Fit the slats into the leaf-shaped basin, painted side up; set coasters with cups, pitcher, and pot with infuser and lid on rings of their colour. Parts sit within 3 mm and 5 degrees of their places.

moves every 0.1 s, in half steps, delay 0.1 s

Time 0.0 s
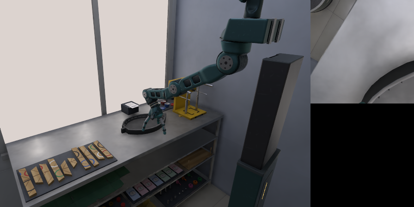C523 R504671556500600500428500570148t500416653i573542653m427542653e535588526

hold
Rt500508503i497498502m503498502
Rt500538510i483490507m517490507
Rt500571507i464479511m536479511
Rt500594490i452472508m548472508
Rt500583475i457475503m543475503
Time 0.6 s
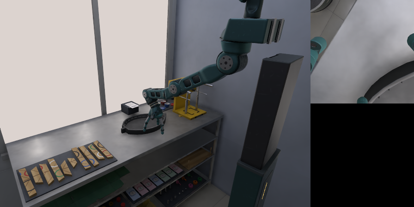C523 R504671556500600500428500570109t500449662i559534659m440534659e535588526

Rt500550477i473484499m527484499
Rt500520488i492496499m508496499
Rt500505496i498499499m502499499
Rt500494504i495497492m505497492
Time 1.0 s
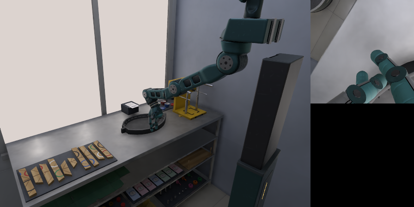C523 R504671556500600500428500570033t500530640i519511662m481511662e535588526

Rt500481510i490494473m510494473
Rt500471514i496498457m504498457
Rt500479509i504502461m496502461
Rt500483508i506503472m494503472
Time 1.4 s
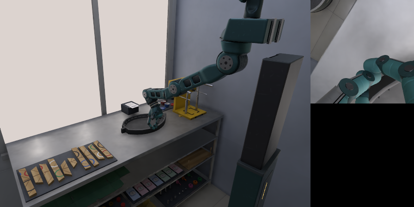C523 R504671556500600500428500570015t500522643i511506641m489506641e535588526

Rt500489505i502501488m498501488
Rt500494502i503502497m497502497
Ri501501498m499501498
R490498510506500505500
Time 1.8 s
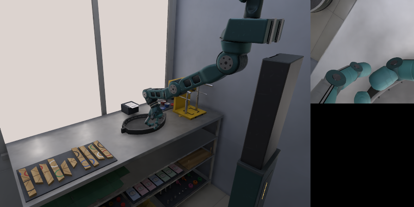C523 R504671556500600500428500570012t500504651i516510615m484510615e535588526

R475494527514498515500
R472490536518486517500
R484488538517470512500
R500488533512454503500
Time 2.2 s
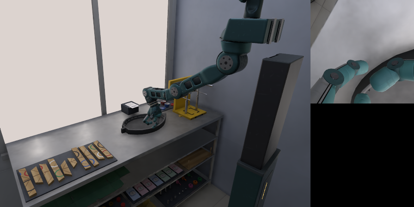C523 R500670561492599508426489567010t500501653i517510613m483510613e536591524

R515490526508442494500
R527492519503436488500
R537492512498434481500
R545492506493436475500
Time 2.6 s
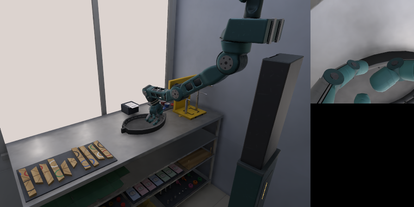C523 R502668567491599510406488533010t500501653i517510613m483510613e538594522

R548490501489440473500
R540490507491440474500
R525494519495436481500
R505498534499434488500
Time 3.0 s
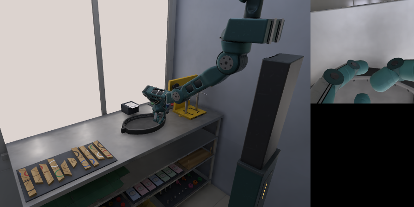C523 R512666568505600503401506489010t500501653i517510613m483510613e538597520

R492500539501432492500
R482498542502432493500
R475500539504432495500
R468500537505432496500
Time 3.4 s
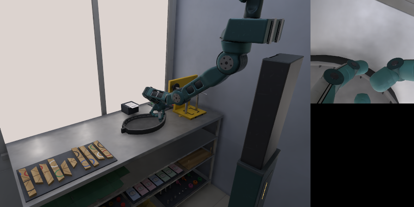C523 R511665576511599506418512443010t500501653i517510613m483510613e539598518

R463502534506432498500
R455500530506432498500
R448500524507432500500
R443500518507432500500
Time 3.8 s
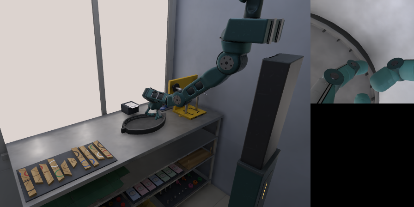C523 R504665583508599514455516412010t500501653i517510613m483510613e540600516

R440502511507434500500
R435500504507434502500
R434504495507432502500
R435506487507434502500
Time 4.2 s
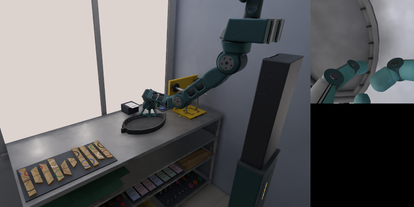C523 R491665586500598521502521402010t500501653i517510613m483510613e540602514

R438510482505438504500
R447512480505448504500
R461512482502460503500
R476510488501476502500
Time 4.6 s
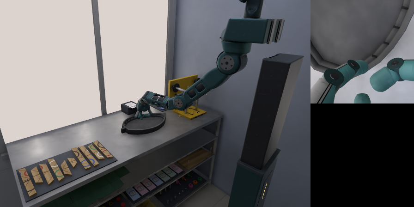C523 R478667583490597523543525413010t500501653i517510613m483510613e541603513

R489504496501490502500
hold
hold
hold
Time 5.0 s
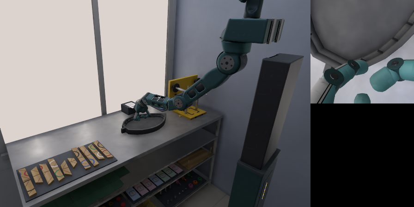C523 R474668582486596522552526419010t500501653i517510613m483510613e541603513

R503506500
R503520500e501518502
R500536500e500534500
R500544500e498544501
R498538501e500544500
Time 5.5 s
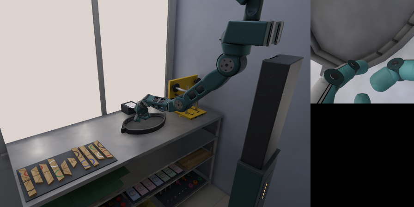C523 R475672581486597522552526419010t500501653i517510613m483510613e541607513

R500526500e500534500
hold
hold
hold
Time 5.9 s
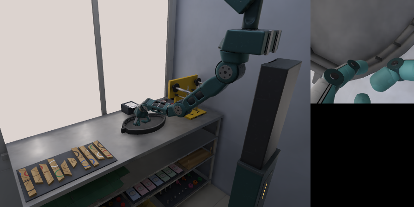C523 R474678582486597522552526419010t500501653i517510613m483510613e541613513

hold
hold
R505506506498504501500
R511510511498506501500
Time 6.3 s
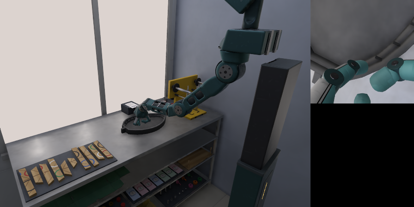C523 R475678582486597522552526419010t500501653i517510613m483510613e541613513

R510518510500506500500
R504526502
R499530498
R498530494
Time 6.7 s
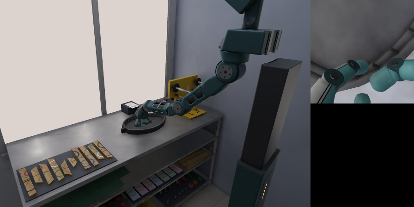C523 R476682583487597522549526417010t500501653i517510613m483510613e540612514

R496520478
R494506456
R493500438
R490500427
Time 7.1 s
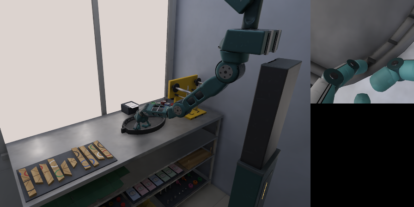C523 R476685578487596523549526417012t500496655i517510613m483510613e540613512

R483502415t500507497
R474504401496498501500t500513494
R469504390t500520493
R479514387t500527490
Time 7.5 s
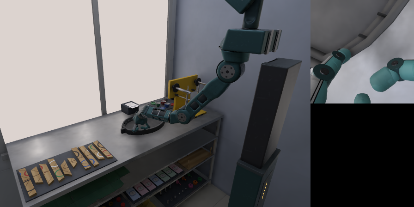C523 R475684567488596525547528416031t500467663i517510613m483510613e544620503

R469510385t500540487
R468510386t500545485
R469510388t500549482
R473510387t500552479
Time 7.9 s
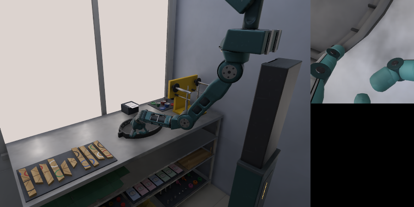C523 R472684551489596525545528415035t500462663i517510613m483510613e545623494

R471510384t500555476
R472510385t500556474
R476512387t500553472
R477512394t500549472
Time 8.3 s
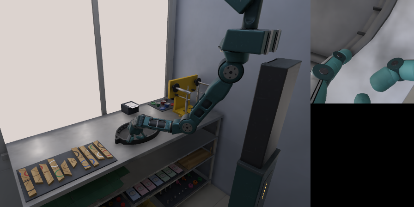C523 R469684536488596527546529416026t500476661i517510613m483510613e546625487

R479512413
R483512435t500546472
R489512463
R493510480t500542473
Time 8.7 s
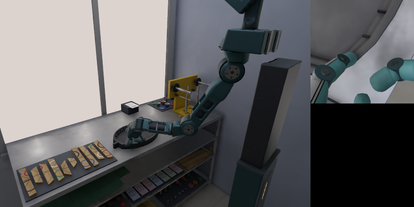C523 R467684527488596526546529416021t500482659i517510613m483510613e546626483

R496502485
R498490484
R501472482
R501458482t500532476
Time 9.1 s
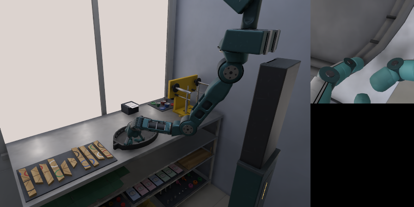C523 R467683528488596524548527417012t500497654i517510613m483510613e547626484

R503464488t500508494
R503490500t500487513
R500502510t500478518
Rt500484512
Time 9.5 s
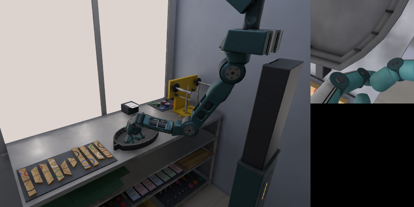C523 R467678525487597522550526417019t500515643i517510613m483510613e548626484

Rt500490506
R500494497t500496502
R501490494
R500492497
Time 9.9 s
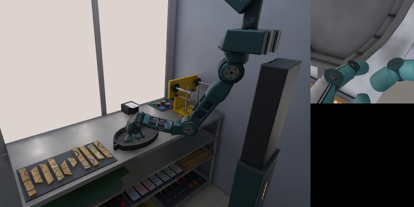C523 R467677527487597522549525417010t500501652i517510613m483510613e548626484

R499498498
R498500501
hold
B501500500
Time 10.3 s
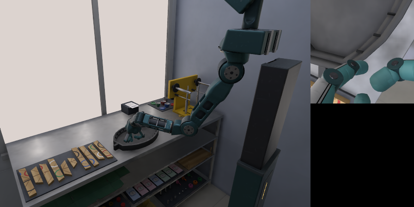C523 R467677526487597522549525417010t500500652i517510613m483510613e547626484

B510500500
B525500500
B540500500
B548500500
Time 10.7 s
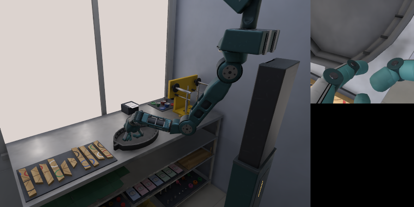C523 R463676530486596522549526417010t500501652i517510613m483510613e544626487

B548500500
B539500500
B523500500
B511500505
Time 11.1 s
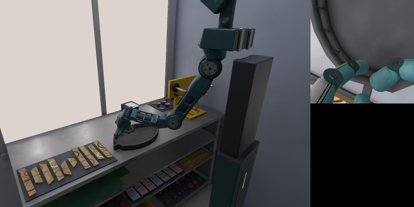C523 R448678545487597521549525417010t500500652i517510613m483510613e531626500

B512500519
R505496494 B523501537
B533502549
R486510507 B533501547
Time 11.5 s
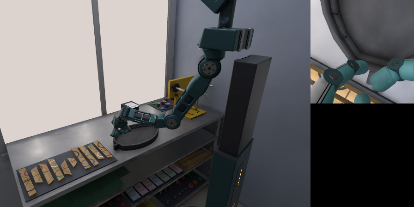C523 R441675537485596521555526421010t500500652i517510613m483510613e525626502

B525501533
B511500515
R515490494
hold
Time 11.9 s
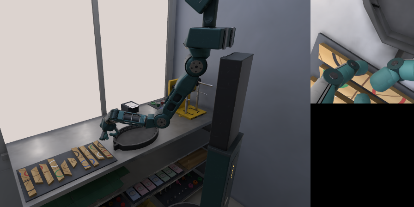C523 R427678533485597519562525425010t500500652i517510613m483510613e514626503

hold
hold
hold
R494504501
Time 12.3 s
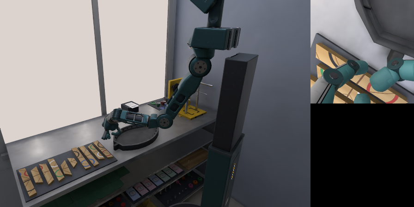C523 R430677533484597520561525425010t500500652i517510613m483510613e515626503

hold
hold
hold
R501500502
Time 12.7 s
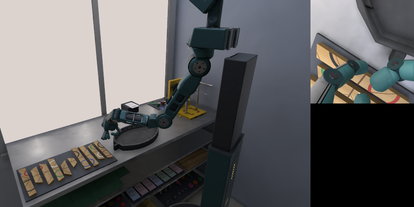C523 R429676533484597520561526425010t500500652i517510613m483510613e515626503

R510498506500504500500
R527494508500510500500
R549490510500518500500
R566488512500524500500
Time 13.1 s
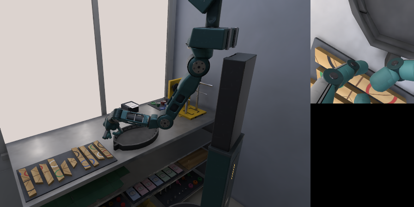C523 R433676534485597520558526422010t500500652i517510613m483510613e517627503

R582488512500530500500
R593492515499532498500
R599500514499534498500
R598506512502536499500
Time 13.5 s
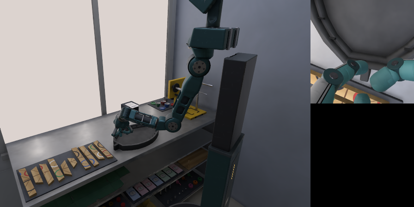C523 R451674537489597523540525412010t500500652i517510613m483510613e528631502

R593512508502534499500
R584516504499528498500
R568518504499522498500
R549516503501518497500
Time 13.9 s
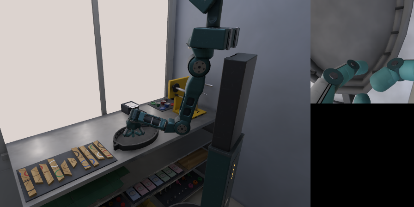C523 R470676538494597525519525405010t500500652i517510613m483510613e540634502

R526510502
hold
R498500501500500500500
hold
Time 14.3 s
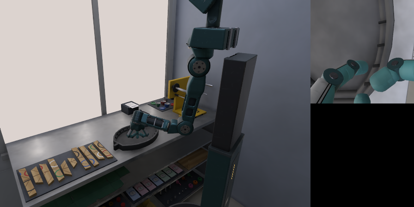C523 R475678539497597525514526404010t500500652i517510613m483510613e544635501

R499502498
R501512497
R502526495
R503534496
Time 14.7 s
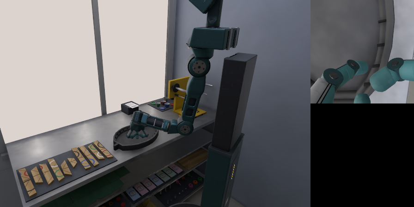C523 R475680538497597525513525404010t500500652i517510613m483510613e544635501

R502536495
R504524477
R505508456
R507500439
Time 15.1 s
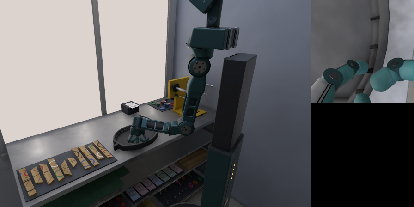C523 R475686535497597525513526404010t500500652i517510613m483510613e545635501

R507500434
R507502446t500507497
R505506463497500499500t500518494
R501506486t500524492
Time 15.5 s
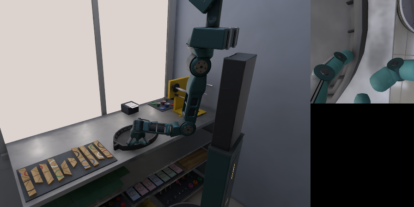C523 R476685526496596527513527405026t500475661i517510613m483510613e546635500

R500504500t500532488
R498496505t500535485
R500484504t500535484
R501470497t500533483
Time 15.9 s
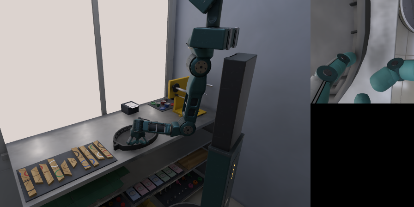C523 R476683528496596527513527405018t500487658i517510613m483510613e546635500

R503462494t500528484
R503470496t500502499
Rt500490507
Rt500487508
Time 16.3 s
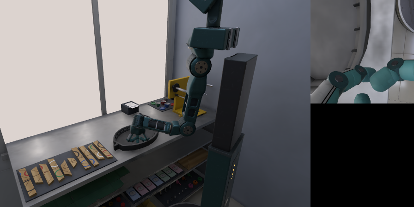C523 R476678527496597526513526404017t500511646i517510613m483510613e546635500

hold
Rt500496502
hold
R500494500500502500500
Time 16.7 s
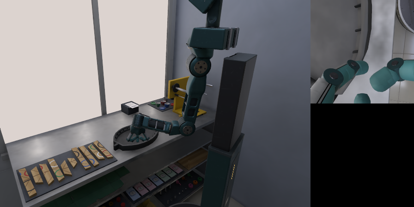C523 R476678527496597525513526404010t500501652i517510613m483510613e546635500

R499484503
R497478511500506500500
R495482521500512500500
R494490531500518500500
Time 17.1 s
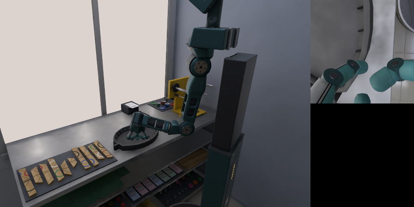C523 R476675529497597526510526404010t500500653i517510613m483510613e545635500

R495502537500520500500
R496514534500520500500
R497522527500516500500
R498520517500510500500
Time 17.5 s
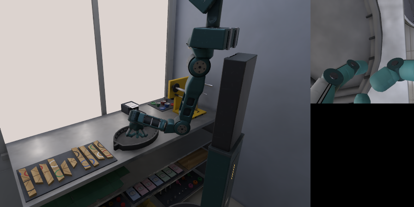C523 R475676536501597525497525403010t500500653i517510613m483510613e540634501

R500510509
hold
hold
hold
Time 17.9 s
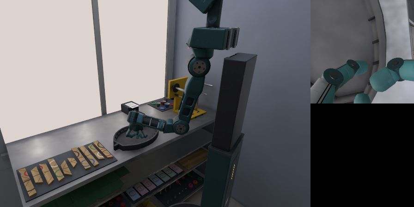C523 R475678537501597525494525403010t500500653i517510613m483510613e538634501

R499514498502500499500
R499528498
R501536497
R502534495
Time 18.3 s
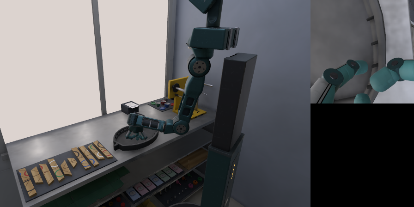C523 R475682537502596526494526404010t500500653i517510613m483510613e538634501

R504522477
R505508459
R507502442
R508502436
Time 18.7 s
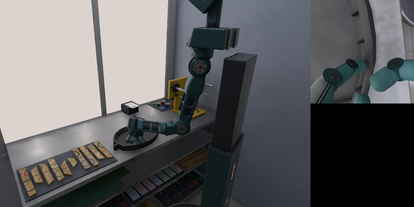C523 R475685532501596527494527404013t500495655i517510613m483510613e539634500

R511504449t500507497
R511504466t500520492
R509506488t500527489
R506504503t500531488
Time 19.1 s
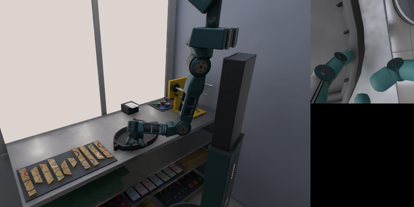C523 R475685526501596528494528404025t500477661i517510613m483510613e540634499

R506494506t500532485
R504482503t500530485
R504468498t500524487
R502462495t500521487
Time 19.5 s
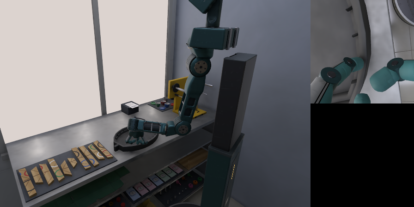C523 R476683528501596526494526404010t500499653i517510613m483510613e540634499

R501472497t500499500
Rt500491506
Rt500489507
hold
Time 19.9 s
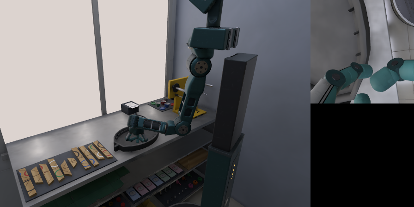C523 R476678527502596526494526404013t500505650i517510613m483510613e540634499

Rt500497502
hold
R499492503
R497482511498502501500
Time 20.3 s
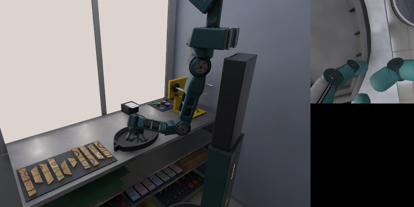C523 R476678527502597526494526404010t500500653i517510613m483510613e539634499

R490478528496506500500
R483482553496510500500
R481490577494514501500
R484494596492516502500
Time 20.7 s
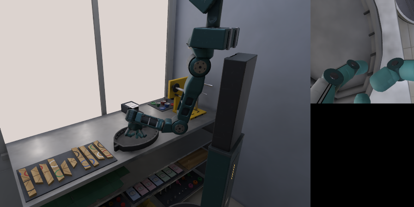C523 R474674535503597523489523403010t500500653i517510613m483510613e536634501

R490496606491518500500
R498498608492518502500
R507498608490518503500
R516498608492516502500
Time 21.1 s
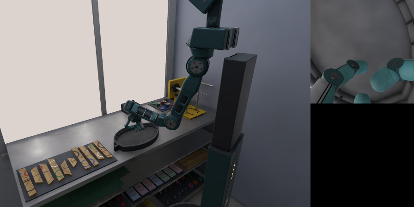C523 R472674557504599516476516404010t500500653i517510613m483510613e528631508

R523498608493516504500
R530500604493516504500
R538500602493516504500
R545500599495514503500
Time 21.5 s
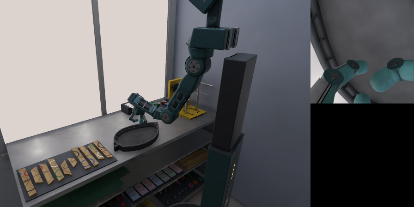C523 R477674579504600508465509407010t500500653i517510613m483510613e524628519

R552504595495514503500
R556508593495514503500
R558514585495514503500
R558522576495512503500
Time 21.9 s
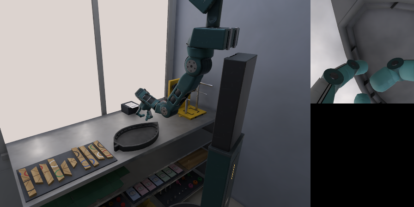C523 R488675599502600503455504411010t500500653i517510613m483510613e524624531

R553524562496510502500
R541520546499508503500
R526512527501506502500
R513506511
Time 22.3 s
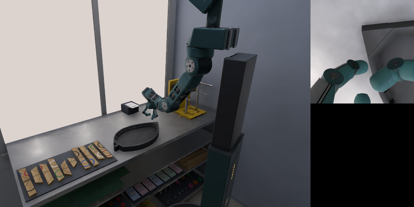C523 R498680610500600500449500414010t500500653i517510613m483510613e526621540

R503502501500500500500
hold
hold
R501510502
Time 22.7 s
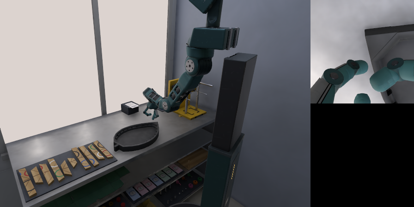C523 R499680611500600500448500414010t500500653i517510613m483510613e527620541

R501520502
R501526502
R499528503
R500530500
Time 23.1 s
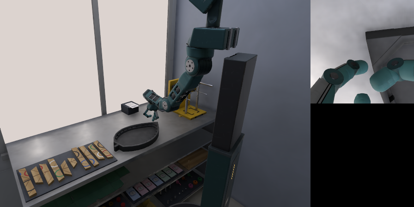C523 R499684611500600500448500414010t500500653i517510613m483510613e527620541

R501526497
R508516482
R516506464
R524502453
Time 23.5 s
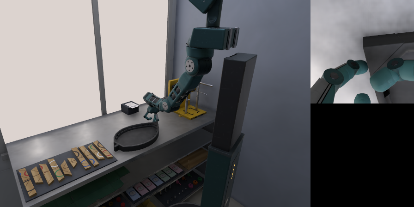C523 R500689609500600501448500414010t500499653i517510613m483510613e527621541

R534504445496500497500
R542506436
R542508431t500508496
R534510442t500509496
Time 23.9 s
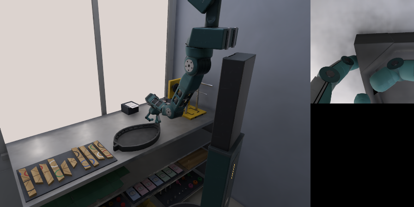C523 R504688603499600502449501414017t500489658i517510613m483510613e533627532

R523510460t500513494
R514508481t500516493
R507506496t500518491
R504492500t500517491
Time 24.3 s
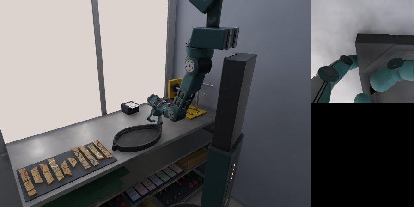C523 R507688599499600502449501414016t500490657i517510613m483510613e535629528

R501474497t500517491
R498460496t500517491
R499456494t500517491
R499472494t500514491
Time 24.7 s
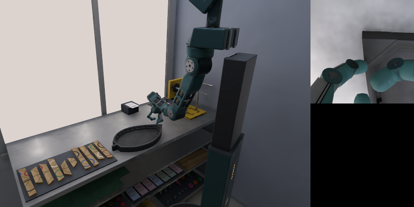C523 R507683600500600500448500414011t500503651i517510613m483510613e535628529

R499488498t500498501
Rt500491506
Rt500489507
hold
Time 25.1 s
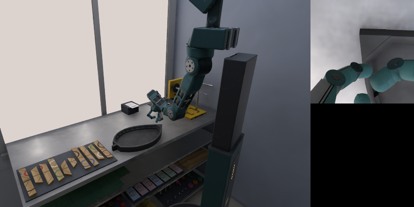C523 R507680599500600500448500414013t500505650i517510613m483510613e534628529

hold
Rt500495502i501501504m499501504
Rt500475507i509505521m491505521
Rt500450509i530517538m470517538
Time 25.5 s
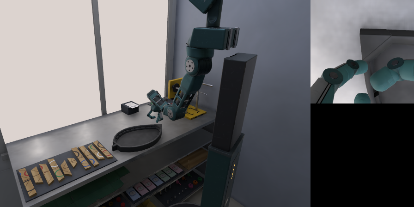C523 R507680599500600500448500414011t500498653i517510615m483510615e534628529

Rt500431501i544526535m456526535
Rt500440494i547527519m453527519
Rt500461491
Ri516509499m484509499
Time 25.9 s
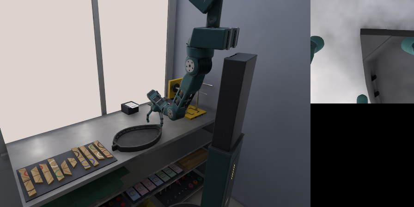C523 R507680599500600500448500414130t500427656i563537654m437537654e534628530

hold
hold
R499482498500504500500t500506500i494496500m506497500
R499466494500510500500t500512500i489494500m511494500
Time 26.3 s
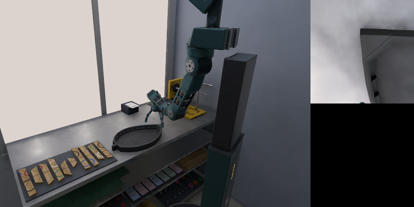C523 R507680599500600500448500414148t500416652i573542653m427542653e534628530

R495460487500524500500t500513500
R489468476500540500500t500509500i491495500m509495500
R483478468500554500500t500505500i490494500m510495500
R474486464500560500500t500504500i490494500m510494500
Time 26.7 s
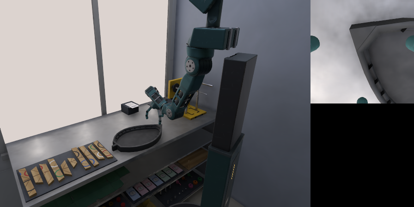C523 R506672596500600500431500428124t500430653i561535653m439535653e532627530

R458494473501562502500t500505500i491495500m510495500
R436498487505562504500t500507500i490494500m510494500
R408502507508558511500t500508500i490494500m510494500
R388506520512554518500t500508500i490494500m510494500
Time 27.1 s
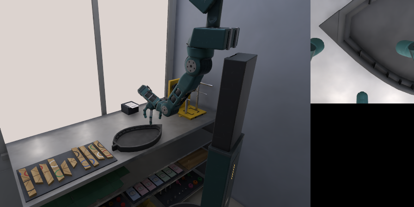C523 R495671591498600504406499465101t500437653i549528653m451528653e525623533

R380508514510554522500t500508500i490494500m510494500
R382508497506558524500t500508500i490494500m510494500
R393506476500560525500t500508500i489494500m511494500
R406506462497562524500t500509500i495497500m505497500
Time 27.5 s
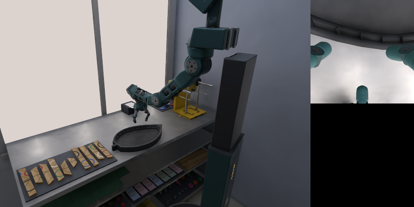C523 R470673593486598513401486504076t500447653i537522653m463522653e511612541

R418504451494564522500t500511500i495497500m505497500
R428504444489564517500t500512500
R439502438487562514500t500503499i494497499m506497499
R446500431484562509500t500512497i483490494m517490494
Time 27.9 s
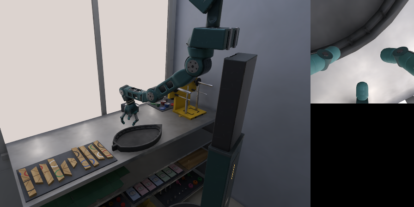C523 R453674582480597516416474547059t500459653i531518653m469518653e502605541

R455500422481564503500t500504500i500500499m500500499
R460496419480564502500t500509499i494497498m506497498
R468494413479562500500t500499501i509505503m491505503
R477494408480562497500
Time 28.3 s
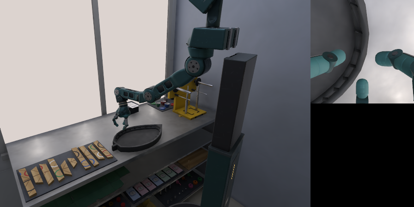C523 R444673565484598512447481582044t500467652i525514651m475514651e498603538

R491494400480562493500
R503492393480562488500
R508492395482560487500
R504494407485560485500
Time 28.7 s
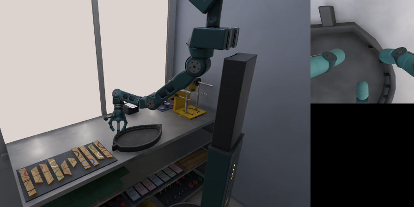C523 R442672544494600504487495599054t500465652i530518653m470518653e501611529

R480496426492562489500
R455500447497566495500
R438508461500566500500
R435516469498566501500
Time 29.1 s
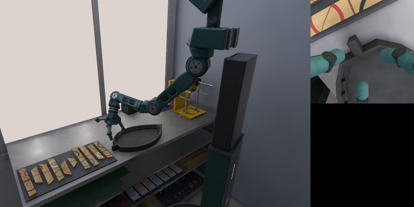C523 R437671529501600500532500595054t500465652i531518653m469518653e503615522

R438526475499562503500
R446536480501556502500
R458540486501546502500
R468536492501534502500
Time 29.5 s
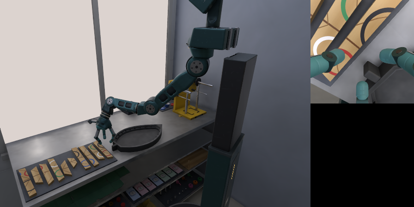C523 R424677524501600499568500573054t500465652i531518653m469518653e499613518

R483522498501518502500
hold
hold
hold
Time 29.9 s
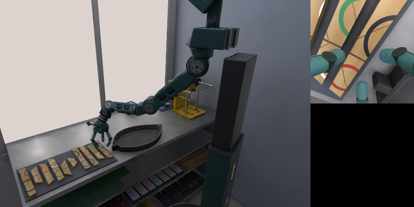C523 R421681523500600499576500565054t500465652i531518653m469518653e497612517

hold
hold
R505520504502500499500
R510538506
R509540504
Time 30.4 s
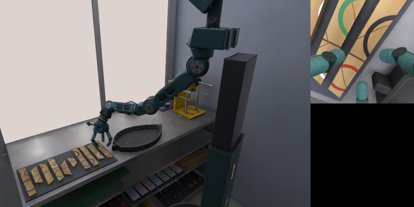C523 R422682523500600500576500565054t500465652i531518653m469518653e497612517

R504528503
R499516503
R500508500
R502502504
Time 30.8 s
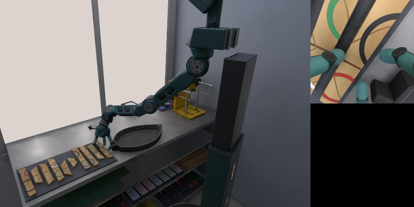C523 R423689524500600500576500565054t500464652i531518653m469518653e496611517

R507502505
R505504504
R500506500
R496504497
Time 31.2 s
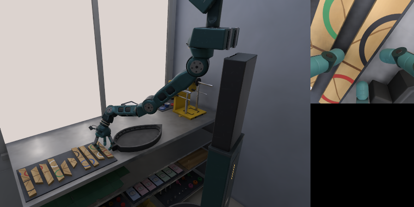C523 R424690525500600500576500565055t500464652i531518653m469518653e497611518

hold
hold
hold
Rt500502500i497498500m503498500
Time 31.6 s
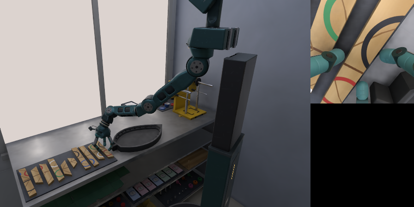C523 R423690524500600500576500565054t500464652i531518653m469518653e496611518

Rt500505500i495497500m505497500
hold
Rt500504500i495497500m505497500
Rt500499500i495497500m505497500
Ri495497500m505497500
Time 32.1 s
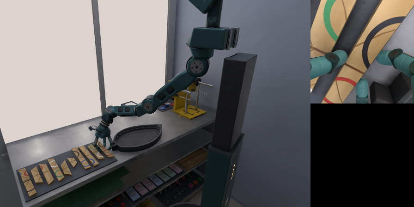C523 R423690524500600500576500565044t500469652i526515653m474515653e496611518

Ri495497500m501500500
Ri495497500
Ri495497500
Rt500503499i497498498m504498498
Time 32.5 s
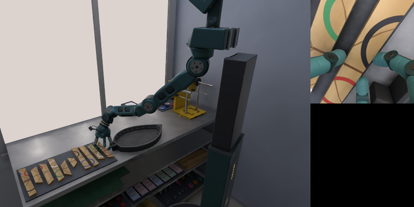C523 R423690524500600500576500565040t500466652i521512653m477513653e496611518

Rt500507498i493496496m510494496
Rt500512497i489493494m515491494
Rt500512496i489493494
R500496500t500513496m509495496
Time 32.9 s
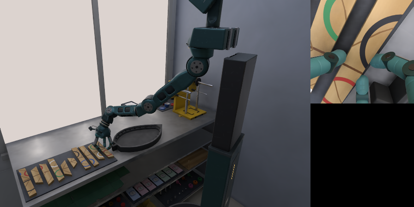C523 R423690524500600500576500565032t500467652i517510651m482510651e496611518

R500490500t500512496i493495496m506496497
R500484500i494495497m505496498
R500478500i494495497m505496498
R500470500i495494497m505495498
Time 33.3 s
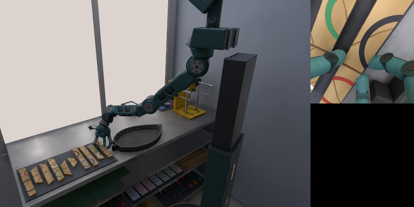C523 R423688524500600500576500565029t500467652i515509650m484509650e497612517

R502466499i495494497m505495497
R502478499t500513496i495493497m505495497
R500492500i495493497m504494497
Ri496493497m504494497
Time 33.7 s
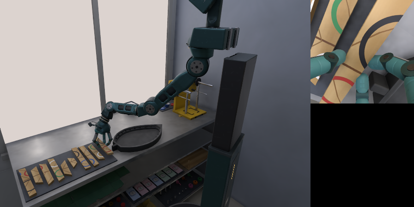C523 R423683524500600500576500565029t500467652i515509650m484509650e499613517

Ri496492497m504494497
R500496500i496492497m504493497
R501484502i497492498m503493498
R504472503i497492498m503493498
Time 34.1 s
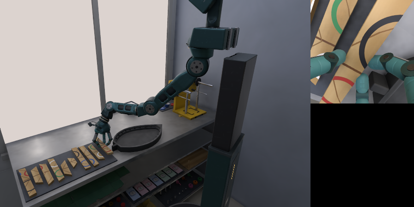C523 R423682524500600500576500565029t500467652i515509650m484509650e499613517

R514460513i497491498m503493498
R527454524i497491497m503493497
R545456541500498500500i497491497m503493497
R561466553i498491497m502493498
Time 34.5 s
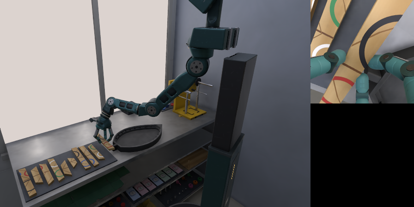C523 R426675527500600500576500565030t500467652i515509651m484509651e502616517

R573478558499496498500i498491497m502493498
R577490558i498491497m502492498
R580502554502496499500i498491498m502492498
R582512549502496499500i498492498m501492498
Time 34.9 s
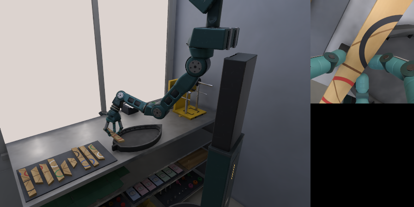C523 R440670538500600500575500566030t500467652i515509651m484509650e512622521

R577522540i498492498m501492498
R568528533499498498500i498492497m501492497
R555528525i497492497m501491497
R539524517500498500500t500514495i498492497m501492498
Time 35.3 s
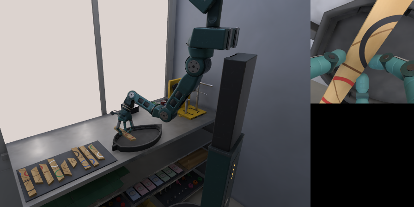C523 R456674547500600500573500568030t500467652i516509651m484509650e523627522

R520514507i498492497m501492498
Ri498492497m501492498
Ri498492498m501492499
Ri498492498m501492498
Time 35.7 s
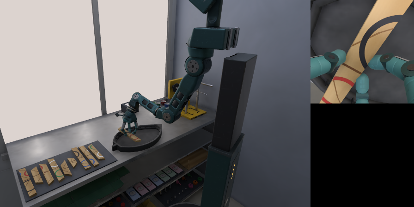C523 R461677549500600500573500569030t500467652i516509650m484509650e526628521

R500500500i498492498m501492498
R500508500503500501500i497492498m501492498
R502516499504500503500i497492498m501492498
R501520497505500504500i497492497m501492498
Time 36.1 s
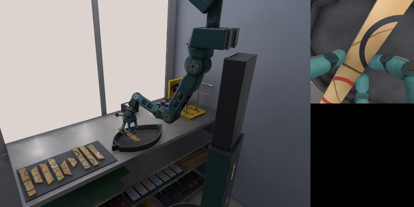C523 R461678549500600501573500569030t500467652i516509651m484509650e526628521

R501520497505500504500i497492497m501492498
R499518498i497492497m501492498
R500516500501500502500i498492497m501492498
R500512500i498492497m501492498
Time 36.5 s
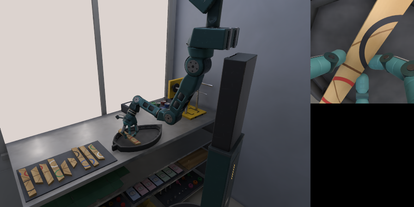C523 R461682549497600504573499569030t500467652i515509651m484509650e528629519

R502508499i498492497m501492498
R502504499i498492498m501492498
Ri498492498m501492498
R500502500496500497500i498492498m501492498
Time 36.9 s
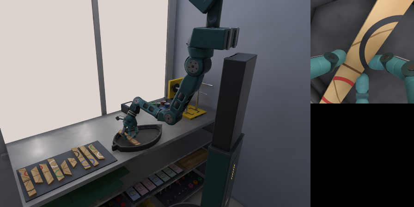C523 R461684549497600504573500569030t500467652i516509650m484509650e529630519

R498504501493500492500i497492498m501492498
R499510503494500494500i497492498m501492498
R499512503i497492498m501492498
R500508500i497492497m501492498
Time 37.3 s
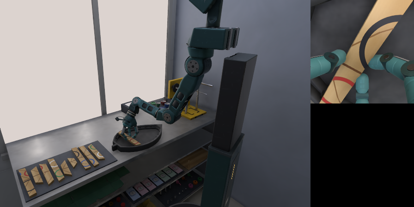C523 R461685549500600501573499569030t500467652i516509651m484509650e527628521

Ri497492497m501492498
Ri497492497m501492498
Ri498492497m501492498
Rt500510497i498495499m501495499
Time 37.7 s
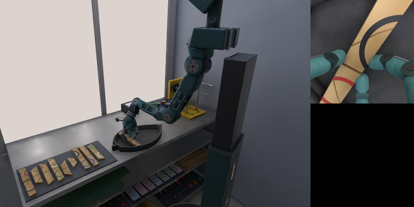C523 R461686549500600501573500569030t500467652i515509651m484509650e527628521

Rt500503499i499498500m500498500
Rt500499500i501500500m499500500
Rt500499500m499501500
R500500500t500499500i502501500m498501500
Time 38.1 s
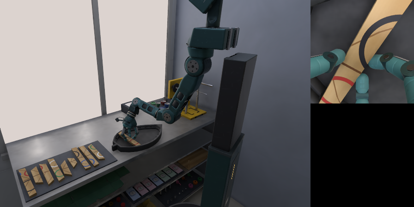C523 R461686549500600501573500569032t500465653i516509651m484510651e527628521

Rt500498500i503501500m497502500
Rt500495499i508504500m492504500
Rt500494500i515509501m486508501
Rt500497500m489506502
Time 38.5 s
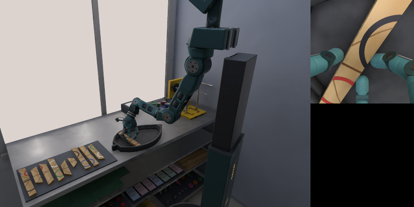C523 R461686549500600500573500569041t500461652i520512651m479512650e527628521

Rt500501500i508505501
Rt500504500
Rt500504500
Rt500503500
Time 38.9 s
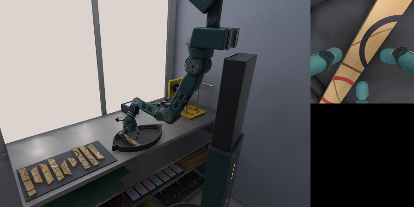C523 R461686549500600501573500569056t500462652i531518652m470517652e527628521

R500496500
R500490500t500501500
R500482500
R500474500
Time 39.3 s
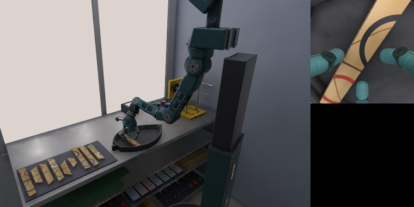C523 R461685549500600500573500569055t500464652i531518652m470517652e527628521

R500460500
R500450500
R500464500
hold
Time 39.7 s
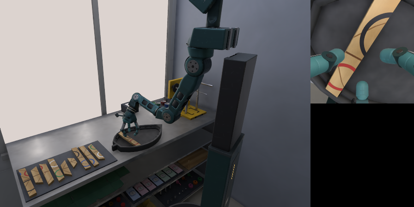C523 R461676549500600501573500569054t500464652i531518652m470517652e526628521

hold
R500500500
R500498500
R497486499
R494472497
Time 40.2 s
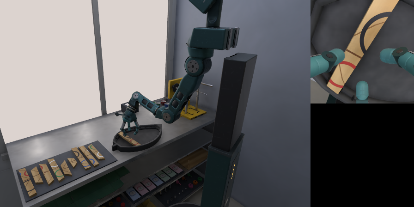C523 R461675549500600500573500569054t500464652i531518652m470517652e526628521

R477462492
R460460485
R435464474499502498500
R421474464
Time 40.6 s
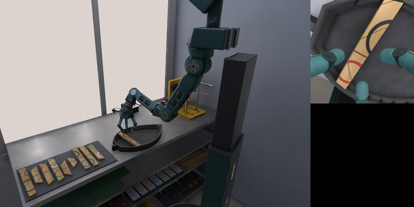C523 R456668547500600501573499569054t500464652i531518652m470517652e522626522

R414486456500502500500
R416492450501504502500
R418496447
R421500443
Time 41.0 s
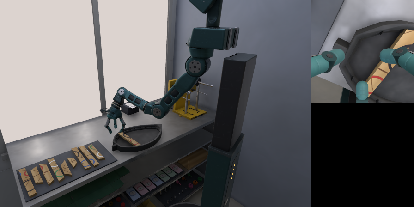C523 R438665537501600501574499567054t500464652i531518652m470517652e511621522

R423504439498502501500
R427508437498504501500
R431510437
R442510440501502502500
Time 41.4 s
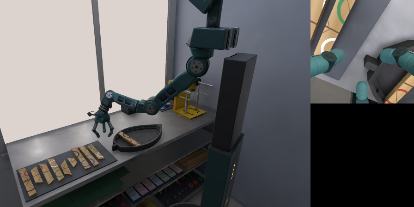C523 R422666524501600500576499565054t500464652i531518652m470517652e499613518

R455508452
R468506463
R482504480
hold
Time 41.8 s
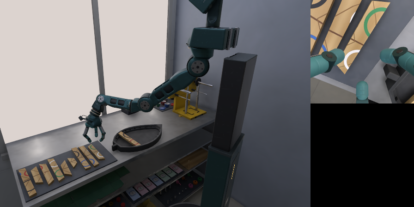C523 R413668515501600500576499565054t500464652i531518652m470517652e491607513

hold
hold
hold
hold
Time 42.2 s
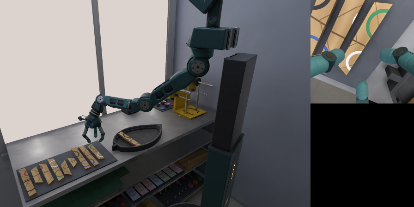C523 R413668515501600500576499565054t500464652i531518652m470517652e491606513

R500510500e502512499
R500526500e502528499
R502542499e502542499
R500550500e500544500
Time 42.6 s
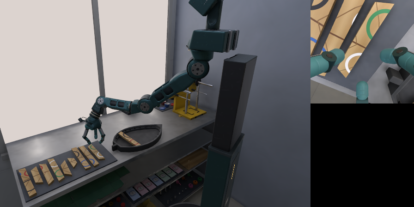C523 R413672515501600500576499565054t500464652i531518652m470517652e491609513

R500550500e500544500
R500540500e500544500
R500526500e502536499
hold
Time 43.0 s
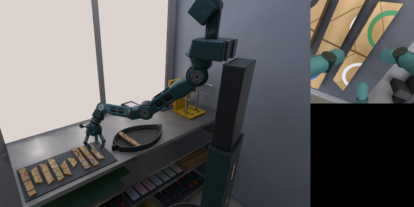C523 R413681515501600500576499565054t500464652i531518652m470517652e491618513

hold
hold
hold
hold
R506518506500502500500
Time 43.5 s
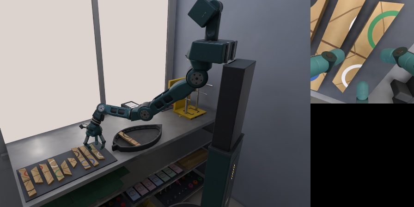C523 R413682515501600500576499565054t500464652i531518652m470517652e491620513

R508534511
R508536510498502501500
R502526504
R500516500
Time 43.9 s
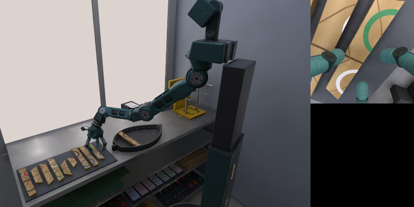C523 R414687516500600500577500564054t500464652i531518652m470517652e492621514

R500508500
R504504503
R507502505
R505502504
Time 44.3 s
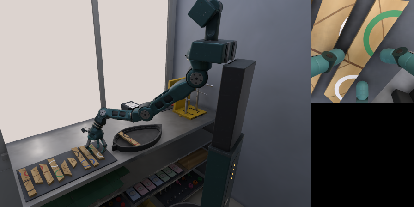C523 R414689516500600500577500564055t500464652i531518652m470517652e492621514

R500506500
hold
hold
R497500499
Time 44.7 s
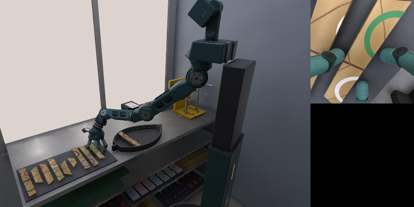C523 R415690517500600499577500564055t500464652i531518652m470517652e492621514

hold
hold
Rt500502500i498499500m502499500
Rt500505500i496498500m504498500
hold
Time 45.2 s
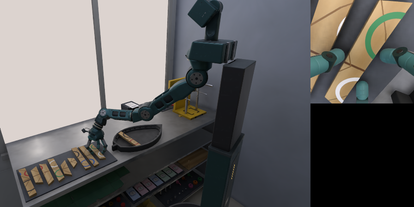C523 R415690517500600500577500564054t500464652i531518652m470517652e492621514

Rt500505500i496498500m504498500
Rt500505500i496498500m504498500
Rt500505500i496498500m504498500
Rt500499500i496498500m505497500
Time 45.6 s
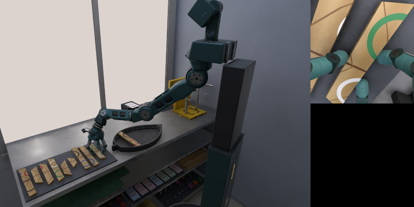C523 R414690517500600500577500564044t500470653i527515652m474515653e492621514

Rt500503499i498499499m503498499
Rt500508497i493496497m508495496
Rt500513495i489494495m511494494
Rt500513495i489493495m511493495
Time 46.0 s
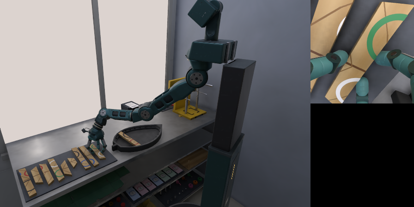C523 R415690517500600500577500564040t500470653i524514652m477513652e492621514

R500496500t500514495i490494496
R500490500t500513496i492494497m508494497
R500484500i493495498m507494497
R502478499i494495498m507494497
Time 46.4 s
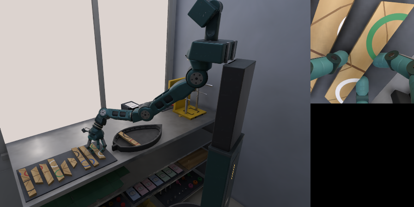C523 R414689517500600500577500564035t500470652i521512650m479512651e492621514

R502470499i494494497m507494497
R500466500i494494497m506494497
R500478500i495494497m506493497
R500492500t500514495i495493497m506493497
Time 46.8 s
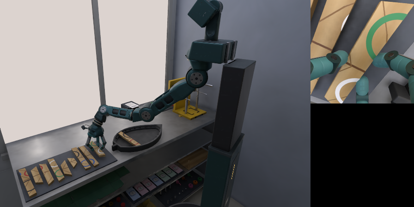C523 R415684517500600500577500564035t500470653i521512651m480512651e493622514

Ri495493497m505493497
Ri496493497m505493497
R500498500i496492497m505492497
R500488500i496492497m505492497e500490500
R500472500i496492497m504492497e502474499
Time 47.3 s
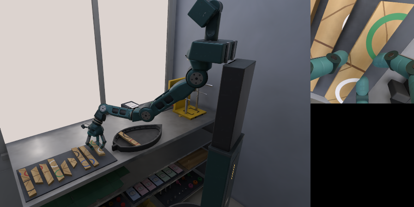C523 R415683517500600500577500564035t500470653i521512651m480512651e493622514

R500458500i496492498m504492498e502462499
R502456499i497492498m504492498e502458499
R503462501i497492498m504492498e500458500
R500478500i497492497m504491497e500472500
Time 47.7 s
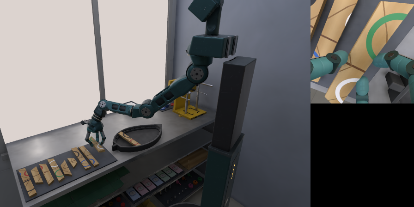C523 R415675516500600500577500564035t500470653i521512651m480512651e493615514

Ri497491497m503491497
R500500500i497491498m503491498
Ri498491498m503491498
Ri498491498m503491498
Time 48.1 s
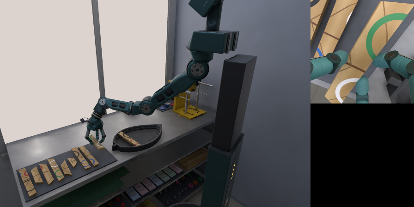C523 R415672516500600500577500564035t500470653i521512651m480512651e493612514

Ri498491498m503491498
R507496501500494500500i498491498m503491497
R514494501500484500500i498491498m503491497
R525492504500474500500i498491498m503491497
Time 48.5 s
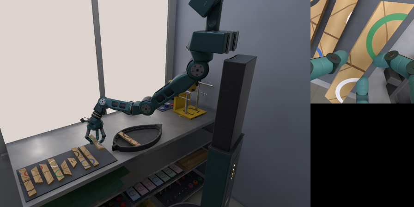C523 R415672517500600500576500565036t500470653i521512651m479512651e493612514

R535488506500462500500i498491498m503491498
R545488512500450500500t500515495i498491498m503491498
R550490516500440500500i498491498m503491498
R544494526500436500500i498491498m503491498
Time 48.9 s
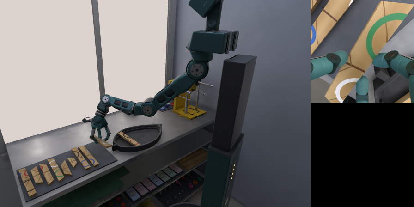C523 R422670518500600500556500583036t500470653i521512651m479512651e496615516

R529496536500434500500i498491498m503491497
R512500551501434497500i498491498m503491497
R498500563504434498500i498491498m503491497
R503498572506434499500i498491498m503491498
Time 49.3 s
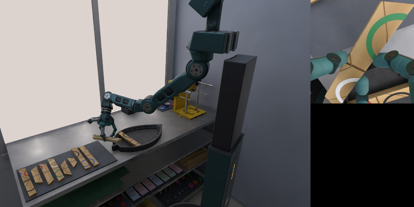C523 R429670525499600500512500599035t500470653i521512651m479512651e493610521

R516498575510434501500i498491498m503491498
R528498580513436502500i498491498m503491498
R530498584515436506500t500515494i498491498m503491497
R523498583516436509500i498491498m503491497
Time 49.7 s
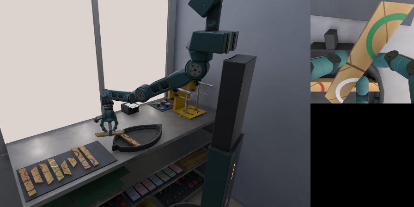C523 R431670541498600506466494594036t500470653i521512651m479512652e486598529

R515502581516436512500i498491498m503491497
R511502574513436511500i498491498m503491498
R514500567509434509500i498491498m503491498
R524500560506434503500i498491498m503491498
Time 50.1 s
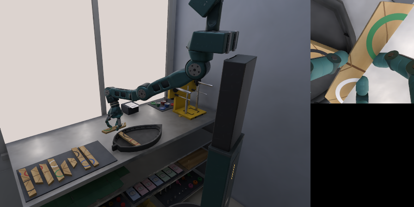C523 R435670558485598512429481568035t500470652i521512651m479512651e489598534

R533500555504434498500i498491498m503491498
R544498551500434491500i498491498m503491497
R554498548497436486500i498491498m503491497
R561498549498436483500i498491498m503491497
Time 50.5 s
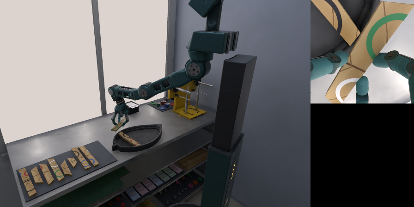C523 R441670570481598506406481527035t500470652i521512651m479512652e491598538

R567498552499436482500i498491498m503491498
R574500551502436483500i498491498m503491498
R580504545503438485500i498491498m503491498
R586510524505446488500i498491497m503491497
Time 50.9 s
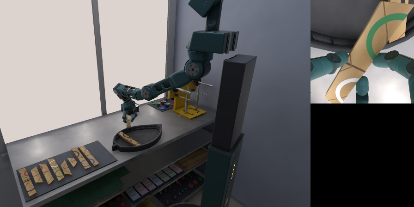C523 R455669581492600499402492482035t500470652i521512651m479512651e496602541

R587512496505458493500i498491498m503491497
R589514476504466495500i498491498m503491497
R591516466501468497500i498491498m503491497
R595522457501466497500i498491498m503491498
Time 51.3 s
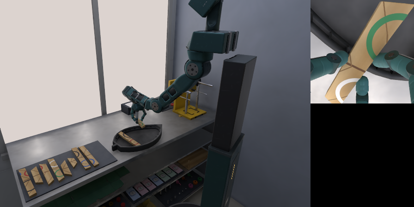C523 R474672582499600500413499451035t500470652i521512651m479512651e511620533

R584524461499468498500i498491498m503491498
R566522471499474498500i498491498m503491498
R537514484500484500500i498491498m503491498
R514508492i498491498m503491497
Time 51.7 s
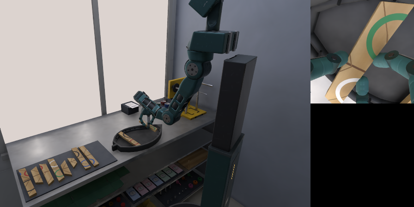C523 R491676575500600500426499433036t500470652i521512651m479512651e528632522

Ri498491498m503491497
Ri498491498m503491497
Ri498491498m503491498
Ri498491498m503491498
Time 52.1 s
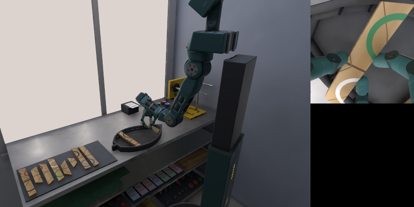C523 R493677574500600500428500431035t500470652i521512651m479512651e530633520

R500500500i498491498m503491498
R498508501504500503500i498491498m503491498
R496514502506498503500i498491498m503491497
R498518501507498505500i498491498m503491497
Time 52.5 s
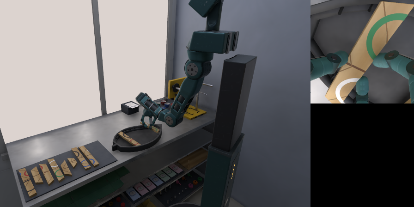C523 R493678574499600501428500431036t500470652i521512651m479512651e530634520

R498516501i498491498m503491497
R500516500502500504500i498491498m503491498
R500514500i498491498m503491498
R500512500i498491498m503491498
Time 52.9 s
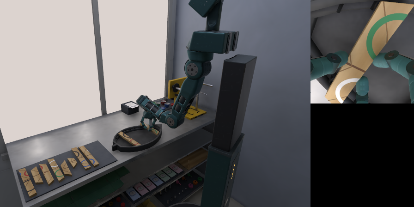C523 R492681574496600504428500430035t500470652i521512651m479512651e532634518

R500508500i498491498m503491497
R502504499i498491498m503491497
R502502499499500498500i498491498m503491497
R500502500494500494500i498491498m503491498
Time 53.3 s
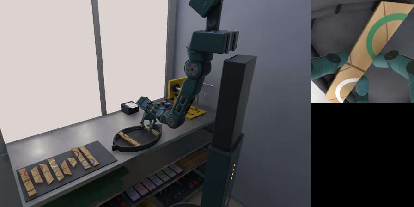C523 R493683574496600504428500430035t500470652i521512651m479512651e533635518

R498506501491500491500i498491498m503491498
R498510501i498491498m503491498
R500512500i498491498m503491498
Ri498491498m503491498
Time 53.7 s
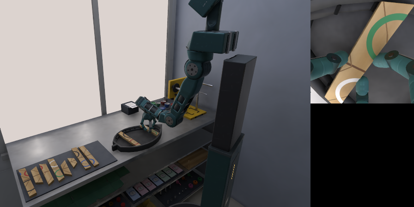C523 R492685574500600500428500430036t500470652i521512651m479512651e530633520

Ri498491498m503491498
Ri498491498m503491497
Ri498491498m503491497
R500500500t500510497i498495499m502495498
Rt500502499i500499500m500499500
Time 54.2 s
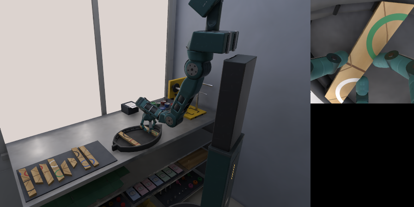C523 R492686574500600500428500430036t500470652i521512651m479512651e530634520

Rt500499500i501500500m499500500
Rt500499500i501501500m499501500
Rt500499500i502501500m498501500
Rt500498500i503502500m497502500
Rt500495499i507504500m491505500
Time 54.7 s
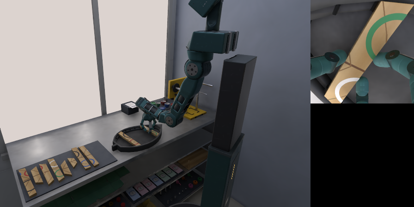C523 R492686574500600500428500430040t500467653i523513651m478513651e530634520

Ri509505501m492505501
Rt500498500i507504501
Ri503502501
Rt500501500
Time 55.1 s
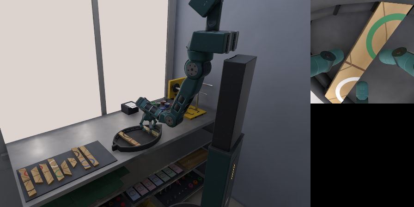C523 R492686574500600500428500430055t500463653i531518652m470518652e530634520

Rt500501500
R500498500
R500496500
R500490500
R500482500
R500470500
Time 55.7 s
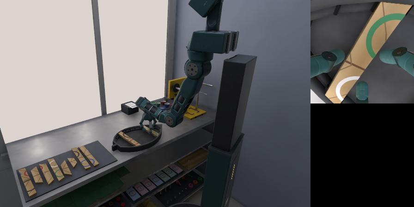C523 R493685574500600500428500430055t500464652i531518652m469518652e530634520

R500456500
R500452500
R500468500
R500490500499500498500
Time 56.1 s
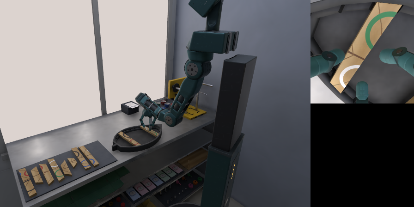C523 R492677574500600500428500430055t500464652i531518652m469518652e529633521

R500500500
hold
R500494500
R498478501
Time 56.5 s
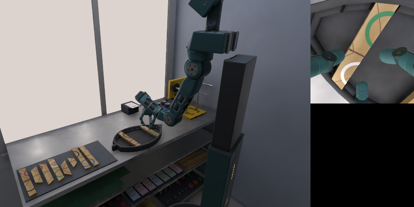C523 R492675574501600500428500430055t500464652i531518652m469518652e529633521

R494460506503500501500
R478444519506502503500
R459438534513504507500
R431438549514510508500
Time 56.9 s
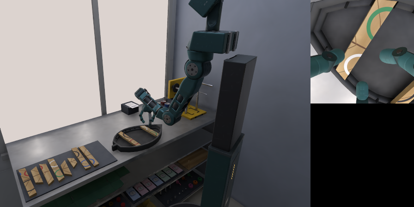C523 R491668576500600502428501431055t500464652i531518652m469518652e526631523

R410448556513516511500
R390464554508524511500
R383482541502532512500
R385492522498540513500
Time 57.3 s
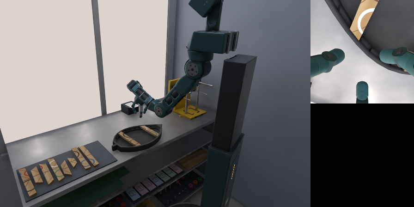C523 R473657587493599511420501439055t500464652i531518652m469518652e512621532

R391498505494544515500
R401504481492550518500
R411508462493558520500
R426508445491562516500
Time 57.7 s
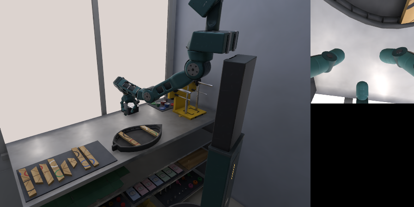C523 R450657588487599510406491467055t500464652i531518652m469518652e495602540

R442506436489562513500
R449506432487562514500
R449504432488562516500
R451502431488562516500
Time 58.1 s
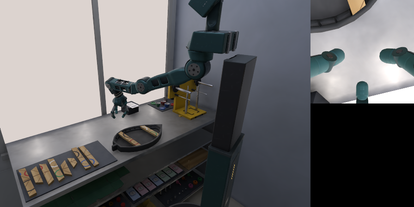C523 R436658576481598511403480512055t500464652i531518652m469518652e486589539

R454500429489562513500
R465500423485562506500
R472498420482562501500
R481496415479562495500
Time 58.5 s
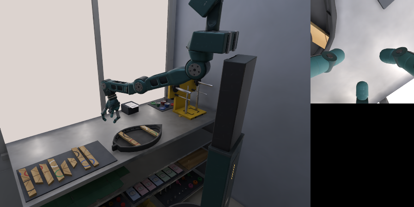C523 R426658560478597512420475554055t500464652i531518652m469518652e483588535

R488494411478560489500
R494492410480558484500
R498490410483558482500
R503494414487556489500
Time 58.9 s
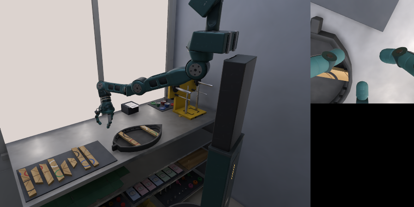C523 R423657542489599506450490586055t500464652i531518652m469518652e481588529

R509498420490554494500
R516498425493556495500
R518498429496560493500
R501500436499562494500
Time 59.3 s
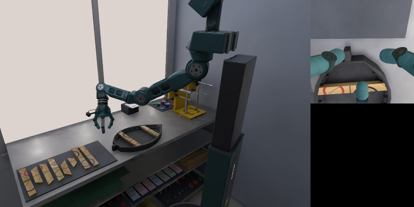C523 R425656524497600501487499599055t500464652i531518652m469518652e487603522

R473500446498564496500
R450500459497564499500
R436504467500566500500
R434506475501564502500
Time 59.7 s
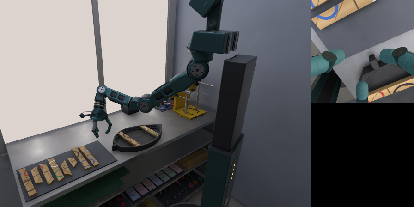C523 R421656513501600500532500595055t500464652i531518652m469518652e490608515

R437510477501558502500
R447512483501550502500
R460512490501540502500
R475508496501526502500
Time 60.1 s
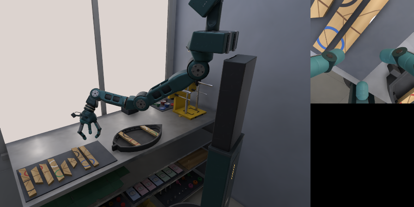C523 R408658507501600500568499573055t500464652i531518652m469518652e485603511

R488504500
hold
hold
hold
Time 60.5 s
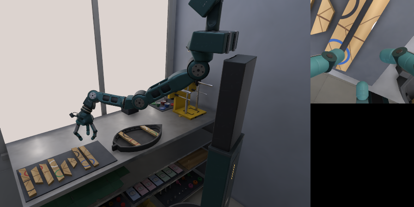C523 R405659507500600500576500564055t500464652i531518652m469518652e483601509

hold
hold
R500508500e500508500
R500524500e500524500
R500540500e500538500
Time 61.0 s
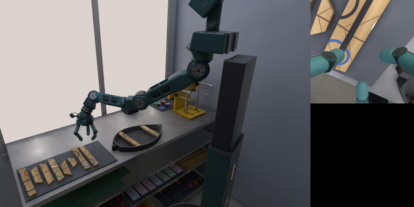C523 R405660507500600500576500565055t500464652i531518652m469518652e484602509

R500552500e500544500
R500554500e500544500
R500548500e500542500
R500540500e500542500
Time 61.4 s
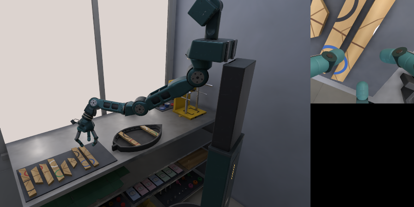C523 R405671507500600500576500565055t500464652i531518652m469518652e484610509

R500538500e500542500
R500540500e500542500
R500536500e500542500
R500526500e500538500
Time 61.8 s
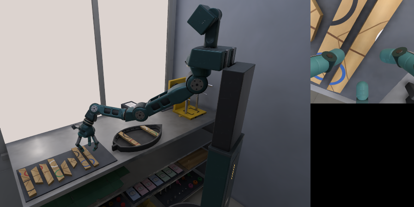C523 R405679507500600500576500565055t500464652i531518652m469518652e484619509

R500510500
hold
hold
hold
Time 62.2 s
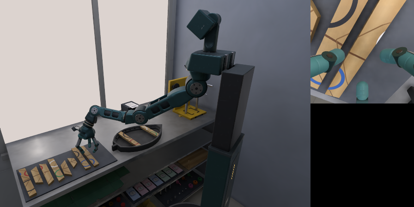C523 R405681507500600500576500565055t500464652i531518652m469518652e484624509

hold
R506520506
R510536510498502501500
R509538509
R504526503
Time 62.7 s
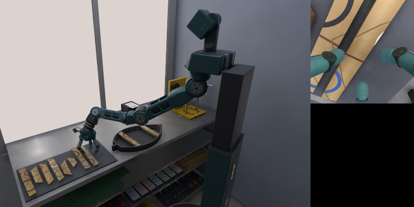C523 R406685508500600500577500564055t500464652i531518652m469518652e485625510

R500518500
R500510500
R505504504
R508502507
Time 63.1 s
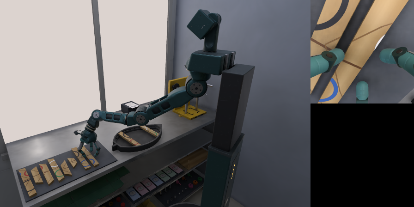C523 R406689508500600500577501564055t500464653i531518652m469518652e485626510

R506504506
R500506500
Rt500501500
hold
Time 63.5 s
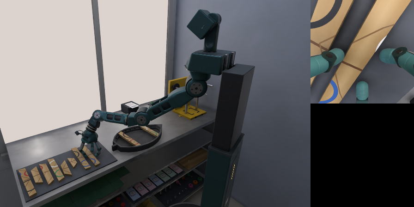C523 R407690509500600500577500564055t500464653i531518652m469518652e486627511

hold
hold
Rt500503500i498499500m502499500
Rt500505500i496498500m504498500
Rt500505500
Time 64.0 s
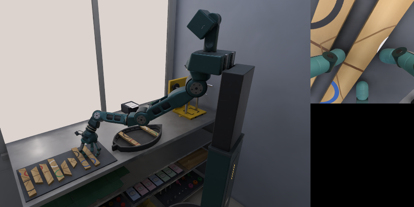C523 R407690509500600500577500564053t500466653i530517652m470517652e486627510

Rt500499500i496498500m504498500
R500500500t500498500i496498500m504498500
Ri496498500m504498500
Ri496498500m504498500
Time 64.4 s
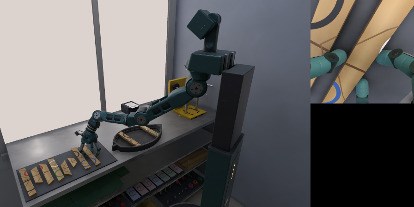C523 R407690508500600500577500564045t500466653i526515652m474515652e486627510

Ri496498500m504498500
Ri496498500m504498500
Ri496498500m504497500
Ri496498500m504497500
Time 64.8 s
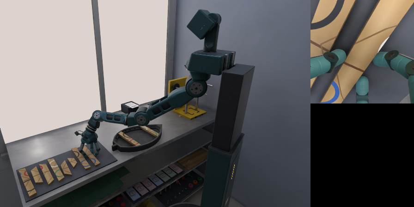C523 R407690508500600500577500564039t500466653i522512652m478512653e486627510

Ri496498500m505497500
Ri496497500m505497500
Ri499500500m502499500
Rt500506499i496497498m505497498
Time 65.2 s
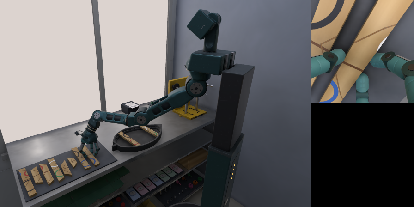C523 R407690508500600500577501564034t500465653i518510653m482510653e486627510

Rt500511497i491495495m509495495
Rt500514495i487492493m513492492
R500496500i489493494m512493493
R500492500t500514496i491494496m510494495
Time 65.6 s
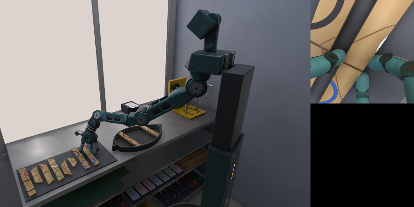C523 R407690508500600500577500564028t500466653i514508650m486508651e486627510

R500484500i493495497m507495497
R500476500i494495497m506495497
R500468500i494495497m506494497
R500466500i495494496m506494496
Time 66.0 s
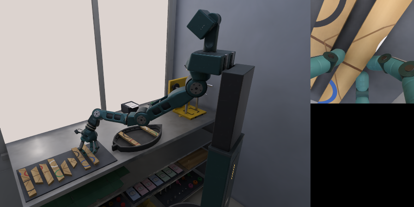C523 R407686508500600500577501564027t500465653i513508650m487508651e486627510

R500478500t500515495i495494496m506494496
R500492500i495494497m506493496
Ri496493497m505493496
Ri496493497m505493496
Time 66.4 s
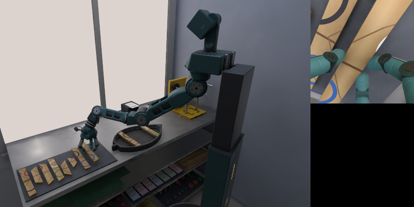C523 R407683508500600500577500564027t500466653i513508650m487507651e486627510

R500496500i496493497m505492497
R500486500i496492497m504492497
R500474500i496492497m504492497
R500464500i497492497m504492497
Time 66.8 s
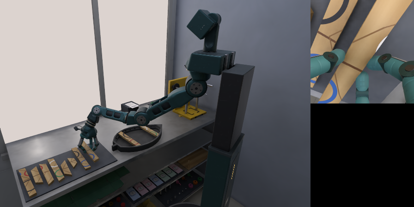C523 R407681508500600500577500564027t500466653i513508650m487508651e486627510

R500464500i497492497m504492497
R500476500i497492498m503492497
Ri498492498m503491497
Ri498492498m503491497
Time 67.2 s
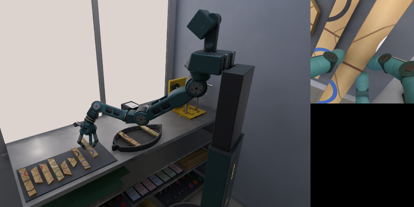C523 R407675508499600500577501564027t500466653i513508651m487508651e485626510

Ri498492497m503491497
Ri498491497m502491497 B499500499
Ri498491497m502491497 B491500492
Ri498492498m502491497 B475500479
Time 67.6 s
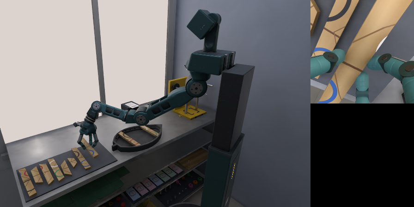C523 R407675508500600500577500564027t500466653i513508651m487508651e485626510

R504496500i498492497m502491497 B460501464
Ri498492497m502491497 B452502455
R511490498i498492497m502491497 B452502456
R503498501500500500500t500516495i498492498m502491498 B461502466
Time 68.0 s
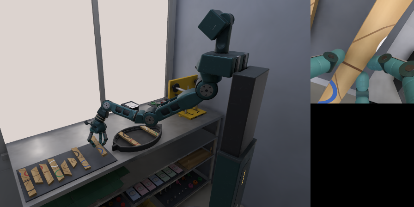C523 R423675514500600500583500556027t500466653i513508650m487508651e498626509

Ri498492498m502491498 B477501479
R490508503i498492498m502491498
Ri498492498m503491497
Ri498492498m503491497
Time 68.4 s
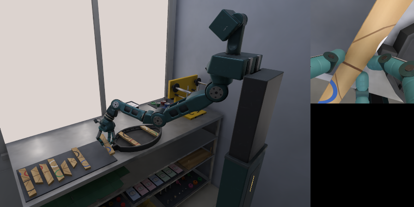C523 R431675517500600500586500552027t500466653i514508651m487508651e509626507

Ri498492498m503491497
Ri498492498m503491497
Ri498492498m503491497
Ri498491497m502491497
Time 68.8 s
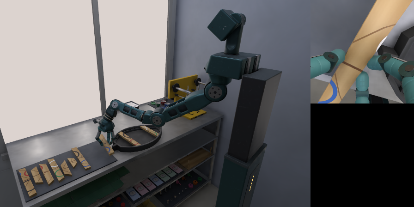C523 R431675517500600500585500552027t500466653i514508651m487508651e508626507

Ri498491497m502491497
Ri498491497m502491497
Ri498492497m502491497
R503498500i498492497m502491497
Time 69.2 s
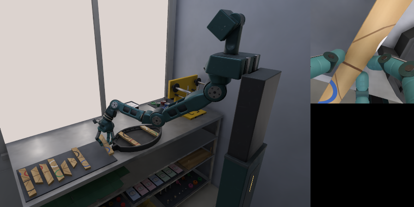C523 R431675517500600500585500552027t500466653i513508651m487508651e508626507

R510496513500498500500i498492497m502491497
R516494528i498492497m502491497
R528492547500496500500i498492498m502491497
R539488561500494500500i498492498m502491497
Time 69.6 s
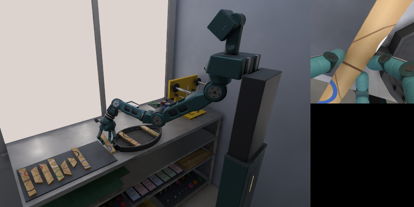C523 R433675520500600500585500553027t500466653i514508650m487508651e510627508

R553488573500492500500i498492498m502491497
R565490581500492500500i498492497m502491497
R572494584500490500500i498492497m502491497
R576498583499490498500i498492498m502491498
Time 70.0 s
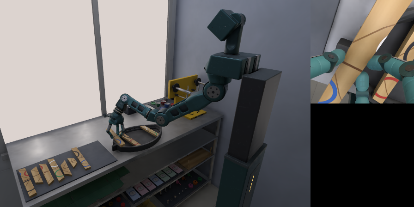C523 R445672536499600500582501557027t500466653i514508651m487508651e515630516

R579500578499490498500i498492498m502491498
R581500574500492500500i498492498m502491498
R585506568502490499500i498492498m503491497
R587510564502490499500i498492498m503491497
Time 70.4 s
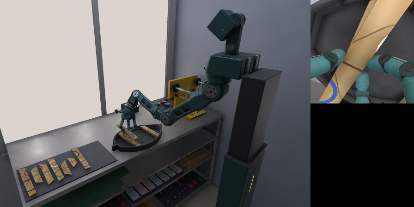C523 R461672552499600500578501563027t500466653i514508651m487508651e524634524

R585516558499492498500i498492498m503491497
R578520549499492498500i498492497m503491497
R564520537i498492497m502491497
R547516525502496499500i498492497m502491497
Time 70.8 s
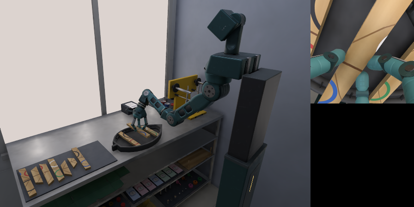C523 R478676564500600500573501568027t500466653i514508651m487508651e534638530

R525508513i498492498m502491497
R508502504500498500500i498492498m502491497
Ri498492498m502491497
Ri498492497m502491497
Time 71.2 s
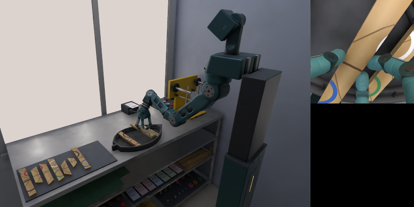C523 R483678566499600500572501569027t500466653i514508651m487508651e537639531

R500500500i498492497m502491497
R499506498503500500500i498492497m502491497
R499514498505500504500i498492498m502491498
R497518500506500505500i498492498m502491497
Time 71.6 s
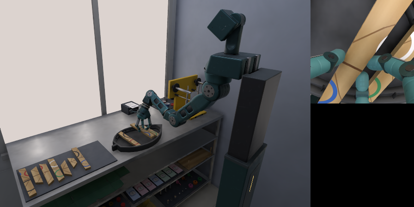C523 R483679566499600501572500569027t500466653i514508650m487508651e537639530

R499518498506500505500i498492498m502491497
R499516498i498492497m503491497
R500516500i498492497m502491497
R501512502i498492497m502491497
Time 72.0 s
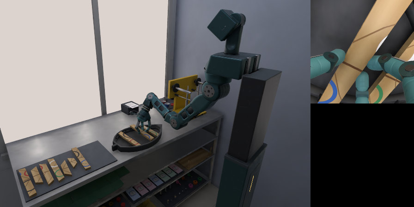C523 R483682566496600504572500569027t500466653i514508651m487508651e539642528

R500508500i498492498m502491497
R502504499i498492498m502491497
Ri498492498m502491497
R500502500498500497500i498492498m502491498
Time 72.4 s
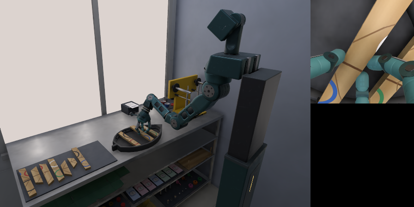C523 R483684566496600504572500569027t500466653i514508651m487508651e540642528

R498504501494500495500i498492498m502491498
R498508501494500495500i498492498m502491498
R500512500i498492497m503491497
R500508500i498492497m503491497
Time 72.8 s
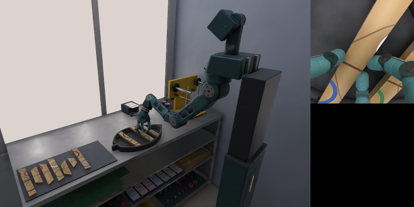C523 R483686566500600501572500569027t500466653i514508651m487508651e538641529

Ri498492497m503491497
Ri498492498m502491497
Ri498492498m502491497
R500502500t500512496i498495498m503495498
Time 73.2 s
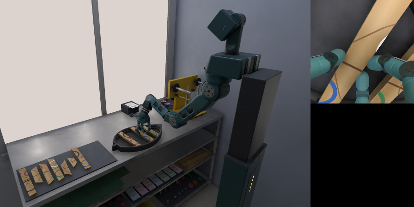C523 R483686566499600501572500569027t500466653i514508651m487508651e538641529

Rt500504499i499498499m501498499
R500500500t500499500i501500500m499500500
Rt500499500i501501500m499501500
Rt500499500i502501500m498501500
Rt500498500i503502500m497502500
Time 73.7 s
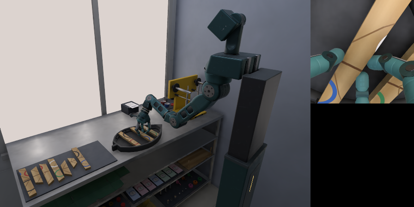C523 R483686566499600501572500569029t500464653i514508651m486508651e538641529

Rt500495499i508504500m492504500
Rt500493499i517510501m483510501
Rt500496499i515509501m483510501
Rt500501500i510506501m489506501
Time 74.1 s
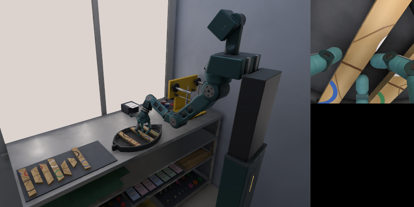C523 R483686566499600501572500569043t500459652i521512651m479512651e538641529

Rt500504501i503502501m497502501
Rt500505500
Rt500505500
R500496500
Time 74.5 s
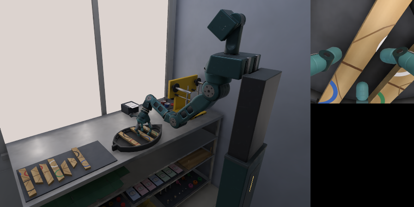C523 R483686566499600501572500569058t500461653i531518652m469518653e538641529

R500492500
R500482500
R500472500
R500458500
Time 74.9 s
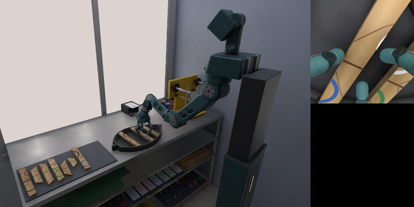C523 R483685566499600501572500569055t500464652i531518653m469518653e538641529

R500452500
R500464500
hold
hold
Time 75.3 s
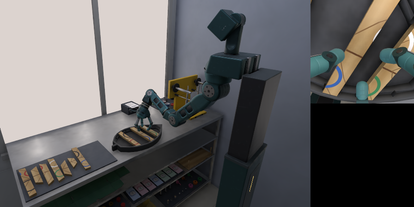C523 R483676566499600501572500569055t500464652i531518653m469518653e537639530

hold
R500496500
R500492500
R500492500
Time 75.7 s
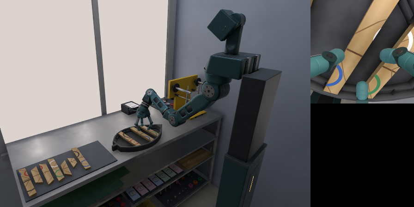C523 R483675566499600501572500569055t500464652i531518653m469518653e537639531

hold
hold
hold
B502500504
B507500515
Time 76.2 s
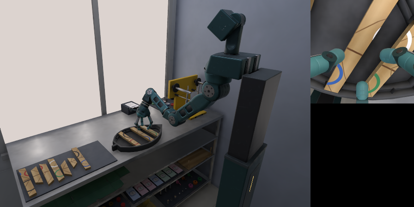C523 R483675566499600501572500569055t500464652i531518653m469518653e537639531

B515500530
R494502499 B523501543
B530501552
B534501559
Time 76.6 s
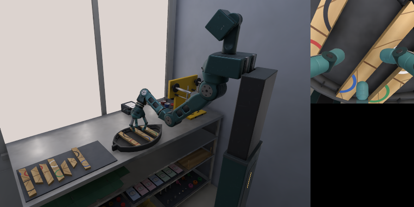C523 R471674559499600501565500576055t500464652i531518653m469518653e527639529

R498502501500498500500 B536501565
B536502569
R501498497 B534502567
B530501560
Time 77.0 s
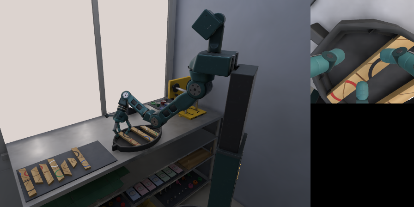C523 R444675544499600501549500587055t500464652i531518653m469518653e506639525

B525501548
B519500536
R504498501 B511500522
R505498503
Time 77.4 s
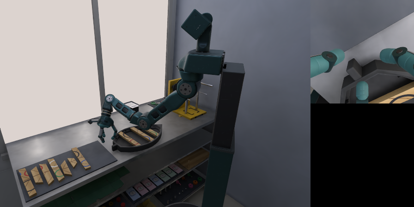C523 R425675528499600501535500594055t500464652i531518653m469518653e490638519

R505498503500502500500
hold
hold
hold
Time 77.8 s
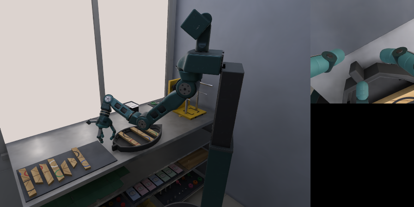C523 R425675527499600501535500594055t500464652i531518653m469518653e489638519

hold
hold
hold
R490496492500504500500
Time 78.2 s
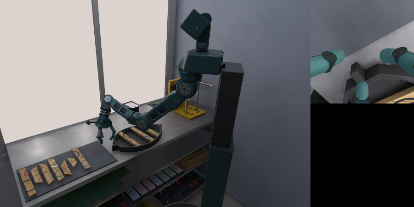C523 R425675526499600501534500594055t500464652i531518653m469518653e489638518

R476492484500510500500
R462490475500518500500
R450490465500524500500
R440490457500528500500
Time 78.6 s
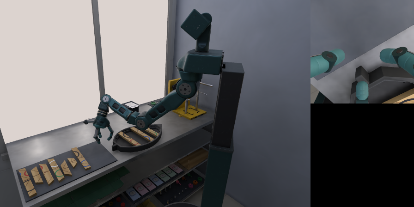C523 R420674523499600501541500591055t500464652i531518653m469518653e486637517

R435492448500532500500
R433502442500534500500
R435512442500536500500
R442528444500534500500
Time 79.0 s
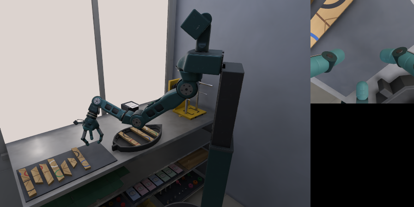C523 R407672513501600501560499580055t500464652i531518653m469518653e479631511

R449538449500530502500
R461540459500522502500
R474532471498516502500
R487518484
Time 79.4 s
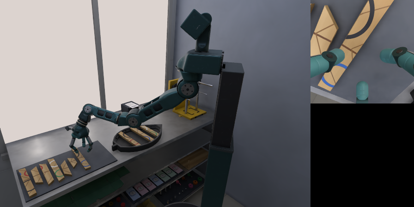C523 R397679503501600501576499565055t500464652i531518653m469518653e474627505

R495508495500504502500
hold
R502500502500500500500
hold
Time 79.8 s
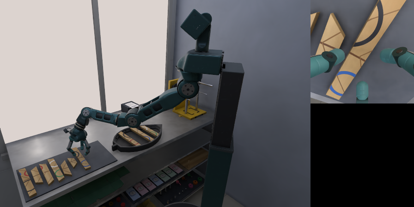C523 R395682501500600500579499562055t500464652i531518653m469518653e474626504

hold
R503518505
R506536509500498500500
R505538507
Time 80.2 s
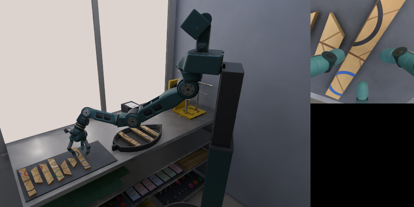C523 R395683501500600500578499562055t500464652i531518653m469518653e474626504

R502526502
R500516500500500502500
R500508500
R503502504
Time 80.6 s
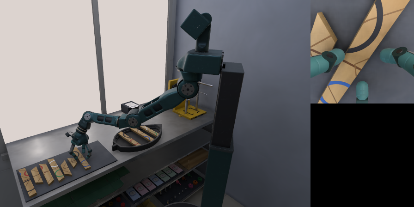C523 R396689502500600500578500563055t500464652i531518653m469518653e475627504

R507502505
R505504503
R500506498
R495504497
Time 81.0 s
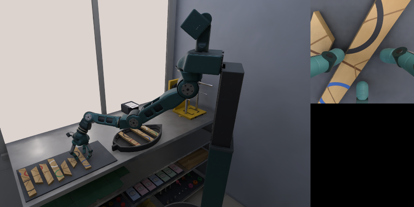C523 R396690502500600500578500563055t500464653i531518653m469518653e476628505

hold
hold
hold
Rt500503500i497499500m503498500
Rt500505500i496497500m505497500
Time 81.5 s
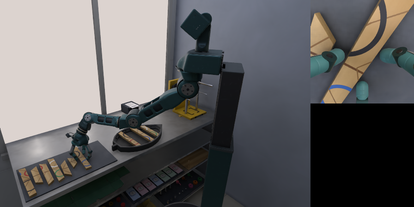C523 R396690502500600500578500563055t500464653i531518653m469518653e475628504

Rt500505500
Rt500505500i496497500m505497500
Rt500499500i496497500m505497500
Rt500499500i496497500m505497500
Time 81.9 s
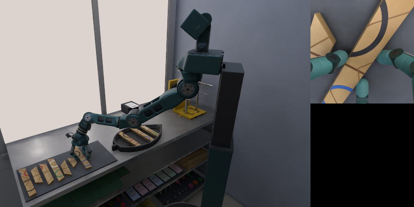C523 R396690502500600500578500563044t500469653i527515653m474515653e475628504

Ri495497500m500500499
Ri495497500
Ri495497500
Ri495497500
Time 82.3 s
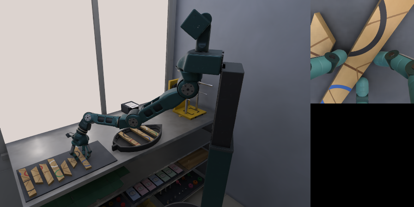C523 R396690502500600500578500563041t500467653i522513653m476514652e475628504

Rt500503499i497498499m502499500
Rt500508498i493496497m507496498
Rt500512496i489493493m512493495
Rt500513496i487492493m512493495
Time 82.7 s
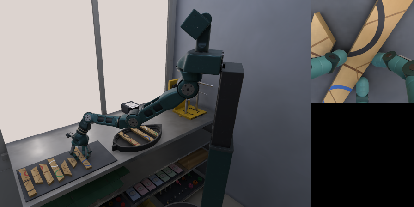C523 R396690502500600500578500563037t500468653i520511653m478513652e475628504

Rt500513496
R500496500i490493496m507496498
R500492500i491494496m505496498
R500484500i492493496m505496498
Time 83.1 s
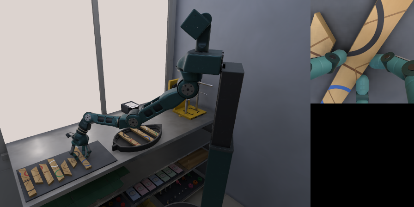C523 R396690502500600500578500563031t500468653i517510651m482510650e475628504

R500476500i492493496m505496498
R502470500i492493496m504496498
R500466500i492492496m504495498
R500478500i493492496m504495498
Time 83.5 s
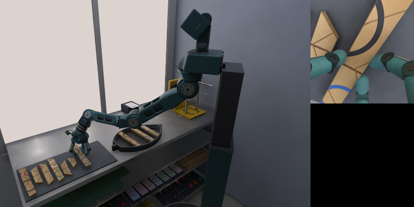C523 R396685502500600500578500563032t500468653i517510651m482510650e475628504

R500490500t500514495i493492496m504495498
Ri493491496m504494498
Ri493491496m504494498
Ri494491496m503494498
R500490500i494490496m503494498e500490502
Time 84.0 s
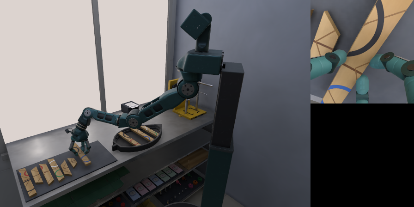C523 R396683502500600500578500563032t500468653i517510651m482510651e475628504

R500476500i494490496m503494498e500476502
R500460500i494490496m503494498e500462502
R500450500i495490496m502493498e500456500
R500446500i495490496m502493498e498454500
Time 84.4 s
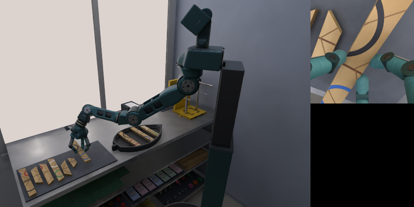C523 R396677502500600500578500563032t500468653i517510651m482510651e475624504

R500450500i495490496m502493498e500456500
R500454500i495490496m501493498e500456500
R502456500i495490496m501493498e500456500
R502454500i495490496m501493498e500454502
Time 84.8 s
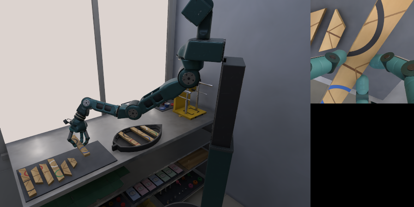C523 R396666502500600500578500563032t500468653i517510651m482511651e475614504

R500456500i495490496m501493498e500454500
R500464500i495490496m501493499e500456500
R500478500i495490496m500492499e500466500
Ri495490496m500492499
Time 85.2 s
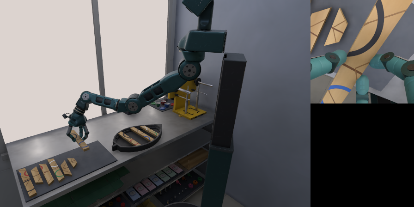C523 R396658502500600500578500563032t500468653i517510651m482511651e475605504

Rt500515495i495490496m501492498
Ri495490496m501492498
Ri495490496m501492498
Ri495490496m500492498
R505496507i495490496m500492498
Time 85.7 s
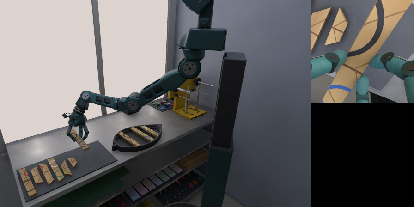C523 R396658502500600500578500563032t500468653i517510651m482511651e475603504

R513494522i495490496m500492498
R522494540i495490497m500492499
R534490556i495490496m500492499
R547488570500498500500i495490496m500492499
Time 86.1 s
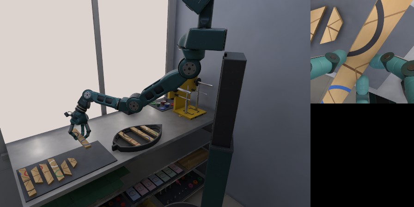C523 R398657506500600500578500563032t500468653i517510651m482511650e477605506

R559490582i495490496m500492499
R569492588500498498500i495490496m500492498
R575494587500498498500i495490496m500492498
R578496582i495490496m500492498
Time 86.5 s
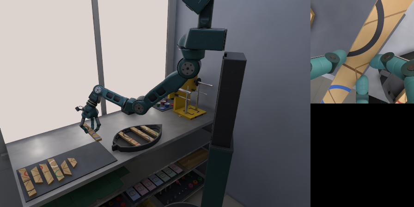C523 R410655523500600500577500564032t500468653i517510652m481511651e485612514

R581500580500498500500i495490496m500492499
R586500575500498498500i495490496m500492499
R589500570500498498500i495490496m500492499
R593500565500498498500i495490496m500492498
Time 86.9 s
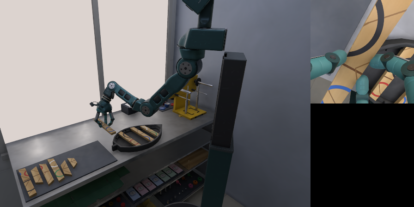C523 R427655539499600500576501565032t500468653i517510652m481511650e496618521

R597500558500498498500i495490496m500492498
R600504551500498498500i495490496m500492498
R601514547502498500500i495490496m500492499
R598532540502496500500i495490496m500492499
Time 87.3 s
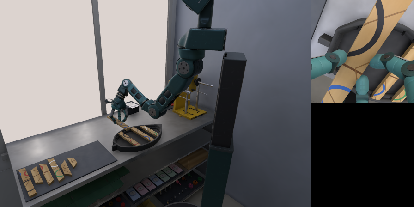C523 R447655552500600500575501566032t500468653i517510652m482511650e507623525

R589554529i495490496m500492499
R580570521i495490496m500492499
R566576515500500498500i495490496m500492498
R551570510500498498500i495490496m500492498
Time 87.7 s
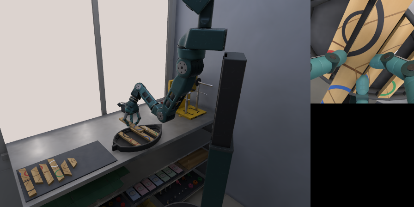C523 R466665559499600500574500567032t500468653i517510652m481511651e520629523

R536556507i495490496m500492498
R523536504i495490496m500492499
R511516502i495490496m500492499
R502504500i495490496m500492499
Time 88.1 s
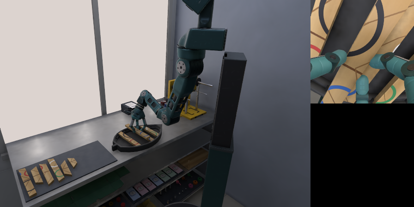C523 R475677560500600500573500568032t500468653i517510652m482511650e526631520

Ri495490496m500492499
Ri495490496m500492499
R500502500i495490496m500492498
R500508500502500502500i495490496m500492498
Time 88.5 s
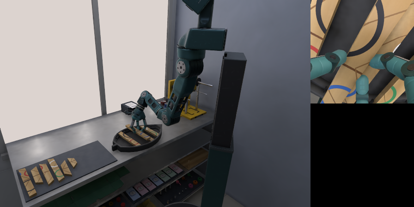C523 R475678560500600500573500568032t500468653i517510652m481511651e526631519

R500514500505500505500i495490496m500492498
R500516498505500505500i495490496m500492499
R500516500i495490496m500492499
R500518500502500502500i495490496m500492499
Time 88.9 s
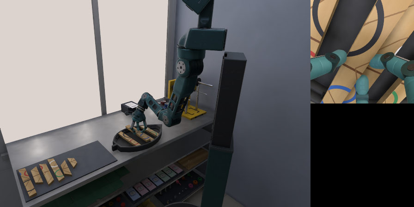C523 R475681560498600503574500568032t500468653i517510652m481511650e527632518

R500514500i495490496m500492498
R500510498i495490496m500492498
Ri495490496m500492498
R500502498i495490496m500492499
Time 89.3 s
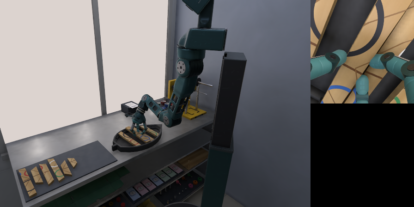C523 R475684560497600504574500568032t500468653i517510651m482511650e528633517

R502500500498500498500i495490496m500492499
R500500500495500495500i495490496m500492499
R498500502493500495500i495490496m500492499
Ri496490497m500492499
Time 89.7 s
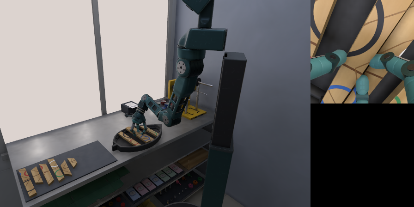C523 R475684560499600501574500568032t500468653i517510651m481511650e527632518

Ri496490497m500492499
Ri496490497m500492499
Ri496490496m500492498
Rt500508497i498495498m500496499
Rt500499500i499500500m500500499
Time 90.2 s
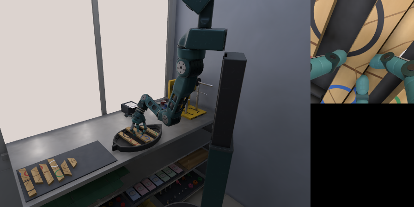C523 R475683560499600500574500568032t500468653i517510651m482511651e526632519

Ri501500500m499501500
Rt500499500i502501500m498501500
Rt500499499i503501500m497501500
Rt500498499i503502500m497502500
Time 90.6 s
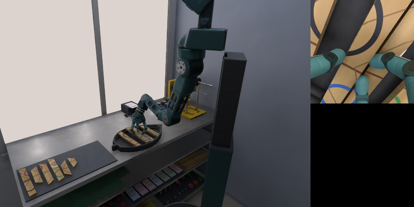C523 R475684560500600500574500568035t500465653i517510651m480511650e526632519

Rt500494499i512507501m491505501
Rt500497500i516509501m491505502
Rt500500501i517510501
Rt500503500i513508501m494503501
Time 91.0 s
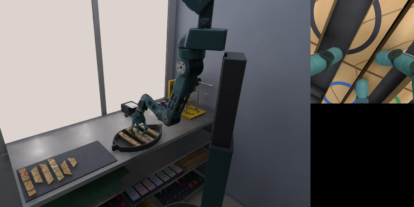C523 R475683560499600500574500568052t500461652i528516651m473515651e526632519

Ri509505501m495503501
Ri505503501m494503502
R500500500i502501501
R500498500i500500501
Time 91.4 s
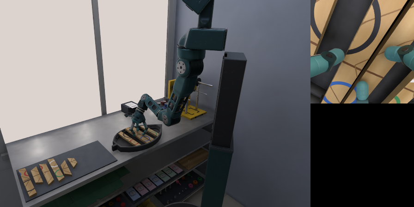C523 R475683560499600500574500568060t500464652i537522652m470517652e526632519

R500490500i496498500m496502501
R502480500i494496500
R500470500m501500499
R500466500m502499499
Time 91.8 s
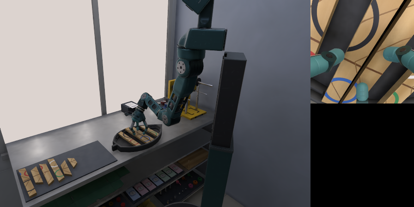C523 R475680560499600500574500568060t500464652i534520653m466520653e526632519

R500472500
R500486500i499499500m502499500
hold
hold
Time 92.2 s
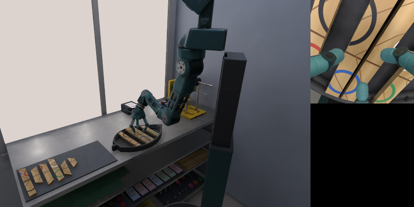C523 R475676560499600500574500568056t500464652i532518653m468518652e526631519

hold
R493494507t500494500i505503500m495503500
R485488515t500493500i506504500m493504500
R473486528
R463488538m497502500
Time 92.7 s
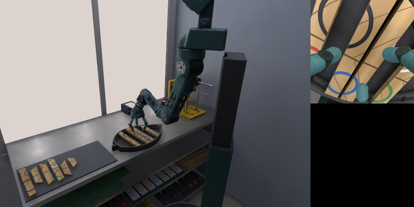C523 R473674562500600500574500568066t500458652i536521653m464521653e524631521

R456500545
R454512546
R464520536
R474522524500500500500
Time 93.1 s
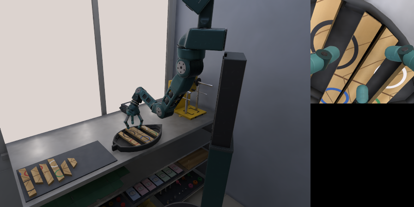C523 R464675571500600500573500568070t500457652i537522653m463522653e517625530

R488514511
hold
R500500500
hold
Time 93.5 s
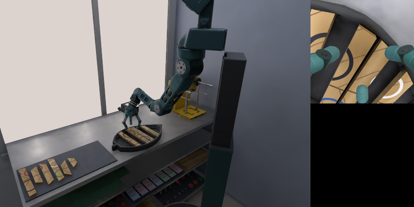C523 R461678574500600500573500568070t500457652i537522653m463522653e514622533

R500502500
R500514500
R500526502502500500500
R500528502
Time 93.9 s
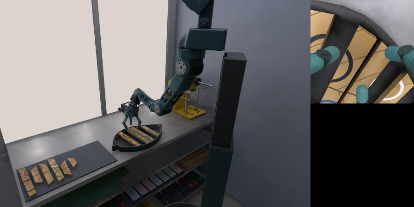C523 R461679574500600500574500568070t500457652i537522653m463522653e514622533

R500522500
R502512502
R505504503
R507500505
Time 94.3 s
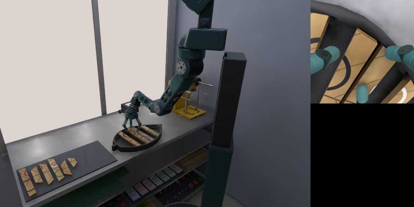C523 R462683574500600501574500568069t500457652i537522653m463521652e514623533

R507500507
R507500507
R507500507
R505500505m499501500
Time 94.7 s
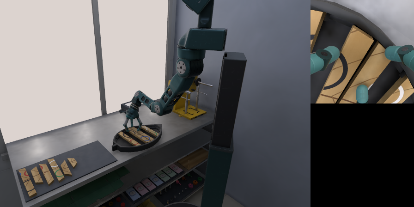C523 R463683575500600501574500568069t500457652i537522653m463521652e515622534

R505500505
R500498502
R497492496
R495482495
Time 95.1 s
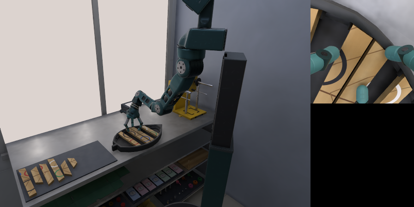C523 R464683576500600501574500568070t500457652i537522653m462522652e515622534

R497474496
R498466498
R500466500
R500478500
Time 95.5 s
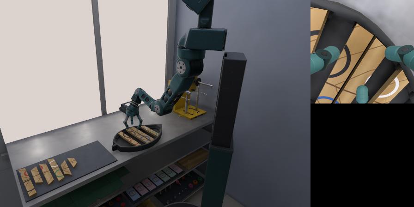C523 R463677575500600501573500568070t500457652i537522653m462522652e515623534

hold
R500500500
hold
Rt500502500i497498500m502499500
R500494500t500505500i495497500m504498500
R500490500
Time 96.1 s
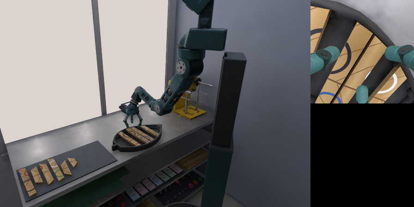C523 R463675575500600501574500568070t500457652i537521653m462522652e515622534

Rt500505500i496497500m504498500
Rm504498500
Rt500503500i495497499m505497499
Rt500501500i499500500m502499500
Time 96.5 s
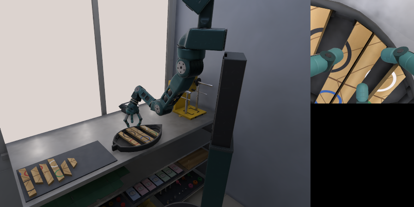C523 R463674575500600501574500568059t500463652i532518653m466519652e515622534

Rt500503499i496498499m503498499 B499500500
Rt500500501i501501500m500500501 B490500500
Rt500500501 B476500500
B463500498
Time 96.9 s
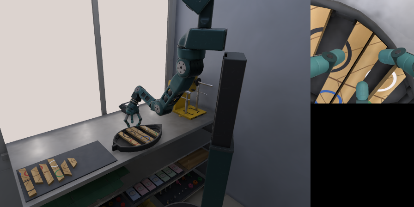C523 R464674575500600500573499568052t500465652i529517652m470518652e516622533

B459500496
Rt500500499 B466500496
B481500497
B495500502
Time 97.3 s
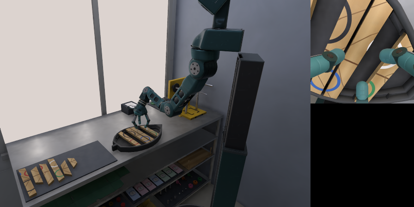C523 R480673570500600501573500568055t500464653i531518652m469518653e530622529

B502500513
B502500527
B501500539
R507494495 B500500547
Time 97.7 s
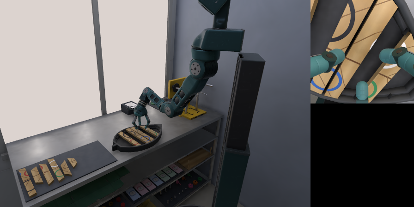C523 R477675568500600500572500570055t500464652i531518652m469518653e530622527

B499500555
R498500498 B499500563
B500500569
R496502500 B501500574
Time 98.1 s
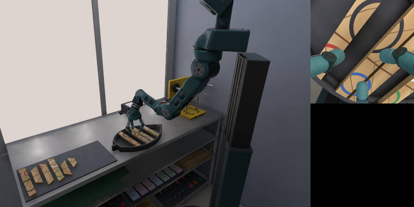C523 R466674550500600501560500580055t500464652i531518652m469518653e524622519

R500500498 B501500579
B500500582
B500500584
B500500583
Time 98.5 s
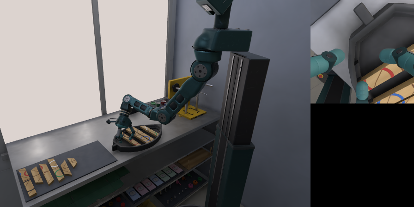C523 R454674523500600500540500591055t500464652i531518652m469518653e518622506

B500500581
B500500578
B501500573
B501500567
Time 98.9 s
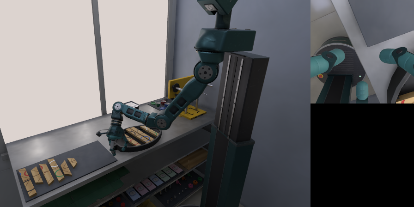C523 R448674493500600501518500598055t500464652i531518652m469518653e515622491

B500500560
B500500552
R501500503 B500500542
B500500532
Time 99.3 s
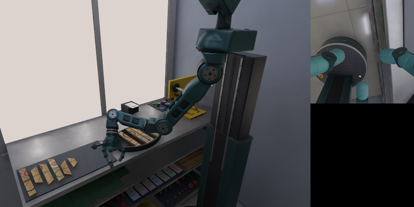C523 R449674469500600501500499600055t500464652i531518652m469518653e514622479

B500500522
R499500502 B501500511
R500500503 B505500503
B514500499
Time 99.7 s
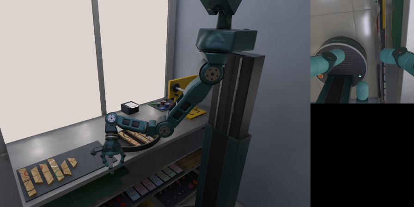C523 R450674460500600500493499600055t500464652i531518652m469518653e515622475

R497500500 B526500499
B539500500
B549500501
B557500501
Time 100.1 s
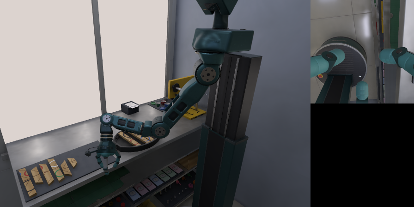C523 R442673457499600500493500600055t500464652i531518652m469518653e506622470

B563500501
B567500500
B567500500
B564500499
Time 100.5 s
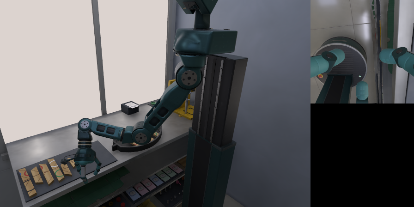C523 R420674442499600500493500600055t500464652i531518652m469518653e485622456

B559500499
B552500499
B543500500
B532500500
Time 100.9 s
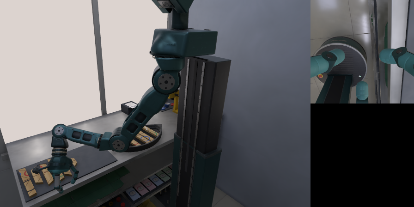C523 R398674428500600501493499600055t500464652i531518652m469518653e464622443

B519500500
B508500498
B505500487
B509500468
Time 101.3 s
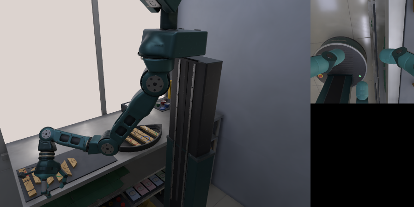C523 R390674423500600501493499600055t500464652i531518652m469518653e456622437

R500500503 B516500450
R494504501 B521499438
B523499434
B523499436
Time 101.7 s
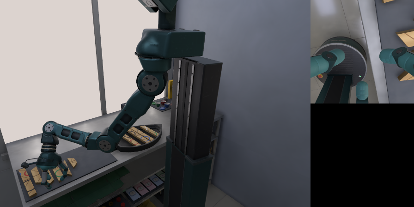C523 R385674437499600500506500600055t500464652i531518652m469518653e450622443

B520499445
B515500457
B508500476
hold
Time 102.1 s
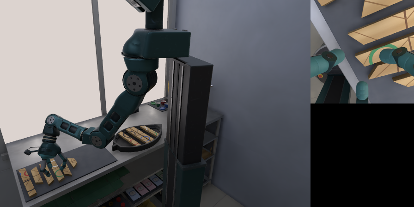C523 R377674455500600500522500598055t500464652i531518652m469518653e443622450

R502498496
hold
hold
hold
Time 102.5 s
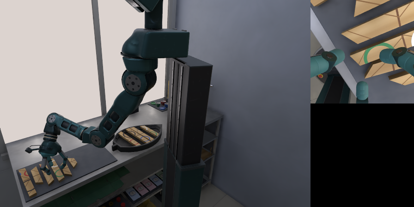C523 R377674456500600500523500597055t500464652i531518652m469518653e443622451

hold
R504496500500492500500
R510492498500480500500
R513490499500468500500
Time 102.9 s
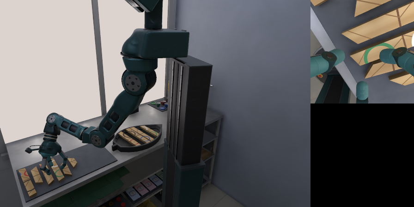C523 R377674456500600500521500598055t500464652i531518652m469518653e443622451

R510488502501460503500
R484492513505454513500
R454496526510448524500
R441500538514444523500
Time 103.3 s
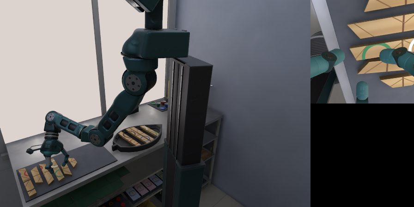C523 R378672457495600502494498600055t500464652i531518652m469518653e441621451

R442504545517442516500
R455506546520440510500
R467506547518438508500
R480504544517438505500
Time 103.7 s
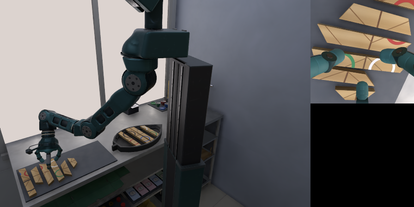C523 R366672466481598508455484588055t500464652i531518652m469518653e431612455

R489504541518440503500
R497502538519440501500
R502502536518438499500
R508500534518438494500
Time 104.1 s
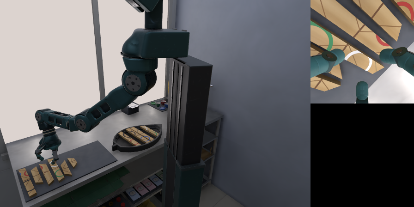C523 R363673475474596510423474558055t500464652i531518652m469518653e426606457

R510500532516438492500
R516498530513438490500
R521496528512438488500
R526496526512440486500
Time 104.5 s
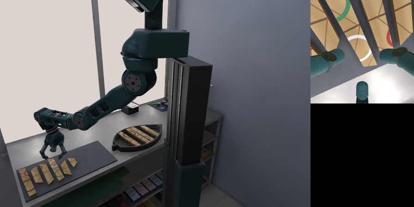C523 R365673482475596509405474515055t500464652i531518652m469518653e424604457

R531498524511440485500
R542500520509440484500
R552506515506440481500
R564520503500448474500
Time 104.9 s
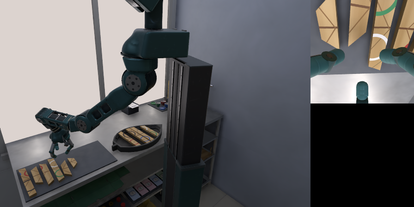C523 R372673488482598506406484471055t500464652i531518652m469518653e428608456

R565532495495456470500
R540538497496464479500
R511536505498472488500
R498522506500484496500
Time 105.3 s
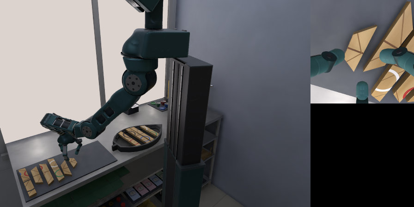C523 R384678488498600501419499441055t500464652i531518652m469518653e433614454

hold
hold
hold
R504518502499500502500
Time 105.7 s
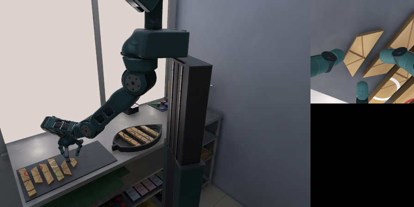C523 R384681489500600501423500436055t500464652i531518652m469518653e432613455

R507536503
R508538501
R502528501
R500516500
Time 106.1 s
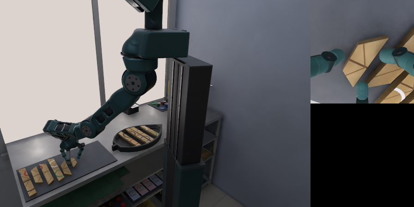C523 R385687489500600500423500436055t500464652i531518652m469518653e432613455

R500508500
R503502503
R505502504
R504504502
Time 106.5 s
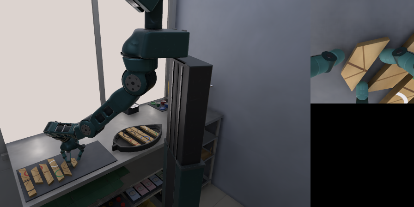C523 R385689489499600500423500436055t500464652i531518652m469518653e431612455

R499506497
hold
hold
hold
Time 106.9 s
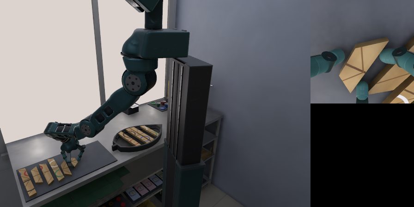C523 R385690489499600500423500436055t500464652i531518652m469518653e431612455

hold
Rt500502500i498499500m503498499
Rt500504500i496498500m505497499
hold
Rt500504500i496498500m504498500
Rt500504500i496498500m504498500
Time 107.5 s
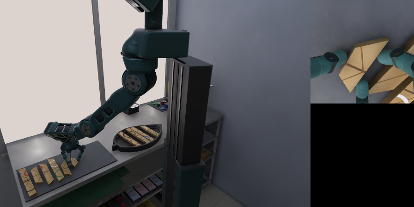C523 R385690489499600500423500436047t500468652i528516652m473516652e431612455

Rt500504500i496498500m504498500
Rt500499500i496498500m504498500
Ri496498500m499500500
Ri495497500
Ri498499500
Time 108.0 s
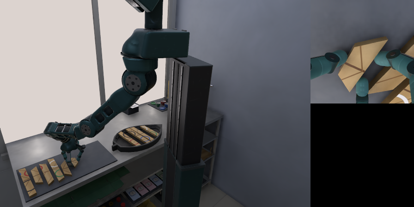C523 R385690489499600500423500436042t500468652i524514653m476514653e431612455

Rt500505499i496498498m506496498
Rt500510497i492495496m512493496
Rt500512496i488493494m515491494
R500496500t500512496m511493496
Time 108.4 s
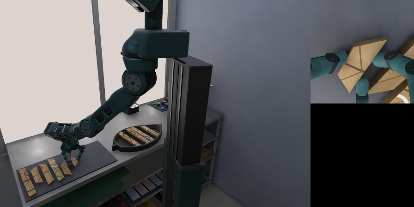C523 R385690489499600500423500436036t500469652i520512651m479512651e431612455

R498492499i489494495m511494495
R500484500m509495496
R500478500
R500470500
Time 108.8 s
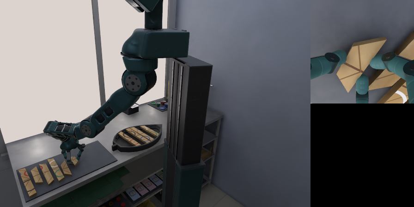C523 R385688489499600500424500436032t500468652i517510650m483510650e432613455

R500468500
R502478501
hold
hold
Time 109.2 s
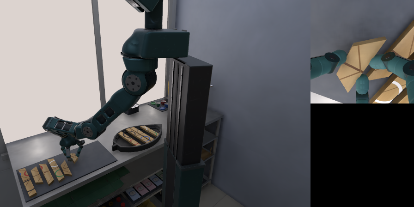C523 R385682489499600500423500436031t500468653i517510650m483510650e433614455

hold
R498486499
R498474499
R501464498
R503464499
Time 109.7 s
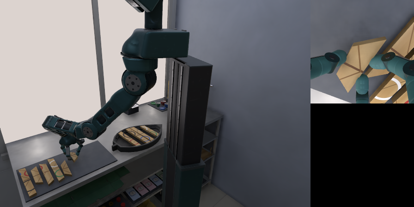C523 R385680489499600500423500436031t500468653i517510650m483510650e433614455

R500476500
hold
hold
hold
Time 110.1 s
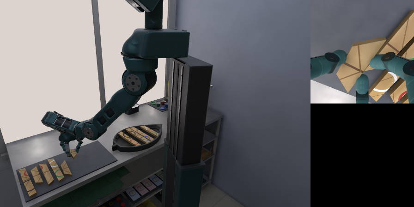C523 R385675489499600500423500436031t500468653i517510650m483510650e434615454

B500500498
B499500492
B498500482
B496500471
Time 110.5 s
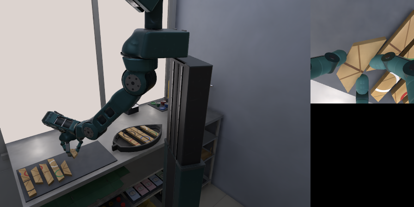C523 R386675491499600500423500437031t500468653i517510650m483510650e434615455

R503500503 B495500462
B495500454
B494500446
B493500438
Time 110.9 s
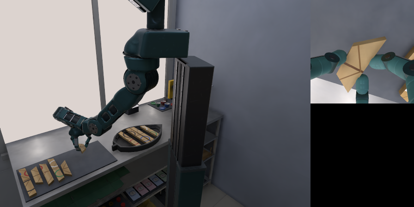C523 R395675505499600500416500446031t500468653i517510650m483510650e438615463

B492501432
R502498500 B492501426
B491501422
B491501419
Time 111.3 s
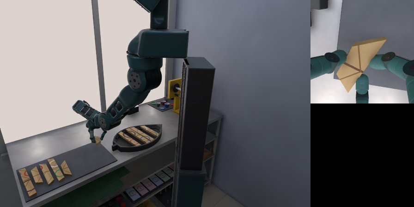C523 R414675527499600500407500464031t500468653i517510650m483510650e447615476

R502500500 B490501418
B490501416
B490501416
B491501417
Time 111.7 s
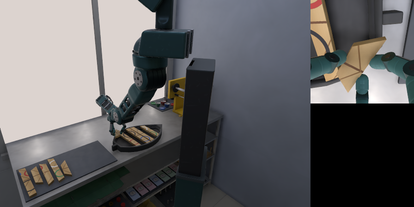C523 R442675548500600500401500488031t500468653i517510650m483510650e462615490

B491501420
B491501423
B492501428
B493501434
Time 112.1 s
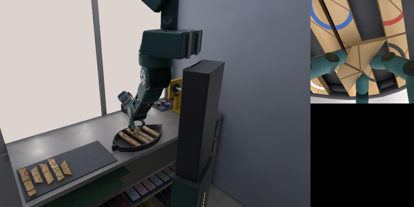C523 R473675560500600500401500511031t500468653i517510650m483510650e479615500

B494501440
R497500499 B494501448
B495501456
R497500499 B496501465
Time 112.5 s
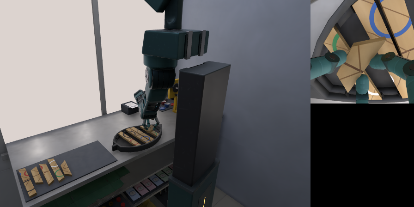C523 R496675565500600501404499528031t500468653i517510650m483510650e493615505

B497501474
B498501483
R496500501
hold
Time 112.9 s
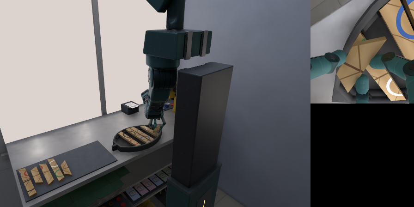C523 R506675565500600501406499534031t500468653i517510650m483510650e499615506

hold
hold
R502498499
hold
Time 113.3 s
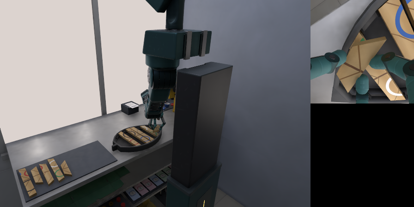C523 R505675565500600501406500534031t500468653i517510650m483510650e499615506

hold
hold
hold
R502496506500492500500 B500500500
R506494511500482500500
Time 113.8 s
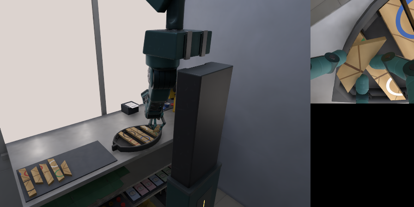C523 R505675565500600501406500534031t500468653i517510650m483510650e499615506

R507490520500472500500
R509490526500464500500
R510488533502454499500
R508490537502446499500
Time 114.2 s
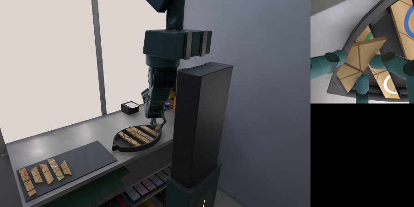C523 R507673569500600500401500516031t500468653i517510650m483510650e500614506

R505494539502444499500
R503498540500444500500
R499502538500442500500
R495508536502442499500
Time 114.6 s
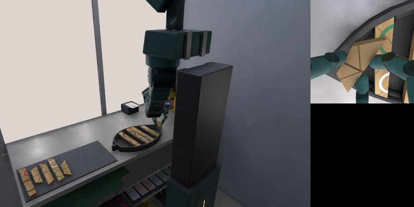C523 R508672577500600500403500477031t500468653i517510650m483510650e500614507

R491514534502446499500
R490518530503452500500
R490518523501462502500
R493518513500472500500
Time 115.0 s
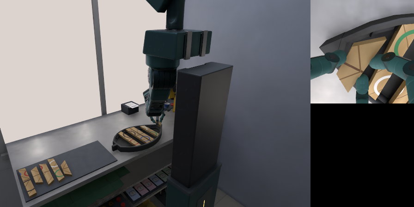C523 R506674584500600500419500441031t500468653i517510650m483510650e501613508

R496508508502484499500
hold
hold
R499508498504500505500
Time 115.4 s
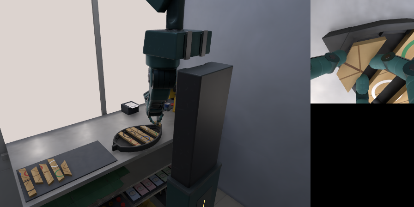C523 R505677586500600501428501430031t500468653i517510650m483510650e501613509

R499514498506500508500
R500518497507502510500
R500516497506502508500
R500518497504500505500
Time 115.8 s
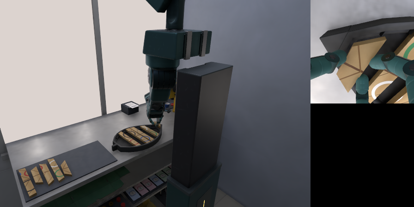C523 R505679586496600504428500431031t500468653i517510650m483510650e502615506

R500516500
R498514501
R498508501
R500504500
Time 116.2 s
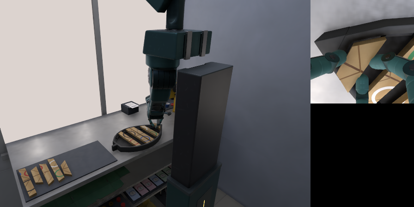C523 R505683586494600506428499431031t500468653i517510650m483510650e503616506

R502500499
R500502500494500492500
R498504501487500487500
R497504502490500490500
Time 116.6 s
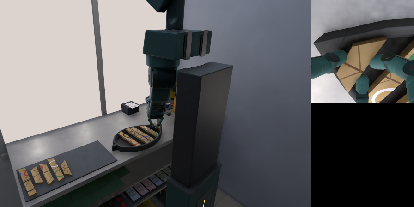C523 R505683586496600504428500431031t500468653i517510650m483510650e502615507

R498504501495500496500
hold
hold
Rt500510497i494497497m506497497
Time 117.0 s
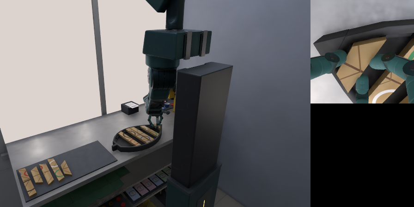C523 R505683586501600500428500431031t500468652i517510650m483510650e500611511

Rt500503499i498499499m502499499
Rt500499500i501500500m499500500
Rt500499500i501501500m499501500
Rt500498500i502501500m498501500
Rt500498500i502501500m498501500
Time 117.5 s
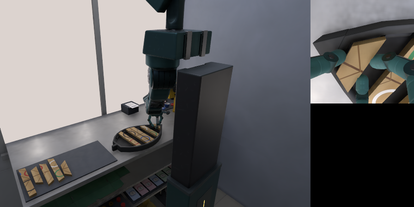C523 R505683586500600500428500431034t500466652i518510650m482510650e500611510

Rt500494500i508504501m492504501
Rt500493500i512507501m488507501
Rt500493501i512507502m488507502
Rt500494500i507504501m493504501
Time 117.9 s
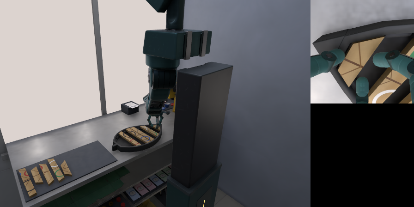C523 R505683586500600500428500431045t500463652i524514651m476514651e500611510

Rt500494501
hold
R501500502
R502498499
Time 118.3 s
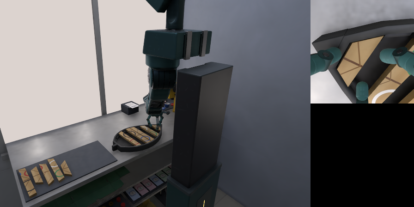C523 R505683586500600500428500431058t500460652i531518652m469518652e500611510

R500494500
R500484500t500502500
R500474500t500505500
R502466499t500507500
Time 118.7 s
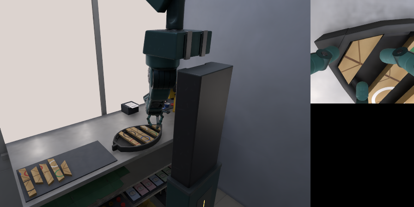C523 R505681586500600499428500431060t500457653i531518652m469518652e501611510

R500464500
R500476500
hold
Rt500501500
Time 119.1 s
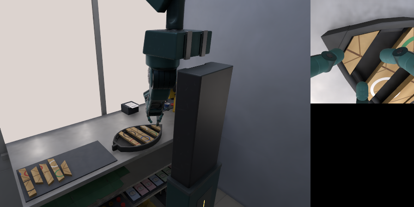C523 R505675586500600500428500431056t500464653i531518652m469518652e501612509

hold
R500498500
R498488497500506500500
R496480491500514500500
R492480483500528500500
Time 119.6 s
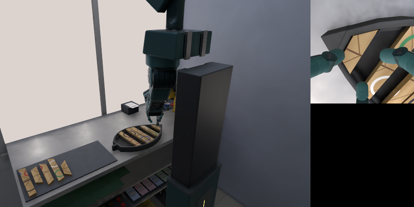C523 R505674586500600499426500433055t500464653i531518652m469518652e501612509

R488486474500542500500
R483492465500554500500
R477496457500560500500
R472498453498564501500
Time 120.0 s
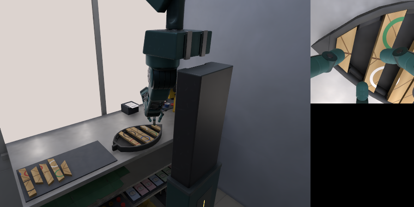C523 R502671580500600500408500460055t500464653i531518652m469518652e498613508

R469500453498566501500
R462500454498566501500
R456500458500564500500
R444502483508562504500
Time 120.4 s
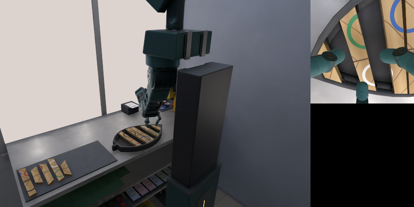C523 R495671570499600501400499506055t500464653i531518652m469518652e495613507

R432506507517560509500
R422508520519560515500
R416508522519560518500
R417506516515560519500
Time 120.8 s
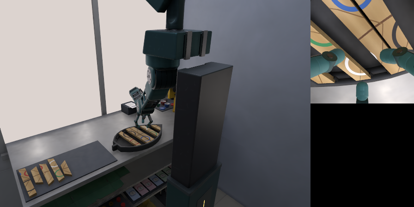C523 R480673571495599513413489547055t500464653i531518652m469518652e489610509

R419504506511562521500
R424502496509562521500
R425502487503562520500
R429502479497564520500
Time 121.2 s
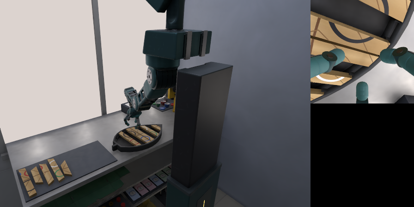C523 R463674572490596525444474578055t500464653i531518652m469518652e484606511

R432500474493564518500
R438498465489564516500
R439496456485562514500
R444496447481562512500
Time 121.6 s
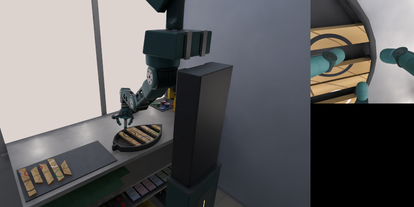C523 R449673566490596524488475596055t500464653i531518652m469518652e481605510

R448494439479562509500
R454492427475560504500
R459492420472560499500
R463492425474560495500
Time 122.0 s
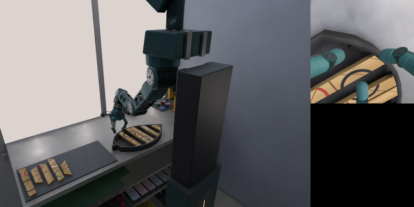C523 R438672552494599512531490594055t500464653i531518652m469518652e479610504

R464494437478560494500
R456496463486562495500
R449500486494564499500
R444506503498566501500
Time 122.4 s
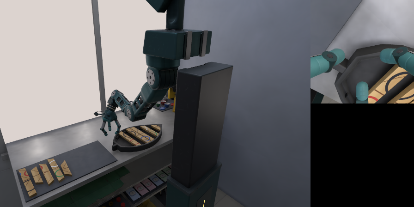C523 R429671541500600501569499572055t500464653i531518652m469518652e478615498

R448516507498564501500
R454528510500562500500
R460538510501556502500
R472540509501546502500
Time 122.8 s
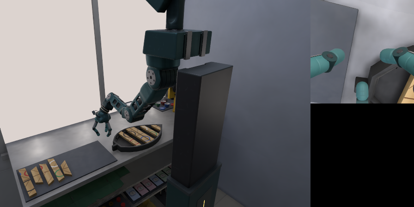C523 R419675542500600500594500534055t500464653i531518652m469518652e475615496

R480536507501534502500
R491522504501518502500
hold
hold
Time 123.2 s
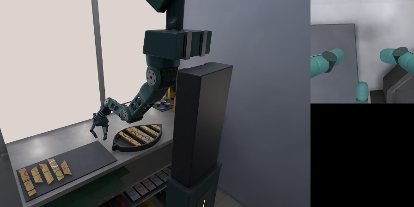C523 R415681543499600500599501514055t500464653i531518652m469518652e473615494

hold
B498500503
B492500512
B482500527
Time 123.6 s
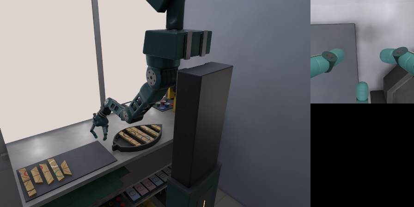C523 R415681543499600500599501515055t500464653i531518652m469518652e474615494

R500498497 B473499542
R503494493 B465498555
R502494492 B458497564
R501498495502500499500 B453497569
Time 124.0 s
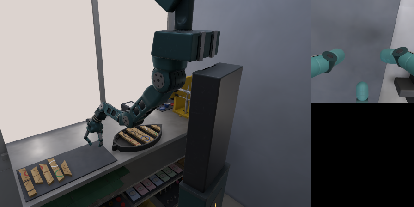C523 R411681520499600500596501528055t500464653i531518652m469518652e475615482

B450497574
B448496577
B448496578
B450496574
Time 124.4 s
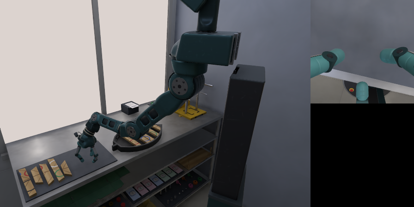C523 R412681480500600500588500548055t500464653i531518652m469518652e483615458

B454497567
B460497559
B467498549
B475498536
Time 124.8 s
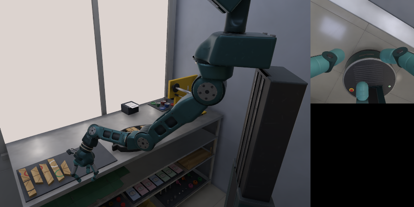C523 R420681446499600500577500564055t500464653i531518652m469518652e494615437

R496502504 B484499522
hold
R496502506 B505499501
R496504504 B516499500
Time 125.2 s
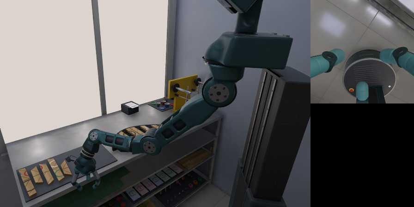C523 R424680437499600500573500568055t500464653i531518652m469518652e500615430

B528499502
B539500504
B549500505
B556500504
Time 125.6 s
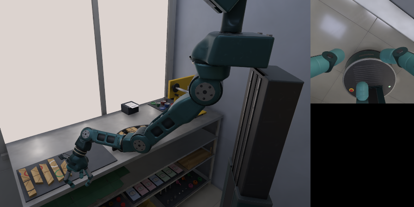C523 R412681441499600500574501568055t500464653i531518652m469518652e490615432

B562500502
B567500502
B569500502
B568500502
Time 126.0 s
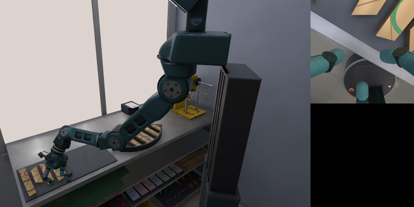C523 R385681445499600500573500568055t500464653i531518652m469518652e465615436

B566500501
B563500501
B557500501
B549500501
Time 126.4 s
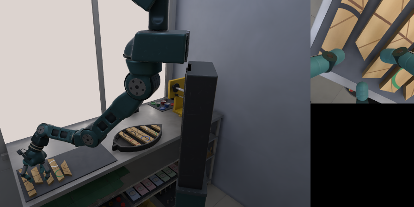C523 R358681449500600500573500568055t500464653i531518652m469518652e437615441

B539500501
B529500501
B517500501
hold
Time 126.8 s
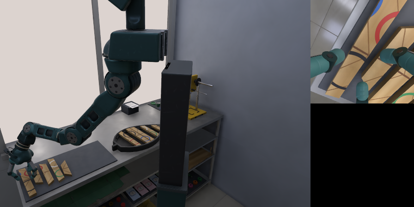C523 R343681452500600500573500568055t500464653i531518652m469518652e420615444

hold
hold
hold
hold
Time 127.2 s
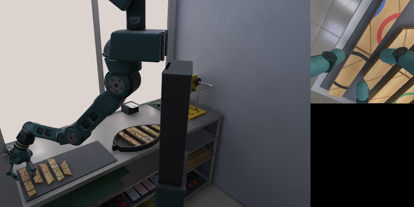C523 R343681451499600500573500568055t500464653i531518652m469518652e418615444

hold
hold
hold
hold
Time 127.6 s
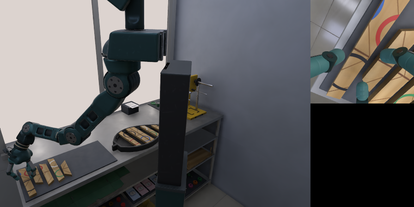C523 R343681452499600500573500568055t500464653i531518652m469518652e419615444

hold
R498520500
R498540498500502498500
R500540498
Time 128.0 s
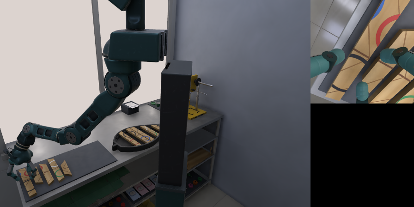C523 R343684452500600500573500568055t500464653i531518652m469518652e418615444

R500528500
R500516500
R500508500
R496504494
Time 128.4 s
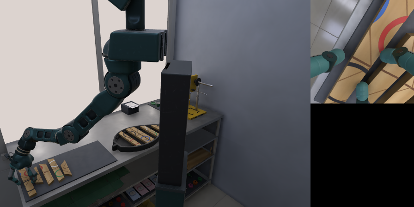C523 R343689452500600500574500567055t500464653i531518652m469518652e416613445

R491502490i500500501m500500501
R494504494
R500506500
R502504504
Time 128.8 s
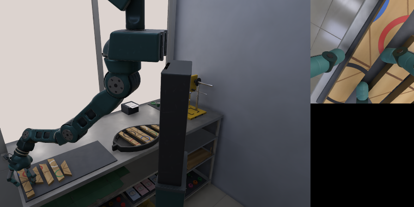C523 R342690450500600500574500567056t500464653i532518653m468518653e415612444

hold
R500500502
hold
hold
Rt500503500i497498500m503498500
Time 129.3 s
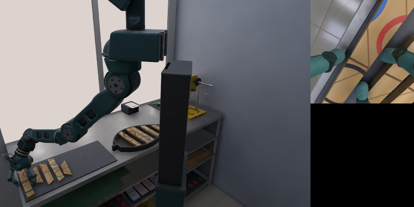C523 R342690451500600500574500567056t500464653i531518653m469518653e415612445

Rt500506500i495497500m505497500
Ri495497500m505497500
Rt500506500i495497500m505497500
Rt500506500i495497500m505497500
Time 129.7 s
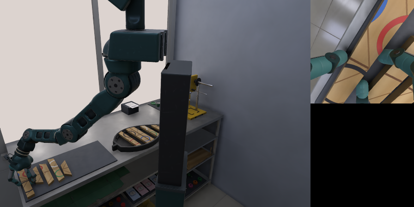C523 R342690451500600500574500567047t500469653i528516653m472516653e415612445

Rt500501499i497498499m506497499
Rt500500499i499500499m506496499
Rt500503499i498499499m502499499
Rt500509498i493496498m505497498
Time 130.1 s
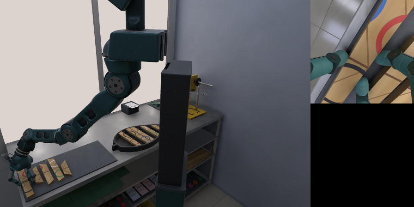C523 R342690451500600500574500567041t500469653i525514653m477513653e415612445

Rt500513497i488493496m509494496
Rt500515495i485491494m514492494
R500496500i487492494
R500492500i490493495m511493495
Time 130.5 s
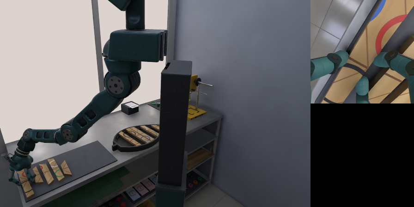C523 R342690451500600500574500567036t500470653i521512652m479512652e415612445

R500484500i489494495m512493495
R500476500
R500470500
R500468500
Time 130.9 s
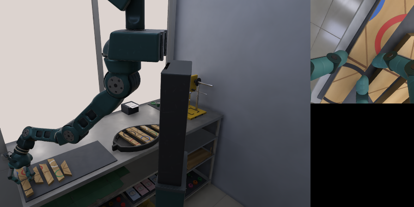C523 R342686451500600500574500567034t500469653i520511651m481511651e416613444

R500476500
hold
hold
hold
R502480502500498500500
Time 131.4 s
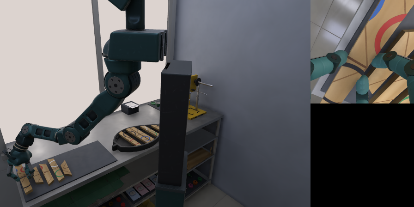C523 R342683451500600500574500567033t500469653i519511651m481511651e417614444

R506462506500494500500
R519450519500480500500
R536448534500464500500
R549458554500450500500m509494495
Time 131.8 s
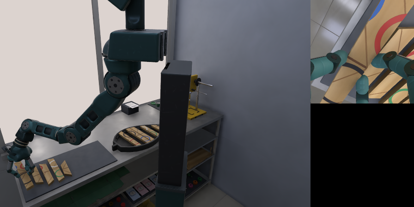C523 R344676452500600500569500572033t500469653i519511651m481511651e419615445

R556474571500440498500
R551488587500434498500
R543494600500434498500
R540498612502434498500
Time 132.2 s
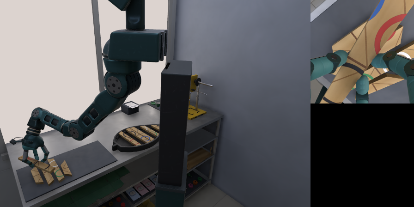C523 R354670466500600501535499594033t500469653i519511651m481511651e420613453

R542498618506436498500
R550498620508440500500
R558498617512442501500i491493496m508494496
R562500617516444505500i491493496m508494496
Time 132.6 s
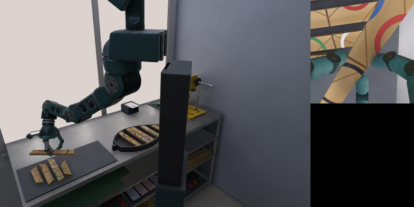C523 R363670491500600504490496599033t500469653i519511651m481511651e415599468

R562502615518444507500i491493496m508494496
R568502611516440507500i492493496m508494496
R574500606514436505500i492493496m508493496
R587500596508436502500i492493496m508493496
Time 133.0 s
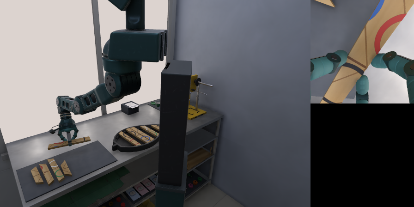C523 R377670515491599513452485586033t500469653i519511651m481511651e420595478

R598500583502436496500i492493496m508493496
R610498566495438490500i492493496m508493496
R615496556491440486500i492493495m508493496
R619498550493442484500i492493495m508493496
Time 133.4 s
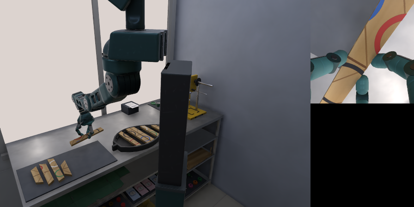C523 R397670532488599509418485556033t500469653i519511651m481511651e429595486

R621500546495442484500i492493495m508493496
R624500538497442486500i492493496m508493496
R626500531499440488500i492493496m507493496
R627500517502438492500i492492496m507493496
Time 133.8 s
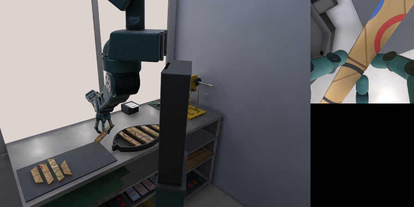C523 R423670542496600500402496518033t500469653i519511651m481511651e439602488

R624500505502436496500i492492496m507493496
R614504504502434498500i492492496m507493496
R599510511502434498500i493492496m507493496
R581520520502438498500i493492496m507492496
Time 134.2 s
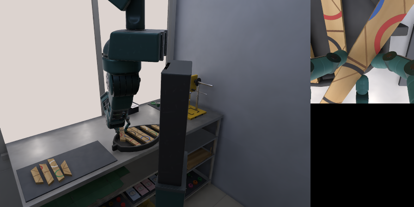C523 R449670545499600499404499473033t500469653i519511651m481511651e454617478

R564530529502442498500i493492496m507492496
R548532528500454500500i493492496m507492496
R531526520500466500500i493492496m507492496
R517514511502482500500i493492496m507492496
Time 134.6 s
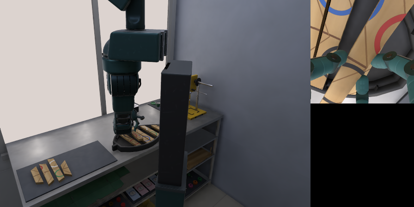C523 R463675550500600499423500437033t500469653i519511651m481511651e463622474

R504506502i493492496m507492496
Ri493492496m507492496
Ri493492496m507492496
Ri493492496m506492496
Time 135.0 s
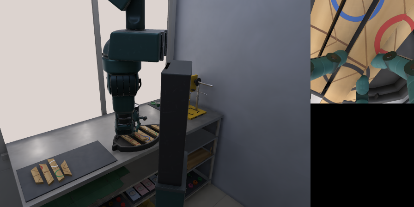C523 R465677551500600500428500431033t500469653i519511651m481511651e464622474

Ri493492496m506492496
R500502500i493492496m506492496
R500508500502498504500i493492496m506492496
R500514500504498506500i493492496m506492496
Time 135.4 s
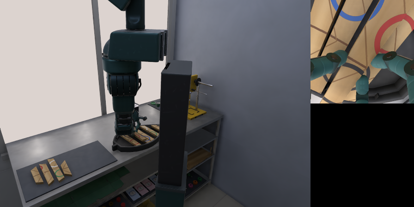C523 R465678551500600500428500431033t500469653i519511651m481511651e464622474

R500516500504500506500i493492496m506492496
R498516500504500504500i493492496m506492497
R500516500i494492496m506492497
R500514500i494492496m506492497
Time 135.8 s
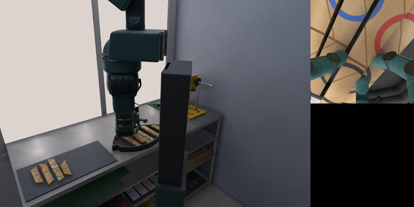C523 R465681551496600503428500430033t500469653i519511651m481511651e465624472

R500510500i490494495m510494495
R500506500
R500502498
hold
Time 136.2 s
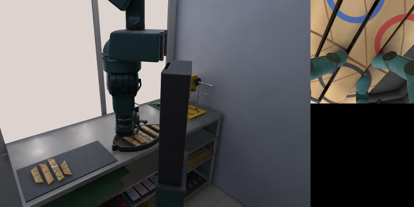C523 R465683551496600504428500430033t500469653i519511651m481511651e465624472

R500502498496500498500
R500502500496500496500
hold
hold
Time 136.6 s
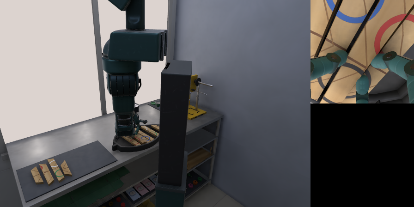C523 R465683551498600502428500430033t500469653i519511651m481511651e465623473

Rt500512496i493496497m507496497
Rt500504499i498499499m502499499
Rt500499500i501500500m499500500
Rt500499500i501501500m499501500
Rt500498500i502501500m498501500
R502502500t500498500i502501500m498501500
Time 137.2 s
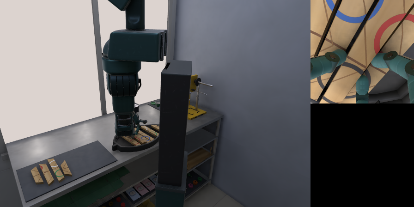C523 R465683551498600502428500430036t500467654i520511651m480511651e465623473

Rt500495499i507504500m493504500
Rt500493499i511506501m489506501
Rm490506501
Ri506503501m494503501
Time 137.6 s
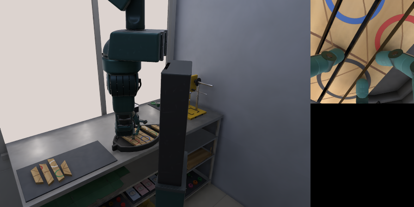C523 R465683551498600502428500430051t500462652i527516651m473516652e465623473

Rt500499500i503502501
Rt500503500
Rt500504500i503502501
R500496500
R500492500i503502501
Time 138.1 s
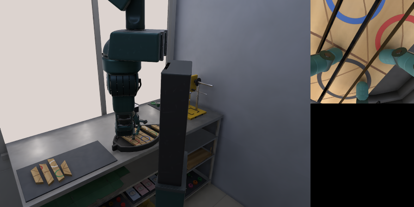C523 R465683551498600502428500430056t500462652i530517652m469518652e465623473

R500484500i501501501
R500476498i499500500
R498470500
R498470500
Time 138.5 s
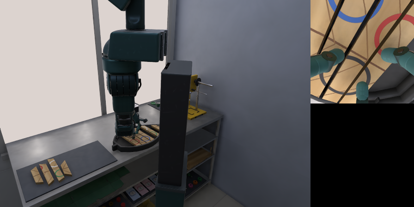C523 R465680551498600502428500430056t500464652i532519653m469518652e465623473

R500480500
R500492500
hold
hold
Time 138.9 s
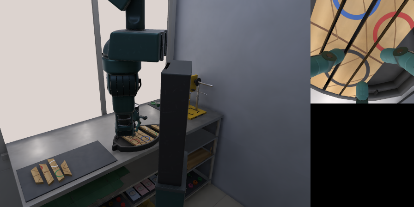C523 R465676551498600502428500430056t500464652i532518652m469518652e465623473

R496488496500506500500
R489478491500514500500
R477478481498528500500
R468488470498542498500
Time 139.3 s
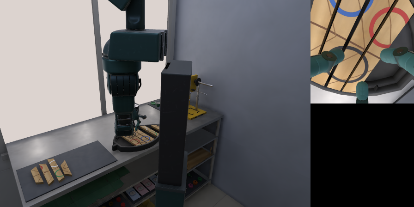C523 R464673550498600502424500435056t500464652i532518652m469518652e464623473

R454492458498554498500
R443496449498562498500
R433498449498566500500
R424500456498566500500
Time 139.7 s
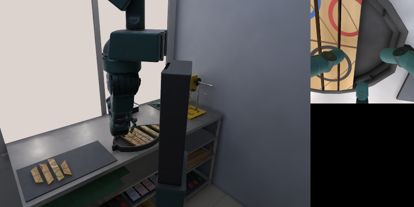C523 R453672541500600502404500470056t500464652i532518652m469518652e459622472

R403502485506560506500
R387504514513554511500
R375506523515552515500
R368508513513552519500
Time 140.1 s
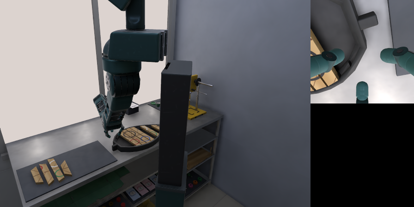C523 R433672539496600508401495512056t500464652i532518652m469518652e449617477

R369508493511556523500
R374506475507560526500
R382504458501562526500
R389502448497562524500
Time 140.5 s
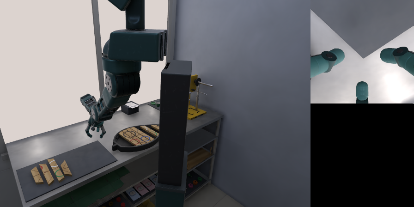C523 R405674537487597519416479550056t500464652i532518652m469518652e437607481

R399502437491564520500
R408500427487564517500
R417498416483564511500
R425496404478564507500
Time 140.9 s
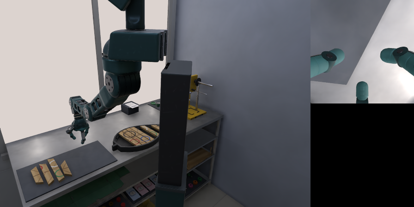C523 R385674523484597519450475583056t500464652i532518652m469518652e429605478

R434494391476564505500
R446494381476562501500
R465492374478558495500
R479492373478554491500
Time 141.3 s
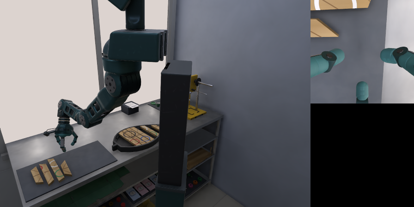C523 R372673500490599510492489599056t500464652i532518652m469518652e426609470

R484494379481554489500
R474496391487556489500
R455504412492560494500
R436512433496564498500
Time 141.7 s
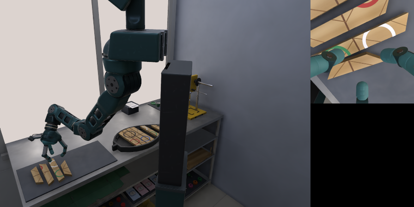C523 R367672475500600501531499595056t500464652i532518652m469518652e428618457

R431526448498564500500
R436536457500558502500
R450540469500546502500
R465534478500534502500
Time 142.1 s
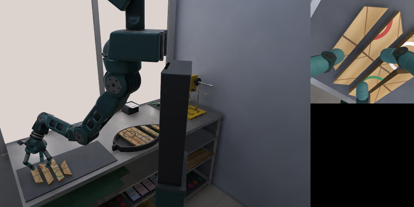C523 R354677464501600499568500574056t500464652i532518652m469518652e426619450

R481520489502520502500
hold
R500502502
hold
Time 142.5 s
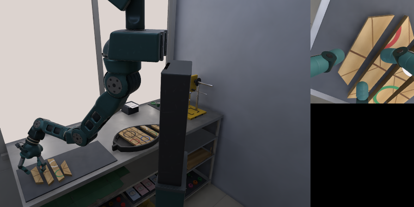C523 R350681462500600500576500565056t500464652i532518652m469518652e424619448

hold
R496520498
R494538496
R496540496
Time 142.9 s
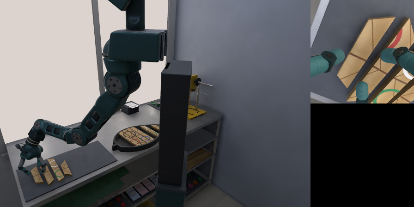C523 R350684462500600500576500565056t500464652i532518652m469518652e424618448

R498528498
R500516500
R500508500
R496504496
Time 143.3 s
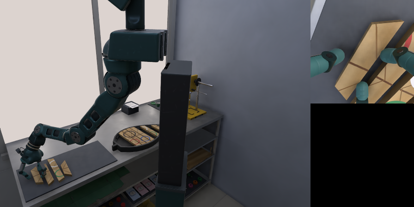C523 R349689462500600500576500565056t500464652i532518652m469518652e422617448

R492502492
R494504496
R502506502
hold
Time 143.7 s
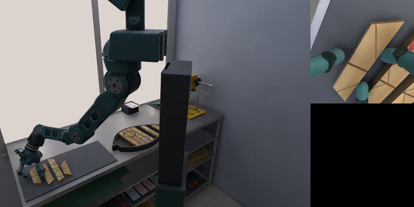C523 R348690461500600500576500565056t500464652i532518652m469518652e421616448

hold
hold
hold
Rt500503500i498499500m502499500
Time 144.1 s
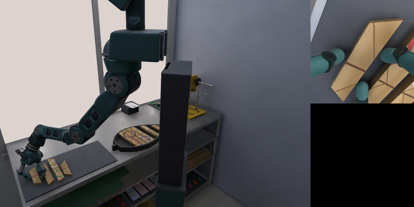C523 R349690461500600500576500565056t500464652i532518652m469518652e422616448

Rt500505500i496498500m504498500
Ri496498500
Rt500505500i496498500m504498500
Rt500505500i496498500m504498500
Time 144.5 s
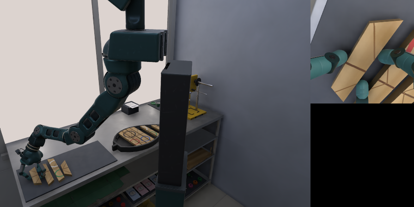C523 R349690461500600500576500565048t500468652i528516652m472516652e422617448

Rt500505500i496498500m504498500
Rt500499500i496497500m500500501
Rt500499500i495497500m499500500
hold
Rt500504499i498499499m504498499
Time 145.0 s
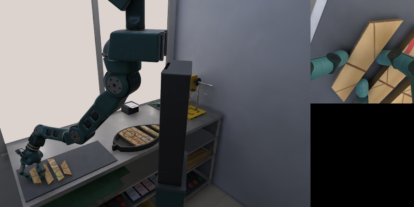C523 R349690461500600500576500565044t500469653i525514653m474515653e422617448

Rt500509497i494496497m509495497
Rt500513495i489493494m514492494
Rt500513495i487492494m513492494
R500496500i489493495m510494496
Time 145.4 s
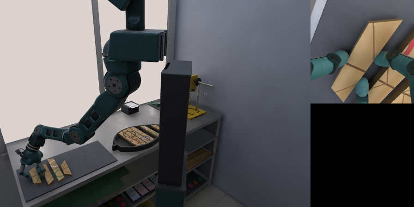C523 R349690461500600500576500565038t500470652i522513652m478513651e422617448

R500492500t500513496i490494496m510494496
R500484500
R500478500
R500470500
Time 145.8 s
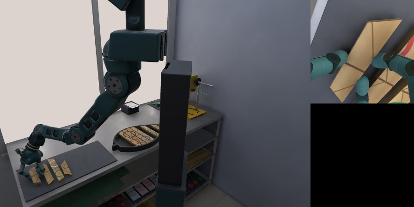C523 R349689461500600500576500565034t500469653i519511651m481511650e422617448

R500466500
R500476502
hold
R500500500
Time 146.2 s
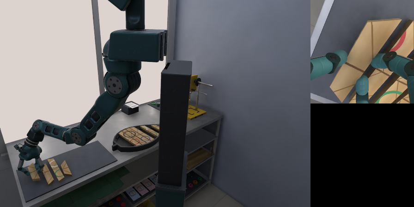C523 R349683461500600500576500565033t500469653i519511650m481511650e423618448

hold
hold
hold
R500480500
R500458500500498500500
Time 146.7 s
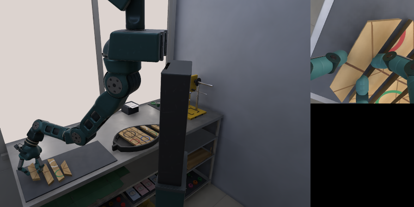C523 R349682461500600500576500565033t500469653i519511650m481511650e423618448

R500434500
R500416502500496500500
R500392504500490500500
R498378506500482498500
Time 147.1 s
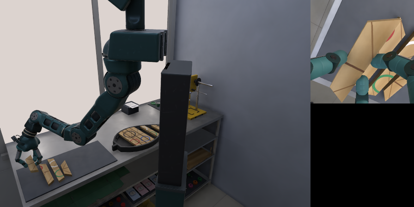C523 R349667461499600500574500567033t500469653i519511650m481511650e423618448

R493374516500468498500
R483386529500454498500
R471418552502444498500
R466454570506440496500
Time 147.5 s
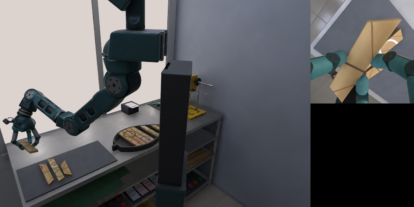C523 R347643466500600501555499584033t500469653i519511650m481511650e415609453

R478480581512438493500
R497492588518438495500
R511498594522438497500
R515500597526440499500
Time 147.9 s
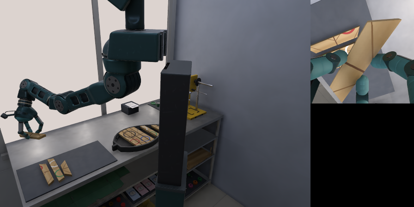C523 R343639484501599511513489599033t500469653i519511650m481511650e404587463

R515500593526440503500
R512500585524440505500
R508500576522438507500
R503500566518436509500
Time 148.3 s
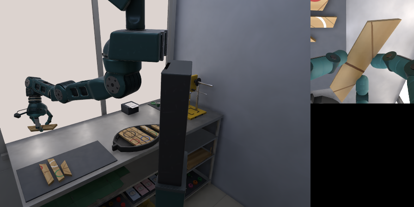C523 R346639503491596527471472592033t500469653i519511650m481511650e403577469

R505502556512436507500
R507500548510436505500
R510498542506434504500
R516500533504434502500
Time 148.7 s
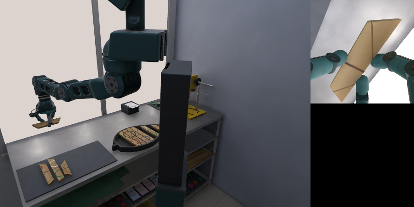C523 R347639515473592527436462567033t500469653i519511650m481511650e405577473

R524498529502434498500
R531502524502434494500
R539500522500434492500
R547500520497436488500
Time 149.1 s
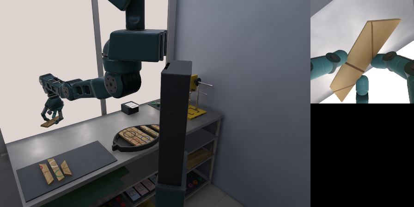C523 R352639521465593513412463529033t500469653i519511650m481511650e408577477

R557498523497436482500
R564498529499436480500
R570500538501438476500
R573502548505440474500
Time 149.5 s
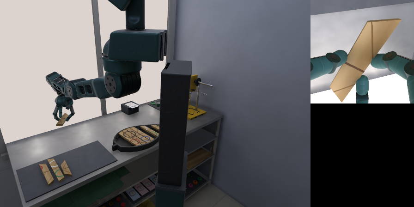C523 R365639526475597497404475486033t500469653i519511650m481511650e411577481

R573498556509440476500
R573500556511440477500
R565500557513438479500
R553500553511438485500
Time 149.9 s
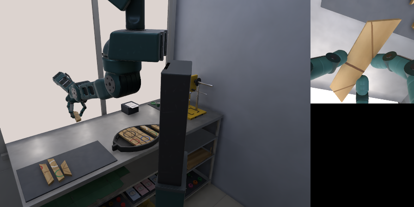C523 R380639537494600496416493445033t500469653i519511650m481511650e415581484

R537502548508436492500
R520504543504436498500
R504508540502438500500
R494510538502442500500
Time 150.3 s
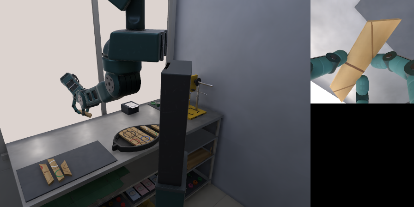C523 R387640548500600499449499414033t500469653i519511650m481511650e421590484

R492512532500452500500
R493510526500466500500
R495506514502480502500
hold
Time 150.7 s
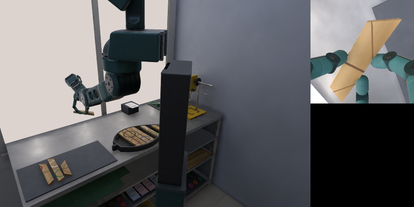C523 R386642554500600499478499402033t500469653i519511650m481511650e424589486

hold
hold
hold
hold
B498500494
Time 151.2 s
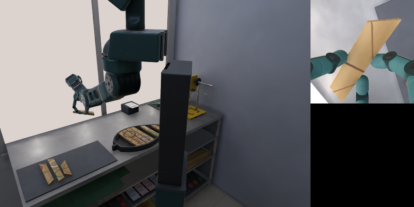C523 R386642554500600500480500402033t500469653i519511650m481511650e424590486

B495500482
B491500467
R506498502 B487501454
B483501442
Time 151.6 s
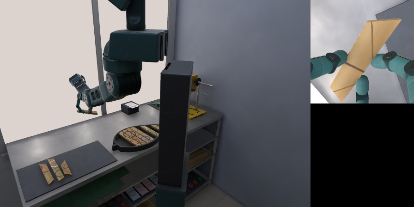C523 R393642558500600500475500403033t500469653i519511650m481511650e429590489

R506498503 B480501433
R504498501 B478501427
B477502424
R501498498500502500500 B477502422
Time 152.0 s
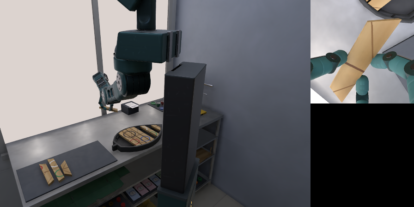C523 R428642573500600500458500409033t500469653i519511650m481511650e450590497

B478502424
R500498500500500500500 B479502429
R497500499 B481501436
B484501446
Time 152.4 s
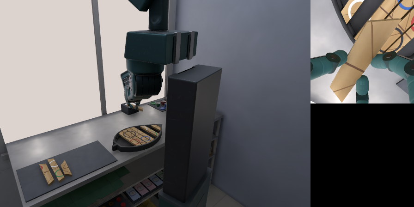C523 R472642581500600500438500421033t500469653i519511650m481511650e476590503

R494500499 B487501456
B491501468
B495500483
R493500500
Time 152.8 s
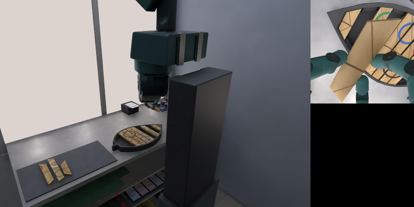C523 R499642580499600500428500430033t500469653i519511650m481511650e493590503

hold
hold
hold
hold
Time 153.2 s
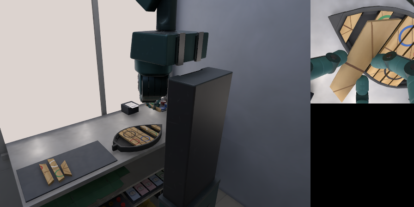C523 R499642581500600500428500431033t500469653i519511650m481511650e493590503

hold
hold
hold
hold
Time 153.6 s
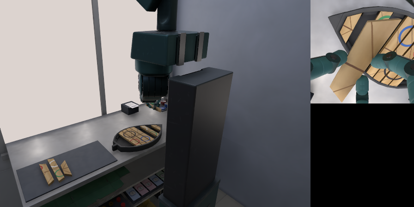C523 R500642580500600500428500431033t500469653i519511650m481511650e493590503

R500502500
R500512500e500512500
R502526499e500528500
R500540500e500540500
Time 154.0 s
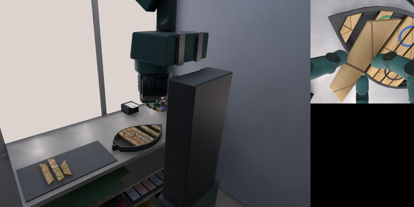C523 R500643580500600500428500431033t500469653i519511650m481511650e493591503

R500548500e500544500
R500552500e500544500
R500548500e500542500
R500542500e500542500
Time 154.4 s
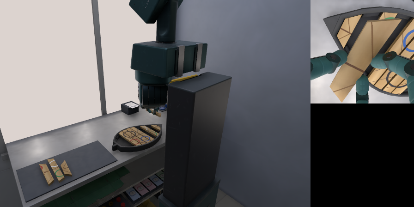C523 R500653580500600500428500431033t500469653i519511650m481511650e493600502

R500540500e500542500
R500540500e500542500
R500540500e500542500
R500542500e500544500
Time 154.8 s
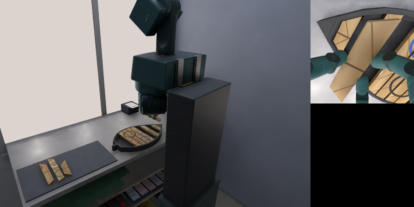C523 R500662580500600500428500431033t500469653i519511650m481511650e493608502

R500542500e500544500
R499544498e500544500
R499540498e500542500
R500536500e500540500
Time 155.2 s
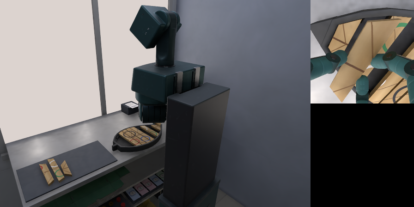C523 R500671580500600500428500431033t500469653i519511650m481511650e493618502

R500528500e501540502
R500514500e500526500
hold
hold
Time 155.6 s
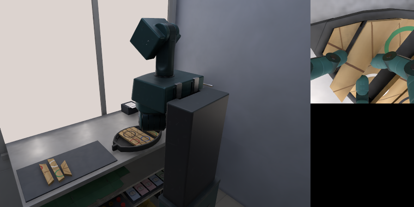C523 R500677580500600500428500431033t500469653i519511650m481511650e493625503

hold
hold
R499510498502500503500
R499518498508500507500
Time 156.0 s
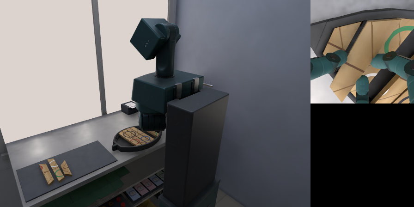C523 R500677580500600500428500431033t500469653i519511650m481511650e493625503

R500520497509500508500
R500518497508500507500
R499518498504500505500
R499518498502500503500
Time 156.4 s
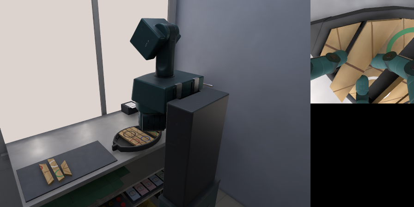C523 R499681580495600505428500431033t500469653i519511650m481511650e495631499

R499514498
R499512498
R502506499
R502506499499500498500
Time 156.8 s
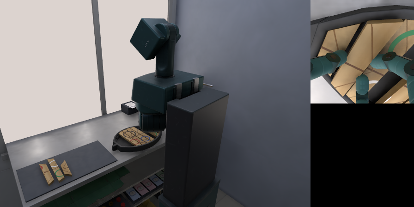C523 R499683580494600507428500431032t500469653i518510650m483510650e495632499

R500506500492500493500m506497497
R497506502487500490500
R497506502488500491500
hold
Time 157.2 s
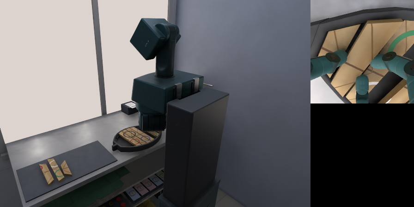C523 R499683580498600503428501431032t500469653i518510650m483510650e494628501

hold
hold
R499498498
R499490498
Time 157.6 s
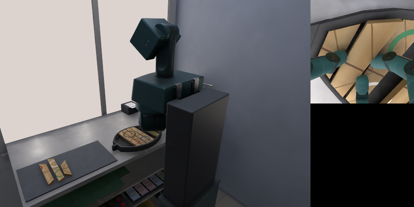C523 R499683580500600501428501431032t500468653i518510650m483510650e493626502

R500484500
R500482500
R500486500
hold
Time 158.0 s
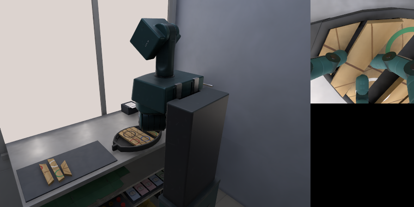C523 R499680580500600500428500431032t500468653i518510650m483510650e493626502

Ri493495497m505496498
Rt500515495i493494497m505496498
R500500500501500502500i493494497m505496498
R500500500508500507500i493494497m505496498
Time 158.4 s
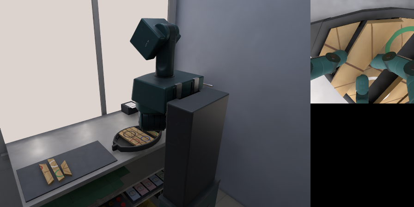C523 R499680580500600500428500431032t500468653i518510650m483510650e493626502

R499502498512500513500i493494496m505496498
R499504498518500517500i493494496m505496498
R499504498518498517500i493494496m505496498
R499510498i494494496m505496498
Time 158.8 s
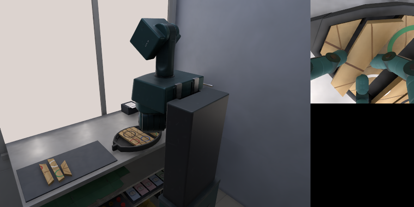C523 R499681580490599510428500431032t500468653i518510650m483510650e495633498

R500514500504500505500i494494496m505496497
R500512500i494494496m505496497
R500508500500500500500i494494497m505496498
R500504500i494494497m504496498
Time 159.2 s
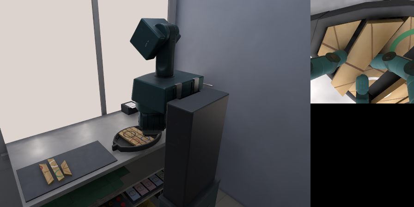C523 R498683580487598513428500430032t500468653i518510650m483510650e497637495

R502502499499500498500i494494497m504496498
R500502500492500493500i494493497m504496498
R498504501487500490500i494493497m504496498
R497504502490500490500i494493497m504496498
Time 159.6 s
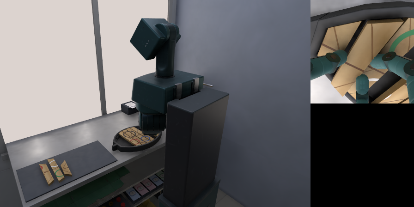C523 R499683580490599510428500430032t500468653i518510650m483510650e496636496

Ri494493496m504496498
Ri494493496m504496498
Ri494493496m504496498
R500502500i494493497m504496498
R500496500i494493497m504496498
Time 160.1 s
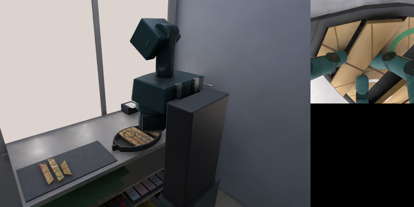C523 R498683580494600507428501430032t500469653i518510650m483510650e495632499

R500488500i494493497m504496498
R500482500i494493496m504496498
R500480500i494493496m504496498
R500488500i494492496m504495498
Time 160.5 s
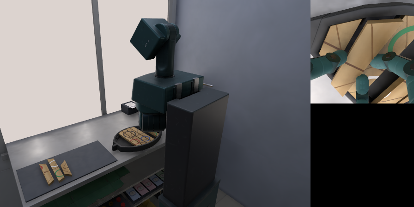C523 R498681580493600507428500430032t500468653i518510650m483510650e495632499

Ri494493496m504495498
Ri495493496m504495498
Ri495492497m504495498
R500500500501500502500i495492497m504495498
R500504497509500508500i495492497m504496498
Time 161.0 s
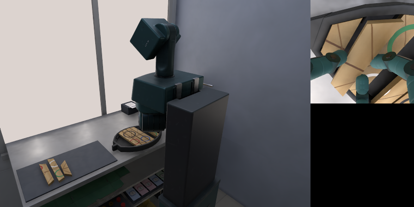C523 R498680581493600507428500430032t500468653i518510650m483510650e495632499

R504508495515500516500i494492496m504496498
R504512495511500512500i494492496m504496498
R502512499i494492496m504496498
R497512500501500502500i495492497m504496498
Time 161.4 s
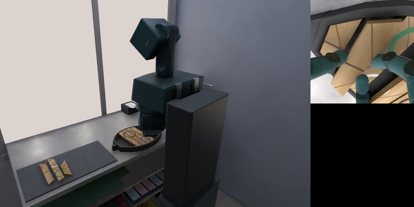C523 R499681580486598514428500430032t500468653i518510650m483510650e497638495

R497510500i495492497m503496498
R502504499i495492497m503496498
R503502498499500498500i495492496m503496498
R500502500492500493500i495492496m503496498
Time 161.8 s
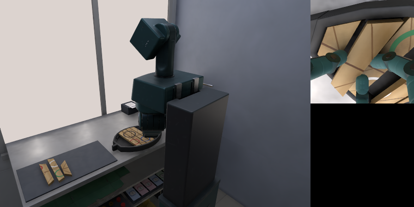C523 R498683580485598515428500430032t500469653i518510650m483510650e497638494

R497502502489500488500i495492496m503496498
R497504502490500490500i495492497m503496498
Ri495492497m503496498
Ri495492496m503496498
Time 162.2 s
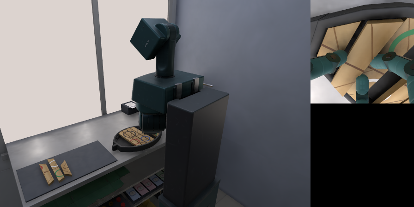C523 R499683580491599509428500430032t500469653i518510650m483510650e495634497

Ri495492496m503496498
Rt500511496i496494497m502497499
Rt500504499i499498500m501499500
Rt500499500i501500500m499500500
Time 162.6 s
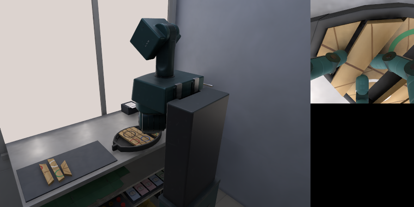C523 R499683580492599509428500430032t500468653i518510650m482510650e495634497

Rt500499500i501501500m499501500
Rt500498500i502501500m498501500
Rt500498500i502501500m497501500
Rt500494500i507504501m492505501
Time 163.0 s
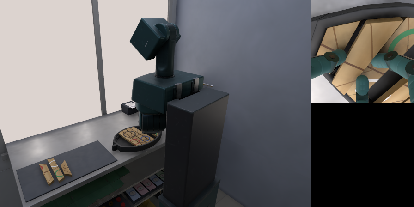C523 R498683580492599509428500430036t500467653i520512651m481511650e495634497

Rt500493500i511506501m489506502
Ri513507502
Rt500497499i513508502
Rt500502500i512507503m497502501
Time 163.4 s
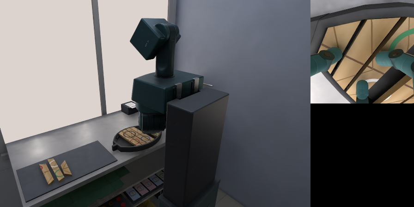C523 R499683580492599509428500430052t500460653i526515650m471517652e495634498

Rt500504500i512507503
R500504497t500504500
R500502497
R499498498i509505502
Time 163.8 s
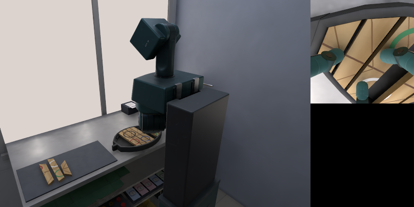C523 R499682580492599509428500430056t500464653i532518652m469518652e495633498

R499490498i507504502
R499478498
R500468500i497498500
R501464502i493496499
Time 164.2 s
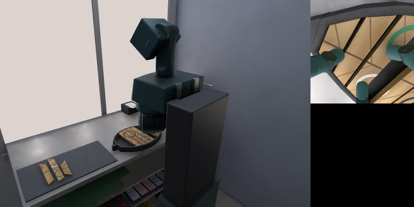C523 R498679580492599508428500430061t500464652i539523654m469518652e495633498

R502476499i492496499
R500490500
hold
hold
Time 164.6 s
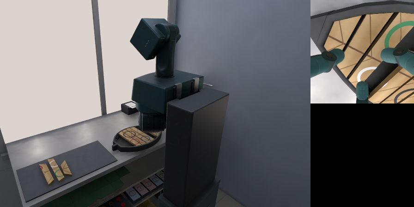C523 R499675580492599509428500430056t500464652i532518653m469518652e495632498

R495488496500508500500
R487478490499516498500
R471478479496528498500
R457486467495540496500
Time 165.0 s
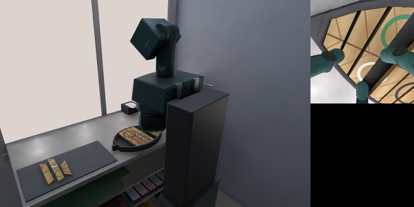C523 R497673579493599509423500436055t500464652i531518653m469518652e494632499

R442492454495554496500
R428496445493562498500
R412498441492566499500
R402500447493566500500
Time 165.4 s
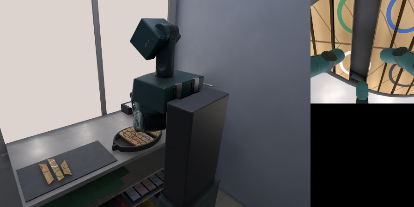C523 R484671569497600507404499471055t500464652i531518653m469518652e485631498

R387502470501558504500
R375502495508550511500
R369502499512544519500
R370502494513544523500
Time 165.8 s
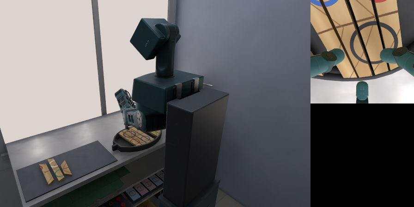C523 R460671564495599511401494511055t500464652i531518653m469518652e472622499

R369502484512546526500
R369500477510548530500
R370500468509552531500
R373500461506556531500
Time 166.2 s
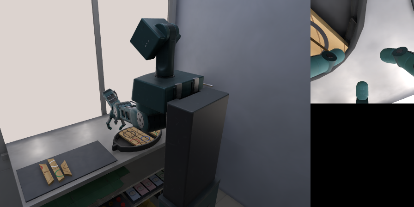C523 R432672560483596522413474541055t500464652i531518653m469518652e461612498

R380500451502558529500
R387500440495560526500
R396500426489562521500
R406500416482564516500
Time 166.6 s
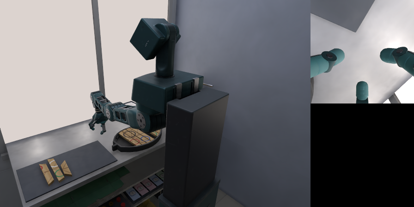C523 R407672549476592531444461573055t500464652i531518653m469518652e452612492

R414500404476562511500
R423500395472558506500
R432498388468554501500
R440498382469552499500
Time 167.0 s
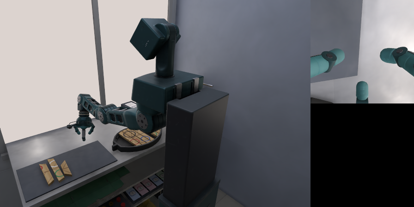C523 R389672528483596524483473595055t500464652i531518653m469518652e443612485

R448498379469548496500
R455498376471546495500
R469496373476544491500
R477498371480546487500
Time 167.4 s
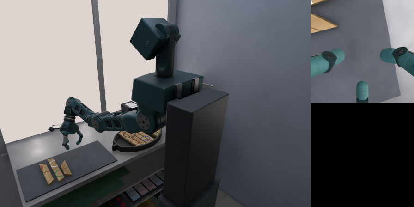C523 R379671502492599508516494598055t500464652i531518653m469518652e438618476

R468504381486552491500
R452514394491560494500
R442528414496562498500
R439538430499558498500
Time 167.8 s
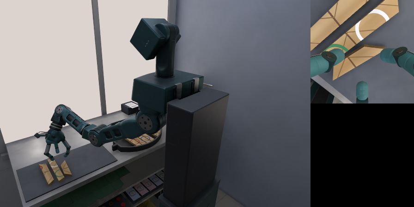C523 R371673478500600500552500585055t500464652i531518653m469518652e437630463

R450542450500546500500
R463538465500534503500
R481524485500520503500
R494508495
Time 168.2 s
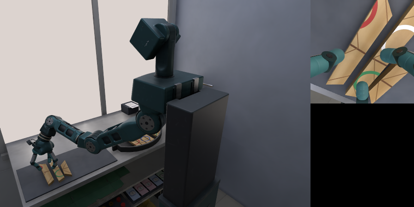C523 R361681468500600500576500565055t500464652i531518653m469518652e435634455

hold
hold
R500520500502498499500
R499540498
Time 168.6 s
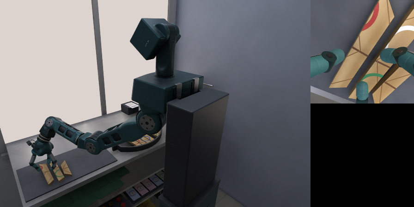C523 R361681467499600500577501564055t500464652i531518653m469518652e435634454

R500542497
R499528498
R500516500500500500500
R500506500
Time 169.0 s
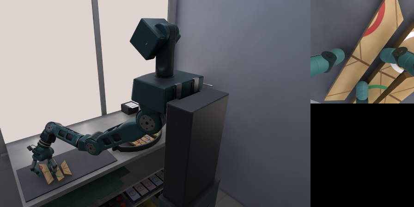C523 R361689467500600500576500565055t500464652i531518653m469518652e435635453

R496502498
R494500495
R496504498
R501506502
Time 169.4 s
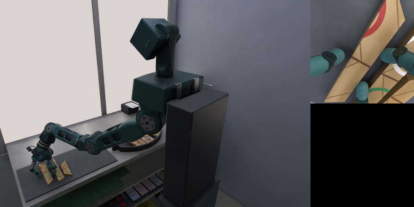C523 R360689466500600500576500565055t500464652i531518653m469518652e435634453

R504504502
hold
R501500502
hold
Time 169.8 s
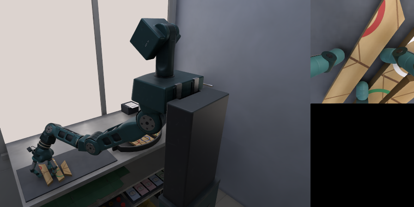C523 R360690467500600500576500565055t500464652i531518653m469518652e435634453

Rt500503500i497498500m502499500
Rt500505500i495497500m504498500
Rt500505500
Rt500505500i495497500m504498500
Rt500505500i495497500m504498500
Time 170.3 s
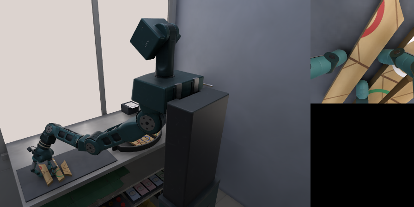C523 R360690467500600500576500565048t500468652i528516653m472516652e435634453

Rt500505500i495497500m504498500
Rt500499500i499500500m504497500
Rt500499499i500500499m505497500
hold
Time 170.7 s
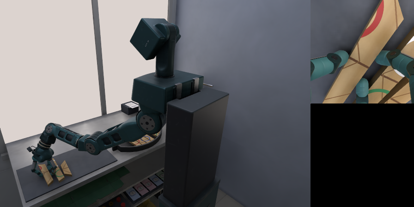C523 R360690467500600500576500565042t500469653i525514653m475514653e435634453

Rm505497499
Rt500505499i495497498m504498498
Rt500509497i490494496m508495496
Rt500513496i485491494m512493494
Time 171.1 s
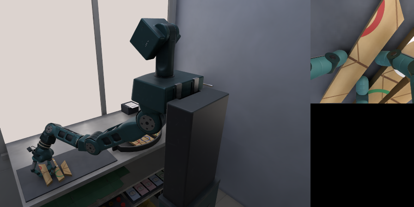C523 R360690467500600500576500565039t500469652i524514652m479512652e435634453

Rt500513496i488493496
Ri489494496m511493495
R500496500i491495497m509495496
R500492500i492495496
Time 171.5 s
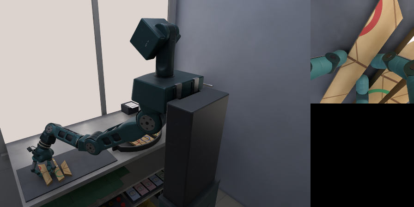C523 R360690467500600500576500565032t500468653i518510650m482510651e435634453

R500484500
R500478500
R500470500
R500466500
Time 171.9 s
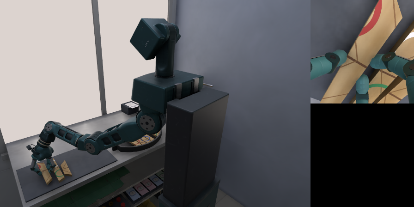C523 R360687467500600500576500565032t500468653i517510650m482510651e435634453

R500476500
hold
hold
R500500500
R500496500
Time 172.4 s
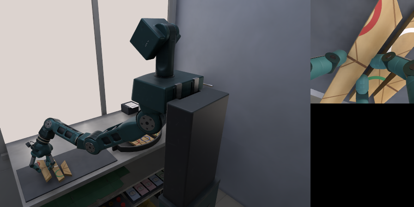C523 R360683467500600500576500565032t500468653i517510650m482510651e434634453

R501480502500498500500
R504462502500494500500
R516448508500480500500
R529446518500464500500
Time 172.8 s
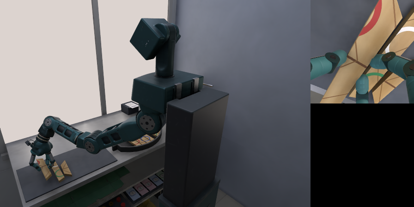C523 R361679467500600500575500566032t500468653i517510650m483510651e434633454

R527458539502448499500
R523474560505438496500
R523488583510434493500
R526496601517436492500
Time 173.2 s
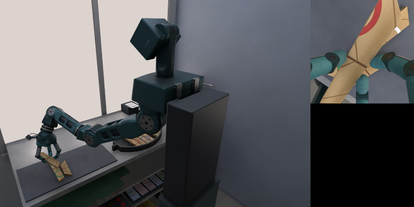C523 R366670475500600503548498588032t500468653i517510650m483510651e432626460

R536498611525438493500
R544498614529440495500
R543498613532440499500
R536498606530438503500
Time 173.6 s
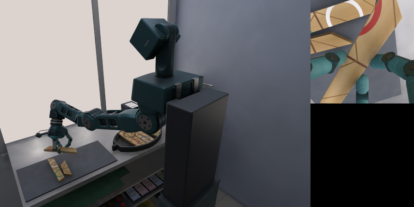C523 R373670497501598519505481598032t500468653i517510650m483510651e430610470

R526500596524436505500
R519500588519436505500
R519498578515434506500
R522500566509434506500
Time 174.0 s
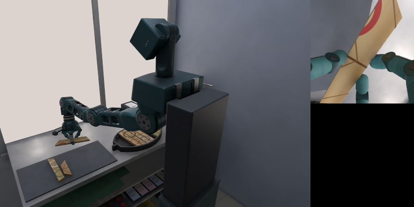C523 R379670519485593533463464586032t500468653i517510650m483510651e434609476

R528498554507432502500
R534498547504432499500
R543500540502432496500
R549498535498434494500
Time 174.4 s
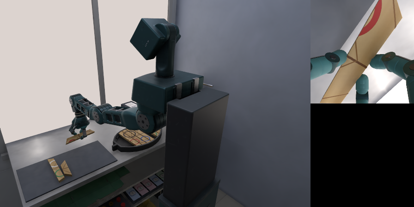C523 R384670531469591526429459557032t500468653i517510650m483510650e439609482

R563500530497434490500
R572498528496434485500
R586502530494436479500
R593498537496436475500
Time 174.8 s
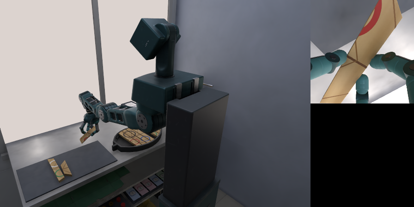C523 R397670537467594508408466518032t500468653i517510650m483510650e445610487

R607498542500438470500
R613500542506442468500
R609504528508450474500
R599508508507458480500
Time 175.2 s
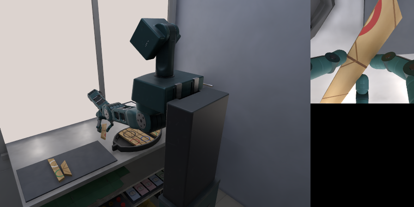C523 R419669546485599497404485476032t500468653i517510650m483510650e451614491

R594514491507460482500
R595520476506458488500
R589526465504458492500
R570526467504462495500
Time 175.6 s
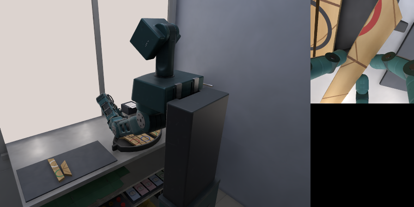C523 R440672545498600499415498448032t500468653i517510650m483510650e461635485

R546522475502470496500
R522514489502484499500
R505504496500494500500
hold
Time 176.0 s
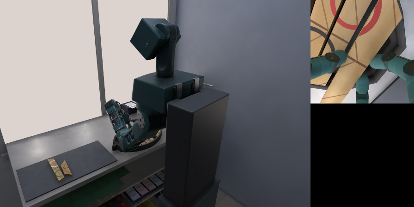C523 R451677540500600501428501431032t500468653i517510650m483510650e469648477

hold
R500500500
hold
R500506500501502502500
R502512499502502503500
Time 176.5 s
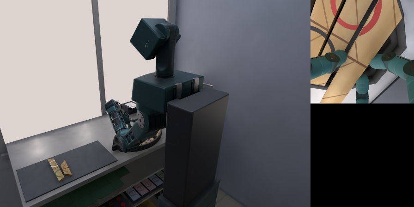C523 R451677540500600501428501430032t500468653i517510650m483510650e469648477

R503518498505500506500
R503518498505500506500
R500518497504500505500
R499516498
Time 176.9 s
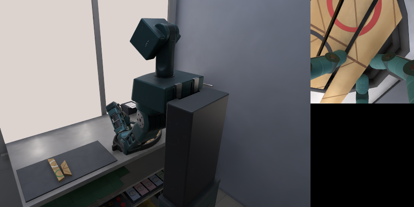C523 R451680539497600503428500431032t500468653i517510650m483510650e471651474

R500514500
R500510500
R500506500
R502502499
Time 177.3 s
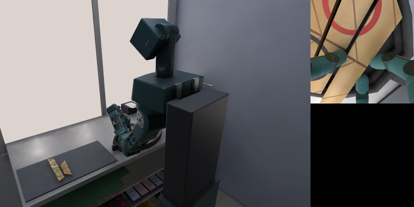C523 R451683539496600504428500431032t500468653i517510650m483510650e472652473

R502502499498500497500
R500502500494500495500
R498502501494500495500
hold
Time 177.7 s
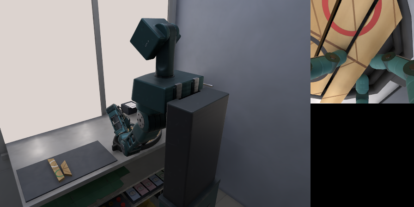C523 R451683539498600502428500431032t500468653i517510650m483510650e472651474

hold
Rm509495496
Rt500511496i495497497m505497497
Rt500504498i504502500m497502500
Rt500498499i512507502m488507502
Rt500496500i513508503m487508502
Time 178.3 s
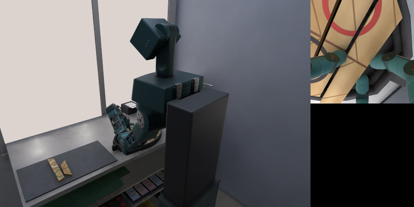C523 R451683539499600501428500431032t500468653i518510650m482510650e471651474

Ri513508502m487508502
Rt500496501i507504501m493504501
Ri502501500m498501500
Rt500497501
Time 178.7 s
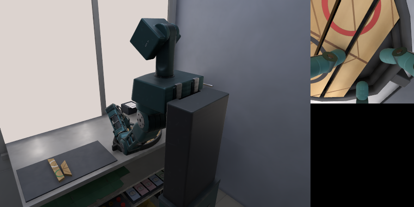C523 R451683539499600501428500431055t500465652i532518653m468518653e471651474

hold
R500500500
R500498500
R500494500t500498500
R500486500
R500478500t500501499
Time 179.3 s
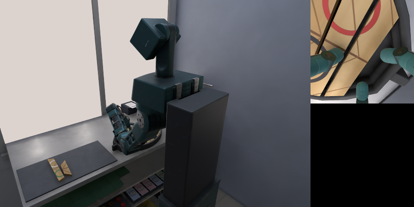C523 R451682539499600501428500431057t500462653i532518652m469518652e471651475

R500470500
R500468500t500502500
R500476500
hold
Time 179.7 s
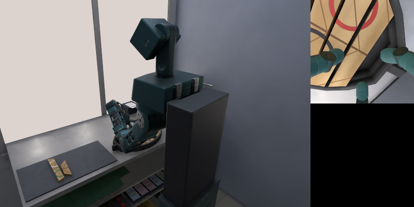C523 R451676539499600501428500431056t500464652i532518652m469518652e470649476

hold
R500500500
hold
R500494500
R500484500e498484501
R500470500e500468500
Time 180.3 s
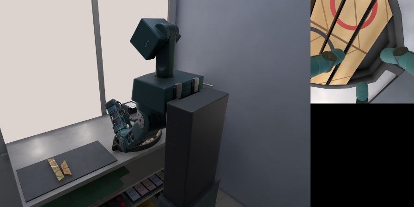C523 R451675539499600501428500431056t500464653i532518652m469518652e470648477

R500458500e500456500
R500448500e500452503
R500444500e498450504
R500448500e500452503
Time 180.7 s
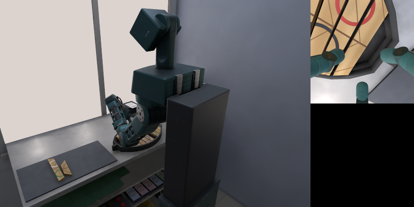C523 R451667539499600501428500431056t500464653i532518652m469518652e470640477

R500456500e500456500
R500458500e500458500
R500460500e500458500
R499458498e500456500
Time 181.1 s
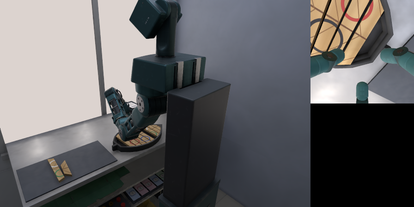C523 R451657539499600501428500431056t500464653i532518652m469518652e469631477

R499458498e500456500
R500456500e500456500
R500456500e500456500
R500464500e502458499
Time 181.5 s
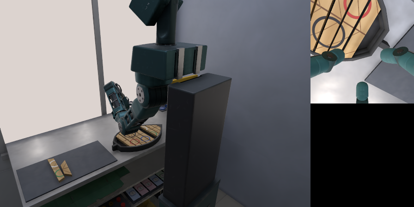C523 R451648539499600501428500431056t500464653i532518652m469518652e469622477

R502478499e502468496
hold
R500498500
hold
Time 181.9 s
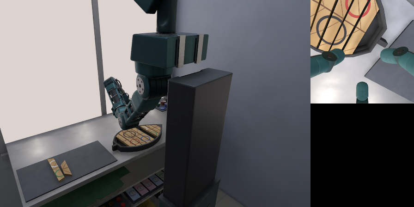C523 R451643539499600501428500431056t500464653i532518652m469518652e470615476

hold
hold
B500500502
B503500509
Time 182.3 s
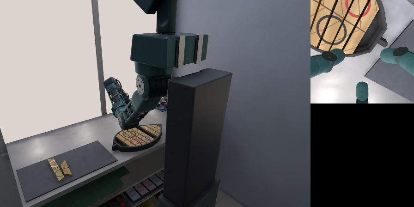C523 R451643539499600501428500431056t500464653i532518652m469518652e470615477

B506500522
B511500537
B514501550
R494502499 B518501561
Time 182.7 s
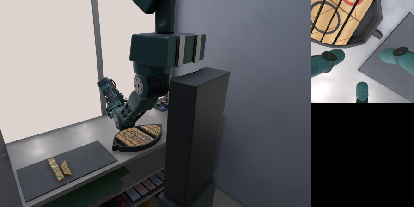C523 R441642536498600501433500426056t500464653i532518652m469518652e465615476

R494500499 B520501569
R496500497 B521501574
B522502578
B523502580
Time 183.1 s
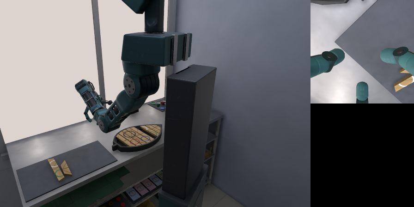C523 R410643524499600501449500414056t500464653i532518652m469518652e447615470

B522502577
B520502571
B518501563
B516501553
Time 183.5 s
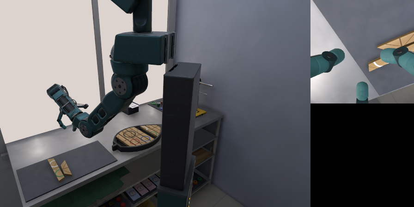C523 R381643504499600500469500405056t500464653i532518652m469518652e429615459

R504498501 B512501541
B508501529
B504500513
R504498504
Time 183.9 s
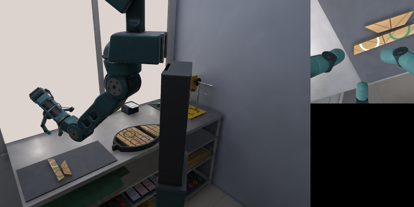C523 R368643492499600500480500402056t500464653i532518652m469518652e420615451

hold
hold
hold
R498500498
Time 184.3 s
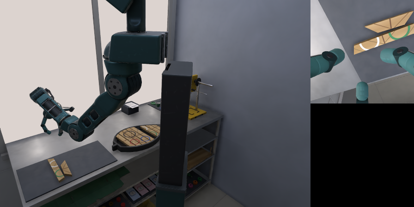C523 R369642493498600500480500402056t500464653i532518652m469518652e420615451

hold
hold
hold
R500496496500506500500
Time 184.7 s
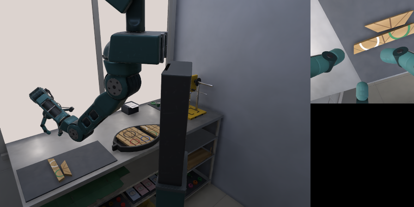C523 R369643493499600500480500402056t500464653i532518652m469518652e420615451

R498494492500512500500
R495490486500518500500
R491488486502522502500
R475484489508526508500
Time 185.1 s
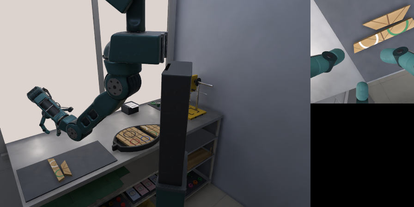C523 R368641491498600500470500405056t500464653i532518652m469518652e418614451

R462488492515528513500
R461520484511530513500
R469556474503532512500
R484584465496530506500
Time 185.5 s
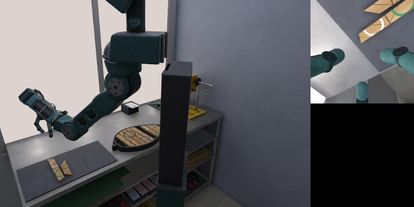C523 R361643488491599509451503413056t500464653i532518652m469518652e415612448

R500598460490528500500
R512602459488526497500
R520598461488526493500
R524592465490526491500
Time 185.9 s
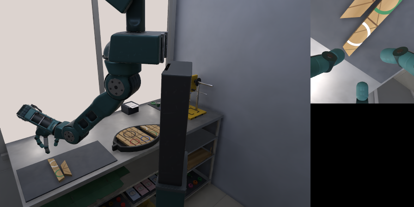C523 R361663480493600504434498425056t500464653i532518652m469518652e416614445

R524584469493524488500
R517568477496516492500
R507552486498510496500
R502528494
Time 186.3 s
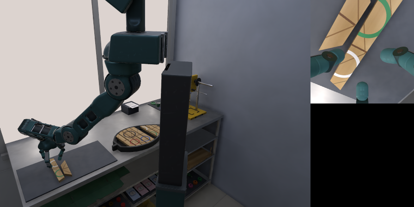C523 R366679474500600500424500435056t500464653i532518652m469518652e416614444

R500508500
hold
hold
hold
hold
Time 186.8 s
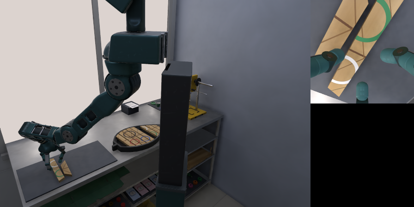C523 R366681473500600500423500436056t500464653i532518652m469518652e415613444

R496518496
R492534492
R494534494
R496526498
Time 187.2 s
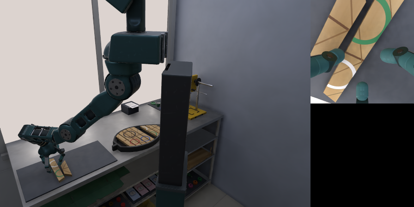C523 R365686473500600500423500436056t500464653i532518652m469518652e413612444

R500516500
R500508498
R498504496
R494502494
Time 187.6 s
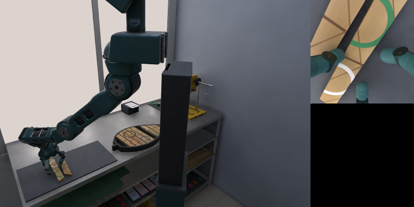C523 R365689472500600500423500436056t500464653i532518652m469518652e411609444

R492502492
R492504492
R496506496t500502499
R500510502
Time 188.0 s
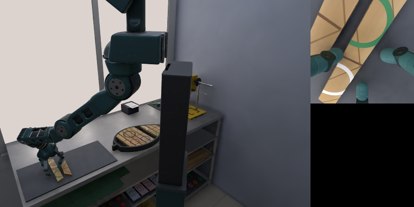C523 R364689471500600500423500436057t500463653i532518652m469518652e409607444

Rt500502499
hold
Rt500500501
R502500500
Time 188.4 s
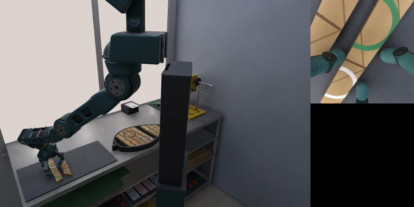C523 R364690472500600500423500436055t500465652i532518652m469518652e409607445

hold
hold
Rt500504500i498499500m502499500
Rt500506500i496497500m504498500
Rt500506500
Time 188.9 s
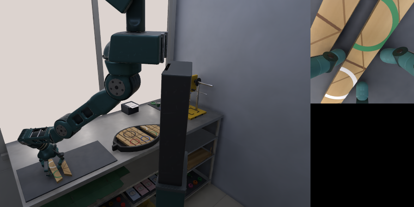C523 R364690472500600500423500436053t500466653i531518652m469518652e409607445

Rt500501499i496497500m504498500
Ri496497500m504498500
Ri496497500m504498500
Rt500499500i496497500m504498500
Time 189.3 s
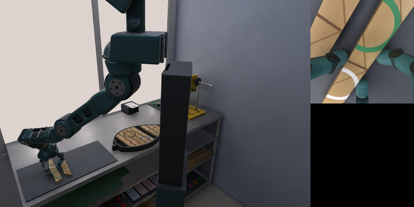C523 R364690472500600500423500436045t500469652i526515653m474515652e409607445

Ri495497500m504498500
Ri495497500m504498500
Ri498499500m504498500
Ri501500500m504497500
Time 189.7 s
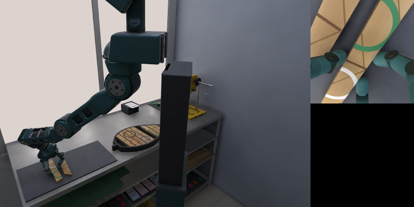C523 R364690472500600500423500436039t500467652i522513653m477513653e409607445

Rm505497500
Rm505497500
Rm505497500
Rt500505499i494497498m505497498
Rt500509497i489493495m509495495
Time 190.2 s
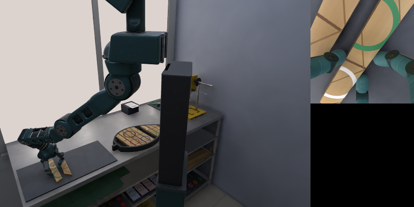C523 R364690472500600500423500436038t500467653i523513653m481511653e409607445

Rt500513496i485491493m513492492
R500496500i489493495m511493493
R500490500t500513496i493496497m509494495
R500484500t500513496i496497498m507494496
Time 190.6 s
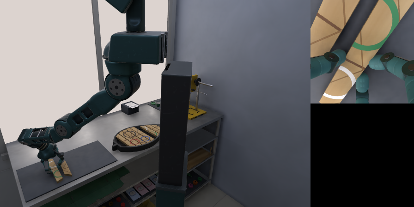C523 R364690472500600500423500436029t500467653i516509650m485509651e409607445

R500478500i496496498m507494496
R500470500i496496498m506494496
R502466500i496496498m506493496
R500476500i497495498m506493496
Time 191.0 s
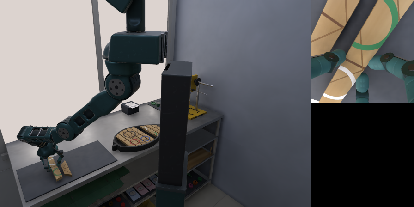C523 R364685472500600500423500436029t500467653i516509650m485509651e412610444

Ri497495498m505493496
Ri497495498m505492496
Ri497494498m505492496
R500498500i498494498m504491497
R502484506i498494498m504491497
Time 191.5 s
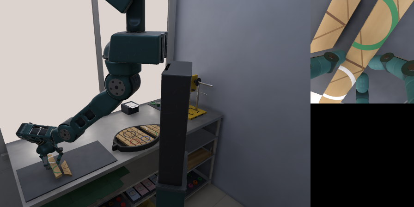C523 R364683472500600500423500436029t500467653i516509650m485509650e413611444

R507470518500498500500t500514495i498494498m504491497
R514464543i499494499m504491497
R522470571i499494499m503491497
R535480598i499494499m503490497
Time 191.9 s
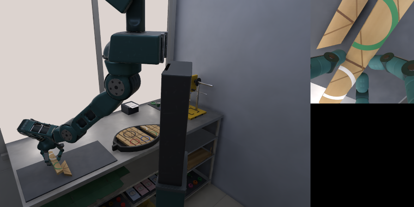C523 R365678476500600500424500435029t500467653i516509650m485509651e414612445

R544488616500498500500i499493498m503490497
R554494619i499493498m503490497
R560496617i500493498m503491497
R568498613502498500500i500493499m503491497
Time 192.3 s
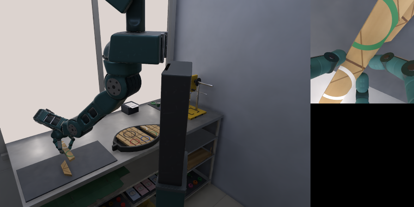C523 R374675498500600499424500435029t500467653i516509650m485509651e419612456

R573498608i500493499m503491497
R579500604500498500500i500493499m503491497
R583500600500498500500i500493499m503491497
R589500596i500493499m503491497
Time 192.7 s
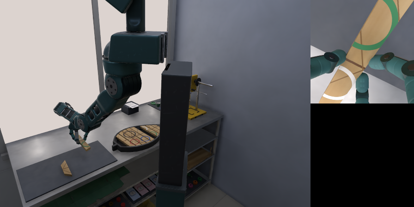C523 R389674521500600499425499434030t500467653i516509651m485509651e426612467

R593500592502498500500i500493499m503491497
R598498585i500492498m503491497
R602498579i500492498m503491497
R608500575502498500500i500492498m503491497
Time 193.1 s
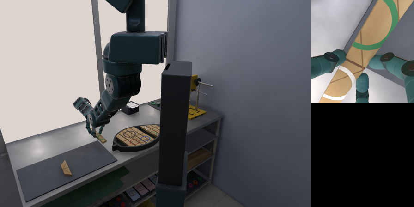C523 R408675541500600499426499433030t500467653i516509651m485509651e435611477

R610500569i500493499m503491497
R615500562i500493499m503491497
R617498556i500493499m503491497
R621500548502498500500i500492499m503491497
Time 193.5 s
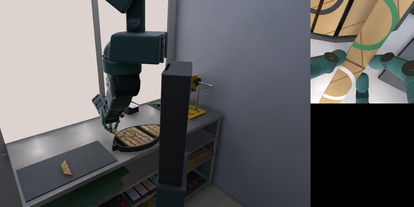C523 R431675555500600499427499432030t500467653i516509651m485509651e447611484

R622500542i500492499m503491497
R626502536500498498500i500492498m503491497
R626502530i500492498m503491497
R621508522i500492498m503491497
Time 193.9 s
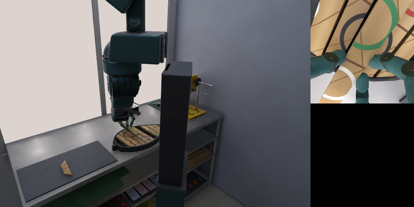C523 R457675565500600500428499431030t500467653i516509651m485509651e459611489

R611510515502498500500i500493499m503491497
R588510508i500493499m503491497
R564510503i500493499m503491497
R534506502i500492498m503491497
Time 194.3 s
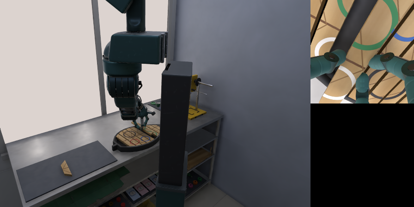C523 R480677568500600500428499430030t500467653i516509651m485509651e470610491

Ri500492498m503491497
Ri500492498m503491497
Ri500492499m503491497
R500500498i500493499m503491497
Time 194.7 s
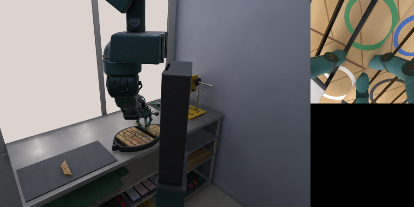C523 R485678569500600500428500430029t500467653i516509650m485509651e473610491

R500506498i500493499m503491497
R500512498502500502500i500492498m503491497
R500516498504500504500i500492498m503491497
R500518498504500504500i500492498m503491497
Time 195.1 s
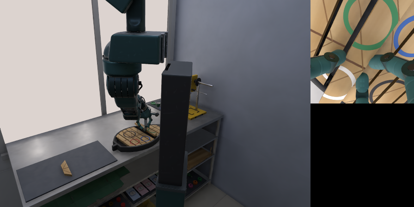C523 R485679569499600500428500430030t500467653i516509651m485509651e473610491

R500516498i500493499m503491497
R500516500i500493499m503491497
R500512500i500493499m503491497
R500508500i500492499m503491497
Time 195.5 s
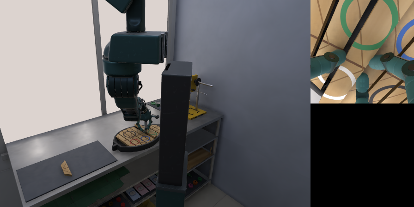C523 R485683568498600502428500430030t500467653i516509650m485509651e473611490

Ri500492499m503491497
R502502498i500492498m503491497
R502504498496500496500i500492498m503491497
R500502500492500492500i500492498m503491497
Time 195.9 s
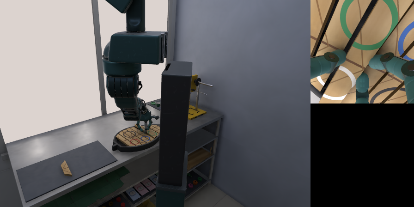C523 R485683568498600503428500430030t500467652i516509651m485509651e473611490

Ri500492499m503491497
Ri500492499m503491497
Ri500492499m503491497
Ri500492498m503491497
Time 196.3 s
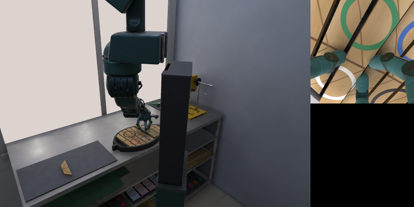C523 R485683568502600499428501430030t500467652i516509651m485509651e472608493

Rt500511497i499496499m503494498
Rt500504499i500498500m501498500
Rt500499500i501500500m499500500
Rt500499500i501501500m499501500
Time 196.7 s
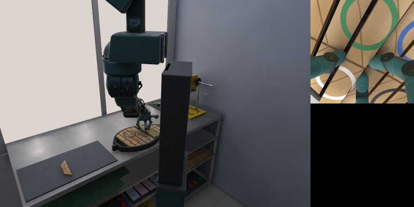C523 R485683568502600499428501430030t500467652i516509651m485509651e472608493

Rt500498500i502501500m498501500
Rt500498500i503502500m498501500
Rt500494500i508504500m493504500
Rt500492500i514508501m485509500
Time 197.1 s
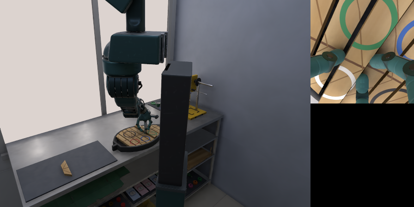C523 R485683568502600499428501430034t500465652i518510651m483510651e472608493

Rt500491500m484509500
Rt500493500i508504501m488507501
Rt500495501m491505502
Rt500501501i501501501
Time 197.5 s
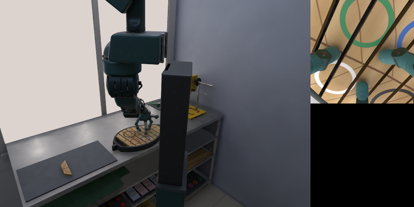C523 R485683568501600499428500430059t500456652i530517652m470518651e472608493

Rt500505501
R498498500t500506500
R498494500
R498486500t500503499
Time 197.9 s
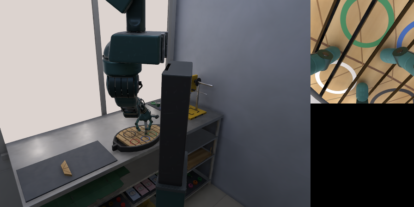C523 R485683568501600499428500430061t500459653i531518653m467519652e472608493

R500476500t500503500m502499500
R500466498t500503500m504498500
R500466498
R500478500m503498500
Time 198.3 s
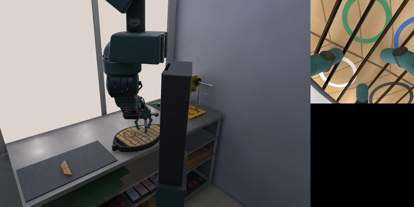C523 R485679568501600499428500430059t500463653i532518653m466520653e472610491

Rt500501500
hold
hold
R508492494t500497500i502501500m498501500
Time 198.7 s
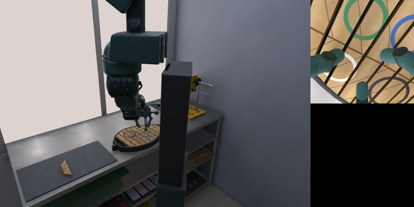C523 R485676568501600499428500430056t500464653i532518653m469518653e472610491

R515486485t500492500i506503500m494504500
R527486473t500493500
R534488464500500502500
R540500458
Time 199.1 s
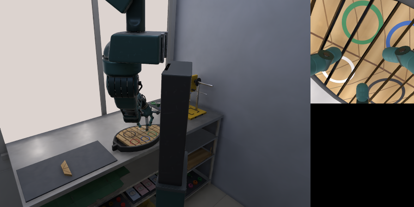C523 R488674566501600499428500430066t500458653i535520653m465520653e474614488

R538514456
R530524462500500500500
R521524475
R509514488
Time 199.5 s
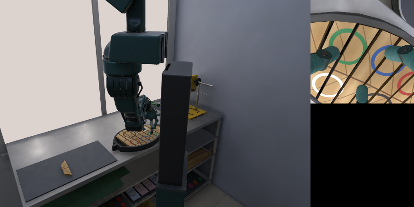C523 R495676557500600499428500430069t500457653i537521653m463521653e477621479

hold
hold
R500514500
R502528502502500502500
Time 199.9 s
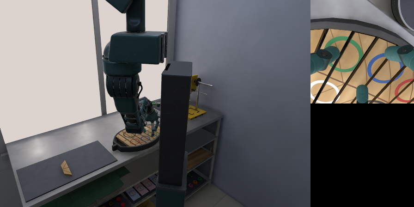C523 R496678555500600499428500430069t500457653i537521653m463521653e478622478

R502530502
R500522500
R498512498
R496504496
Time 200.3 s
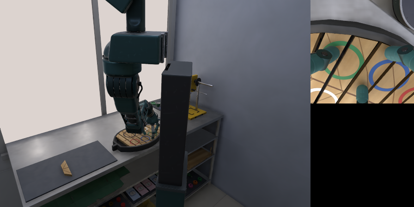C523 R497683556499600500428500430069t500457653i537521653m463521653e478622478

R494502494
R492502492
R494502492i501501500
R494502494
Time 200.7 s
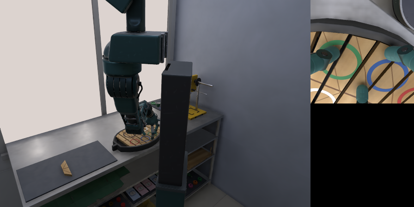C523 R496683555500600500428500430069t500457653i537521652m463521653e477623477

R498498498
R502492502
R502482502
R502472502
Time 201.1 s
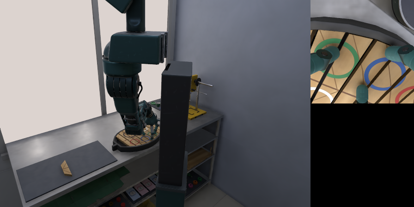C523 R495683554500600500428500430070t500457653i538522652m463521653e477623476

R500466500
R500466500
R500480500
R500492500
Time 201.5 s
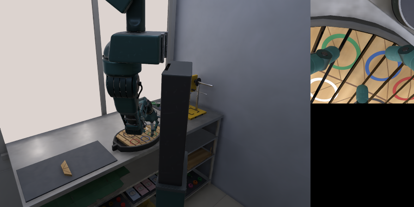C523 R495676554500600500428500430070t500457653i538522652m463521653e477623476

hold
R500500500
R500500500
R500490500e500488500
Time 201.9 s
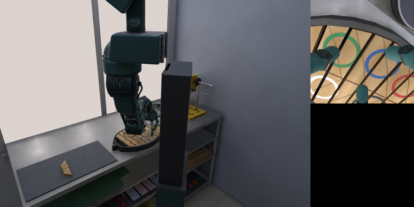C523 R495675554500600500428500430070t500457653i538522652m463521653e477623476

R500474500e500472500
R500458500e500460500
R500452500e500456500
R500454498e500456500
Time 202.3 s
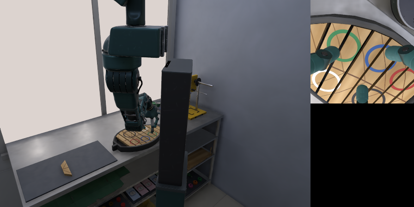C523 R495669555500600500428500430070t500457653i538522652m463521653e477618476

R500464500e500458500
R500480500e500474500
hold
hold
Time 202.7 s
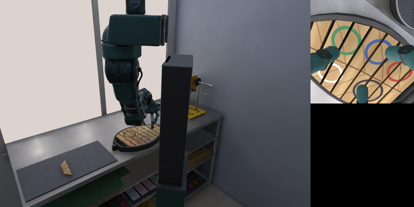C523 R495663555500600500428500430070t500457653i538522652m463521653e477610476

R500500500
hold
Rt500502500i499499500m502499500
R484496499t500505500i496498500m505497500
R464492500500502500500t500505500
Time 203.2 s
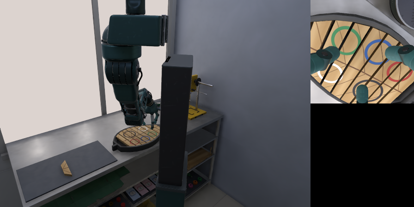C523 R495663555500600500428500430068t500458653i537522652m464521653e477610476

R438490501t500505500i496498500m505497500
R418488500500502500500i496498500
R394488495500502500500t500504499i495497499m505497499
R375492486500504500500t500501500i499500500m501500500
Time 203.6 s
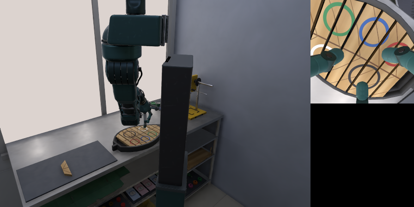C523 R481661554500600501427500431057t500463653i533519652m469518653e472610476

R369496476500504500500i499499500
R368498468498504500500
R370498462498504500500
R372498454
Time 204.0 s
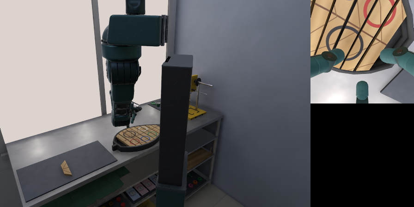C523 R454660549500600500425500433055t500464653i531518652m470517653e461610475

R377500446500504502500
R381500438
R384500432500504500500
R388500423498504500500
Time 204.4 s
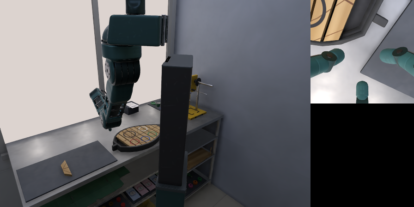C523 R428660538500600501424501435055t500464653i531518652m470518653e450610470

R394500417
R399500411498502502500
R405500405500504502500
R409500398500504500500
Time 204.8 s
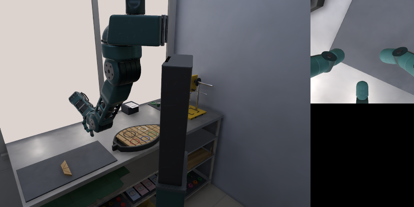C523 R406660520500600501422500437055t500464653i531518652m470518653e440610463

R415504396
R419508396500500502500
R429528395500502504500
R443552395498504502500
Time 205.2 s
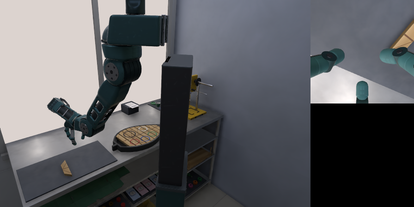C523 R388661498499600502421501438055t500464653i531518652m470518653e432610454

R459570404496504500500
R472576417496504500500
R481570437
R486558457500502500500
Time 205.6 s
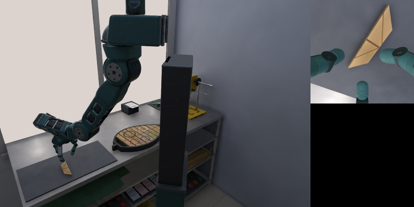C523 R380676479500600501419500441055t500464653i531518652m470518653e428610445

R491534476
hold
hold
R502498502498500500500
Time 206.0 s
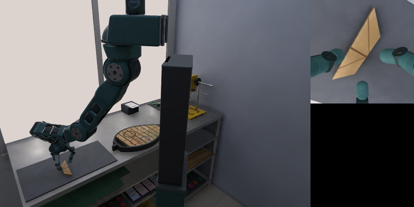C523 R379682474500600501419500441055t500464653i531518652m470518653e426610443

hold
R500502500
R498512500
R498526498
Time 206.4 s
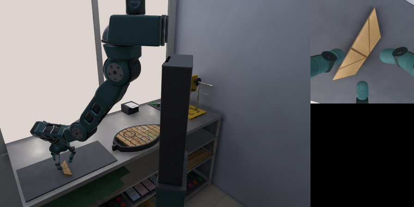C523 R379682475500600500419500441055t500464653i531518652m470518653e426610443

R498532498
R500530498
R500524500
R500518500500502500500
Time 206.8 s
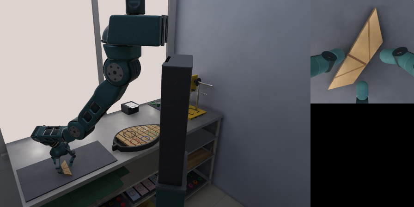C523 R379688474500600500419500441055t500464653i531518652m470518653e423608444

R500510500
hold
R500500500
hold
Rt500502500i499499500m502499500
Rt500505500i496498500m505497500
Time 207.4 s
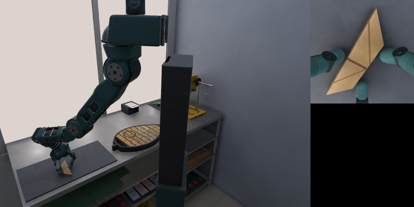C523 R379690474500600500419500442055t500464653i531518652m470518653e422606445

Rt500505500
Rt500505500i496498500m505497500
Rt500505500i496498500m505497500
Rt500505500i496498500m505497500
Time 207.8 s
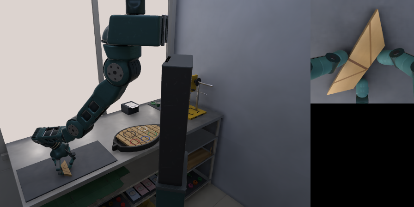C523 R379690474500600500419500442045t500469653i527516652m474515653e422607445

Rt500500499i496498500m500500499
Ri496497500m499500499
Rt500500499i495497500
Ri495497500
Rt500500501i498499500
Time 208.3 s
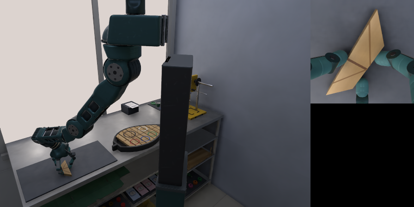C523 R379690474500600500419500442042t500469652i524514653m475514652e422607445

Rt500504499i495497498m505497499
Rt500509497i491495495m510494496
Rt500513495i487492493m514492494
Ri489493494m511494495
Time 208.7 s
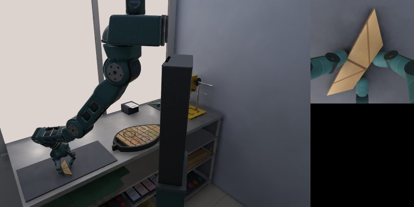C523 R379690474500600500419500442037t500469653i521512652m478513652e422607445

R500496500t500514495i490494496m508495497
R500492500t500513496i492494497m505496498
R500486500i493494497m505496498
R500480500i493494497m505495498
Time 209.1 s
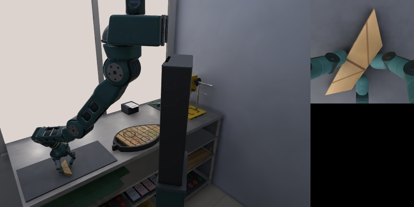C523 R379689474500600500419500442033t500468653i518510651m481511650e422607444

R500472500i494493496m505495498
R502466500i494493497m504495498
R502474500t500514495i494493497m504494498
Ri495492497m504494498
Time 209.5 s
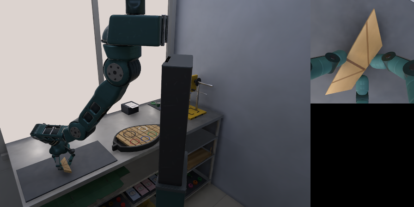C523 R379684474500600500419500442033t500468653i518510651m481511650e425609444

Ri495492497m504494498
Ri495491497m503493498
Ri495491497m503493498
R500488504i495491497m503493498
R502474510i496491497m503493498
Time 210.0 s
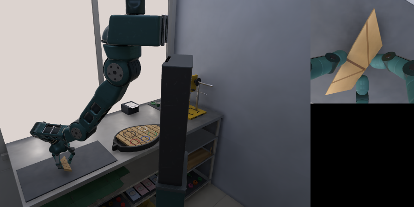C523 R379683474500600500419500442033t500468653i518510651m481511651e425609443

R513468527500498500500i496491497m502493498
R526470547i496490497m502493498
R539478568500496500500i496490497m502493498
R550484584500496500500i497490497m501492498
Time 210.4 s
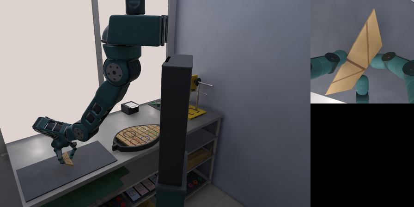C523 R381677480500600500419500441033t500468653i518510651m481511651e428611445

R558490589500496500500i497490497m501492498
R564494589500496500500i497491497m501492498
R570498583500496500500i497491497m501492498
R572498581502496500500i497491497m501492498
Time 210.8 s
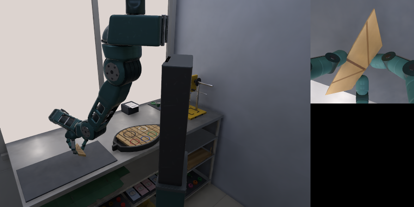C523 R393675498500600499421499439033t500468653i518510651m481511651e435613452

R578500576502496500500i497491497m501492498
R580500572502494498500i497491497m501492499
R583500566t500515495i497491497m501492499
R587500562500496500500i497491497m501492498
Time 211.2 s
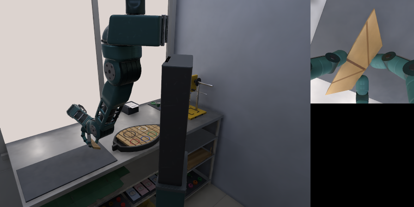C523 R409674514500600499423500436033t500468653i518510651m481511651e443615457

R591502558500496500500i497491497m501492498
R593504553502494500500i497491497m501492498
R592508543i497491497m501492498
R588512536502496500500i497491497m501492498
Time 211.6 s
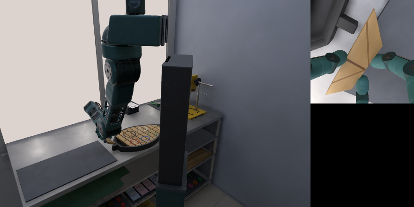C523 R428675526500600499425499433033t500469653i518510651m481511651e451616460

R572510528i497491497m501492498
R553510519500498498500i497491497m501492498
R531506510i497491497m501492498
Ri497491497m501492498
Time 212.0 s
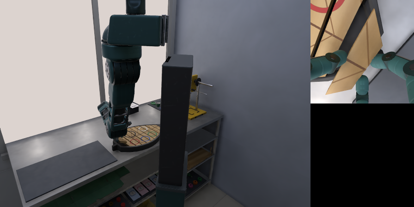C523 R444677532500600499427499432033t500469653i518510651m481511651e458617461

R500500500502500500500i497491498m501492499
Ri497491498m501492499
Ri497491498m501492499
R500508498506500506500i496491497m501492498
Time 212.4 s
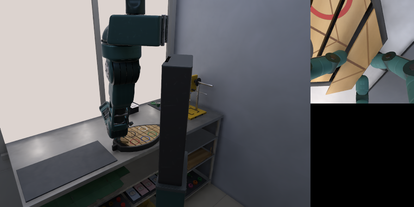C523 R445678533500600500427500432033t500469653i518511651m481511651e458618460

R502522498513498511500i496491497m501492498
R502526498511498511500i496491497m501492498
R502520498506500506500i496491497m501492498
R500514500i496491497m501492498
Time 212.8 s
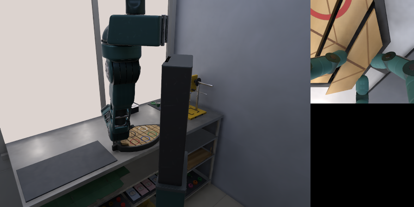C523 R445681533494600506428500431033t500469653i518510651m481511651e461620457

R498510500i496491497m501492498
R500504500i496491497m501492498
Ri496491497m501492498
R502502500494500494500i497491497m501492498
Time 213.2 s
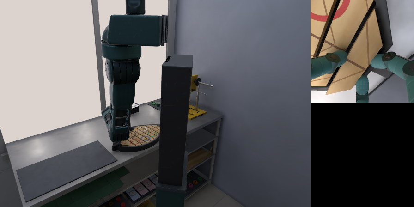C523 R445683533494600507427500431033t500469653i518510651m481511651e461620456

R498502500487500489500i497491497m501492498
R496502502490500491500i497491497m501492498
Ri497491497m501492498
Ri496491497m501492498
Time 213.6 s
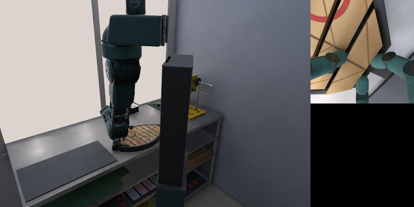C523 R445683533499600501427500431033t500469652i518510651m481511651e459618460

Ri496491497m501492498
Rt500512496i496494498m502495499
Rt500505498i499497499m500497499
Rt500499500i501500500m499500500
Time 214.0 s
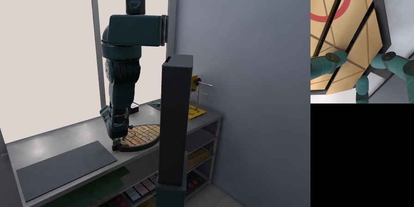C523 R445683533500600501427500431033t500469653i518510651m481511651e459618460

Rt500499500
Rt500499500i502501500m498501500
Rt500498500i502501500m497501500
Rt500496500i505503500m495503500
Rt500493500i512507501m490506501
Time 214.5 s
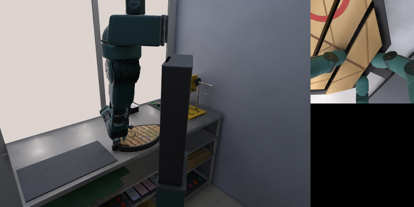C523 R445683533499600501427500431037t500466652i520512651m479512651e459618460

Rt500493500
Rt500494500i507504501m494504501
Rt500498500i505503501m497502501
Rt500503500i504502501
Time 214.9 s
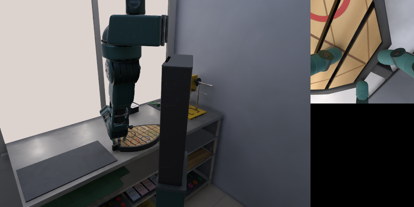C523 R445683533499600501427500431055t500459652i529517652m470517651e459618460

Rt500505500i505503501
R500498500t500505500
R500494500
R500486500
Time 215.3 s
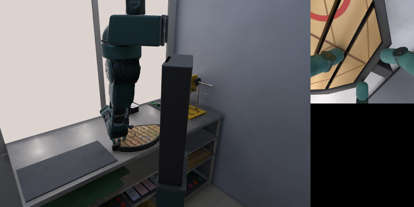C523 R445683533499600501427500431056t500464652i532519652m469518652e459618460

R500476500i499499500
R500468498i498499500
R500466500
R500476500
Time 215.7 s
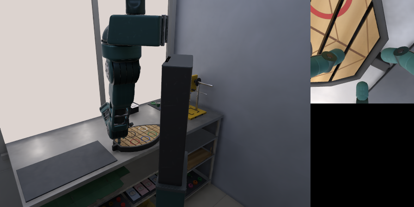C523 R445678533499600501427500431056t500464652i532519653m469518652e459618460

hold
R500498500
hold
R500498500t500498500i501501500m498501500
R500484500t500492500i506504500m493504500
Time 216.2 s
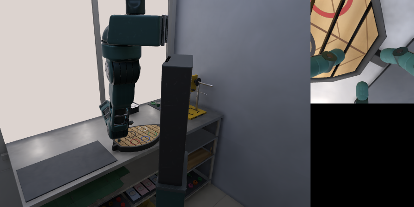C523 R445676533499600501427500431055t500464652i532518653m469518652e459618460

R500464502t500488500i510506500m490506500
R500440502
R500418500
R498394500500498498500
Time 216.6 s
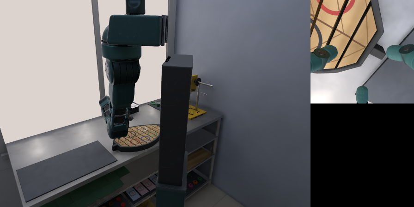C523 R445666533499600501427500431076t500453652i540523653m460523652e459618460

R494376502
R490368502500496498500
R488366503500494500500
R484368509502492498500
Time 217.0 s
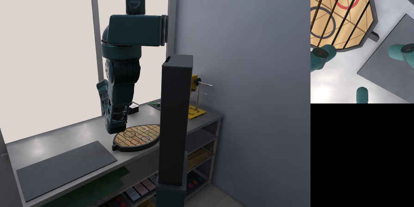C523 R444641533500600502429501430079t500452652i541524653m459524652e456615466

R479370515504492498500
R473372523508488496500
R468376532514484493500
R454382532514480493500
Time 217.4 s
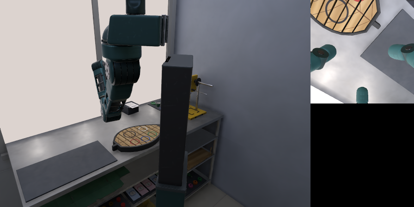C523 R439613537502600507435506425079t500452652i541524653m459524652e448605477

R437390527512476493500
R412418508504472494500
R389452491498470494500
R371480486500468494500
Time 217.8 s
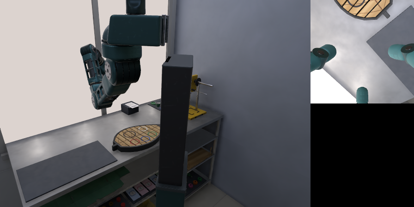C523 R424593541505599513450514415079t500452652i541524653m459524652e437592485

R365494493508464494500
R365502493512462495500
R365502491514462497500
R367500483514464499500
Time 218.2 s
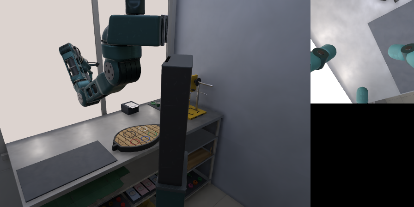C523 R396592540506598519474520405079t500452652i541524653m459524652e423586480

R369500476514464501500
R370500468514464501500
R372502462512466501500
R374502454512468501500
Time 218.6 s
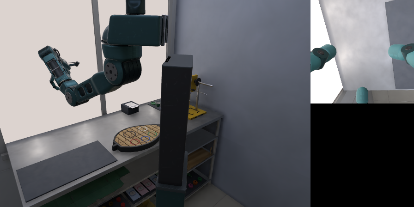C523 R369592534501596529499529404079t500452652i541524653m459524652e413582472

R375502450512468503500
R379502444512468503500
R383502438512468503500
R386504432512470505500
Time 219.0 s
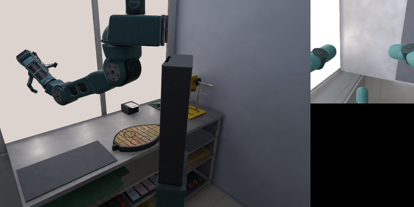C523 R343592524493593536521537409079t500452652i541524653m459524652e404577463

R390508427510470505500
R398510425508472506500
R408510426508474506500
R427510440506478506500
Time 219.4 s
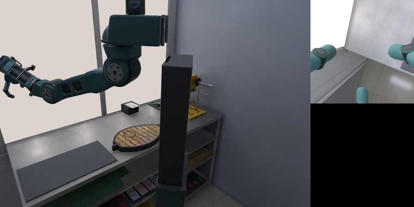C523 R320593508482590540538544418079t500452652i541524653m459524652e397571453

R446508453504484504500
R471504473502492502500
R488502491502496502500
hold
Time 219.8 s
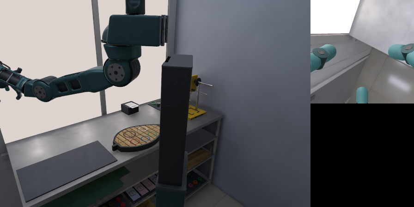C523 R310595500477588541545547424079t500452652i541524653m459524652e394566447

R502500502
hold
hold
hold
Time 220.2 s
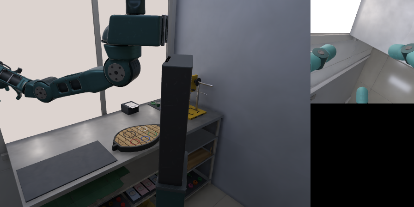C523 R310595500476588541545548424079t500452652i541524653m459524652e394567447

B500500504
R500500500 B499500512
B497500524
R500500496 B495500535
R500498494 B495500545
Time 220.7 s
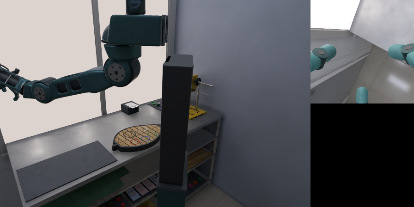C523 R308595494475588540547547425079t500452652i541524653m459524652e394567444

B494500554
R500498496 B493500562
B492500569
R500500498 B492499574
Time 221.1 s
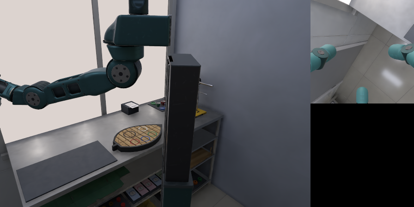C523 R302595465469588536558547433079t500452652i541524653m459524652e395567428

B491499578
B490499581
B490499583
B491499583
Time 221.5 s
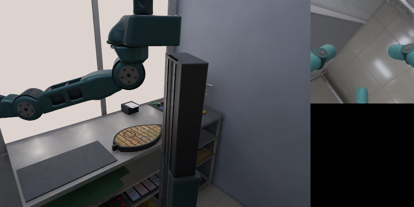C523 R301595421462588528571547448079t500452652i541524653m459524652e400567406

B491499580
R500500500 B491499577
B492499573
B493499567
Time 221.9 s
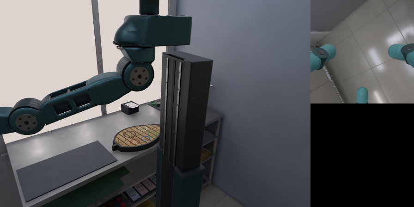C523 R312595376456588519581548466079t500452652i541524653m459524652e411567384

R499500502 B493499559
B494500551
B495500542
R499500504 B496500532
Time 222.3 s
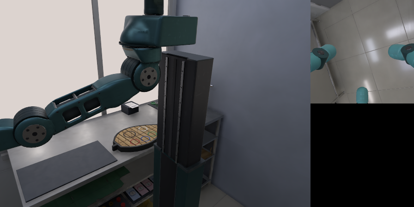C523 R326595344454588511586548481079t500452652i541524653m459524652e422567370

B497500522
R498500504 B499500511
R496500504 B498500503
B493500499
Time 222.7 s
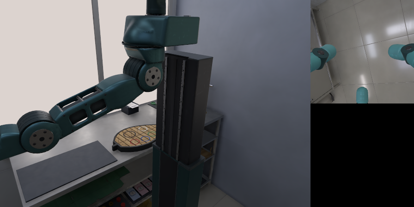C523 R334595333453588507587548487079t500452652i541524653m459524652e427567365

R499500501 B486500499
B479500499
B472500499
B465500499
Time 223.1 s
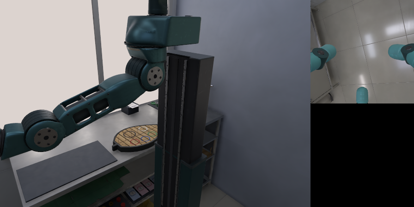C523 R336596336453588507587547487079t500452652i541524653m459524652e431567369

B459500499
B453500499
B448500499
B443500500
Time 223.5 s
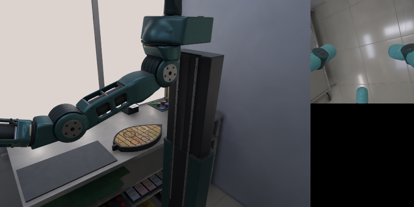C523 R349595347453588507587547487079t500452652i541524653m459524652e443567380

B439500500
B435500500
B431500500
B428500500
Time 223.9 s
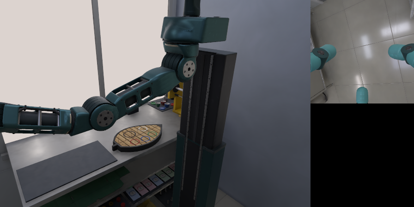C523 R368595364453588507587547487079t500452652i541524653m459524652e462567397

B426500500
B425500500
B425500500
B425500500
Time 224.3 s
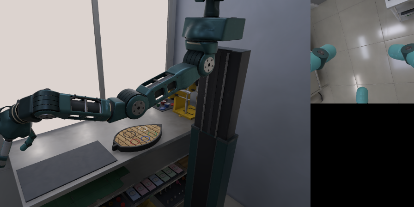C523 R391595385453588507587547487079t500452652i541524653m459524652e485567417

B425500500
B426500500
B427500500
B430500500
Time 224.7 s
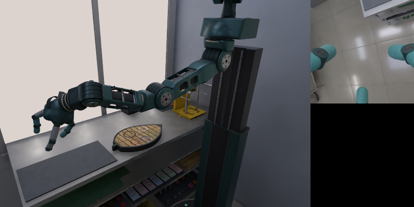C523 R414595405453588507587548487079t500452652i541524653m459524652e508567438

B434500500
B437500500
B441500500
B446500500
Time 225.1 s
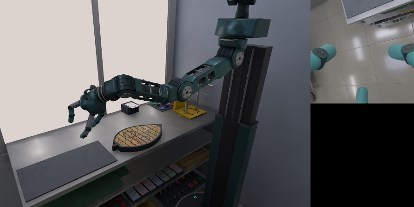C523 R436595424453588507587548487079t500452652i541524653m459524652e529567457

B452500500
B457500500
B463500500
B469500500
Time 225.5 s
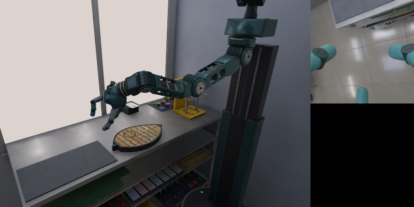C523 R452595438453588507587548487079t500452652i541524653m459524652e545567471

B476500500
B483500500
B490500501
B496500500
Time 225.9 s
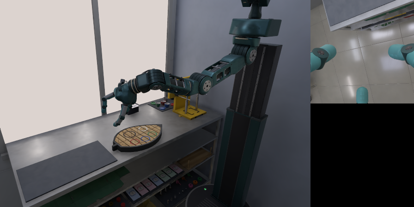C523 R460594446453588507587548487079t500452652i541524653m459524652e553567478

B500500496
B502500489
B502500482
B502500474
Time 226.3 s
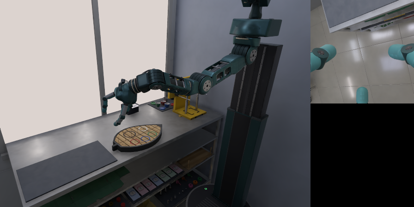C523 R459595448453588508587548486079t500452652i541524653m459524652e553567479

R500498506 B502500467
B502500459
B503500453
B504499447
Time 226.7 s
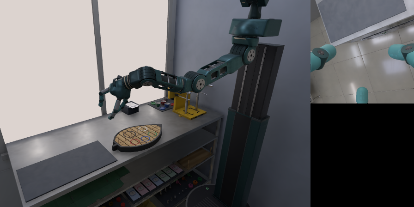C523 R450595464454588512585548478079t500452652i541524653m459524652e547567486

B504499442
R499500502 B504499437
B505499432
B505499427
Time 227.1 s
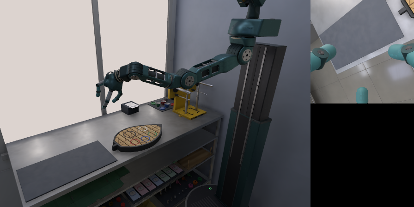C523 R439595495457588520580547464079t500452652i541524653m459524652e538567501

R499500502 B505499423
B505499420
R499500502500502500500 B506499418
B506499416
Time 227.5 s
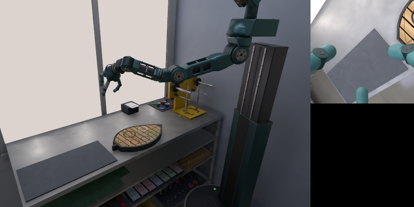C523 R431595538462588529571547447079t500452652i541524653m459524652e530567522

B506499414
B505499412
B505499413
B506499413
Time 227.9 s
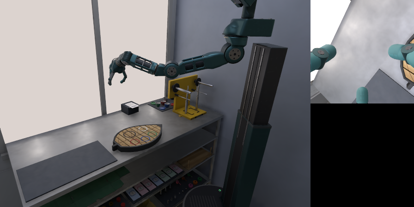C523 R435595587471588537555547431079t500452652i541524653m459524652e526566547

R502498500 B506499414
B506499416
B505499419
B505499421
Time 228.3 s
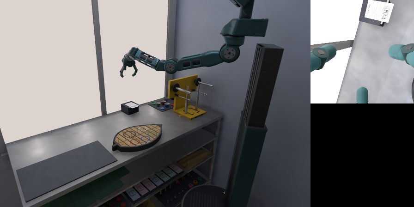C523 R451595634481588543536547419079t500452652i541524653m459524652e529566572

B505499424
B505499428
B504499433
R499500498 B503499438
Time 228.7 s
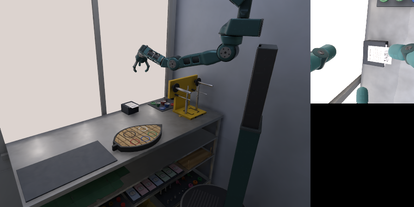C523 R474595671491588546517547414079t500452652i541524653m459524652e536566594

B503499443
B503499448
R499498498 B503499455
B502499462
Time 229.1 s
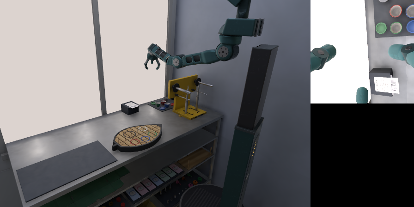C523 R497595695499588547502547412079t500452652i541524653m459524652e545567608

R496500498 B502499469
R498500497500498500500 B501499475
B501499482
R498500497 B500499489
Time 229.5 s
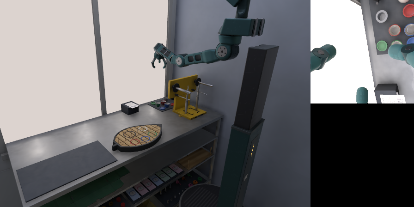C523 R512595707503588547494547412079t500452652i541524653m459524652e551567616

hold
hold
hold
B500500500
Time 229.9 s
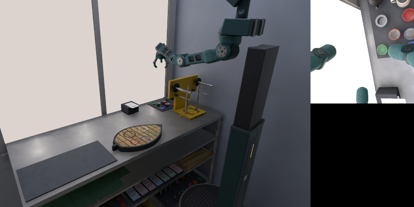C523 R515595708504588547493547412079t500452652i541524653m459524652e553567617

R500506500
R500514500e500514500
R500524500e500526500
R500530500e500534500
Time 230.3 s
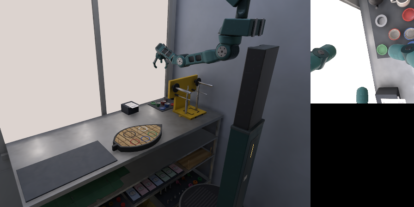C523 R515596708504588547493547412079t500452652i541524653m459524652e553568617

R500536500e500536500
R500544500e502540499
R500552500e502544499
R500550500e500544500
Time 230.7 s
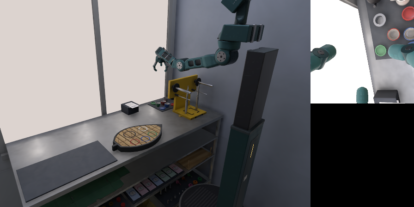C523 R514604708504588547493547412079t500452652i541524653m459524652e553575617

R500544500e500544500
R500540500e500544500
R500542500e500544500
R500542500e500544500
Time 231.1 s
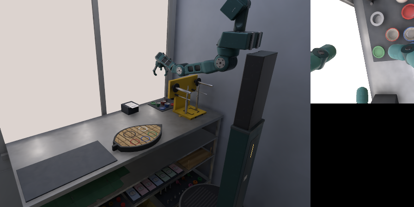C523 R514614708504588547493547412079t500452652i541524653m459524652e553585617

R500546500e500546500
R500548500e500548500
R500548500e500548500
R500546500e500548500
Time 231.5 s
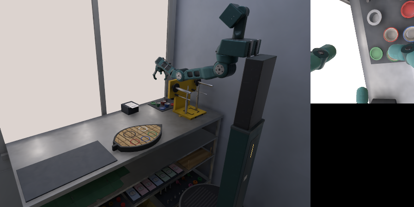C523 R514624708504588547493547412079t500452652i541524653m459524652e553595617

R500546500e500548500
R500548500e500548500
R500548500e500548500
R500546500e500548500
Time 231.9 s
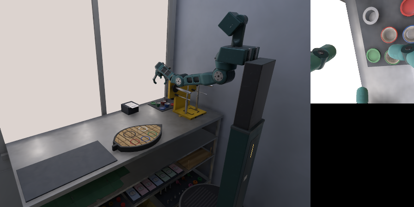C523 R514634708504588547493547412079t500452652i541524653m459524652e553605617

R500546500e500548500
R500546500e500548500
R502546499e500546500
R500542500e500542500
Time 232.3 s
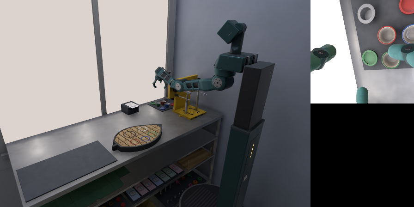C523 R514644708504588547493547412079t500452652i541524653m459524652e553615617

R500542500e500542500
R500542500e500544500
R500544500e500546500
R500546500e500546500
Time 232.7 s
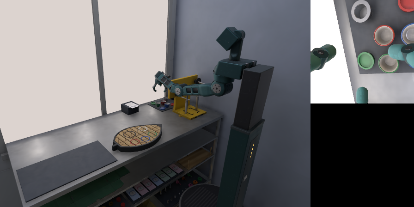C523 R515653708504588547493547412079t500452652i541524653m459524652e553624617

R500546500e500546500
R500546500e500546500
R500546500e500546500
R500544500e500546500
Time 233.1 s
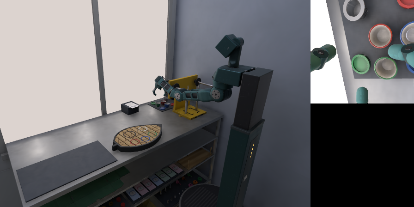C523 R514663708504588547493547412079t500452652i541524653m459524652e553633617

R500540500e500544500
R500532500e498540501
R500524500e500530500
R500516500e500518500
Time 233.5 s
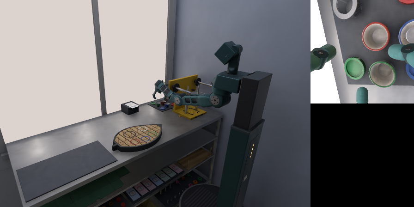C523 R514671708504588547493547412079t500452652i541524653m459524652e553643617

R500508500
hold
hold
hold
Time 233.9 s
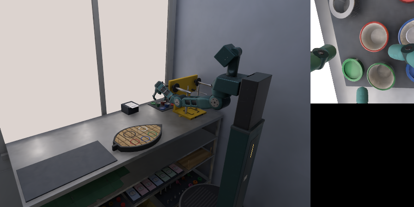C523 R514673708504588547493547412079t500452652i541524653m459524652e553645617

R489512493500504500500
R480524488500508500500
R478530484500508500500
R483532488498506501500
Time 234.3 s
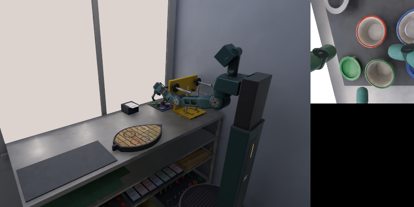C523 R512676707506588547489547412079t500452652i541524653m459524652e551643616

R491532495
R496532498
R499530498
R500522500
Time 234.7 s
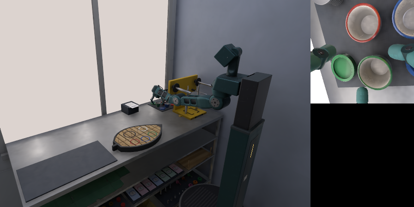C523 R510683706506588546487547412079t500452652i541524653m459524652e550641615

hold
hold
hold
R500500500
Rt500503500i498499500m502499500
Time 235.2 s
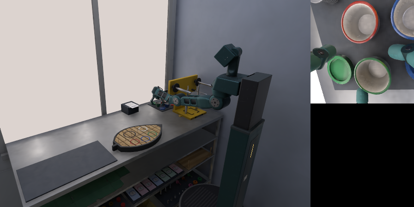C523 R510685706506588546487547412079t500452652i541524653m459524652e550641615

Rt500508500i493496500m507496500
Rt500512500i490494500m510494500
Rt500512500i489494500m510494500
Rt500504500i496498500m503498500
Rt500504499i494497499m505497499
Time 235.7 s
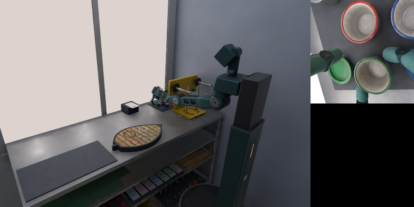C523 R510685706506588546488547412059t500463652i533519653m467519652e550641615

Rt500504499i494496498m506496499
Rt500505499
Rm505497499
hold
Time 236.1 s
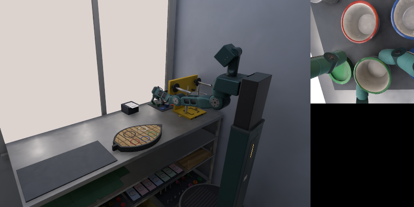C523 R510685706506588546488547412050t500468651i529517652m470517652e550641615

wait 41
R500496500
R500492500
R500486500
R500480500
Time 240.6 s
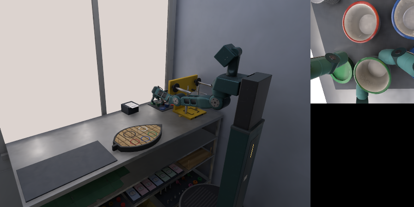C523 R510684706506588546488547412049t500469651i529517652m471517652e550641615

R500470500
R500464500
R502474499
hold
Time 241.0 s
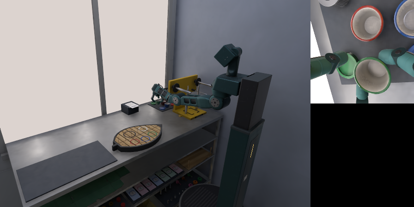C523 R510678706506588546488547412049t500469651i529517652m471517652e549641615

hold
hold
R500496500
R500486500e497482500
R500470500e497466500
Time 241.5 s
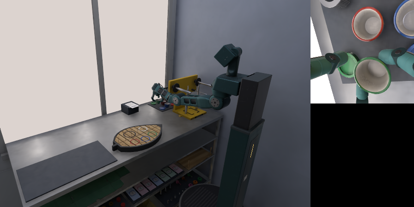C523 R510677706506589546488547412049t500469651i529517652m471517652e549641615

R500456500e497452500
R499448498e497450500
R500438500e498448501
R500442500e498450501
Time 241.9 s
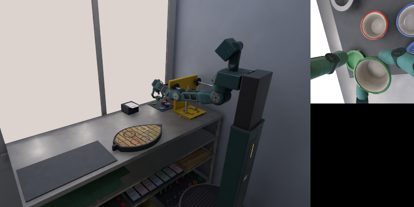C523 R510667706506588546487547412049t500469651i529517652m471517652e549632616

R500452500e500452500
R500456500e499454498
R500456500e499454498
R500452500e500454500
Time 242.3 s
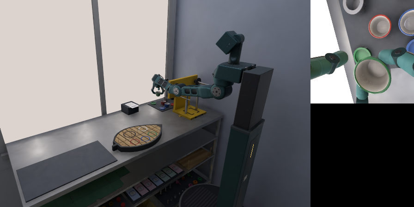C523 R510657706506588546488547412049t500469651i529517652m471517652e549622616

R500454500e500454500
R500460500e499456498
R502472499e499462498
R502486499e497480500
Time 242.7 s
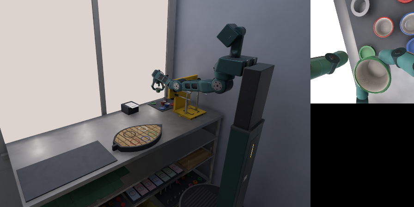C523 R510648706506588546487547412049t500469651i529517652m471517652e549612616

hold
hold
hold
hold
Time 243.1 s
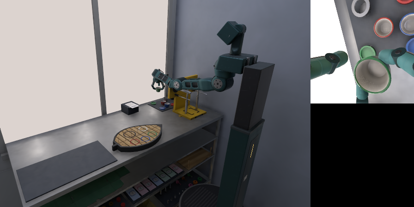C523 R510647706506589546488547412049t500469651i529517652m471517652e549610615

R495494481
R489492460
R484492434
R483488414
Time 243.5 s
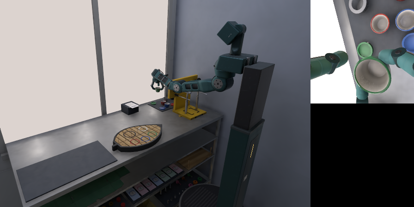C523 R509646700506588546487547412049t500469651i529517652m471517652e549615613

R485488390
R487490373
R494494365
R501498362
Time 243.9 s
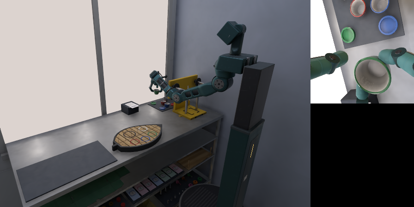C523 R506644677505588547488547413049t500469651i529517652m471517652e547630601

R509500363
R516504365
R522526376
R528556387
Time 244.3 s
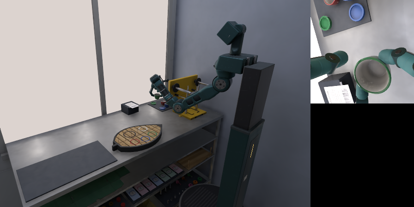C523 R508644649505588547488547413049t500469651i529517652m471517652e548642586

R528586407
R526604423
R524610440
R521604453
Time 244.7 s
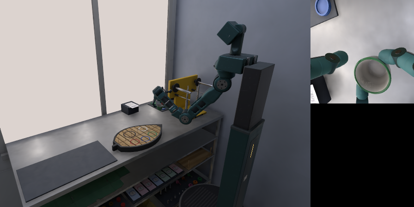C523 R514663630506588547488547413049t500469651i529517652m471517652e558656572

R517586466499500498500
R511564476
R506534488
hold
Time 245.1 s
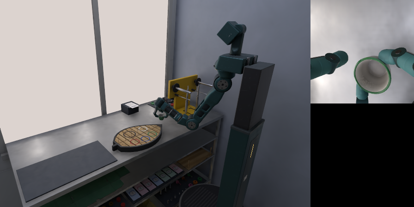C523 R517679623506588546488547412049t500469651i529517652m471517652e568664565

hold
hold
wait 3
R498498501
hold
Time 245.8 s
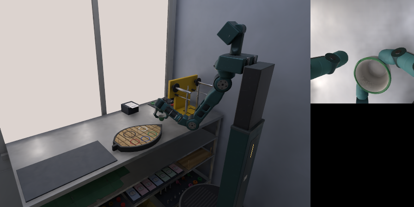C523 R517679623506588546488547412049t500469651i529517652m471517652e569664565

hold
hold
R500512500499500498500
R498522501498500497500
R497528502496500495500
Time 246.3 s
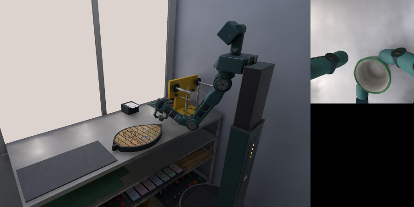C523 R517681624507589546488546412049t500469651i529517652m471517652e569664565

R497526502495500497500
R498522501
R500514500
hold
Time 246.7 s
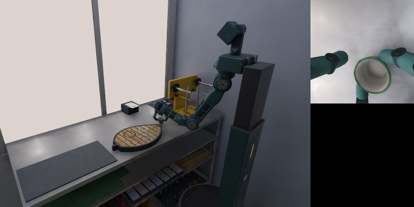C523 R516686624509590543489544411049t500469651i529517652m471517652e569664566

R500502500
hold
hold
hold
Rt500499500i497498499m503498499
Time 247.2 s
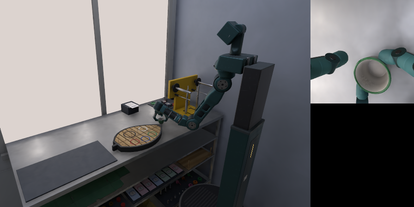C523 R516686624509590543489544411049t500469651i529517652m471517652e569664566

Rt500493501i502501500m498501500
Rt500486501i509505500m491505500
Rt500484501i512507500m488507500
hold
hold
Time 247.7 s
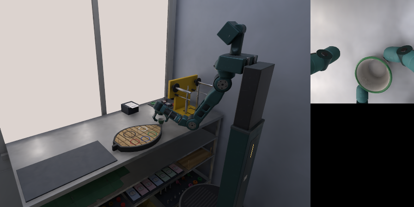C523 R516686624509590543489544411071t500455652i538522652m462522652e569664566

Rm498501500
hold
R500496500
R500492500
R500482500
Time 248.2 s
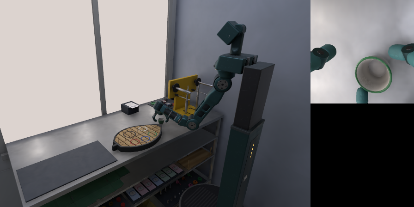C523 R516686624509590543489544411079t500452652i541524652m459524652e569664566

R500468500
R500456500
R500454500
R500462500
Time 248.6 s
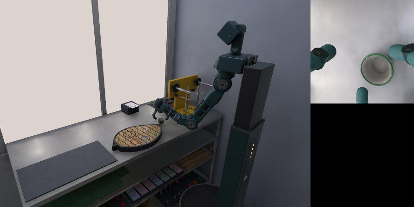C523 R516680624509590543489544411079t500452652i542524652m459524652e567663566

R500480500
hold
hold
hold
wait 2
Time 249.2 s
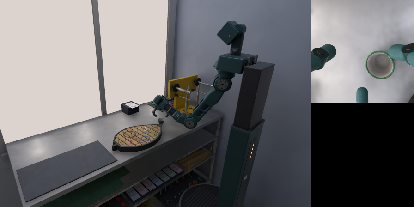C523 R516675624509590543489544411079t500452652i542524652m459524652e565662567

R500502500
hold
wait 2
R500480500t500497500i503502500m497502500
R500458500
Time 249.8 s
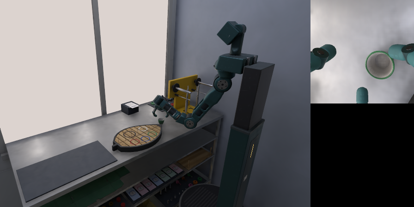C523 R516675624509590543489544411079t500452652i542524652m459524652e565662567

R500432503t500497500
R498412507
R493388513502500499500
R489376521503498498500
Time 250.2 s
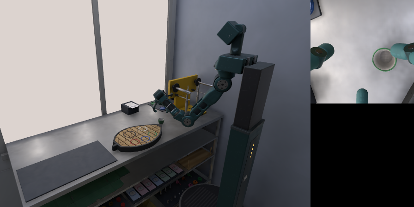C523 R516662624509590543489544411085t500449652i544526652m456525652e560658569

R483374536504498499500
R478380553506496501500
R472396575507494499500
R466416596510492500500
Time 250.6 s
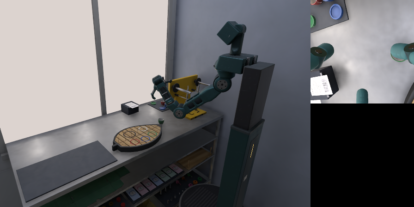C523 R512637632508588546491547412086t500449652i544526652m456525652e546645576

R464444612511492501500
R462470624514490502500
R467490630514490502500
R471500632515488503500
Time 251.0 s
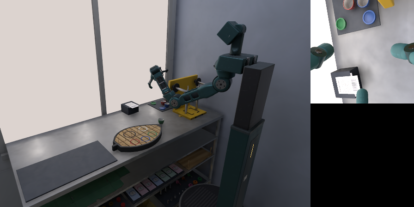C523 R505623654506585553496553415086t500449652i544526652m456525652e541632588

R477502633514488505500
R481504634514488505500
R489506635514490505500
R495510636514490505500
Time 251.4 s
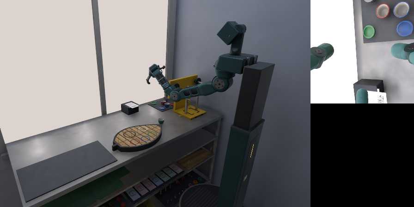C523 R500623682501580560502560420086t500449652i544526652m456525652e544625601

R500514627512490503500
R504516616512490503500
R507516593511492504500
R505514568508494504500
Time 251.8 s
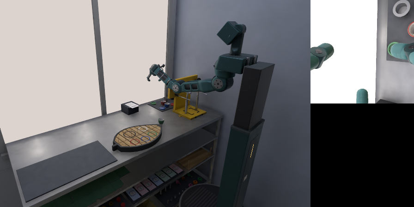C523 R500624709497574567506567426086t500449652i544526652m456525652e548613613

R503510536
R499506511501496502500
hold
hold
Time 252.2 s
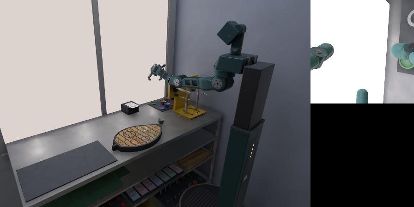C523 R501626718493572569507569428086t500449652i544526652m456525652e550606617

R500500500
B504500500
B508500500
B508500500
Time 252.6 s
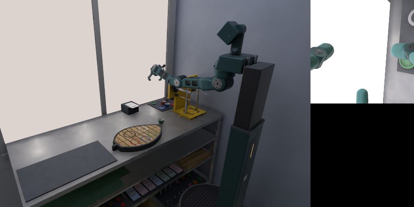C523 R501626718493572569507569428086t500449652i544526652m456525652e550606617

hold
hold
hold
hold
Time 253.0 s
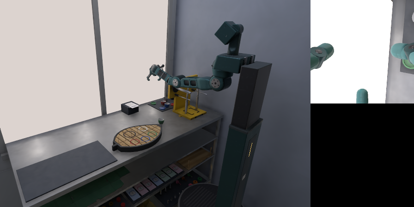C523 R498627720493572569507569428086t500449652i544526652m456525652e548606619

hold
hold
hold
R500504500
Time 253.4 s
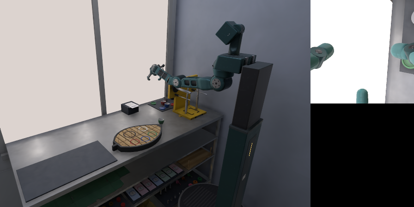C523 R499626720493572569507569428086t500449652i544526652m456525652e548606619

R502512499e500516500
R502526499e500530500
R500540500e500540500
R498546501e500542500
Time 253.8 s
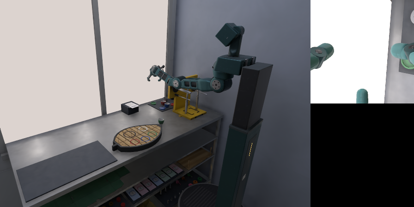C523 R499629720493572569507569428086t500449652i544526652m456525652e548610619

R500556500e500548500
R500548500e500544500
R500544500e500544500
R500542500e500544500
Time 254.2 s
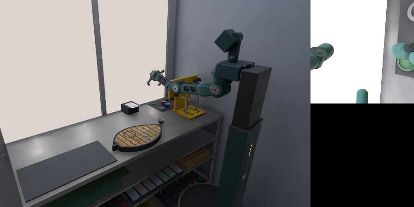C523 R499640720493572569507569428086t500449652i544526652m456525652e548619619

R500544500e500544500
R500544500e500544500
R500544500e500544500
R500544500e500544500
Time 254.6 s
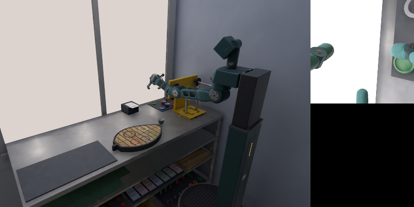C523 R499649720493572569507569428086t500449652i544526652m456525652e548628619

R500544500e500544500
R500542500e500544500
R500544500e500546500
R500546500e500546500
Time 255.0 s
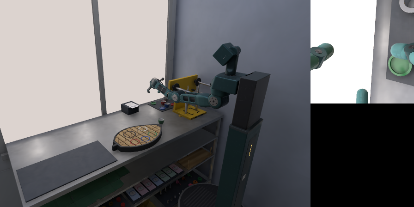C523 R499659720493572569507569428086t500449652i544526652m456525652e548637619

R500544500e500546500
R500544500e500546500
R500546500e500546500
R500546500e500546500
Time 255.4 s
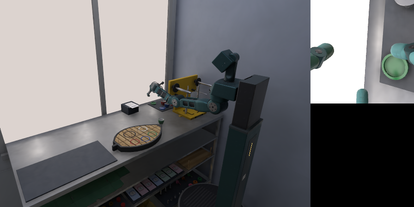C523 R499668720493572569507569428086t500449652i544526652m456525652e548647619

R500542500e500546500
R500532500e500542500
R500520500e500528500
R500510500
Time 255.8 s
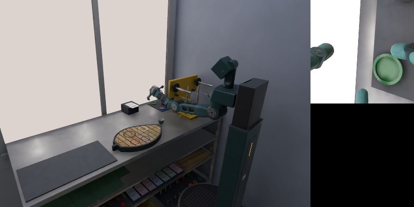C523 R499677720493572569507569428086t500449652i544526652m456525652e548657619

hold
hold
hold
hold
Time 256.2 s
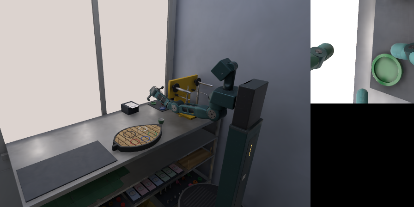C523 R499678720493572569507569428086t500449652i544526652m456525652e548658619

R500516500
R500530500
R498538501
R498536501
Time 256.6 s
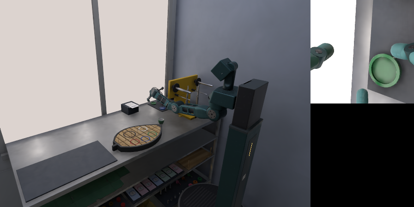C523 R499681720493572569507569428086t500449652i544526652m456525652e548659619

R500528500
R500518500
R500510500
Ri500500501
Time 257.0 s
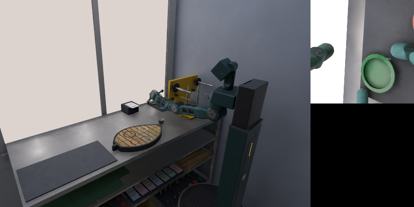C523 R499687720493572569507570428086t500449652i544526652m456525652e548660619

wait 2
Rt500506500i495497500m505497500
R500506500t500511500i490494500m510494500
Rt500512500m510494500
Rt500512500i490494500m510494500
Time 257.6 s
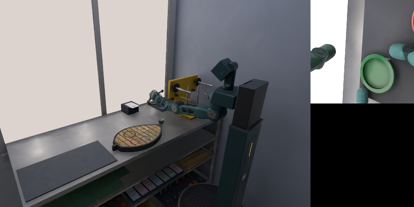C523 R499687720493572569507569428077t500454653i541524652m459523652e548659619

Rt500503500i497498500m503498500
Rt500505499i493496499m507496499
hold
Rt500506499i491495498m509495498
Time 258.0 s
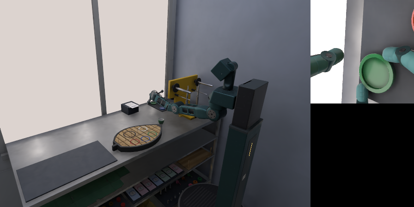C523 R499687720493572569507569428061t500463652i534520653m466520653e548660619

Rt500504499
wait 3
R500498500
R500494500
R500488500
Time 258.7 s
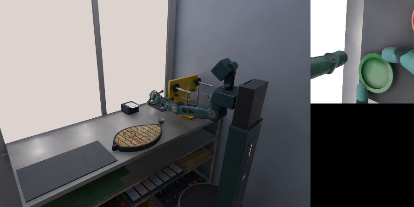C523 R499687720493572569507569428056t500469651i534519653m467519653e548660619

R500484500
R500476500
R500464500
R500466500
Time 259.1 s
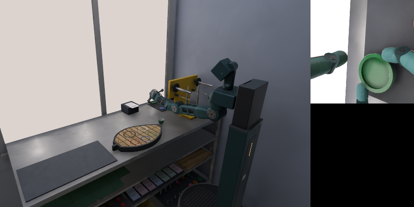C523 R499684720493572569507569428056t500469651i534519653m467519653e548659619

R500482500
hold
R500500500
hold
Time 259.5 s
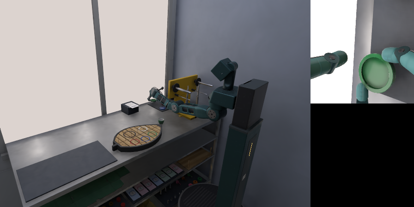C523 R499680720493572569507569428056t500469651i534519653m467519653e548658619

hold
R500498500
R500490500e500488500
R500478500e500478500
R502468499e500468500
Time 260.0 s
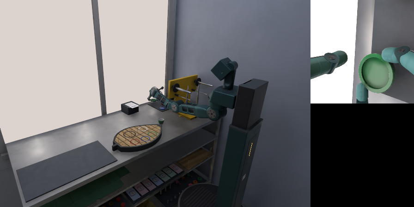C523 R499678720493572569507569428056t500469651i534519653m467519653e548657619

R502460499e500460500
R500450500e500450500
R500442500e498448501
R500440500e498448501
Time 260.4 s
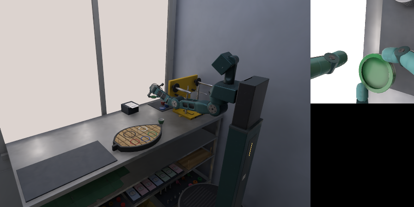C523 R499669720493572569507569428056t500469651i534519653m467519653e548649619

R499448498e498452501
R500456500e500456500
R500460500e500458500
R500458500e500458500
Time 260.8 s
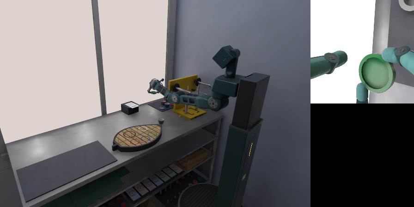C523 R499658720493572569507569428056t500469651i534519653m467519653e548638619

R502456499e500456500
R502454499e500456500
R500454500e500454500
R500456500e500454500
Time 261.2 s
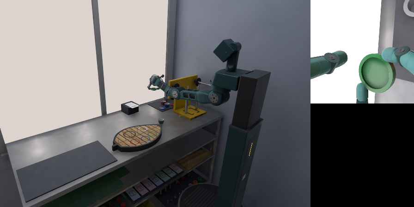C523 R499649720493572569507569428056t500469651i534519653m467519653e548629619

R500454500e500454500
R500452500e500454500
R500456500e500456500
R500460500e500458500
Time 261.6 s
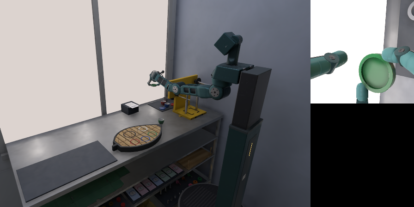C523 R499639720493572569507569428056t500469651i534519653m467519653e548620619

R500460500e500458500
R500456500e500456500
R502458499e500458500
R502468499e500460500
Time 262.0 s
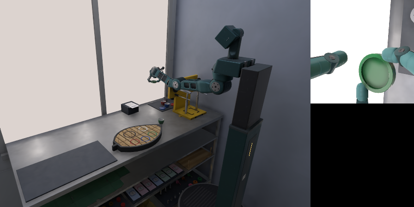C523 R499631720493572569507569428056t500469651i534519653m467519653e548611619

R500480500e500472500
hold
hold
hold
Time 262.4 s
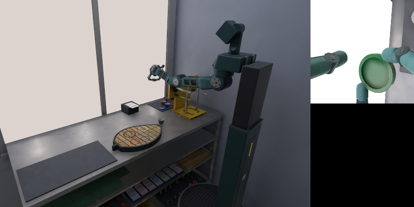C523 R499627720493572569507569428056t500469651i534519653m467519653e548605619

hold
hold
R489494483
R477492464
R463490443500498500500
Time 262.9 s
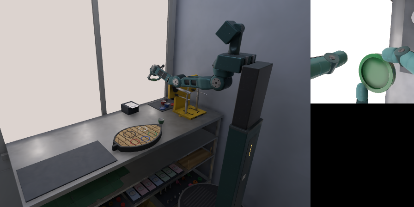C523 R498627719493572569507569428056t500469651i534519653m467519653e548606618

R453490427
R446488405500498500500
R442490390500496500500
R445494381
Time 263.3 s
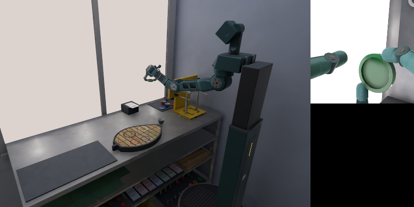C523 R489625705492572569508570429056t500469651i534519653m467519653e543614610

R448496378499496498500
R454498373
R461500373500498500500
R468500372500496500500
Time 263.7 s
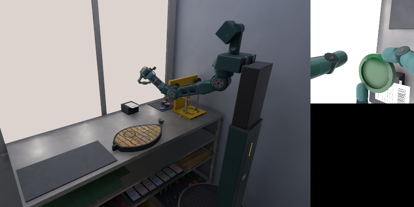C523 R478624679490572569510569429056t500469651i534519653m467519653e537623596

R473498371
R482498370499496498500
R488500367
R496500368500496500500
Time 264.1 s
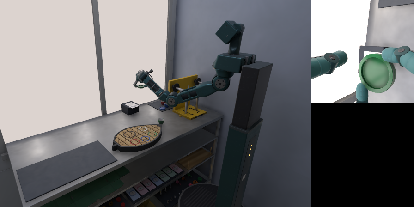C523 R472624652488572568512569429056t500469651i534519653m467519653e534630581

R502498369500496500500
R509500369
R516500368499498498500
R524500372499496498500
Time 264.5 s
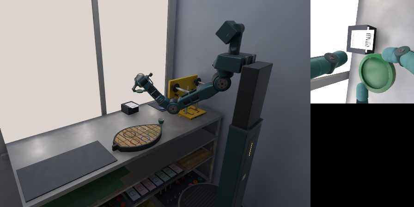C523 R472624624486572568514570430056t500469651i534519653m467519653e534636566

R532500373500496500500
R541498374500496500500
R546502377499496498500
R552522388499496498500
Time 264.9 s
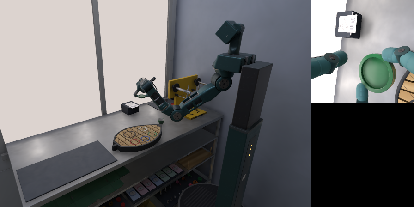C523 R479624597483572568516570430056t500469651i534519653m467519653e538641550

R553546400
R548578422502498499500
R539602439
R533620454499498498500
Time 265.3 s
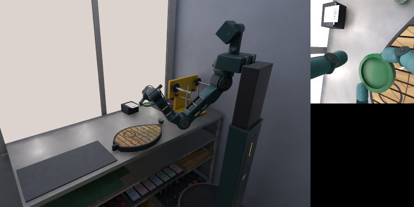C523 R489633576482572567518570431056t500469651i533519653m467519653e549649539

R527622463
R525618470
R521608476
R516588482500498500500
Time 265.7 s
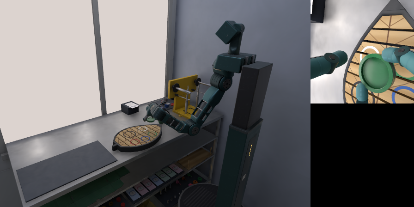C523 R495658567481572567519570431056t500469651i533519653m467519653e563660539

R510564487
R505534493
R503512498
hold
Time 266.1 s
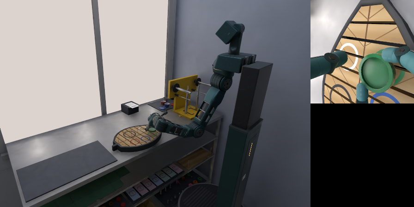C523 R498672564481572567519570431056t500469651i533519653m467519653e569663540

hold
hold
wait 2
R499498498
hold
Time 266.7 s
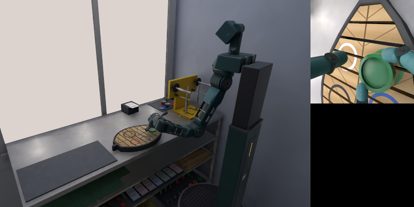C523 R498672564481572567519570431056t500469651i533519653m467519653e570663540

R500498500
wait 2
R501514504498500497500
R502526509495500494500
R501530507
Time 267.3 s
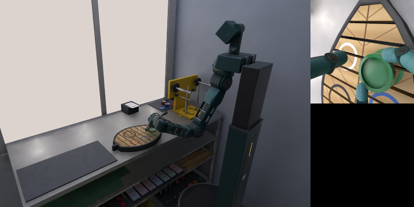C523 R498673564481572566520569430056t500469651i533519653m467519653e569663541

R500526503497500500500
R501520502
R503514500
hold
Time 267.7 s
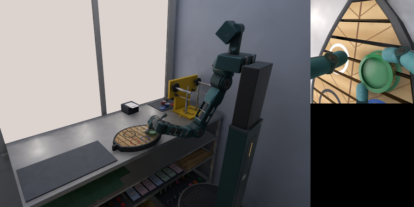C523 R498679565483574565521567429056t500469651i533519653m467519653e570664542

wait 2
Rt500498500i494496498m506496498
Rt500492501i499500499m500500499
Rt500486502i506503500m494503500
Rt500486501i508504500m492505500
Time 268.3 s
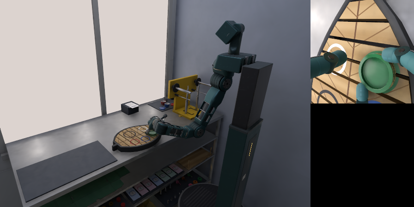C523 R498679565483574565521567429058t500466651i534519652m466519652e571664542

Ri508505500m492505500
Ri505503500m495503500
Ri502501500m498501500
hold
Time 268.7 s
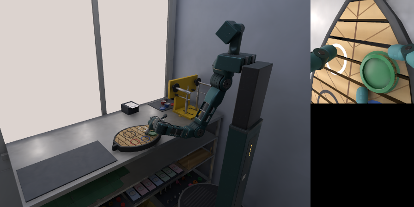C523 R498679565483574565521567429079t500453652i542524652m459524652e571664542

R500498500
R500492500
R500480500
R500466500
R500456500
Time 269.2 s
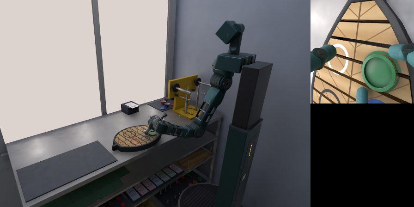C523 R498677565483574565521567429079t500452652i542524652m458524652e570664542

R498454501
R498464501
R500482500
hold
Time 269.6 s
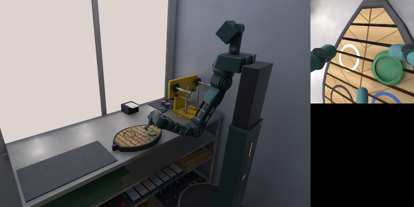C523 R498669565483574565521567429079t500452652i542524652m458524652e568663541

hold
R500500500
R498494504499500498500t500505500i496498500m504498500
R494484512496500498500
R489478529490500497500t500505500i496498500m504498500
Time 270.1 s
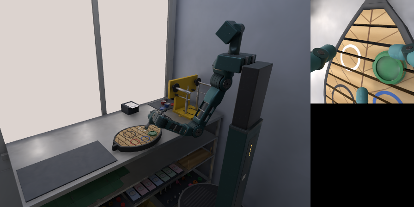C523 R498668566483574565521567429078t500453652i541524652m459524652e568662540

R484482551485500497500t500501500i499499500m501499500
R484488576478500494500t500504499i494497499m506497499
R486492595471500492500t500501500i498499500m502499500
R493494607468500492500t500502500i497498500m503498500
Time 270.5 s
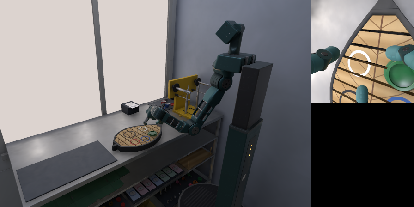C523 R495665575485581556523558422070t500458652i538522652m462522652e563661545

R504496609465502492500t500499501i500500501m499500501
R520498606465502492500
R533496601465500492500
R547504595465500492500
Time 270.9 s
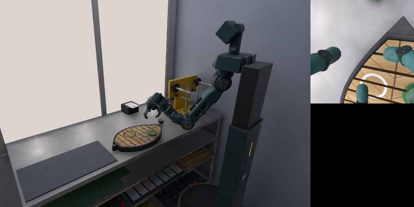C523 R496664597492593534525535410066t500459653i536521653m464521653e557658559

R557518585468500492500
R561536572471500492500
R559548556475500494500
R551550542481500495500
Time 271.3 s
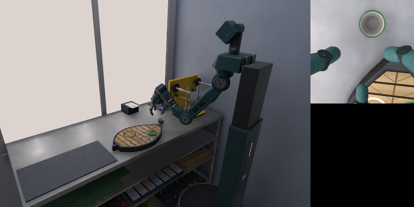C523 R507668614497599511527512404067t500458653i536521653m464521653e559658574

R537544527486500495500
R522530516490500497500
R509514505
R503504500
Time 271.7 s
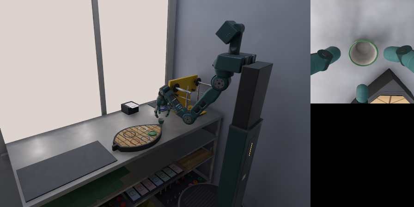C523 R516677621500600500527499404067t500458653i536521653m464521653e566660578

hold
hold
R500518500503502500500
R500536500
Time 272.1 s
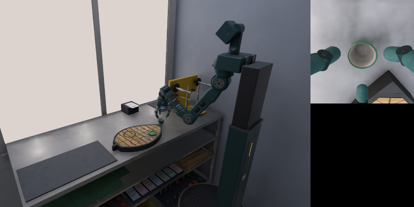C523 R516677621500600499527499404067t500458653i536521653m464521653e566660578

R499544498503500500500
R499540498
R500532500
R500522500
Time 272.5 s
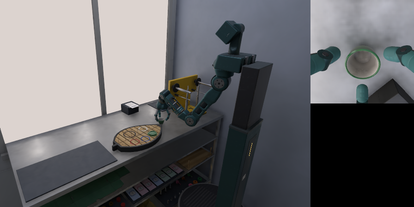C523 R516685621500600501527501404067t500458653i536521653m464521653e570663576

R500512500
hold
hold
hold
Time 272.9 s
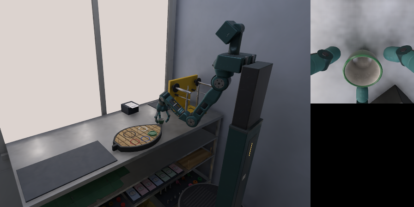C523 R516689620500600501527501404067t500458653i536521653m464521653e571663575

Rt500505500i495497500m505497500
hold
Rt500505500i495497500m505497500
Rt500506500i495497500m505497500
Rt500505500i495497500m505497500
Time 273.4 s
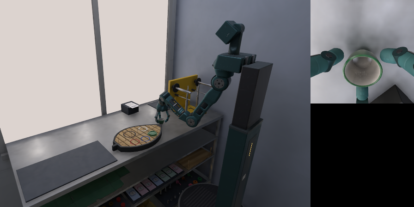C523 R516688621500600501527501404056t500463653i531518653m469518653e571663575

Rt500506500i495497500m505497500
Rt500506500i495497500m505497500
Rt500506500i495497500m505497500
Rt500501499i498499499m502499499
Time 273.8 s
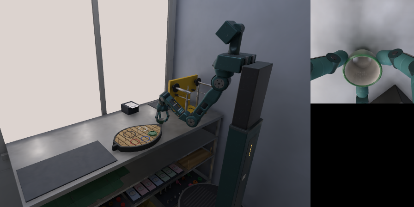C523 R516688621500600501527501404044t500470653i526515653m473515653e571663575

Rt500504498i494497497m506497497
Rt500505498i493496497m507496497
hold
R500498500
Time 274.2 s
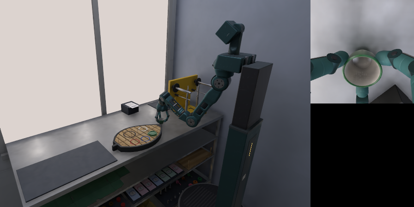C523 R516688621500600501527501404042t500471652i525515652m474515652e571663575

R500496500
R500490500
R500482500
R500474500
R500464500
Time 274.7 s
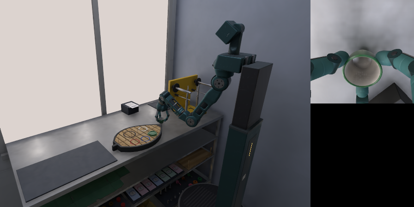C523 R516687621500600501527501404042t500471652i525515652m474515652e570663575

R500468500
hold
R500496500
hold
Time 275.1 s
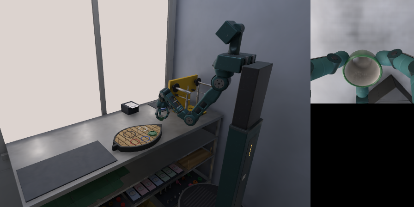C523 R516681621500600501527501404042t500471652i525515652m474515652e568662577

hold
R500486497
R498470494500498500500
R489456483500494500500
R480452468500488500500
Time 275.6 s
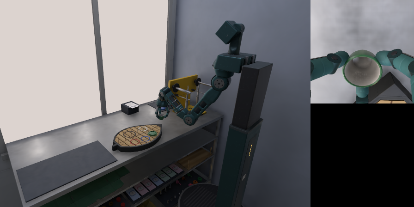C523 R516678620500600501527501404042t500471652i525515652m474515652e566661577

R468456443500478500500
R461466424499472498500
R459476412499468498500
R461486408500468500500
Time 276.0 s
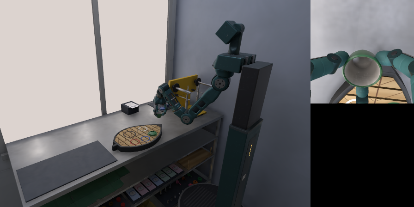C523 R510669609500600501540501409042t500471652i525515652m474515652e560658575

R466494405500466500500
R470500404498466501500
R476504402497466500500
R480508404499468498500
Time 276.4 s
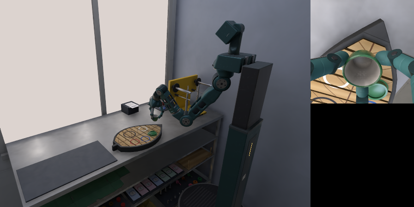C523 R502667590500600501561501421042t500471652i525515652m474515652e558658566

R486510407500470500500
R492512415498472501500
R496510430498476501500
R497508451500482500500
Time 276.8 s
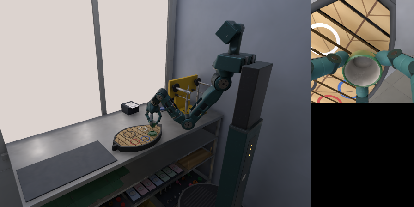C523 R499670570500600501577501437042t500471652i525515652m474515652e559659557

R499504473
hold
R500500500497500500500
hold
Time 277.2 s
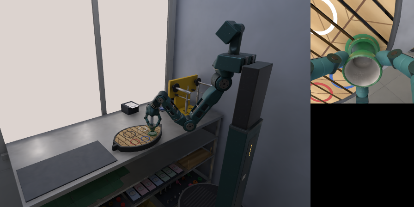C523 R499671563500600502582501443042t500471652i525515652m474515652e560660554

hold
R501510502
R501520502
R501526502
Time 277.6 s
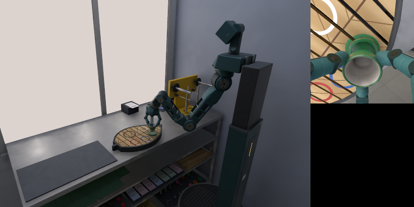C523 R499671563500600500582500443042t500471652i525515652m474515652e560660555

R500524500
R500520500
R500514500
hold
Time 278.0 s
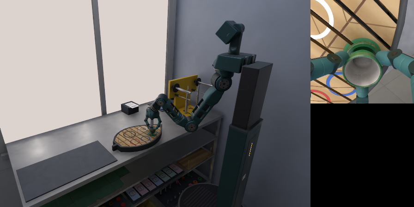C523 R499676563500600500582500443042t500471652i525515652m474515652e563662555

R500502500
hold
hold
Rt500503499i495498499m505498499
Rt500501500i498499500m502499500
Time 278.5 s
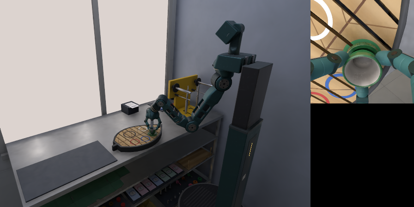C523 R499677563500600500582500443042t500471652i525515652m474515652e564662555

Rt500499500i501500500m499500500
Rt500499500i501501500m499501500
Rt500498500i502501500m498501500
Rt500497500i502501500m498501500
Rt500494500i505503500m495503500
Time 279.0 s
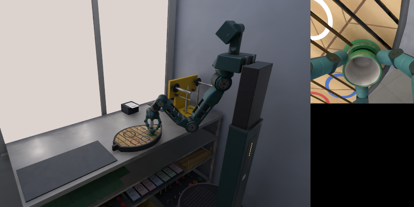C523 R499677563500600500582500443046t500469653i527516653m473516653e564662555

Rt500493500i506503500m495503500
hold
hold
hold
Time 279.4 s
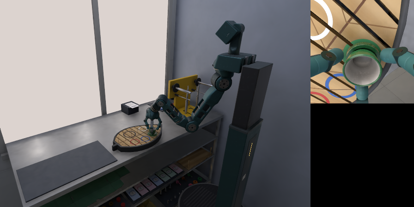C523 R499677563500600500582500443058t500462653i532519653m468519653e564662555

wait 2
R500494500
R500488500
R500476500
R500464500
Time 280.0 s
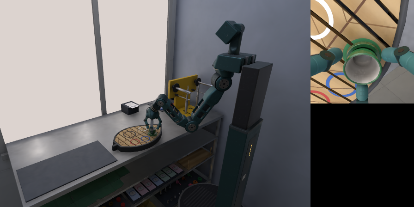C523 R499676563500600500582500443060t500461653i533519653m467519653e563662555

R500458500
R500460500
R501474502
hold
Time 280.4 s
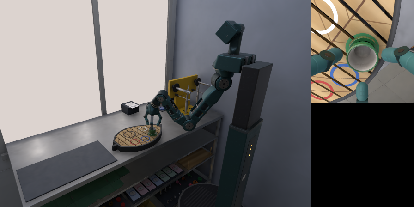C523 R499668563500600500582500443060t500461653i533519653m467519653e558659555

hold
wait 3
R500502500
hold
hold
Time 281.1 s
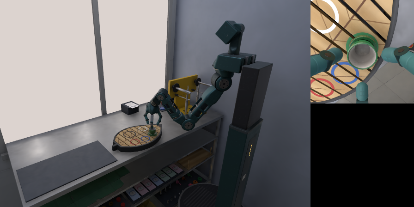C523 R499667563500600500582500443060t500461653i533519653m467519653e557658555

hold
R500516500
R500534500
R502542499
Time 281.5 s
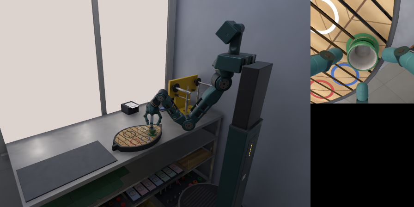C523 R499669563500600500582500443060t500461653i533519653m467519653e558659555

R500538500
R500530500
R500520500
R500510500
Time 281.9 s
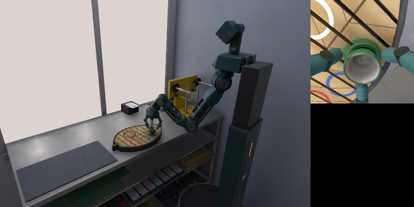C523 R499677563500600500582500443060t500461653i533519653m467519653e563662555

hold
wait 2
Rt500506500i495497500m505497500
hold
Ri495497500m505497500
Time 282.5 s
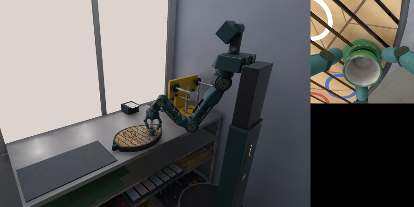C523 R499677563500600500582500443059t500462653i533519653m468519653e564662555

Rt500506500i495497500m505497500
Rt500506500i495497500m505497500
Ri495497500m505497500
Rt500502499i497499499m503499499
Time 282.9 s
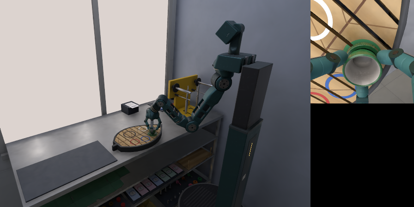C523 R499677563500600500582500443044t500470653i527515653m473515653e564662555

Rt500505498i493496497m507496497
R500498500
R500496500
R502494499
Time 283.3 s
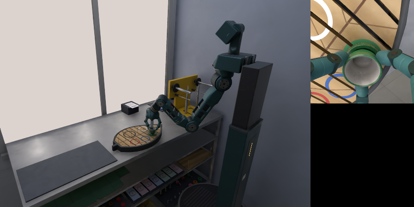C523 R499677563500600500582500443042t500471653i525515653m475515653e564662555

R500494497
R499498496
R500502497
R502504499
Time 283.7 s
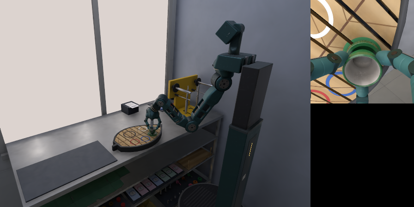C523 R499677563500600500582500443042t500471653i525515653m475515653e563662555

R500504500
R500504500
hold
hold
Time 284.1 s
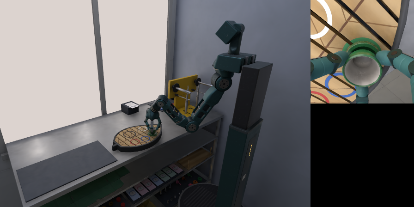C523 R499677563500600500582500443042t500471653i525515653m475515653e564662555

hold
Rt500502499i497498499m503498499
Rt500499500i499500500m501500500
Ri501500500m499500500
Rt500498500i501501500m499501500
Rt500498500i502501500m498501500
Rt500497500i503501500m497501500
Rt500493500i506504500m493504500
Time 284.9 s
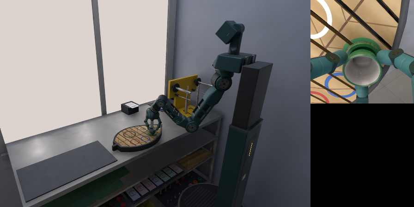C523 R499677563500600500582500443046t500468653i527516653m473516653e564662555

hold
hold
hold
hold
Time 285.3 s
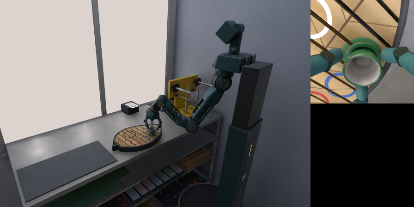C523 R499677563500600500582500443060t500462653i533519653m466519653e564662555

hold
R500496500
R500492500
R500482500
R500470500
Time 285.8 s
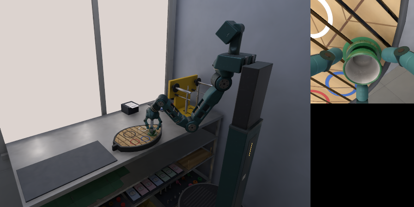C523 R499676563500600500582500443061t500461653i533519653m466520653e563662555

R500462500
R501458502
R500466500
R500482500
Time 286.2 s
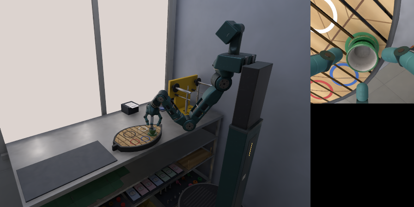C523 R499668563500600500582500443061t500461653i533519653m466520653e559659555

hold
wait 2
Rt500504501i499499500m501499500
Rt500521503i497498504m503498504
Rt500544499i488493508m512493508
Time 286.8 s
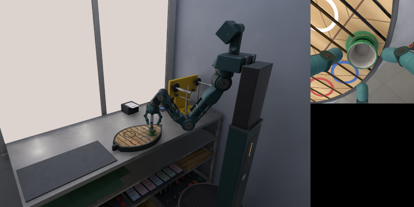C523 R499667563500600500582500443060t500462653i533519653m466520653e558659554

Rt500560488i484491508m517490508
Rt500551482i484491505
Rt500531484i489494501
Rm505497500
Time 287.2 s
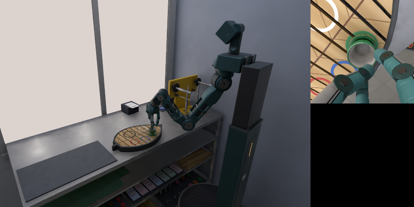C523 R499667563500600500582500443030t500519647i522513662m478513662e558659554

Rt500502498i498499499m503498499
Rt500494504i494497492m508496492
Rt500485509i496498475m505497475
Rt500477512i498499458m499501458
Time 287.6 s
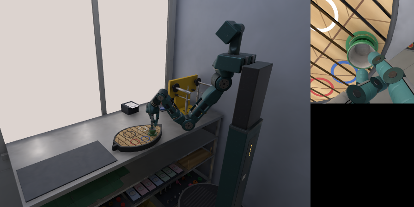C523 R499667563500600500582500443025t500530639i514508661m486508660e558659554

Rt500476511i506504459m493504462
Rt500480509i507504473m493504475
Rt500484509i499500483m499500483
Rt500492503i503502497m498501494
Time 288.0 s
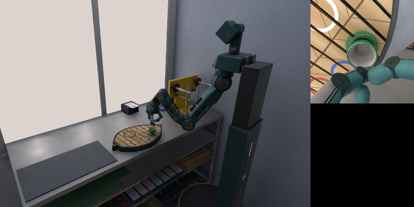C523 R499667563500600500582500443011t500508650i515508618m485509619e558659554

Ri502501498m498501496
R498490501500500503500
R492472503501498504500
R484448505503498508500
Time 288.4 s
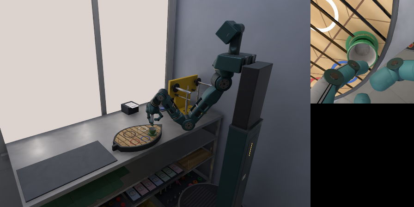C523 R499667563500600500582501443010t500500653i517510613m483510613e557658554

R476426509506498511500
R467408513507498515500
R456390519509498521500
R453378524512498521500
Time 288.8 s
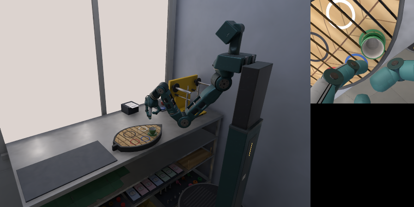C523 R494652565492600504583509445010t500500653i517510613m483510612e549652554

R454374529513500520500
R455374530512502519500
R456374532508506517500
R459376535505508513500
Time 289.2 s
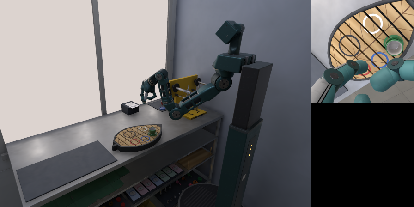C523 R484626570477597512580526446010t500500653i517510613m483510612e535637555

R462376542503510510500
R469384557501512507500
R482396578499516506500
R497432599498518497500
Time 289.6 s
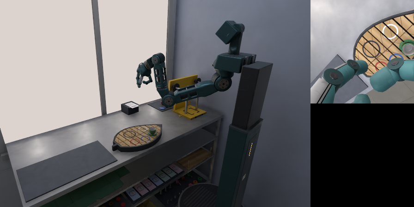C523 R475601580471594516574532441010t500500653i517510613m483510612e523615559

R506482618496518485500
R502518628498516484500
R487524632503516495500
R478516627511514504500
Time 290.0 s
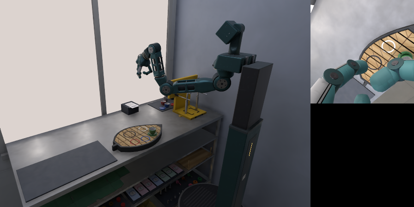C523 R476594603481597517568526432010t500500653i517510613m483510612e522604575

R477512617513512510500
R482510600513510513500
R487510581510508510500
R494508553508506507500
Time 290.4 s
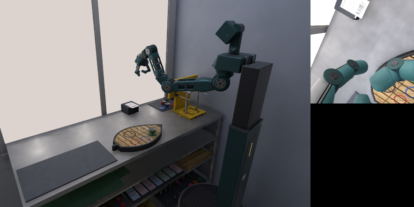C523 R471597628478594526560534428010t500500653i517510613m483510612e526605588

R497504522
hold
hold
hold
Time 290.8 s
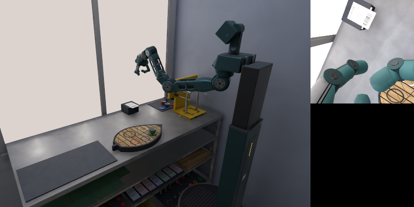C523 R470598635477593529557537427010t500500653i517510613m483510612e528606590

R500500500
hold
B502500500
B503500500
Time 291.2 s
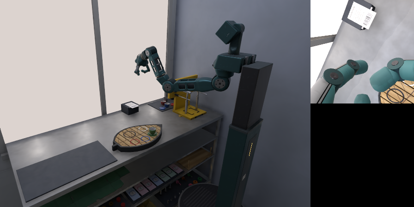C523 R470598635476593529557538427010t500500653i517510613m483510612e528606590

hold
hold
hold
hold
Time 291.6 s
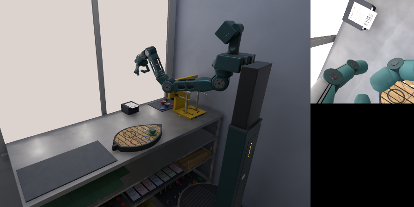C523 R469598636476593529558538427010t500500653i517510613m483510612e527606591

R502500499
R500508500e500506500
R498518501e500516500
R498526501e500526500
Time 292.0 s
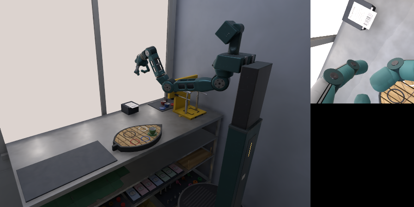C523 R470598635476593529557538427010t500500653i517510613m483510612e527606591

R500532500e500534500
R500540500e500540500
R500550500e502548499
R500550500e502548499
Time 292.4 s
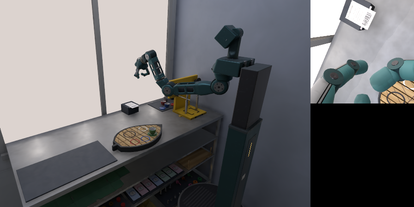C523 R470605635476593529557538427010t500500653i517510613m483510612e527613591

R500544500e500544500
R500542500e500544500
R500542500e500544500
R500544500e500544500
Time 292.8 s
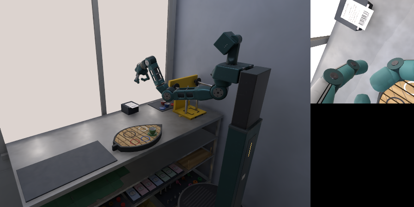C523 R470615635476593529557538427010t500500653i517510613m483510612e527623591

R500544500e500544500
R500544500e500546500
R502546499e500546500
R502542499e500544500
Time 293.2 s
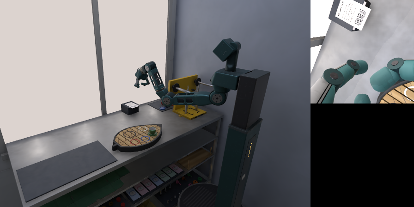C523 R470625635476593529557538427010t500500653i517510613m483510612e527632591

R500544500e500544500
R500544500e500544500
R500544500e500544500
R501542502e500542500
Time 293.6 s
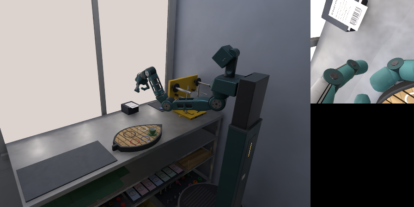C523 R470634635476593529557538427010t500500653i517510613m483510612e527642591

R501540502e500540500
R500542500e500542500
R500542500e500542500
R500542500e500542500
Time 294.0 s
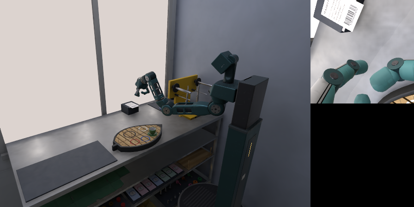C523 R470643635476593529557538427010t500500653i517510613m483510612e527651591

R500540500e500540500
R500540500e500540500
R500540500e500540500
R500540500e500540500
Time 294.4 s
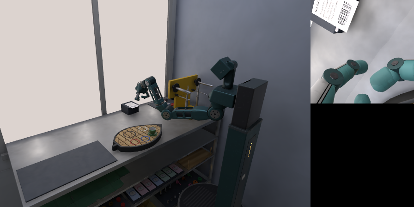C523 R470651635476593529557538427010t500500653i517510613m483510612e527659591

R500538500e500538500
R500536500e500536500
R500532500e498532501
R500524500e497526502
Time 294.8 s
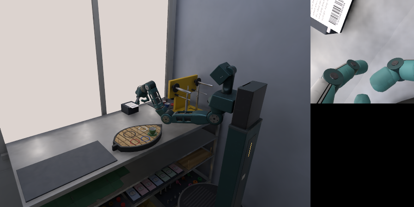C523 R470660635476593529557538427010t500500653i517510613m483510612e527667591

R500514500
hold
hold
hold
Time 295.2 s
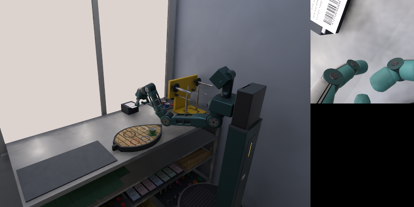C523 R470663635476593529557538427010t500500653i517510613m483510612e527671591

hold
R500500516501502502500
R499496534504504502500
R498492555507506505500
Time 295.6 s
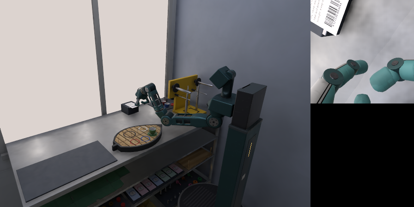C523 R470663637476592530557539427010t500500653i517510613m483510612e527671591

R498492572508506507500
R502492590509508508500
R505492603511510507500
R507494609512512509500
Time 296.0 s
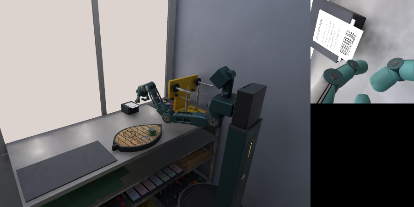C523 R469661654474589537551545427010t500500653i517510613m483510612e530668597

R511496611512512509500
R515498610513510507500
R520500609515510509500
R526508607515512509500
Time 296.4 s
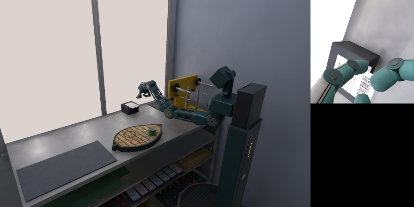C523 R472660677473585546543553427010t500500653i517510613m483510612e535664607

R529516605513512507500
R531530601512510506500
R531546595512508506500
R532560589512508506500
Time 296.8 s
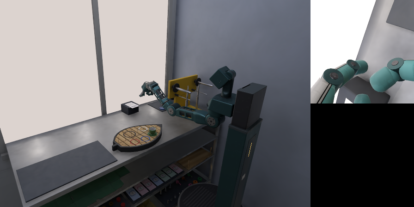C523 R478664699473579555534562429010t500500653i517510613m483510612e541662614

R530568581509508505500
R530570571509508505500
R530568561508506504500
R523558546507504502500
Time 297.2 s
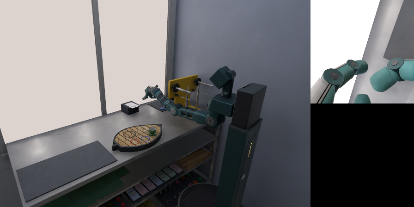C523 R484678715474574562528567432010t500500653i517510613m483510612e546665620

R516542533506504501500
R508524517
hold
R500500500501500502500
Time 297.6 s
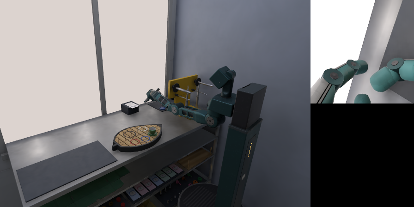C523 R487686721475572565526569433010t500500653i517510613m483510612e549664622

hold
hold
R499512498499498498500
R499524498496494498500
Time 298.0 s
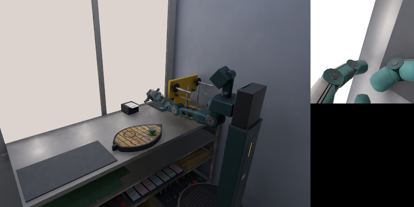C523 R487686721474572565526570433010t500500653i517510613m483510612e549665622

R500534500495492497500
R502534499495492497500
R505524481493504498500
R510512464489516496500
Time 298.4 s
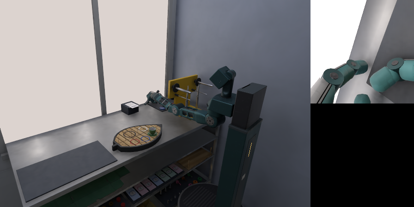C523 R487693721473575561531567432010t500500653i517510613m483510612e550665623

R512502450482518494500
R512500445475514491500
R515498438470508491500
R517498441471504489500t500508495
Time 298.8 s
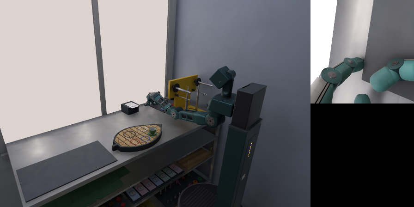C523 R490693711483583553525556421014t500494656i517510613m483510612e548672619

R514500459481500492500t500510495
R507500479t500510494
R494498502t500509495
R485492517t500510495
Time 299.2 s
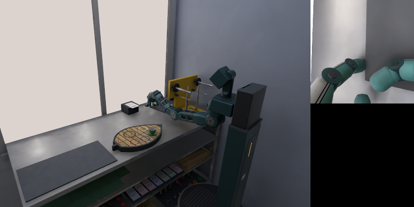C523 R492693704486589544527546415012t500497654i517510613m483510612e547673618

R485472517t500508496
R492456509t500500501
R498466504t500495503
R500486500t500494503
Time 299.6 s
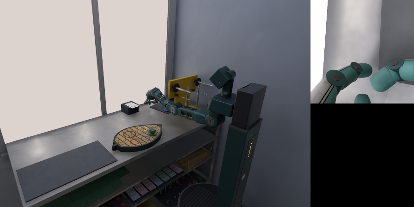C523 R490687706487589543527545415014t500506650i517510613m483510612e546663620

hold
Rt500498501
hold
R500492500
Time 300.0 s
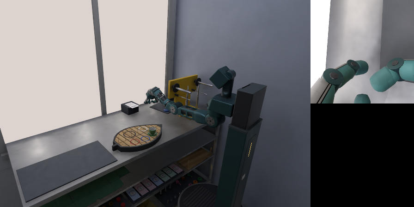C523 R490687706487589543527545415010t500500652i517510613m483510612e546661620

R501482502e500480500
R500468500e500466503
R500456500e500454500
R500448500e500448500
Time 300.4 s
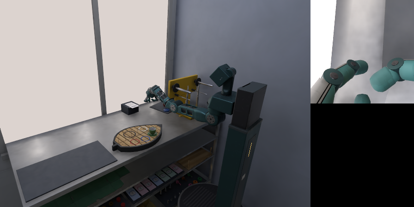C523 R490682706487589543527545415010t500500653i517510613m483510612e546658620

R500440500e500444500
R500448500e500450500
R500456500e500454500
R500456500e500454500
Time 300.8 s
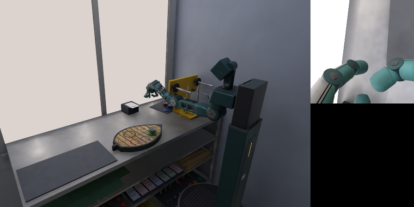C523 R490671706486589543527546415010t500500653i517510613m483510612e546647620

R500452500e500452500
R500454500e500454500
R502456499e500456500
R500454500e500454500
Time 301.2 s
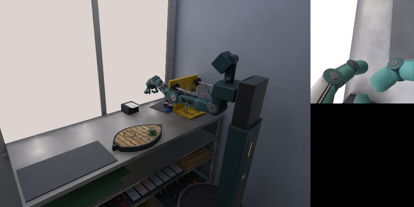C523 R490661706487589543527546415010t500500653i517510613m483510612e546637620

R500454500e500454500
R500456500e500454500
R500460500e500458500
R500468500e500464500
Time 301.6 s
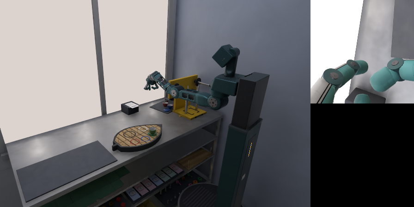C523 R490651706487589543527545415010t500500653i517510613m483510612e546627620

R500482500
R500494500
hold
hold
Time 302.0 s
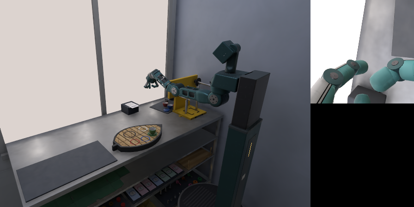C523 R490648706487589543527545415010t500500653i517510613m483510612e546623620

hold
hold
R500484490
R499470476498498501500
R497460451497494500500
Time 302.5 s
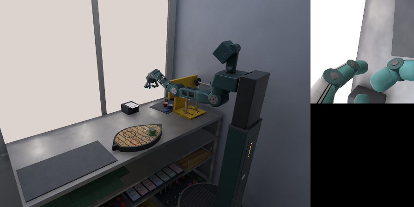C523 R490647706486589544527546415010t500500653i517510613m483510612e546623620

R498458430497492500500
R502470415500498500500
R508496410503510500500
R524546417510532500500
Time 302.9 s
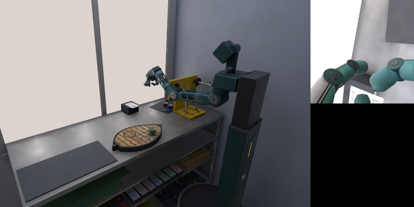C523 R490639693484589542530545416010t500500653i517510613m483510612e543633615

R540588428516550500500
R551606429518558501500
R558600429518556501500
R565594424517554499500
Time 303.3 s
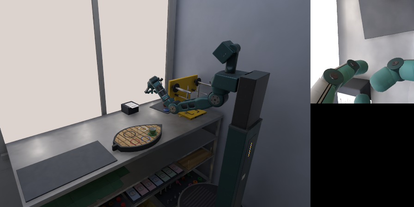C523 R497654677497584554504554416010t500500653i517510613m483510612e542655601

R568590421516550495500
R570584417515548493500
R569580420513546495500
R571570442511544494500
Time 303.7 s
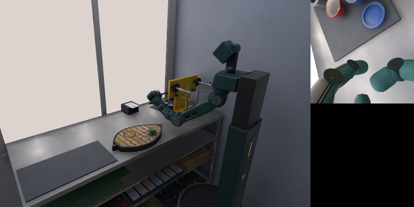C523 R512672661519577560476563426010t500500653i517510613m483510612e547671586

R573556473509542493500
R574538523505538493500
R572522563502532496500
R563512570500526500500
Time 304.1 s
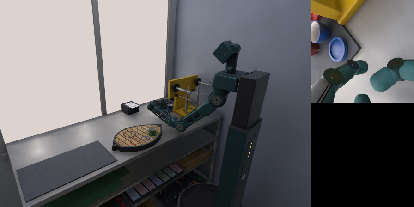C523 R527683655539572557459569440010t500500653i517510613m483510612e553677583

R548508551500518500500
R527502525500510500500
R509500508
hold
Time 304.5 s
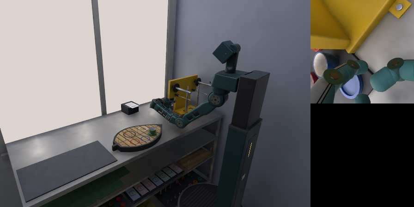C523 R538685666547572551451569447010t500500653i517510613m483510612e554675591

hold
hold
R497512500498500501500
R494526499495500504500
R497534500492500506500
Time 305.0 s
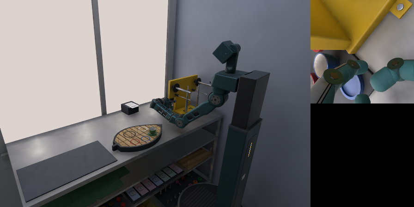C523 R537686666546573551451569447010t500500653i517510613m483510612e554675591

R497534502491498507500
R481524508
R459510512
R440502511
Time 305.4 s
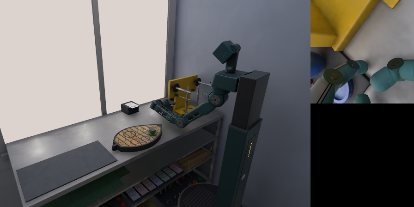C523 R536693666543577547449564443010t500500653i517510613m483510612e554674592

R433502512501500502500
R451500508
R475498504t500503498
R502496493
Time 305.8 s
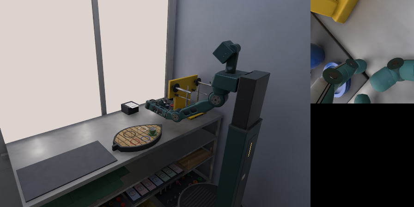C523 R525693668544576547448564444011t500498654i517510613m483510612e546664595

R517492486
R519476488
R509460495
R504468499t500499501
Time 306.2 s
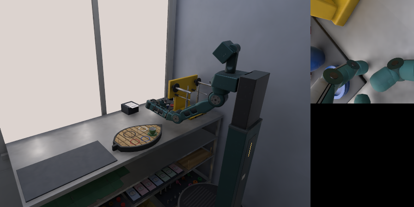C523 R526691667543577548448564443010t500501652i517510613m483510612e547667594

hold
hold
hold
R491496505502496499500
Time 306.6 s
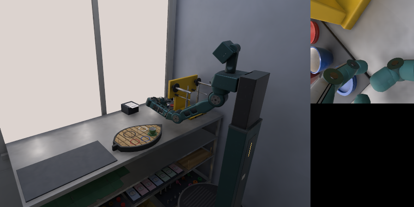C523 R527687666543577547448564443010t500500653i517510613m483510612e547667594

R483492511502492499500
R468488520503482498500
R452482530503472498500
R442454536498462501500
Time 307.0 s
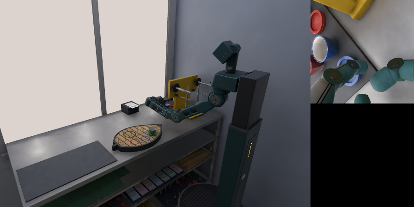C523 R522685670540575552455566440010t500500653i517510613m483510612e546666594

R437424539492456503500
R437416547492454503500
R439428558495452504500
R439448578498450501500
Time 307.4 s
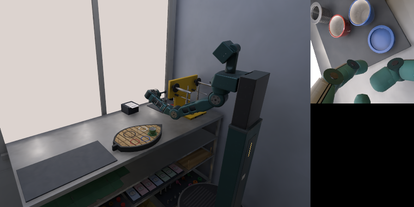C523 R508671679521578559475562426010t500500653i517510613m483510612e543660597

R442460594501448502500
R441466600501446502500
R441466597501442502500
R447466585503442500500
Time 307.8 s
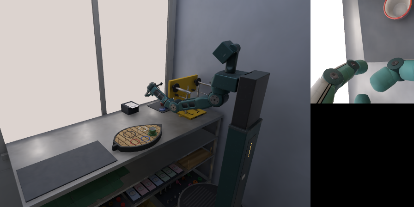C523 R495662698498579562504562422010t500500653i517510613m483510612e544651606

R454468571504446502500
R466474554502456503500
R478482537501468504500
R489492519500482503500
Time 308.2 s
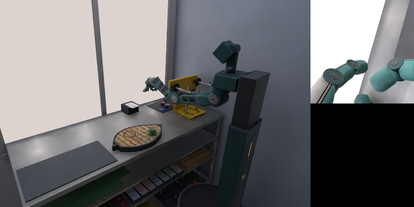C523 R486656711477578559530563428010t500500653i517510613m483510612e547639617

hold
hold
hold
R500504500
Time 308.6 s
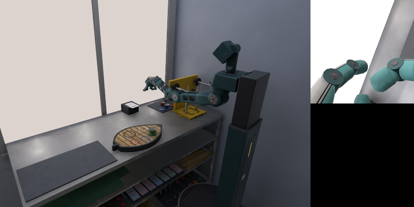C523 R484655713473577557533563430010t500500653i517510613m483510612e549636619

R500514500e500514500
R500530500e500532500
R500544500e500546500
R500552500e502552499
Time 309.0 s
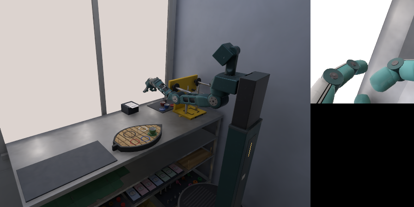C523 R485660713473577557533563430010t500500653i517510613m483510612e549639619

R500560500e502554499
R500556500e502552499
R500550500e500548500
R500546500e500548500
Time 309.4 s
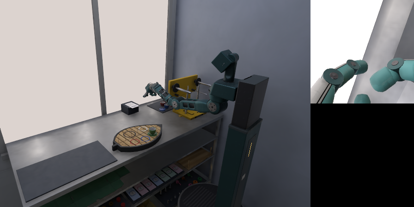C523 R485671713473577557533563430010t500500653i517510613m483510612e549650619

R500548500e500548500
R500548500e500548500
R500544500e500546500
R500536500e500544500
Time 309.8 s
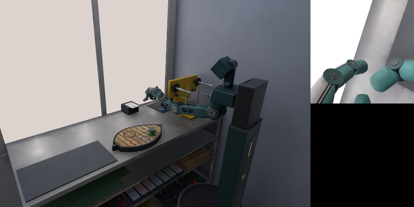C523 R485681713473577557533563430010t500500653i517510613m483510612e549660619

R500522500e498532501
Re500512500
R500500500
hold
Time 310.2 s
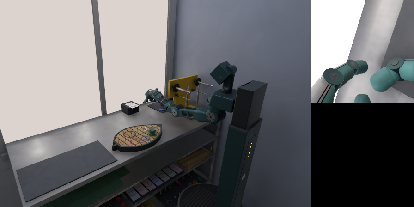C523 R484685713473577557533563430010t500500653i517510613m483510612e549667619

hold
hold
R502514499499500498500
R505528496496500498500
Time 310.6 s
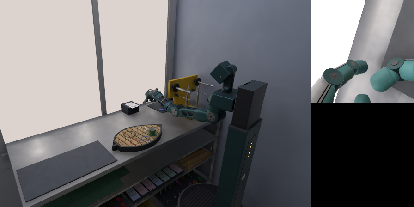C523 R484685713473577557533563430010t500500653i517510613m483510612e549666619

R503538498493500498500
R503536498492500496500
R506524485485502494500
R511512469480504490500
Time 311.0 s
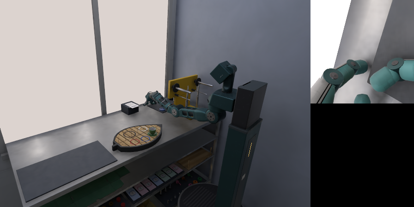C523 R485693712475581553534559427010t500500653i517510613m483510612e549667619

R510502454480508490500t500501499
R510502444483510491500t500506497
R509506440489508496500
R506508442t500508496
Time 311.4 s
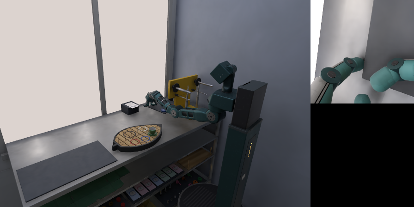C523 R488693703483588544533547418014t500494655i517510613m483510612e547668617

R505510458t500509495
R501508476
R493506498t500512494
R487500510t500513493
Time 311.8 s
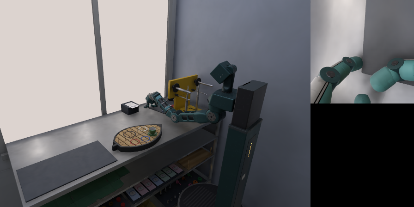C523 R488693696483588544532547418015t500493656i517510613m483510612e547676613

R484494515t500513493
R485488517499500498500t500511494
R490472510
R498462504t500497502
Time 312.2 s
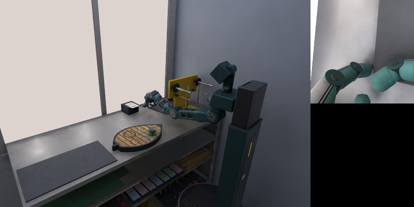C523 R485692699484589543533546417015t500507648i517510613m483510612e546669615

R500472500t500493504
Rt500492504
hold
Rt500498501
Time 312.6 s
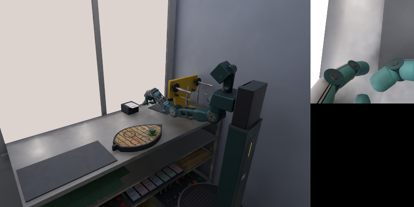C523 R485687699484589543533546417011t500501652i517510613m483510612e545665616

R500498500
R500494500
R500484500e500484500
R500474500e500472500
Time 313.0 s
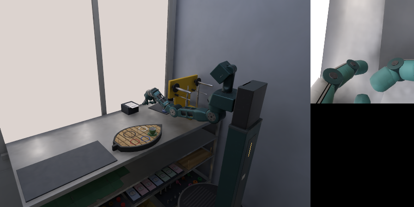C523 R485686699483589543533546417010t500500652i517510613m483510612e545665616

R500464500e500462500
R502458499e500458500
R500448500e498450501
R500442500e498446501
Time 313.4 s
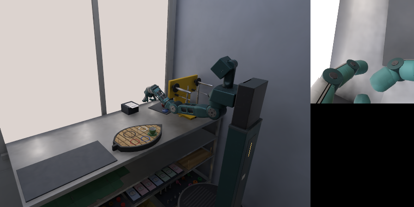C523 R485678699484589543533546417010t500500652i517510613m483510612e545658616

R500446500e498448501
R500452500e500452500
R500454500e500454500
R500456500e500456500
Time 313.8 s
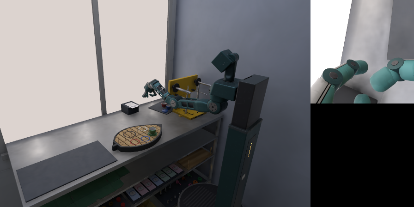C523 R485667699483589543533546417010t500500652i517510613m483510612e545647616

R500456500e500456500
R500456500e500456500
R500458500e500458500
R500462500e500460500
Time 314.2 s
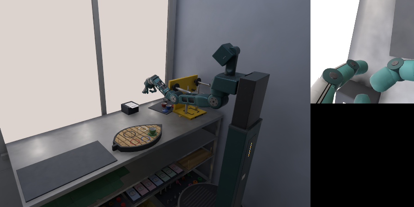C523 R485657699483589543533546417010t500500652i517510613m483510612e545638616

R500460500e500460500
R500460500e500460500
R502458499e500460500
R502456499e500456500
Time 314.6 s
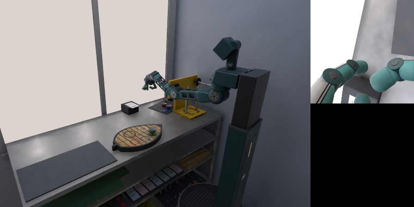C523 R485649699483589543533546417010t500500652i517510613m483510612e545629616

R500456500e500454500
R500456500e500454500
R500452500e500452500
R500454500e500454500
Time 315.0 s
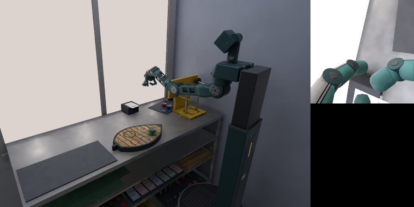C523 R485640699484589543533546417010t500500652i517510613m483510612e545620616

R500460500e500458500
R500472500e502466499
R500482500
hold
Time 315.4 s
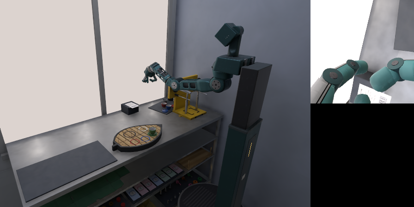C523 R485632699484589543533546417010t500500652i517510613m483510612e545611616

hold
hold
hold
R500496497
R500486490500498500500
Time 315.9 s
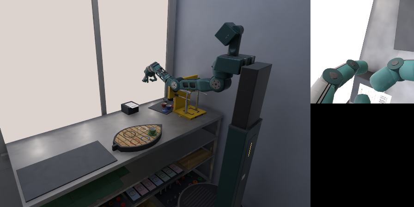C523 R485632699484589543533546417010t500500652i517510613m483510612e545610616

R500474477
R500462454497494500500
R503458432497492500500
R507468415499494498500
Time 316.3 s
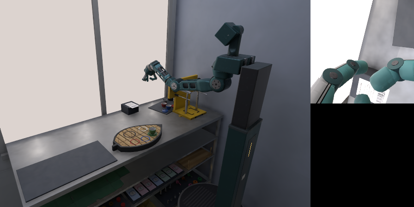C523 R485627694482589542534546418010t500500652i517510613m483510612e544613614

R515492412502498499500
R528542425506512501500
R540590441511524504500
R550614451514530505500
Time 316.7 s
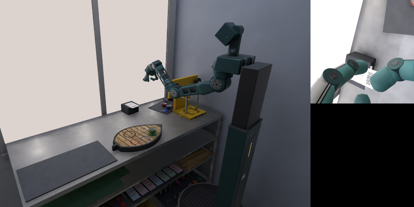C523 R488626678482588544534547419010t500500652i517510613m483510612e544626606

R554614452514530505500
R560610453514530502500
R563608451514528502500
R566606451513528500500
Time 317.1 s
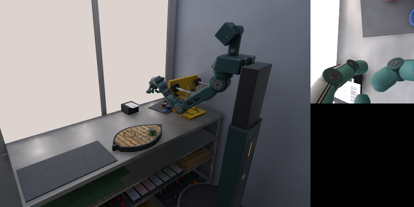C523 R500649668489582556515557419010t500500652i517510613m483510612e553649591

R569604451513528500500
R570602453514526499500
R572598456513526497500
R575582479512528499500
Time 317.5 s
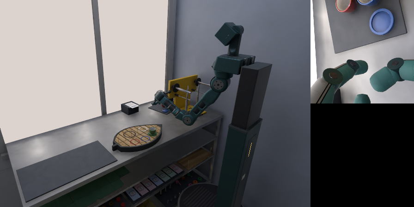C523 R514671658500576565499565424010t500500652i517510613m483510612e567664577

R577564511507530499500
R576540545504530499500
R571522568502528499500
R561510564500524500500
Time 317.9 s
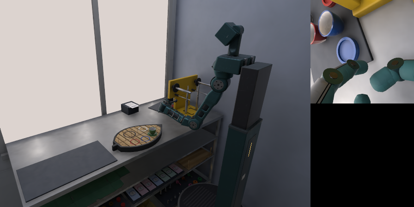C523 R531684659514572568485570430010t500500652i517510613m483510612e575668574

R547506547500518500500
R526502523
R509500508
hold
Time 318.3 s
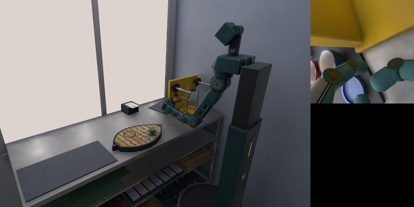C523 R541686669523572566476570432010t500500652i517510613m483510612e575667579

hold
R495504497497500500500
R491508495493498501500
R493516495490496503500
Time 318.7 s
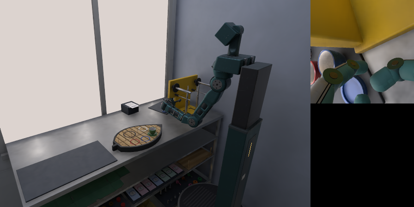C523 R540687669523573565476569431010t500500652i517510613m483510612e575666579

R499522498487494505500
R503526500485494504500
R498524504487492505500
R483518508
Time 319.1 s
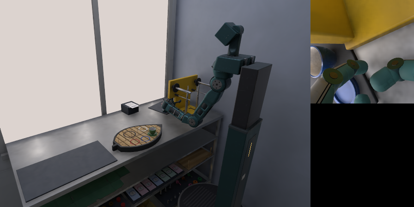C523 R540691668519579558477561424010t500500652i517510613m483510612e576667580

R465508510496498501500
R449500510496500501500
R436500509492500503500
R435500511491500505500
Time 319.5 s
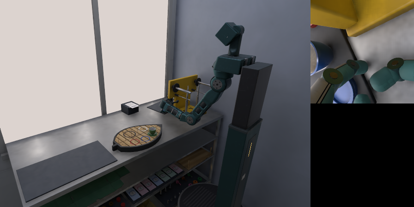C523 R533693670517582555477558422010t500500652i517510613m483510612e572664583

R439500510492498503500
R457500506494498502500
R477500503
R501498494
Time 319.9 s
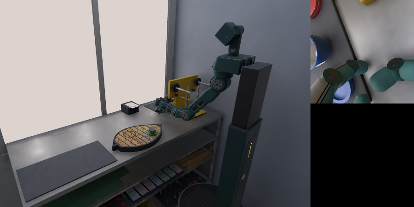C523 R523693671516585551476553419010t500500652i517510613m483510612e563658588

R516492488
R519476488
R511460494
R503468498
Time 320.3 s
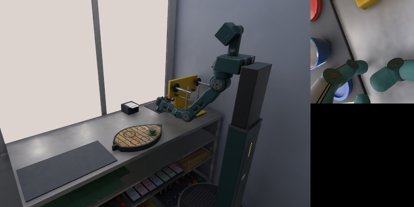C523 R525690669515585551476553419010t500500652i517510613m483510612e565659586

hold
R500500500
hold
R500498500
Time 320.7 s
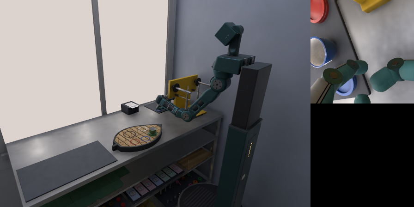C523 R525687669515585551476553419010t500500652i517510613m483510612e564659587

R494492492502498499500
R482486484504492499500
R463492463507482499500
R446500444509474498500
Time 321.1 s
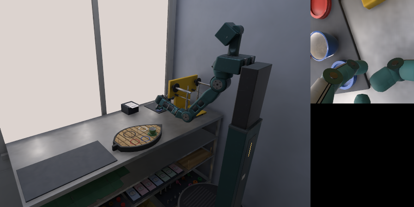C523 R523685667513584553480555419010t500500652i517510613m483510612e564660585

R433500428512468499500
R429490432514466499500
R438458480510474500500
R451422538504486499500
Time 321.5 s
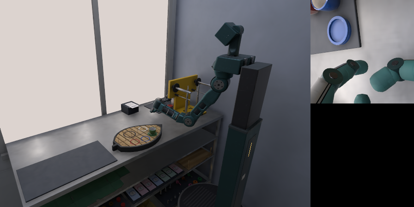C523 R509684654501579562499562421010t500500652i517510613m483510612e566663577

R461402574500492500500
R466402577500492500500
R469402577501492502500
R471400576503492500500
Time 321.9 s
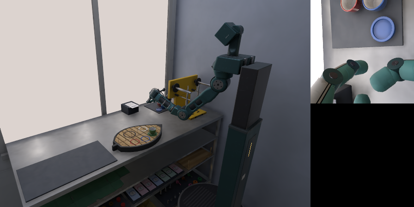C523 R500664668497578562504563422010t500500652i517510613m483510612e557655585

R475400578503492500500
R478402579501492502500
R479404580501492502500
R482404580501492502500
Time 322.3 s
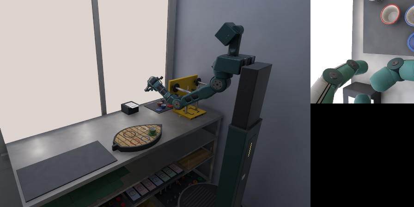C523 R495643684494577563508563423010t500500652i517510613m483510612e548641597

R485404581503490500500
R484410584504488502500
R474442589507480502500
R463474592510472503500
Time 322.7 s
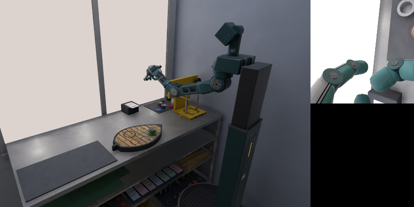C523 R491624702489576564514565425010t500500652i517510613m483510612e544621610

R466494580510470503500
R474498558508476504500
R486502531505486503500
hold
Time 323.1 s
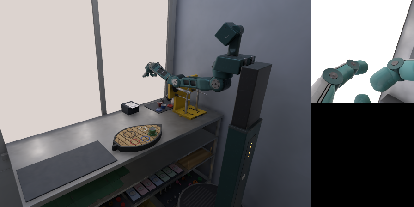C523 R485622717477573565526569432010t500500652i517510613m483510612e546605619

R497502500
hold
hold
hold
R500504500
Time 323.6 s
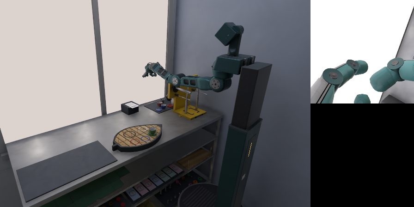C523 R484622717475572565526570433010t500500652i517510613m483510612e547604620

R500514500e500514500
R500524500e500526500
R500534500e500536500
R500538500e500540500
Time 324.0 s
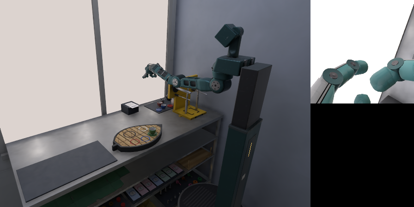C523 R484625717475572565526569433010t500500652i517510613m483510612e547607620

R500550500e502548499
R500556500e502552499
R500558500e502552499
R500550500e500548500
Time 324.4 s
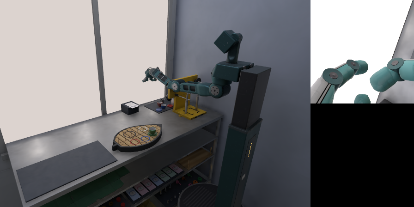C523 R484635717475572565526570433010t500500652i517510613m483510612e547616620

R500544500e500544500
R500542500e500544500
R500542500e500544500
R500544500e500546500
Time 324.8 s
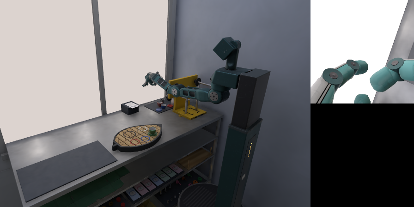C523 R484645717475572565526570433010t500500652i517510613m483510612e547626620

R500546500e500546500
R500546500e500546500
R500546500e500546500
R500546500e500548500
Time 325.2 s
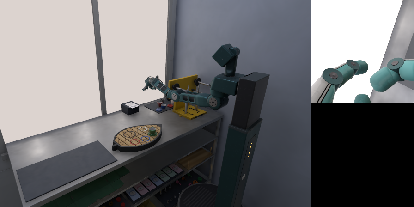C523 R484655717475572565526570433010t500500652i517510613m483510612e547636620

R500546500e500548500
R500548500e500548500
R500546500e500546500
R500546500e500546500
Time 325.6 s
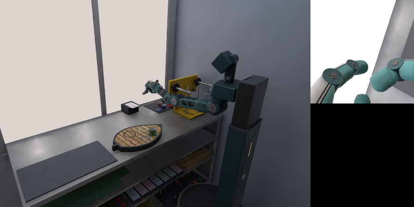C523 R484665717475572565526570433010t500500652i517510613m483510612e547646620

R500544500e500546500
R500546500e500548500
R500546500e500548500
R500546500e500548500
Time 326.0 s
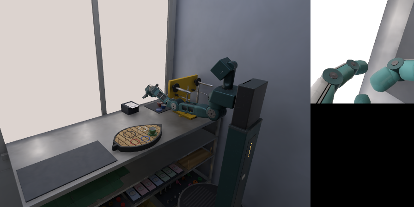C523 R484675717475572565526570433010t500500652i517510613m483510612e547655620

R500542500e500546500
R500536500e500542500
R500524500e502530499
R500514500e502516499
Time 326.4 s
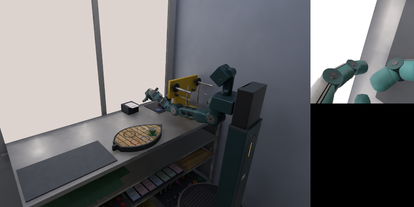C523 R484684717475572565526570433010t500500652i517510613m483510612e547665620

hold
hold
hold
hold
R500516497497498500500
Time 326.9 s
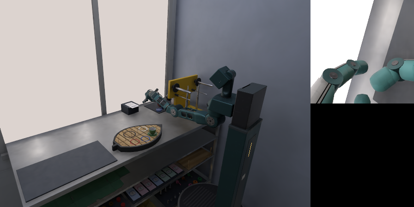C523 R484685717475572565526570433010t500500652i517510613m483510612e547667620

R501530494
R502540496494498499500
R502536496493500498500
R506524485489500496500
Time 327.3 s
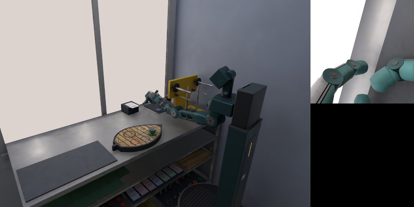C523 R484690716475573563527568432010t500500652i517510613m483510612e547670619

R509512470482500494500
R511504459477500490500
R509500450473500488500
R508500443473500488500t500507496
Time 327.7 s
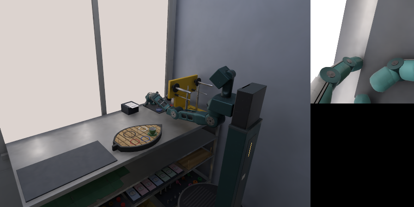C523 R486694712478581555530559425015t500492656i517510613m483510612e547671619

R507500438474500490500t500508496
R503504439475500491500t500509496
R497508438477500490500t500509496
R492508438477500490500t500511495
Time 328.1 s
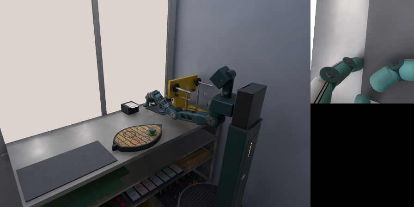C523 R488693700484590540533543416015t500493656i517510613m483510612e546672617

R488510436478500492500t500512494
R485512436481500492500
R487512431485500494500t500518491
R490514429489500496500t500520490
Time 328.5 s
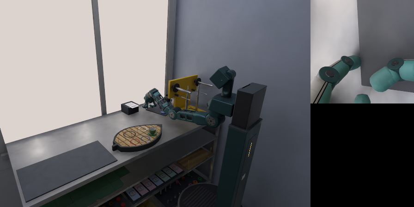C523 R486693688488595528535531412017t500489657i517510613m483510612e543670615

R495514432t500521489
R500514452t500519490
R500514474t500520489
R495510494t500520488
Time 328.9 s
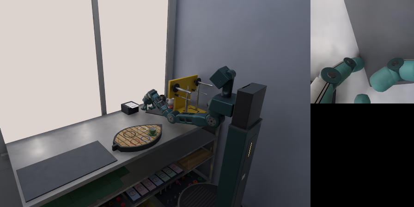C523 R484693676489596526536528411013t500495655i517510613m483510612e540676610

R488506504t500521487
R483498508
R485488510
R491470507t500510492
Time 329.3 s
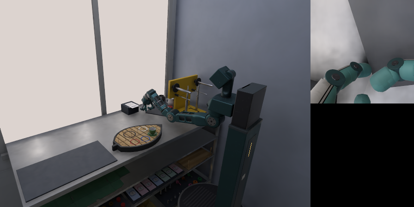C523 R482693677490597524536526410016t500509648i517510613m483510612e539672610

R498462504t500493505
R500474503t500488509
R498490501t500486509
Rt500490506
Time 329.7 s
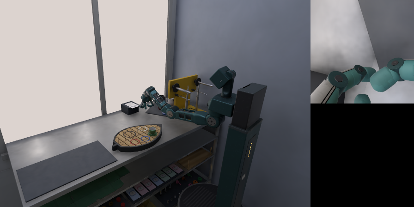C523 R481687678490597524536526410016t500510647i517510613m483510612e538666611

hold
hold
R500494500
R500486500e500486500
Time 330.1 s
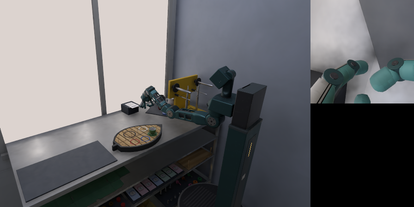C523 R481687678490597524536526410010t500500653i517510613m483510612e538666611

R500476500e500476500
R502468499e500466500
R502460499e500460500
R500450500e500450500
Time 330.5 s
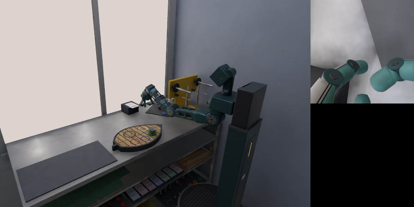C523 R481682678490597524535526410010t500500653i517510613m483510612e538661611

R500446500e498446501
R500444500e498444501
R500448500e498448501
R500452500e500452500
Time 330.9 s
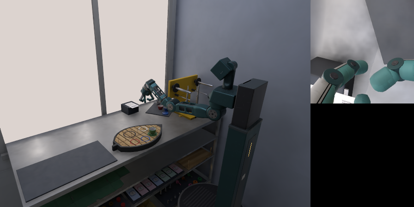C523 R481671678490597524535526410010t500500653i517510613m483510612e538650611

R500456500e500454500
R500456500e500454500
R500456500e500454500
R500454500e500454500
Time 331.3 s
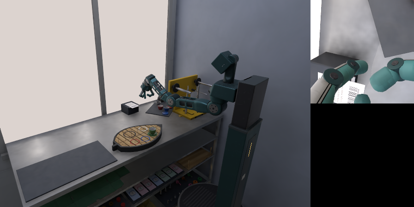C523 R481661678490597524536526410010t500500653i517510613m483510612e538640611

R500454500e500454500
R500454500e500454500
R500454500e500454500
R502454499e500454500
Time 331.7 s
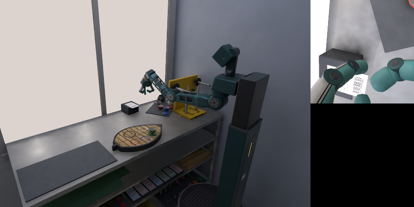C523 R481651678490597524536526410010t500500653i517510613m483510612e538630611

R502452499e500452500
R500450500e500450500
R500452500e500450500
R500454500e500454500
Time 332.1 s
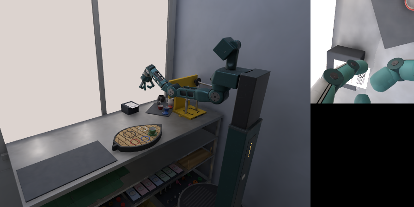C523 R481641678490597524536526410010t500500653i517510613m483510612e538620611

R500456500e500454500
R500452500e500452500
R500454500e500452500
R500460500e500458500
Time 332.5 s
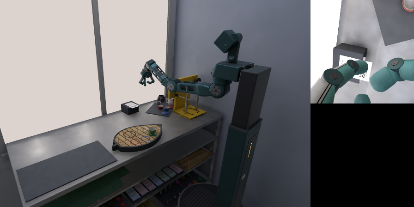C523 R481632678490597524535526410010t500500653i517510613m483510612e538611611

R500470500e502466499
R500480500
R501488502
hold
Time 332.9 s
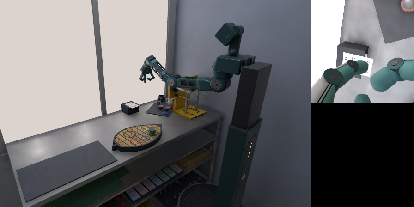C523 R481625678490597524535526410010t500500653i517510613m483510612e538603611

hold
hold
R500494490
R501494479503498500500
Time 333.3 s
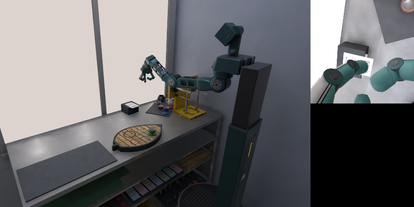C523 R481624678490597524535526410010t500500653i517510613m483510612e538603611

R505506458507496502500
R509526437510494503500
R513540413514492505500
R524548405515492506500
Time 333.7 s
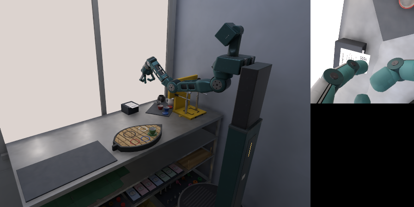C523 R482626670488595528537530412010t500500653i517510613m483510612e538615606

R543554415515500506500
R563558438514510505500
R579562458512518506500
R592564471511522504500
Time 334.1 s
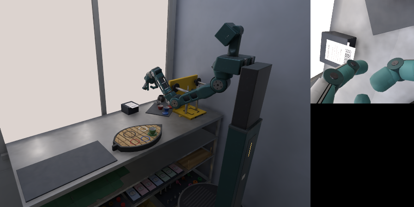C523 R490636653483591538536542417010t500500653i517510613m483510612e544640593

R596564476512524503500
R597562478514524502500
R597560478513524500500
R595560482511524501500
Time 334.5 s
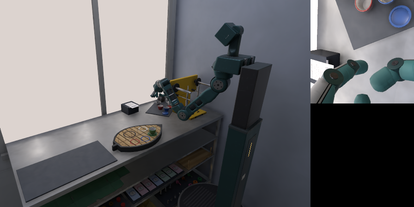C523 R509649648487586549521551416010t500500653i517510613m483510612e559658583

R583566499511524501500
R570574518513524500500
R558582538514524499500
R551586549517524499500
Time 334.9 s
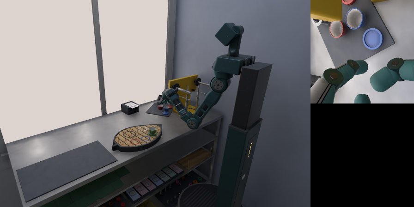C523 R527663648495581558506558419010t500500653i517510613m483510612e575668574

R547584550514524499500
R545576544514522499500
R537560534512516499500
R527546525507512499500
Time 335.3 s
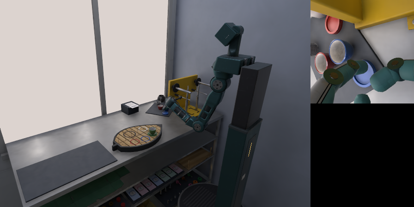C523 R538680658506575566493567426010t500500653i517510613m483510612e584672571

R515524513
R504508505503502500500
hold
R499498498
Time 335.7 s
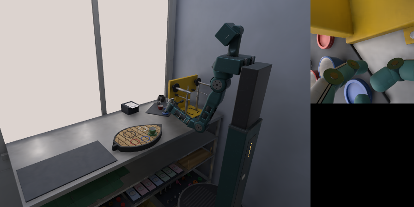C523 R542686661510572569489569429010t500500653i517510613m483510612e586672571

hold
R498502497496496498500
R495508494492490499500
R498516494487486500500
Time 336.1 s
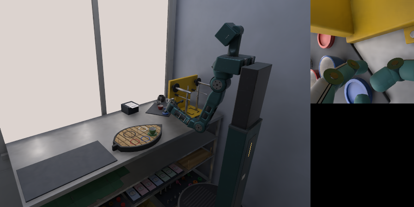C523 R541686661509572568490569428010t500500653i517510613m483510612e586672571

R502522499486482501500
R502526503486480501500
R500526503486478501500
R493516501486476501500
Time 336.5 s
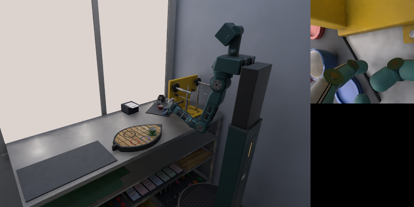C523 R541691660501579562499562421010t500500653i517510613m483510612e589673570

R484506502484476500500
R473498501483480498500
R462498497482486499500
R453500491484492500500
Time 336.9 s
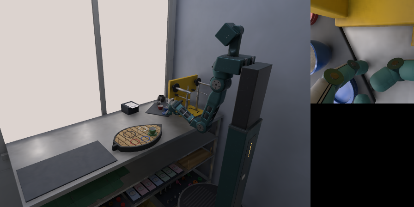C523 R538693660493585552513552416010t500501652i517510613m483510612e589673571

R443500489489496499500
R442502487494500499500
R445502488
R461502492
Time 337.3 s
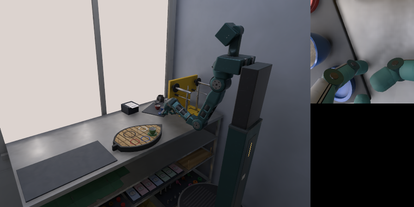C523 R528693658492589545516545412010t500500653i517510613m483510612e583670576

R479500496t500499500
R503498495
R518492494
R522476496
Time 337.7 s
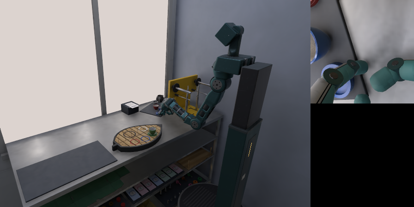C523 R524693657492589544516545412010t500500652i517510613m483510612e580670576

R513462497
R504468499t500501500
hold
hold
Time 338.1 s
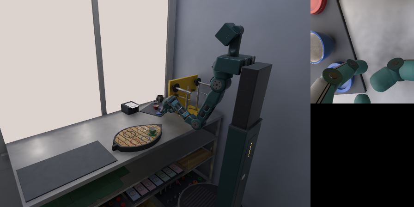C523 R527687656492589545516545412010t500499653i517510613m483510612e581670576

hold
R489490496500496500500
R476482489500488500500
R452480474500478500500
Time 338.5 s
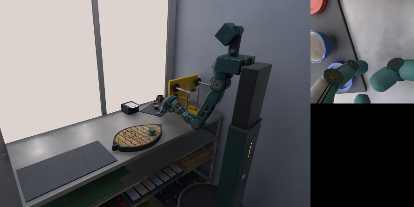C523 R526686656492589544516545412010t500500653i517510613m483510612e580670576

R433482463500468500500
R422468465499462498500
R421454478497464500500
R426444520498472501500
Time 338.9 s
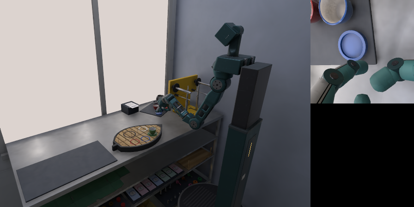C523 R514681650483589542535545417010t500500653i517510613m483510612e577668577

R431446561501482502500
R432458591502490503500
R426474604504492505500
R426482609507492505500
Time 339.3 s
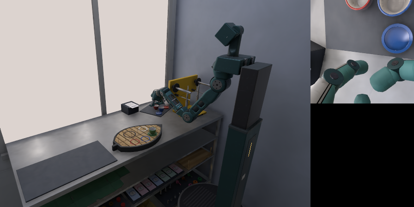C523 R498671659477589539546545424010t500500653i517510613m483510612e565659588

R428482610507492505500
R436484606507492505500
R444486600507492505500
R457488582507494505500
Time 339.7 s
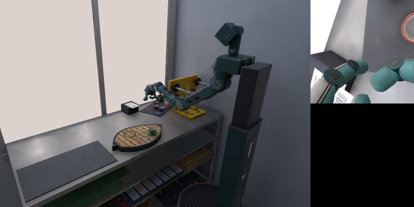C523 R483667682472587540550549428010t500500653i517510613m483510612e554643603

R470490559507496505500
R485496532
R496500511501500502500
R500502500
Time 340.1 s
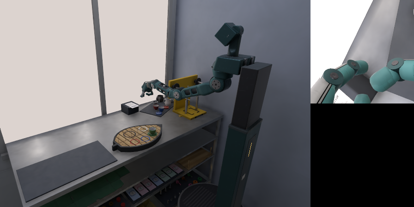C523 R476664695469585542551552432010t500500653i517510613m483510612e549627612

hold
R500502500
R500510500e500508500
R500524500e500524500
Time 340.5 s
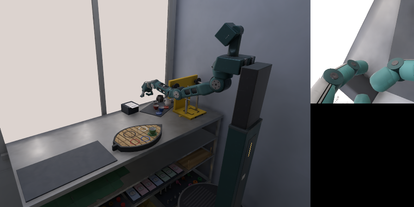C523 R476665695469585542550553431010t500500653i517510613m483510612e549627612

R500542500e500540500
R500552500e500548500
R500558500e500548500
R500552500e500546500
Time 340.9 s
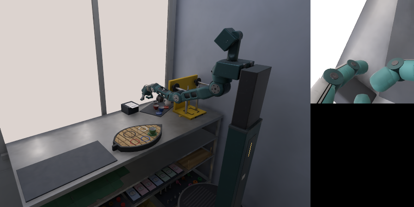C523 R476674695469585542550553431010t500500653i517510613m483510612e549634612

R500548500e500544500
R500542500e500544500
R500534500e500544500
R500518500e500532500
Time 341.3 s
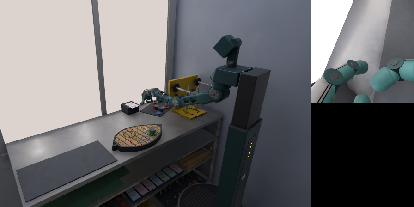C523 R476684695469585542550553431010t500500653i517510613m483510612e549644612

hold
hold
hold
hold
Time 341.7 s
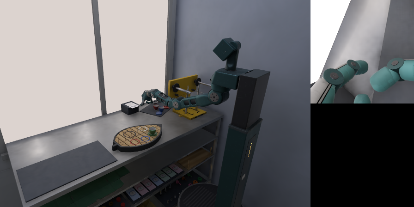C523 R476685695469585542550553431010t500500653i517510613m483510612e549648612

R500514497
R501528494
R501538494
R502536496
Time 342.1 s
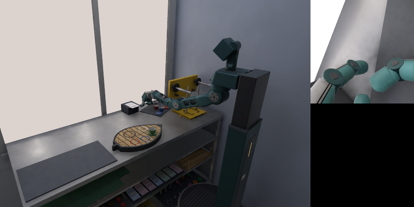C523 R476689694469585542550552431010t500500653i517510613m483510612e550649611

R510524487491502495500
R519512475479504486500
R523504461475508481500
R527502451475510481500
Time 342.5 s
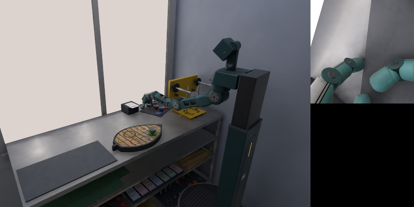C523 R478693691475590535552543426015t500493656i517510613m483510612e549649611

R530504444478508484500t500508496
R528506442480504488500t500509496
R522510437485500491500t500510495
R517512434t500511494
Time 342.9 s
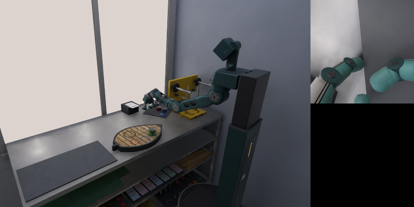C523 R484692680484596524551529419014t500494655i517510613m483510612e549652608

R513512432489500493500t500511494
R513512432483500488500t500513493
R514512428482500486500t500514492
R518514430483500488500t500515492
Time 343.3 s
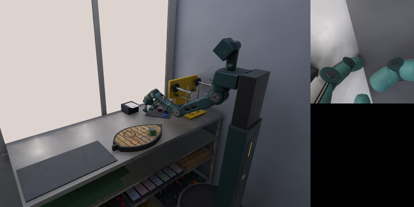C523 R485692668488598518553521418015t500493656i517510613m483510612e550659603

R523514429t500515491
R528514432t500515492
R532512434t500515492
R535510437496502495500t500514492
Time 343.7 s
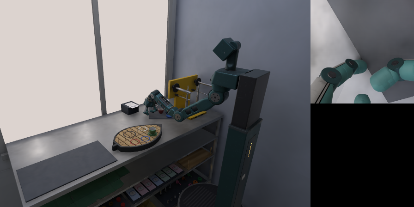C523 R489693654490599513554516417010t500499652i517510613m483510612e551665597

R537510440491502492500
R540508444486500488500t500509495
R542506447482500486500t500507496
R545506447482500486500t500505497
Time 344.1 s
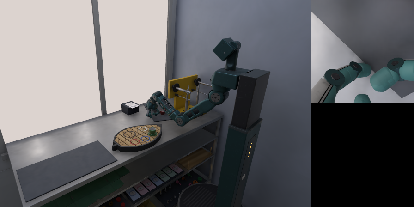C523 R495693642495600507554509416014t500506649i517510613m483510612e554671591

R549504449487500490500t500504498
R550504453t500503498
R538504468t500502499
R522504483t500501499
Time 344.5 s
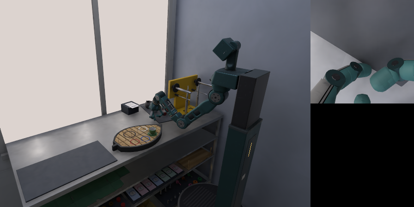C523 R503693632499600501554501416013t500505650i517510613m483510612e557675588

R507502492t500502499
R493500495t500503499
R486494495
R482484496t500500501
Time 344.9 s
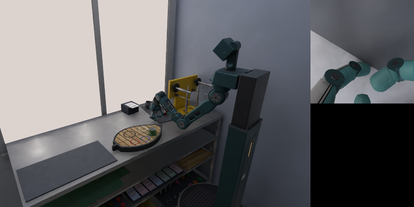C523 R503693631500600500554500416013t500504650i517510613m483510612e557675587

R486472498t500496502
R493466501
R500474500
hold
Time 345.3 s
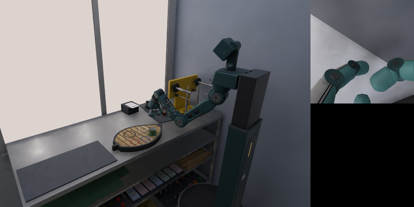C523 R501687631500600500554500416011t500501652i517510613m483510612e554672588

Rt500499500
hold
hold
R501492502e501492502
R501478502e500478500
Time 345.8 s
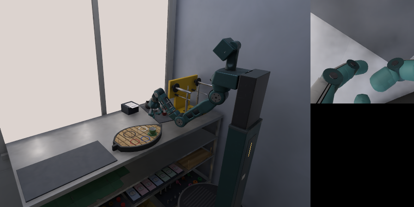C523 R501687630500600500554500416010t500500652i517510613m483510612e553671589

R500462500e500464500
R500450500e498454501
R500446500e497452502
R500452500e498456501
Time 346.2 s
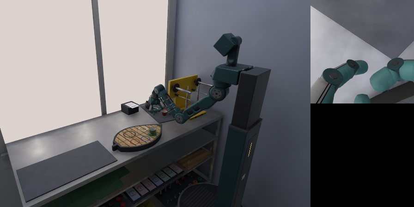C523 R501678631500600500554500416010t500500652i517510613m483510612e553665589

R500460500e500460500
R500460500e500460500
R500462500e502460499
R500458500e502458499
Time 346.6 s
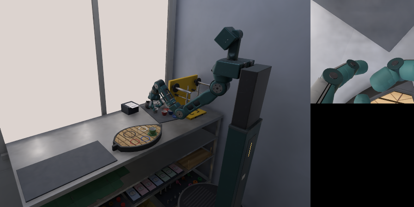C523 R501669631500600500554500416010t500500652i517510613m483510612e553656589

R500458500e502458499
R500464500e503460498
R500480500e505472496
hold
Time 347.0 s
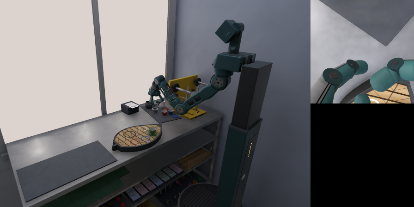C523 R501661631500600500554500416010t500500652i517510613m483510612e553647589

hold
hold
hold
hold
R509496498502502503500
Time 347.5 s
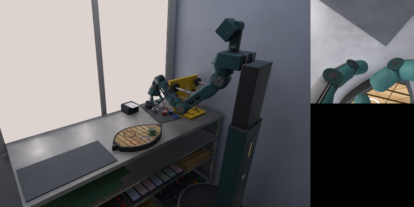C523 R501661631500600500554500416010t500500652i517510613m483510612e553645589

R522498496507502505500
R547516489515504509500
R570536483521508511500
R594554477527510515500
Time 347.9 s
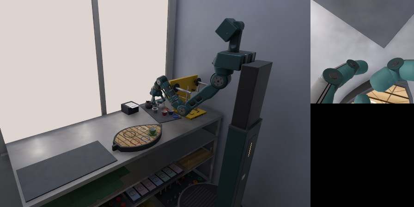C523 R505662630496600505552506415010t500500652i517510613m483510612e558650586

R608558479531512517500
R613552495534518517500
R614538515535524516500
R612526536535532513500
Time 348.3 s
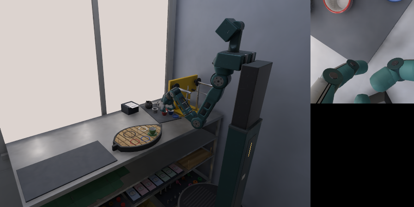C523 R526673627486595527542530415010t500500652i517510613m483510612e584666570

R614516551537538512500
R616510551537542509500
R615510542536540507500
R588522538531530504500
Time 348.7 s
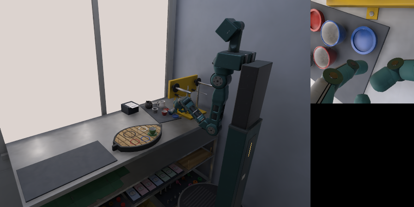C523 R550676637489583554516555418010t500500652i517510613m483510612e606669556

R555538538523520500500
R518546539514510499500
R494544535507502499500
R489528521
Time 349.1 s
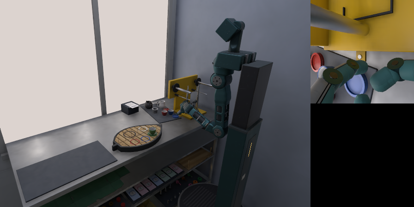C523 R564682645497573569503569427010t500500652i517510613m483510612e613668549

R496510508
hold
hold
hold
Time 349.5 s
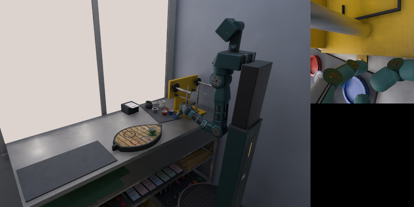C523 R562686648497572569503570428010t500500652i517510613m483510612e611669550

hold
R501512502497500500500
R502524503
R501532502496500501500
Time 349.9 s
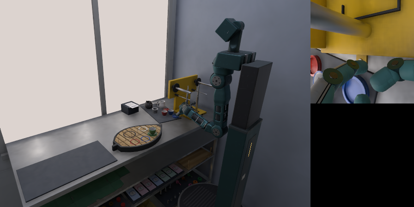C523 R562687648497572569504569428010t500500652i517510613m483510612e611669550

R499534498493500501500
R491522495484494500500
R480508488478486497500
R469498473478482497500
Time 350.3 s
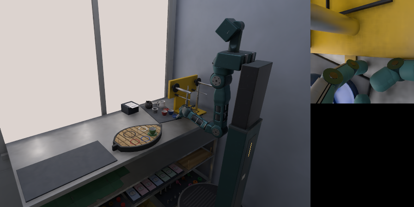C523 R562693648496577564504564424010t500500652i517510613m483510612e611669550

R460498462480482498500
R454498455487488500500
R451500454t500503499
R451500454
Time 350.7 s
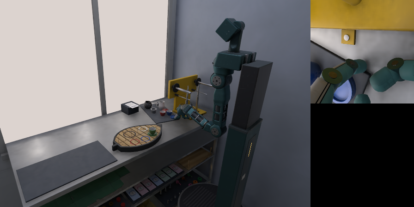C523 R555693641491584553514554417011t500498653i517510613m483510612e610669552

R450500455
R449500458t500503498
R448500460t500503498
R445500462
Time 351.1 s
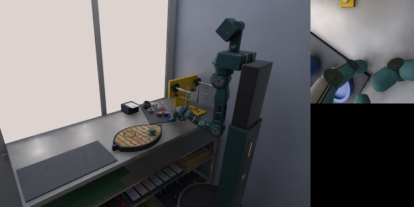C523 R546693632491585553515553417011t500499653i517510613m483510612e609669554

R447500465
R460500475t500502499
R480500488
R504496499
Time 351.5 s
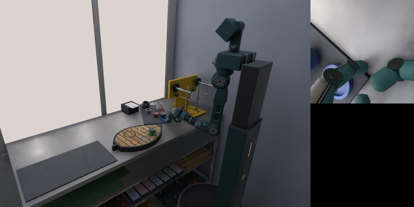C523 R536693625491585553515553417010t500500652i517510613m483510612e604669557

R521492507
R521474507
R511460504t500499501
R504470502t500498501
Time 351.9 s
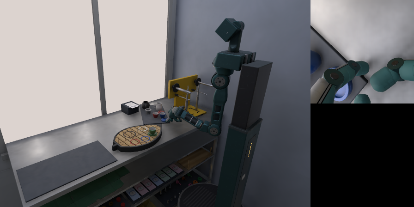C523 R538691626490585552515553417011t500502651i517510613m483510612e605669557

R501488502
hold
hold
R500490500
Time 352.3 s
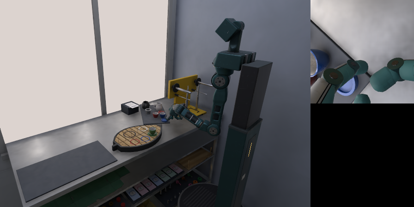C523 R539687626490585552515553417010t500500652i517510613m483510612e604669557

R500482500
R500486500
hold
hold
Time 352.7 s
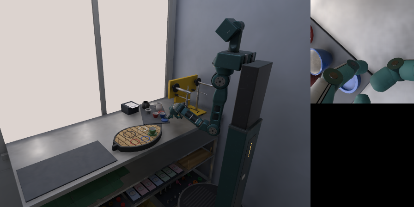C523 R539684626490585552514553417010t500500652i517510613m483510612e604669557

Rt500499500m500500501
Rt500488505i503502512m497502512
Rt500461509i518510532m482510532
Rt500438506i541524539m459524539
Rt500433497i550529528m450529528
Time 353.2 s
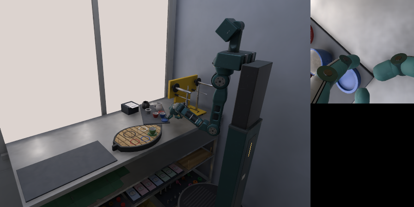C523 R539684626490585552514553417037t500477660i525514634m475515634e604669557

Ri537521511m463521511
Rt500473492i522512500m479512500
hold
hold
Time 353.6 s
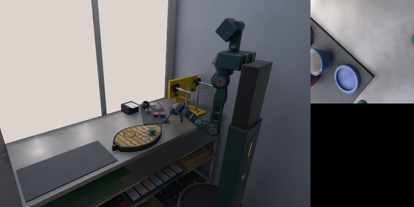C523 R539684626490585552514553417146t500419654i571541653m430541653e604669557

R502480499499500498500t500504499i498499499m502499499
R504460499499504498500t500511500i492496500m508496500
R516442500493516498500t500514500i490494500m510494500
R524438501486530498500t500510500i490494500m510494500
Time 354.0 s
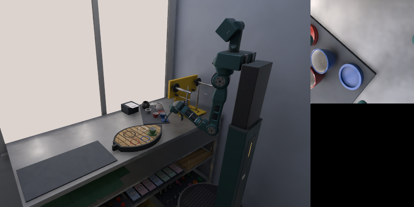C523 R540679626492585552513552416138t500424653i568539653m433539653e602669558

R520452502480544500500t500506500i491495500m509495500
R499474506476556501500t500504500i491495500m509495500
R454490519474560503500t500504500i491495500m509495500
R412496534478558504500t500505500i491495500m509495500
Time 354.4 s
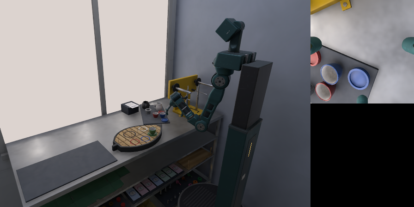C523 R542671626506592538483539410115t500433653i556533653m444532653e585667565

R391496542482552506500t500507500i491495500m509495500
R384496543486548508500t500508500i491495500m510494500
R385496547490542513500t500508500i490494500m510494500
R385496552494536518500t500508500i491495500m508495500
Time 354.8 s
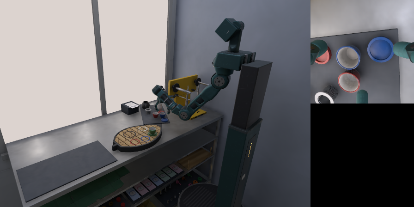C523 R519670634513596523448527419093t500441653i546527653m455526653e558653579

R391498545494538522500t500508500i496498500m504498500
R396502533494542528500t500508500i497498500m503498500
R410508518490546533500t500504500m501499500
R425510505489550534500t500502499i493496499m506496499
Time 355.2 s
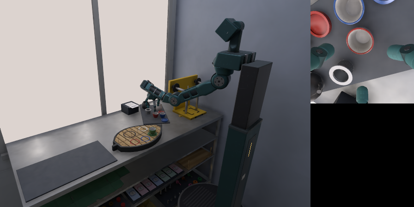C523 R497670642503599516424513437077t500451653i540523653m461523653e540631591

R441508496486556534500t500502500i499499500m501500500
R451506490486558531500i498499499m502499499
R460504491489558531500t500504500i502501500m498501500
R462502497492558532500i502501500
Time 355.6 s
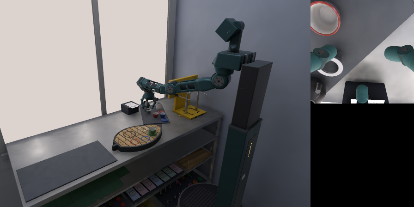C523 R485672641486599509405489472071t500453653i537521652m463521652e533612597

R466500502493560531500
R471498505494562528500
R479498506494562525500
R485498507493562521500
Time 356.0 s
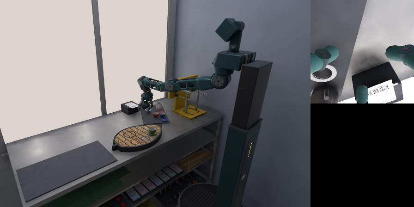C523 R478671641470594515406468515072t500455652i538522653m462522652e534608600

R491500502490564516500
R496500501487564513500
R502500499485564510500
R508500497482564506500
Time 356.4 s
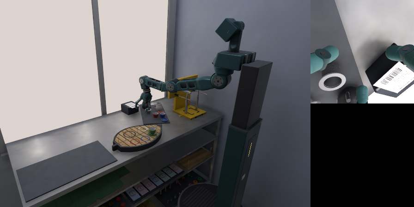C523 R476671642469592522427462557072t500455652i538522653m462522652e535610602

R511500491480564500500
R514500489478562497500
R518498484475562494500
R522500480474562490500
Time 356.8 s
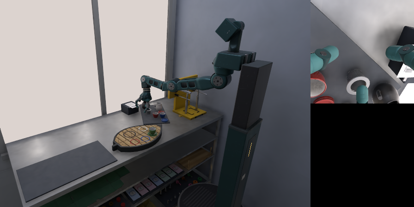C523 R478671640479596520461473588072t500455652i538522653m462522652e537609605

R526498477473560488500
R526496477473558485500
R525496480476558489500
R520496484483560495500
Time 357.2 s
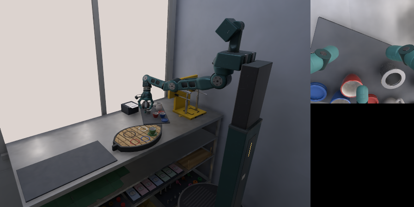C523 R484671635494600508501492600072t500455652i538522653m462522652e539610607

R524500481490562500500
R534498478493560501500
R546498471493558501500
R563500463494560499500
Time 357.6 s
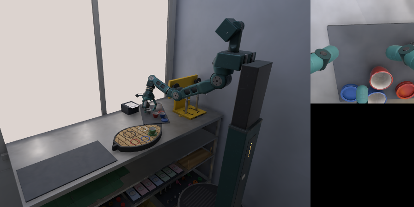C523 R490670631497600502543500590072t500456652i538522653m462522652e547626605

R578500457497562500500
R589500455496564498500
R595498456496564495500
R587500468496566495500
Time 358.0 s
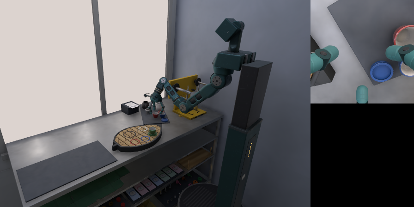C523 R506670622497600500578502562072t500456652i538522653m462522652e561647596

R573500483499568496500
R554502504499568496500
R534504521499566498500
R521520537500562500500
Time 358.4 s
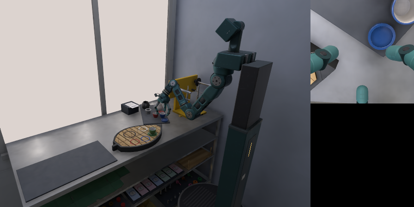C523 R520670619500600500598500519072t500456652i538522653m462522652e572657589

R513540543502558499500
R508552539500546497500
R506550531500534500500
R504534518501518502500
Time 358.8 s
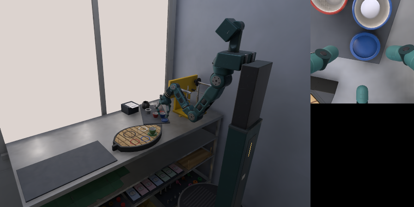C523 R523679627500600499598500481072t500456652i538522653m462522652e576660586

hold
R500502500502500499500
hold
hold
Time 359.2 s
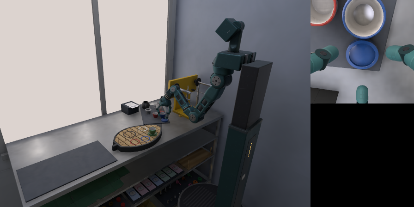C523 R523682629500600500597500475072t500456652i538522653m462522652e578661585

R498514501
R500530500
R502538499
R500534500
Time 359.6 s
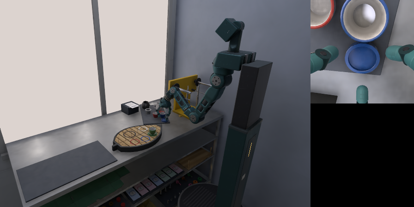C523 R523686629500600500597500476072t500456652i538522653m462522652e579661584

R498526501
R499518498
hold
R500502500
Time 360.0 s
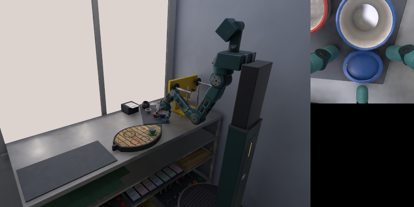C523 R523691629500600500597500476072t500456652i538522652m462522652e581662582

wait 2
Rt500505500i496498500m504498500
hold
Rt500505500m504498500
Rt500505500i496497500m504498500
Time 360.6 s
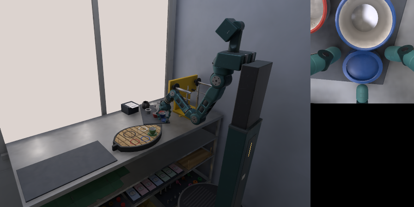C523 R523691629500600500597500476066t500460653i537521652m465520652e581662582

Rt500505500i496497500m504498500
Rt500505500m504498500
Rt500505500i496497500m500500499
R500502500t500505500i496497500m499500500
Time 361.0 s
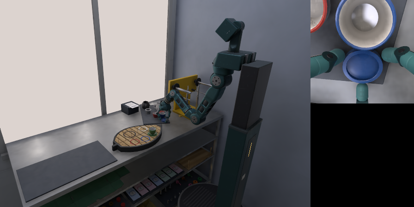C523 R523691629500600500597500476058t500465652i533519653m467519653e581662582

Rt500505500i496497500
Rt500505500i496497500
Rt500501500i495497500
Rt500502499i497498499m503498499
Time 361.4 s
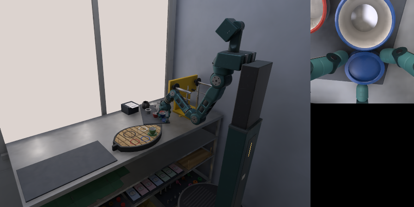C523 R523691629500600500597500476053t500470653i531518653m466520653e581662582

Rt500505498i492496497m507496498
Rt500506498m508495498
R499500498i492496498
R500496500
R500490500
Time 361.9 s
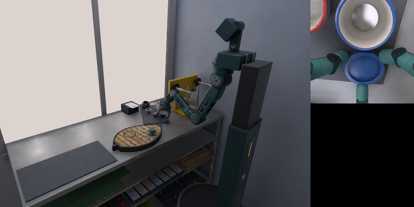C523 R523691629500600500597500476050t500471652i530517652m468519652e581662582

R500482500
R500474500
R500464500
R500468500
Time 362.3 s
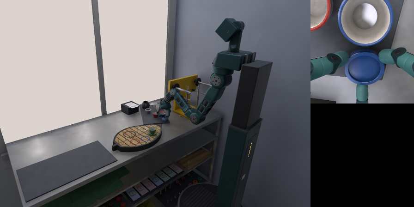C523 R523687629500600500597500476050t500471652i530517652m468519652e580662582

hold
hold
R500500500
hold
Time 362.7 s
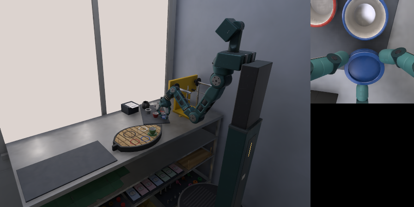C523 R523683629500600500597500476050t500471652i530517652m468519652e578661584

R500490500
R500472500
R499446498
R496424498
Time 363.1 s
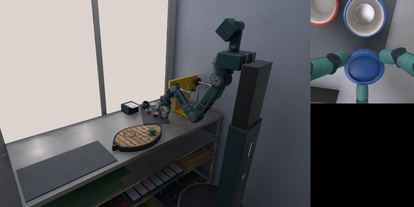C523 R523680629500600500597500476050t500471652i530517652m468519652e578660585

R488404491500496500500
R477388480500490500500
R457400458500482500500
R433436431498474501500
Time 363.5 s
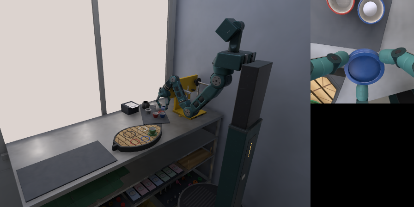C523 R520659626499600501598501480050t500471652i530517652m468519652e569654592

R421472409500468500500
R422492394499464498500
R428500386499462498500
R434500384500462500500
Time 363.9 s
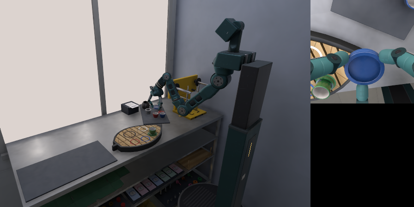C523 R504653606500600500600500504050t500471652i530517652m468519652e557648588

R440500382498464501500
R449500377498464501500i493495498m506496499
R457500374498464501500i493495498
R464500370498464501500i493495498
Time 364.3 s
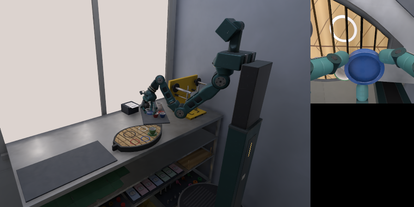C523 R492653581500600500595500530050t500471652i529517652m468519652e549647576

R472510374498466501500i494495498
R480530384500468500500i494495498
R488558403500474500500i494495498
R494584431498482501500i494495498
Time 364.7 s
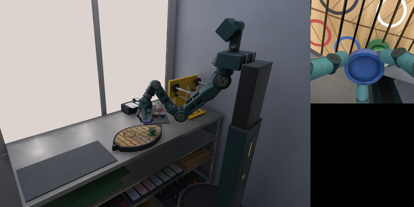C523 R486658555500600501585499552050t500471652i529517652m468519652e546647563

R498590458498490501500i494494498
R500576477498494501500i494494498
R501550489i494494498
R501524494i494494498
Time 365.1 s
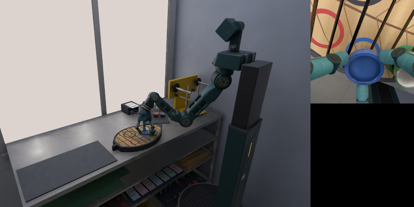C523 R486674547500600500581500559050t500471652i529517652m468519652e554653557

Ri494494498
R500498500i494494498
Ri494494498
Ri494494498
Ri494494498
R501498502i494494498
Ri494494498
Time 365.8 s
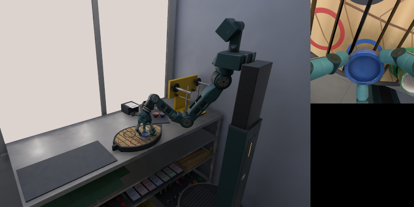C523 R486676546500600500581500559050t500471652i529517652m468519652e556655557

Ri494494498
Ri494494498
Ri494494498
R500502500i494494498
R500512500i494494498
R501524502i494494498
R501528502i494494498
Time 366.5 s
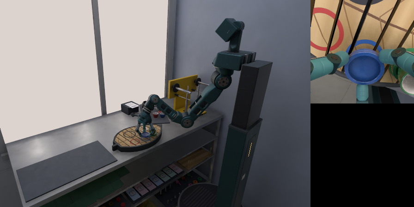C523 R486677547500600500581500558050t500471652i529517652m468519652e556655557

R501526502i494494498
R500520500i494494498
R500514500i494494498
Ri494494498
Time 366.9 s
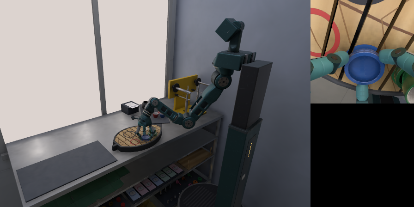C523 R486682547500600500581500558050t500471652i529517652m468519652e558656557

R500502500i494494498m506496499
Ri494494498
Ri494494498
Rt500504499i495495499m504497499
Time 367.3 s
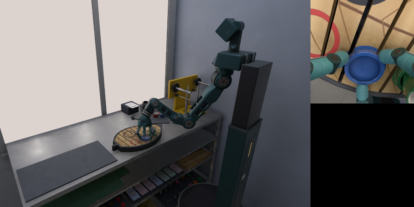C523 R486683547500600500581500558050t500471652i529517652m468519653e559657557

Rt500501500i498498500m501499500
Rt500499500i501500500m499500500
Rt500499500i501501500m499501500
Rt500498500i502501500m498501500
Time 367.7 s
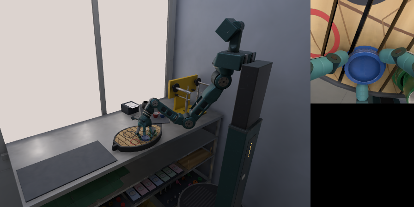C523 R486683547500600500581500558053t500470653i530518653m467519653e559657557

Rt500497500i502501500m498501500
Rt500493500i505503500m495503500
Rt500491500
Rm498501500
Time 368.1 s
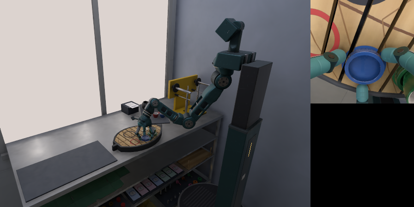C523 R486683547500600500581500558061t500465653i534519653m464521653e559657557

Rm501500500
Rt500498500
R500496500
R500490500
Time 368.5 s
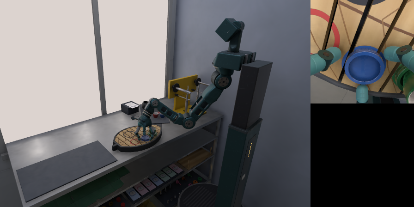C523 R486683547500600500581500558067t500459653i536521653m463521653e559657557

R500480500
R500474500
R500468500
R500466500
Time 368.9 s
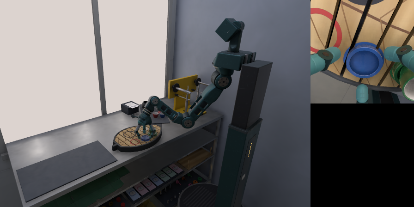C523 R486679547500600500581500558067t500459653i536521653m463521653e557656557

R500478500
R500492500
hold
hold
R503482500500494500500
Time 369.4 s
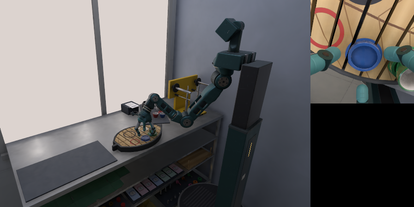C523 R486675547500600500581500558067t500459653i536521653m463521653e555654557

R506464501500488500500
R508460501500476500500
R512468503500462500500
R506478508500446500500
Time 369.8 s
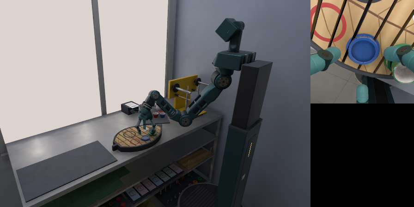C523 R487669547500600500575500566067t500459653i536521653m463521653e553652558

R494486515500438500500
R469494522500434500500
R444498529500434500500
R424498536501438502500
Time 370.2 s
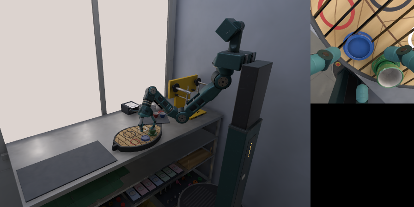C523 R486666550499600500542500591067t500459653i536521653m463521653e547647562

R414498542501444504500
R417500550502446506500
R430502557505448509500
R443502567509448511500
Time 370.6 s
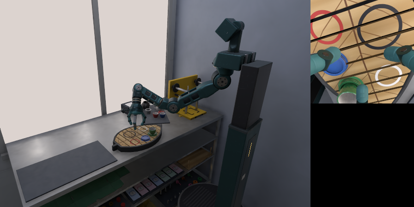C523 R469666558498600500500500600067t500459653i536521653m463521653e532630567

R458504579514444512500
R469504587518440514500
R476504593522440518500
R478502591523442523500
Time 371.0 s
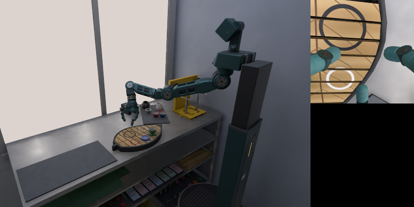C523 R459666574488599506462490592067t500459653i536521653m463521653e524611574

R479500587524442521500
R483500582525442519500
R491498576524440514500
R499500570525438509500
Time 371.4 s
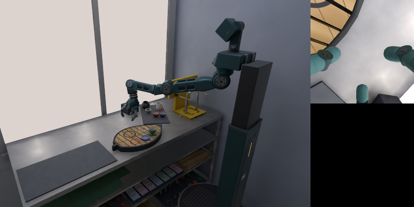C523 R455666593469594514431468565067t500459653i536521653m463521653e524606579

R509500567522436503500
R517500563520436497500
R528500562517438489500
R536500558516438485500
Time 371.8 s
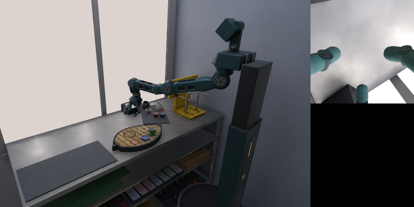C523 R456666608460591512412459523067t500459653i536521653m463521653e526607584

R546502558514440479500
R554502556513440475500
R560500560512442470500
R567500562514442469500
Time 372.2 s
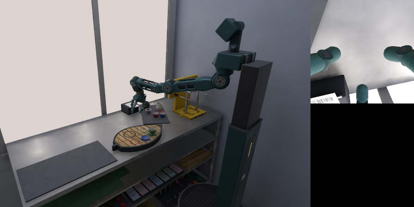C523 R465666620470595506407471479067t500459653i536521653m463521653e527607588

R575496566514442469500
R584498561513444467500
R594496551511448471500
R602496537509450473500
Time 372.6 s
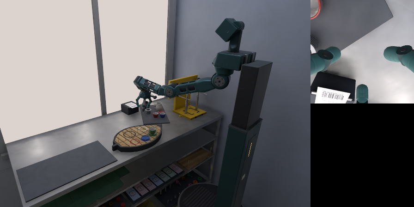C523 R481666633490599506420495440067t500459653i536521653m463521653e532616591

R610500518506452478500
R617500500501454482500
R615502491502450486500
R608502492505440491500
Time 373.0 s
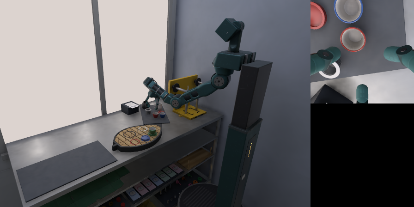C523 R504666638503600509445509417067t500459653i536521653m463521653e545637590

R589506496511436494500
R567512501512434496500
R533522507512436499500
R502534516512442499500
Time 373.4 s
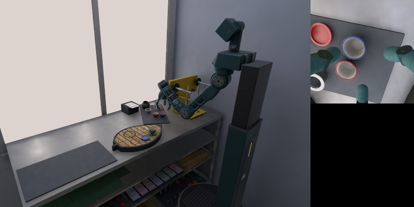C523 R523667638502599516487516402067t500459653i536521653m463521653e563654583

R484540518510452500500
R477538516508462501500
R483526511505476503500
hold
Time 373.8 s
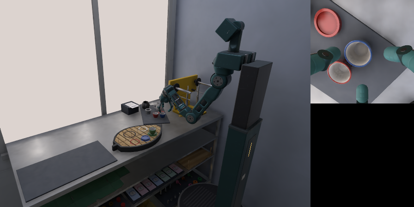C523 R521674641495597523522523405067t500459653i536521653m463521653e572660580

R500502500500498500500
hold
R499500498500500500500
R498512501
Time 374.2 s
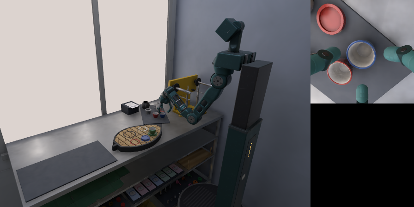C523 R520676642494597523527524407067t500459653i536521653m463521653e573661579

R498530507
R497542510
R497544510
R499536508
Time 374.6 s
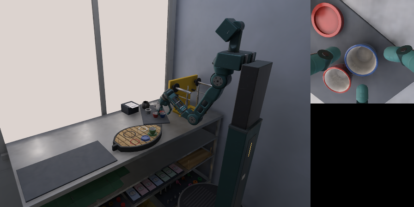C523 R520682643494597523527524407067t500459653i536521653m463521653e575661579

R499528508
R499516506
R500508500
R500502500
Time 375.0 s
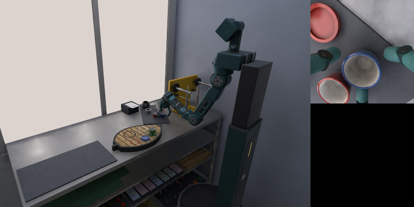C523 R520687644493597523527524407067t500459653i536521653m463521653e576662578

hold
Rt500501500i499499500m501499500
Rt500505500i495497500m505497500
hold
Rt500505500i495497500m505497500
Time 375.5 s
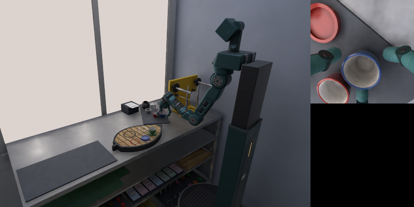C523 R520687644493597523527524407062t500461653i534520653m466520653e576662578

Rt500505500i495497500m505497500
Rt500505500i495497500m505497500
Rt500505500i495497500m505497500
Rt500505500i495497500m505497500
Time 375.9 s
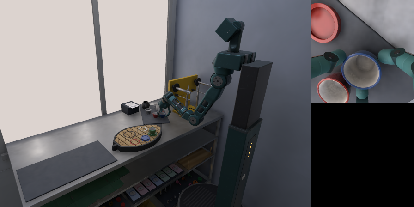C523 R519687644493597523527524407049t500467653i528516653m472516653e576662578

Rt500505500i495497500m505497500
Rt500501500i498499500m502499500
Rt500503499i495497498m505497498
Rt500505498i493496497m507496497
hold
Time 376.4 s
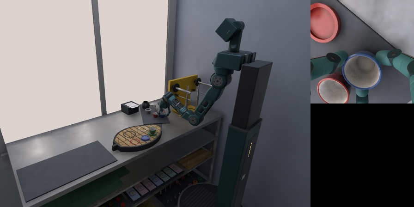C523 R520687644493597523527524407043t500469653i525515653m474515653e576662578

R500498500m506497498
R500494500
R500488500
R500482500
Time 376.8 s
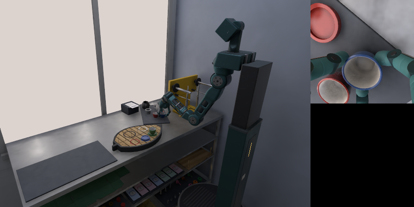C523 R519687644493597523527524407041t500471652i525514653m475514653e576662578

R500474500
R500464500
R500468500
hold
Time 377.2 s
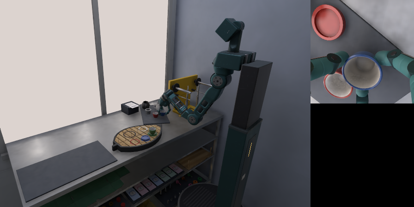C523 R520682644493597523527524407041t500471652i525514653m475514653e574661579

hold
R500500500
hold
R499498498
R493490491
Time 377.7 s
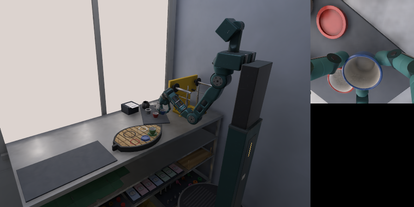C523 R519680644493597523527524407041t500471652i525514653m475514653e574661580

R486480478
R471478457499498498500
R458478434497496500500
R448478411496496498500
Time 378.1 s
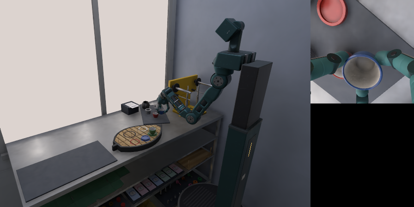C523 R515676638494597523528523407041t500471652i525514653m475514653e571660579

R446476395496496498500
R448474385494494499500
R456474382494494499500
R465476380494496499500
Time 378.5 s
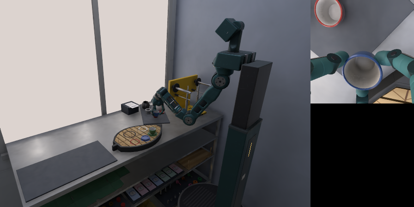C523 R504671616493598520531521407041t500471652i525514653m475514653e564658572

R469476379496494498500
R469478379496488498500
R469480379499482498500
R469482379500476500500
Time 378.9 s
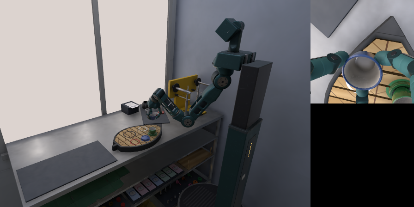C523 R498666590493598517537519409041t500471652i525514653m475514653e559656562

R473484379501472502500
R479486376501470502500
R483490381501476502500
R480512396501494502500
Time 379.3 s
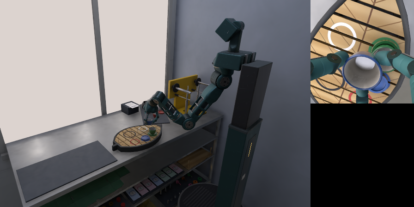C523 R492663565489598517554521418041t500471652i525514653m475514653e556655550

R477536416502514503500
R479544438504522502500
R485538458504522502500
R491522479502514503500
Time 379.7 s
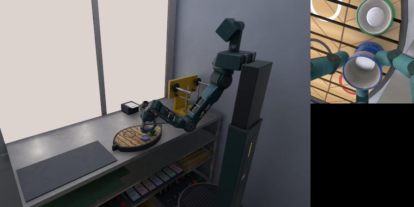C523 R488670548490597521547524415041t500471652i525514653m475514653e556653541

hold
hold
hold
R498510504492500496500
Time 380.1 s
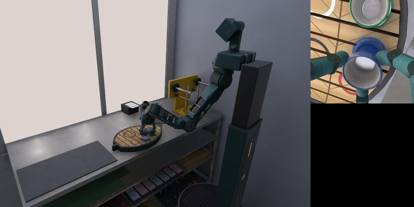C523 R487671547489597522543525413041t500471652i525514653m475514653e555652539

R497520505487500493500
R497524505
R500524503
R503520500
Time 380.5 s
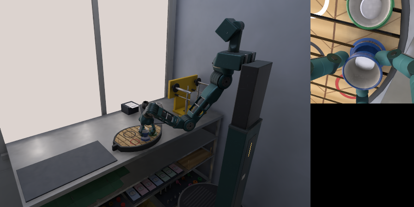C523 R487676547492598516543518412041t500471652i525514653m475514653e555652541

R502512499
R500506500
hold
hold
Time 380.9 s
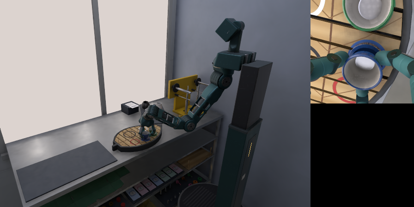C523 R487678547492598517543518412041t500471652i525514653m475514653e556653541

hold
R502500499t500502499i495498498m505498498
Rt500501500i498499500m502499500
Rt500499500i501500500m499500500
Rt500499500i501501500m499501500
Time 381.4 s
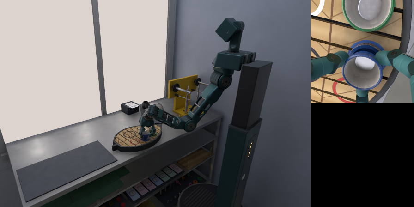C523 R487678547492598517543518412042t500470652i525515653m475515653e556653541

Rt500498500i502501500m498501500
Rt500497500i502501500m498501500
Rt500494500i505503500m495503500
Rt500494500i507504500m494504500
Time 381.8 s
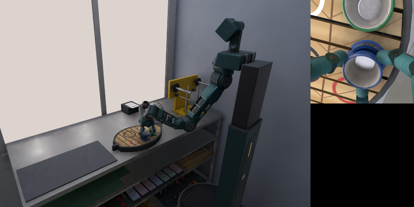C523 R487678547492598517543518412046t500468652i527516653m473516653e556653541

Rt500495500i505503499
hold
hold
hold
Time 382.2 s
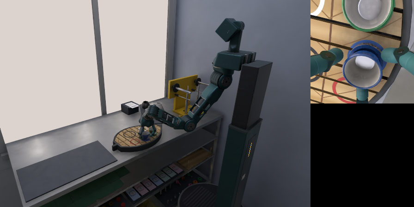C523 R487678547492598517543518412060t500462652i533519652m467519653e556653541

R500498500m500500499
R500494500
R500488500
R500476500
R500464500
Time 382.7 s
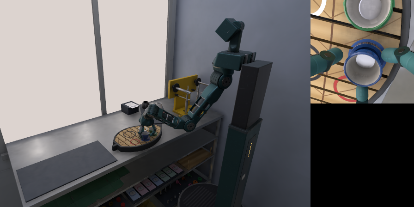C523 R487676547492598517543518412060t500462652i533519652m467519652e555653541

R500458500
R501460502
R501474502
hold
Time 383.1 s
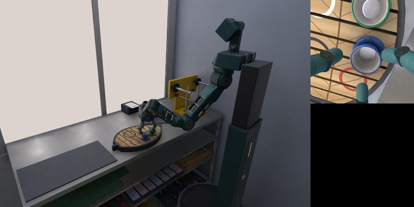C523 R487668547492598517543518412060t500462652i533519652m467519652e553650540

hold
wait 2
R500484500t500497500i503502500m497502500
R500468500t500494500i505503500m495503500
R498456501i505503500
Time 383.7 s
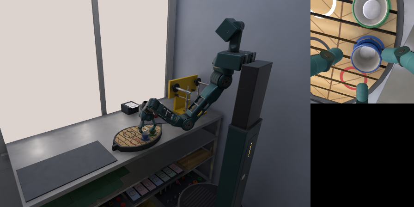C523 R487667547492598517543518412061t500461652i533519652m466519652e552650540

R500456500
R500470500
hold
hold
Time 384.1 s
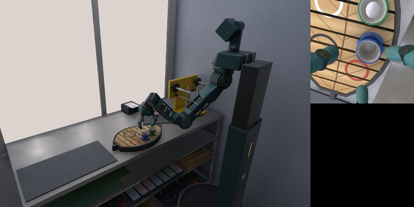C523 R487659547492598517543518412071t500456652i538522652m462522652e548646539

hold
B497500500
B488500500
B474500500
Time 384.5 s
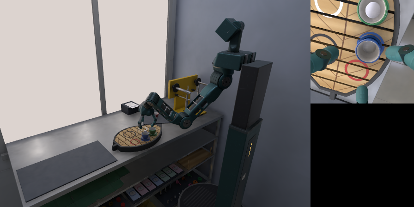C523 R487659547492598516543518412071t500456652i538522652m462522652e548646538

B460500500
B448500500
B440500500
R503498498500500500500 B436500500
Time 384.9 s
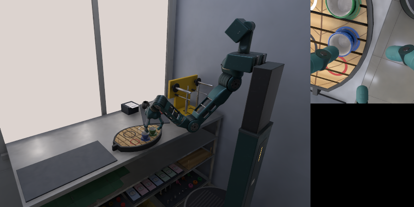C523 R500659535492598516543518412071t500456652i538522652m462522652e559646528

B436500500
B439500500
B445500500
B454500500
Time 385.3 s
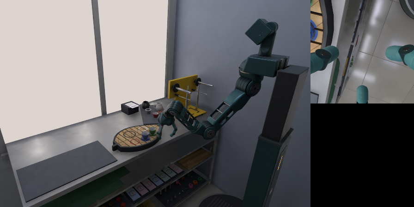C523 R519659516492598516543518412071t500456652i538522652m462522652e578646509

B465500500
B478500500
B493500501
B509500507
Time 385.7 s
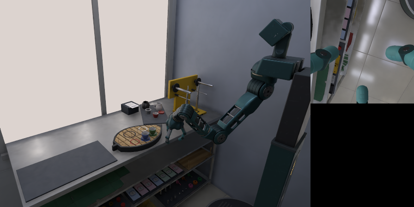C523 R529658506492598517543518412071t500456652i538522652m462522652e589646498

B523500517
B537501528
B548501536
R496502501 B557502542
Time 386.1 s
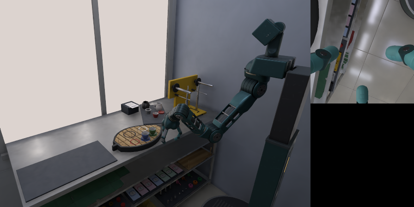C523 R521658507491598516548518414071t500456652i538522652m462522652e583646501

B562503547
B564503549
R499500498 B563503546
B558502542
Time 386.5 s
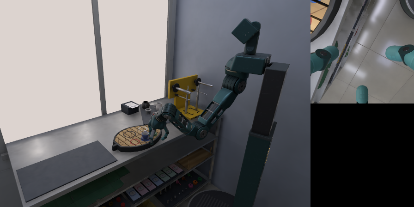C523 R501659505490598515559518422071t500456652i538522652m462522652e565646507

B550502537
B539501529
B527501520
B513500509
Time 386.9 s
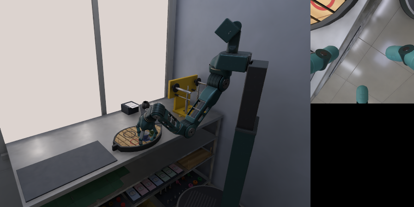C523 R487659502489598513567518428071t500456652i538522652m462522652e549646511

R504498500
hold
R504498500
hold
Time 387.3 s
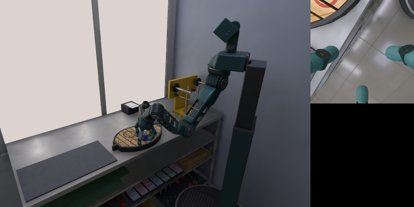C523 R486659502488598513568518429071t500456652i538522652m462522652e547646512

hold
hold
hold
hold
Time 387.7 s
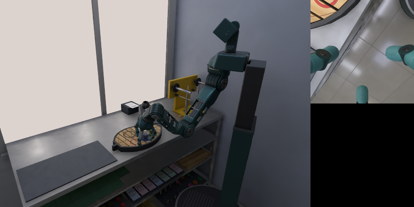C523 R486659502488598513568518429071t500456652i538522652m462522652e547646512

R500502500
R500512500e500512500
R500528500e500530500
R500544500e500544500
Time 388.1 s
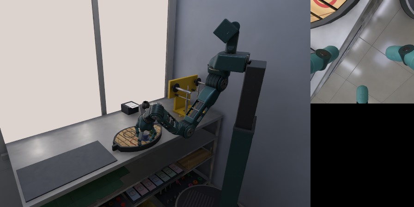C523 R486661502488598513568518429071t500456652i538522652m462522652e547647512

R500554500e503550503
R500554500e503548503
R500548500e503546501
R500542500e500544500
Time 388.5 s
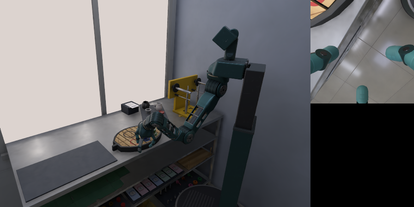C523 R486671502488598513568518429071t500456652i538522652m462522652e547657512

R501542502e500544500
R500540500e500542500
R500534500e497538499
R500520500e494528496
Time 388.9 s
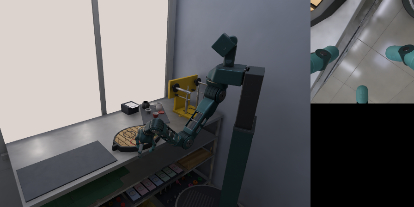C523 R486680502488598513568518429071t500456652i538522652m462522652e547666512

hold
hold
hold
hold
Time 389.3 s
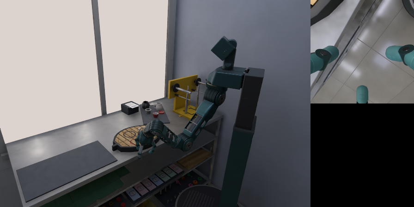C523 R486682502488598513568518429071t500456652i538522652m462522652e547669512

R499498503
R493486509500502500500
R484470519501506502500
R472454534501510504500
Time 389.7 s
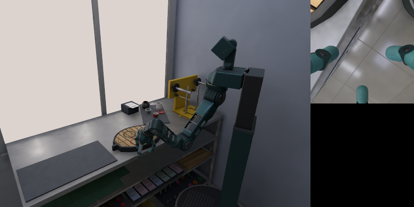C523 R485680503488598513567518428071t500456652i538522652m462522652e546669512

R461442549500512506500
R450438570500518506500
R445444592500526506500
R448464612501532504500
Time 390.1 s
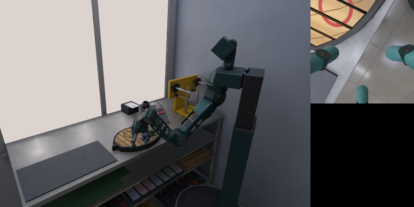C523 R476668515486598515558521421071t500456652i538522652m462522652e538662514

R454486622499536503500
R461498628498538501500
R468500630496538501500
R477500631496538501500
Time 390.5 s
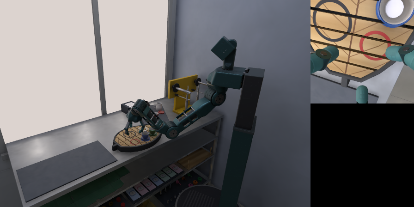C523 R467665541489598517535520408071t500456652i538522652m462522652e528657526

R484500632496538501500
R493500633496536501500
R499502633497536503500
R505502633499536503500
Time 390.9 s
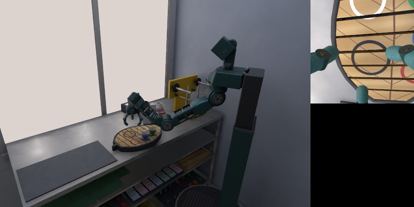C523 R464665569493598516509517402071t500456652i538522652m462522652e522653542

R512502632498538501500
R520500631496538501500
R528500630497536503500
R534500628497536503500
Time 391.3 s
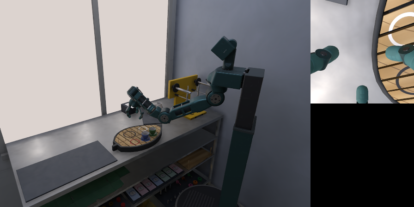C523 R467665596497599515482514403071t500456652i538522652m462522652e520648558

R541502626497536503500
R547502623495536504500
R555502622495536504500
R562500618497538503500
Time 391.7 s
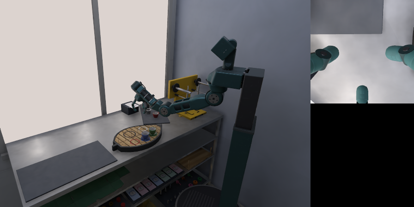C523 R476666623498599513457510410071t500456652i538522652m462522652e522644575

R567502614496538501500
R574502611494538502500
R579504607495538504500
R586514598494538502500
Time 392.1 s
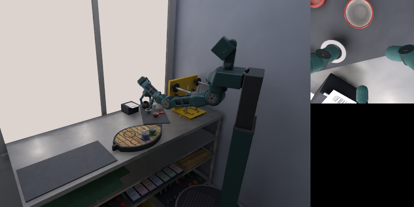C523 R491666647499600509434506426071t500456652i538522652m462522652e528637591

R588528586493540503500
R587548565489538500500
R580562547489536500500
R561560530493526498500
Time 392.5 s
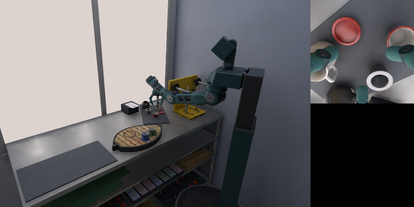C523 R509674663500600502416501446071t500456652i538522652m462522652e537633604

R541548523496518500500
R519526512
hold
hold
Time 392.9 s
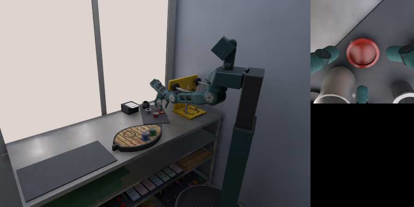C523 R517682667500600499410500456071t500456652i538522652m462522652e542634609

hold
hold
R501516497
R502530495500502500500
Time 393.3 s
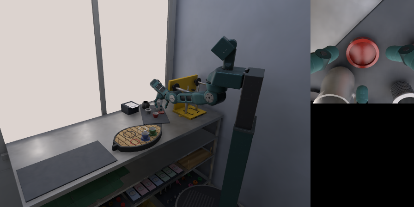C523 R517682667500600500410500456071t500456652i538522652m462522652e542634609

R502536495
R501532497
R500526500
R500518500
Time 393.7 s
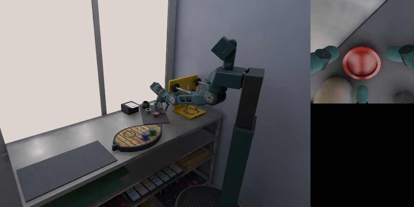C523 R517689666500600500410500457071t500456652i538522652m462522652e543637608

hold
R500502500502500499500
hold
R500502500
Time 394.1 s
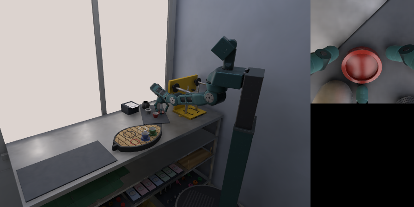C523 R517691666500600500410500457071t500456652i538522652m462522652e543638608

Rt500503500i498499500m502499500
Rt500505500i496498500m504498500
hold
Rt500505500m504498500
Rt500505500i496498500m504498500
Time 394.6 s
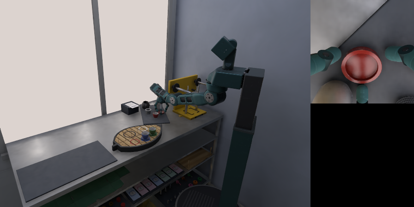C523 R517691666500600500410500457066t500460652i537521652m464521652e543638608

Rt500505500i496498500m504498500
Rt500505500m504498500
Rt500505500i496498500m504498500
Rt500505500m504498500
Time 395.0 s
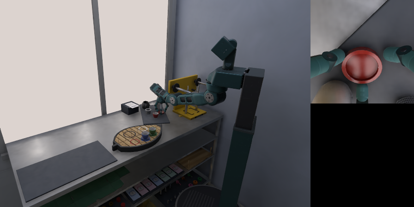C523 R517691666500600500410500457059t500465652i535520652m467519652e543638608

Rt500505500i496498500m504498500
Rt500499500i496498500m500500501
Rt500499500i496498500
Ri496498500m499500500
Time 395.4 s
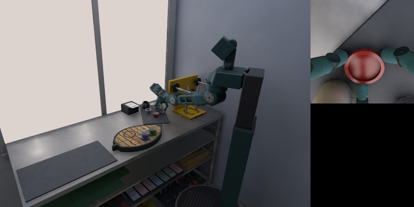C523 R517691666500600500410500457053t500468653i532518652m469518653e543638608

Rt500503499i499499499m502499499
Rt500506498i495497498m507496498
Rt500507498i493496498m508495498
hold
R502500499
R502496499
R500488500
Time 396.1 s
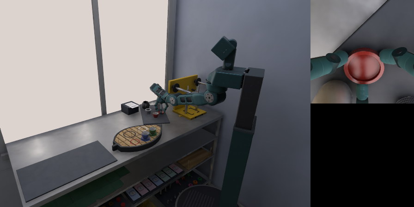C523 R517691666500600500410500457050t500470652i530517652m470518652e543638607

R500478500
R500468500
R500462500
R500472500
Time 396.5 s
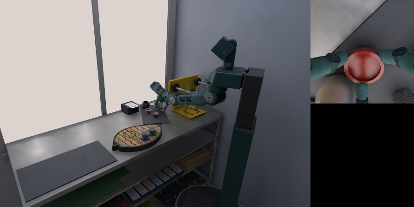C523 R517686666500600500410500457050t500470652i530517652m470517652e543637608

hold
R500500500
hold
hold
R496482500
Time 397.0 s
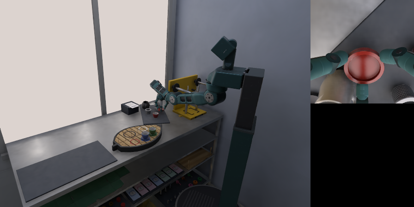C523 R517684666500600500410500457050t500470652i530517652m470517652e543636608

R489462500500502504500
R465450498502504512500
R441452492501508519500
R412460476495518526500
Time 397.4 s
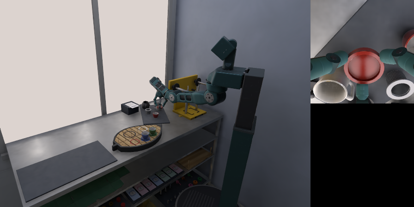C523 R512676666495600501409496459050t500470652i530517652m470517652e542633609

R394468459489528532500
R386478449486530537500
R386484447488532541500
R388490446491538538500m508497498
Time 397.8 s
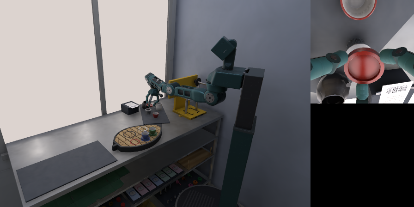C523 R490670657472596497407472477050t500470652i530517652m470517652e536618608

R391494445493546533500m508497498
R401498448497556525500m508497498
R414500449500562517500i493497499m508497498
R427498449500564511500i493497499m508497498
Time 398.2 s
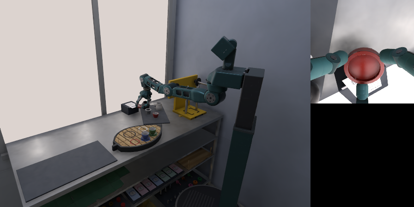C523 R468669646453588508413452511050t500470652i530517652m470517652e530617602

R437498447499564509500i493497499m508497498
R448498443498566505500i493497498m508497498
R459500437497566503500i493497498m508497498
R467500429496566500500i493497498m508497498
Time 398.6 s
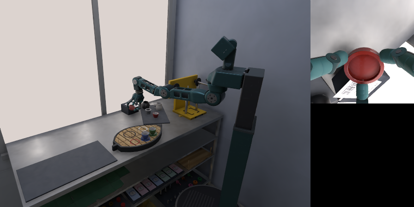C523 R455668635458586529430449549050t500470652i530517652m470517652e523618593

R477502423495566498500i493497498m508497498
R484500414492566495500i493497498m508497498
R491502403489564493500i493497498m508497498
R495500391482562492500i493497498m508497498
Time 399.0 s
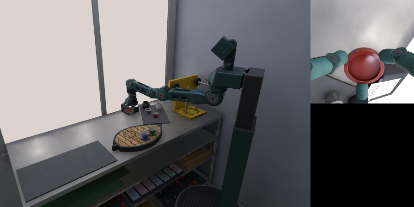C523 R451669618477588541459453578050t500470652i530517652m470517652e517617583

R499502379477558490500i493497498m508497498
R495498374471552492500i493497498m508497498
R488498372469546497500i493497498m508497498
R480498375468544499500i493497498m508497498
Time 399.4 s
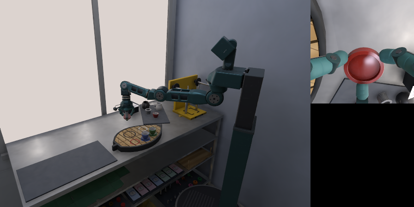C523 R450669592497595530492470595050t500470652i530517652m470517652e513615573

R475500377466542500500i493497498m508497498
R472500376465540503500t500505499i493497498m509497498
R472500382466538506500i493497498m509497498
R489500404479538506500i493497498m508497498
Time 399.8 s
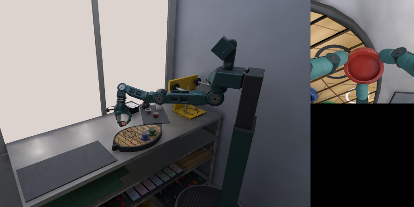C523 R445669565502600507521493597050t500469652i530517652m470517652e511617565

R510500430491540504500i493497498m508498498
R522502440498540501500i493497498m508498498
R540502446500538500500i493497498m508498498
R561502451500536500500i493497498m508498498
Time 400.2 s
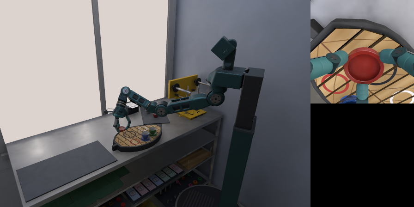C523 R447669550501600500548500588050t500469653i530517652m470517652e514636558

R579508455500538500500i493497498m508498498
R588516456500540500500i493497498m508498498
R585526459500542500500i493497498m508498498
R560530467500538500500i493497498m508498498
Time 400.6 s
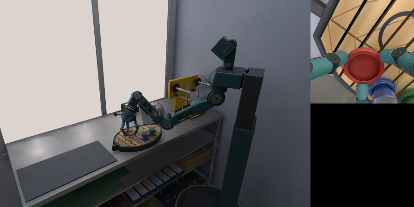C523 R463672540500600500570500572050t500469653i530517652m470517652e524655551

R531526480501530497500i493497498m508498498
R510514492501516497500i493497498m508498498
R501504497i493497498m508498498
Ri493497498m508498498
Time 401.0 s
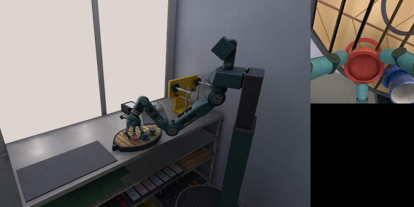C523 R470676537500600500582500558050t500469653i530517652m470517652e531665547

Ri493497498m508498498
R501502502i493497498m508498498
R503512501i493497498m508498498
R503522501i493497498m508498498
R502526499499500503500i493497498m508498498
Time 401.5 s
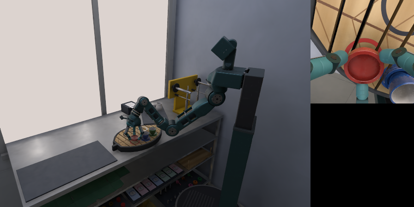C523 R470677537501600500581499558050t500469653i530517652m470517652e532665546

R500524500i493497498m508498498
R500518500i493497498m508498498
R500512500i493497498m508498498
Ri492497498m508498498
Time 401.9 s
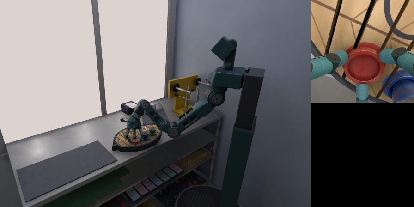C523 R470682537500600500581501558050t500469653i530517652m470517652e534668547

Ri492497498m508498498
Ri493497498m508498498
Ri492497498m508498498
Rt500503499i495498499m506499499
Rt500501500i499500500m501500500
Rt500499500i501500500m499500500
Rt500498500i501501500m499501500
Rt500498500i502501500m498501500
Rt500497500i502501500m498501500
Rt500492500i506503500m494503500
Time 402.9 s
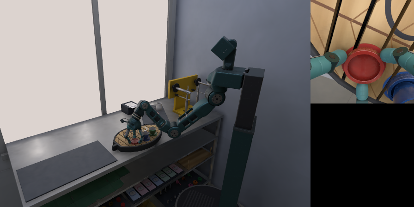C523 R470683536499600500581501558055t500467653i532518653m468519653e535668547

Rt500492500i504502500
hold
hold
Rm501500500
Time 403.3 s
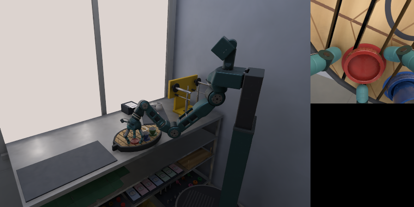C523 R470683536499600500581501558067t500459653i536521653m463521653e535668547

R500494500
R500488500
R500480500
R501472502
R501466502
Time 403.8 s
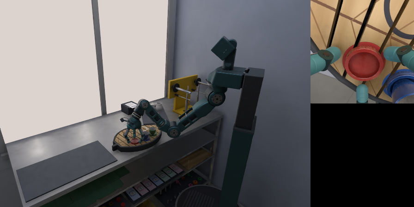C523 R470681536499600500581501558067t500459653i536521653m464521653e534667547

R500468500
R500480500
hold
hold
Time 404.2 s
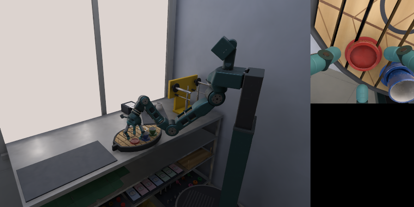C523 R470675537499600500581501558066t500459653i536521653m464521653e531665547

R500486504
R499470513
R495464536500504500500
R493468560500508500500
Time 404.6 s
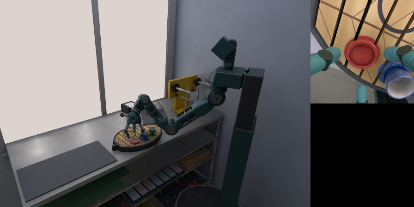C523 R470672538499600500581501558066t500459653i536521653m464521653e529663547

R493476588500512500500
R495484605500514500500
R500492613500516500500
R505496614500516500500
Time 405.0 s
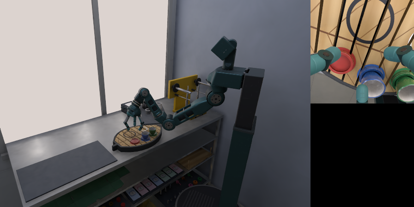C523 R468667554499600500586501552067t500459653i536521653m464521653e527659557

R509498614502514499500
R515500614502514499500
R521500612500514500500
R527500610500514500500
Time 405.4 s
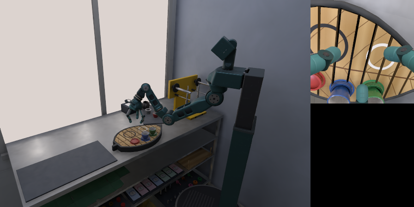C523 R470666578500600500591500542067t500459653i536521653m464521653e529657570

R531500610500514500500
R537500608500516500500
R542500606502516499500
R545500603502514499500
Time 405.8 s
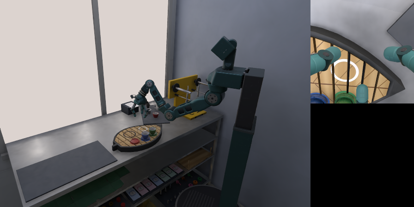C523 R477666601500600499595501532067t500459653i536521653m464521653e534655583

R551502600500514500500
R557504598500514500500
R560512595502514499500
R562520590502514499500
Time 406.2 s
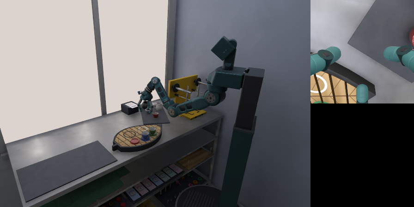C523 R487667623500600499598500522067t500459653i536521653m464521653e541654594

R561530582500512500500
R557534570500510500500
R547532555500508500500
R536526538502506499500
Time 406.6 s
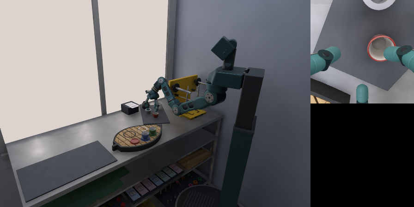C523 R500672640500600499599500513067t500459653i536521653m464521653e550655602

R520514518502504499500
R507504506
hold
hold
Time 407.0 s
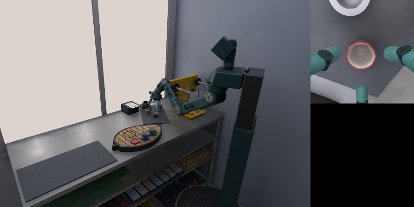C523 R505676645500600500599500510067t500459653i536521653m464521653e554656603

R499518496
R498534494
R498544494
R499540498
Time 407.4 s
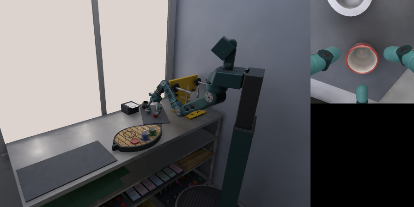C523 R505680645500600500599500510067t500459653i536521653m464521653e554658602

R500532500
R501520502
R500512500
hold
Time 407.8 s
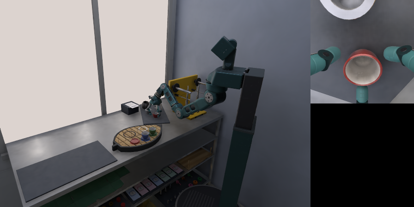C523 R504686645500600500599500510067t500459653i536521653m464521653e555661600

R500500500
hold
Rt500504500i497498500m503498500
Rt500506500i495497500m505497500
hold
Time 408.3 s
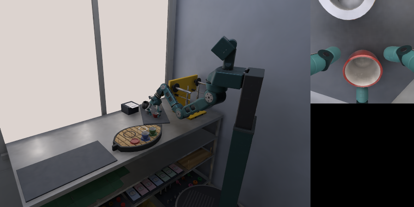C523 R504687645500600500599500510066t500459653i536521653m464521653e556661600

Rt500506500i495497500m505497500
Rt500506500i495497500m505497500
Rt500506500i495497500m505497500
Rt500506500i495497500m505497500
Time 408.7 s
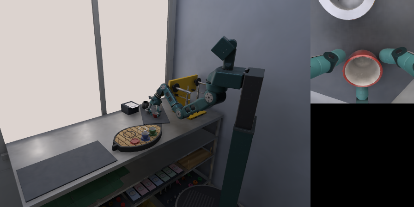C523 R504687645500600500599500510051t500467653i530517653m470517653e556661600

Rt500506500i495497500m505497500
Rt500501500i495497500m502499500
Rt500503499i496498499m504498499
Rt500505497i494496497m507496497
R500498500
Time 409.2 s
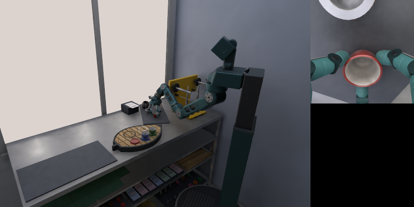C523 R505686645500600500599500510043t500471653i526515653m473515653e556661600

R500494500
R500486500t500505499
R500478500
R500468500
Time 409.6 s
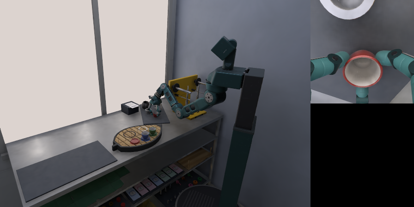C523 R505685645500600500599500510042t500472652i525515652m474515652e555661600

R500464500
R499474498
hold
hold
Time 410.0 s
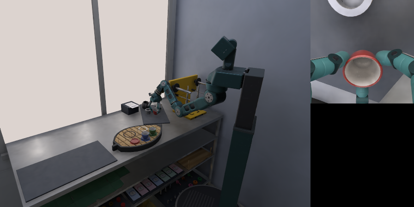C523 R504679645500600500599500510042t500472653i525515652m474515652e554658602

hold
hold
R499484498
R493468494
R479456478500498500500
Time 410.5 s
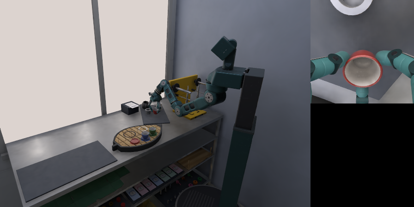C523 R504677644500600500599500510042t500472653i525515652m474515652e554658602

R463458458500496500500
R446464437500492500500
R436474422500492500500
R434484410500490500500
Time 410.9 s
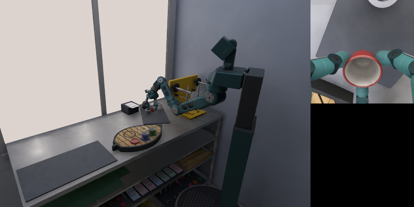C523 R496669634500600500599500514042t500472653i525515652m474515652e548654600

R436492405500490500500
R442498402500490500500
R445500401498492501500
R451500399498492501500
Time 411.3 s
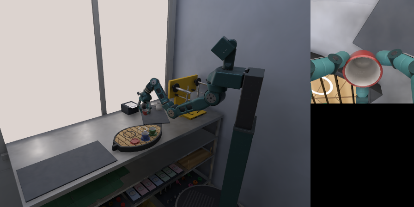C523 R483668614500600500598500521042t500472653i525515652m474515652e539655590

R456498397500490500500
R461500393500490500500
R465500391500490500500
R471500391500490500500
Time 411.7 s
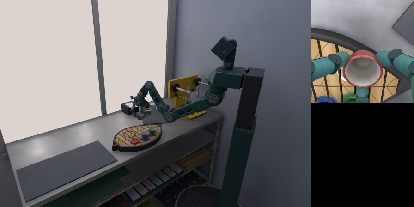C523 R474668593500600500596500527042t500472653i525515652m474515652e533657578

R476500391498490501500
R482500389498490501500
R487500387500490500500
R493502387500490500500
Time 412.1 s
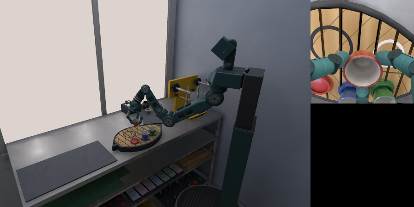C523 R469668569500600500594500534042t500472653i525515652m474515652e529658566

R499506389500490500500
R503508394498490501500
R506510404498492501500
R510510424500494500500
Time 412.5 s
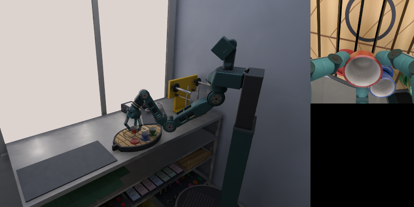C523 R469669547500600500591500541042t500472653i525515652m474515652e528661552

R509510445500494500500
R504504471
R501502491
hold
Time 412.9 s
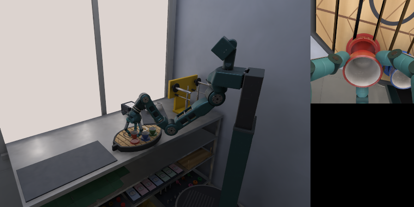C523 R470671537500600500590500544042t500472653i525515652m474515652e529663545

hold
R503510501
R503522501
R503528501
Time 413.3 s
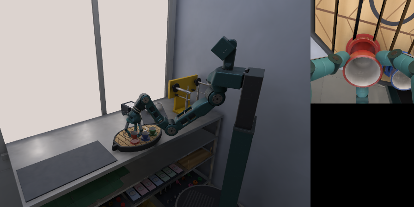C523 R470672537500600500590500544042t500472653i525515652m474515652e530663545

R501526502
R500520500
R500514500
hold
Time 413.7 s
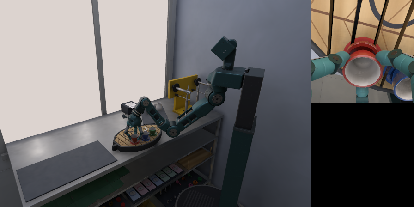C523 R470677537500600500590500544042t500472653i525515652m474515652e532666545

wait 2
Rt500503499i497498499m503498499
Rt500499500i499500500m501500500
Ri501500500m499500500
Rt500498500i502501500m499501500
R500500500t500498500i502501500m498501500
Rt500497500i503501500m497501500
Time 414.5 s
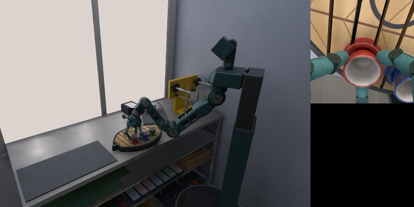C523 R470678537500600500590500544045t500470653i527515653m473516653e533667545

Rt500492500i507504500m493504500
R500500500501500497500i505503500m495503500
hold
R500500500500500500500
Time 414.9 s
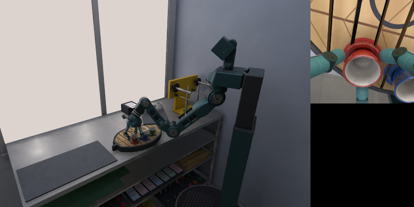C523 R470678537500600500590500544057t500463653i532518653m468519653e533666545

hold
hold
R500496500
R500492500
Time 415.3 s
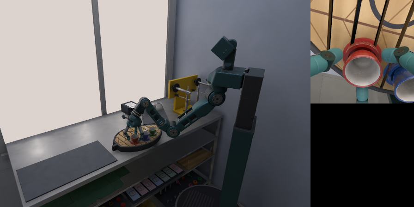C523 R470678537500600500590500544060t500462653i533519653m467519653e533666545

R500482500
R500470500
R500460500
R500456500
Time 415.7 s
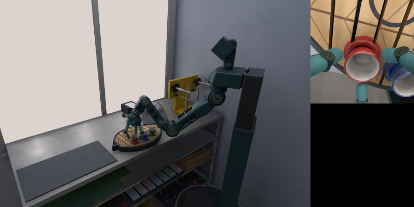C523 R470674537500600500590500544060t500462653i533519653m467519653e531665545

R500466500
R500484500
hold
hold
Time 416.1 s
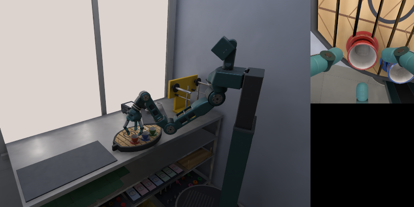C523 R470667537500600500590500544060t500462653i533519653m467519653e528661545

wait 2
Rt500504501i500500501m501499501
Rt500521502i500500505m500500505
Rt500543499i489494508m511494507
Rt500559488i484491508m516491507
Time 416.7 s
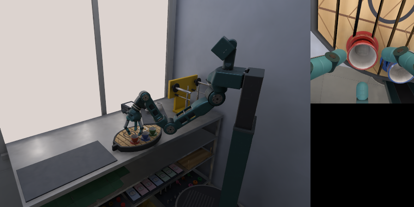C523 R470667537500600500590500544054t500473655i534519656m466519656e528661545

Rt500553481i487492505m513492505
Ri488493501m512493502
Rt500515490m507496500
Rt500503498i494497498m506497498
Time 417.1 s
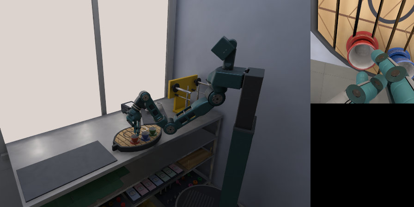C523 R470667537500600500590500544034t500531638i519511662m480512663e528661545

Rt500492505i491495491m509495491
Rt500480512i495497474m504497475
Rt500472514i499499459m501499459
Rt500474512i508505460m493504460
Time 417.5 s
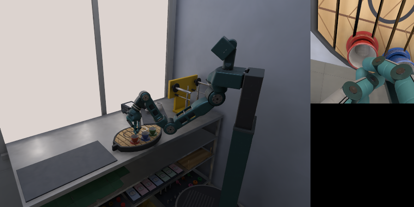C523 R470667537500600500590500544009t500521644i507504647m492505647e528661545

Rt500479510m492504472
Rt500482510i499500483m501500483
Rt500493502i503502497m497502497
Ri502501498m498501498
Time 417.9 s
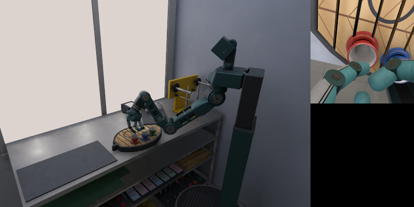C523 R470667537500600500590500544009t500504651i515509614m485509614e528661545

R498494505
R493482515
R484478538500502500500
R474482568500504500500
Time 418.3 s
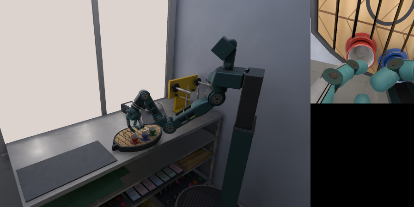C523 R469665539500600500590500543010t500500653i517510612m483510612e527660546

R468490596500504500500
R466494618500504500500
R470496629500506500500
R476498633500506500500
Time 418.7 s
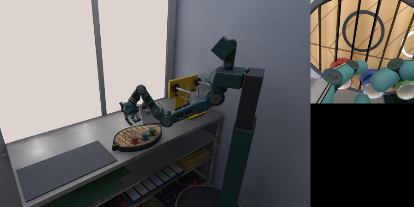C523 R463663560501600500591499541010t500500653i517510612m483510612e523654557

R483498635501506502500
R492500636501506502500
R501500637
R508500638501504502500
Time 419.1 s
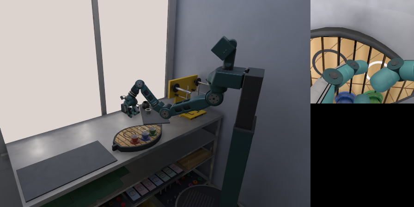C523 R460663588501600500593499537010t500500653i517510612m483510612e523647573

R515502635501506502500
R523506633
R529522626502504499500
R533546620502506499500
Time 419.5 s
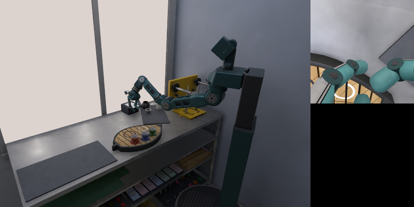C523 R463664616501600500594500534010t500500653i517510612m483510612e527639589

R534566607
R532574590501504502500
R529572570
R524560551
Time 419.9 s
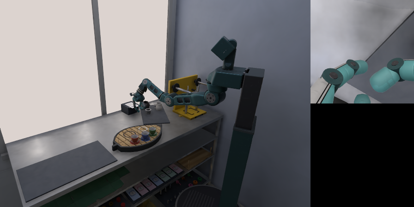C523 R470678638501600499595499531010t500500653i517510612m483510612e534636599

R513538529
R505518513
hold
hold
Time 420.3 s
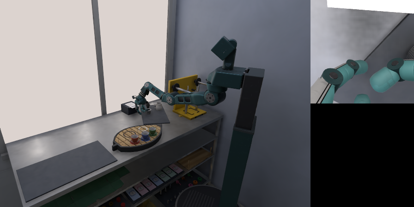C523 R473685643500600500595500531010t500500653i517510612m483510612e536635603

hold
hold
R499514496500502500500
R498528494
R498536494
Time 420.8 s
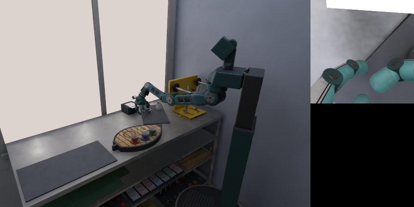C523 R473687643500600500595500530010t500500653i517510612m483510612e536635603

R501534497
R518526495500498500500
R535514491501496502500
R547506484501492502500
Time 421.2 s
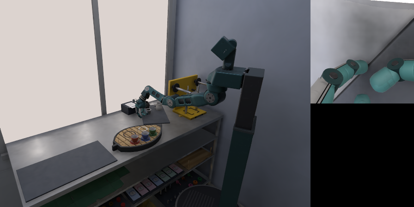C523 R474693642500600500595500531011t500499653i517510612m483510612e538639601

R557508476497490499500t500503499
R562508477499492496500t500504498
R562508477
R562508477t500505498
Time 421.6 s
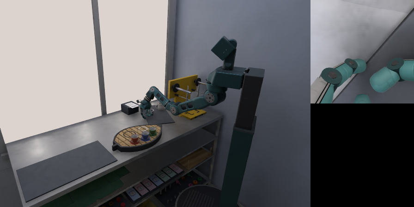C523 R485692638499600501593501536011t500498654i517510612m483510612e544653598

R561506479
R561506481t500504498
R559506482t500504498
R544506487
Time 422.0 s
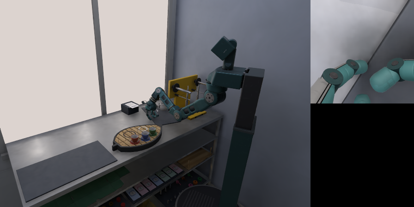C523 R496693633499600501593501536010t500500653i517510612m483510612e551663595

R521504494
R497500497
R480492497
R480474497t500501500
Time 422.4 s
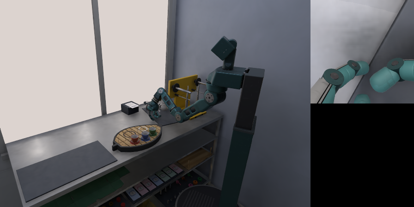C523 R499693632500600500593500536011t500502651i517510612m483510612e554666594

R489458498t500498501
R496466500
Rt500498501
hold
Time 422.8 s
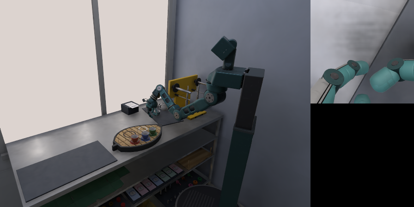C523 R496686632500600500593500536011t500501652i517510612m483510612e551662595

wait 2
R500496500
R500492500
R500492500
hold
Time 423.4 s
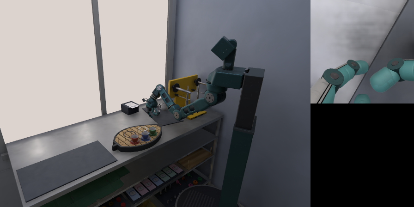C523 R496686632500600500593500536010t500500652i517510612m483510612e550662595

hold
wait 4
R502502499
hold
hold
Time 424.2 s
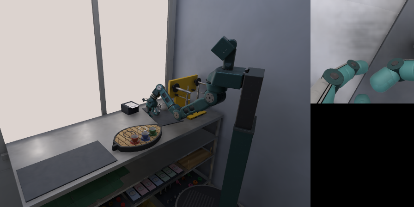C523 R497686632500600500593500536010t500500652i517510612m483510612e550661595

hold
B496500500
B486500500
B472500500
B458500499
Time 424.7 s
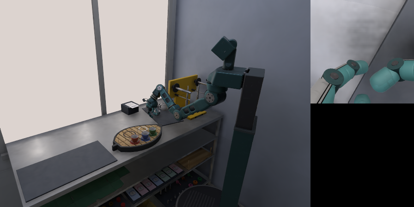C523 R498686631501600500593499536010t500500652i517510612m483510612e552662594

B447500498
B440500498
B438500498
B442500499
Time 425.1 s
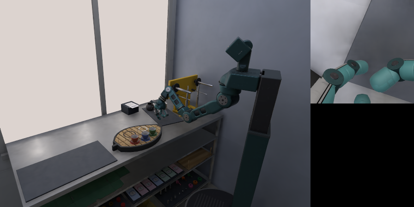C523 R517686621500600500593500536010t500500652i517510612m483510612e570662585

R498500501 B449500499
B459500500
B472500500
B487500500
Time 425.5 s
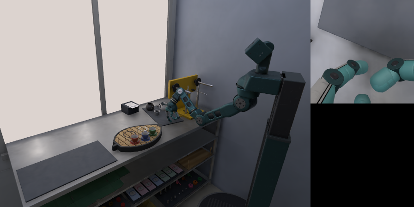C523 R537685611500600500593500536010t500500652i517510612m483510612e590662575

hold
hold
hold
hold
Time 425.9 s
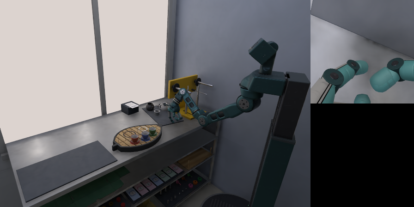C523 R539686610500600500593500536010t500500652i517510612m483510612e593662574

hold
hold
hold
R499498496500490500500
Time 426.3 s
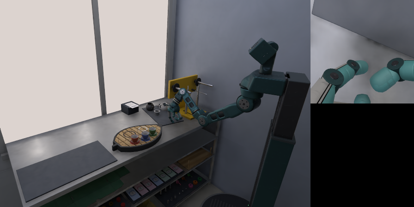C523 R539685610500600500593500536010t500500652i517510612m483510612e593661573

R500492489500480500500
R495486487501468502500
R486486490502456506500
R462486508505446509500
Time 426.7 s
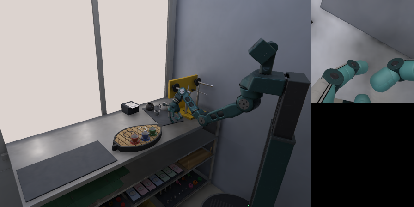C523 R539684608500600501588500548010t500500652i517510612m483510612e592660574

R442488528509438512500
R440494544512436508500
R452500553517434504500
R469504553523436500500
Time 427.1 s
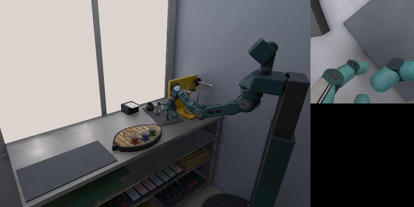C523 R529682613492600505560501580010t500500652i517510612m483510612e586648579

R486504552527438498500
R498504550531438497500
R501502547531438497500
R499502541531438497500
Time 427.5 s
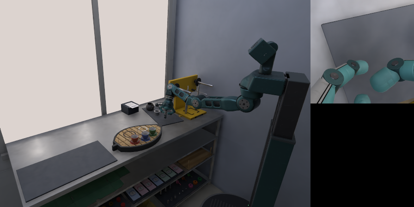C523 R525682624489598518519484597010t500500652i517510612m483510612e580631583

R495498538531438497500
R493498533529438498500
R493496526525436499500
R494498519522436496500
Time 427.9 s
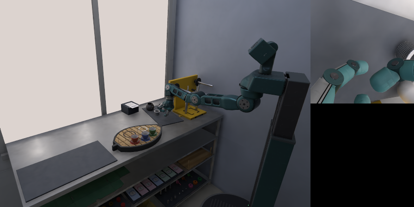C523 R524682633479592532475463590010t500500652i517510612m483510612e578626583

R497498514521436492500
R501498508517434489500
R505500502513434484500
R511502500510436481500
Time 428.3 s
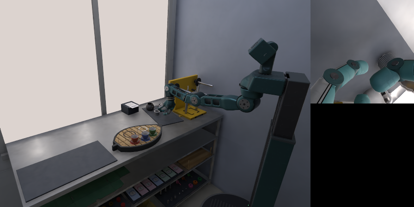C523 R523682636468589532437454563010t500500652i517510612m483510612e577627582

R516502498507436478500
R526504496505436474500
R535502495504438471500
R545504496502442465500
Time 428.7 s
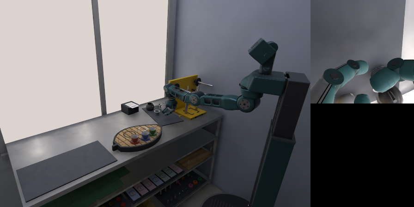C523 R526682636469592522410464524010t500500652i517510612m483510612e576626582

R553502499500444460500
R563502504500448455500
R569500508501450452500
R578498507503452452500
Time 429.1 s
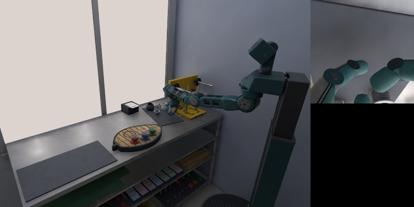C523 R538683636488598513402490484010t500500652i517510612m483510612e576628580

R583496505503452452500
R586500495504452454500
R583504492505450457500
R553510510511448466500
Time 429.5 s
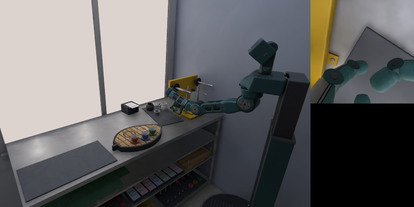C523 R556682637517597516415522452010t500500652i517510612m483510612e579644576

R517512534514450475500
R493514543515458484500
R484512536513468489500
R488508519509482495500
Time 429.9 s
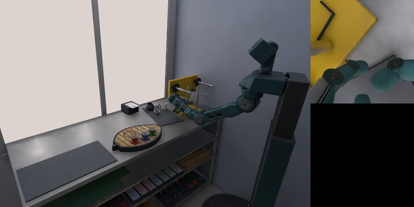C523 R562684642527591532442542430010t500500652i517510612m483510612e584657570

R494502507
hold
hold
R503514501
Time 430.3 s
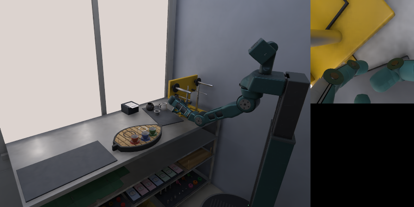C523 R560685645526589537449546427010t500500652i517510612m483510612e585658569

R503528503
R503536503
R499534498
R486524486
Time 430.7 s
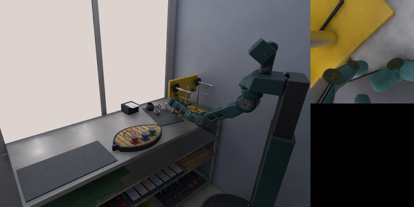C523 R561690645526589537449546427010t500500652i517510612m483510612e585659568

R470510473
R459502460
R454502453
R448502449
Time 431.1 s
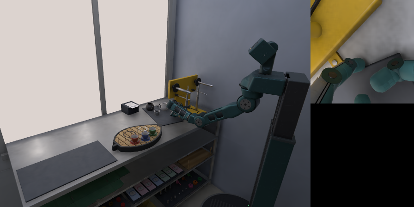C523 R557693641527589537449546427014t500494656i517510612m483510612e583659566

R449500451t500507496
R450500453t500508496
R450500453t500509495
R447500456
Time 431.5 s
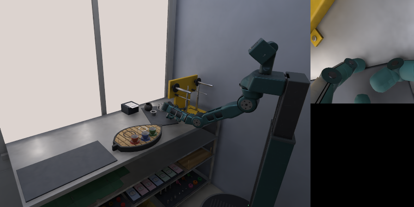C523 R547693631527589538449546427012t500497654i517510612m483510612e578657561

R445500457t500508496
R444500459t500507496
R445500461
R460500473
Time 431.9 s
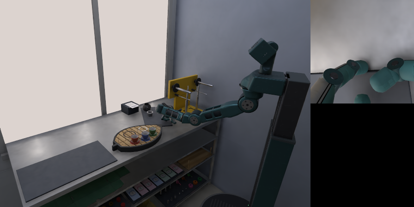C523 R537693623527589538449546427010t500501652i517510612m483510612e571650558

hold
R504498500t500503498
R522492507
R522474507t500501500
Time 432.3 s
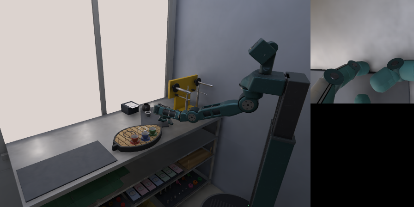C523 R532693619526589538449546427012t500503651i517510612m483510612e568646557

R512460504t500497502
R504468500t500496503
hold
Rt500498501
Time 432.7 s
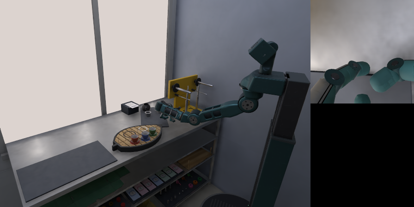C523 R535687620526589537449545427011t500502652i517510612m483510612e570650557

hold
R500496500
R500480500
R500466500
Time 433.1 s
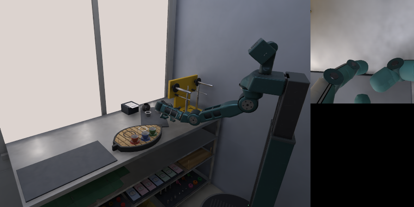C523 R535687620526589537449546427010t500500653i517510612m483510612e570650557

R500472500
hold
hold
hold
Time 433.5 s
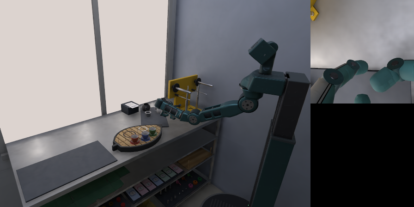C523 R535682620526589537449546427010t500500653i517510612m483510612e570649557

Rt500496502i501501505m499500505
Rt500475507i509505522m492505522
Rt500450508i530517538m471517538
Rt500431501i544526535m456526535
Rt500440494i547527519m453527519
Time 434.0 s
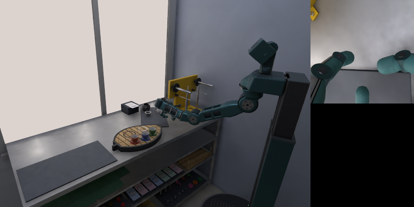C523 R535682620526589537449546427055t500467661i532519642m468519642e570649557

Rt500461491
Ri516509499m484509499
hold
hold
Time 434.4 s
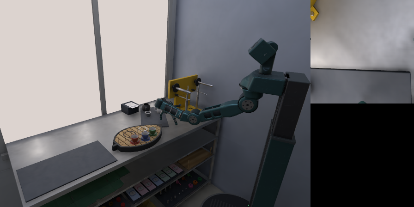C523 R535682620526589537449546427148t500417653i572542653m428542653e570649557

R500490500t500506500i494497500m506497500
R500476500t500512500i489494500m511494500
R500462500t500513500
R500452500t500510500i491495499m509495499
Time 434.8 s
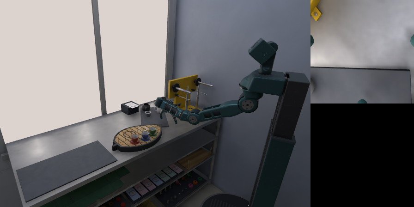C523 R535679620526589537449546427134t500425653i565538653m435538653e569648557

R500444500t500506500i491495500m509495500
R500442500t500504500i490494500m510494500
R500448500t500504500i490494500m510494500
R500462500t500506500i490494500m510494500
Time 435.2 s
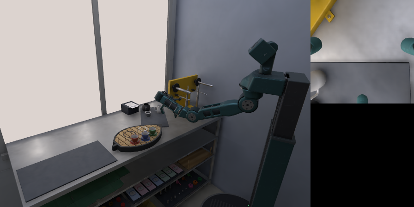C523 R535667620526589537449546427112t500433653i555532653m445532653e568645558

R500480500t500508500i490494500m510494500
R500494500t500508500i490494500m510494500
Rt500508500i490494500m510494500
Rt500508500i495497500m505497500
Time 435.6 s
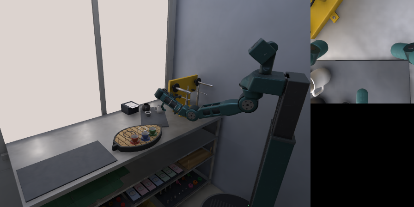C523 R535663620526589537449546427089t500442653i543525653m457525653e567643558

Rt500509500i496497500m504497500
Rt500509500i496498500m503498500 B502500499
Rt500503500i499499500m501499500 B510500495
Rt500503500i493496499m507496499 B524500489
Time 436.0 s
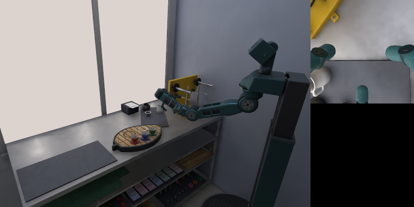C523 R535663620526589537449546427073t500452653i538522653m462522653e567643558

Rt500503500i499499500m502499500 B539499482
Rt500505500 B550499477
Rt500502500i501501500 B558499474
R499502503t500503500i501501500m498501500 B561499474
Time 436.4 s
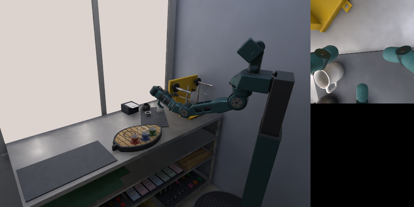C523 R526664635528589536445546430067t500456653i535520652m465520653e556643569

Rm499501500 B560498473
B554499475
B545499480
B532499486
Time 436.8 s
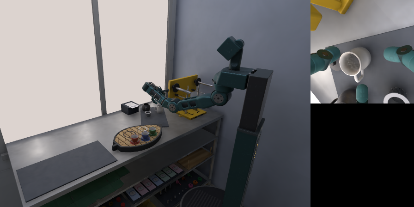C523 R514664657531589533440546434067t500458653i536521652m464521653e539643589

B517500492
hold
R505494493
hold
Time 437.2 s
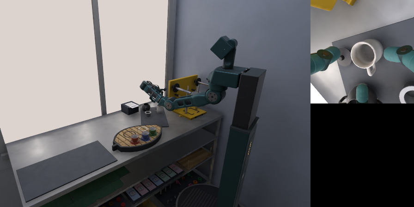C523 R512664662532589533439546435067t500458653i536521652m464521653e534643596

hold
hold
hold
hold
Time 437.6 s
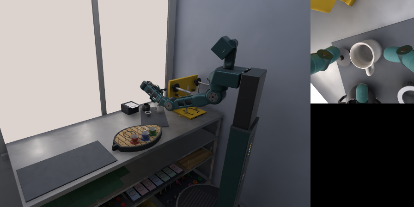C523 R511664662532589533439546435067t500458653i536521652m464521653e534643596

hold
R500504500
R498516501e500516500
R500526500e500526500
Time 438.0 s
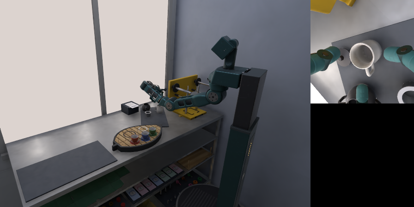C523 R512664662531589533439546435067t500458653i536521652m464521653e534643596

R500522500e500526500
R500508500
hold
hold
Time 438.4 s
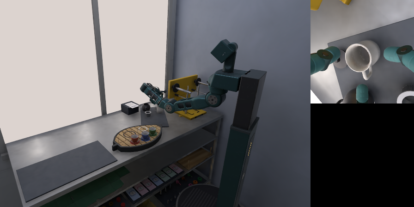C523 R512668662532589533439546435067t500458653i536521652m464521653e534647596

hold
R501494502497504502500
R501488506494506506500
R503484510492510509500
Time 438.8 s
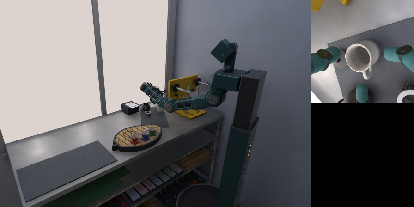C523 R512667662531590531437544436067t500458653i536521652m464521653e533646596

R503486514489514513500
R501494518486518517500
R501504518486518517500
R499512514489514513500
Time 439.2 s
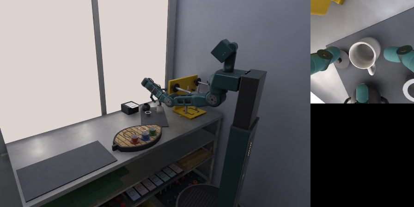C523 R512665665525595521427532440067t500458653i536521652m464521653e533638602

R499514510492510509500
R498510505495506507500
hold
hold
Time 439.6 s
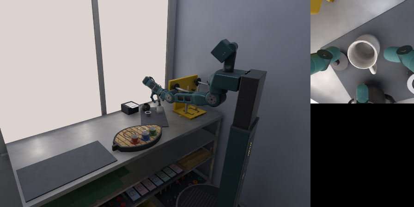C523 R511668666520597514421524443067t500458653i536521652m464521653e535632606

hold
R501516502499512498500
R502530503499522498500
R505534504500518500500
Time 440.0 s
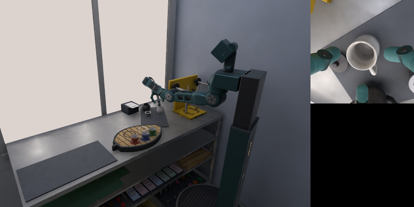C523 R512670667521597513418525448067t500458653i536521652m464521653e534630607

R506534503501508502500
R506534503
R506532503
R506524503
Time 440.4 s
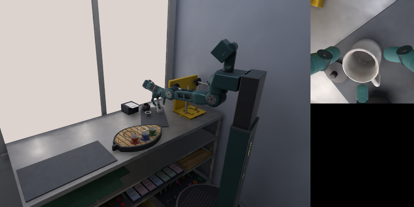C523 R513677667521597512415524453067t500458653i536521652m464521653e535626608

R504518503
R501508502
hold
hold
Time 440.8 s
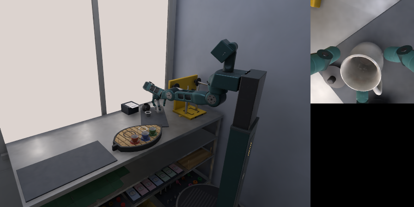C523 R514680668521597512415524453067t500458653i536521652m464521653e535628608

hold
Rt500503500i498499500m503498500
Rt500505500i496498500m505497500
Rt500505500
Rt500506500i496498500m505497500
Rt500506500i496498500m505497500
Rt500506500i496498500m505497500
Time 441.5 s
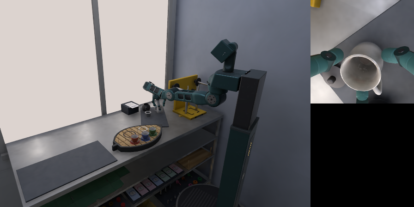C523 R514680668521597512415524453057t500463653i532519652m469518653e535628608

Rt500506500i496498500m505497500
Rt500503500i496498500m505497500
Rt500500499i496498500m500500499
Rt500503499i498499500m503498499
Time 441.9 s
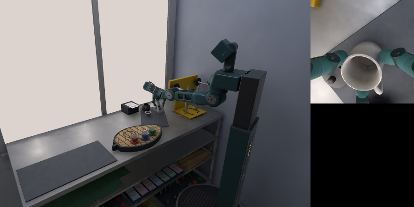C523 R514680668521597512415524453047t500469653i529517653m473516653e535628608

Rt500507498i494496498m508496497
Rt500510497i491495496m512493496
Ri490494496
R500498500
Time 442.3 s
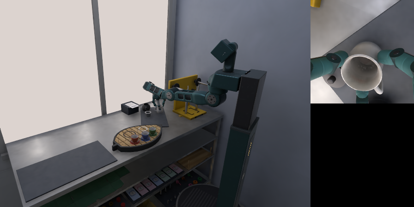C523 R514680668521597512415524453045t500470652i528516652m473515653e535628608

R502494499i491495497
R502486499t500507498
R500480500
R500468500
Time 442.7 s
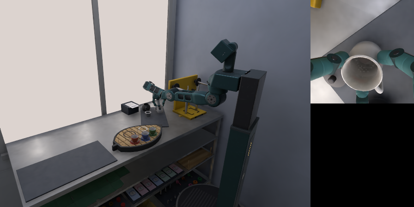C523 R514679668521597512415524453044t500471652i527516652m474515653e535629608

R500462500
R500472500
hold
hold
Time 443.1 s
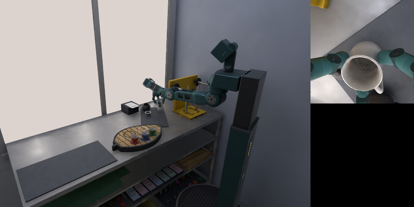C523 R514672668521597512415524453044t500471652i527516652m474515653e535627608

hold
R500498500
R500488500e498480501
R500474500e498466501
R500462500e498458501
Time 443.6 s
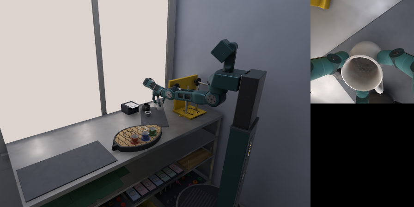C523 R514672668521597512415524453044t500471652i527516652m474515653e535625608

R501454497e500454500
R502444499e498448501
R500440500e498448501
R500446500i490496497m511494496e500450500
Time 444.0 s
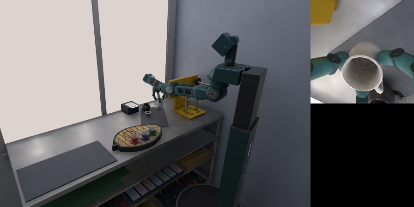C523 R514662668521597512415524453044t500471652i527516652m474515653e535616608

R500448500i490496497m511494496e500450500
R502452499i490496497m511494496e500452500
R502452499i490496497m511494496e500452500
R502454499i490496497m511494496e500452500
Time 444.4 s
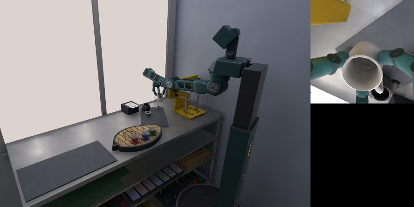C523 R514651668521597512415524453044t500471652i527516652m474515652e535605609

R500454500i490496497m511494496e500450500
R499452498i490496497m511494496e499450498
R499452498i490496497m511494496e499450498
R500452500i489496497m511494496e500452500
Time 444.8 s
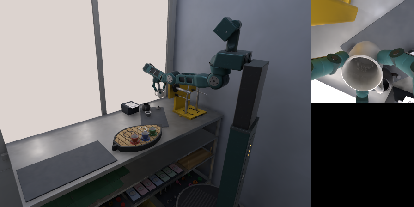C523 R514641668521597512415524453044t500471652i527516652m474515652e535595609

R502458499t500506499i489496497m511494496e500454500
R502466499i489496496m511494496e500456500
R500480500i489496496m511495496
R500492500i489496496m511495496
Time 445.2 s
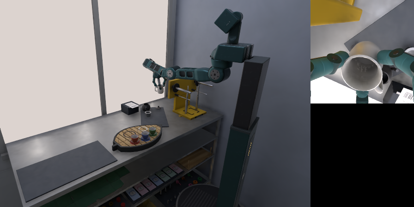C523 R514632668521597512415524453044t500471652i527516652m474515652e535586608

Ri490496496m512495496
Rt500506498i490496496m512495496
Ri490496497m512495496
Ri490497497m512495496
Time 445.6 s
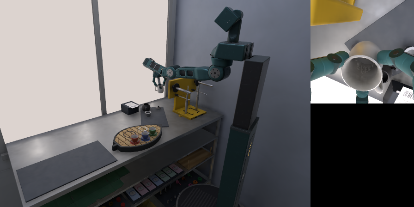C523 R514632668521597512415524453044t500471652i527516652m474515652e535586608

R495496496499502503500i490497497m512495496
R482496489498504508500i489497496m511495496
R464494481495506519500i489497496m511495496
R441492476493508532500i489497497m512495496
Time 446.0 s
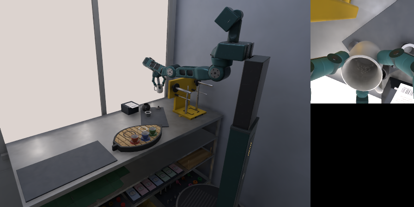C523 R511631666517598510414520454044t500471652i527516652m474515652e535584608

R418492473492510543500i489497497m512495496
R400492465490516552500i489497497m512495496
R390490456487524555500i489497497m512495496
R391488453485534554500i489497497m512495496
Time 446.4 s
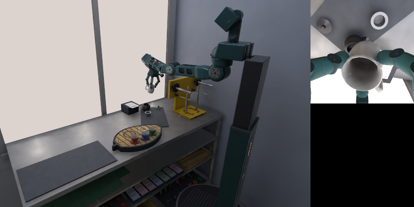C523 R492630660486599504408489462044t500471652i527516652m474515652e534580608

R400490457485542550500i489497497m512495496
R418490468489550541500i489497496m512495496
R433494478493556532500i489497496m512495496
R446496485495562524500i489497496m512495496
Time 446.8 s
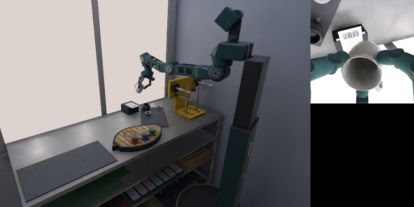C523 R472628652456590506410457494043t500471652i527516652m474515652e532578606

R459498489494564517500i490497497m512495496
R473498492495566512500i490497497m512495496
R482498496496566509500i490497497m512495496
R489500497497566506500i490497497m512495496
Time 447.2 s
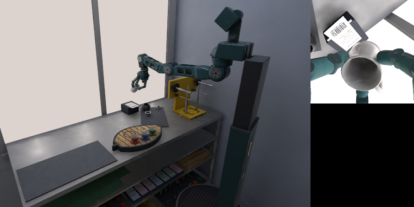C523 R464628650453585524423447535043t500471652i527516652m474515652e530579603

R495500491496566505500i490497496m512495495
R498498485493566504500i489497496m512495495
R504500479489566501500i489497496m512495495
R506500469487564501500i490497497m512495496
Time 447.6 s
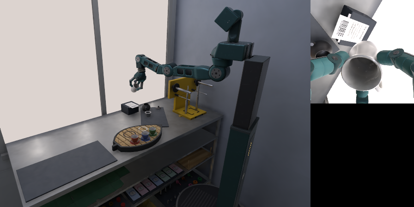C523 R463628648466585540450448569043t500471652i527515652m474515652e528580600

R504500459483564498500i490497497m512495496
R505502447477562497500i490498497m512495496
R504508434473560497500i490498497m512495496
R507530418468556495500i490498497m512495496
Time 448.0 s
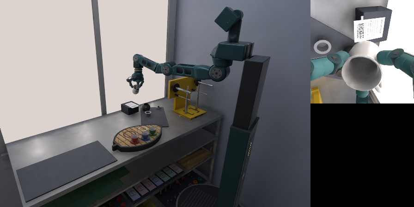C523 R465628638487591539486459590043t500471652i527515652m474515652e525577597

R508548413466548496500i490498497m512495496
R500548415467538507500i490498497m512495496
R493542419470532517500i490498497m512495496
R500540415469526518500i490498497m512495496
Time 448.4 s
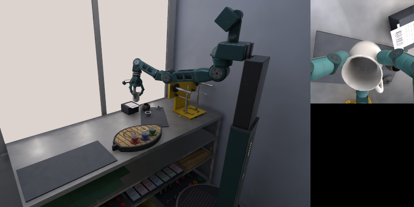C523 R465637620495598519517482597043t500471652i527515652m474515652e526590594

R519548402466522512500i490498497m512495496
R536556397464516506500i490498497m512495496
R552564400465510499500i490498497m512495496
R557566410469504494500i490498497m512495496
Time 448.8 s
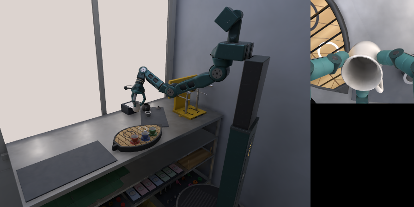C523 R469648599489599497531507595043t500471652i527515652m474515652e534614588

R558570424475502493500i490498497m512495496
R550566438481502495500i490498497m512494496
R535556453485504497500i490498497m512494496
R519538469488504500500i490498497m512494496
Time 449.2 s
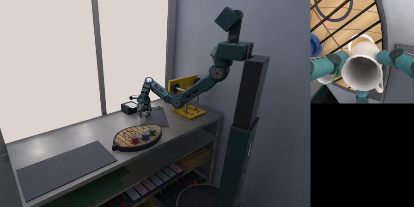C523 R481662583492598481534521592043t500471652i527515652m474515652e544631581

R507518487i490498497m512494495
R501504497i490498497m512494495
Ri490498497m512494495
Ri490498497m511495496
Ri490498497m511495496
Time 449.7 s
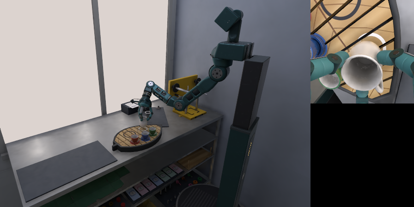C523 R482666580492597477535524590043t500471652i527515652m474515652e548635579

R500500500502502499500i490498497m511495496
R497508499510502497500i490498497m512495496
R494518497518504495500i490498497m512495496
R494524497i490498497m512495496
R498524497505502497500i490498497m512495495
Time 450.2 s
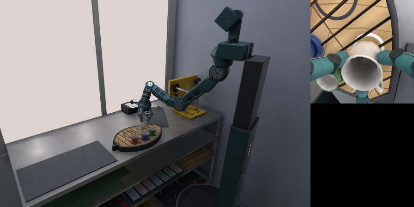C523 R482668580494598483537518591043t500471652i527515652m474515652e548635577

R501520502502500499500i490498497m512494495
R501514502i490498497m512494495
Ri490498497m511495496
Ri490498497m511495496
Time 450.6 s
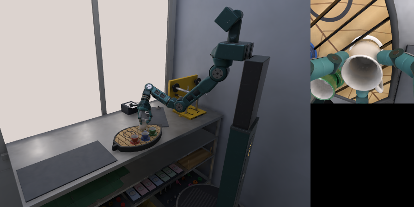C523 R481672580494599486538515591043t500471652i527515652m474515652e548636576

Ri490498497m511495496
R500500500i490498497m512495496
Rt500504499i492499498m509496497
Rt500502499i497499499m504498499
Rt500499500i501500500m499500500
Rt500499500
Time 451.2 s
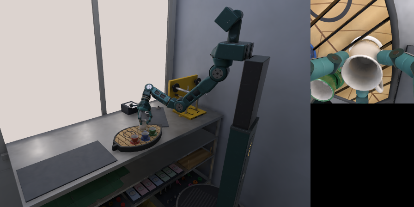C523 R481672580494599486538515591044t500471652i527516652m474515652e548636576

Rt500498500i502501500m498501500
Rt500498500i502501500m498501500
Rt500494500i504503500m496503500
Rt500492500i506503500m494504500
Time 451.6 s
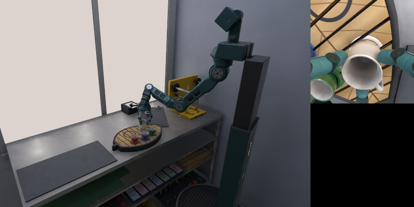C523 R481672580494599486538515591048t500469653i529517652m472516653e548636576

hold
hold
hold
hold
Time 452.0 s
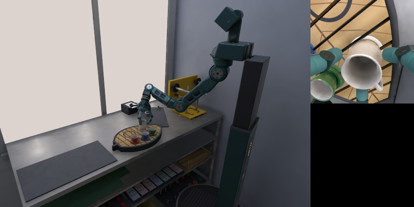C523 R481672580494599486538515591062t500461653i535520652m466520653e548636576

hold
R500496500
R500488500
R500474500
R500462500
R502454499
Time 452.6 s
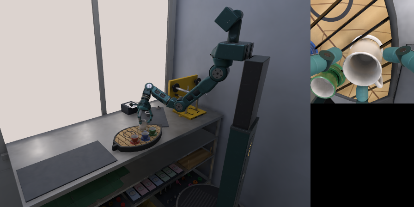C523 R481670580494599486538515591062t500461653i535520652m466520653e548635577

R500454500
R500470500
hold
hold
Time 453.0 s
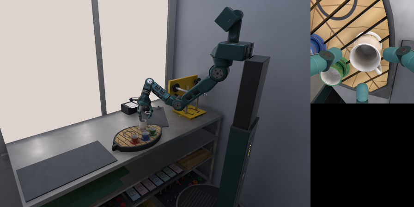C523 R481661580494599486538515591062t500461653i535520652m466520653e546633578

R500500500
R500498500t500498500i502501501m498501500
R497482499t500492500i506504501m493504500
R491462500499502503500t500487500i511506501m488507500
R482440501498504505500t500486500i512507500m488507500
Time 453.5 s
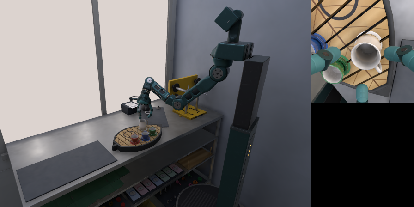C523 R481659580494599486538515591070t500456653i538522653m463521653e545633578

R474422503496506509500
R463400507496504514500
R452388513499502514500
R442388528503496514500
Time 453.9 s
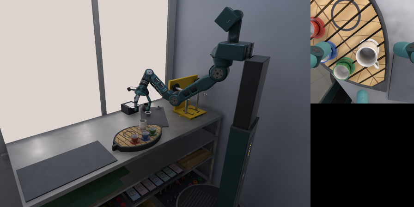C523 R474641581486598484539520590093t500445653i548527653m453527653e540626581

R433400544509490516500
R430424571520486514500
R433450593531482510500
R449476609542476502500
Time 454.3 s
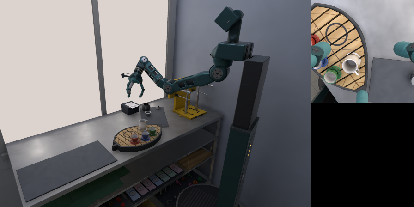C523 R460622593478597492531515594094t500445653i548528653m453527653e529607587

R467494617548468496500
R494504611549460489500
R513506601545454486500
R513502589543450492500
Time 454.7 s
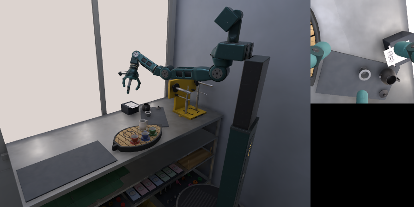C523 R455621616481596518506483598094t500445653i548528653m453527653e523583592

R503498583542448502500
R495494572538444506500
R494494563535442505500
R495492553531440503500
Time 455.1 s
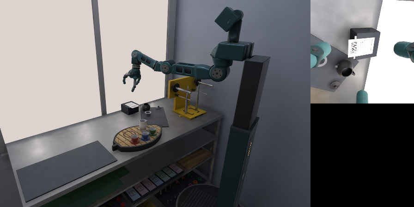C523 R456620633469588535470456585094t500445653i548528653m453527653e524574595

R499496544528440500500
R503496535523438496500
R508498530521438493500
R512496525519438489500
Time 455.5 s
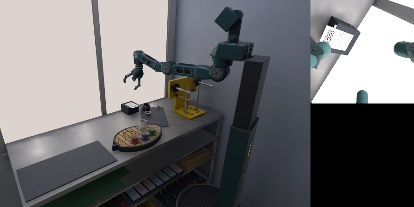C523 R456619642454582534439443555094t500445653i548528653m453527653e525576597

R519502521517436486500
R528504517515436482500
R534506515513438479500
R542506513509440475500
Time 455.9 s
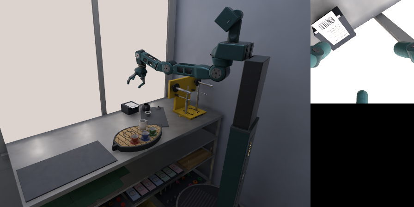C523 R460619646450584522416447514094t500445653i548528653m453527653e527576600

R550504515507440471500
R563506518506442467500
R571508520506446462500
R580506524506448458500
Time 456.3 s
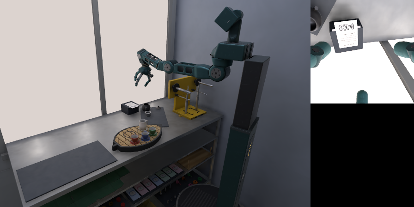C523 R472620650463593507409466474094t500445653i548528653m453527653e529575602

R586502527505450456500
R588502531506450458500
R585500533507446464500
R573500528505440472500
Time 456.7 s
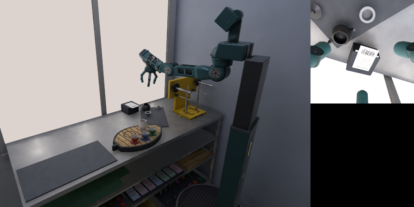C523 R490621656491600503419494441094t500445653i548528653m453527653e531580604

R557502523503438477500
R527502528504436486500
R501502534503434494500
R479500540503432498500
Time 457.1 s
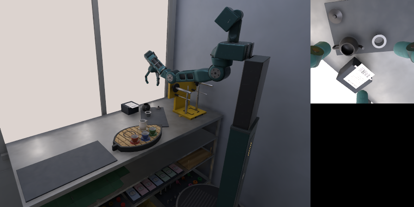C523 R500621662502600505453505412094t500445653i548528653m453527653e535594605

R470500544504432500500
R463500544506434499500
R458504540506434499500
R456508532505438502500
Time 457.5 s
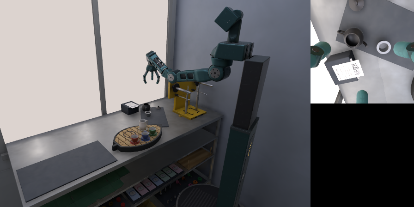C523 R494621671501600509500509400094t500445653i548528653m453527653e537594607

R459510525505442504500
R464510518505452504500
R473510513504464503500
R485508506501482502500
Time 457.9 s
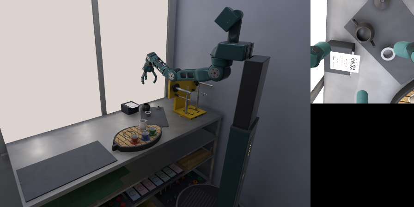C523 R486624676496599511538512408094t500445653i548528653m453527653e538592610

R495502503501494502500
hold
hold
hold
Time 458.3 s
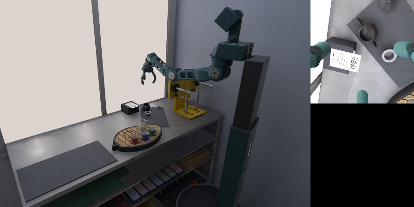C523 R484624677495599512542513410094t500445653i548528653m453527653e539591610

R499506498
R499516498e500516500
R500528500e500528500
R500540500e501540502
R500548500e500546500
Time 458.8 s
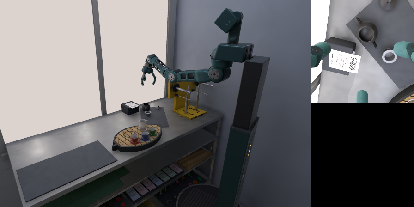C523 R484628676495599512542513410094t500445653i548528653m453527653e539595610

R500554500e502550499
R500550500e502546499
R502540499e500540500
R502536499e500538500
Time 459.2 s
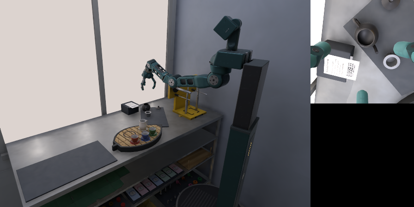C523 R484638677495599512542513410094t500445653i548528653m453527653e539605610

R500538500e500538500
R500538500e500538500
R500536500e500536500
R500532500e500534500
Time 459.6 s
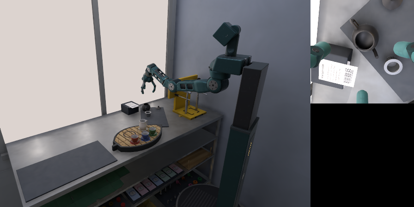C523 R484646677495599512542513410094t500445653i548528653m453527653e539613610

R500536500e500536500
R500538500e500538500
R500540500e500540500
R500538500e500540500
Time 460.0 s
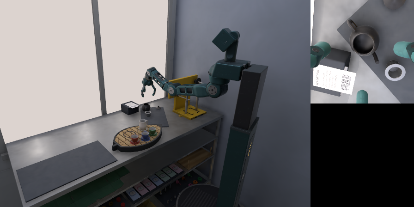C523 R484654677495599512542513410094t500445653i548528653m453527653e539620610

R500540500e500540500
R500538500e500538500
R500536500e500538500
R500536500e500540500
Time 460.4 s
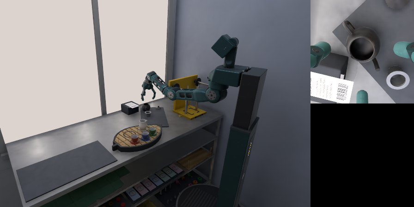C523 R484662677495599512542513410094t500445653i548528653m453527653e539629610

R500534500e498538501
R500524500e498528501
R500510500
hold
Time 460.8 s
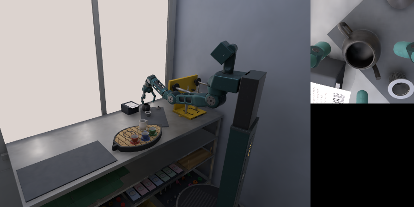C523 R484669677495599511542513410094t500445653i548528653m453527653e539636610

hold
hold
hold
R496518500
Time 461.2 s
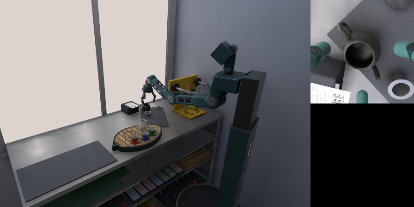C523 R484669677495599512542513410094t500445653i548528653m453527653e539636610

R493534499498498501500
R494542501
R497538504
R497538504
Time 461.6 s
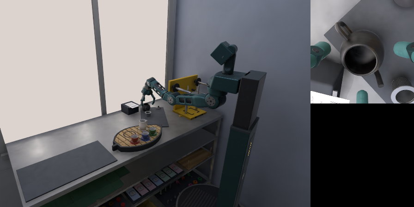C523 R483675677494599511543512411094t500445653i548528653m453527653e539638610

R497538504
R497536504
R499534503
R499528503
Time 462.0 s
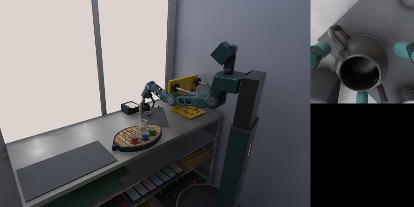C523 R483683678494599511543512411094t500445653i548528653m453527653e540639610

R499520503
R499510503
hold
hold
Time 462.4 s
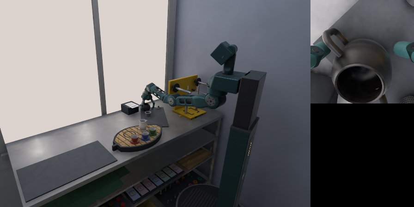C523 R483687678494599511543512411094t500445653i548528653m453527653e540640610

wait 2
Rt500503500i498499500m502499500
Rt500505500i496498500m504498500
hold
Rt500505500i496498500m504498500
Rt500505500i496498500m504498500
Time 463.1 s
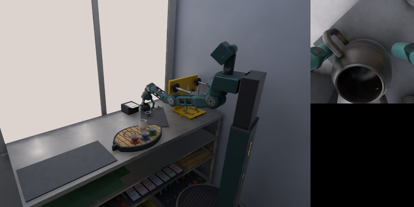C523 R483687678494599511543512411086t500449653i545526653m456526653e540640610

Rt500505500i496498500m504498500
Rt500505500i496498500m504497500
Rt500505500i496497500m504497500
Rt500500499i496497500m504497500
Rt500499500i499500500m500500499
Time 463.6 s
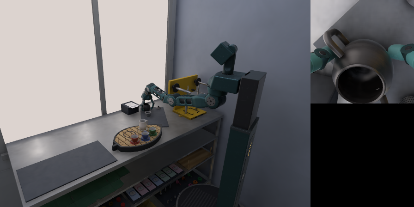C523 R483687678494599511543512411075t500455653i540523653m460523653e540640610

Rt500505499i495497499m505497499
Rt500510499i491495498m510494498
Rt500512498i486492497m515492497
R500496500
R500492500
R500484500
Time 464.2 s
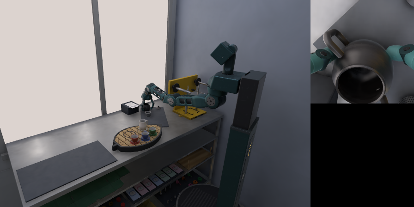C523 R483687678494599511543512411073t500456652i539522652m461523652e540640610

R500478500
R500468500
R500462500
R500470500
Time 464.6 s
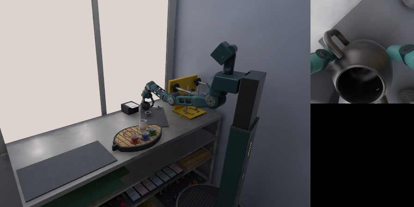C523 R483682678494599511543512411073t500456652i539522652m461523652e540639610

hold
hold
hold
R502496499
R501486497e499488498
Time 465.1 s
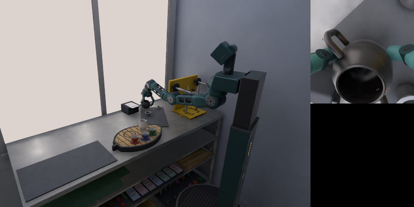C523 R483679678494599511543512411073t500456652i539522652m461523652e539637610

R499472498e497472499
R500458500e498458501
R502450499e498452501
R500438500e498446501
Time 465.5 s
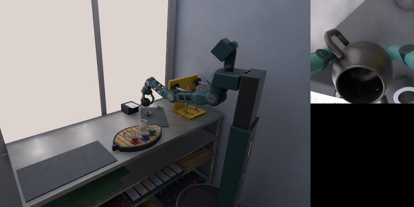C523 R483673678494599511543512411073t500456652i539522652m461523652e539632610

R500444500i487494497m515493497e498448501
R500450500i487494497m515493497e498450501
R502452499i487494497m515493497e500452500
R500450500i487494497m515493497e500452500
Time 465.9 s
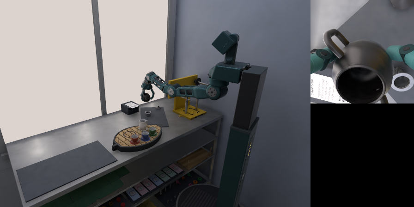C523 R483661678494599511543512411073t500456652i539522652m461523652e539622610

R500454500i487494497m515493497e500454500
R502454499i487494498m515493497e500454500
R502454499i487494498m515493497e500454500
R500452500i487494498m515493497e500452500
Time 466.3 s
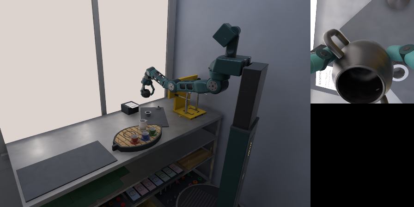C523 R483652678494599511543512411073t500456652i539522652m461523652e539612610

R500460500i486494497m515493497e499454498
R500470500i486494497m515493497e499462498
R502484499i486495497m515493497
Ri486495497m515494497
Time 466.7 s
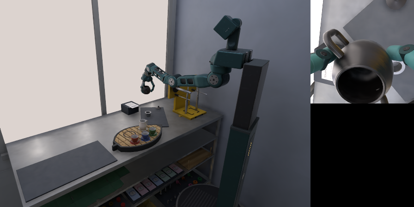C523 R483644678494599511543512411073t500456652i539522652m461523652e539603610

Ri486495497m515494497
Ri486495497m515494497
Ri486495497m515494497
Ri486495497m515494497
R499498498i486495497m515494497 B495500507
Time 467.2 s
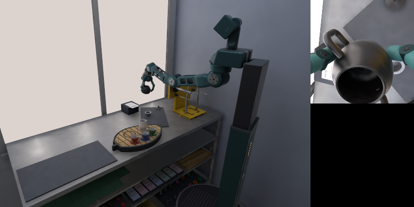C523 R483644678494599511543512411073t500456652i539522652m461523652e539602610

Ri486495497m515494497 B484500521
R500496496i486495497m515494497 B471499540
R504490491i486495497m515494497 B460498557
Ri486495497m515494497 B452497567
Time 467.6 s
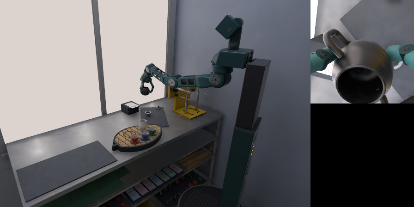C523 R480645669494599510547511413073t500456652i539522652m461523652e541602603

R503492492502500499500i486495497m515494497 B450497568
Ri486496497m515494497 B454497564
Ri486496497m515494497 B462497553
Ri486496497m515494497 B474498536
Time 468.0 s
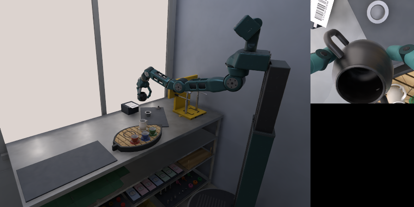C523 R476644629492599510563512423073t500456652i539522652m461523652e547602578

R498504507i486496497m515494497 B488499517
Ri486496497m515494497 B504499511
R496504509i486496498m515494497 B520499522
R493504504i486496498m515494497 B534500541
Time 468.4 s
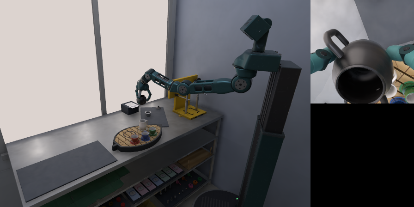C523 R476643616491599509568513428073t500456652i539522652m461523652e549602569

R489504498i486496497m516494497 B543501558
R491504491i486496497m516494497 B548502567
R495500492i486496497m516494497 B549502567
R502496496i486496497m516494497 B545502561
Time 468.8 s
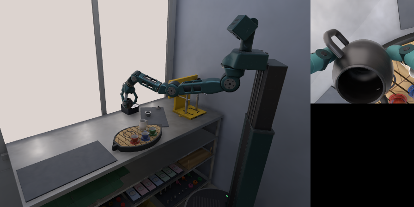C523 R447644596491599507578512439073t500456652i539522652m461523652e528602559

Ri486496497m516494497 B535501549
Ri486496497m516494497 B522501532
R508492505i486496497m515494497
R510492505i486496497m516494497
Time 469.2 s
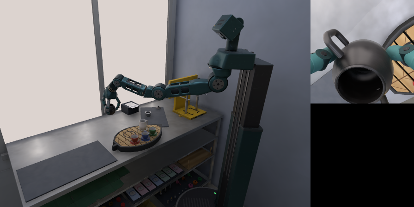C523 R424645570490599506586512450073t500456652i539522652m461523652e509602546

R510492505i486496497m516494497
Ri486496497m516494497
Ri485496497m516494497
Ri485496497m516494497
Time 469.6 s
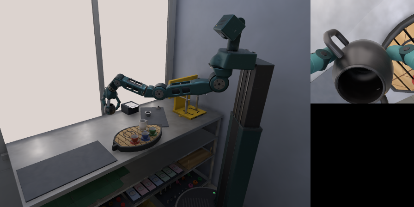C523 R425644571489599506586512451073t500456652i539522652m461523652e510602546

Ri485496497m516494497
Ri485496497m516495497
Ri485496497m516495497
Ri485496497m516495497
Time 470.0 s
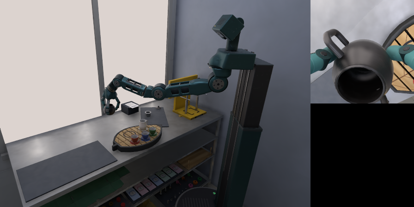C523 R424644571490599506586512450073t500456652i539522652m461523652e509602547

Ri485496497m516494497
R502498500500506500500i485496497m516495496
R508494503500514500500i485496497m516495497
R516488503500526500500i485496497m516495497
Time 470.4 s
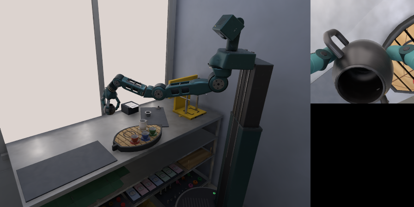C523 R425644571490599506585512449073t500456652i539522652m461523652e509602546

R522486506500536500500t500509498i485496497m515495497
R530488505500548500500i485496497m515495497
R538492503500556500500i485496497m515495497
R542494500500560500500i485496497m515495497
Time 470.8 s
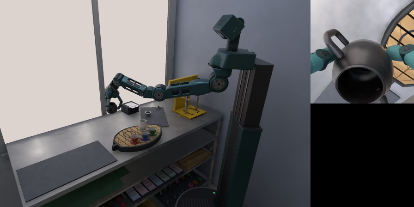C523 R429642572491599508570512430073t500456652i539522652m461523652e509603545

R547494496500560498500i485496497m515495497
R551496490500560498500i485496497m515495497
R554498485500560498500i485497497m515495497
R556512481500562498500i485497497m516495497
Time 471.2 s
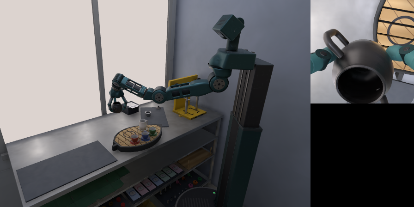C523 R438641571495599511534512407073t500456652i539522652m461523652e510606541

R556528477500562498500i485497497m516495497
R555558471500556498500i485497497m515495497
R551586470500552498500i485497497m515495497
R543602472500544498500i485497497m515495497
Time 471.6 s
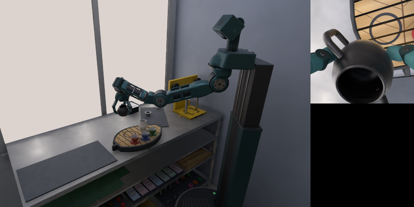C523 R450647567500599512491512401073t500456652i539522652m461523652e511611537

R532602475500534498500i485497497m515495497
R524586482500524498500i485497497m515495497
R517564487500518500500i485497497m515495497
R509536493498510500500i485497497m516495497
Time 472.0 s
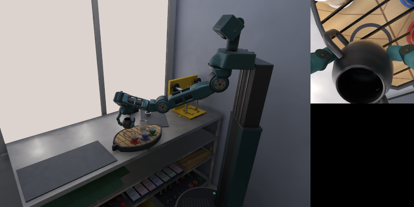C523 R457668562504599512466513407073t500456652i539522652m461523652e514619535

R504514496498504500500i485497497m516495497
Ri485497497m515495497
Ri485497497m515495497
Ri485497497m515495497
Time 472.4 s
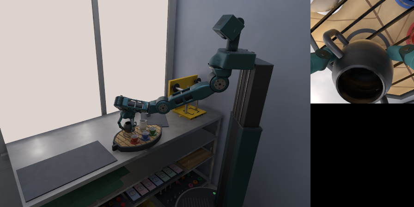C523 R459673561505599511461512409073t500456652i539522652m461523652e515619535

Ri485497497m516495497
Ri485497497m516495497
R498496500i485497497m516495497
Ri485497497m515496497
Ri485497497m515496497
Ri485497497m516495497
Ri485497498m516495497
R502502500i485497497m516495497
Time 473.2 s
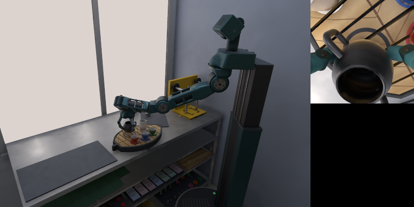C523 R458672561505599511462512408073t500456652i539522652m461523652e515619535

R504514498i484497497m515496497
R504522498i484497497m516496497
R502526498i484497497m516496497
R500524500i484497497m516496497
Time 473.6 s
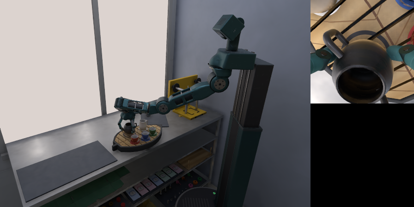C523 R459676561505599511462512409073t500456652i539522652m461523652e515620535

R500518500i484497497m516496497
R500510500i484497497m516496497
Ri484497497m516496497
Ri484497497m516496497
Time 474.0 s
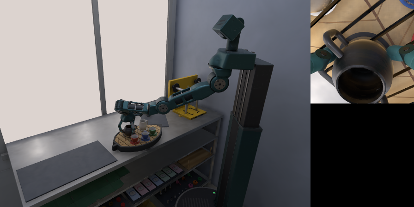C523 R459679560505599511462512408073t500456652i539522652m461523652e515620535

Ri484497497m516496497
Rt500508498i484497497m516496497
R500500500t500505499i490498498m510497498
Rt500501500i498499500m502499500
Rt500499500i501500500m499500500
Rt500499500i501501500m499501500
Rt500498500i502501500m498501500
Rt500498500i502501500m498501500
Rt500493500i505503500m495503500
Rt500494500
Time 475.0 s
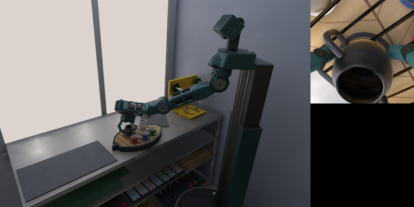C523 R459679560505599511462512408078t500453652i541524653m459524652e515620535

Rm497502500
hold
hold
R500494500
R500484500
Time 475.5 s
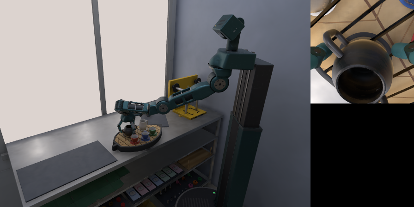C523 R459679560505599511462512408088t500447652i545526653m455526652e515620535

R500470500
R500460500
R502454500
R502454500
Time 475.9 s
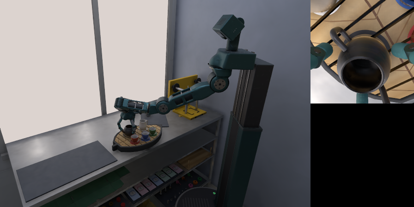C523 R459674560505599511461512409088t500447652i545526653m455526652e515620535

R500456502
R498466502
R498482502
hold
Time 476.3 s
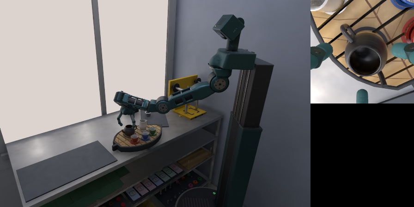C523 R459665561505599511462512408088t500447652i545526653m455526652e515619535

hold
hold
hold
R495488514500496502500t500504500i497498500m503498500
R491478529500492502500t500505500i496498500m504497500
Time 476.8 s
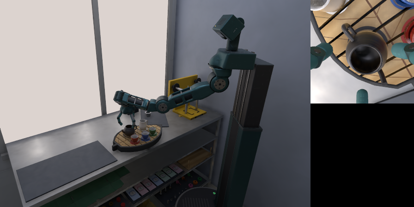C523 R459664561505599511462512408088t500447652i545526653m455526652e514618535

R495478558500490502500t500505500i496498500
R503488583498486500500t500505500i496497500m504498500
R507494609496482500500t500502500
R509496625496478500500t500506499i492496499m507496499
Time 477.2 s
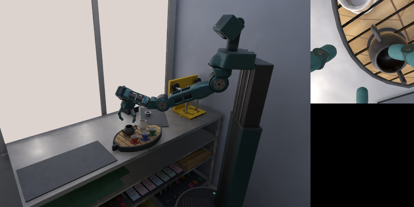C523 R458660574503599510470511405077t500453652i541524653m459524652e515618541

R515496632496474502500t500501500i499499500m501499500
R521498630496474502500t500505499i495497499m506497499
R529500629496474502500t500499500i502501500m499501500
R537498626496474502500
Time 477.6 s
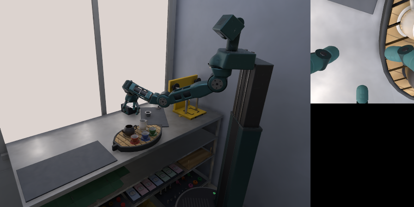C523 R461660602502600507488507401068t500457652i536521652m464521652e518618556

R548498623496472502500t500498501
R556502621496472502500
R564512614496472500500
R567524606496474500500
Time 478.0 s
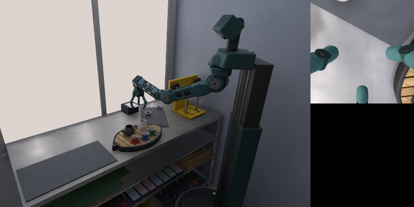C523 R472660627500600503508503400072t500456652i538522652m462522652e526619571

R566544590498476500500
R560556573498480500500
R548558550498486500500
R533544535500490502500
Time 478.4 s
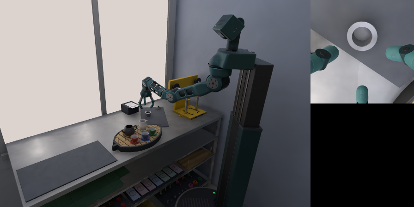C523 R485670645500600500524500403072t500456653i538522652m462522652e535621582

R517526517500494500500
R506510505500498500500
hold
R500500498
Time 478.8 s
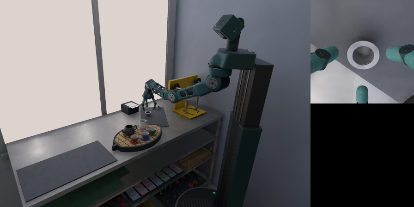C523 R488675648500600500527500404072t500456653i538522652m462522652e539622584

R500500500
R500514498
R500528496
R500534496
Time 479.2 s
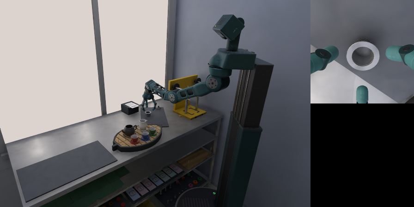C523 R488676648500600500527500404072t500456653i538522652m462522652e539623584

R500532498
R500524500
R500518500
hold
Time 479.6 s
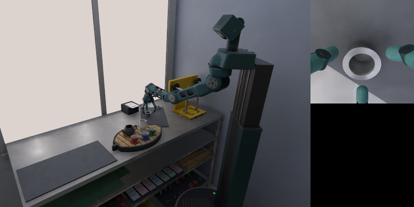C523 R488682648500600500527500404072t500456653i538522652m462522652e539624584

R500502500
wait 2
Rt500505500i496498501m504498501
hold
Rt500505500i496498500
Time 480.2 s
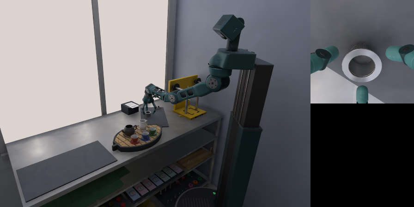C523 R488683648500600500527500404071t500456653i538522652m462522652e539624584

Rt500505500i495497500m505497500
Rt500505500i495497500m505497500
Rt500505500m505497500
Rt500505500i495497500m505497500
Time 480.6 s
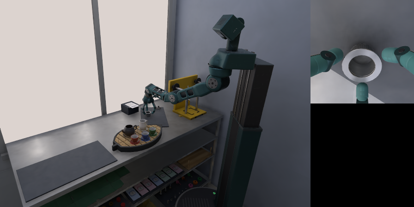C523 R488683648500600500527500404058t500463653i533519653m468519653e539624584

Rt500505500i495497500m505497500
Rt500503500i495497500m505497500
Rt500503499i497498499m504498499
Rt500505498i494496497m507496497
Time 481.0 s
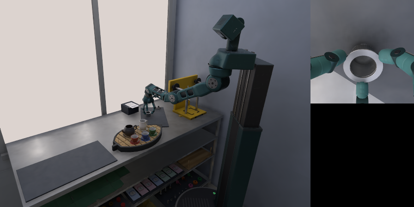C523 R488683648500600500527500404050t500467653i529517653m471517653e539624584

hold
R500498500m506497498
R500496500
R500490500
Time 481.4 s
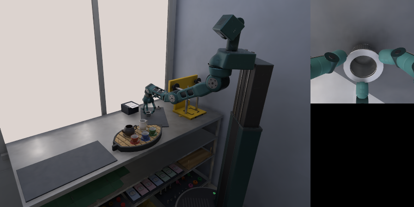C523 R488683648500600500527500404049t500467652i529517652m472516653e539624584

R500484500
R500474500
R500464500
R500468500
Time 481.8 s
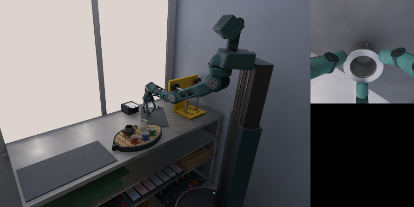C523 R488679648500600500527500404049t500467652i529517652m472516653e539624584

R500482498
hold
hold
hold
hold
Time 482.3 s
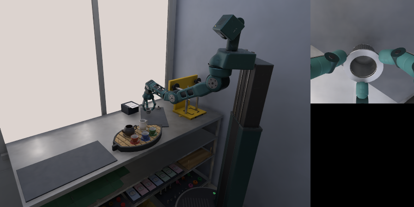C523 R488676648500600500527500404049t500467652i529517652m472516653e539624584

R500484500
R498466498
R493446491
R486436481500498500500
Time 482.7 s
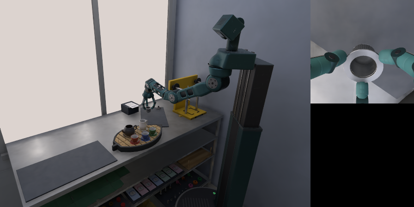C523 R488671647500600500527500404049t500467652i529517652m472516653e539623584

R471430461500496500500
R459434440500492500500
R450448423500490498500
R447466413500490498500
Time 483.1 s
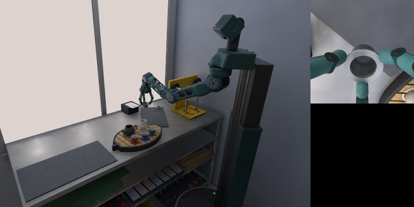C523 R481657638499600501531501405049t500467652i529517652m472516653e535622581

R448480407498490500500
R450490405498490500500
R454498402498488500500
R458500400500488500500
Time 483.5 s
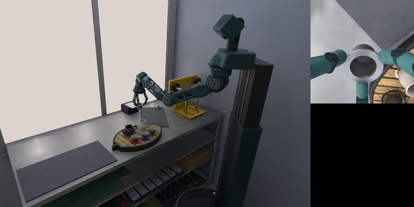C523 R471653619500600500538500407049t500467652i529517652m472516653e529623572

R463500398500488500500
R465500397500488500500
R471502395498488500500
R475502395498488500500
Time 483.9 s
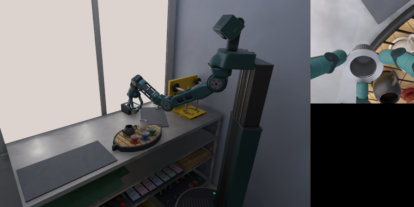C523 R463654597500600501546501411049t500467652i529517652m472516653e525627560

R479504394500488500500
R483504394500488500500
R489508399500490498500
R492512409498490500500
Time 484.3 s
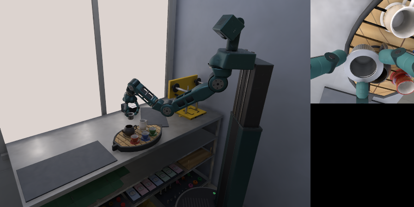C523 R459655575500600501554501416049t500467652i529517652m472516653e524630548

R496512427498492500500
R501510448500494500500
R500504472500496500500
hold
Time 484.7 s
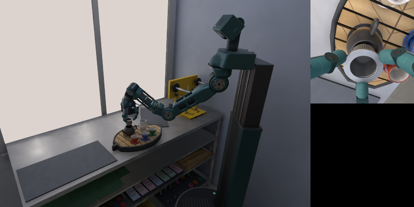C523 R458657561500600501558501418049t500467652i529517652m472516653e524633540

R500500500
hold
hold
hold
R502510500
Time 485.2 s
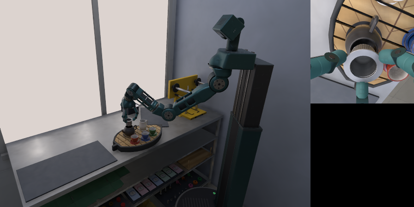C523 R458657561500600500558500419049t500467652i529517652m472516653e525633539

R502522500
R502526500
R500524500
R500524500
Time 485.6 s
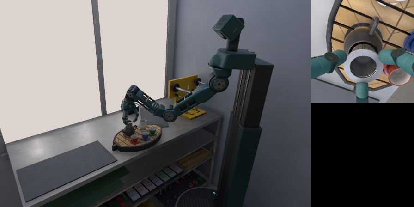C523 R458661561500600500558500419049t500467652i529517652m472516653e526635539

R500526500
R500524500
R500522500
R500518500
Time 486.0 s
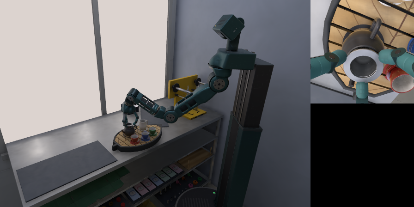C523 R458666561500600500558500419049t500467652i529517652m472516653e527637539

R500514500
hold
R500502500
hold
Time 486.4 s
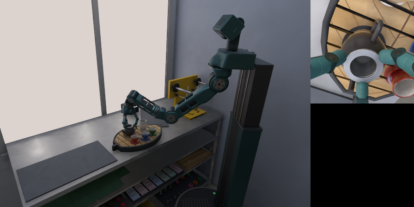C523 R458669561500600500558500419049t500467652i529517652m472516653e528638539

hold
Rt500502499i497498499m503499499
Rt500501500i499500500m501500500
Rt500499500i501500500m499501500
Rt500498500i502501500m499501500
Rt500497500i502501500m498501500
Rt500497500i502501500m498501500
Rt500494500i505503500m494504500
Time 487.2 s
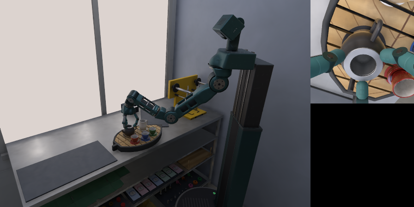C523 R458669561500600500558500419054t500465652i531518652m470517653e528638539

hold
Rt500496500
hold
hold
hold
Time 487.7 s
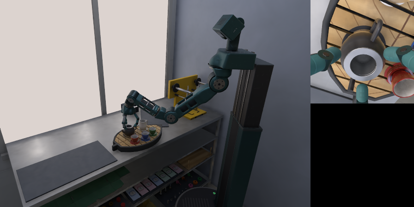C523 R458669561500600500558500419066t500459653i536521652m464521653e528638539

R500498500
R500494500
R500486500
R502480500
R502472500
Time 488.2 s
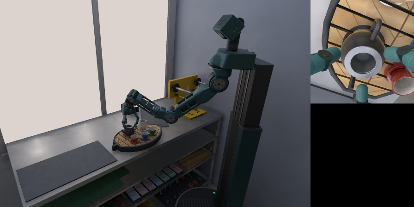C523 R458667561500600500558500419066t500459653i536521652m464521653e528637539

R500468500
R498472500
R500486500
hold
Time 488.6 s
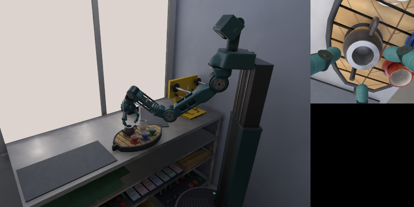C523 R458661561500600500558500419066t500459653i536521652m464521653e526635539

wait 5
R500502500
hold
hold
hold
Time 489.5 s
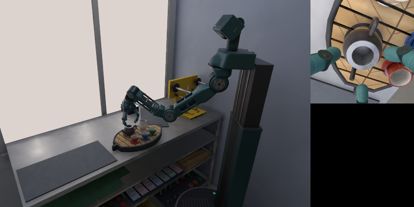C523 R458661561500600500558500419066t500459653i536521652m464521653e526635539

R500484500t500506500i495497500m505497500
R498466504t500511500i490494500m510494500
R491448515t500512500i490494500m511494500
R483440531502502502500t500512500i490494500m511493500
R469446556504506502500t500502499i498499499m503498499
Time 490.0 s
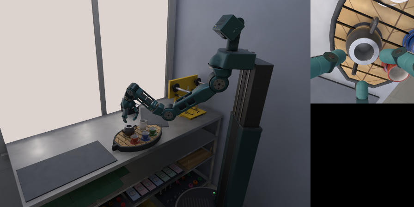C523 R458655562500600500558500419048t500468653i529516653m472516653e524632540

R457460581506508505500t500505498i494496498m507496497
R451478596508508505500t500504500i497498500m504498500
R455494600507506507500t500503501
R459506597507506507500t500502501i498499501
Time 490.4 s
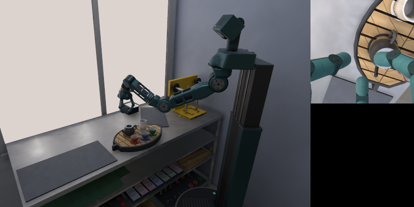C523 R450646577498600504554505416033t500475651i522513651m479512651e517621547

R466512587507506507500t500502499i497498499m503498499
R474514570508506505500t500505498i494496498m506496497
R481512553t500501500i499499500m499500500
R491508529504502502500t500499501m498501501
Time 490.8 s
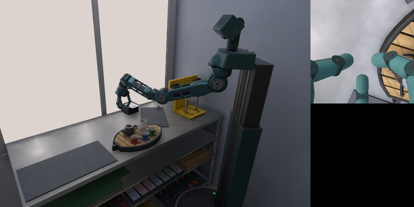C523 R443648595495599509550510414027t500478651i519511651m482510652e515611556

hold
hold
hold
B499500499
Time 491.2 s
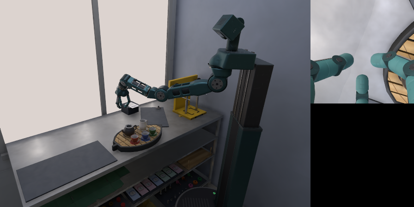C523 R441649599494599510549512414028t500477652i519511652m481511653e515609557

B495500490
B488500474
R504498504 B480501457
B473501448
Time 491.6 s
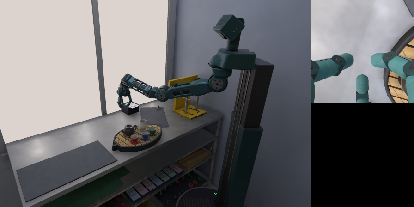C523 R446650606495599511546512412028t500477652i519511652m480511653e518609561

R508494504 B470501444
R504496500 B470501445
B474501449
B480500461
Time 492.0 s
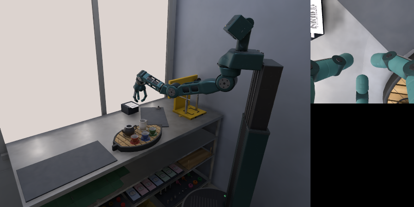C523 R475649633496599511529512405028t500477652i519511652m480511653e537609576

B488500477
R493504497 B497500489
R493502495 B507499485
R493502497 B517499467
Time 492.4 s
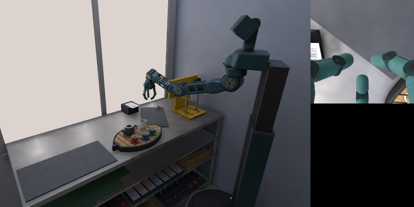C523 R490649643497599512522512403028t500477652i519511652m480511653e547609581

R497504505 B524498445
R500504508 B529498431
B531497426
R503500503 B530497430
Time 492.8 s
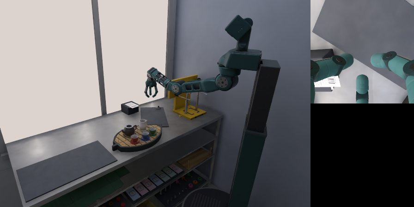C523 R495649661499599512510512401028t500477652i519511652m480511653e545609593

B526497440
B519498457
R500498496 B510498477
R500498496
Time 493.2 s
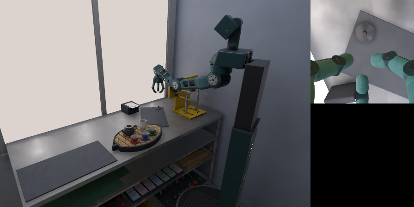C523 R510650687501599512493512401028t500477652i519511652m480511653e548609611

R499496494
hold
hold
hold
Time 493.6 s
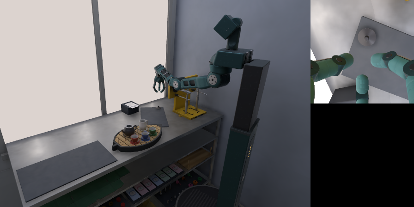C523 R512649688501599512492512401028t500477652i519511652m480511653e548609612

hold
hold
hold
B500500500
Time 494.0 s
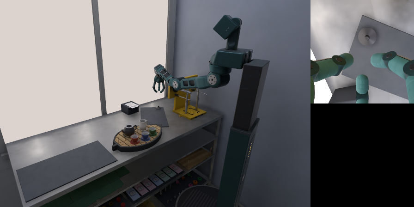C523 R511649688501599512492512401028t500477652i519511652m480511653e548609612

R500510500e500510500
R500524500e500524500
R500540500e500538500
R500548500e500544500
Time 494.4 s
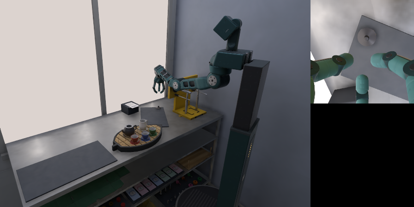C523 R511652688501599512492512401028t500477652i519511652m480511653e548611612

R500552500e500546500
R500546500e500544500
R500544500e500544500
R500542500e500542500
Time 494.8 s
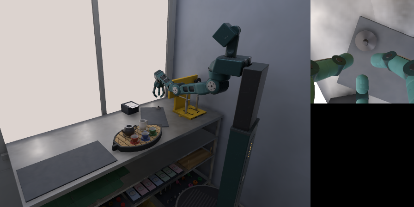C523 R511662688501599512492512401028t500477652i519511652m480511653e548620612

R500540500e500540500
R500538500e500540500
R500540500e500542500
R500540500e500542500
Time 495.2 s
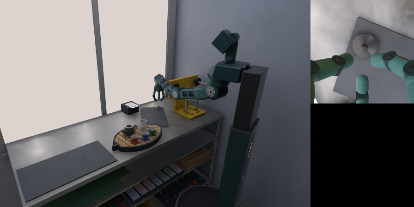C523 R511671688501599512492512401028t500477652i519511652m480511653e548629612

R500534500e498540501
R500520500e498530501
hold
R500500500
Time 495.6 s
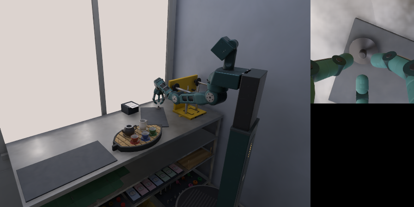C523 R511678688501599512492512401028t500477652i519511652m480511653e548637612

hold
hold
hold
R500518500
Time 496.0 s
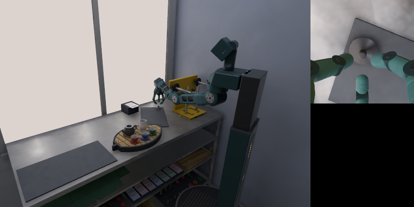C523 R511678688501599512492512401028t500477652i519511652m480511653e548637612

R501532502
R499538503
R500534504
R499528503
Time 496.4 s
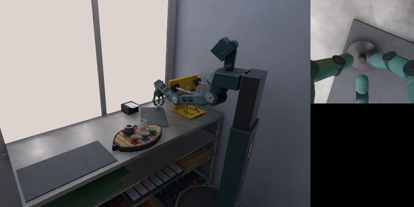C523 R511683689501599512492512401028t500477652i519511652m480511653e548639612

R501520502
hold
hold
hold
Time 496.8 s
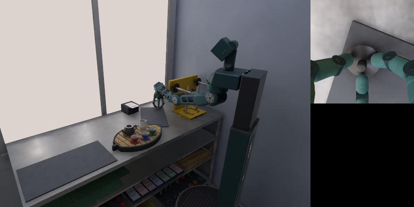C523 R511687689501599512492512401028t500477652i519511652m480511653e548639612

hold
Rt500505500i496498500m505497500
Rt500511500i491495500m510494500
Rt500502499i497499499m503498498
Rt500506498i492496497m508495496
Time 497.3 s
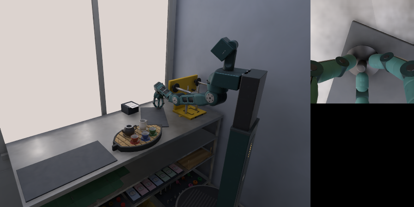C523 R511687689501599512492512401017t500484653i515509652m486508653e549639612

Rt500507497i491495496m509495495
Rt500508498
hold
hold
hold
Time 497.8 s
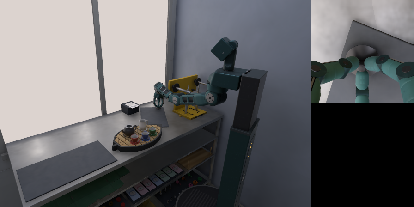C523 R511687689501599512492512401009t500486652i511506651m490506651e549639612

R500498500
R500492500
R498484501
R498472501
R500464500
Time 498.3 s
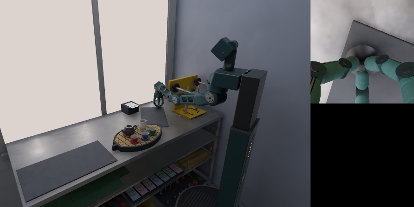C523 R511686689501599512492512401009t500486652i511506651m490506651e548639612

R500466500
hold
hold
hold
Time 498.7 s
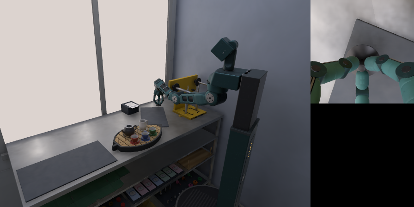C523 R511680689501599512492512401009t500486652i511506651m490506651e548637613

hold
R500480500
R498458497
R490434490500498500500
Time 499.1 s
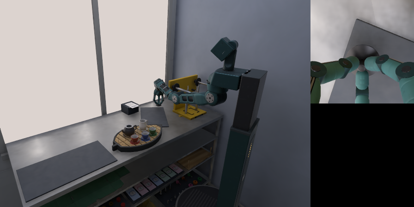C523 R511679689501599512492512401009t500486652i511506651m490506651e548636613

R477422479500496500500
R453416458500492500500
R432424433500488500500
R420446414499484498500
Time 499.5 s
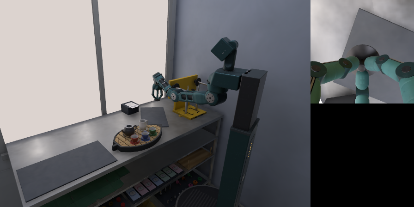C523 R506663685500599512495512401009t500486652i511506651m490506651e544631612

R415466406499482498500
R415484398500482500500
R420494394500484500500
R426500388500484500500
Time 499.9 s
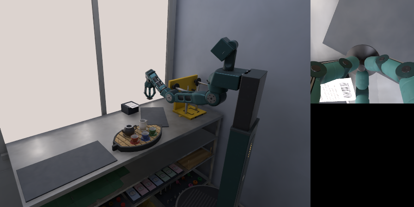C523 R489655665499599512507513401009t500486652i511506651m490506651e534631602

R431500385498482501500
R436500382498480501500
R440500382499482498500
R446500379499482498500
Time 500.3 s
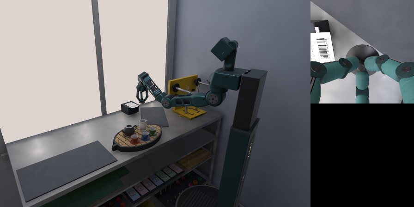C523 R474655642497599512520512403009t500486652i511506651m490506651e527636589

R453500375498482501500
R459500374498482501500
R464500371500482500500
R472500369499480498500
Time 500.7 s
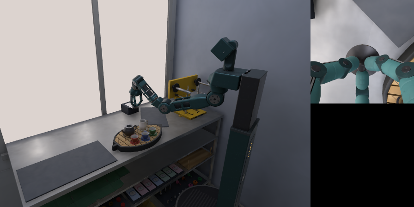C523 R463655616496599512533512406009t500486652i511506651m490506651e521640575

R477500369499480498500
R484502369500480500500
R491504370498482501500
R498508377498482501500
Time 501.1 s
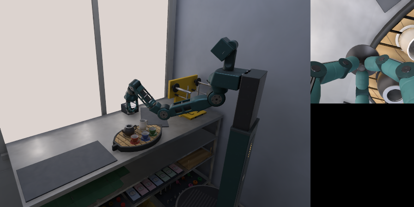C523 R458655588495599511546513412009t500486652i511506651m490506651e519643559

R503512388499484498500
R506512409499486498500
R506510433500490500500
R503506464
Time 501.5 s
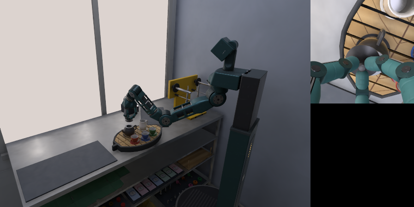C523 R459657564493599510556512418009t500486652i511506651m490506651e520647546

R500502488498498501500
hold
hold
hold
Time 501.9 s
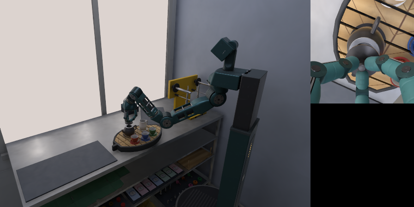C523 R459658560493599510558512419009t500486652i511506651m490506651e521649543

hold
R501508502
R502518503502500499500
R502524503
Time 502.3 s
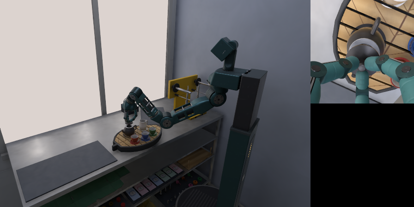C523 R459659560493599510558512419009t500486652i511506651m490506651e521649543

R501524502
R500520500
R500514500
R500506500
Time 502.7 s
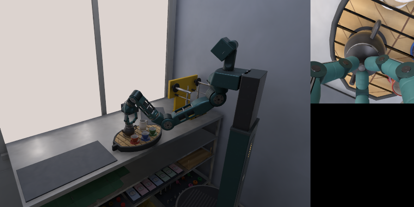C523 R459664560493599510558512419009t500486652i511506651m490506651e523652543

hold
Rm505497498
hold
R500500500t500504498i495498498m504498499
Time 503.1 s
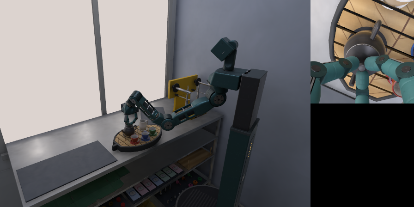C523 R459664560493599510558512419009t500486652i511506651m490506651e523653543

Rt500501499i498499499m501499499
Rt500499500i501500500m500500499
Rt500499500i501501500m499501499
Rt500498500i502501500m498501500
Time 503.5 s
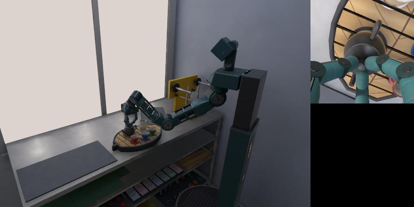C523 R459664560493599510558512419011t500485652i512507652m489506651e523653543

Rt500498500i502501500m498501500
Rt500497500i502501500m498501500
Rt500497500i503502500m497502500
Rm496502501
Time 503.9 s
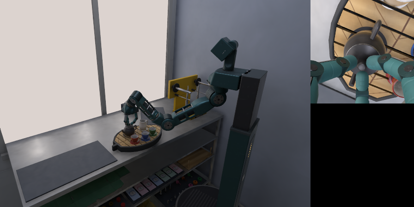C523 R459664560493599510558512419016t500482652i514508652m487508651e523653543

Ri503502501
Rt500499500
R500496500
R500490500m499501501
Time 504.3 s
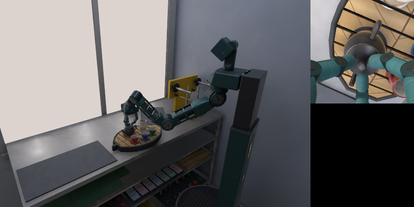C523 R459664560493599510558512419022t500481652i517510652m484509652e523653543

R500480500
R500472500
R503466501
R503466501
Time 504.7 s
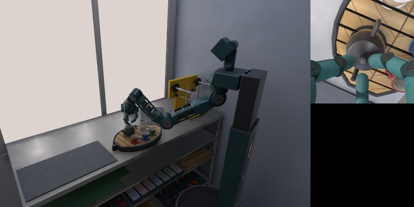C523 R459660560493599510558512419023t500480652i517510652m483510653e522650543

R500478500
R500492500
hold
hold
Rt500503501i500500501m500500501
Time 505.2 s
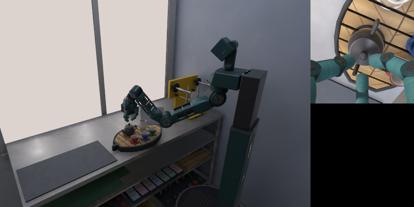C523 R459656560493599510558512419023t500480652i517510652m483510653e520647543

Rt500516500i496498501m502499503
Rt500537494i503502508m502499507
Rt500546486i503502509m502499508
Rt500538484i498499506
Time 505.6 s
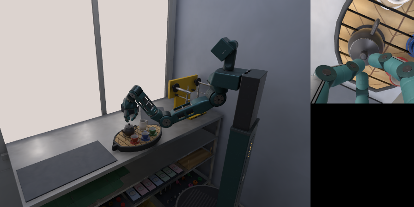C523 R459656560493599510558512419013t500504651i518510658m483510658e520647543

Rt500520489i495497501
Ri495497500
Rt500501500i498499499m502499499
Rt500496502i490494490m505497492
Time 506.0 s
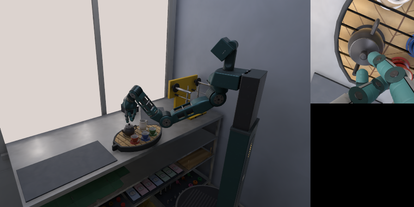C523 R459656560493599510558512419029t500532638i516509661m484509662e520647543

Rt500482511i496498475m507496475
Rt500471515i499500459m501500458
Rt500471513i510506461m492504459
Rt500480508m491505472
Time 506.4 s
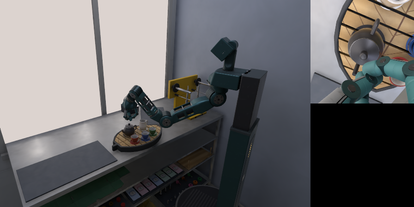C523 R459656560493599510558512419017t500525641i511506635m489506635e520647543

Rt500481510i500500483m497501486
Rt500491503i502501496m497501496
Rt500496501i501501499m499501498
R500490500i502501499
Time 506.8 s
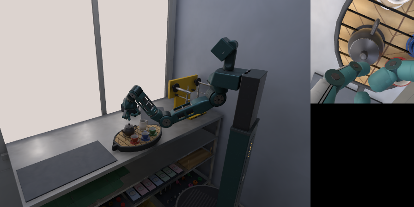C523 R459656560493599510558512419010t500502652i516509613m483510615e520647543

R498470501
R498444501
R499422503
R499400507
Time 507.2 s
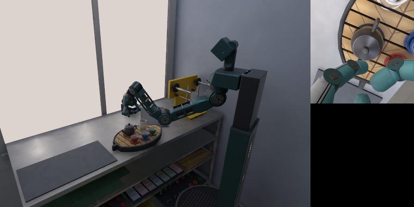C523 R459648560493599510558513419010t500500652i517510613m483510612e518643543

R497380515501500502500
R492368527504500503500
R488372544505500504500
R484394569507498505500
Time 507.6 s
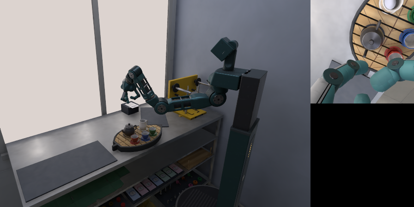C523 R458623565492599512558514420010t500500652i517510613m483510612e512625544

R480430599511498508500
R477462623513498511500
R479486634514498513500
R482498636516496512500
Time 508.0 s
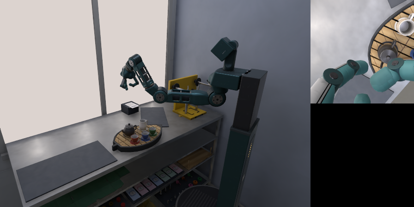C523 R453610586486597519558524422010t500500652i517510613m483510612e511610555

R489502635516496512500
R495502634516498512500
R500500635517498514500
R506500637517498514500
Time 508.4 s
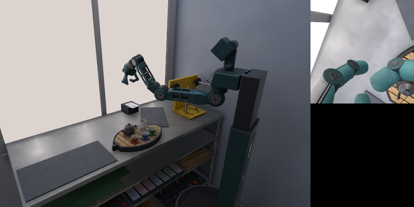C523 R451610615478593529557537426010t500500652i517510613m483510612e514612571

R513502637515498514500
R521502635517498514500
R527500634517496514500
R534502630517496514500
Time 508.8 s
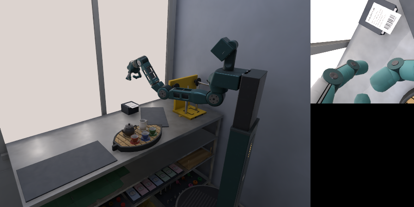C523 R454610644469587539554550432010t500500652i517510613m483510612e520616586

R540504629515498514500
R538534609514498513500
R528580578510498510500
R519620549507500508500
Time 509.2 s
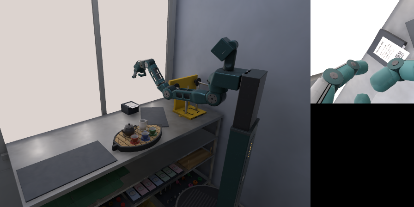C523 R461614669461579547550561439010t500500652i517510613m483510612e529622600

R513634532505500504500
R513636523504500503500
R512636521504500503500
R511636519504500503500
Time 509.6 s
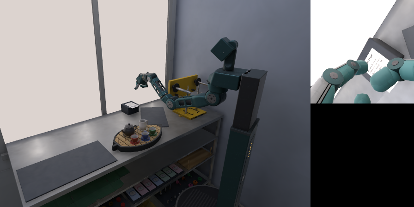C523 R464642676459576549549564441010t500500652i517510613m483510612e537642600

R510638517
R509632516503498501500
R508624514503500501500
R508604509503500501500
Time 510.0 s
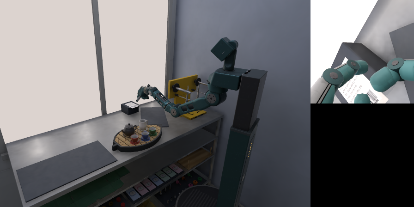C523 R466670679458575551548566443010t500500652i517510613m483510612e544656597

R506582506
R506558503
R507558505m498501503
Rm496502506
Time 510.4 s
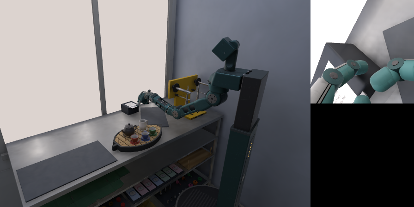C523 R466678679454573551546569443007t500500652i517510613m486508607e547659596

Rm496502508
R509552509m495503509
R512560509m495503510
R513574511505500488500m494503510
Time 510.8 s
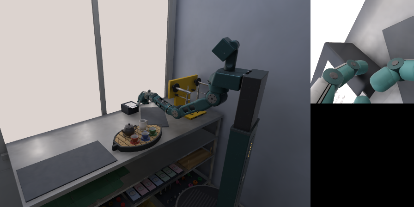C523 R466678680454574550546568442008t500500652i517510613m486508607e546659596

R516588512504500486500m493504511
R519600514505500484500m493504512
R523614517501502481500m492505513
R491516512497500499500
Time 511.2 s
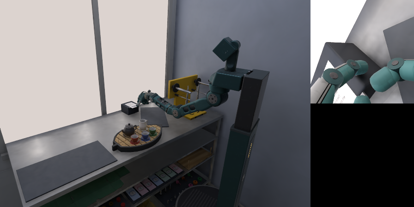C523 R466679680453573550546568443007t500500652i517510613m487508607e546658597

Rm491505514
Rm492505511
Rm494504507
R500522496m495503506
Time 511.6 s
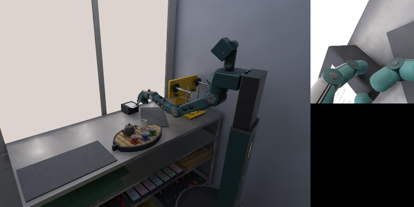C523 R465677682452574547544567441011t500500652i517510613m482510615e546657598

R497520495506500494500m495503506
R497508495m496502504
R497494495m496502503
R497480495
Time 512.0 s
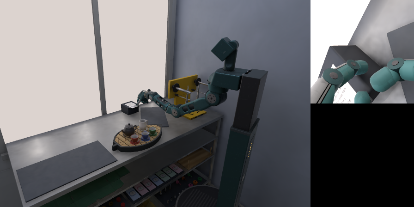C523 R465677681453574549545567442011t500500652i517510613m482511617e546657597

R498472497m498501500
R500476500m502499497
R502490503m503498495
Rm503498495
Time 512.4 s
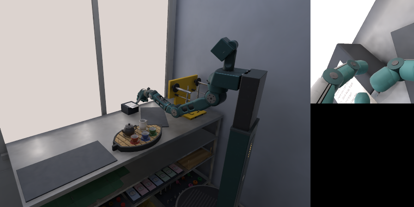C523 R464673681454573550546568443012t500500652i517510613m480512617e546657597

hold
R500496500
R501482497
R500464496
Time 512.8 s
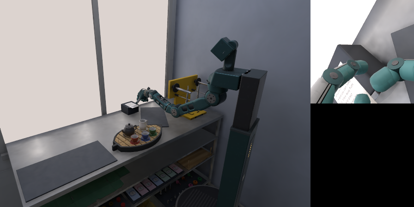C523 R464672681454573550546568443011t500500652i517510613m482510613e546657597

R499446489499502498500
R498438476497504495500
R499442445492506491500
R501454419489508485500
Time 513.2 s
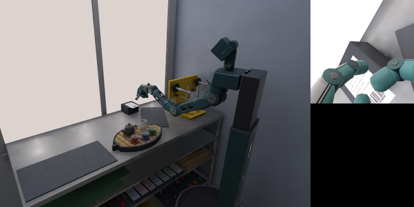C523 R464661677456575549546566441011t500500652i517510613m482510613e544655597

R505478403487510482500
R511502402486512483500
R515534413487512485500
R515560432490508487500
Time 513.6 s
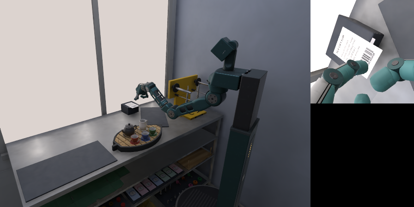C523 R466658658468583545548555432011t500500652i517510613m482510613e538656590

R512586452492506491500
R510596469493504492500
R509598479
R507588484498502497500
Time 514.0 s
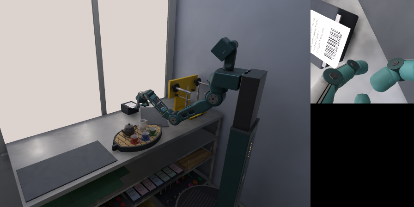C523 R469676648476587542549548427011t500500652i517510613m482510613e541664582

R505570488498502497500
R502546492
R503524496
hold
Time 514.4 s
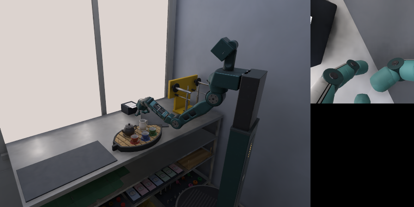C523 R470689646478588541549547427011t500500652i517510613m482510613e545670578

hold
R500502500
R501506502498500501500
R499510503497500502500
R499512503497500502500
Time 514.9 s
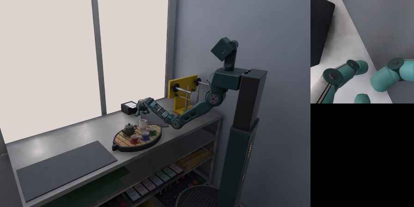C523 R470689646477588541549547426011t500500652i517510613m482510613e545670578

R499510503497500502500
R499510503497500502500
R499510503497500502500
hold
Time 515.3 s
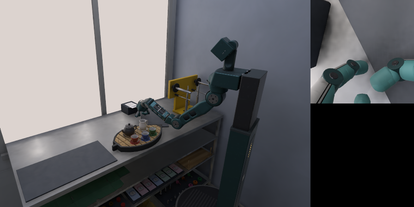C523 R470692647476589539548545425011t500500652i517510613m482510613e546670579

hold
hold
R516504507
R531506515
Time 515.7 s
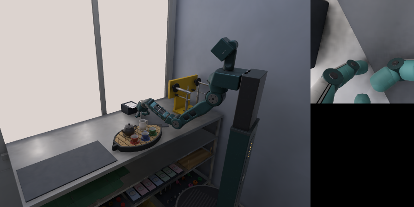C523 R470693647476589538548545425011t500500652i517510613m482510613e546670579

R543506524
R552504535
R554504539
R554504539
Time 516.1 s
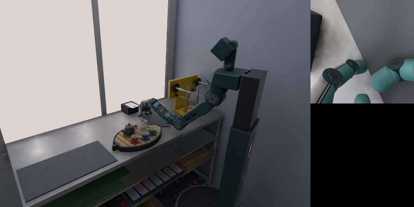C523 R476693651475589538548545425011t500499653i517510613m482510613e550673580

R554504539
R552504535t500501500
R540504526
R522504515
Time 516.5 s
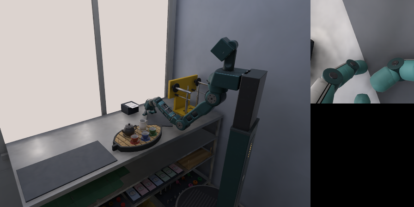C523 R486693657475589538548545425011t500500653i517510613m482510613e555675583

R506502510
R492494507t500502499
R491474505
R492458502
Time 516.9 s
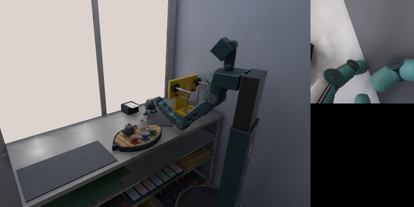C523 R486693658475589538548545425011t500500653i517510613m482510613e555674584

R495468498
R495486496
Rt500499500
R499500498
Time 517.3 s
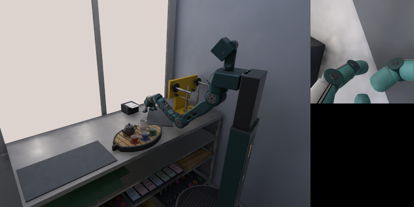C523 R485687659476589538548545425011t500501652i517510613m482510613e553672585

R500498500501500502500
R497490499498508505500
R497482499494516510500
R498478497490526515500
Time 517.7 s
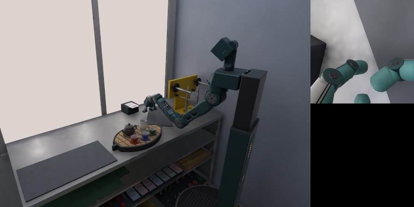C523 R485686658475589538546545424011t500500652i517510613m482510613e552672585

R502482492485536518500
R504482486480546521500
R505484484476554523500
R503484480475558525500
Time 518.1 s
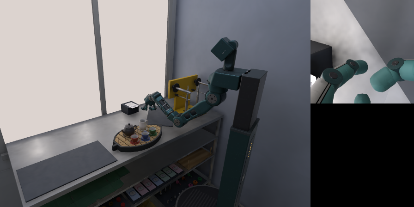C523 R485682657473590535520541411011t500500652i517510613m482510613e549670585

R504486479474558524500
R503486477473556522500
R502486476473556522500
R502488476473558522500
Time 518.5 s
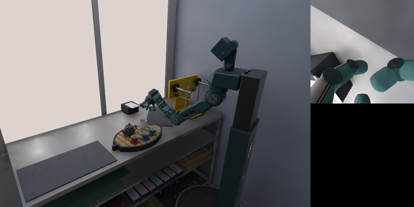C523 R486679652470591530475523406011t500500652i517510613m482510613e544665585

R502490476472558520500
R499488478472558520500
R492484482476556523500
R476476498481552531500
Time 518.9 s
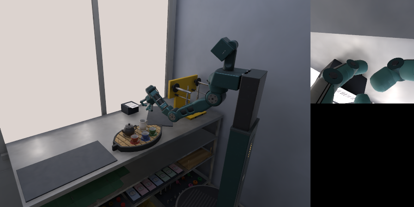C523 R486677647468591526437499423011t500500652i517510613m482510613e539659587

R460466515489550541500
R450464526490546547500
R447466525489542550500
R449472520485540550500
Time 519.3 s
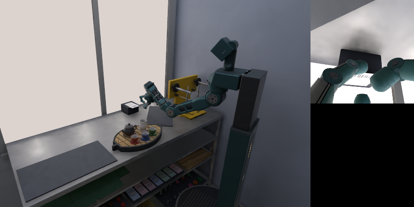C523 R478670649453583531417472451011t500500652i517510613m482510613e536652590

R452476513479540548500
R457480506475540549500
R461484499469538547500
R467488494465538545500
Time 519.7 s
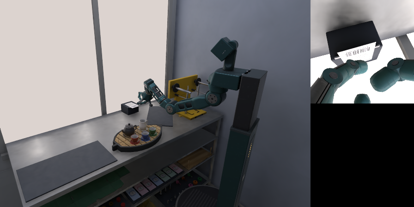C523 R467665652437568536423438482011t500500652i517510613m482510613e536648593

R472490491464538541500
R476492486459536537500
R479494482455536534500
R483496478450536530500
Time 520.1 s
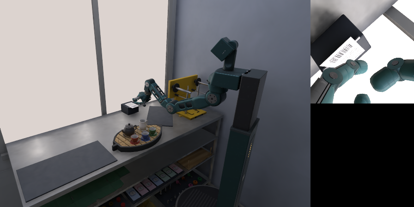C523 R461662650428558539445419519011t500500652i517510613m482510613e537648595

R488500475448534527500
R492502470448532522500
R497504467445532517500
R502506462442532512500
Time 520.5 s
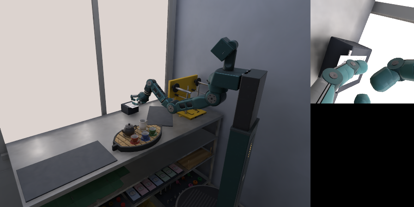C523 R458662644426557537471425559011t500500652i517510613m482510613e539649597

R507508459440530508500
R514510455440528504500
R518510455439528502500
R525514451438528496500
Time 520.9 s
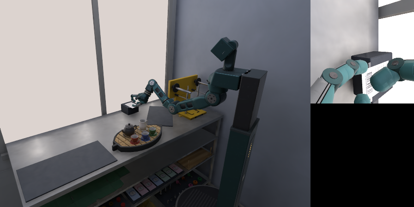C523 R459664636430566527492455589011t500500652i517510613m482510613e541651598

R531518448440526490500
R540520448441526485500
R547524448441526481500
R555528451444528474500
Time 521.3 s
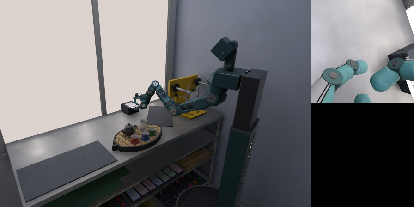C523 R466667625438578509510497599011t500500652i517510613m482510613e545655598

R561534454448528469500
R567540456453530465500
R566544458456534463500
R557542466463536463500
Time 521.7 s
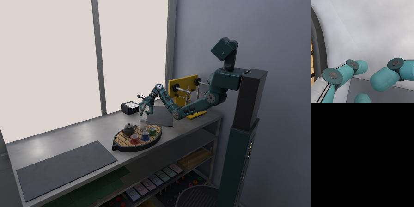C523 R479675614455589488533529590011t500500652i517510613m482510613e550662596

R543538474470536467500
R529534482476532474500
R518528487483526482500
R509516495492514491500
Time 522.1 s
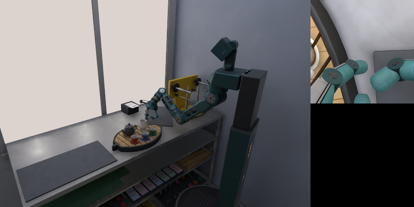C523 R489683608472593477562536570011t500500652i517510613m482510613e555669592

R502506499
R500502500500500500500
hold
R500502500
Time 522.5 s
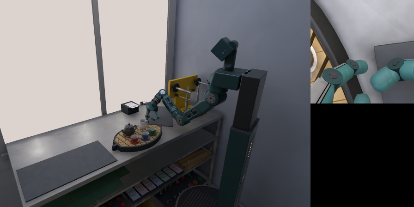C523 R490685607474593475567536565011t500500652i517510613m482510613e556670591

R502514499
R501528497
R501534497
R501534502500502500500
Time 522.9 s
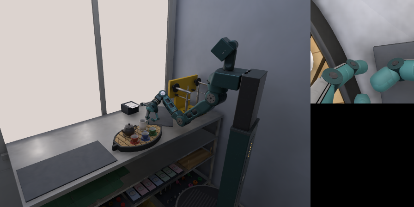C523 R490688607474593475567536565011t500500652i517510613m482510613e557672590

R505524518500508500500
R511512535500514500500
R509504548500516500500
R506504559502518499500t500504499
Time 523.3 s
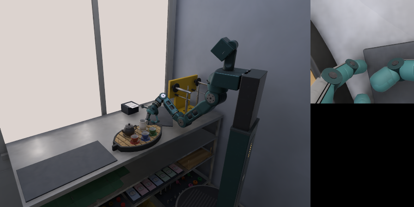C523 R491693610473593476570536561013t500497654i517510613m482510613e559673590

R501504566508518493500t500506497
R499502567511518487500t500508496
R496504562513518481500t500509496
R496504558513520479500t500509496
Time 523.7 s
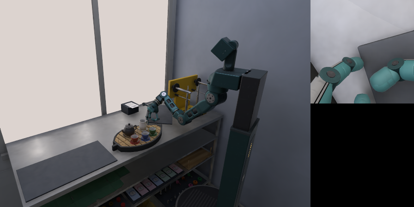C523 R491693621474595482578532554015t500493655i517510613m482510613e558670594

R495504556512522480500t500510496
R496506562511524482500t500511494
R499508567508524486500t500513493
R500508569506522490500t500514493
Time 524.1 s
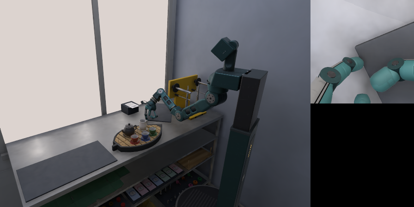C523 R490692631485598492588517544015t500493656i517510613m482510613e554663598

R501508568507522487500t500515492
R505508566508524482500t500516492
R506508563507524480500t500516491
R509508569506522483500t500517490
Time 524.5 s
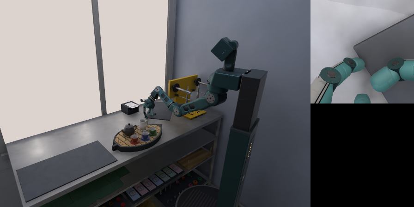C523 R488692642492600496595509531014t500494655i517510613m482510613e550656602

R514510575506520490500t500518490
R518508577504518495500t500518490
R520506576503518498500t500517490
R521506571503516498500
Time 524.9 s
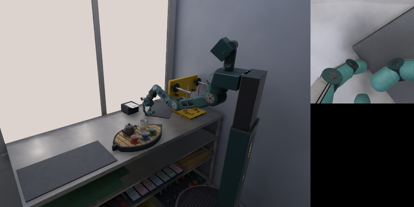C523 R488693653499600499598501518011t500499653i517510613m482510613e548646607

R519506554503510498500t500515491
R517504534
R510502513t500513492
R503498498t500511492
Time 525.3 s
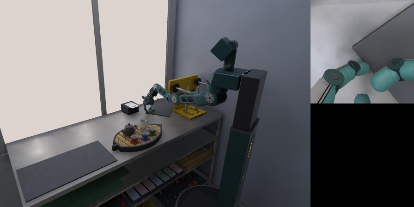C523 R489693662499600499599501512012t500503651i517510613m482510613e548638612

R498494488t500509494
R492486482
R491472484t500496503
R495464491t500489507
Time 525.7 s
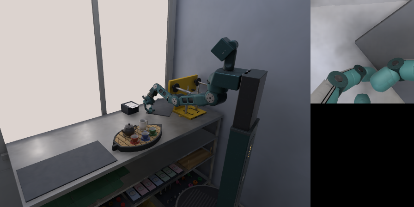C523 R489692660500600500599500511019t500513645i517510613m482510613e547641610

R499474498t500488507
hold
Rt500496502
hold
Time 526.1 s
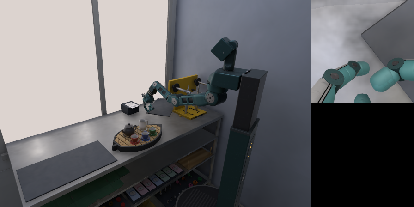C523 R488687659500600500599500511011t500502652i517510613m482510613e547641610

R501498502501502502500
R499498503505508509500
R501498506512514516500
R502498503516518521500
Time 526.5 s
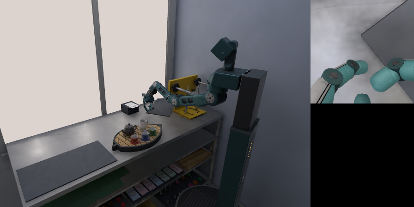C523 R488686659497600502600503509011t500500652i517510613m482510613e547643609

R502496503517518522500
R499498503514518522500
R499498503514518522500
R499502503514516520500
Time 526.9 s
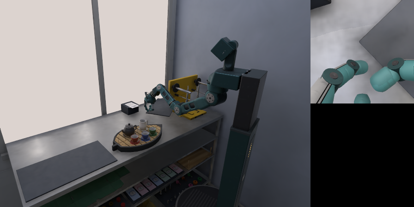C523 R488686661483598514598518497010t500500652i517510613m482510613e553657604

R498508501511512515500
R498516501507508508500
R500526500
R500532500
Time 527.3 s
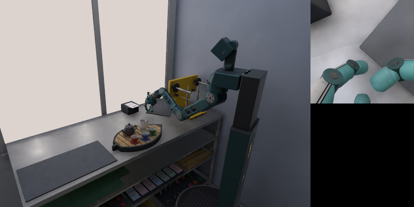C523 R487687661474594524595529490010t500500652i517510613m482510613e556665598

R499530503502500499500
R503520517509502500500
R504510532513504499500
R502504545511508499500
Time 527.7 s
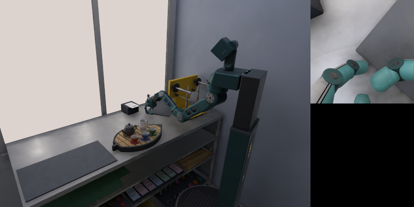C523 R488693663475593526595529490011t500500652i517510613m482510613e557667597

R502504556505514497500
R499504560501518493500
R499502560499522489500
R501502559498520492500t500499501
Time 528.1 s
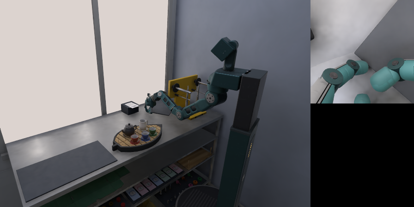C523 R487693672479592532595527483011t500501652i517510613m482510613e555662600

R503502558500520496500
R506502559502522499500
R506502559503526501500
R506504556505528504500
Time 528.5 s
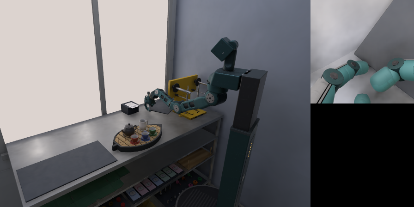C523 R487693682487593533592524469011t500501652i517510613m482510613e551652606

R509504552507530508500t500498502
R510504550510530513500
R518502561515530515500t500494504
R527502572518530515500t500492505
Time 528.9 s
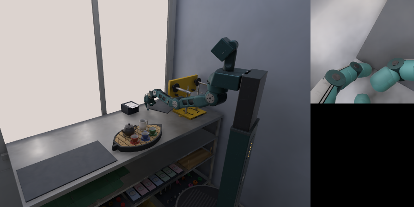C523 R486693689488592537583530452015t500507649i517510613m482510613e548645609

R537502583519528514500
R544500579517518506500t500484510
R506506511497498499500t500478514 B500500500
R507506505494492497500t500474517
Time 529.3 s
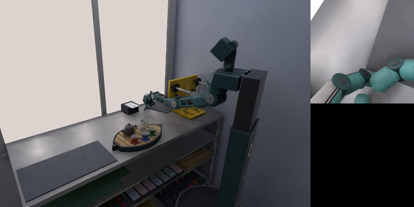C523 R483693693485588545569542441024t500521638i517510613m482510613e547644608

R509508513t500476514
Rt500479511
R513510516t500478511
R511510517t500476511
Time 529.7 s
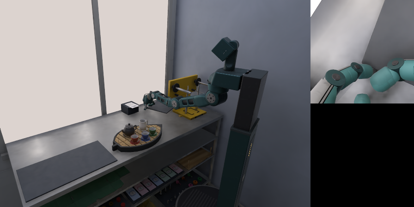C523 R483693691484589542571540442015t500507648i517510613m482510613e546645607

R511508517t500476511
R513508516t500478510
R510508515t500479510
R509508513
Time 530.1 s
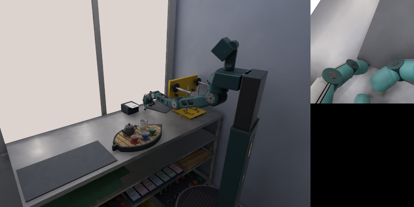C523 R483693691484590542571540442011t500499652i517510613m482510613e547646607

hold
R509508513t500485506
R509506513t500486505
R509506511t500488504
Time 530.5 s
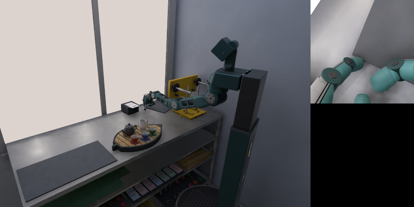C523 R482693690484589542572540443015t500493657i517510613m482510613e547647606

R509506511t500491503
R507504508t500493502
R505504504t500495501
R500504500t500497501
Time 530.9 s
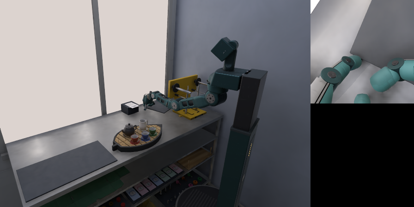C523 R482693690484589542572540443017t500489658i517510613m482510613e547648606

R497502495
R496494493t500501500
R496482493t500501499
R494472494t500510495
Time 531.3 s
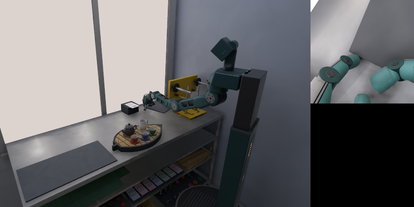C523 R482693689485589543572540442019t500487659i517510613m482510613e547649605

R495468496t500511495
R499474498
R500486500t500505498
R501496502
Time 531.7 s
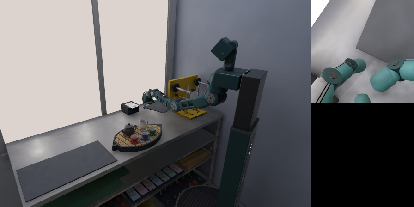C523 R481687688485589543572540442012t500498654i517510613m482510613e546649604

hold
hold
hold
Re500508500
R500498500
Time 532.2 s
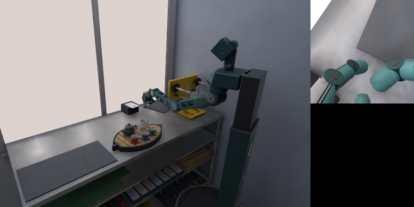C523 R481686689485589542572539442010t500500653i517510613m482510613e546648605

Re498520501
Re498524501
Re496530502
Re497526504
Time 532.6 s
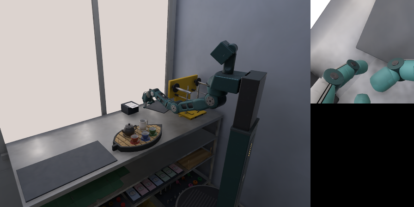C523 R481686689485589543572540442010t500500653i517510613m482510613e546652605

Re496528505
Re496528505
Re496528505
Re496524505
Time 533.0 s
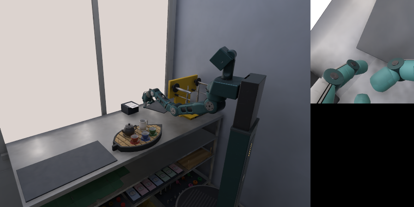C523 R481686689485589543572540442010t500500653i517510613m482510613e545658606

Re496522505
R500500500e496520505
Re499516503
Re498512501
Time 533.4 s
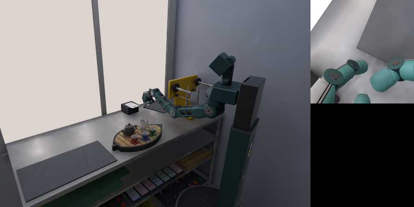C523 R481686689485589543572540442010t500500653i517510613m482510613e544663607

R500502500
hold
R500500500
hold
hold
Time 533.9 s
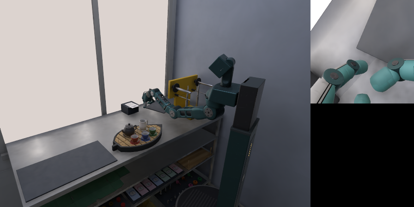C523 R481686689485589542572540442010t500500653i517510613m482510613e544664607

R498502517501500506500
R494504535504500511500
R494504547504502516500
R493504545504500516500
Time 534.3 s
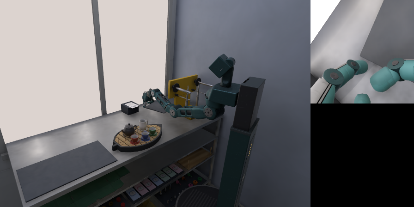C523 R480687693480588544569544443010t500500653i517510613m482510613e545663609

R493502545504500516500
R493504541503500514500
R497512527
R499520510502500504500
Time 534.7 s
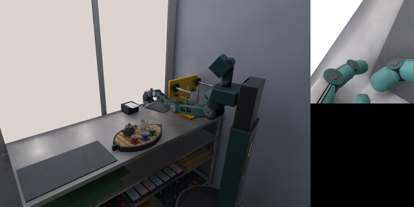C523 R479688702472584546564552444010t500500653i517510613m482510613e546656613

R500516500
hold
hold
hold
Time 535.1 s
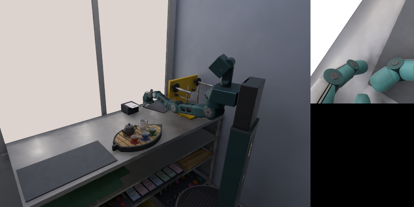C523 R479690703471584546564553444010t500500653i517510613m482510613e547656613

hold
R500506500
R500510500
R500512500
R500512500
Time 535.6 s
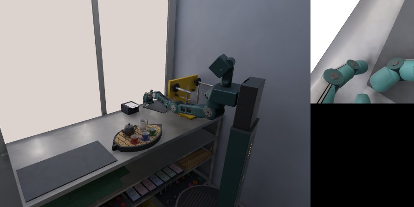C523 R479691703471584546564553444010t500500653i517510613m482510613e546656613

R504508498499500498500
R507504496499502494500
R510500497498502492500
R509500495498502492500
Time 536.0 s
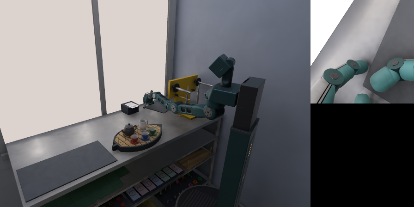C523 R480693702474585546565551443010t500500653i517510613m482510613e547656613

R511500496500502491500
R511500496500502491500
R513500495498502492500t500503498
R514500497497502495500t500505497
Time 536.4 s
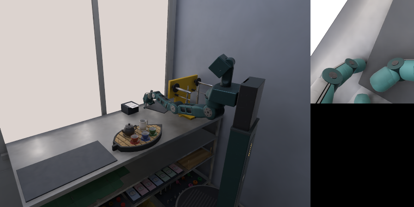C523 R481693701479587545567547442013t500496655i517510613m482510613e546657613

R514500497497502495500
R516500496499502494500t500507496
R516500496499500494500
R516502496497500495500t500507496
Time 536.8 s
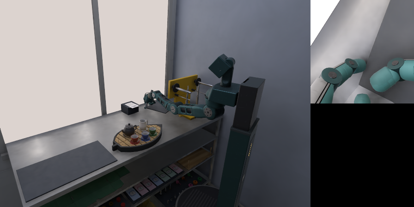C523 R484693700482588544568544441012t500497654i517510613m482510613e546658612

R515502498t500507496
R517502498498502496500t500507496
R517500498497502495500t500507496
R517500498
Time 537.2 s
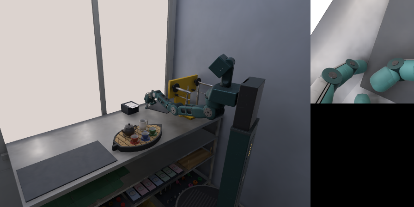C523 R486693699485589543569541440011t500499653i517510613m482510613e547660612

R515502498496500497500
Rt500506497
hold
hold
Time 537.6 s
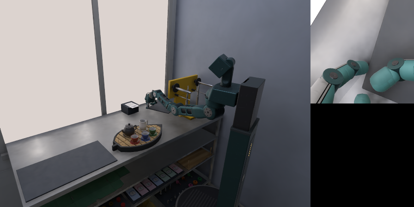C523 R488693699486590542569539439011t500501652i517510613m482510613e547660612

Rt500504498
Rt500502499
R503502501
Rt500501500
R497500504t500500501
R489496506t500499501
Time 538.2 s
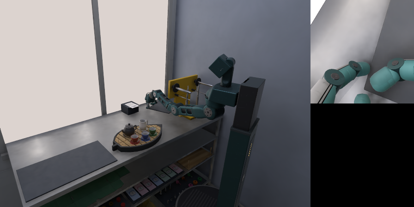C523 R488693699486590541569539439013t500503651i517510613m482510613e547660612

R487476505t500498501
R491446500t500497501
R496426493
R498420485
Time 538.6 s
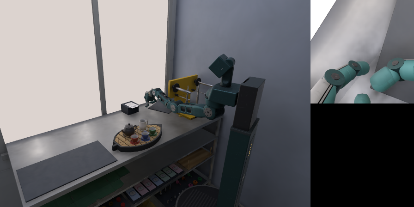C523 R486688700486590541569539439012t500502652i517510613m482510613e546655613

R499422478t500499500
R498426476
R499432469
R499436457
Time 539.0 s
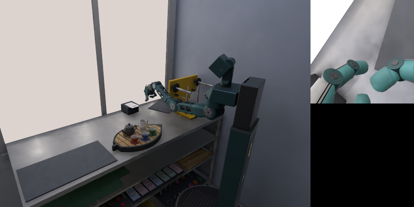C523 R486672696486590542569539439011t500500652i517510613m482510613e544652613

R498440446
R497442445
R497444445
R498444446
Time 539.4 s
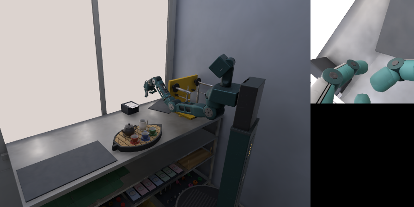C523 R485659685486590542569539439010t500500652i517510613m482510613e541652610

R498458460
R500480479
hold
hold
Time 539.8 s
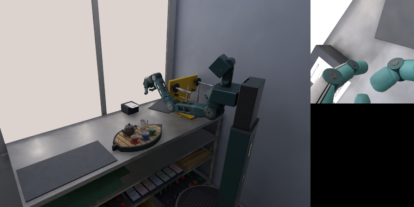C523 R485650677486590542569539439010t500500652i517510613m482510613e538651608

hold
hold
Rt500499501i500500501
Rt500485505i504502513m497502512
Rt500457509i520512533m481511533
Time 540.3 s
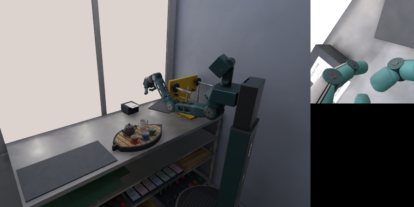C523 R485650677486590541569539439010t500500652i517510613m482510613e538651608

Rt500435505i543525539m457525539
Rt500432495i551529526m449529526
Rm462522509
Rt500477493i519511499m481511499
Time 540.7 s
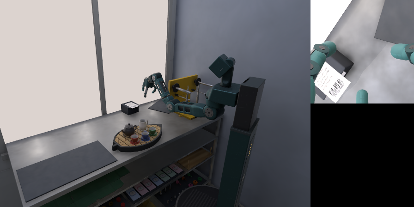C523 R485650677486590541569539439107t500439660i554531653m446531653e538651608

Rt500492497
hold
Rt500498499
Rt500499500
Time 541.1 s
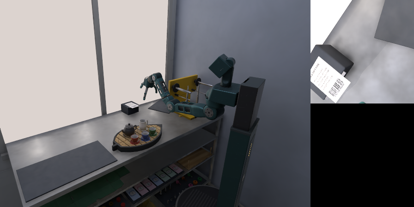C523 R485650677486590541569539439148t500416653i572542652m428542653e538651608

R499494498502500499500
R492480490504500500500t500501500
R485462476509498500500t500501500
R479442461514498501500
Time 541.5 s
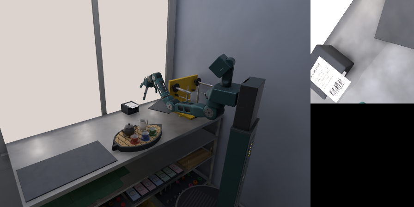C523 R485649677486589543569540440148t500415653i572542652m428542652e538650608

R475424447517500502500
R475408434518500504500
R474398420521500505500
R480400410519500505500
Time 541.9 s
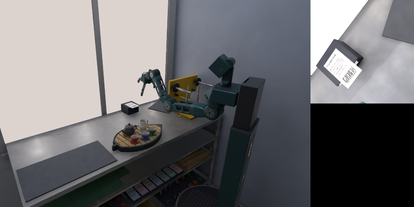C523 R480633667484584552569547445148t500416653i572542652m428542652e531647602

R486404400517502506500
R494416394516504507500
R501428385512504509500
R509448376508504510500
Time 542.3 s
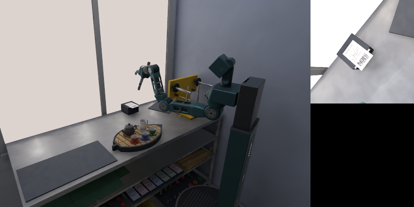C523 R476613647481575563566558451148t500416653i572542652m428542652e522641589

R515470370505504509500
R521500369498504505500
R524526370495506503500
R528548377491506500500
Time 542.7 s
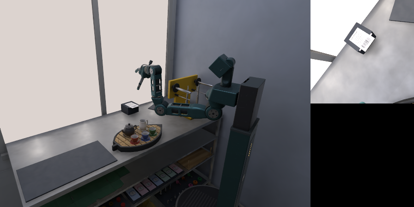C523 R479606620477571567560564452148t500416653i572542652m428542652e514642570

R530564385489504497500
R534574392485502494500
R538580399484502493500
R538580408485502490500
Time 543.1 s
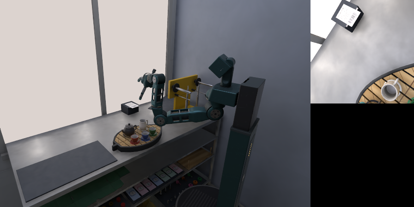C523 R486618595479576562559560446148t500416653i572542652m428542652e513651550

R536574421488502491500
R531558440491502491500
R523542460492500493500
R512522480
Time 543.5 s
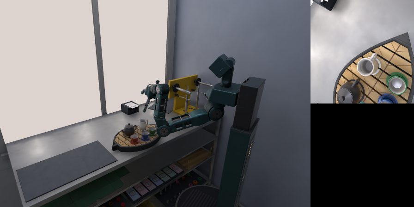C523 R493633578483581556561553441148t500416653i572542652m428542652e516661536

hold
hold
hold
hold
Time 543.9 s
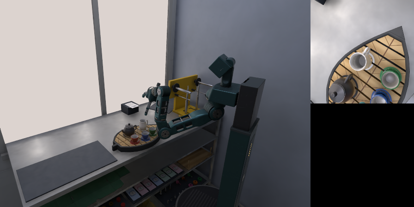C523 R495636576485583554562550440148t500416653i572542652m428542652e517663534

hold
R501494502
R501484502e500484500
R500468500e502470499
R502454499e502456499
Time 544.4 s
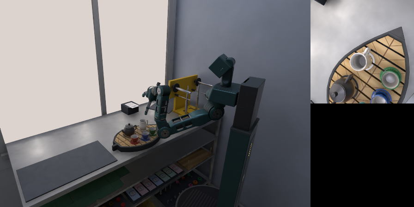C523 R495634576485583554562550440148t500416653i572542652m428542652e517661535

R502446499e499446498
R500442500e496442497
R500446500e497446499
R500450500e499450498
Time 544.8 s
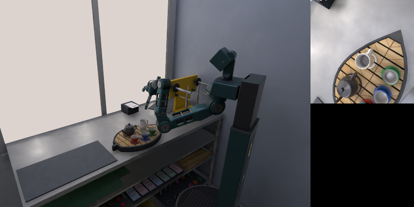C523 R495623576485583554562550440148t500416653i572542652m428542652e517650534

R500454500e500454500
R500456500e500458500
R500460500e500460500
R500460500e500462500
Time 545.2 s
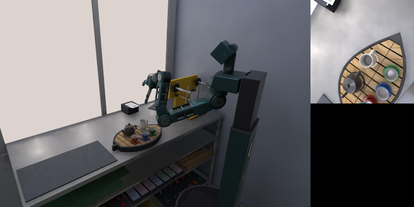C523 R495613576485583554562550440148t500416653i572542652m428542652e517640534

R500464500e503466501
R500474500e505474502
hold
hold
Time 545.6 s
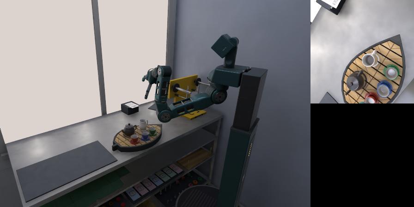C523 R495606576485583554562550440148t500416653i572542652m428542652e517633534

hold
hold
hold
hold
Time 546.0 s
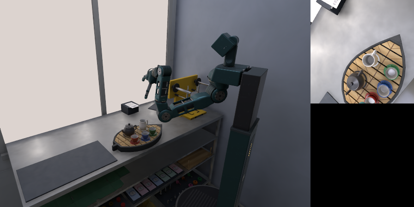C523 R495606576485583554562550440148t500416653i572542652m428542652e517633534

hold
hold
hold
hold
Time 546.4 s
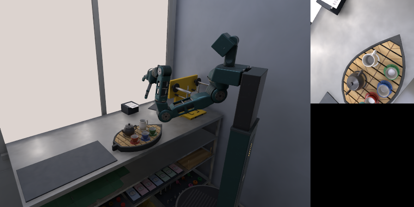C523 R495606576485583554562550440148t500416653i572542652m428542652e517633534

hold
hold
hold
hold
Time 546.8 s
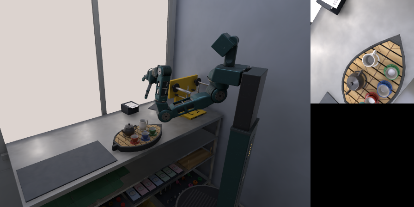C523 R495606576485583554562550440148t500416653i572542652m428542652e517633534

done
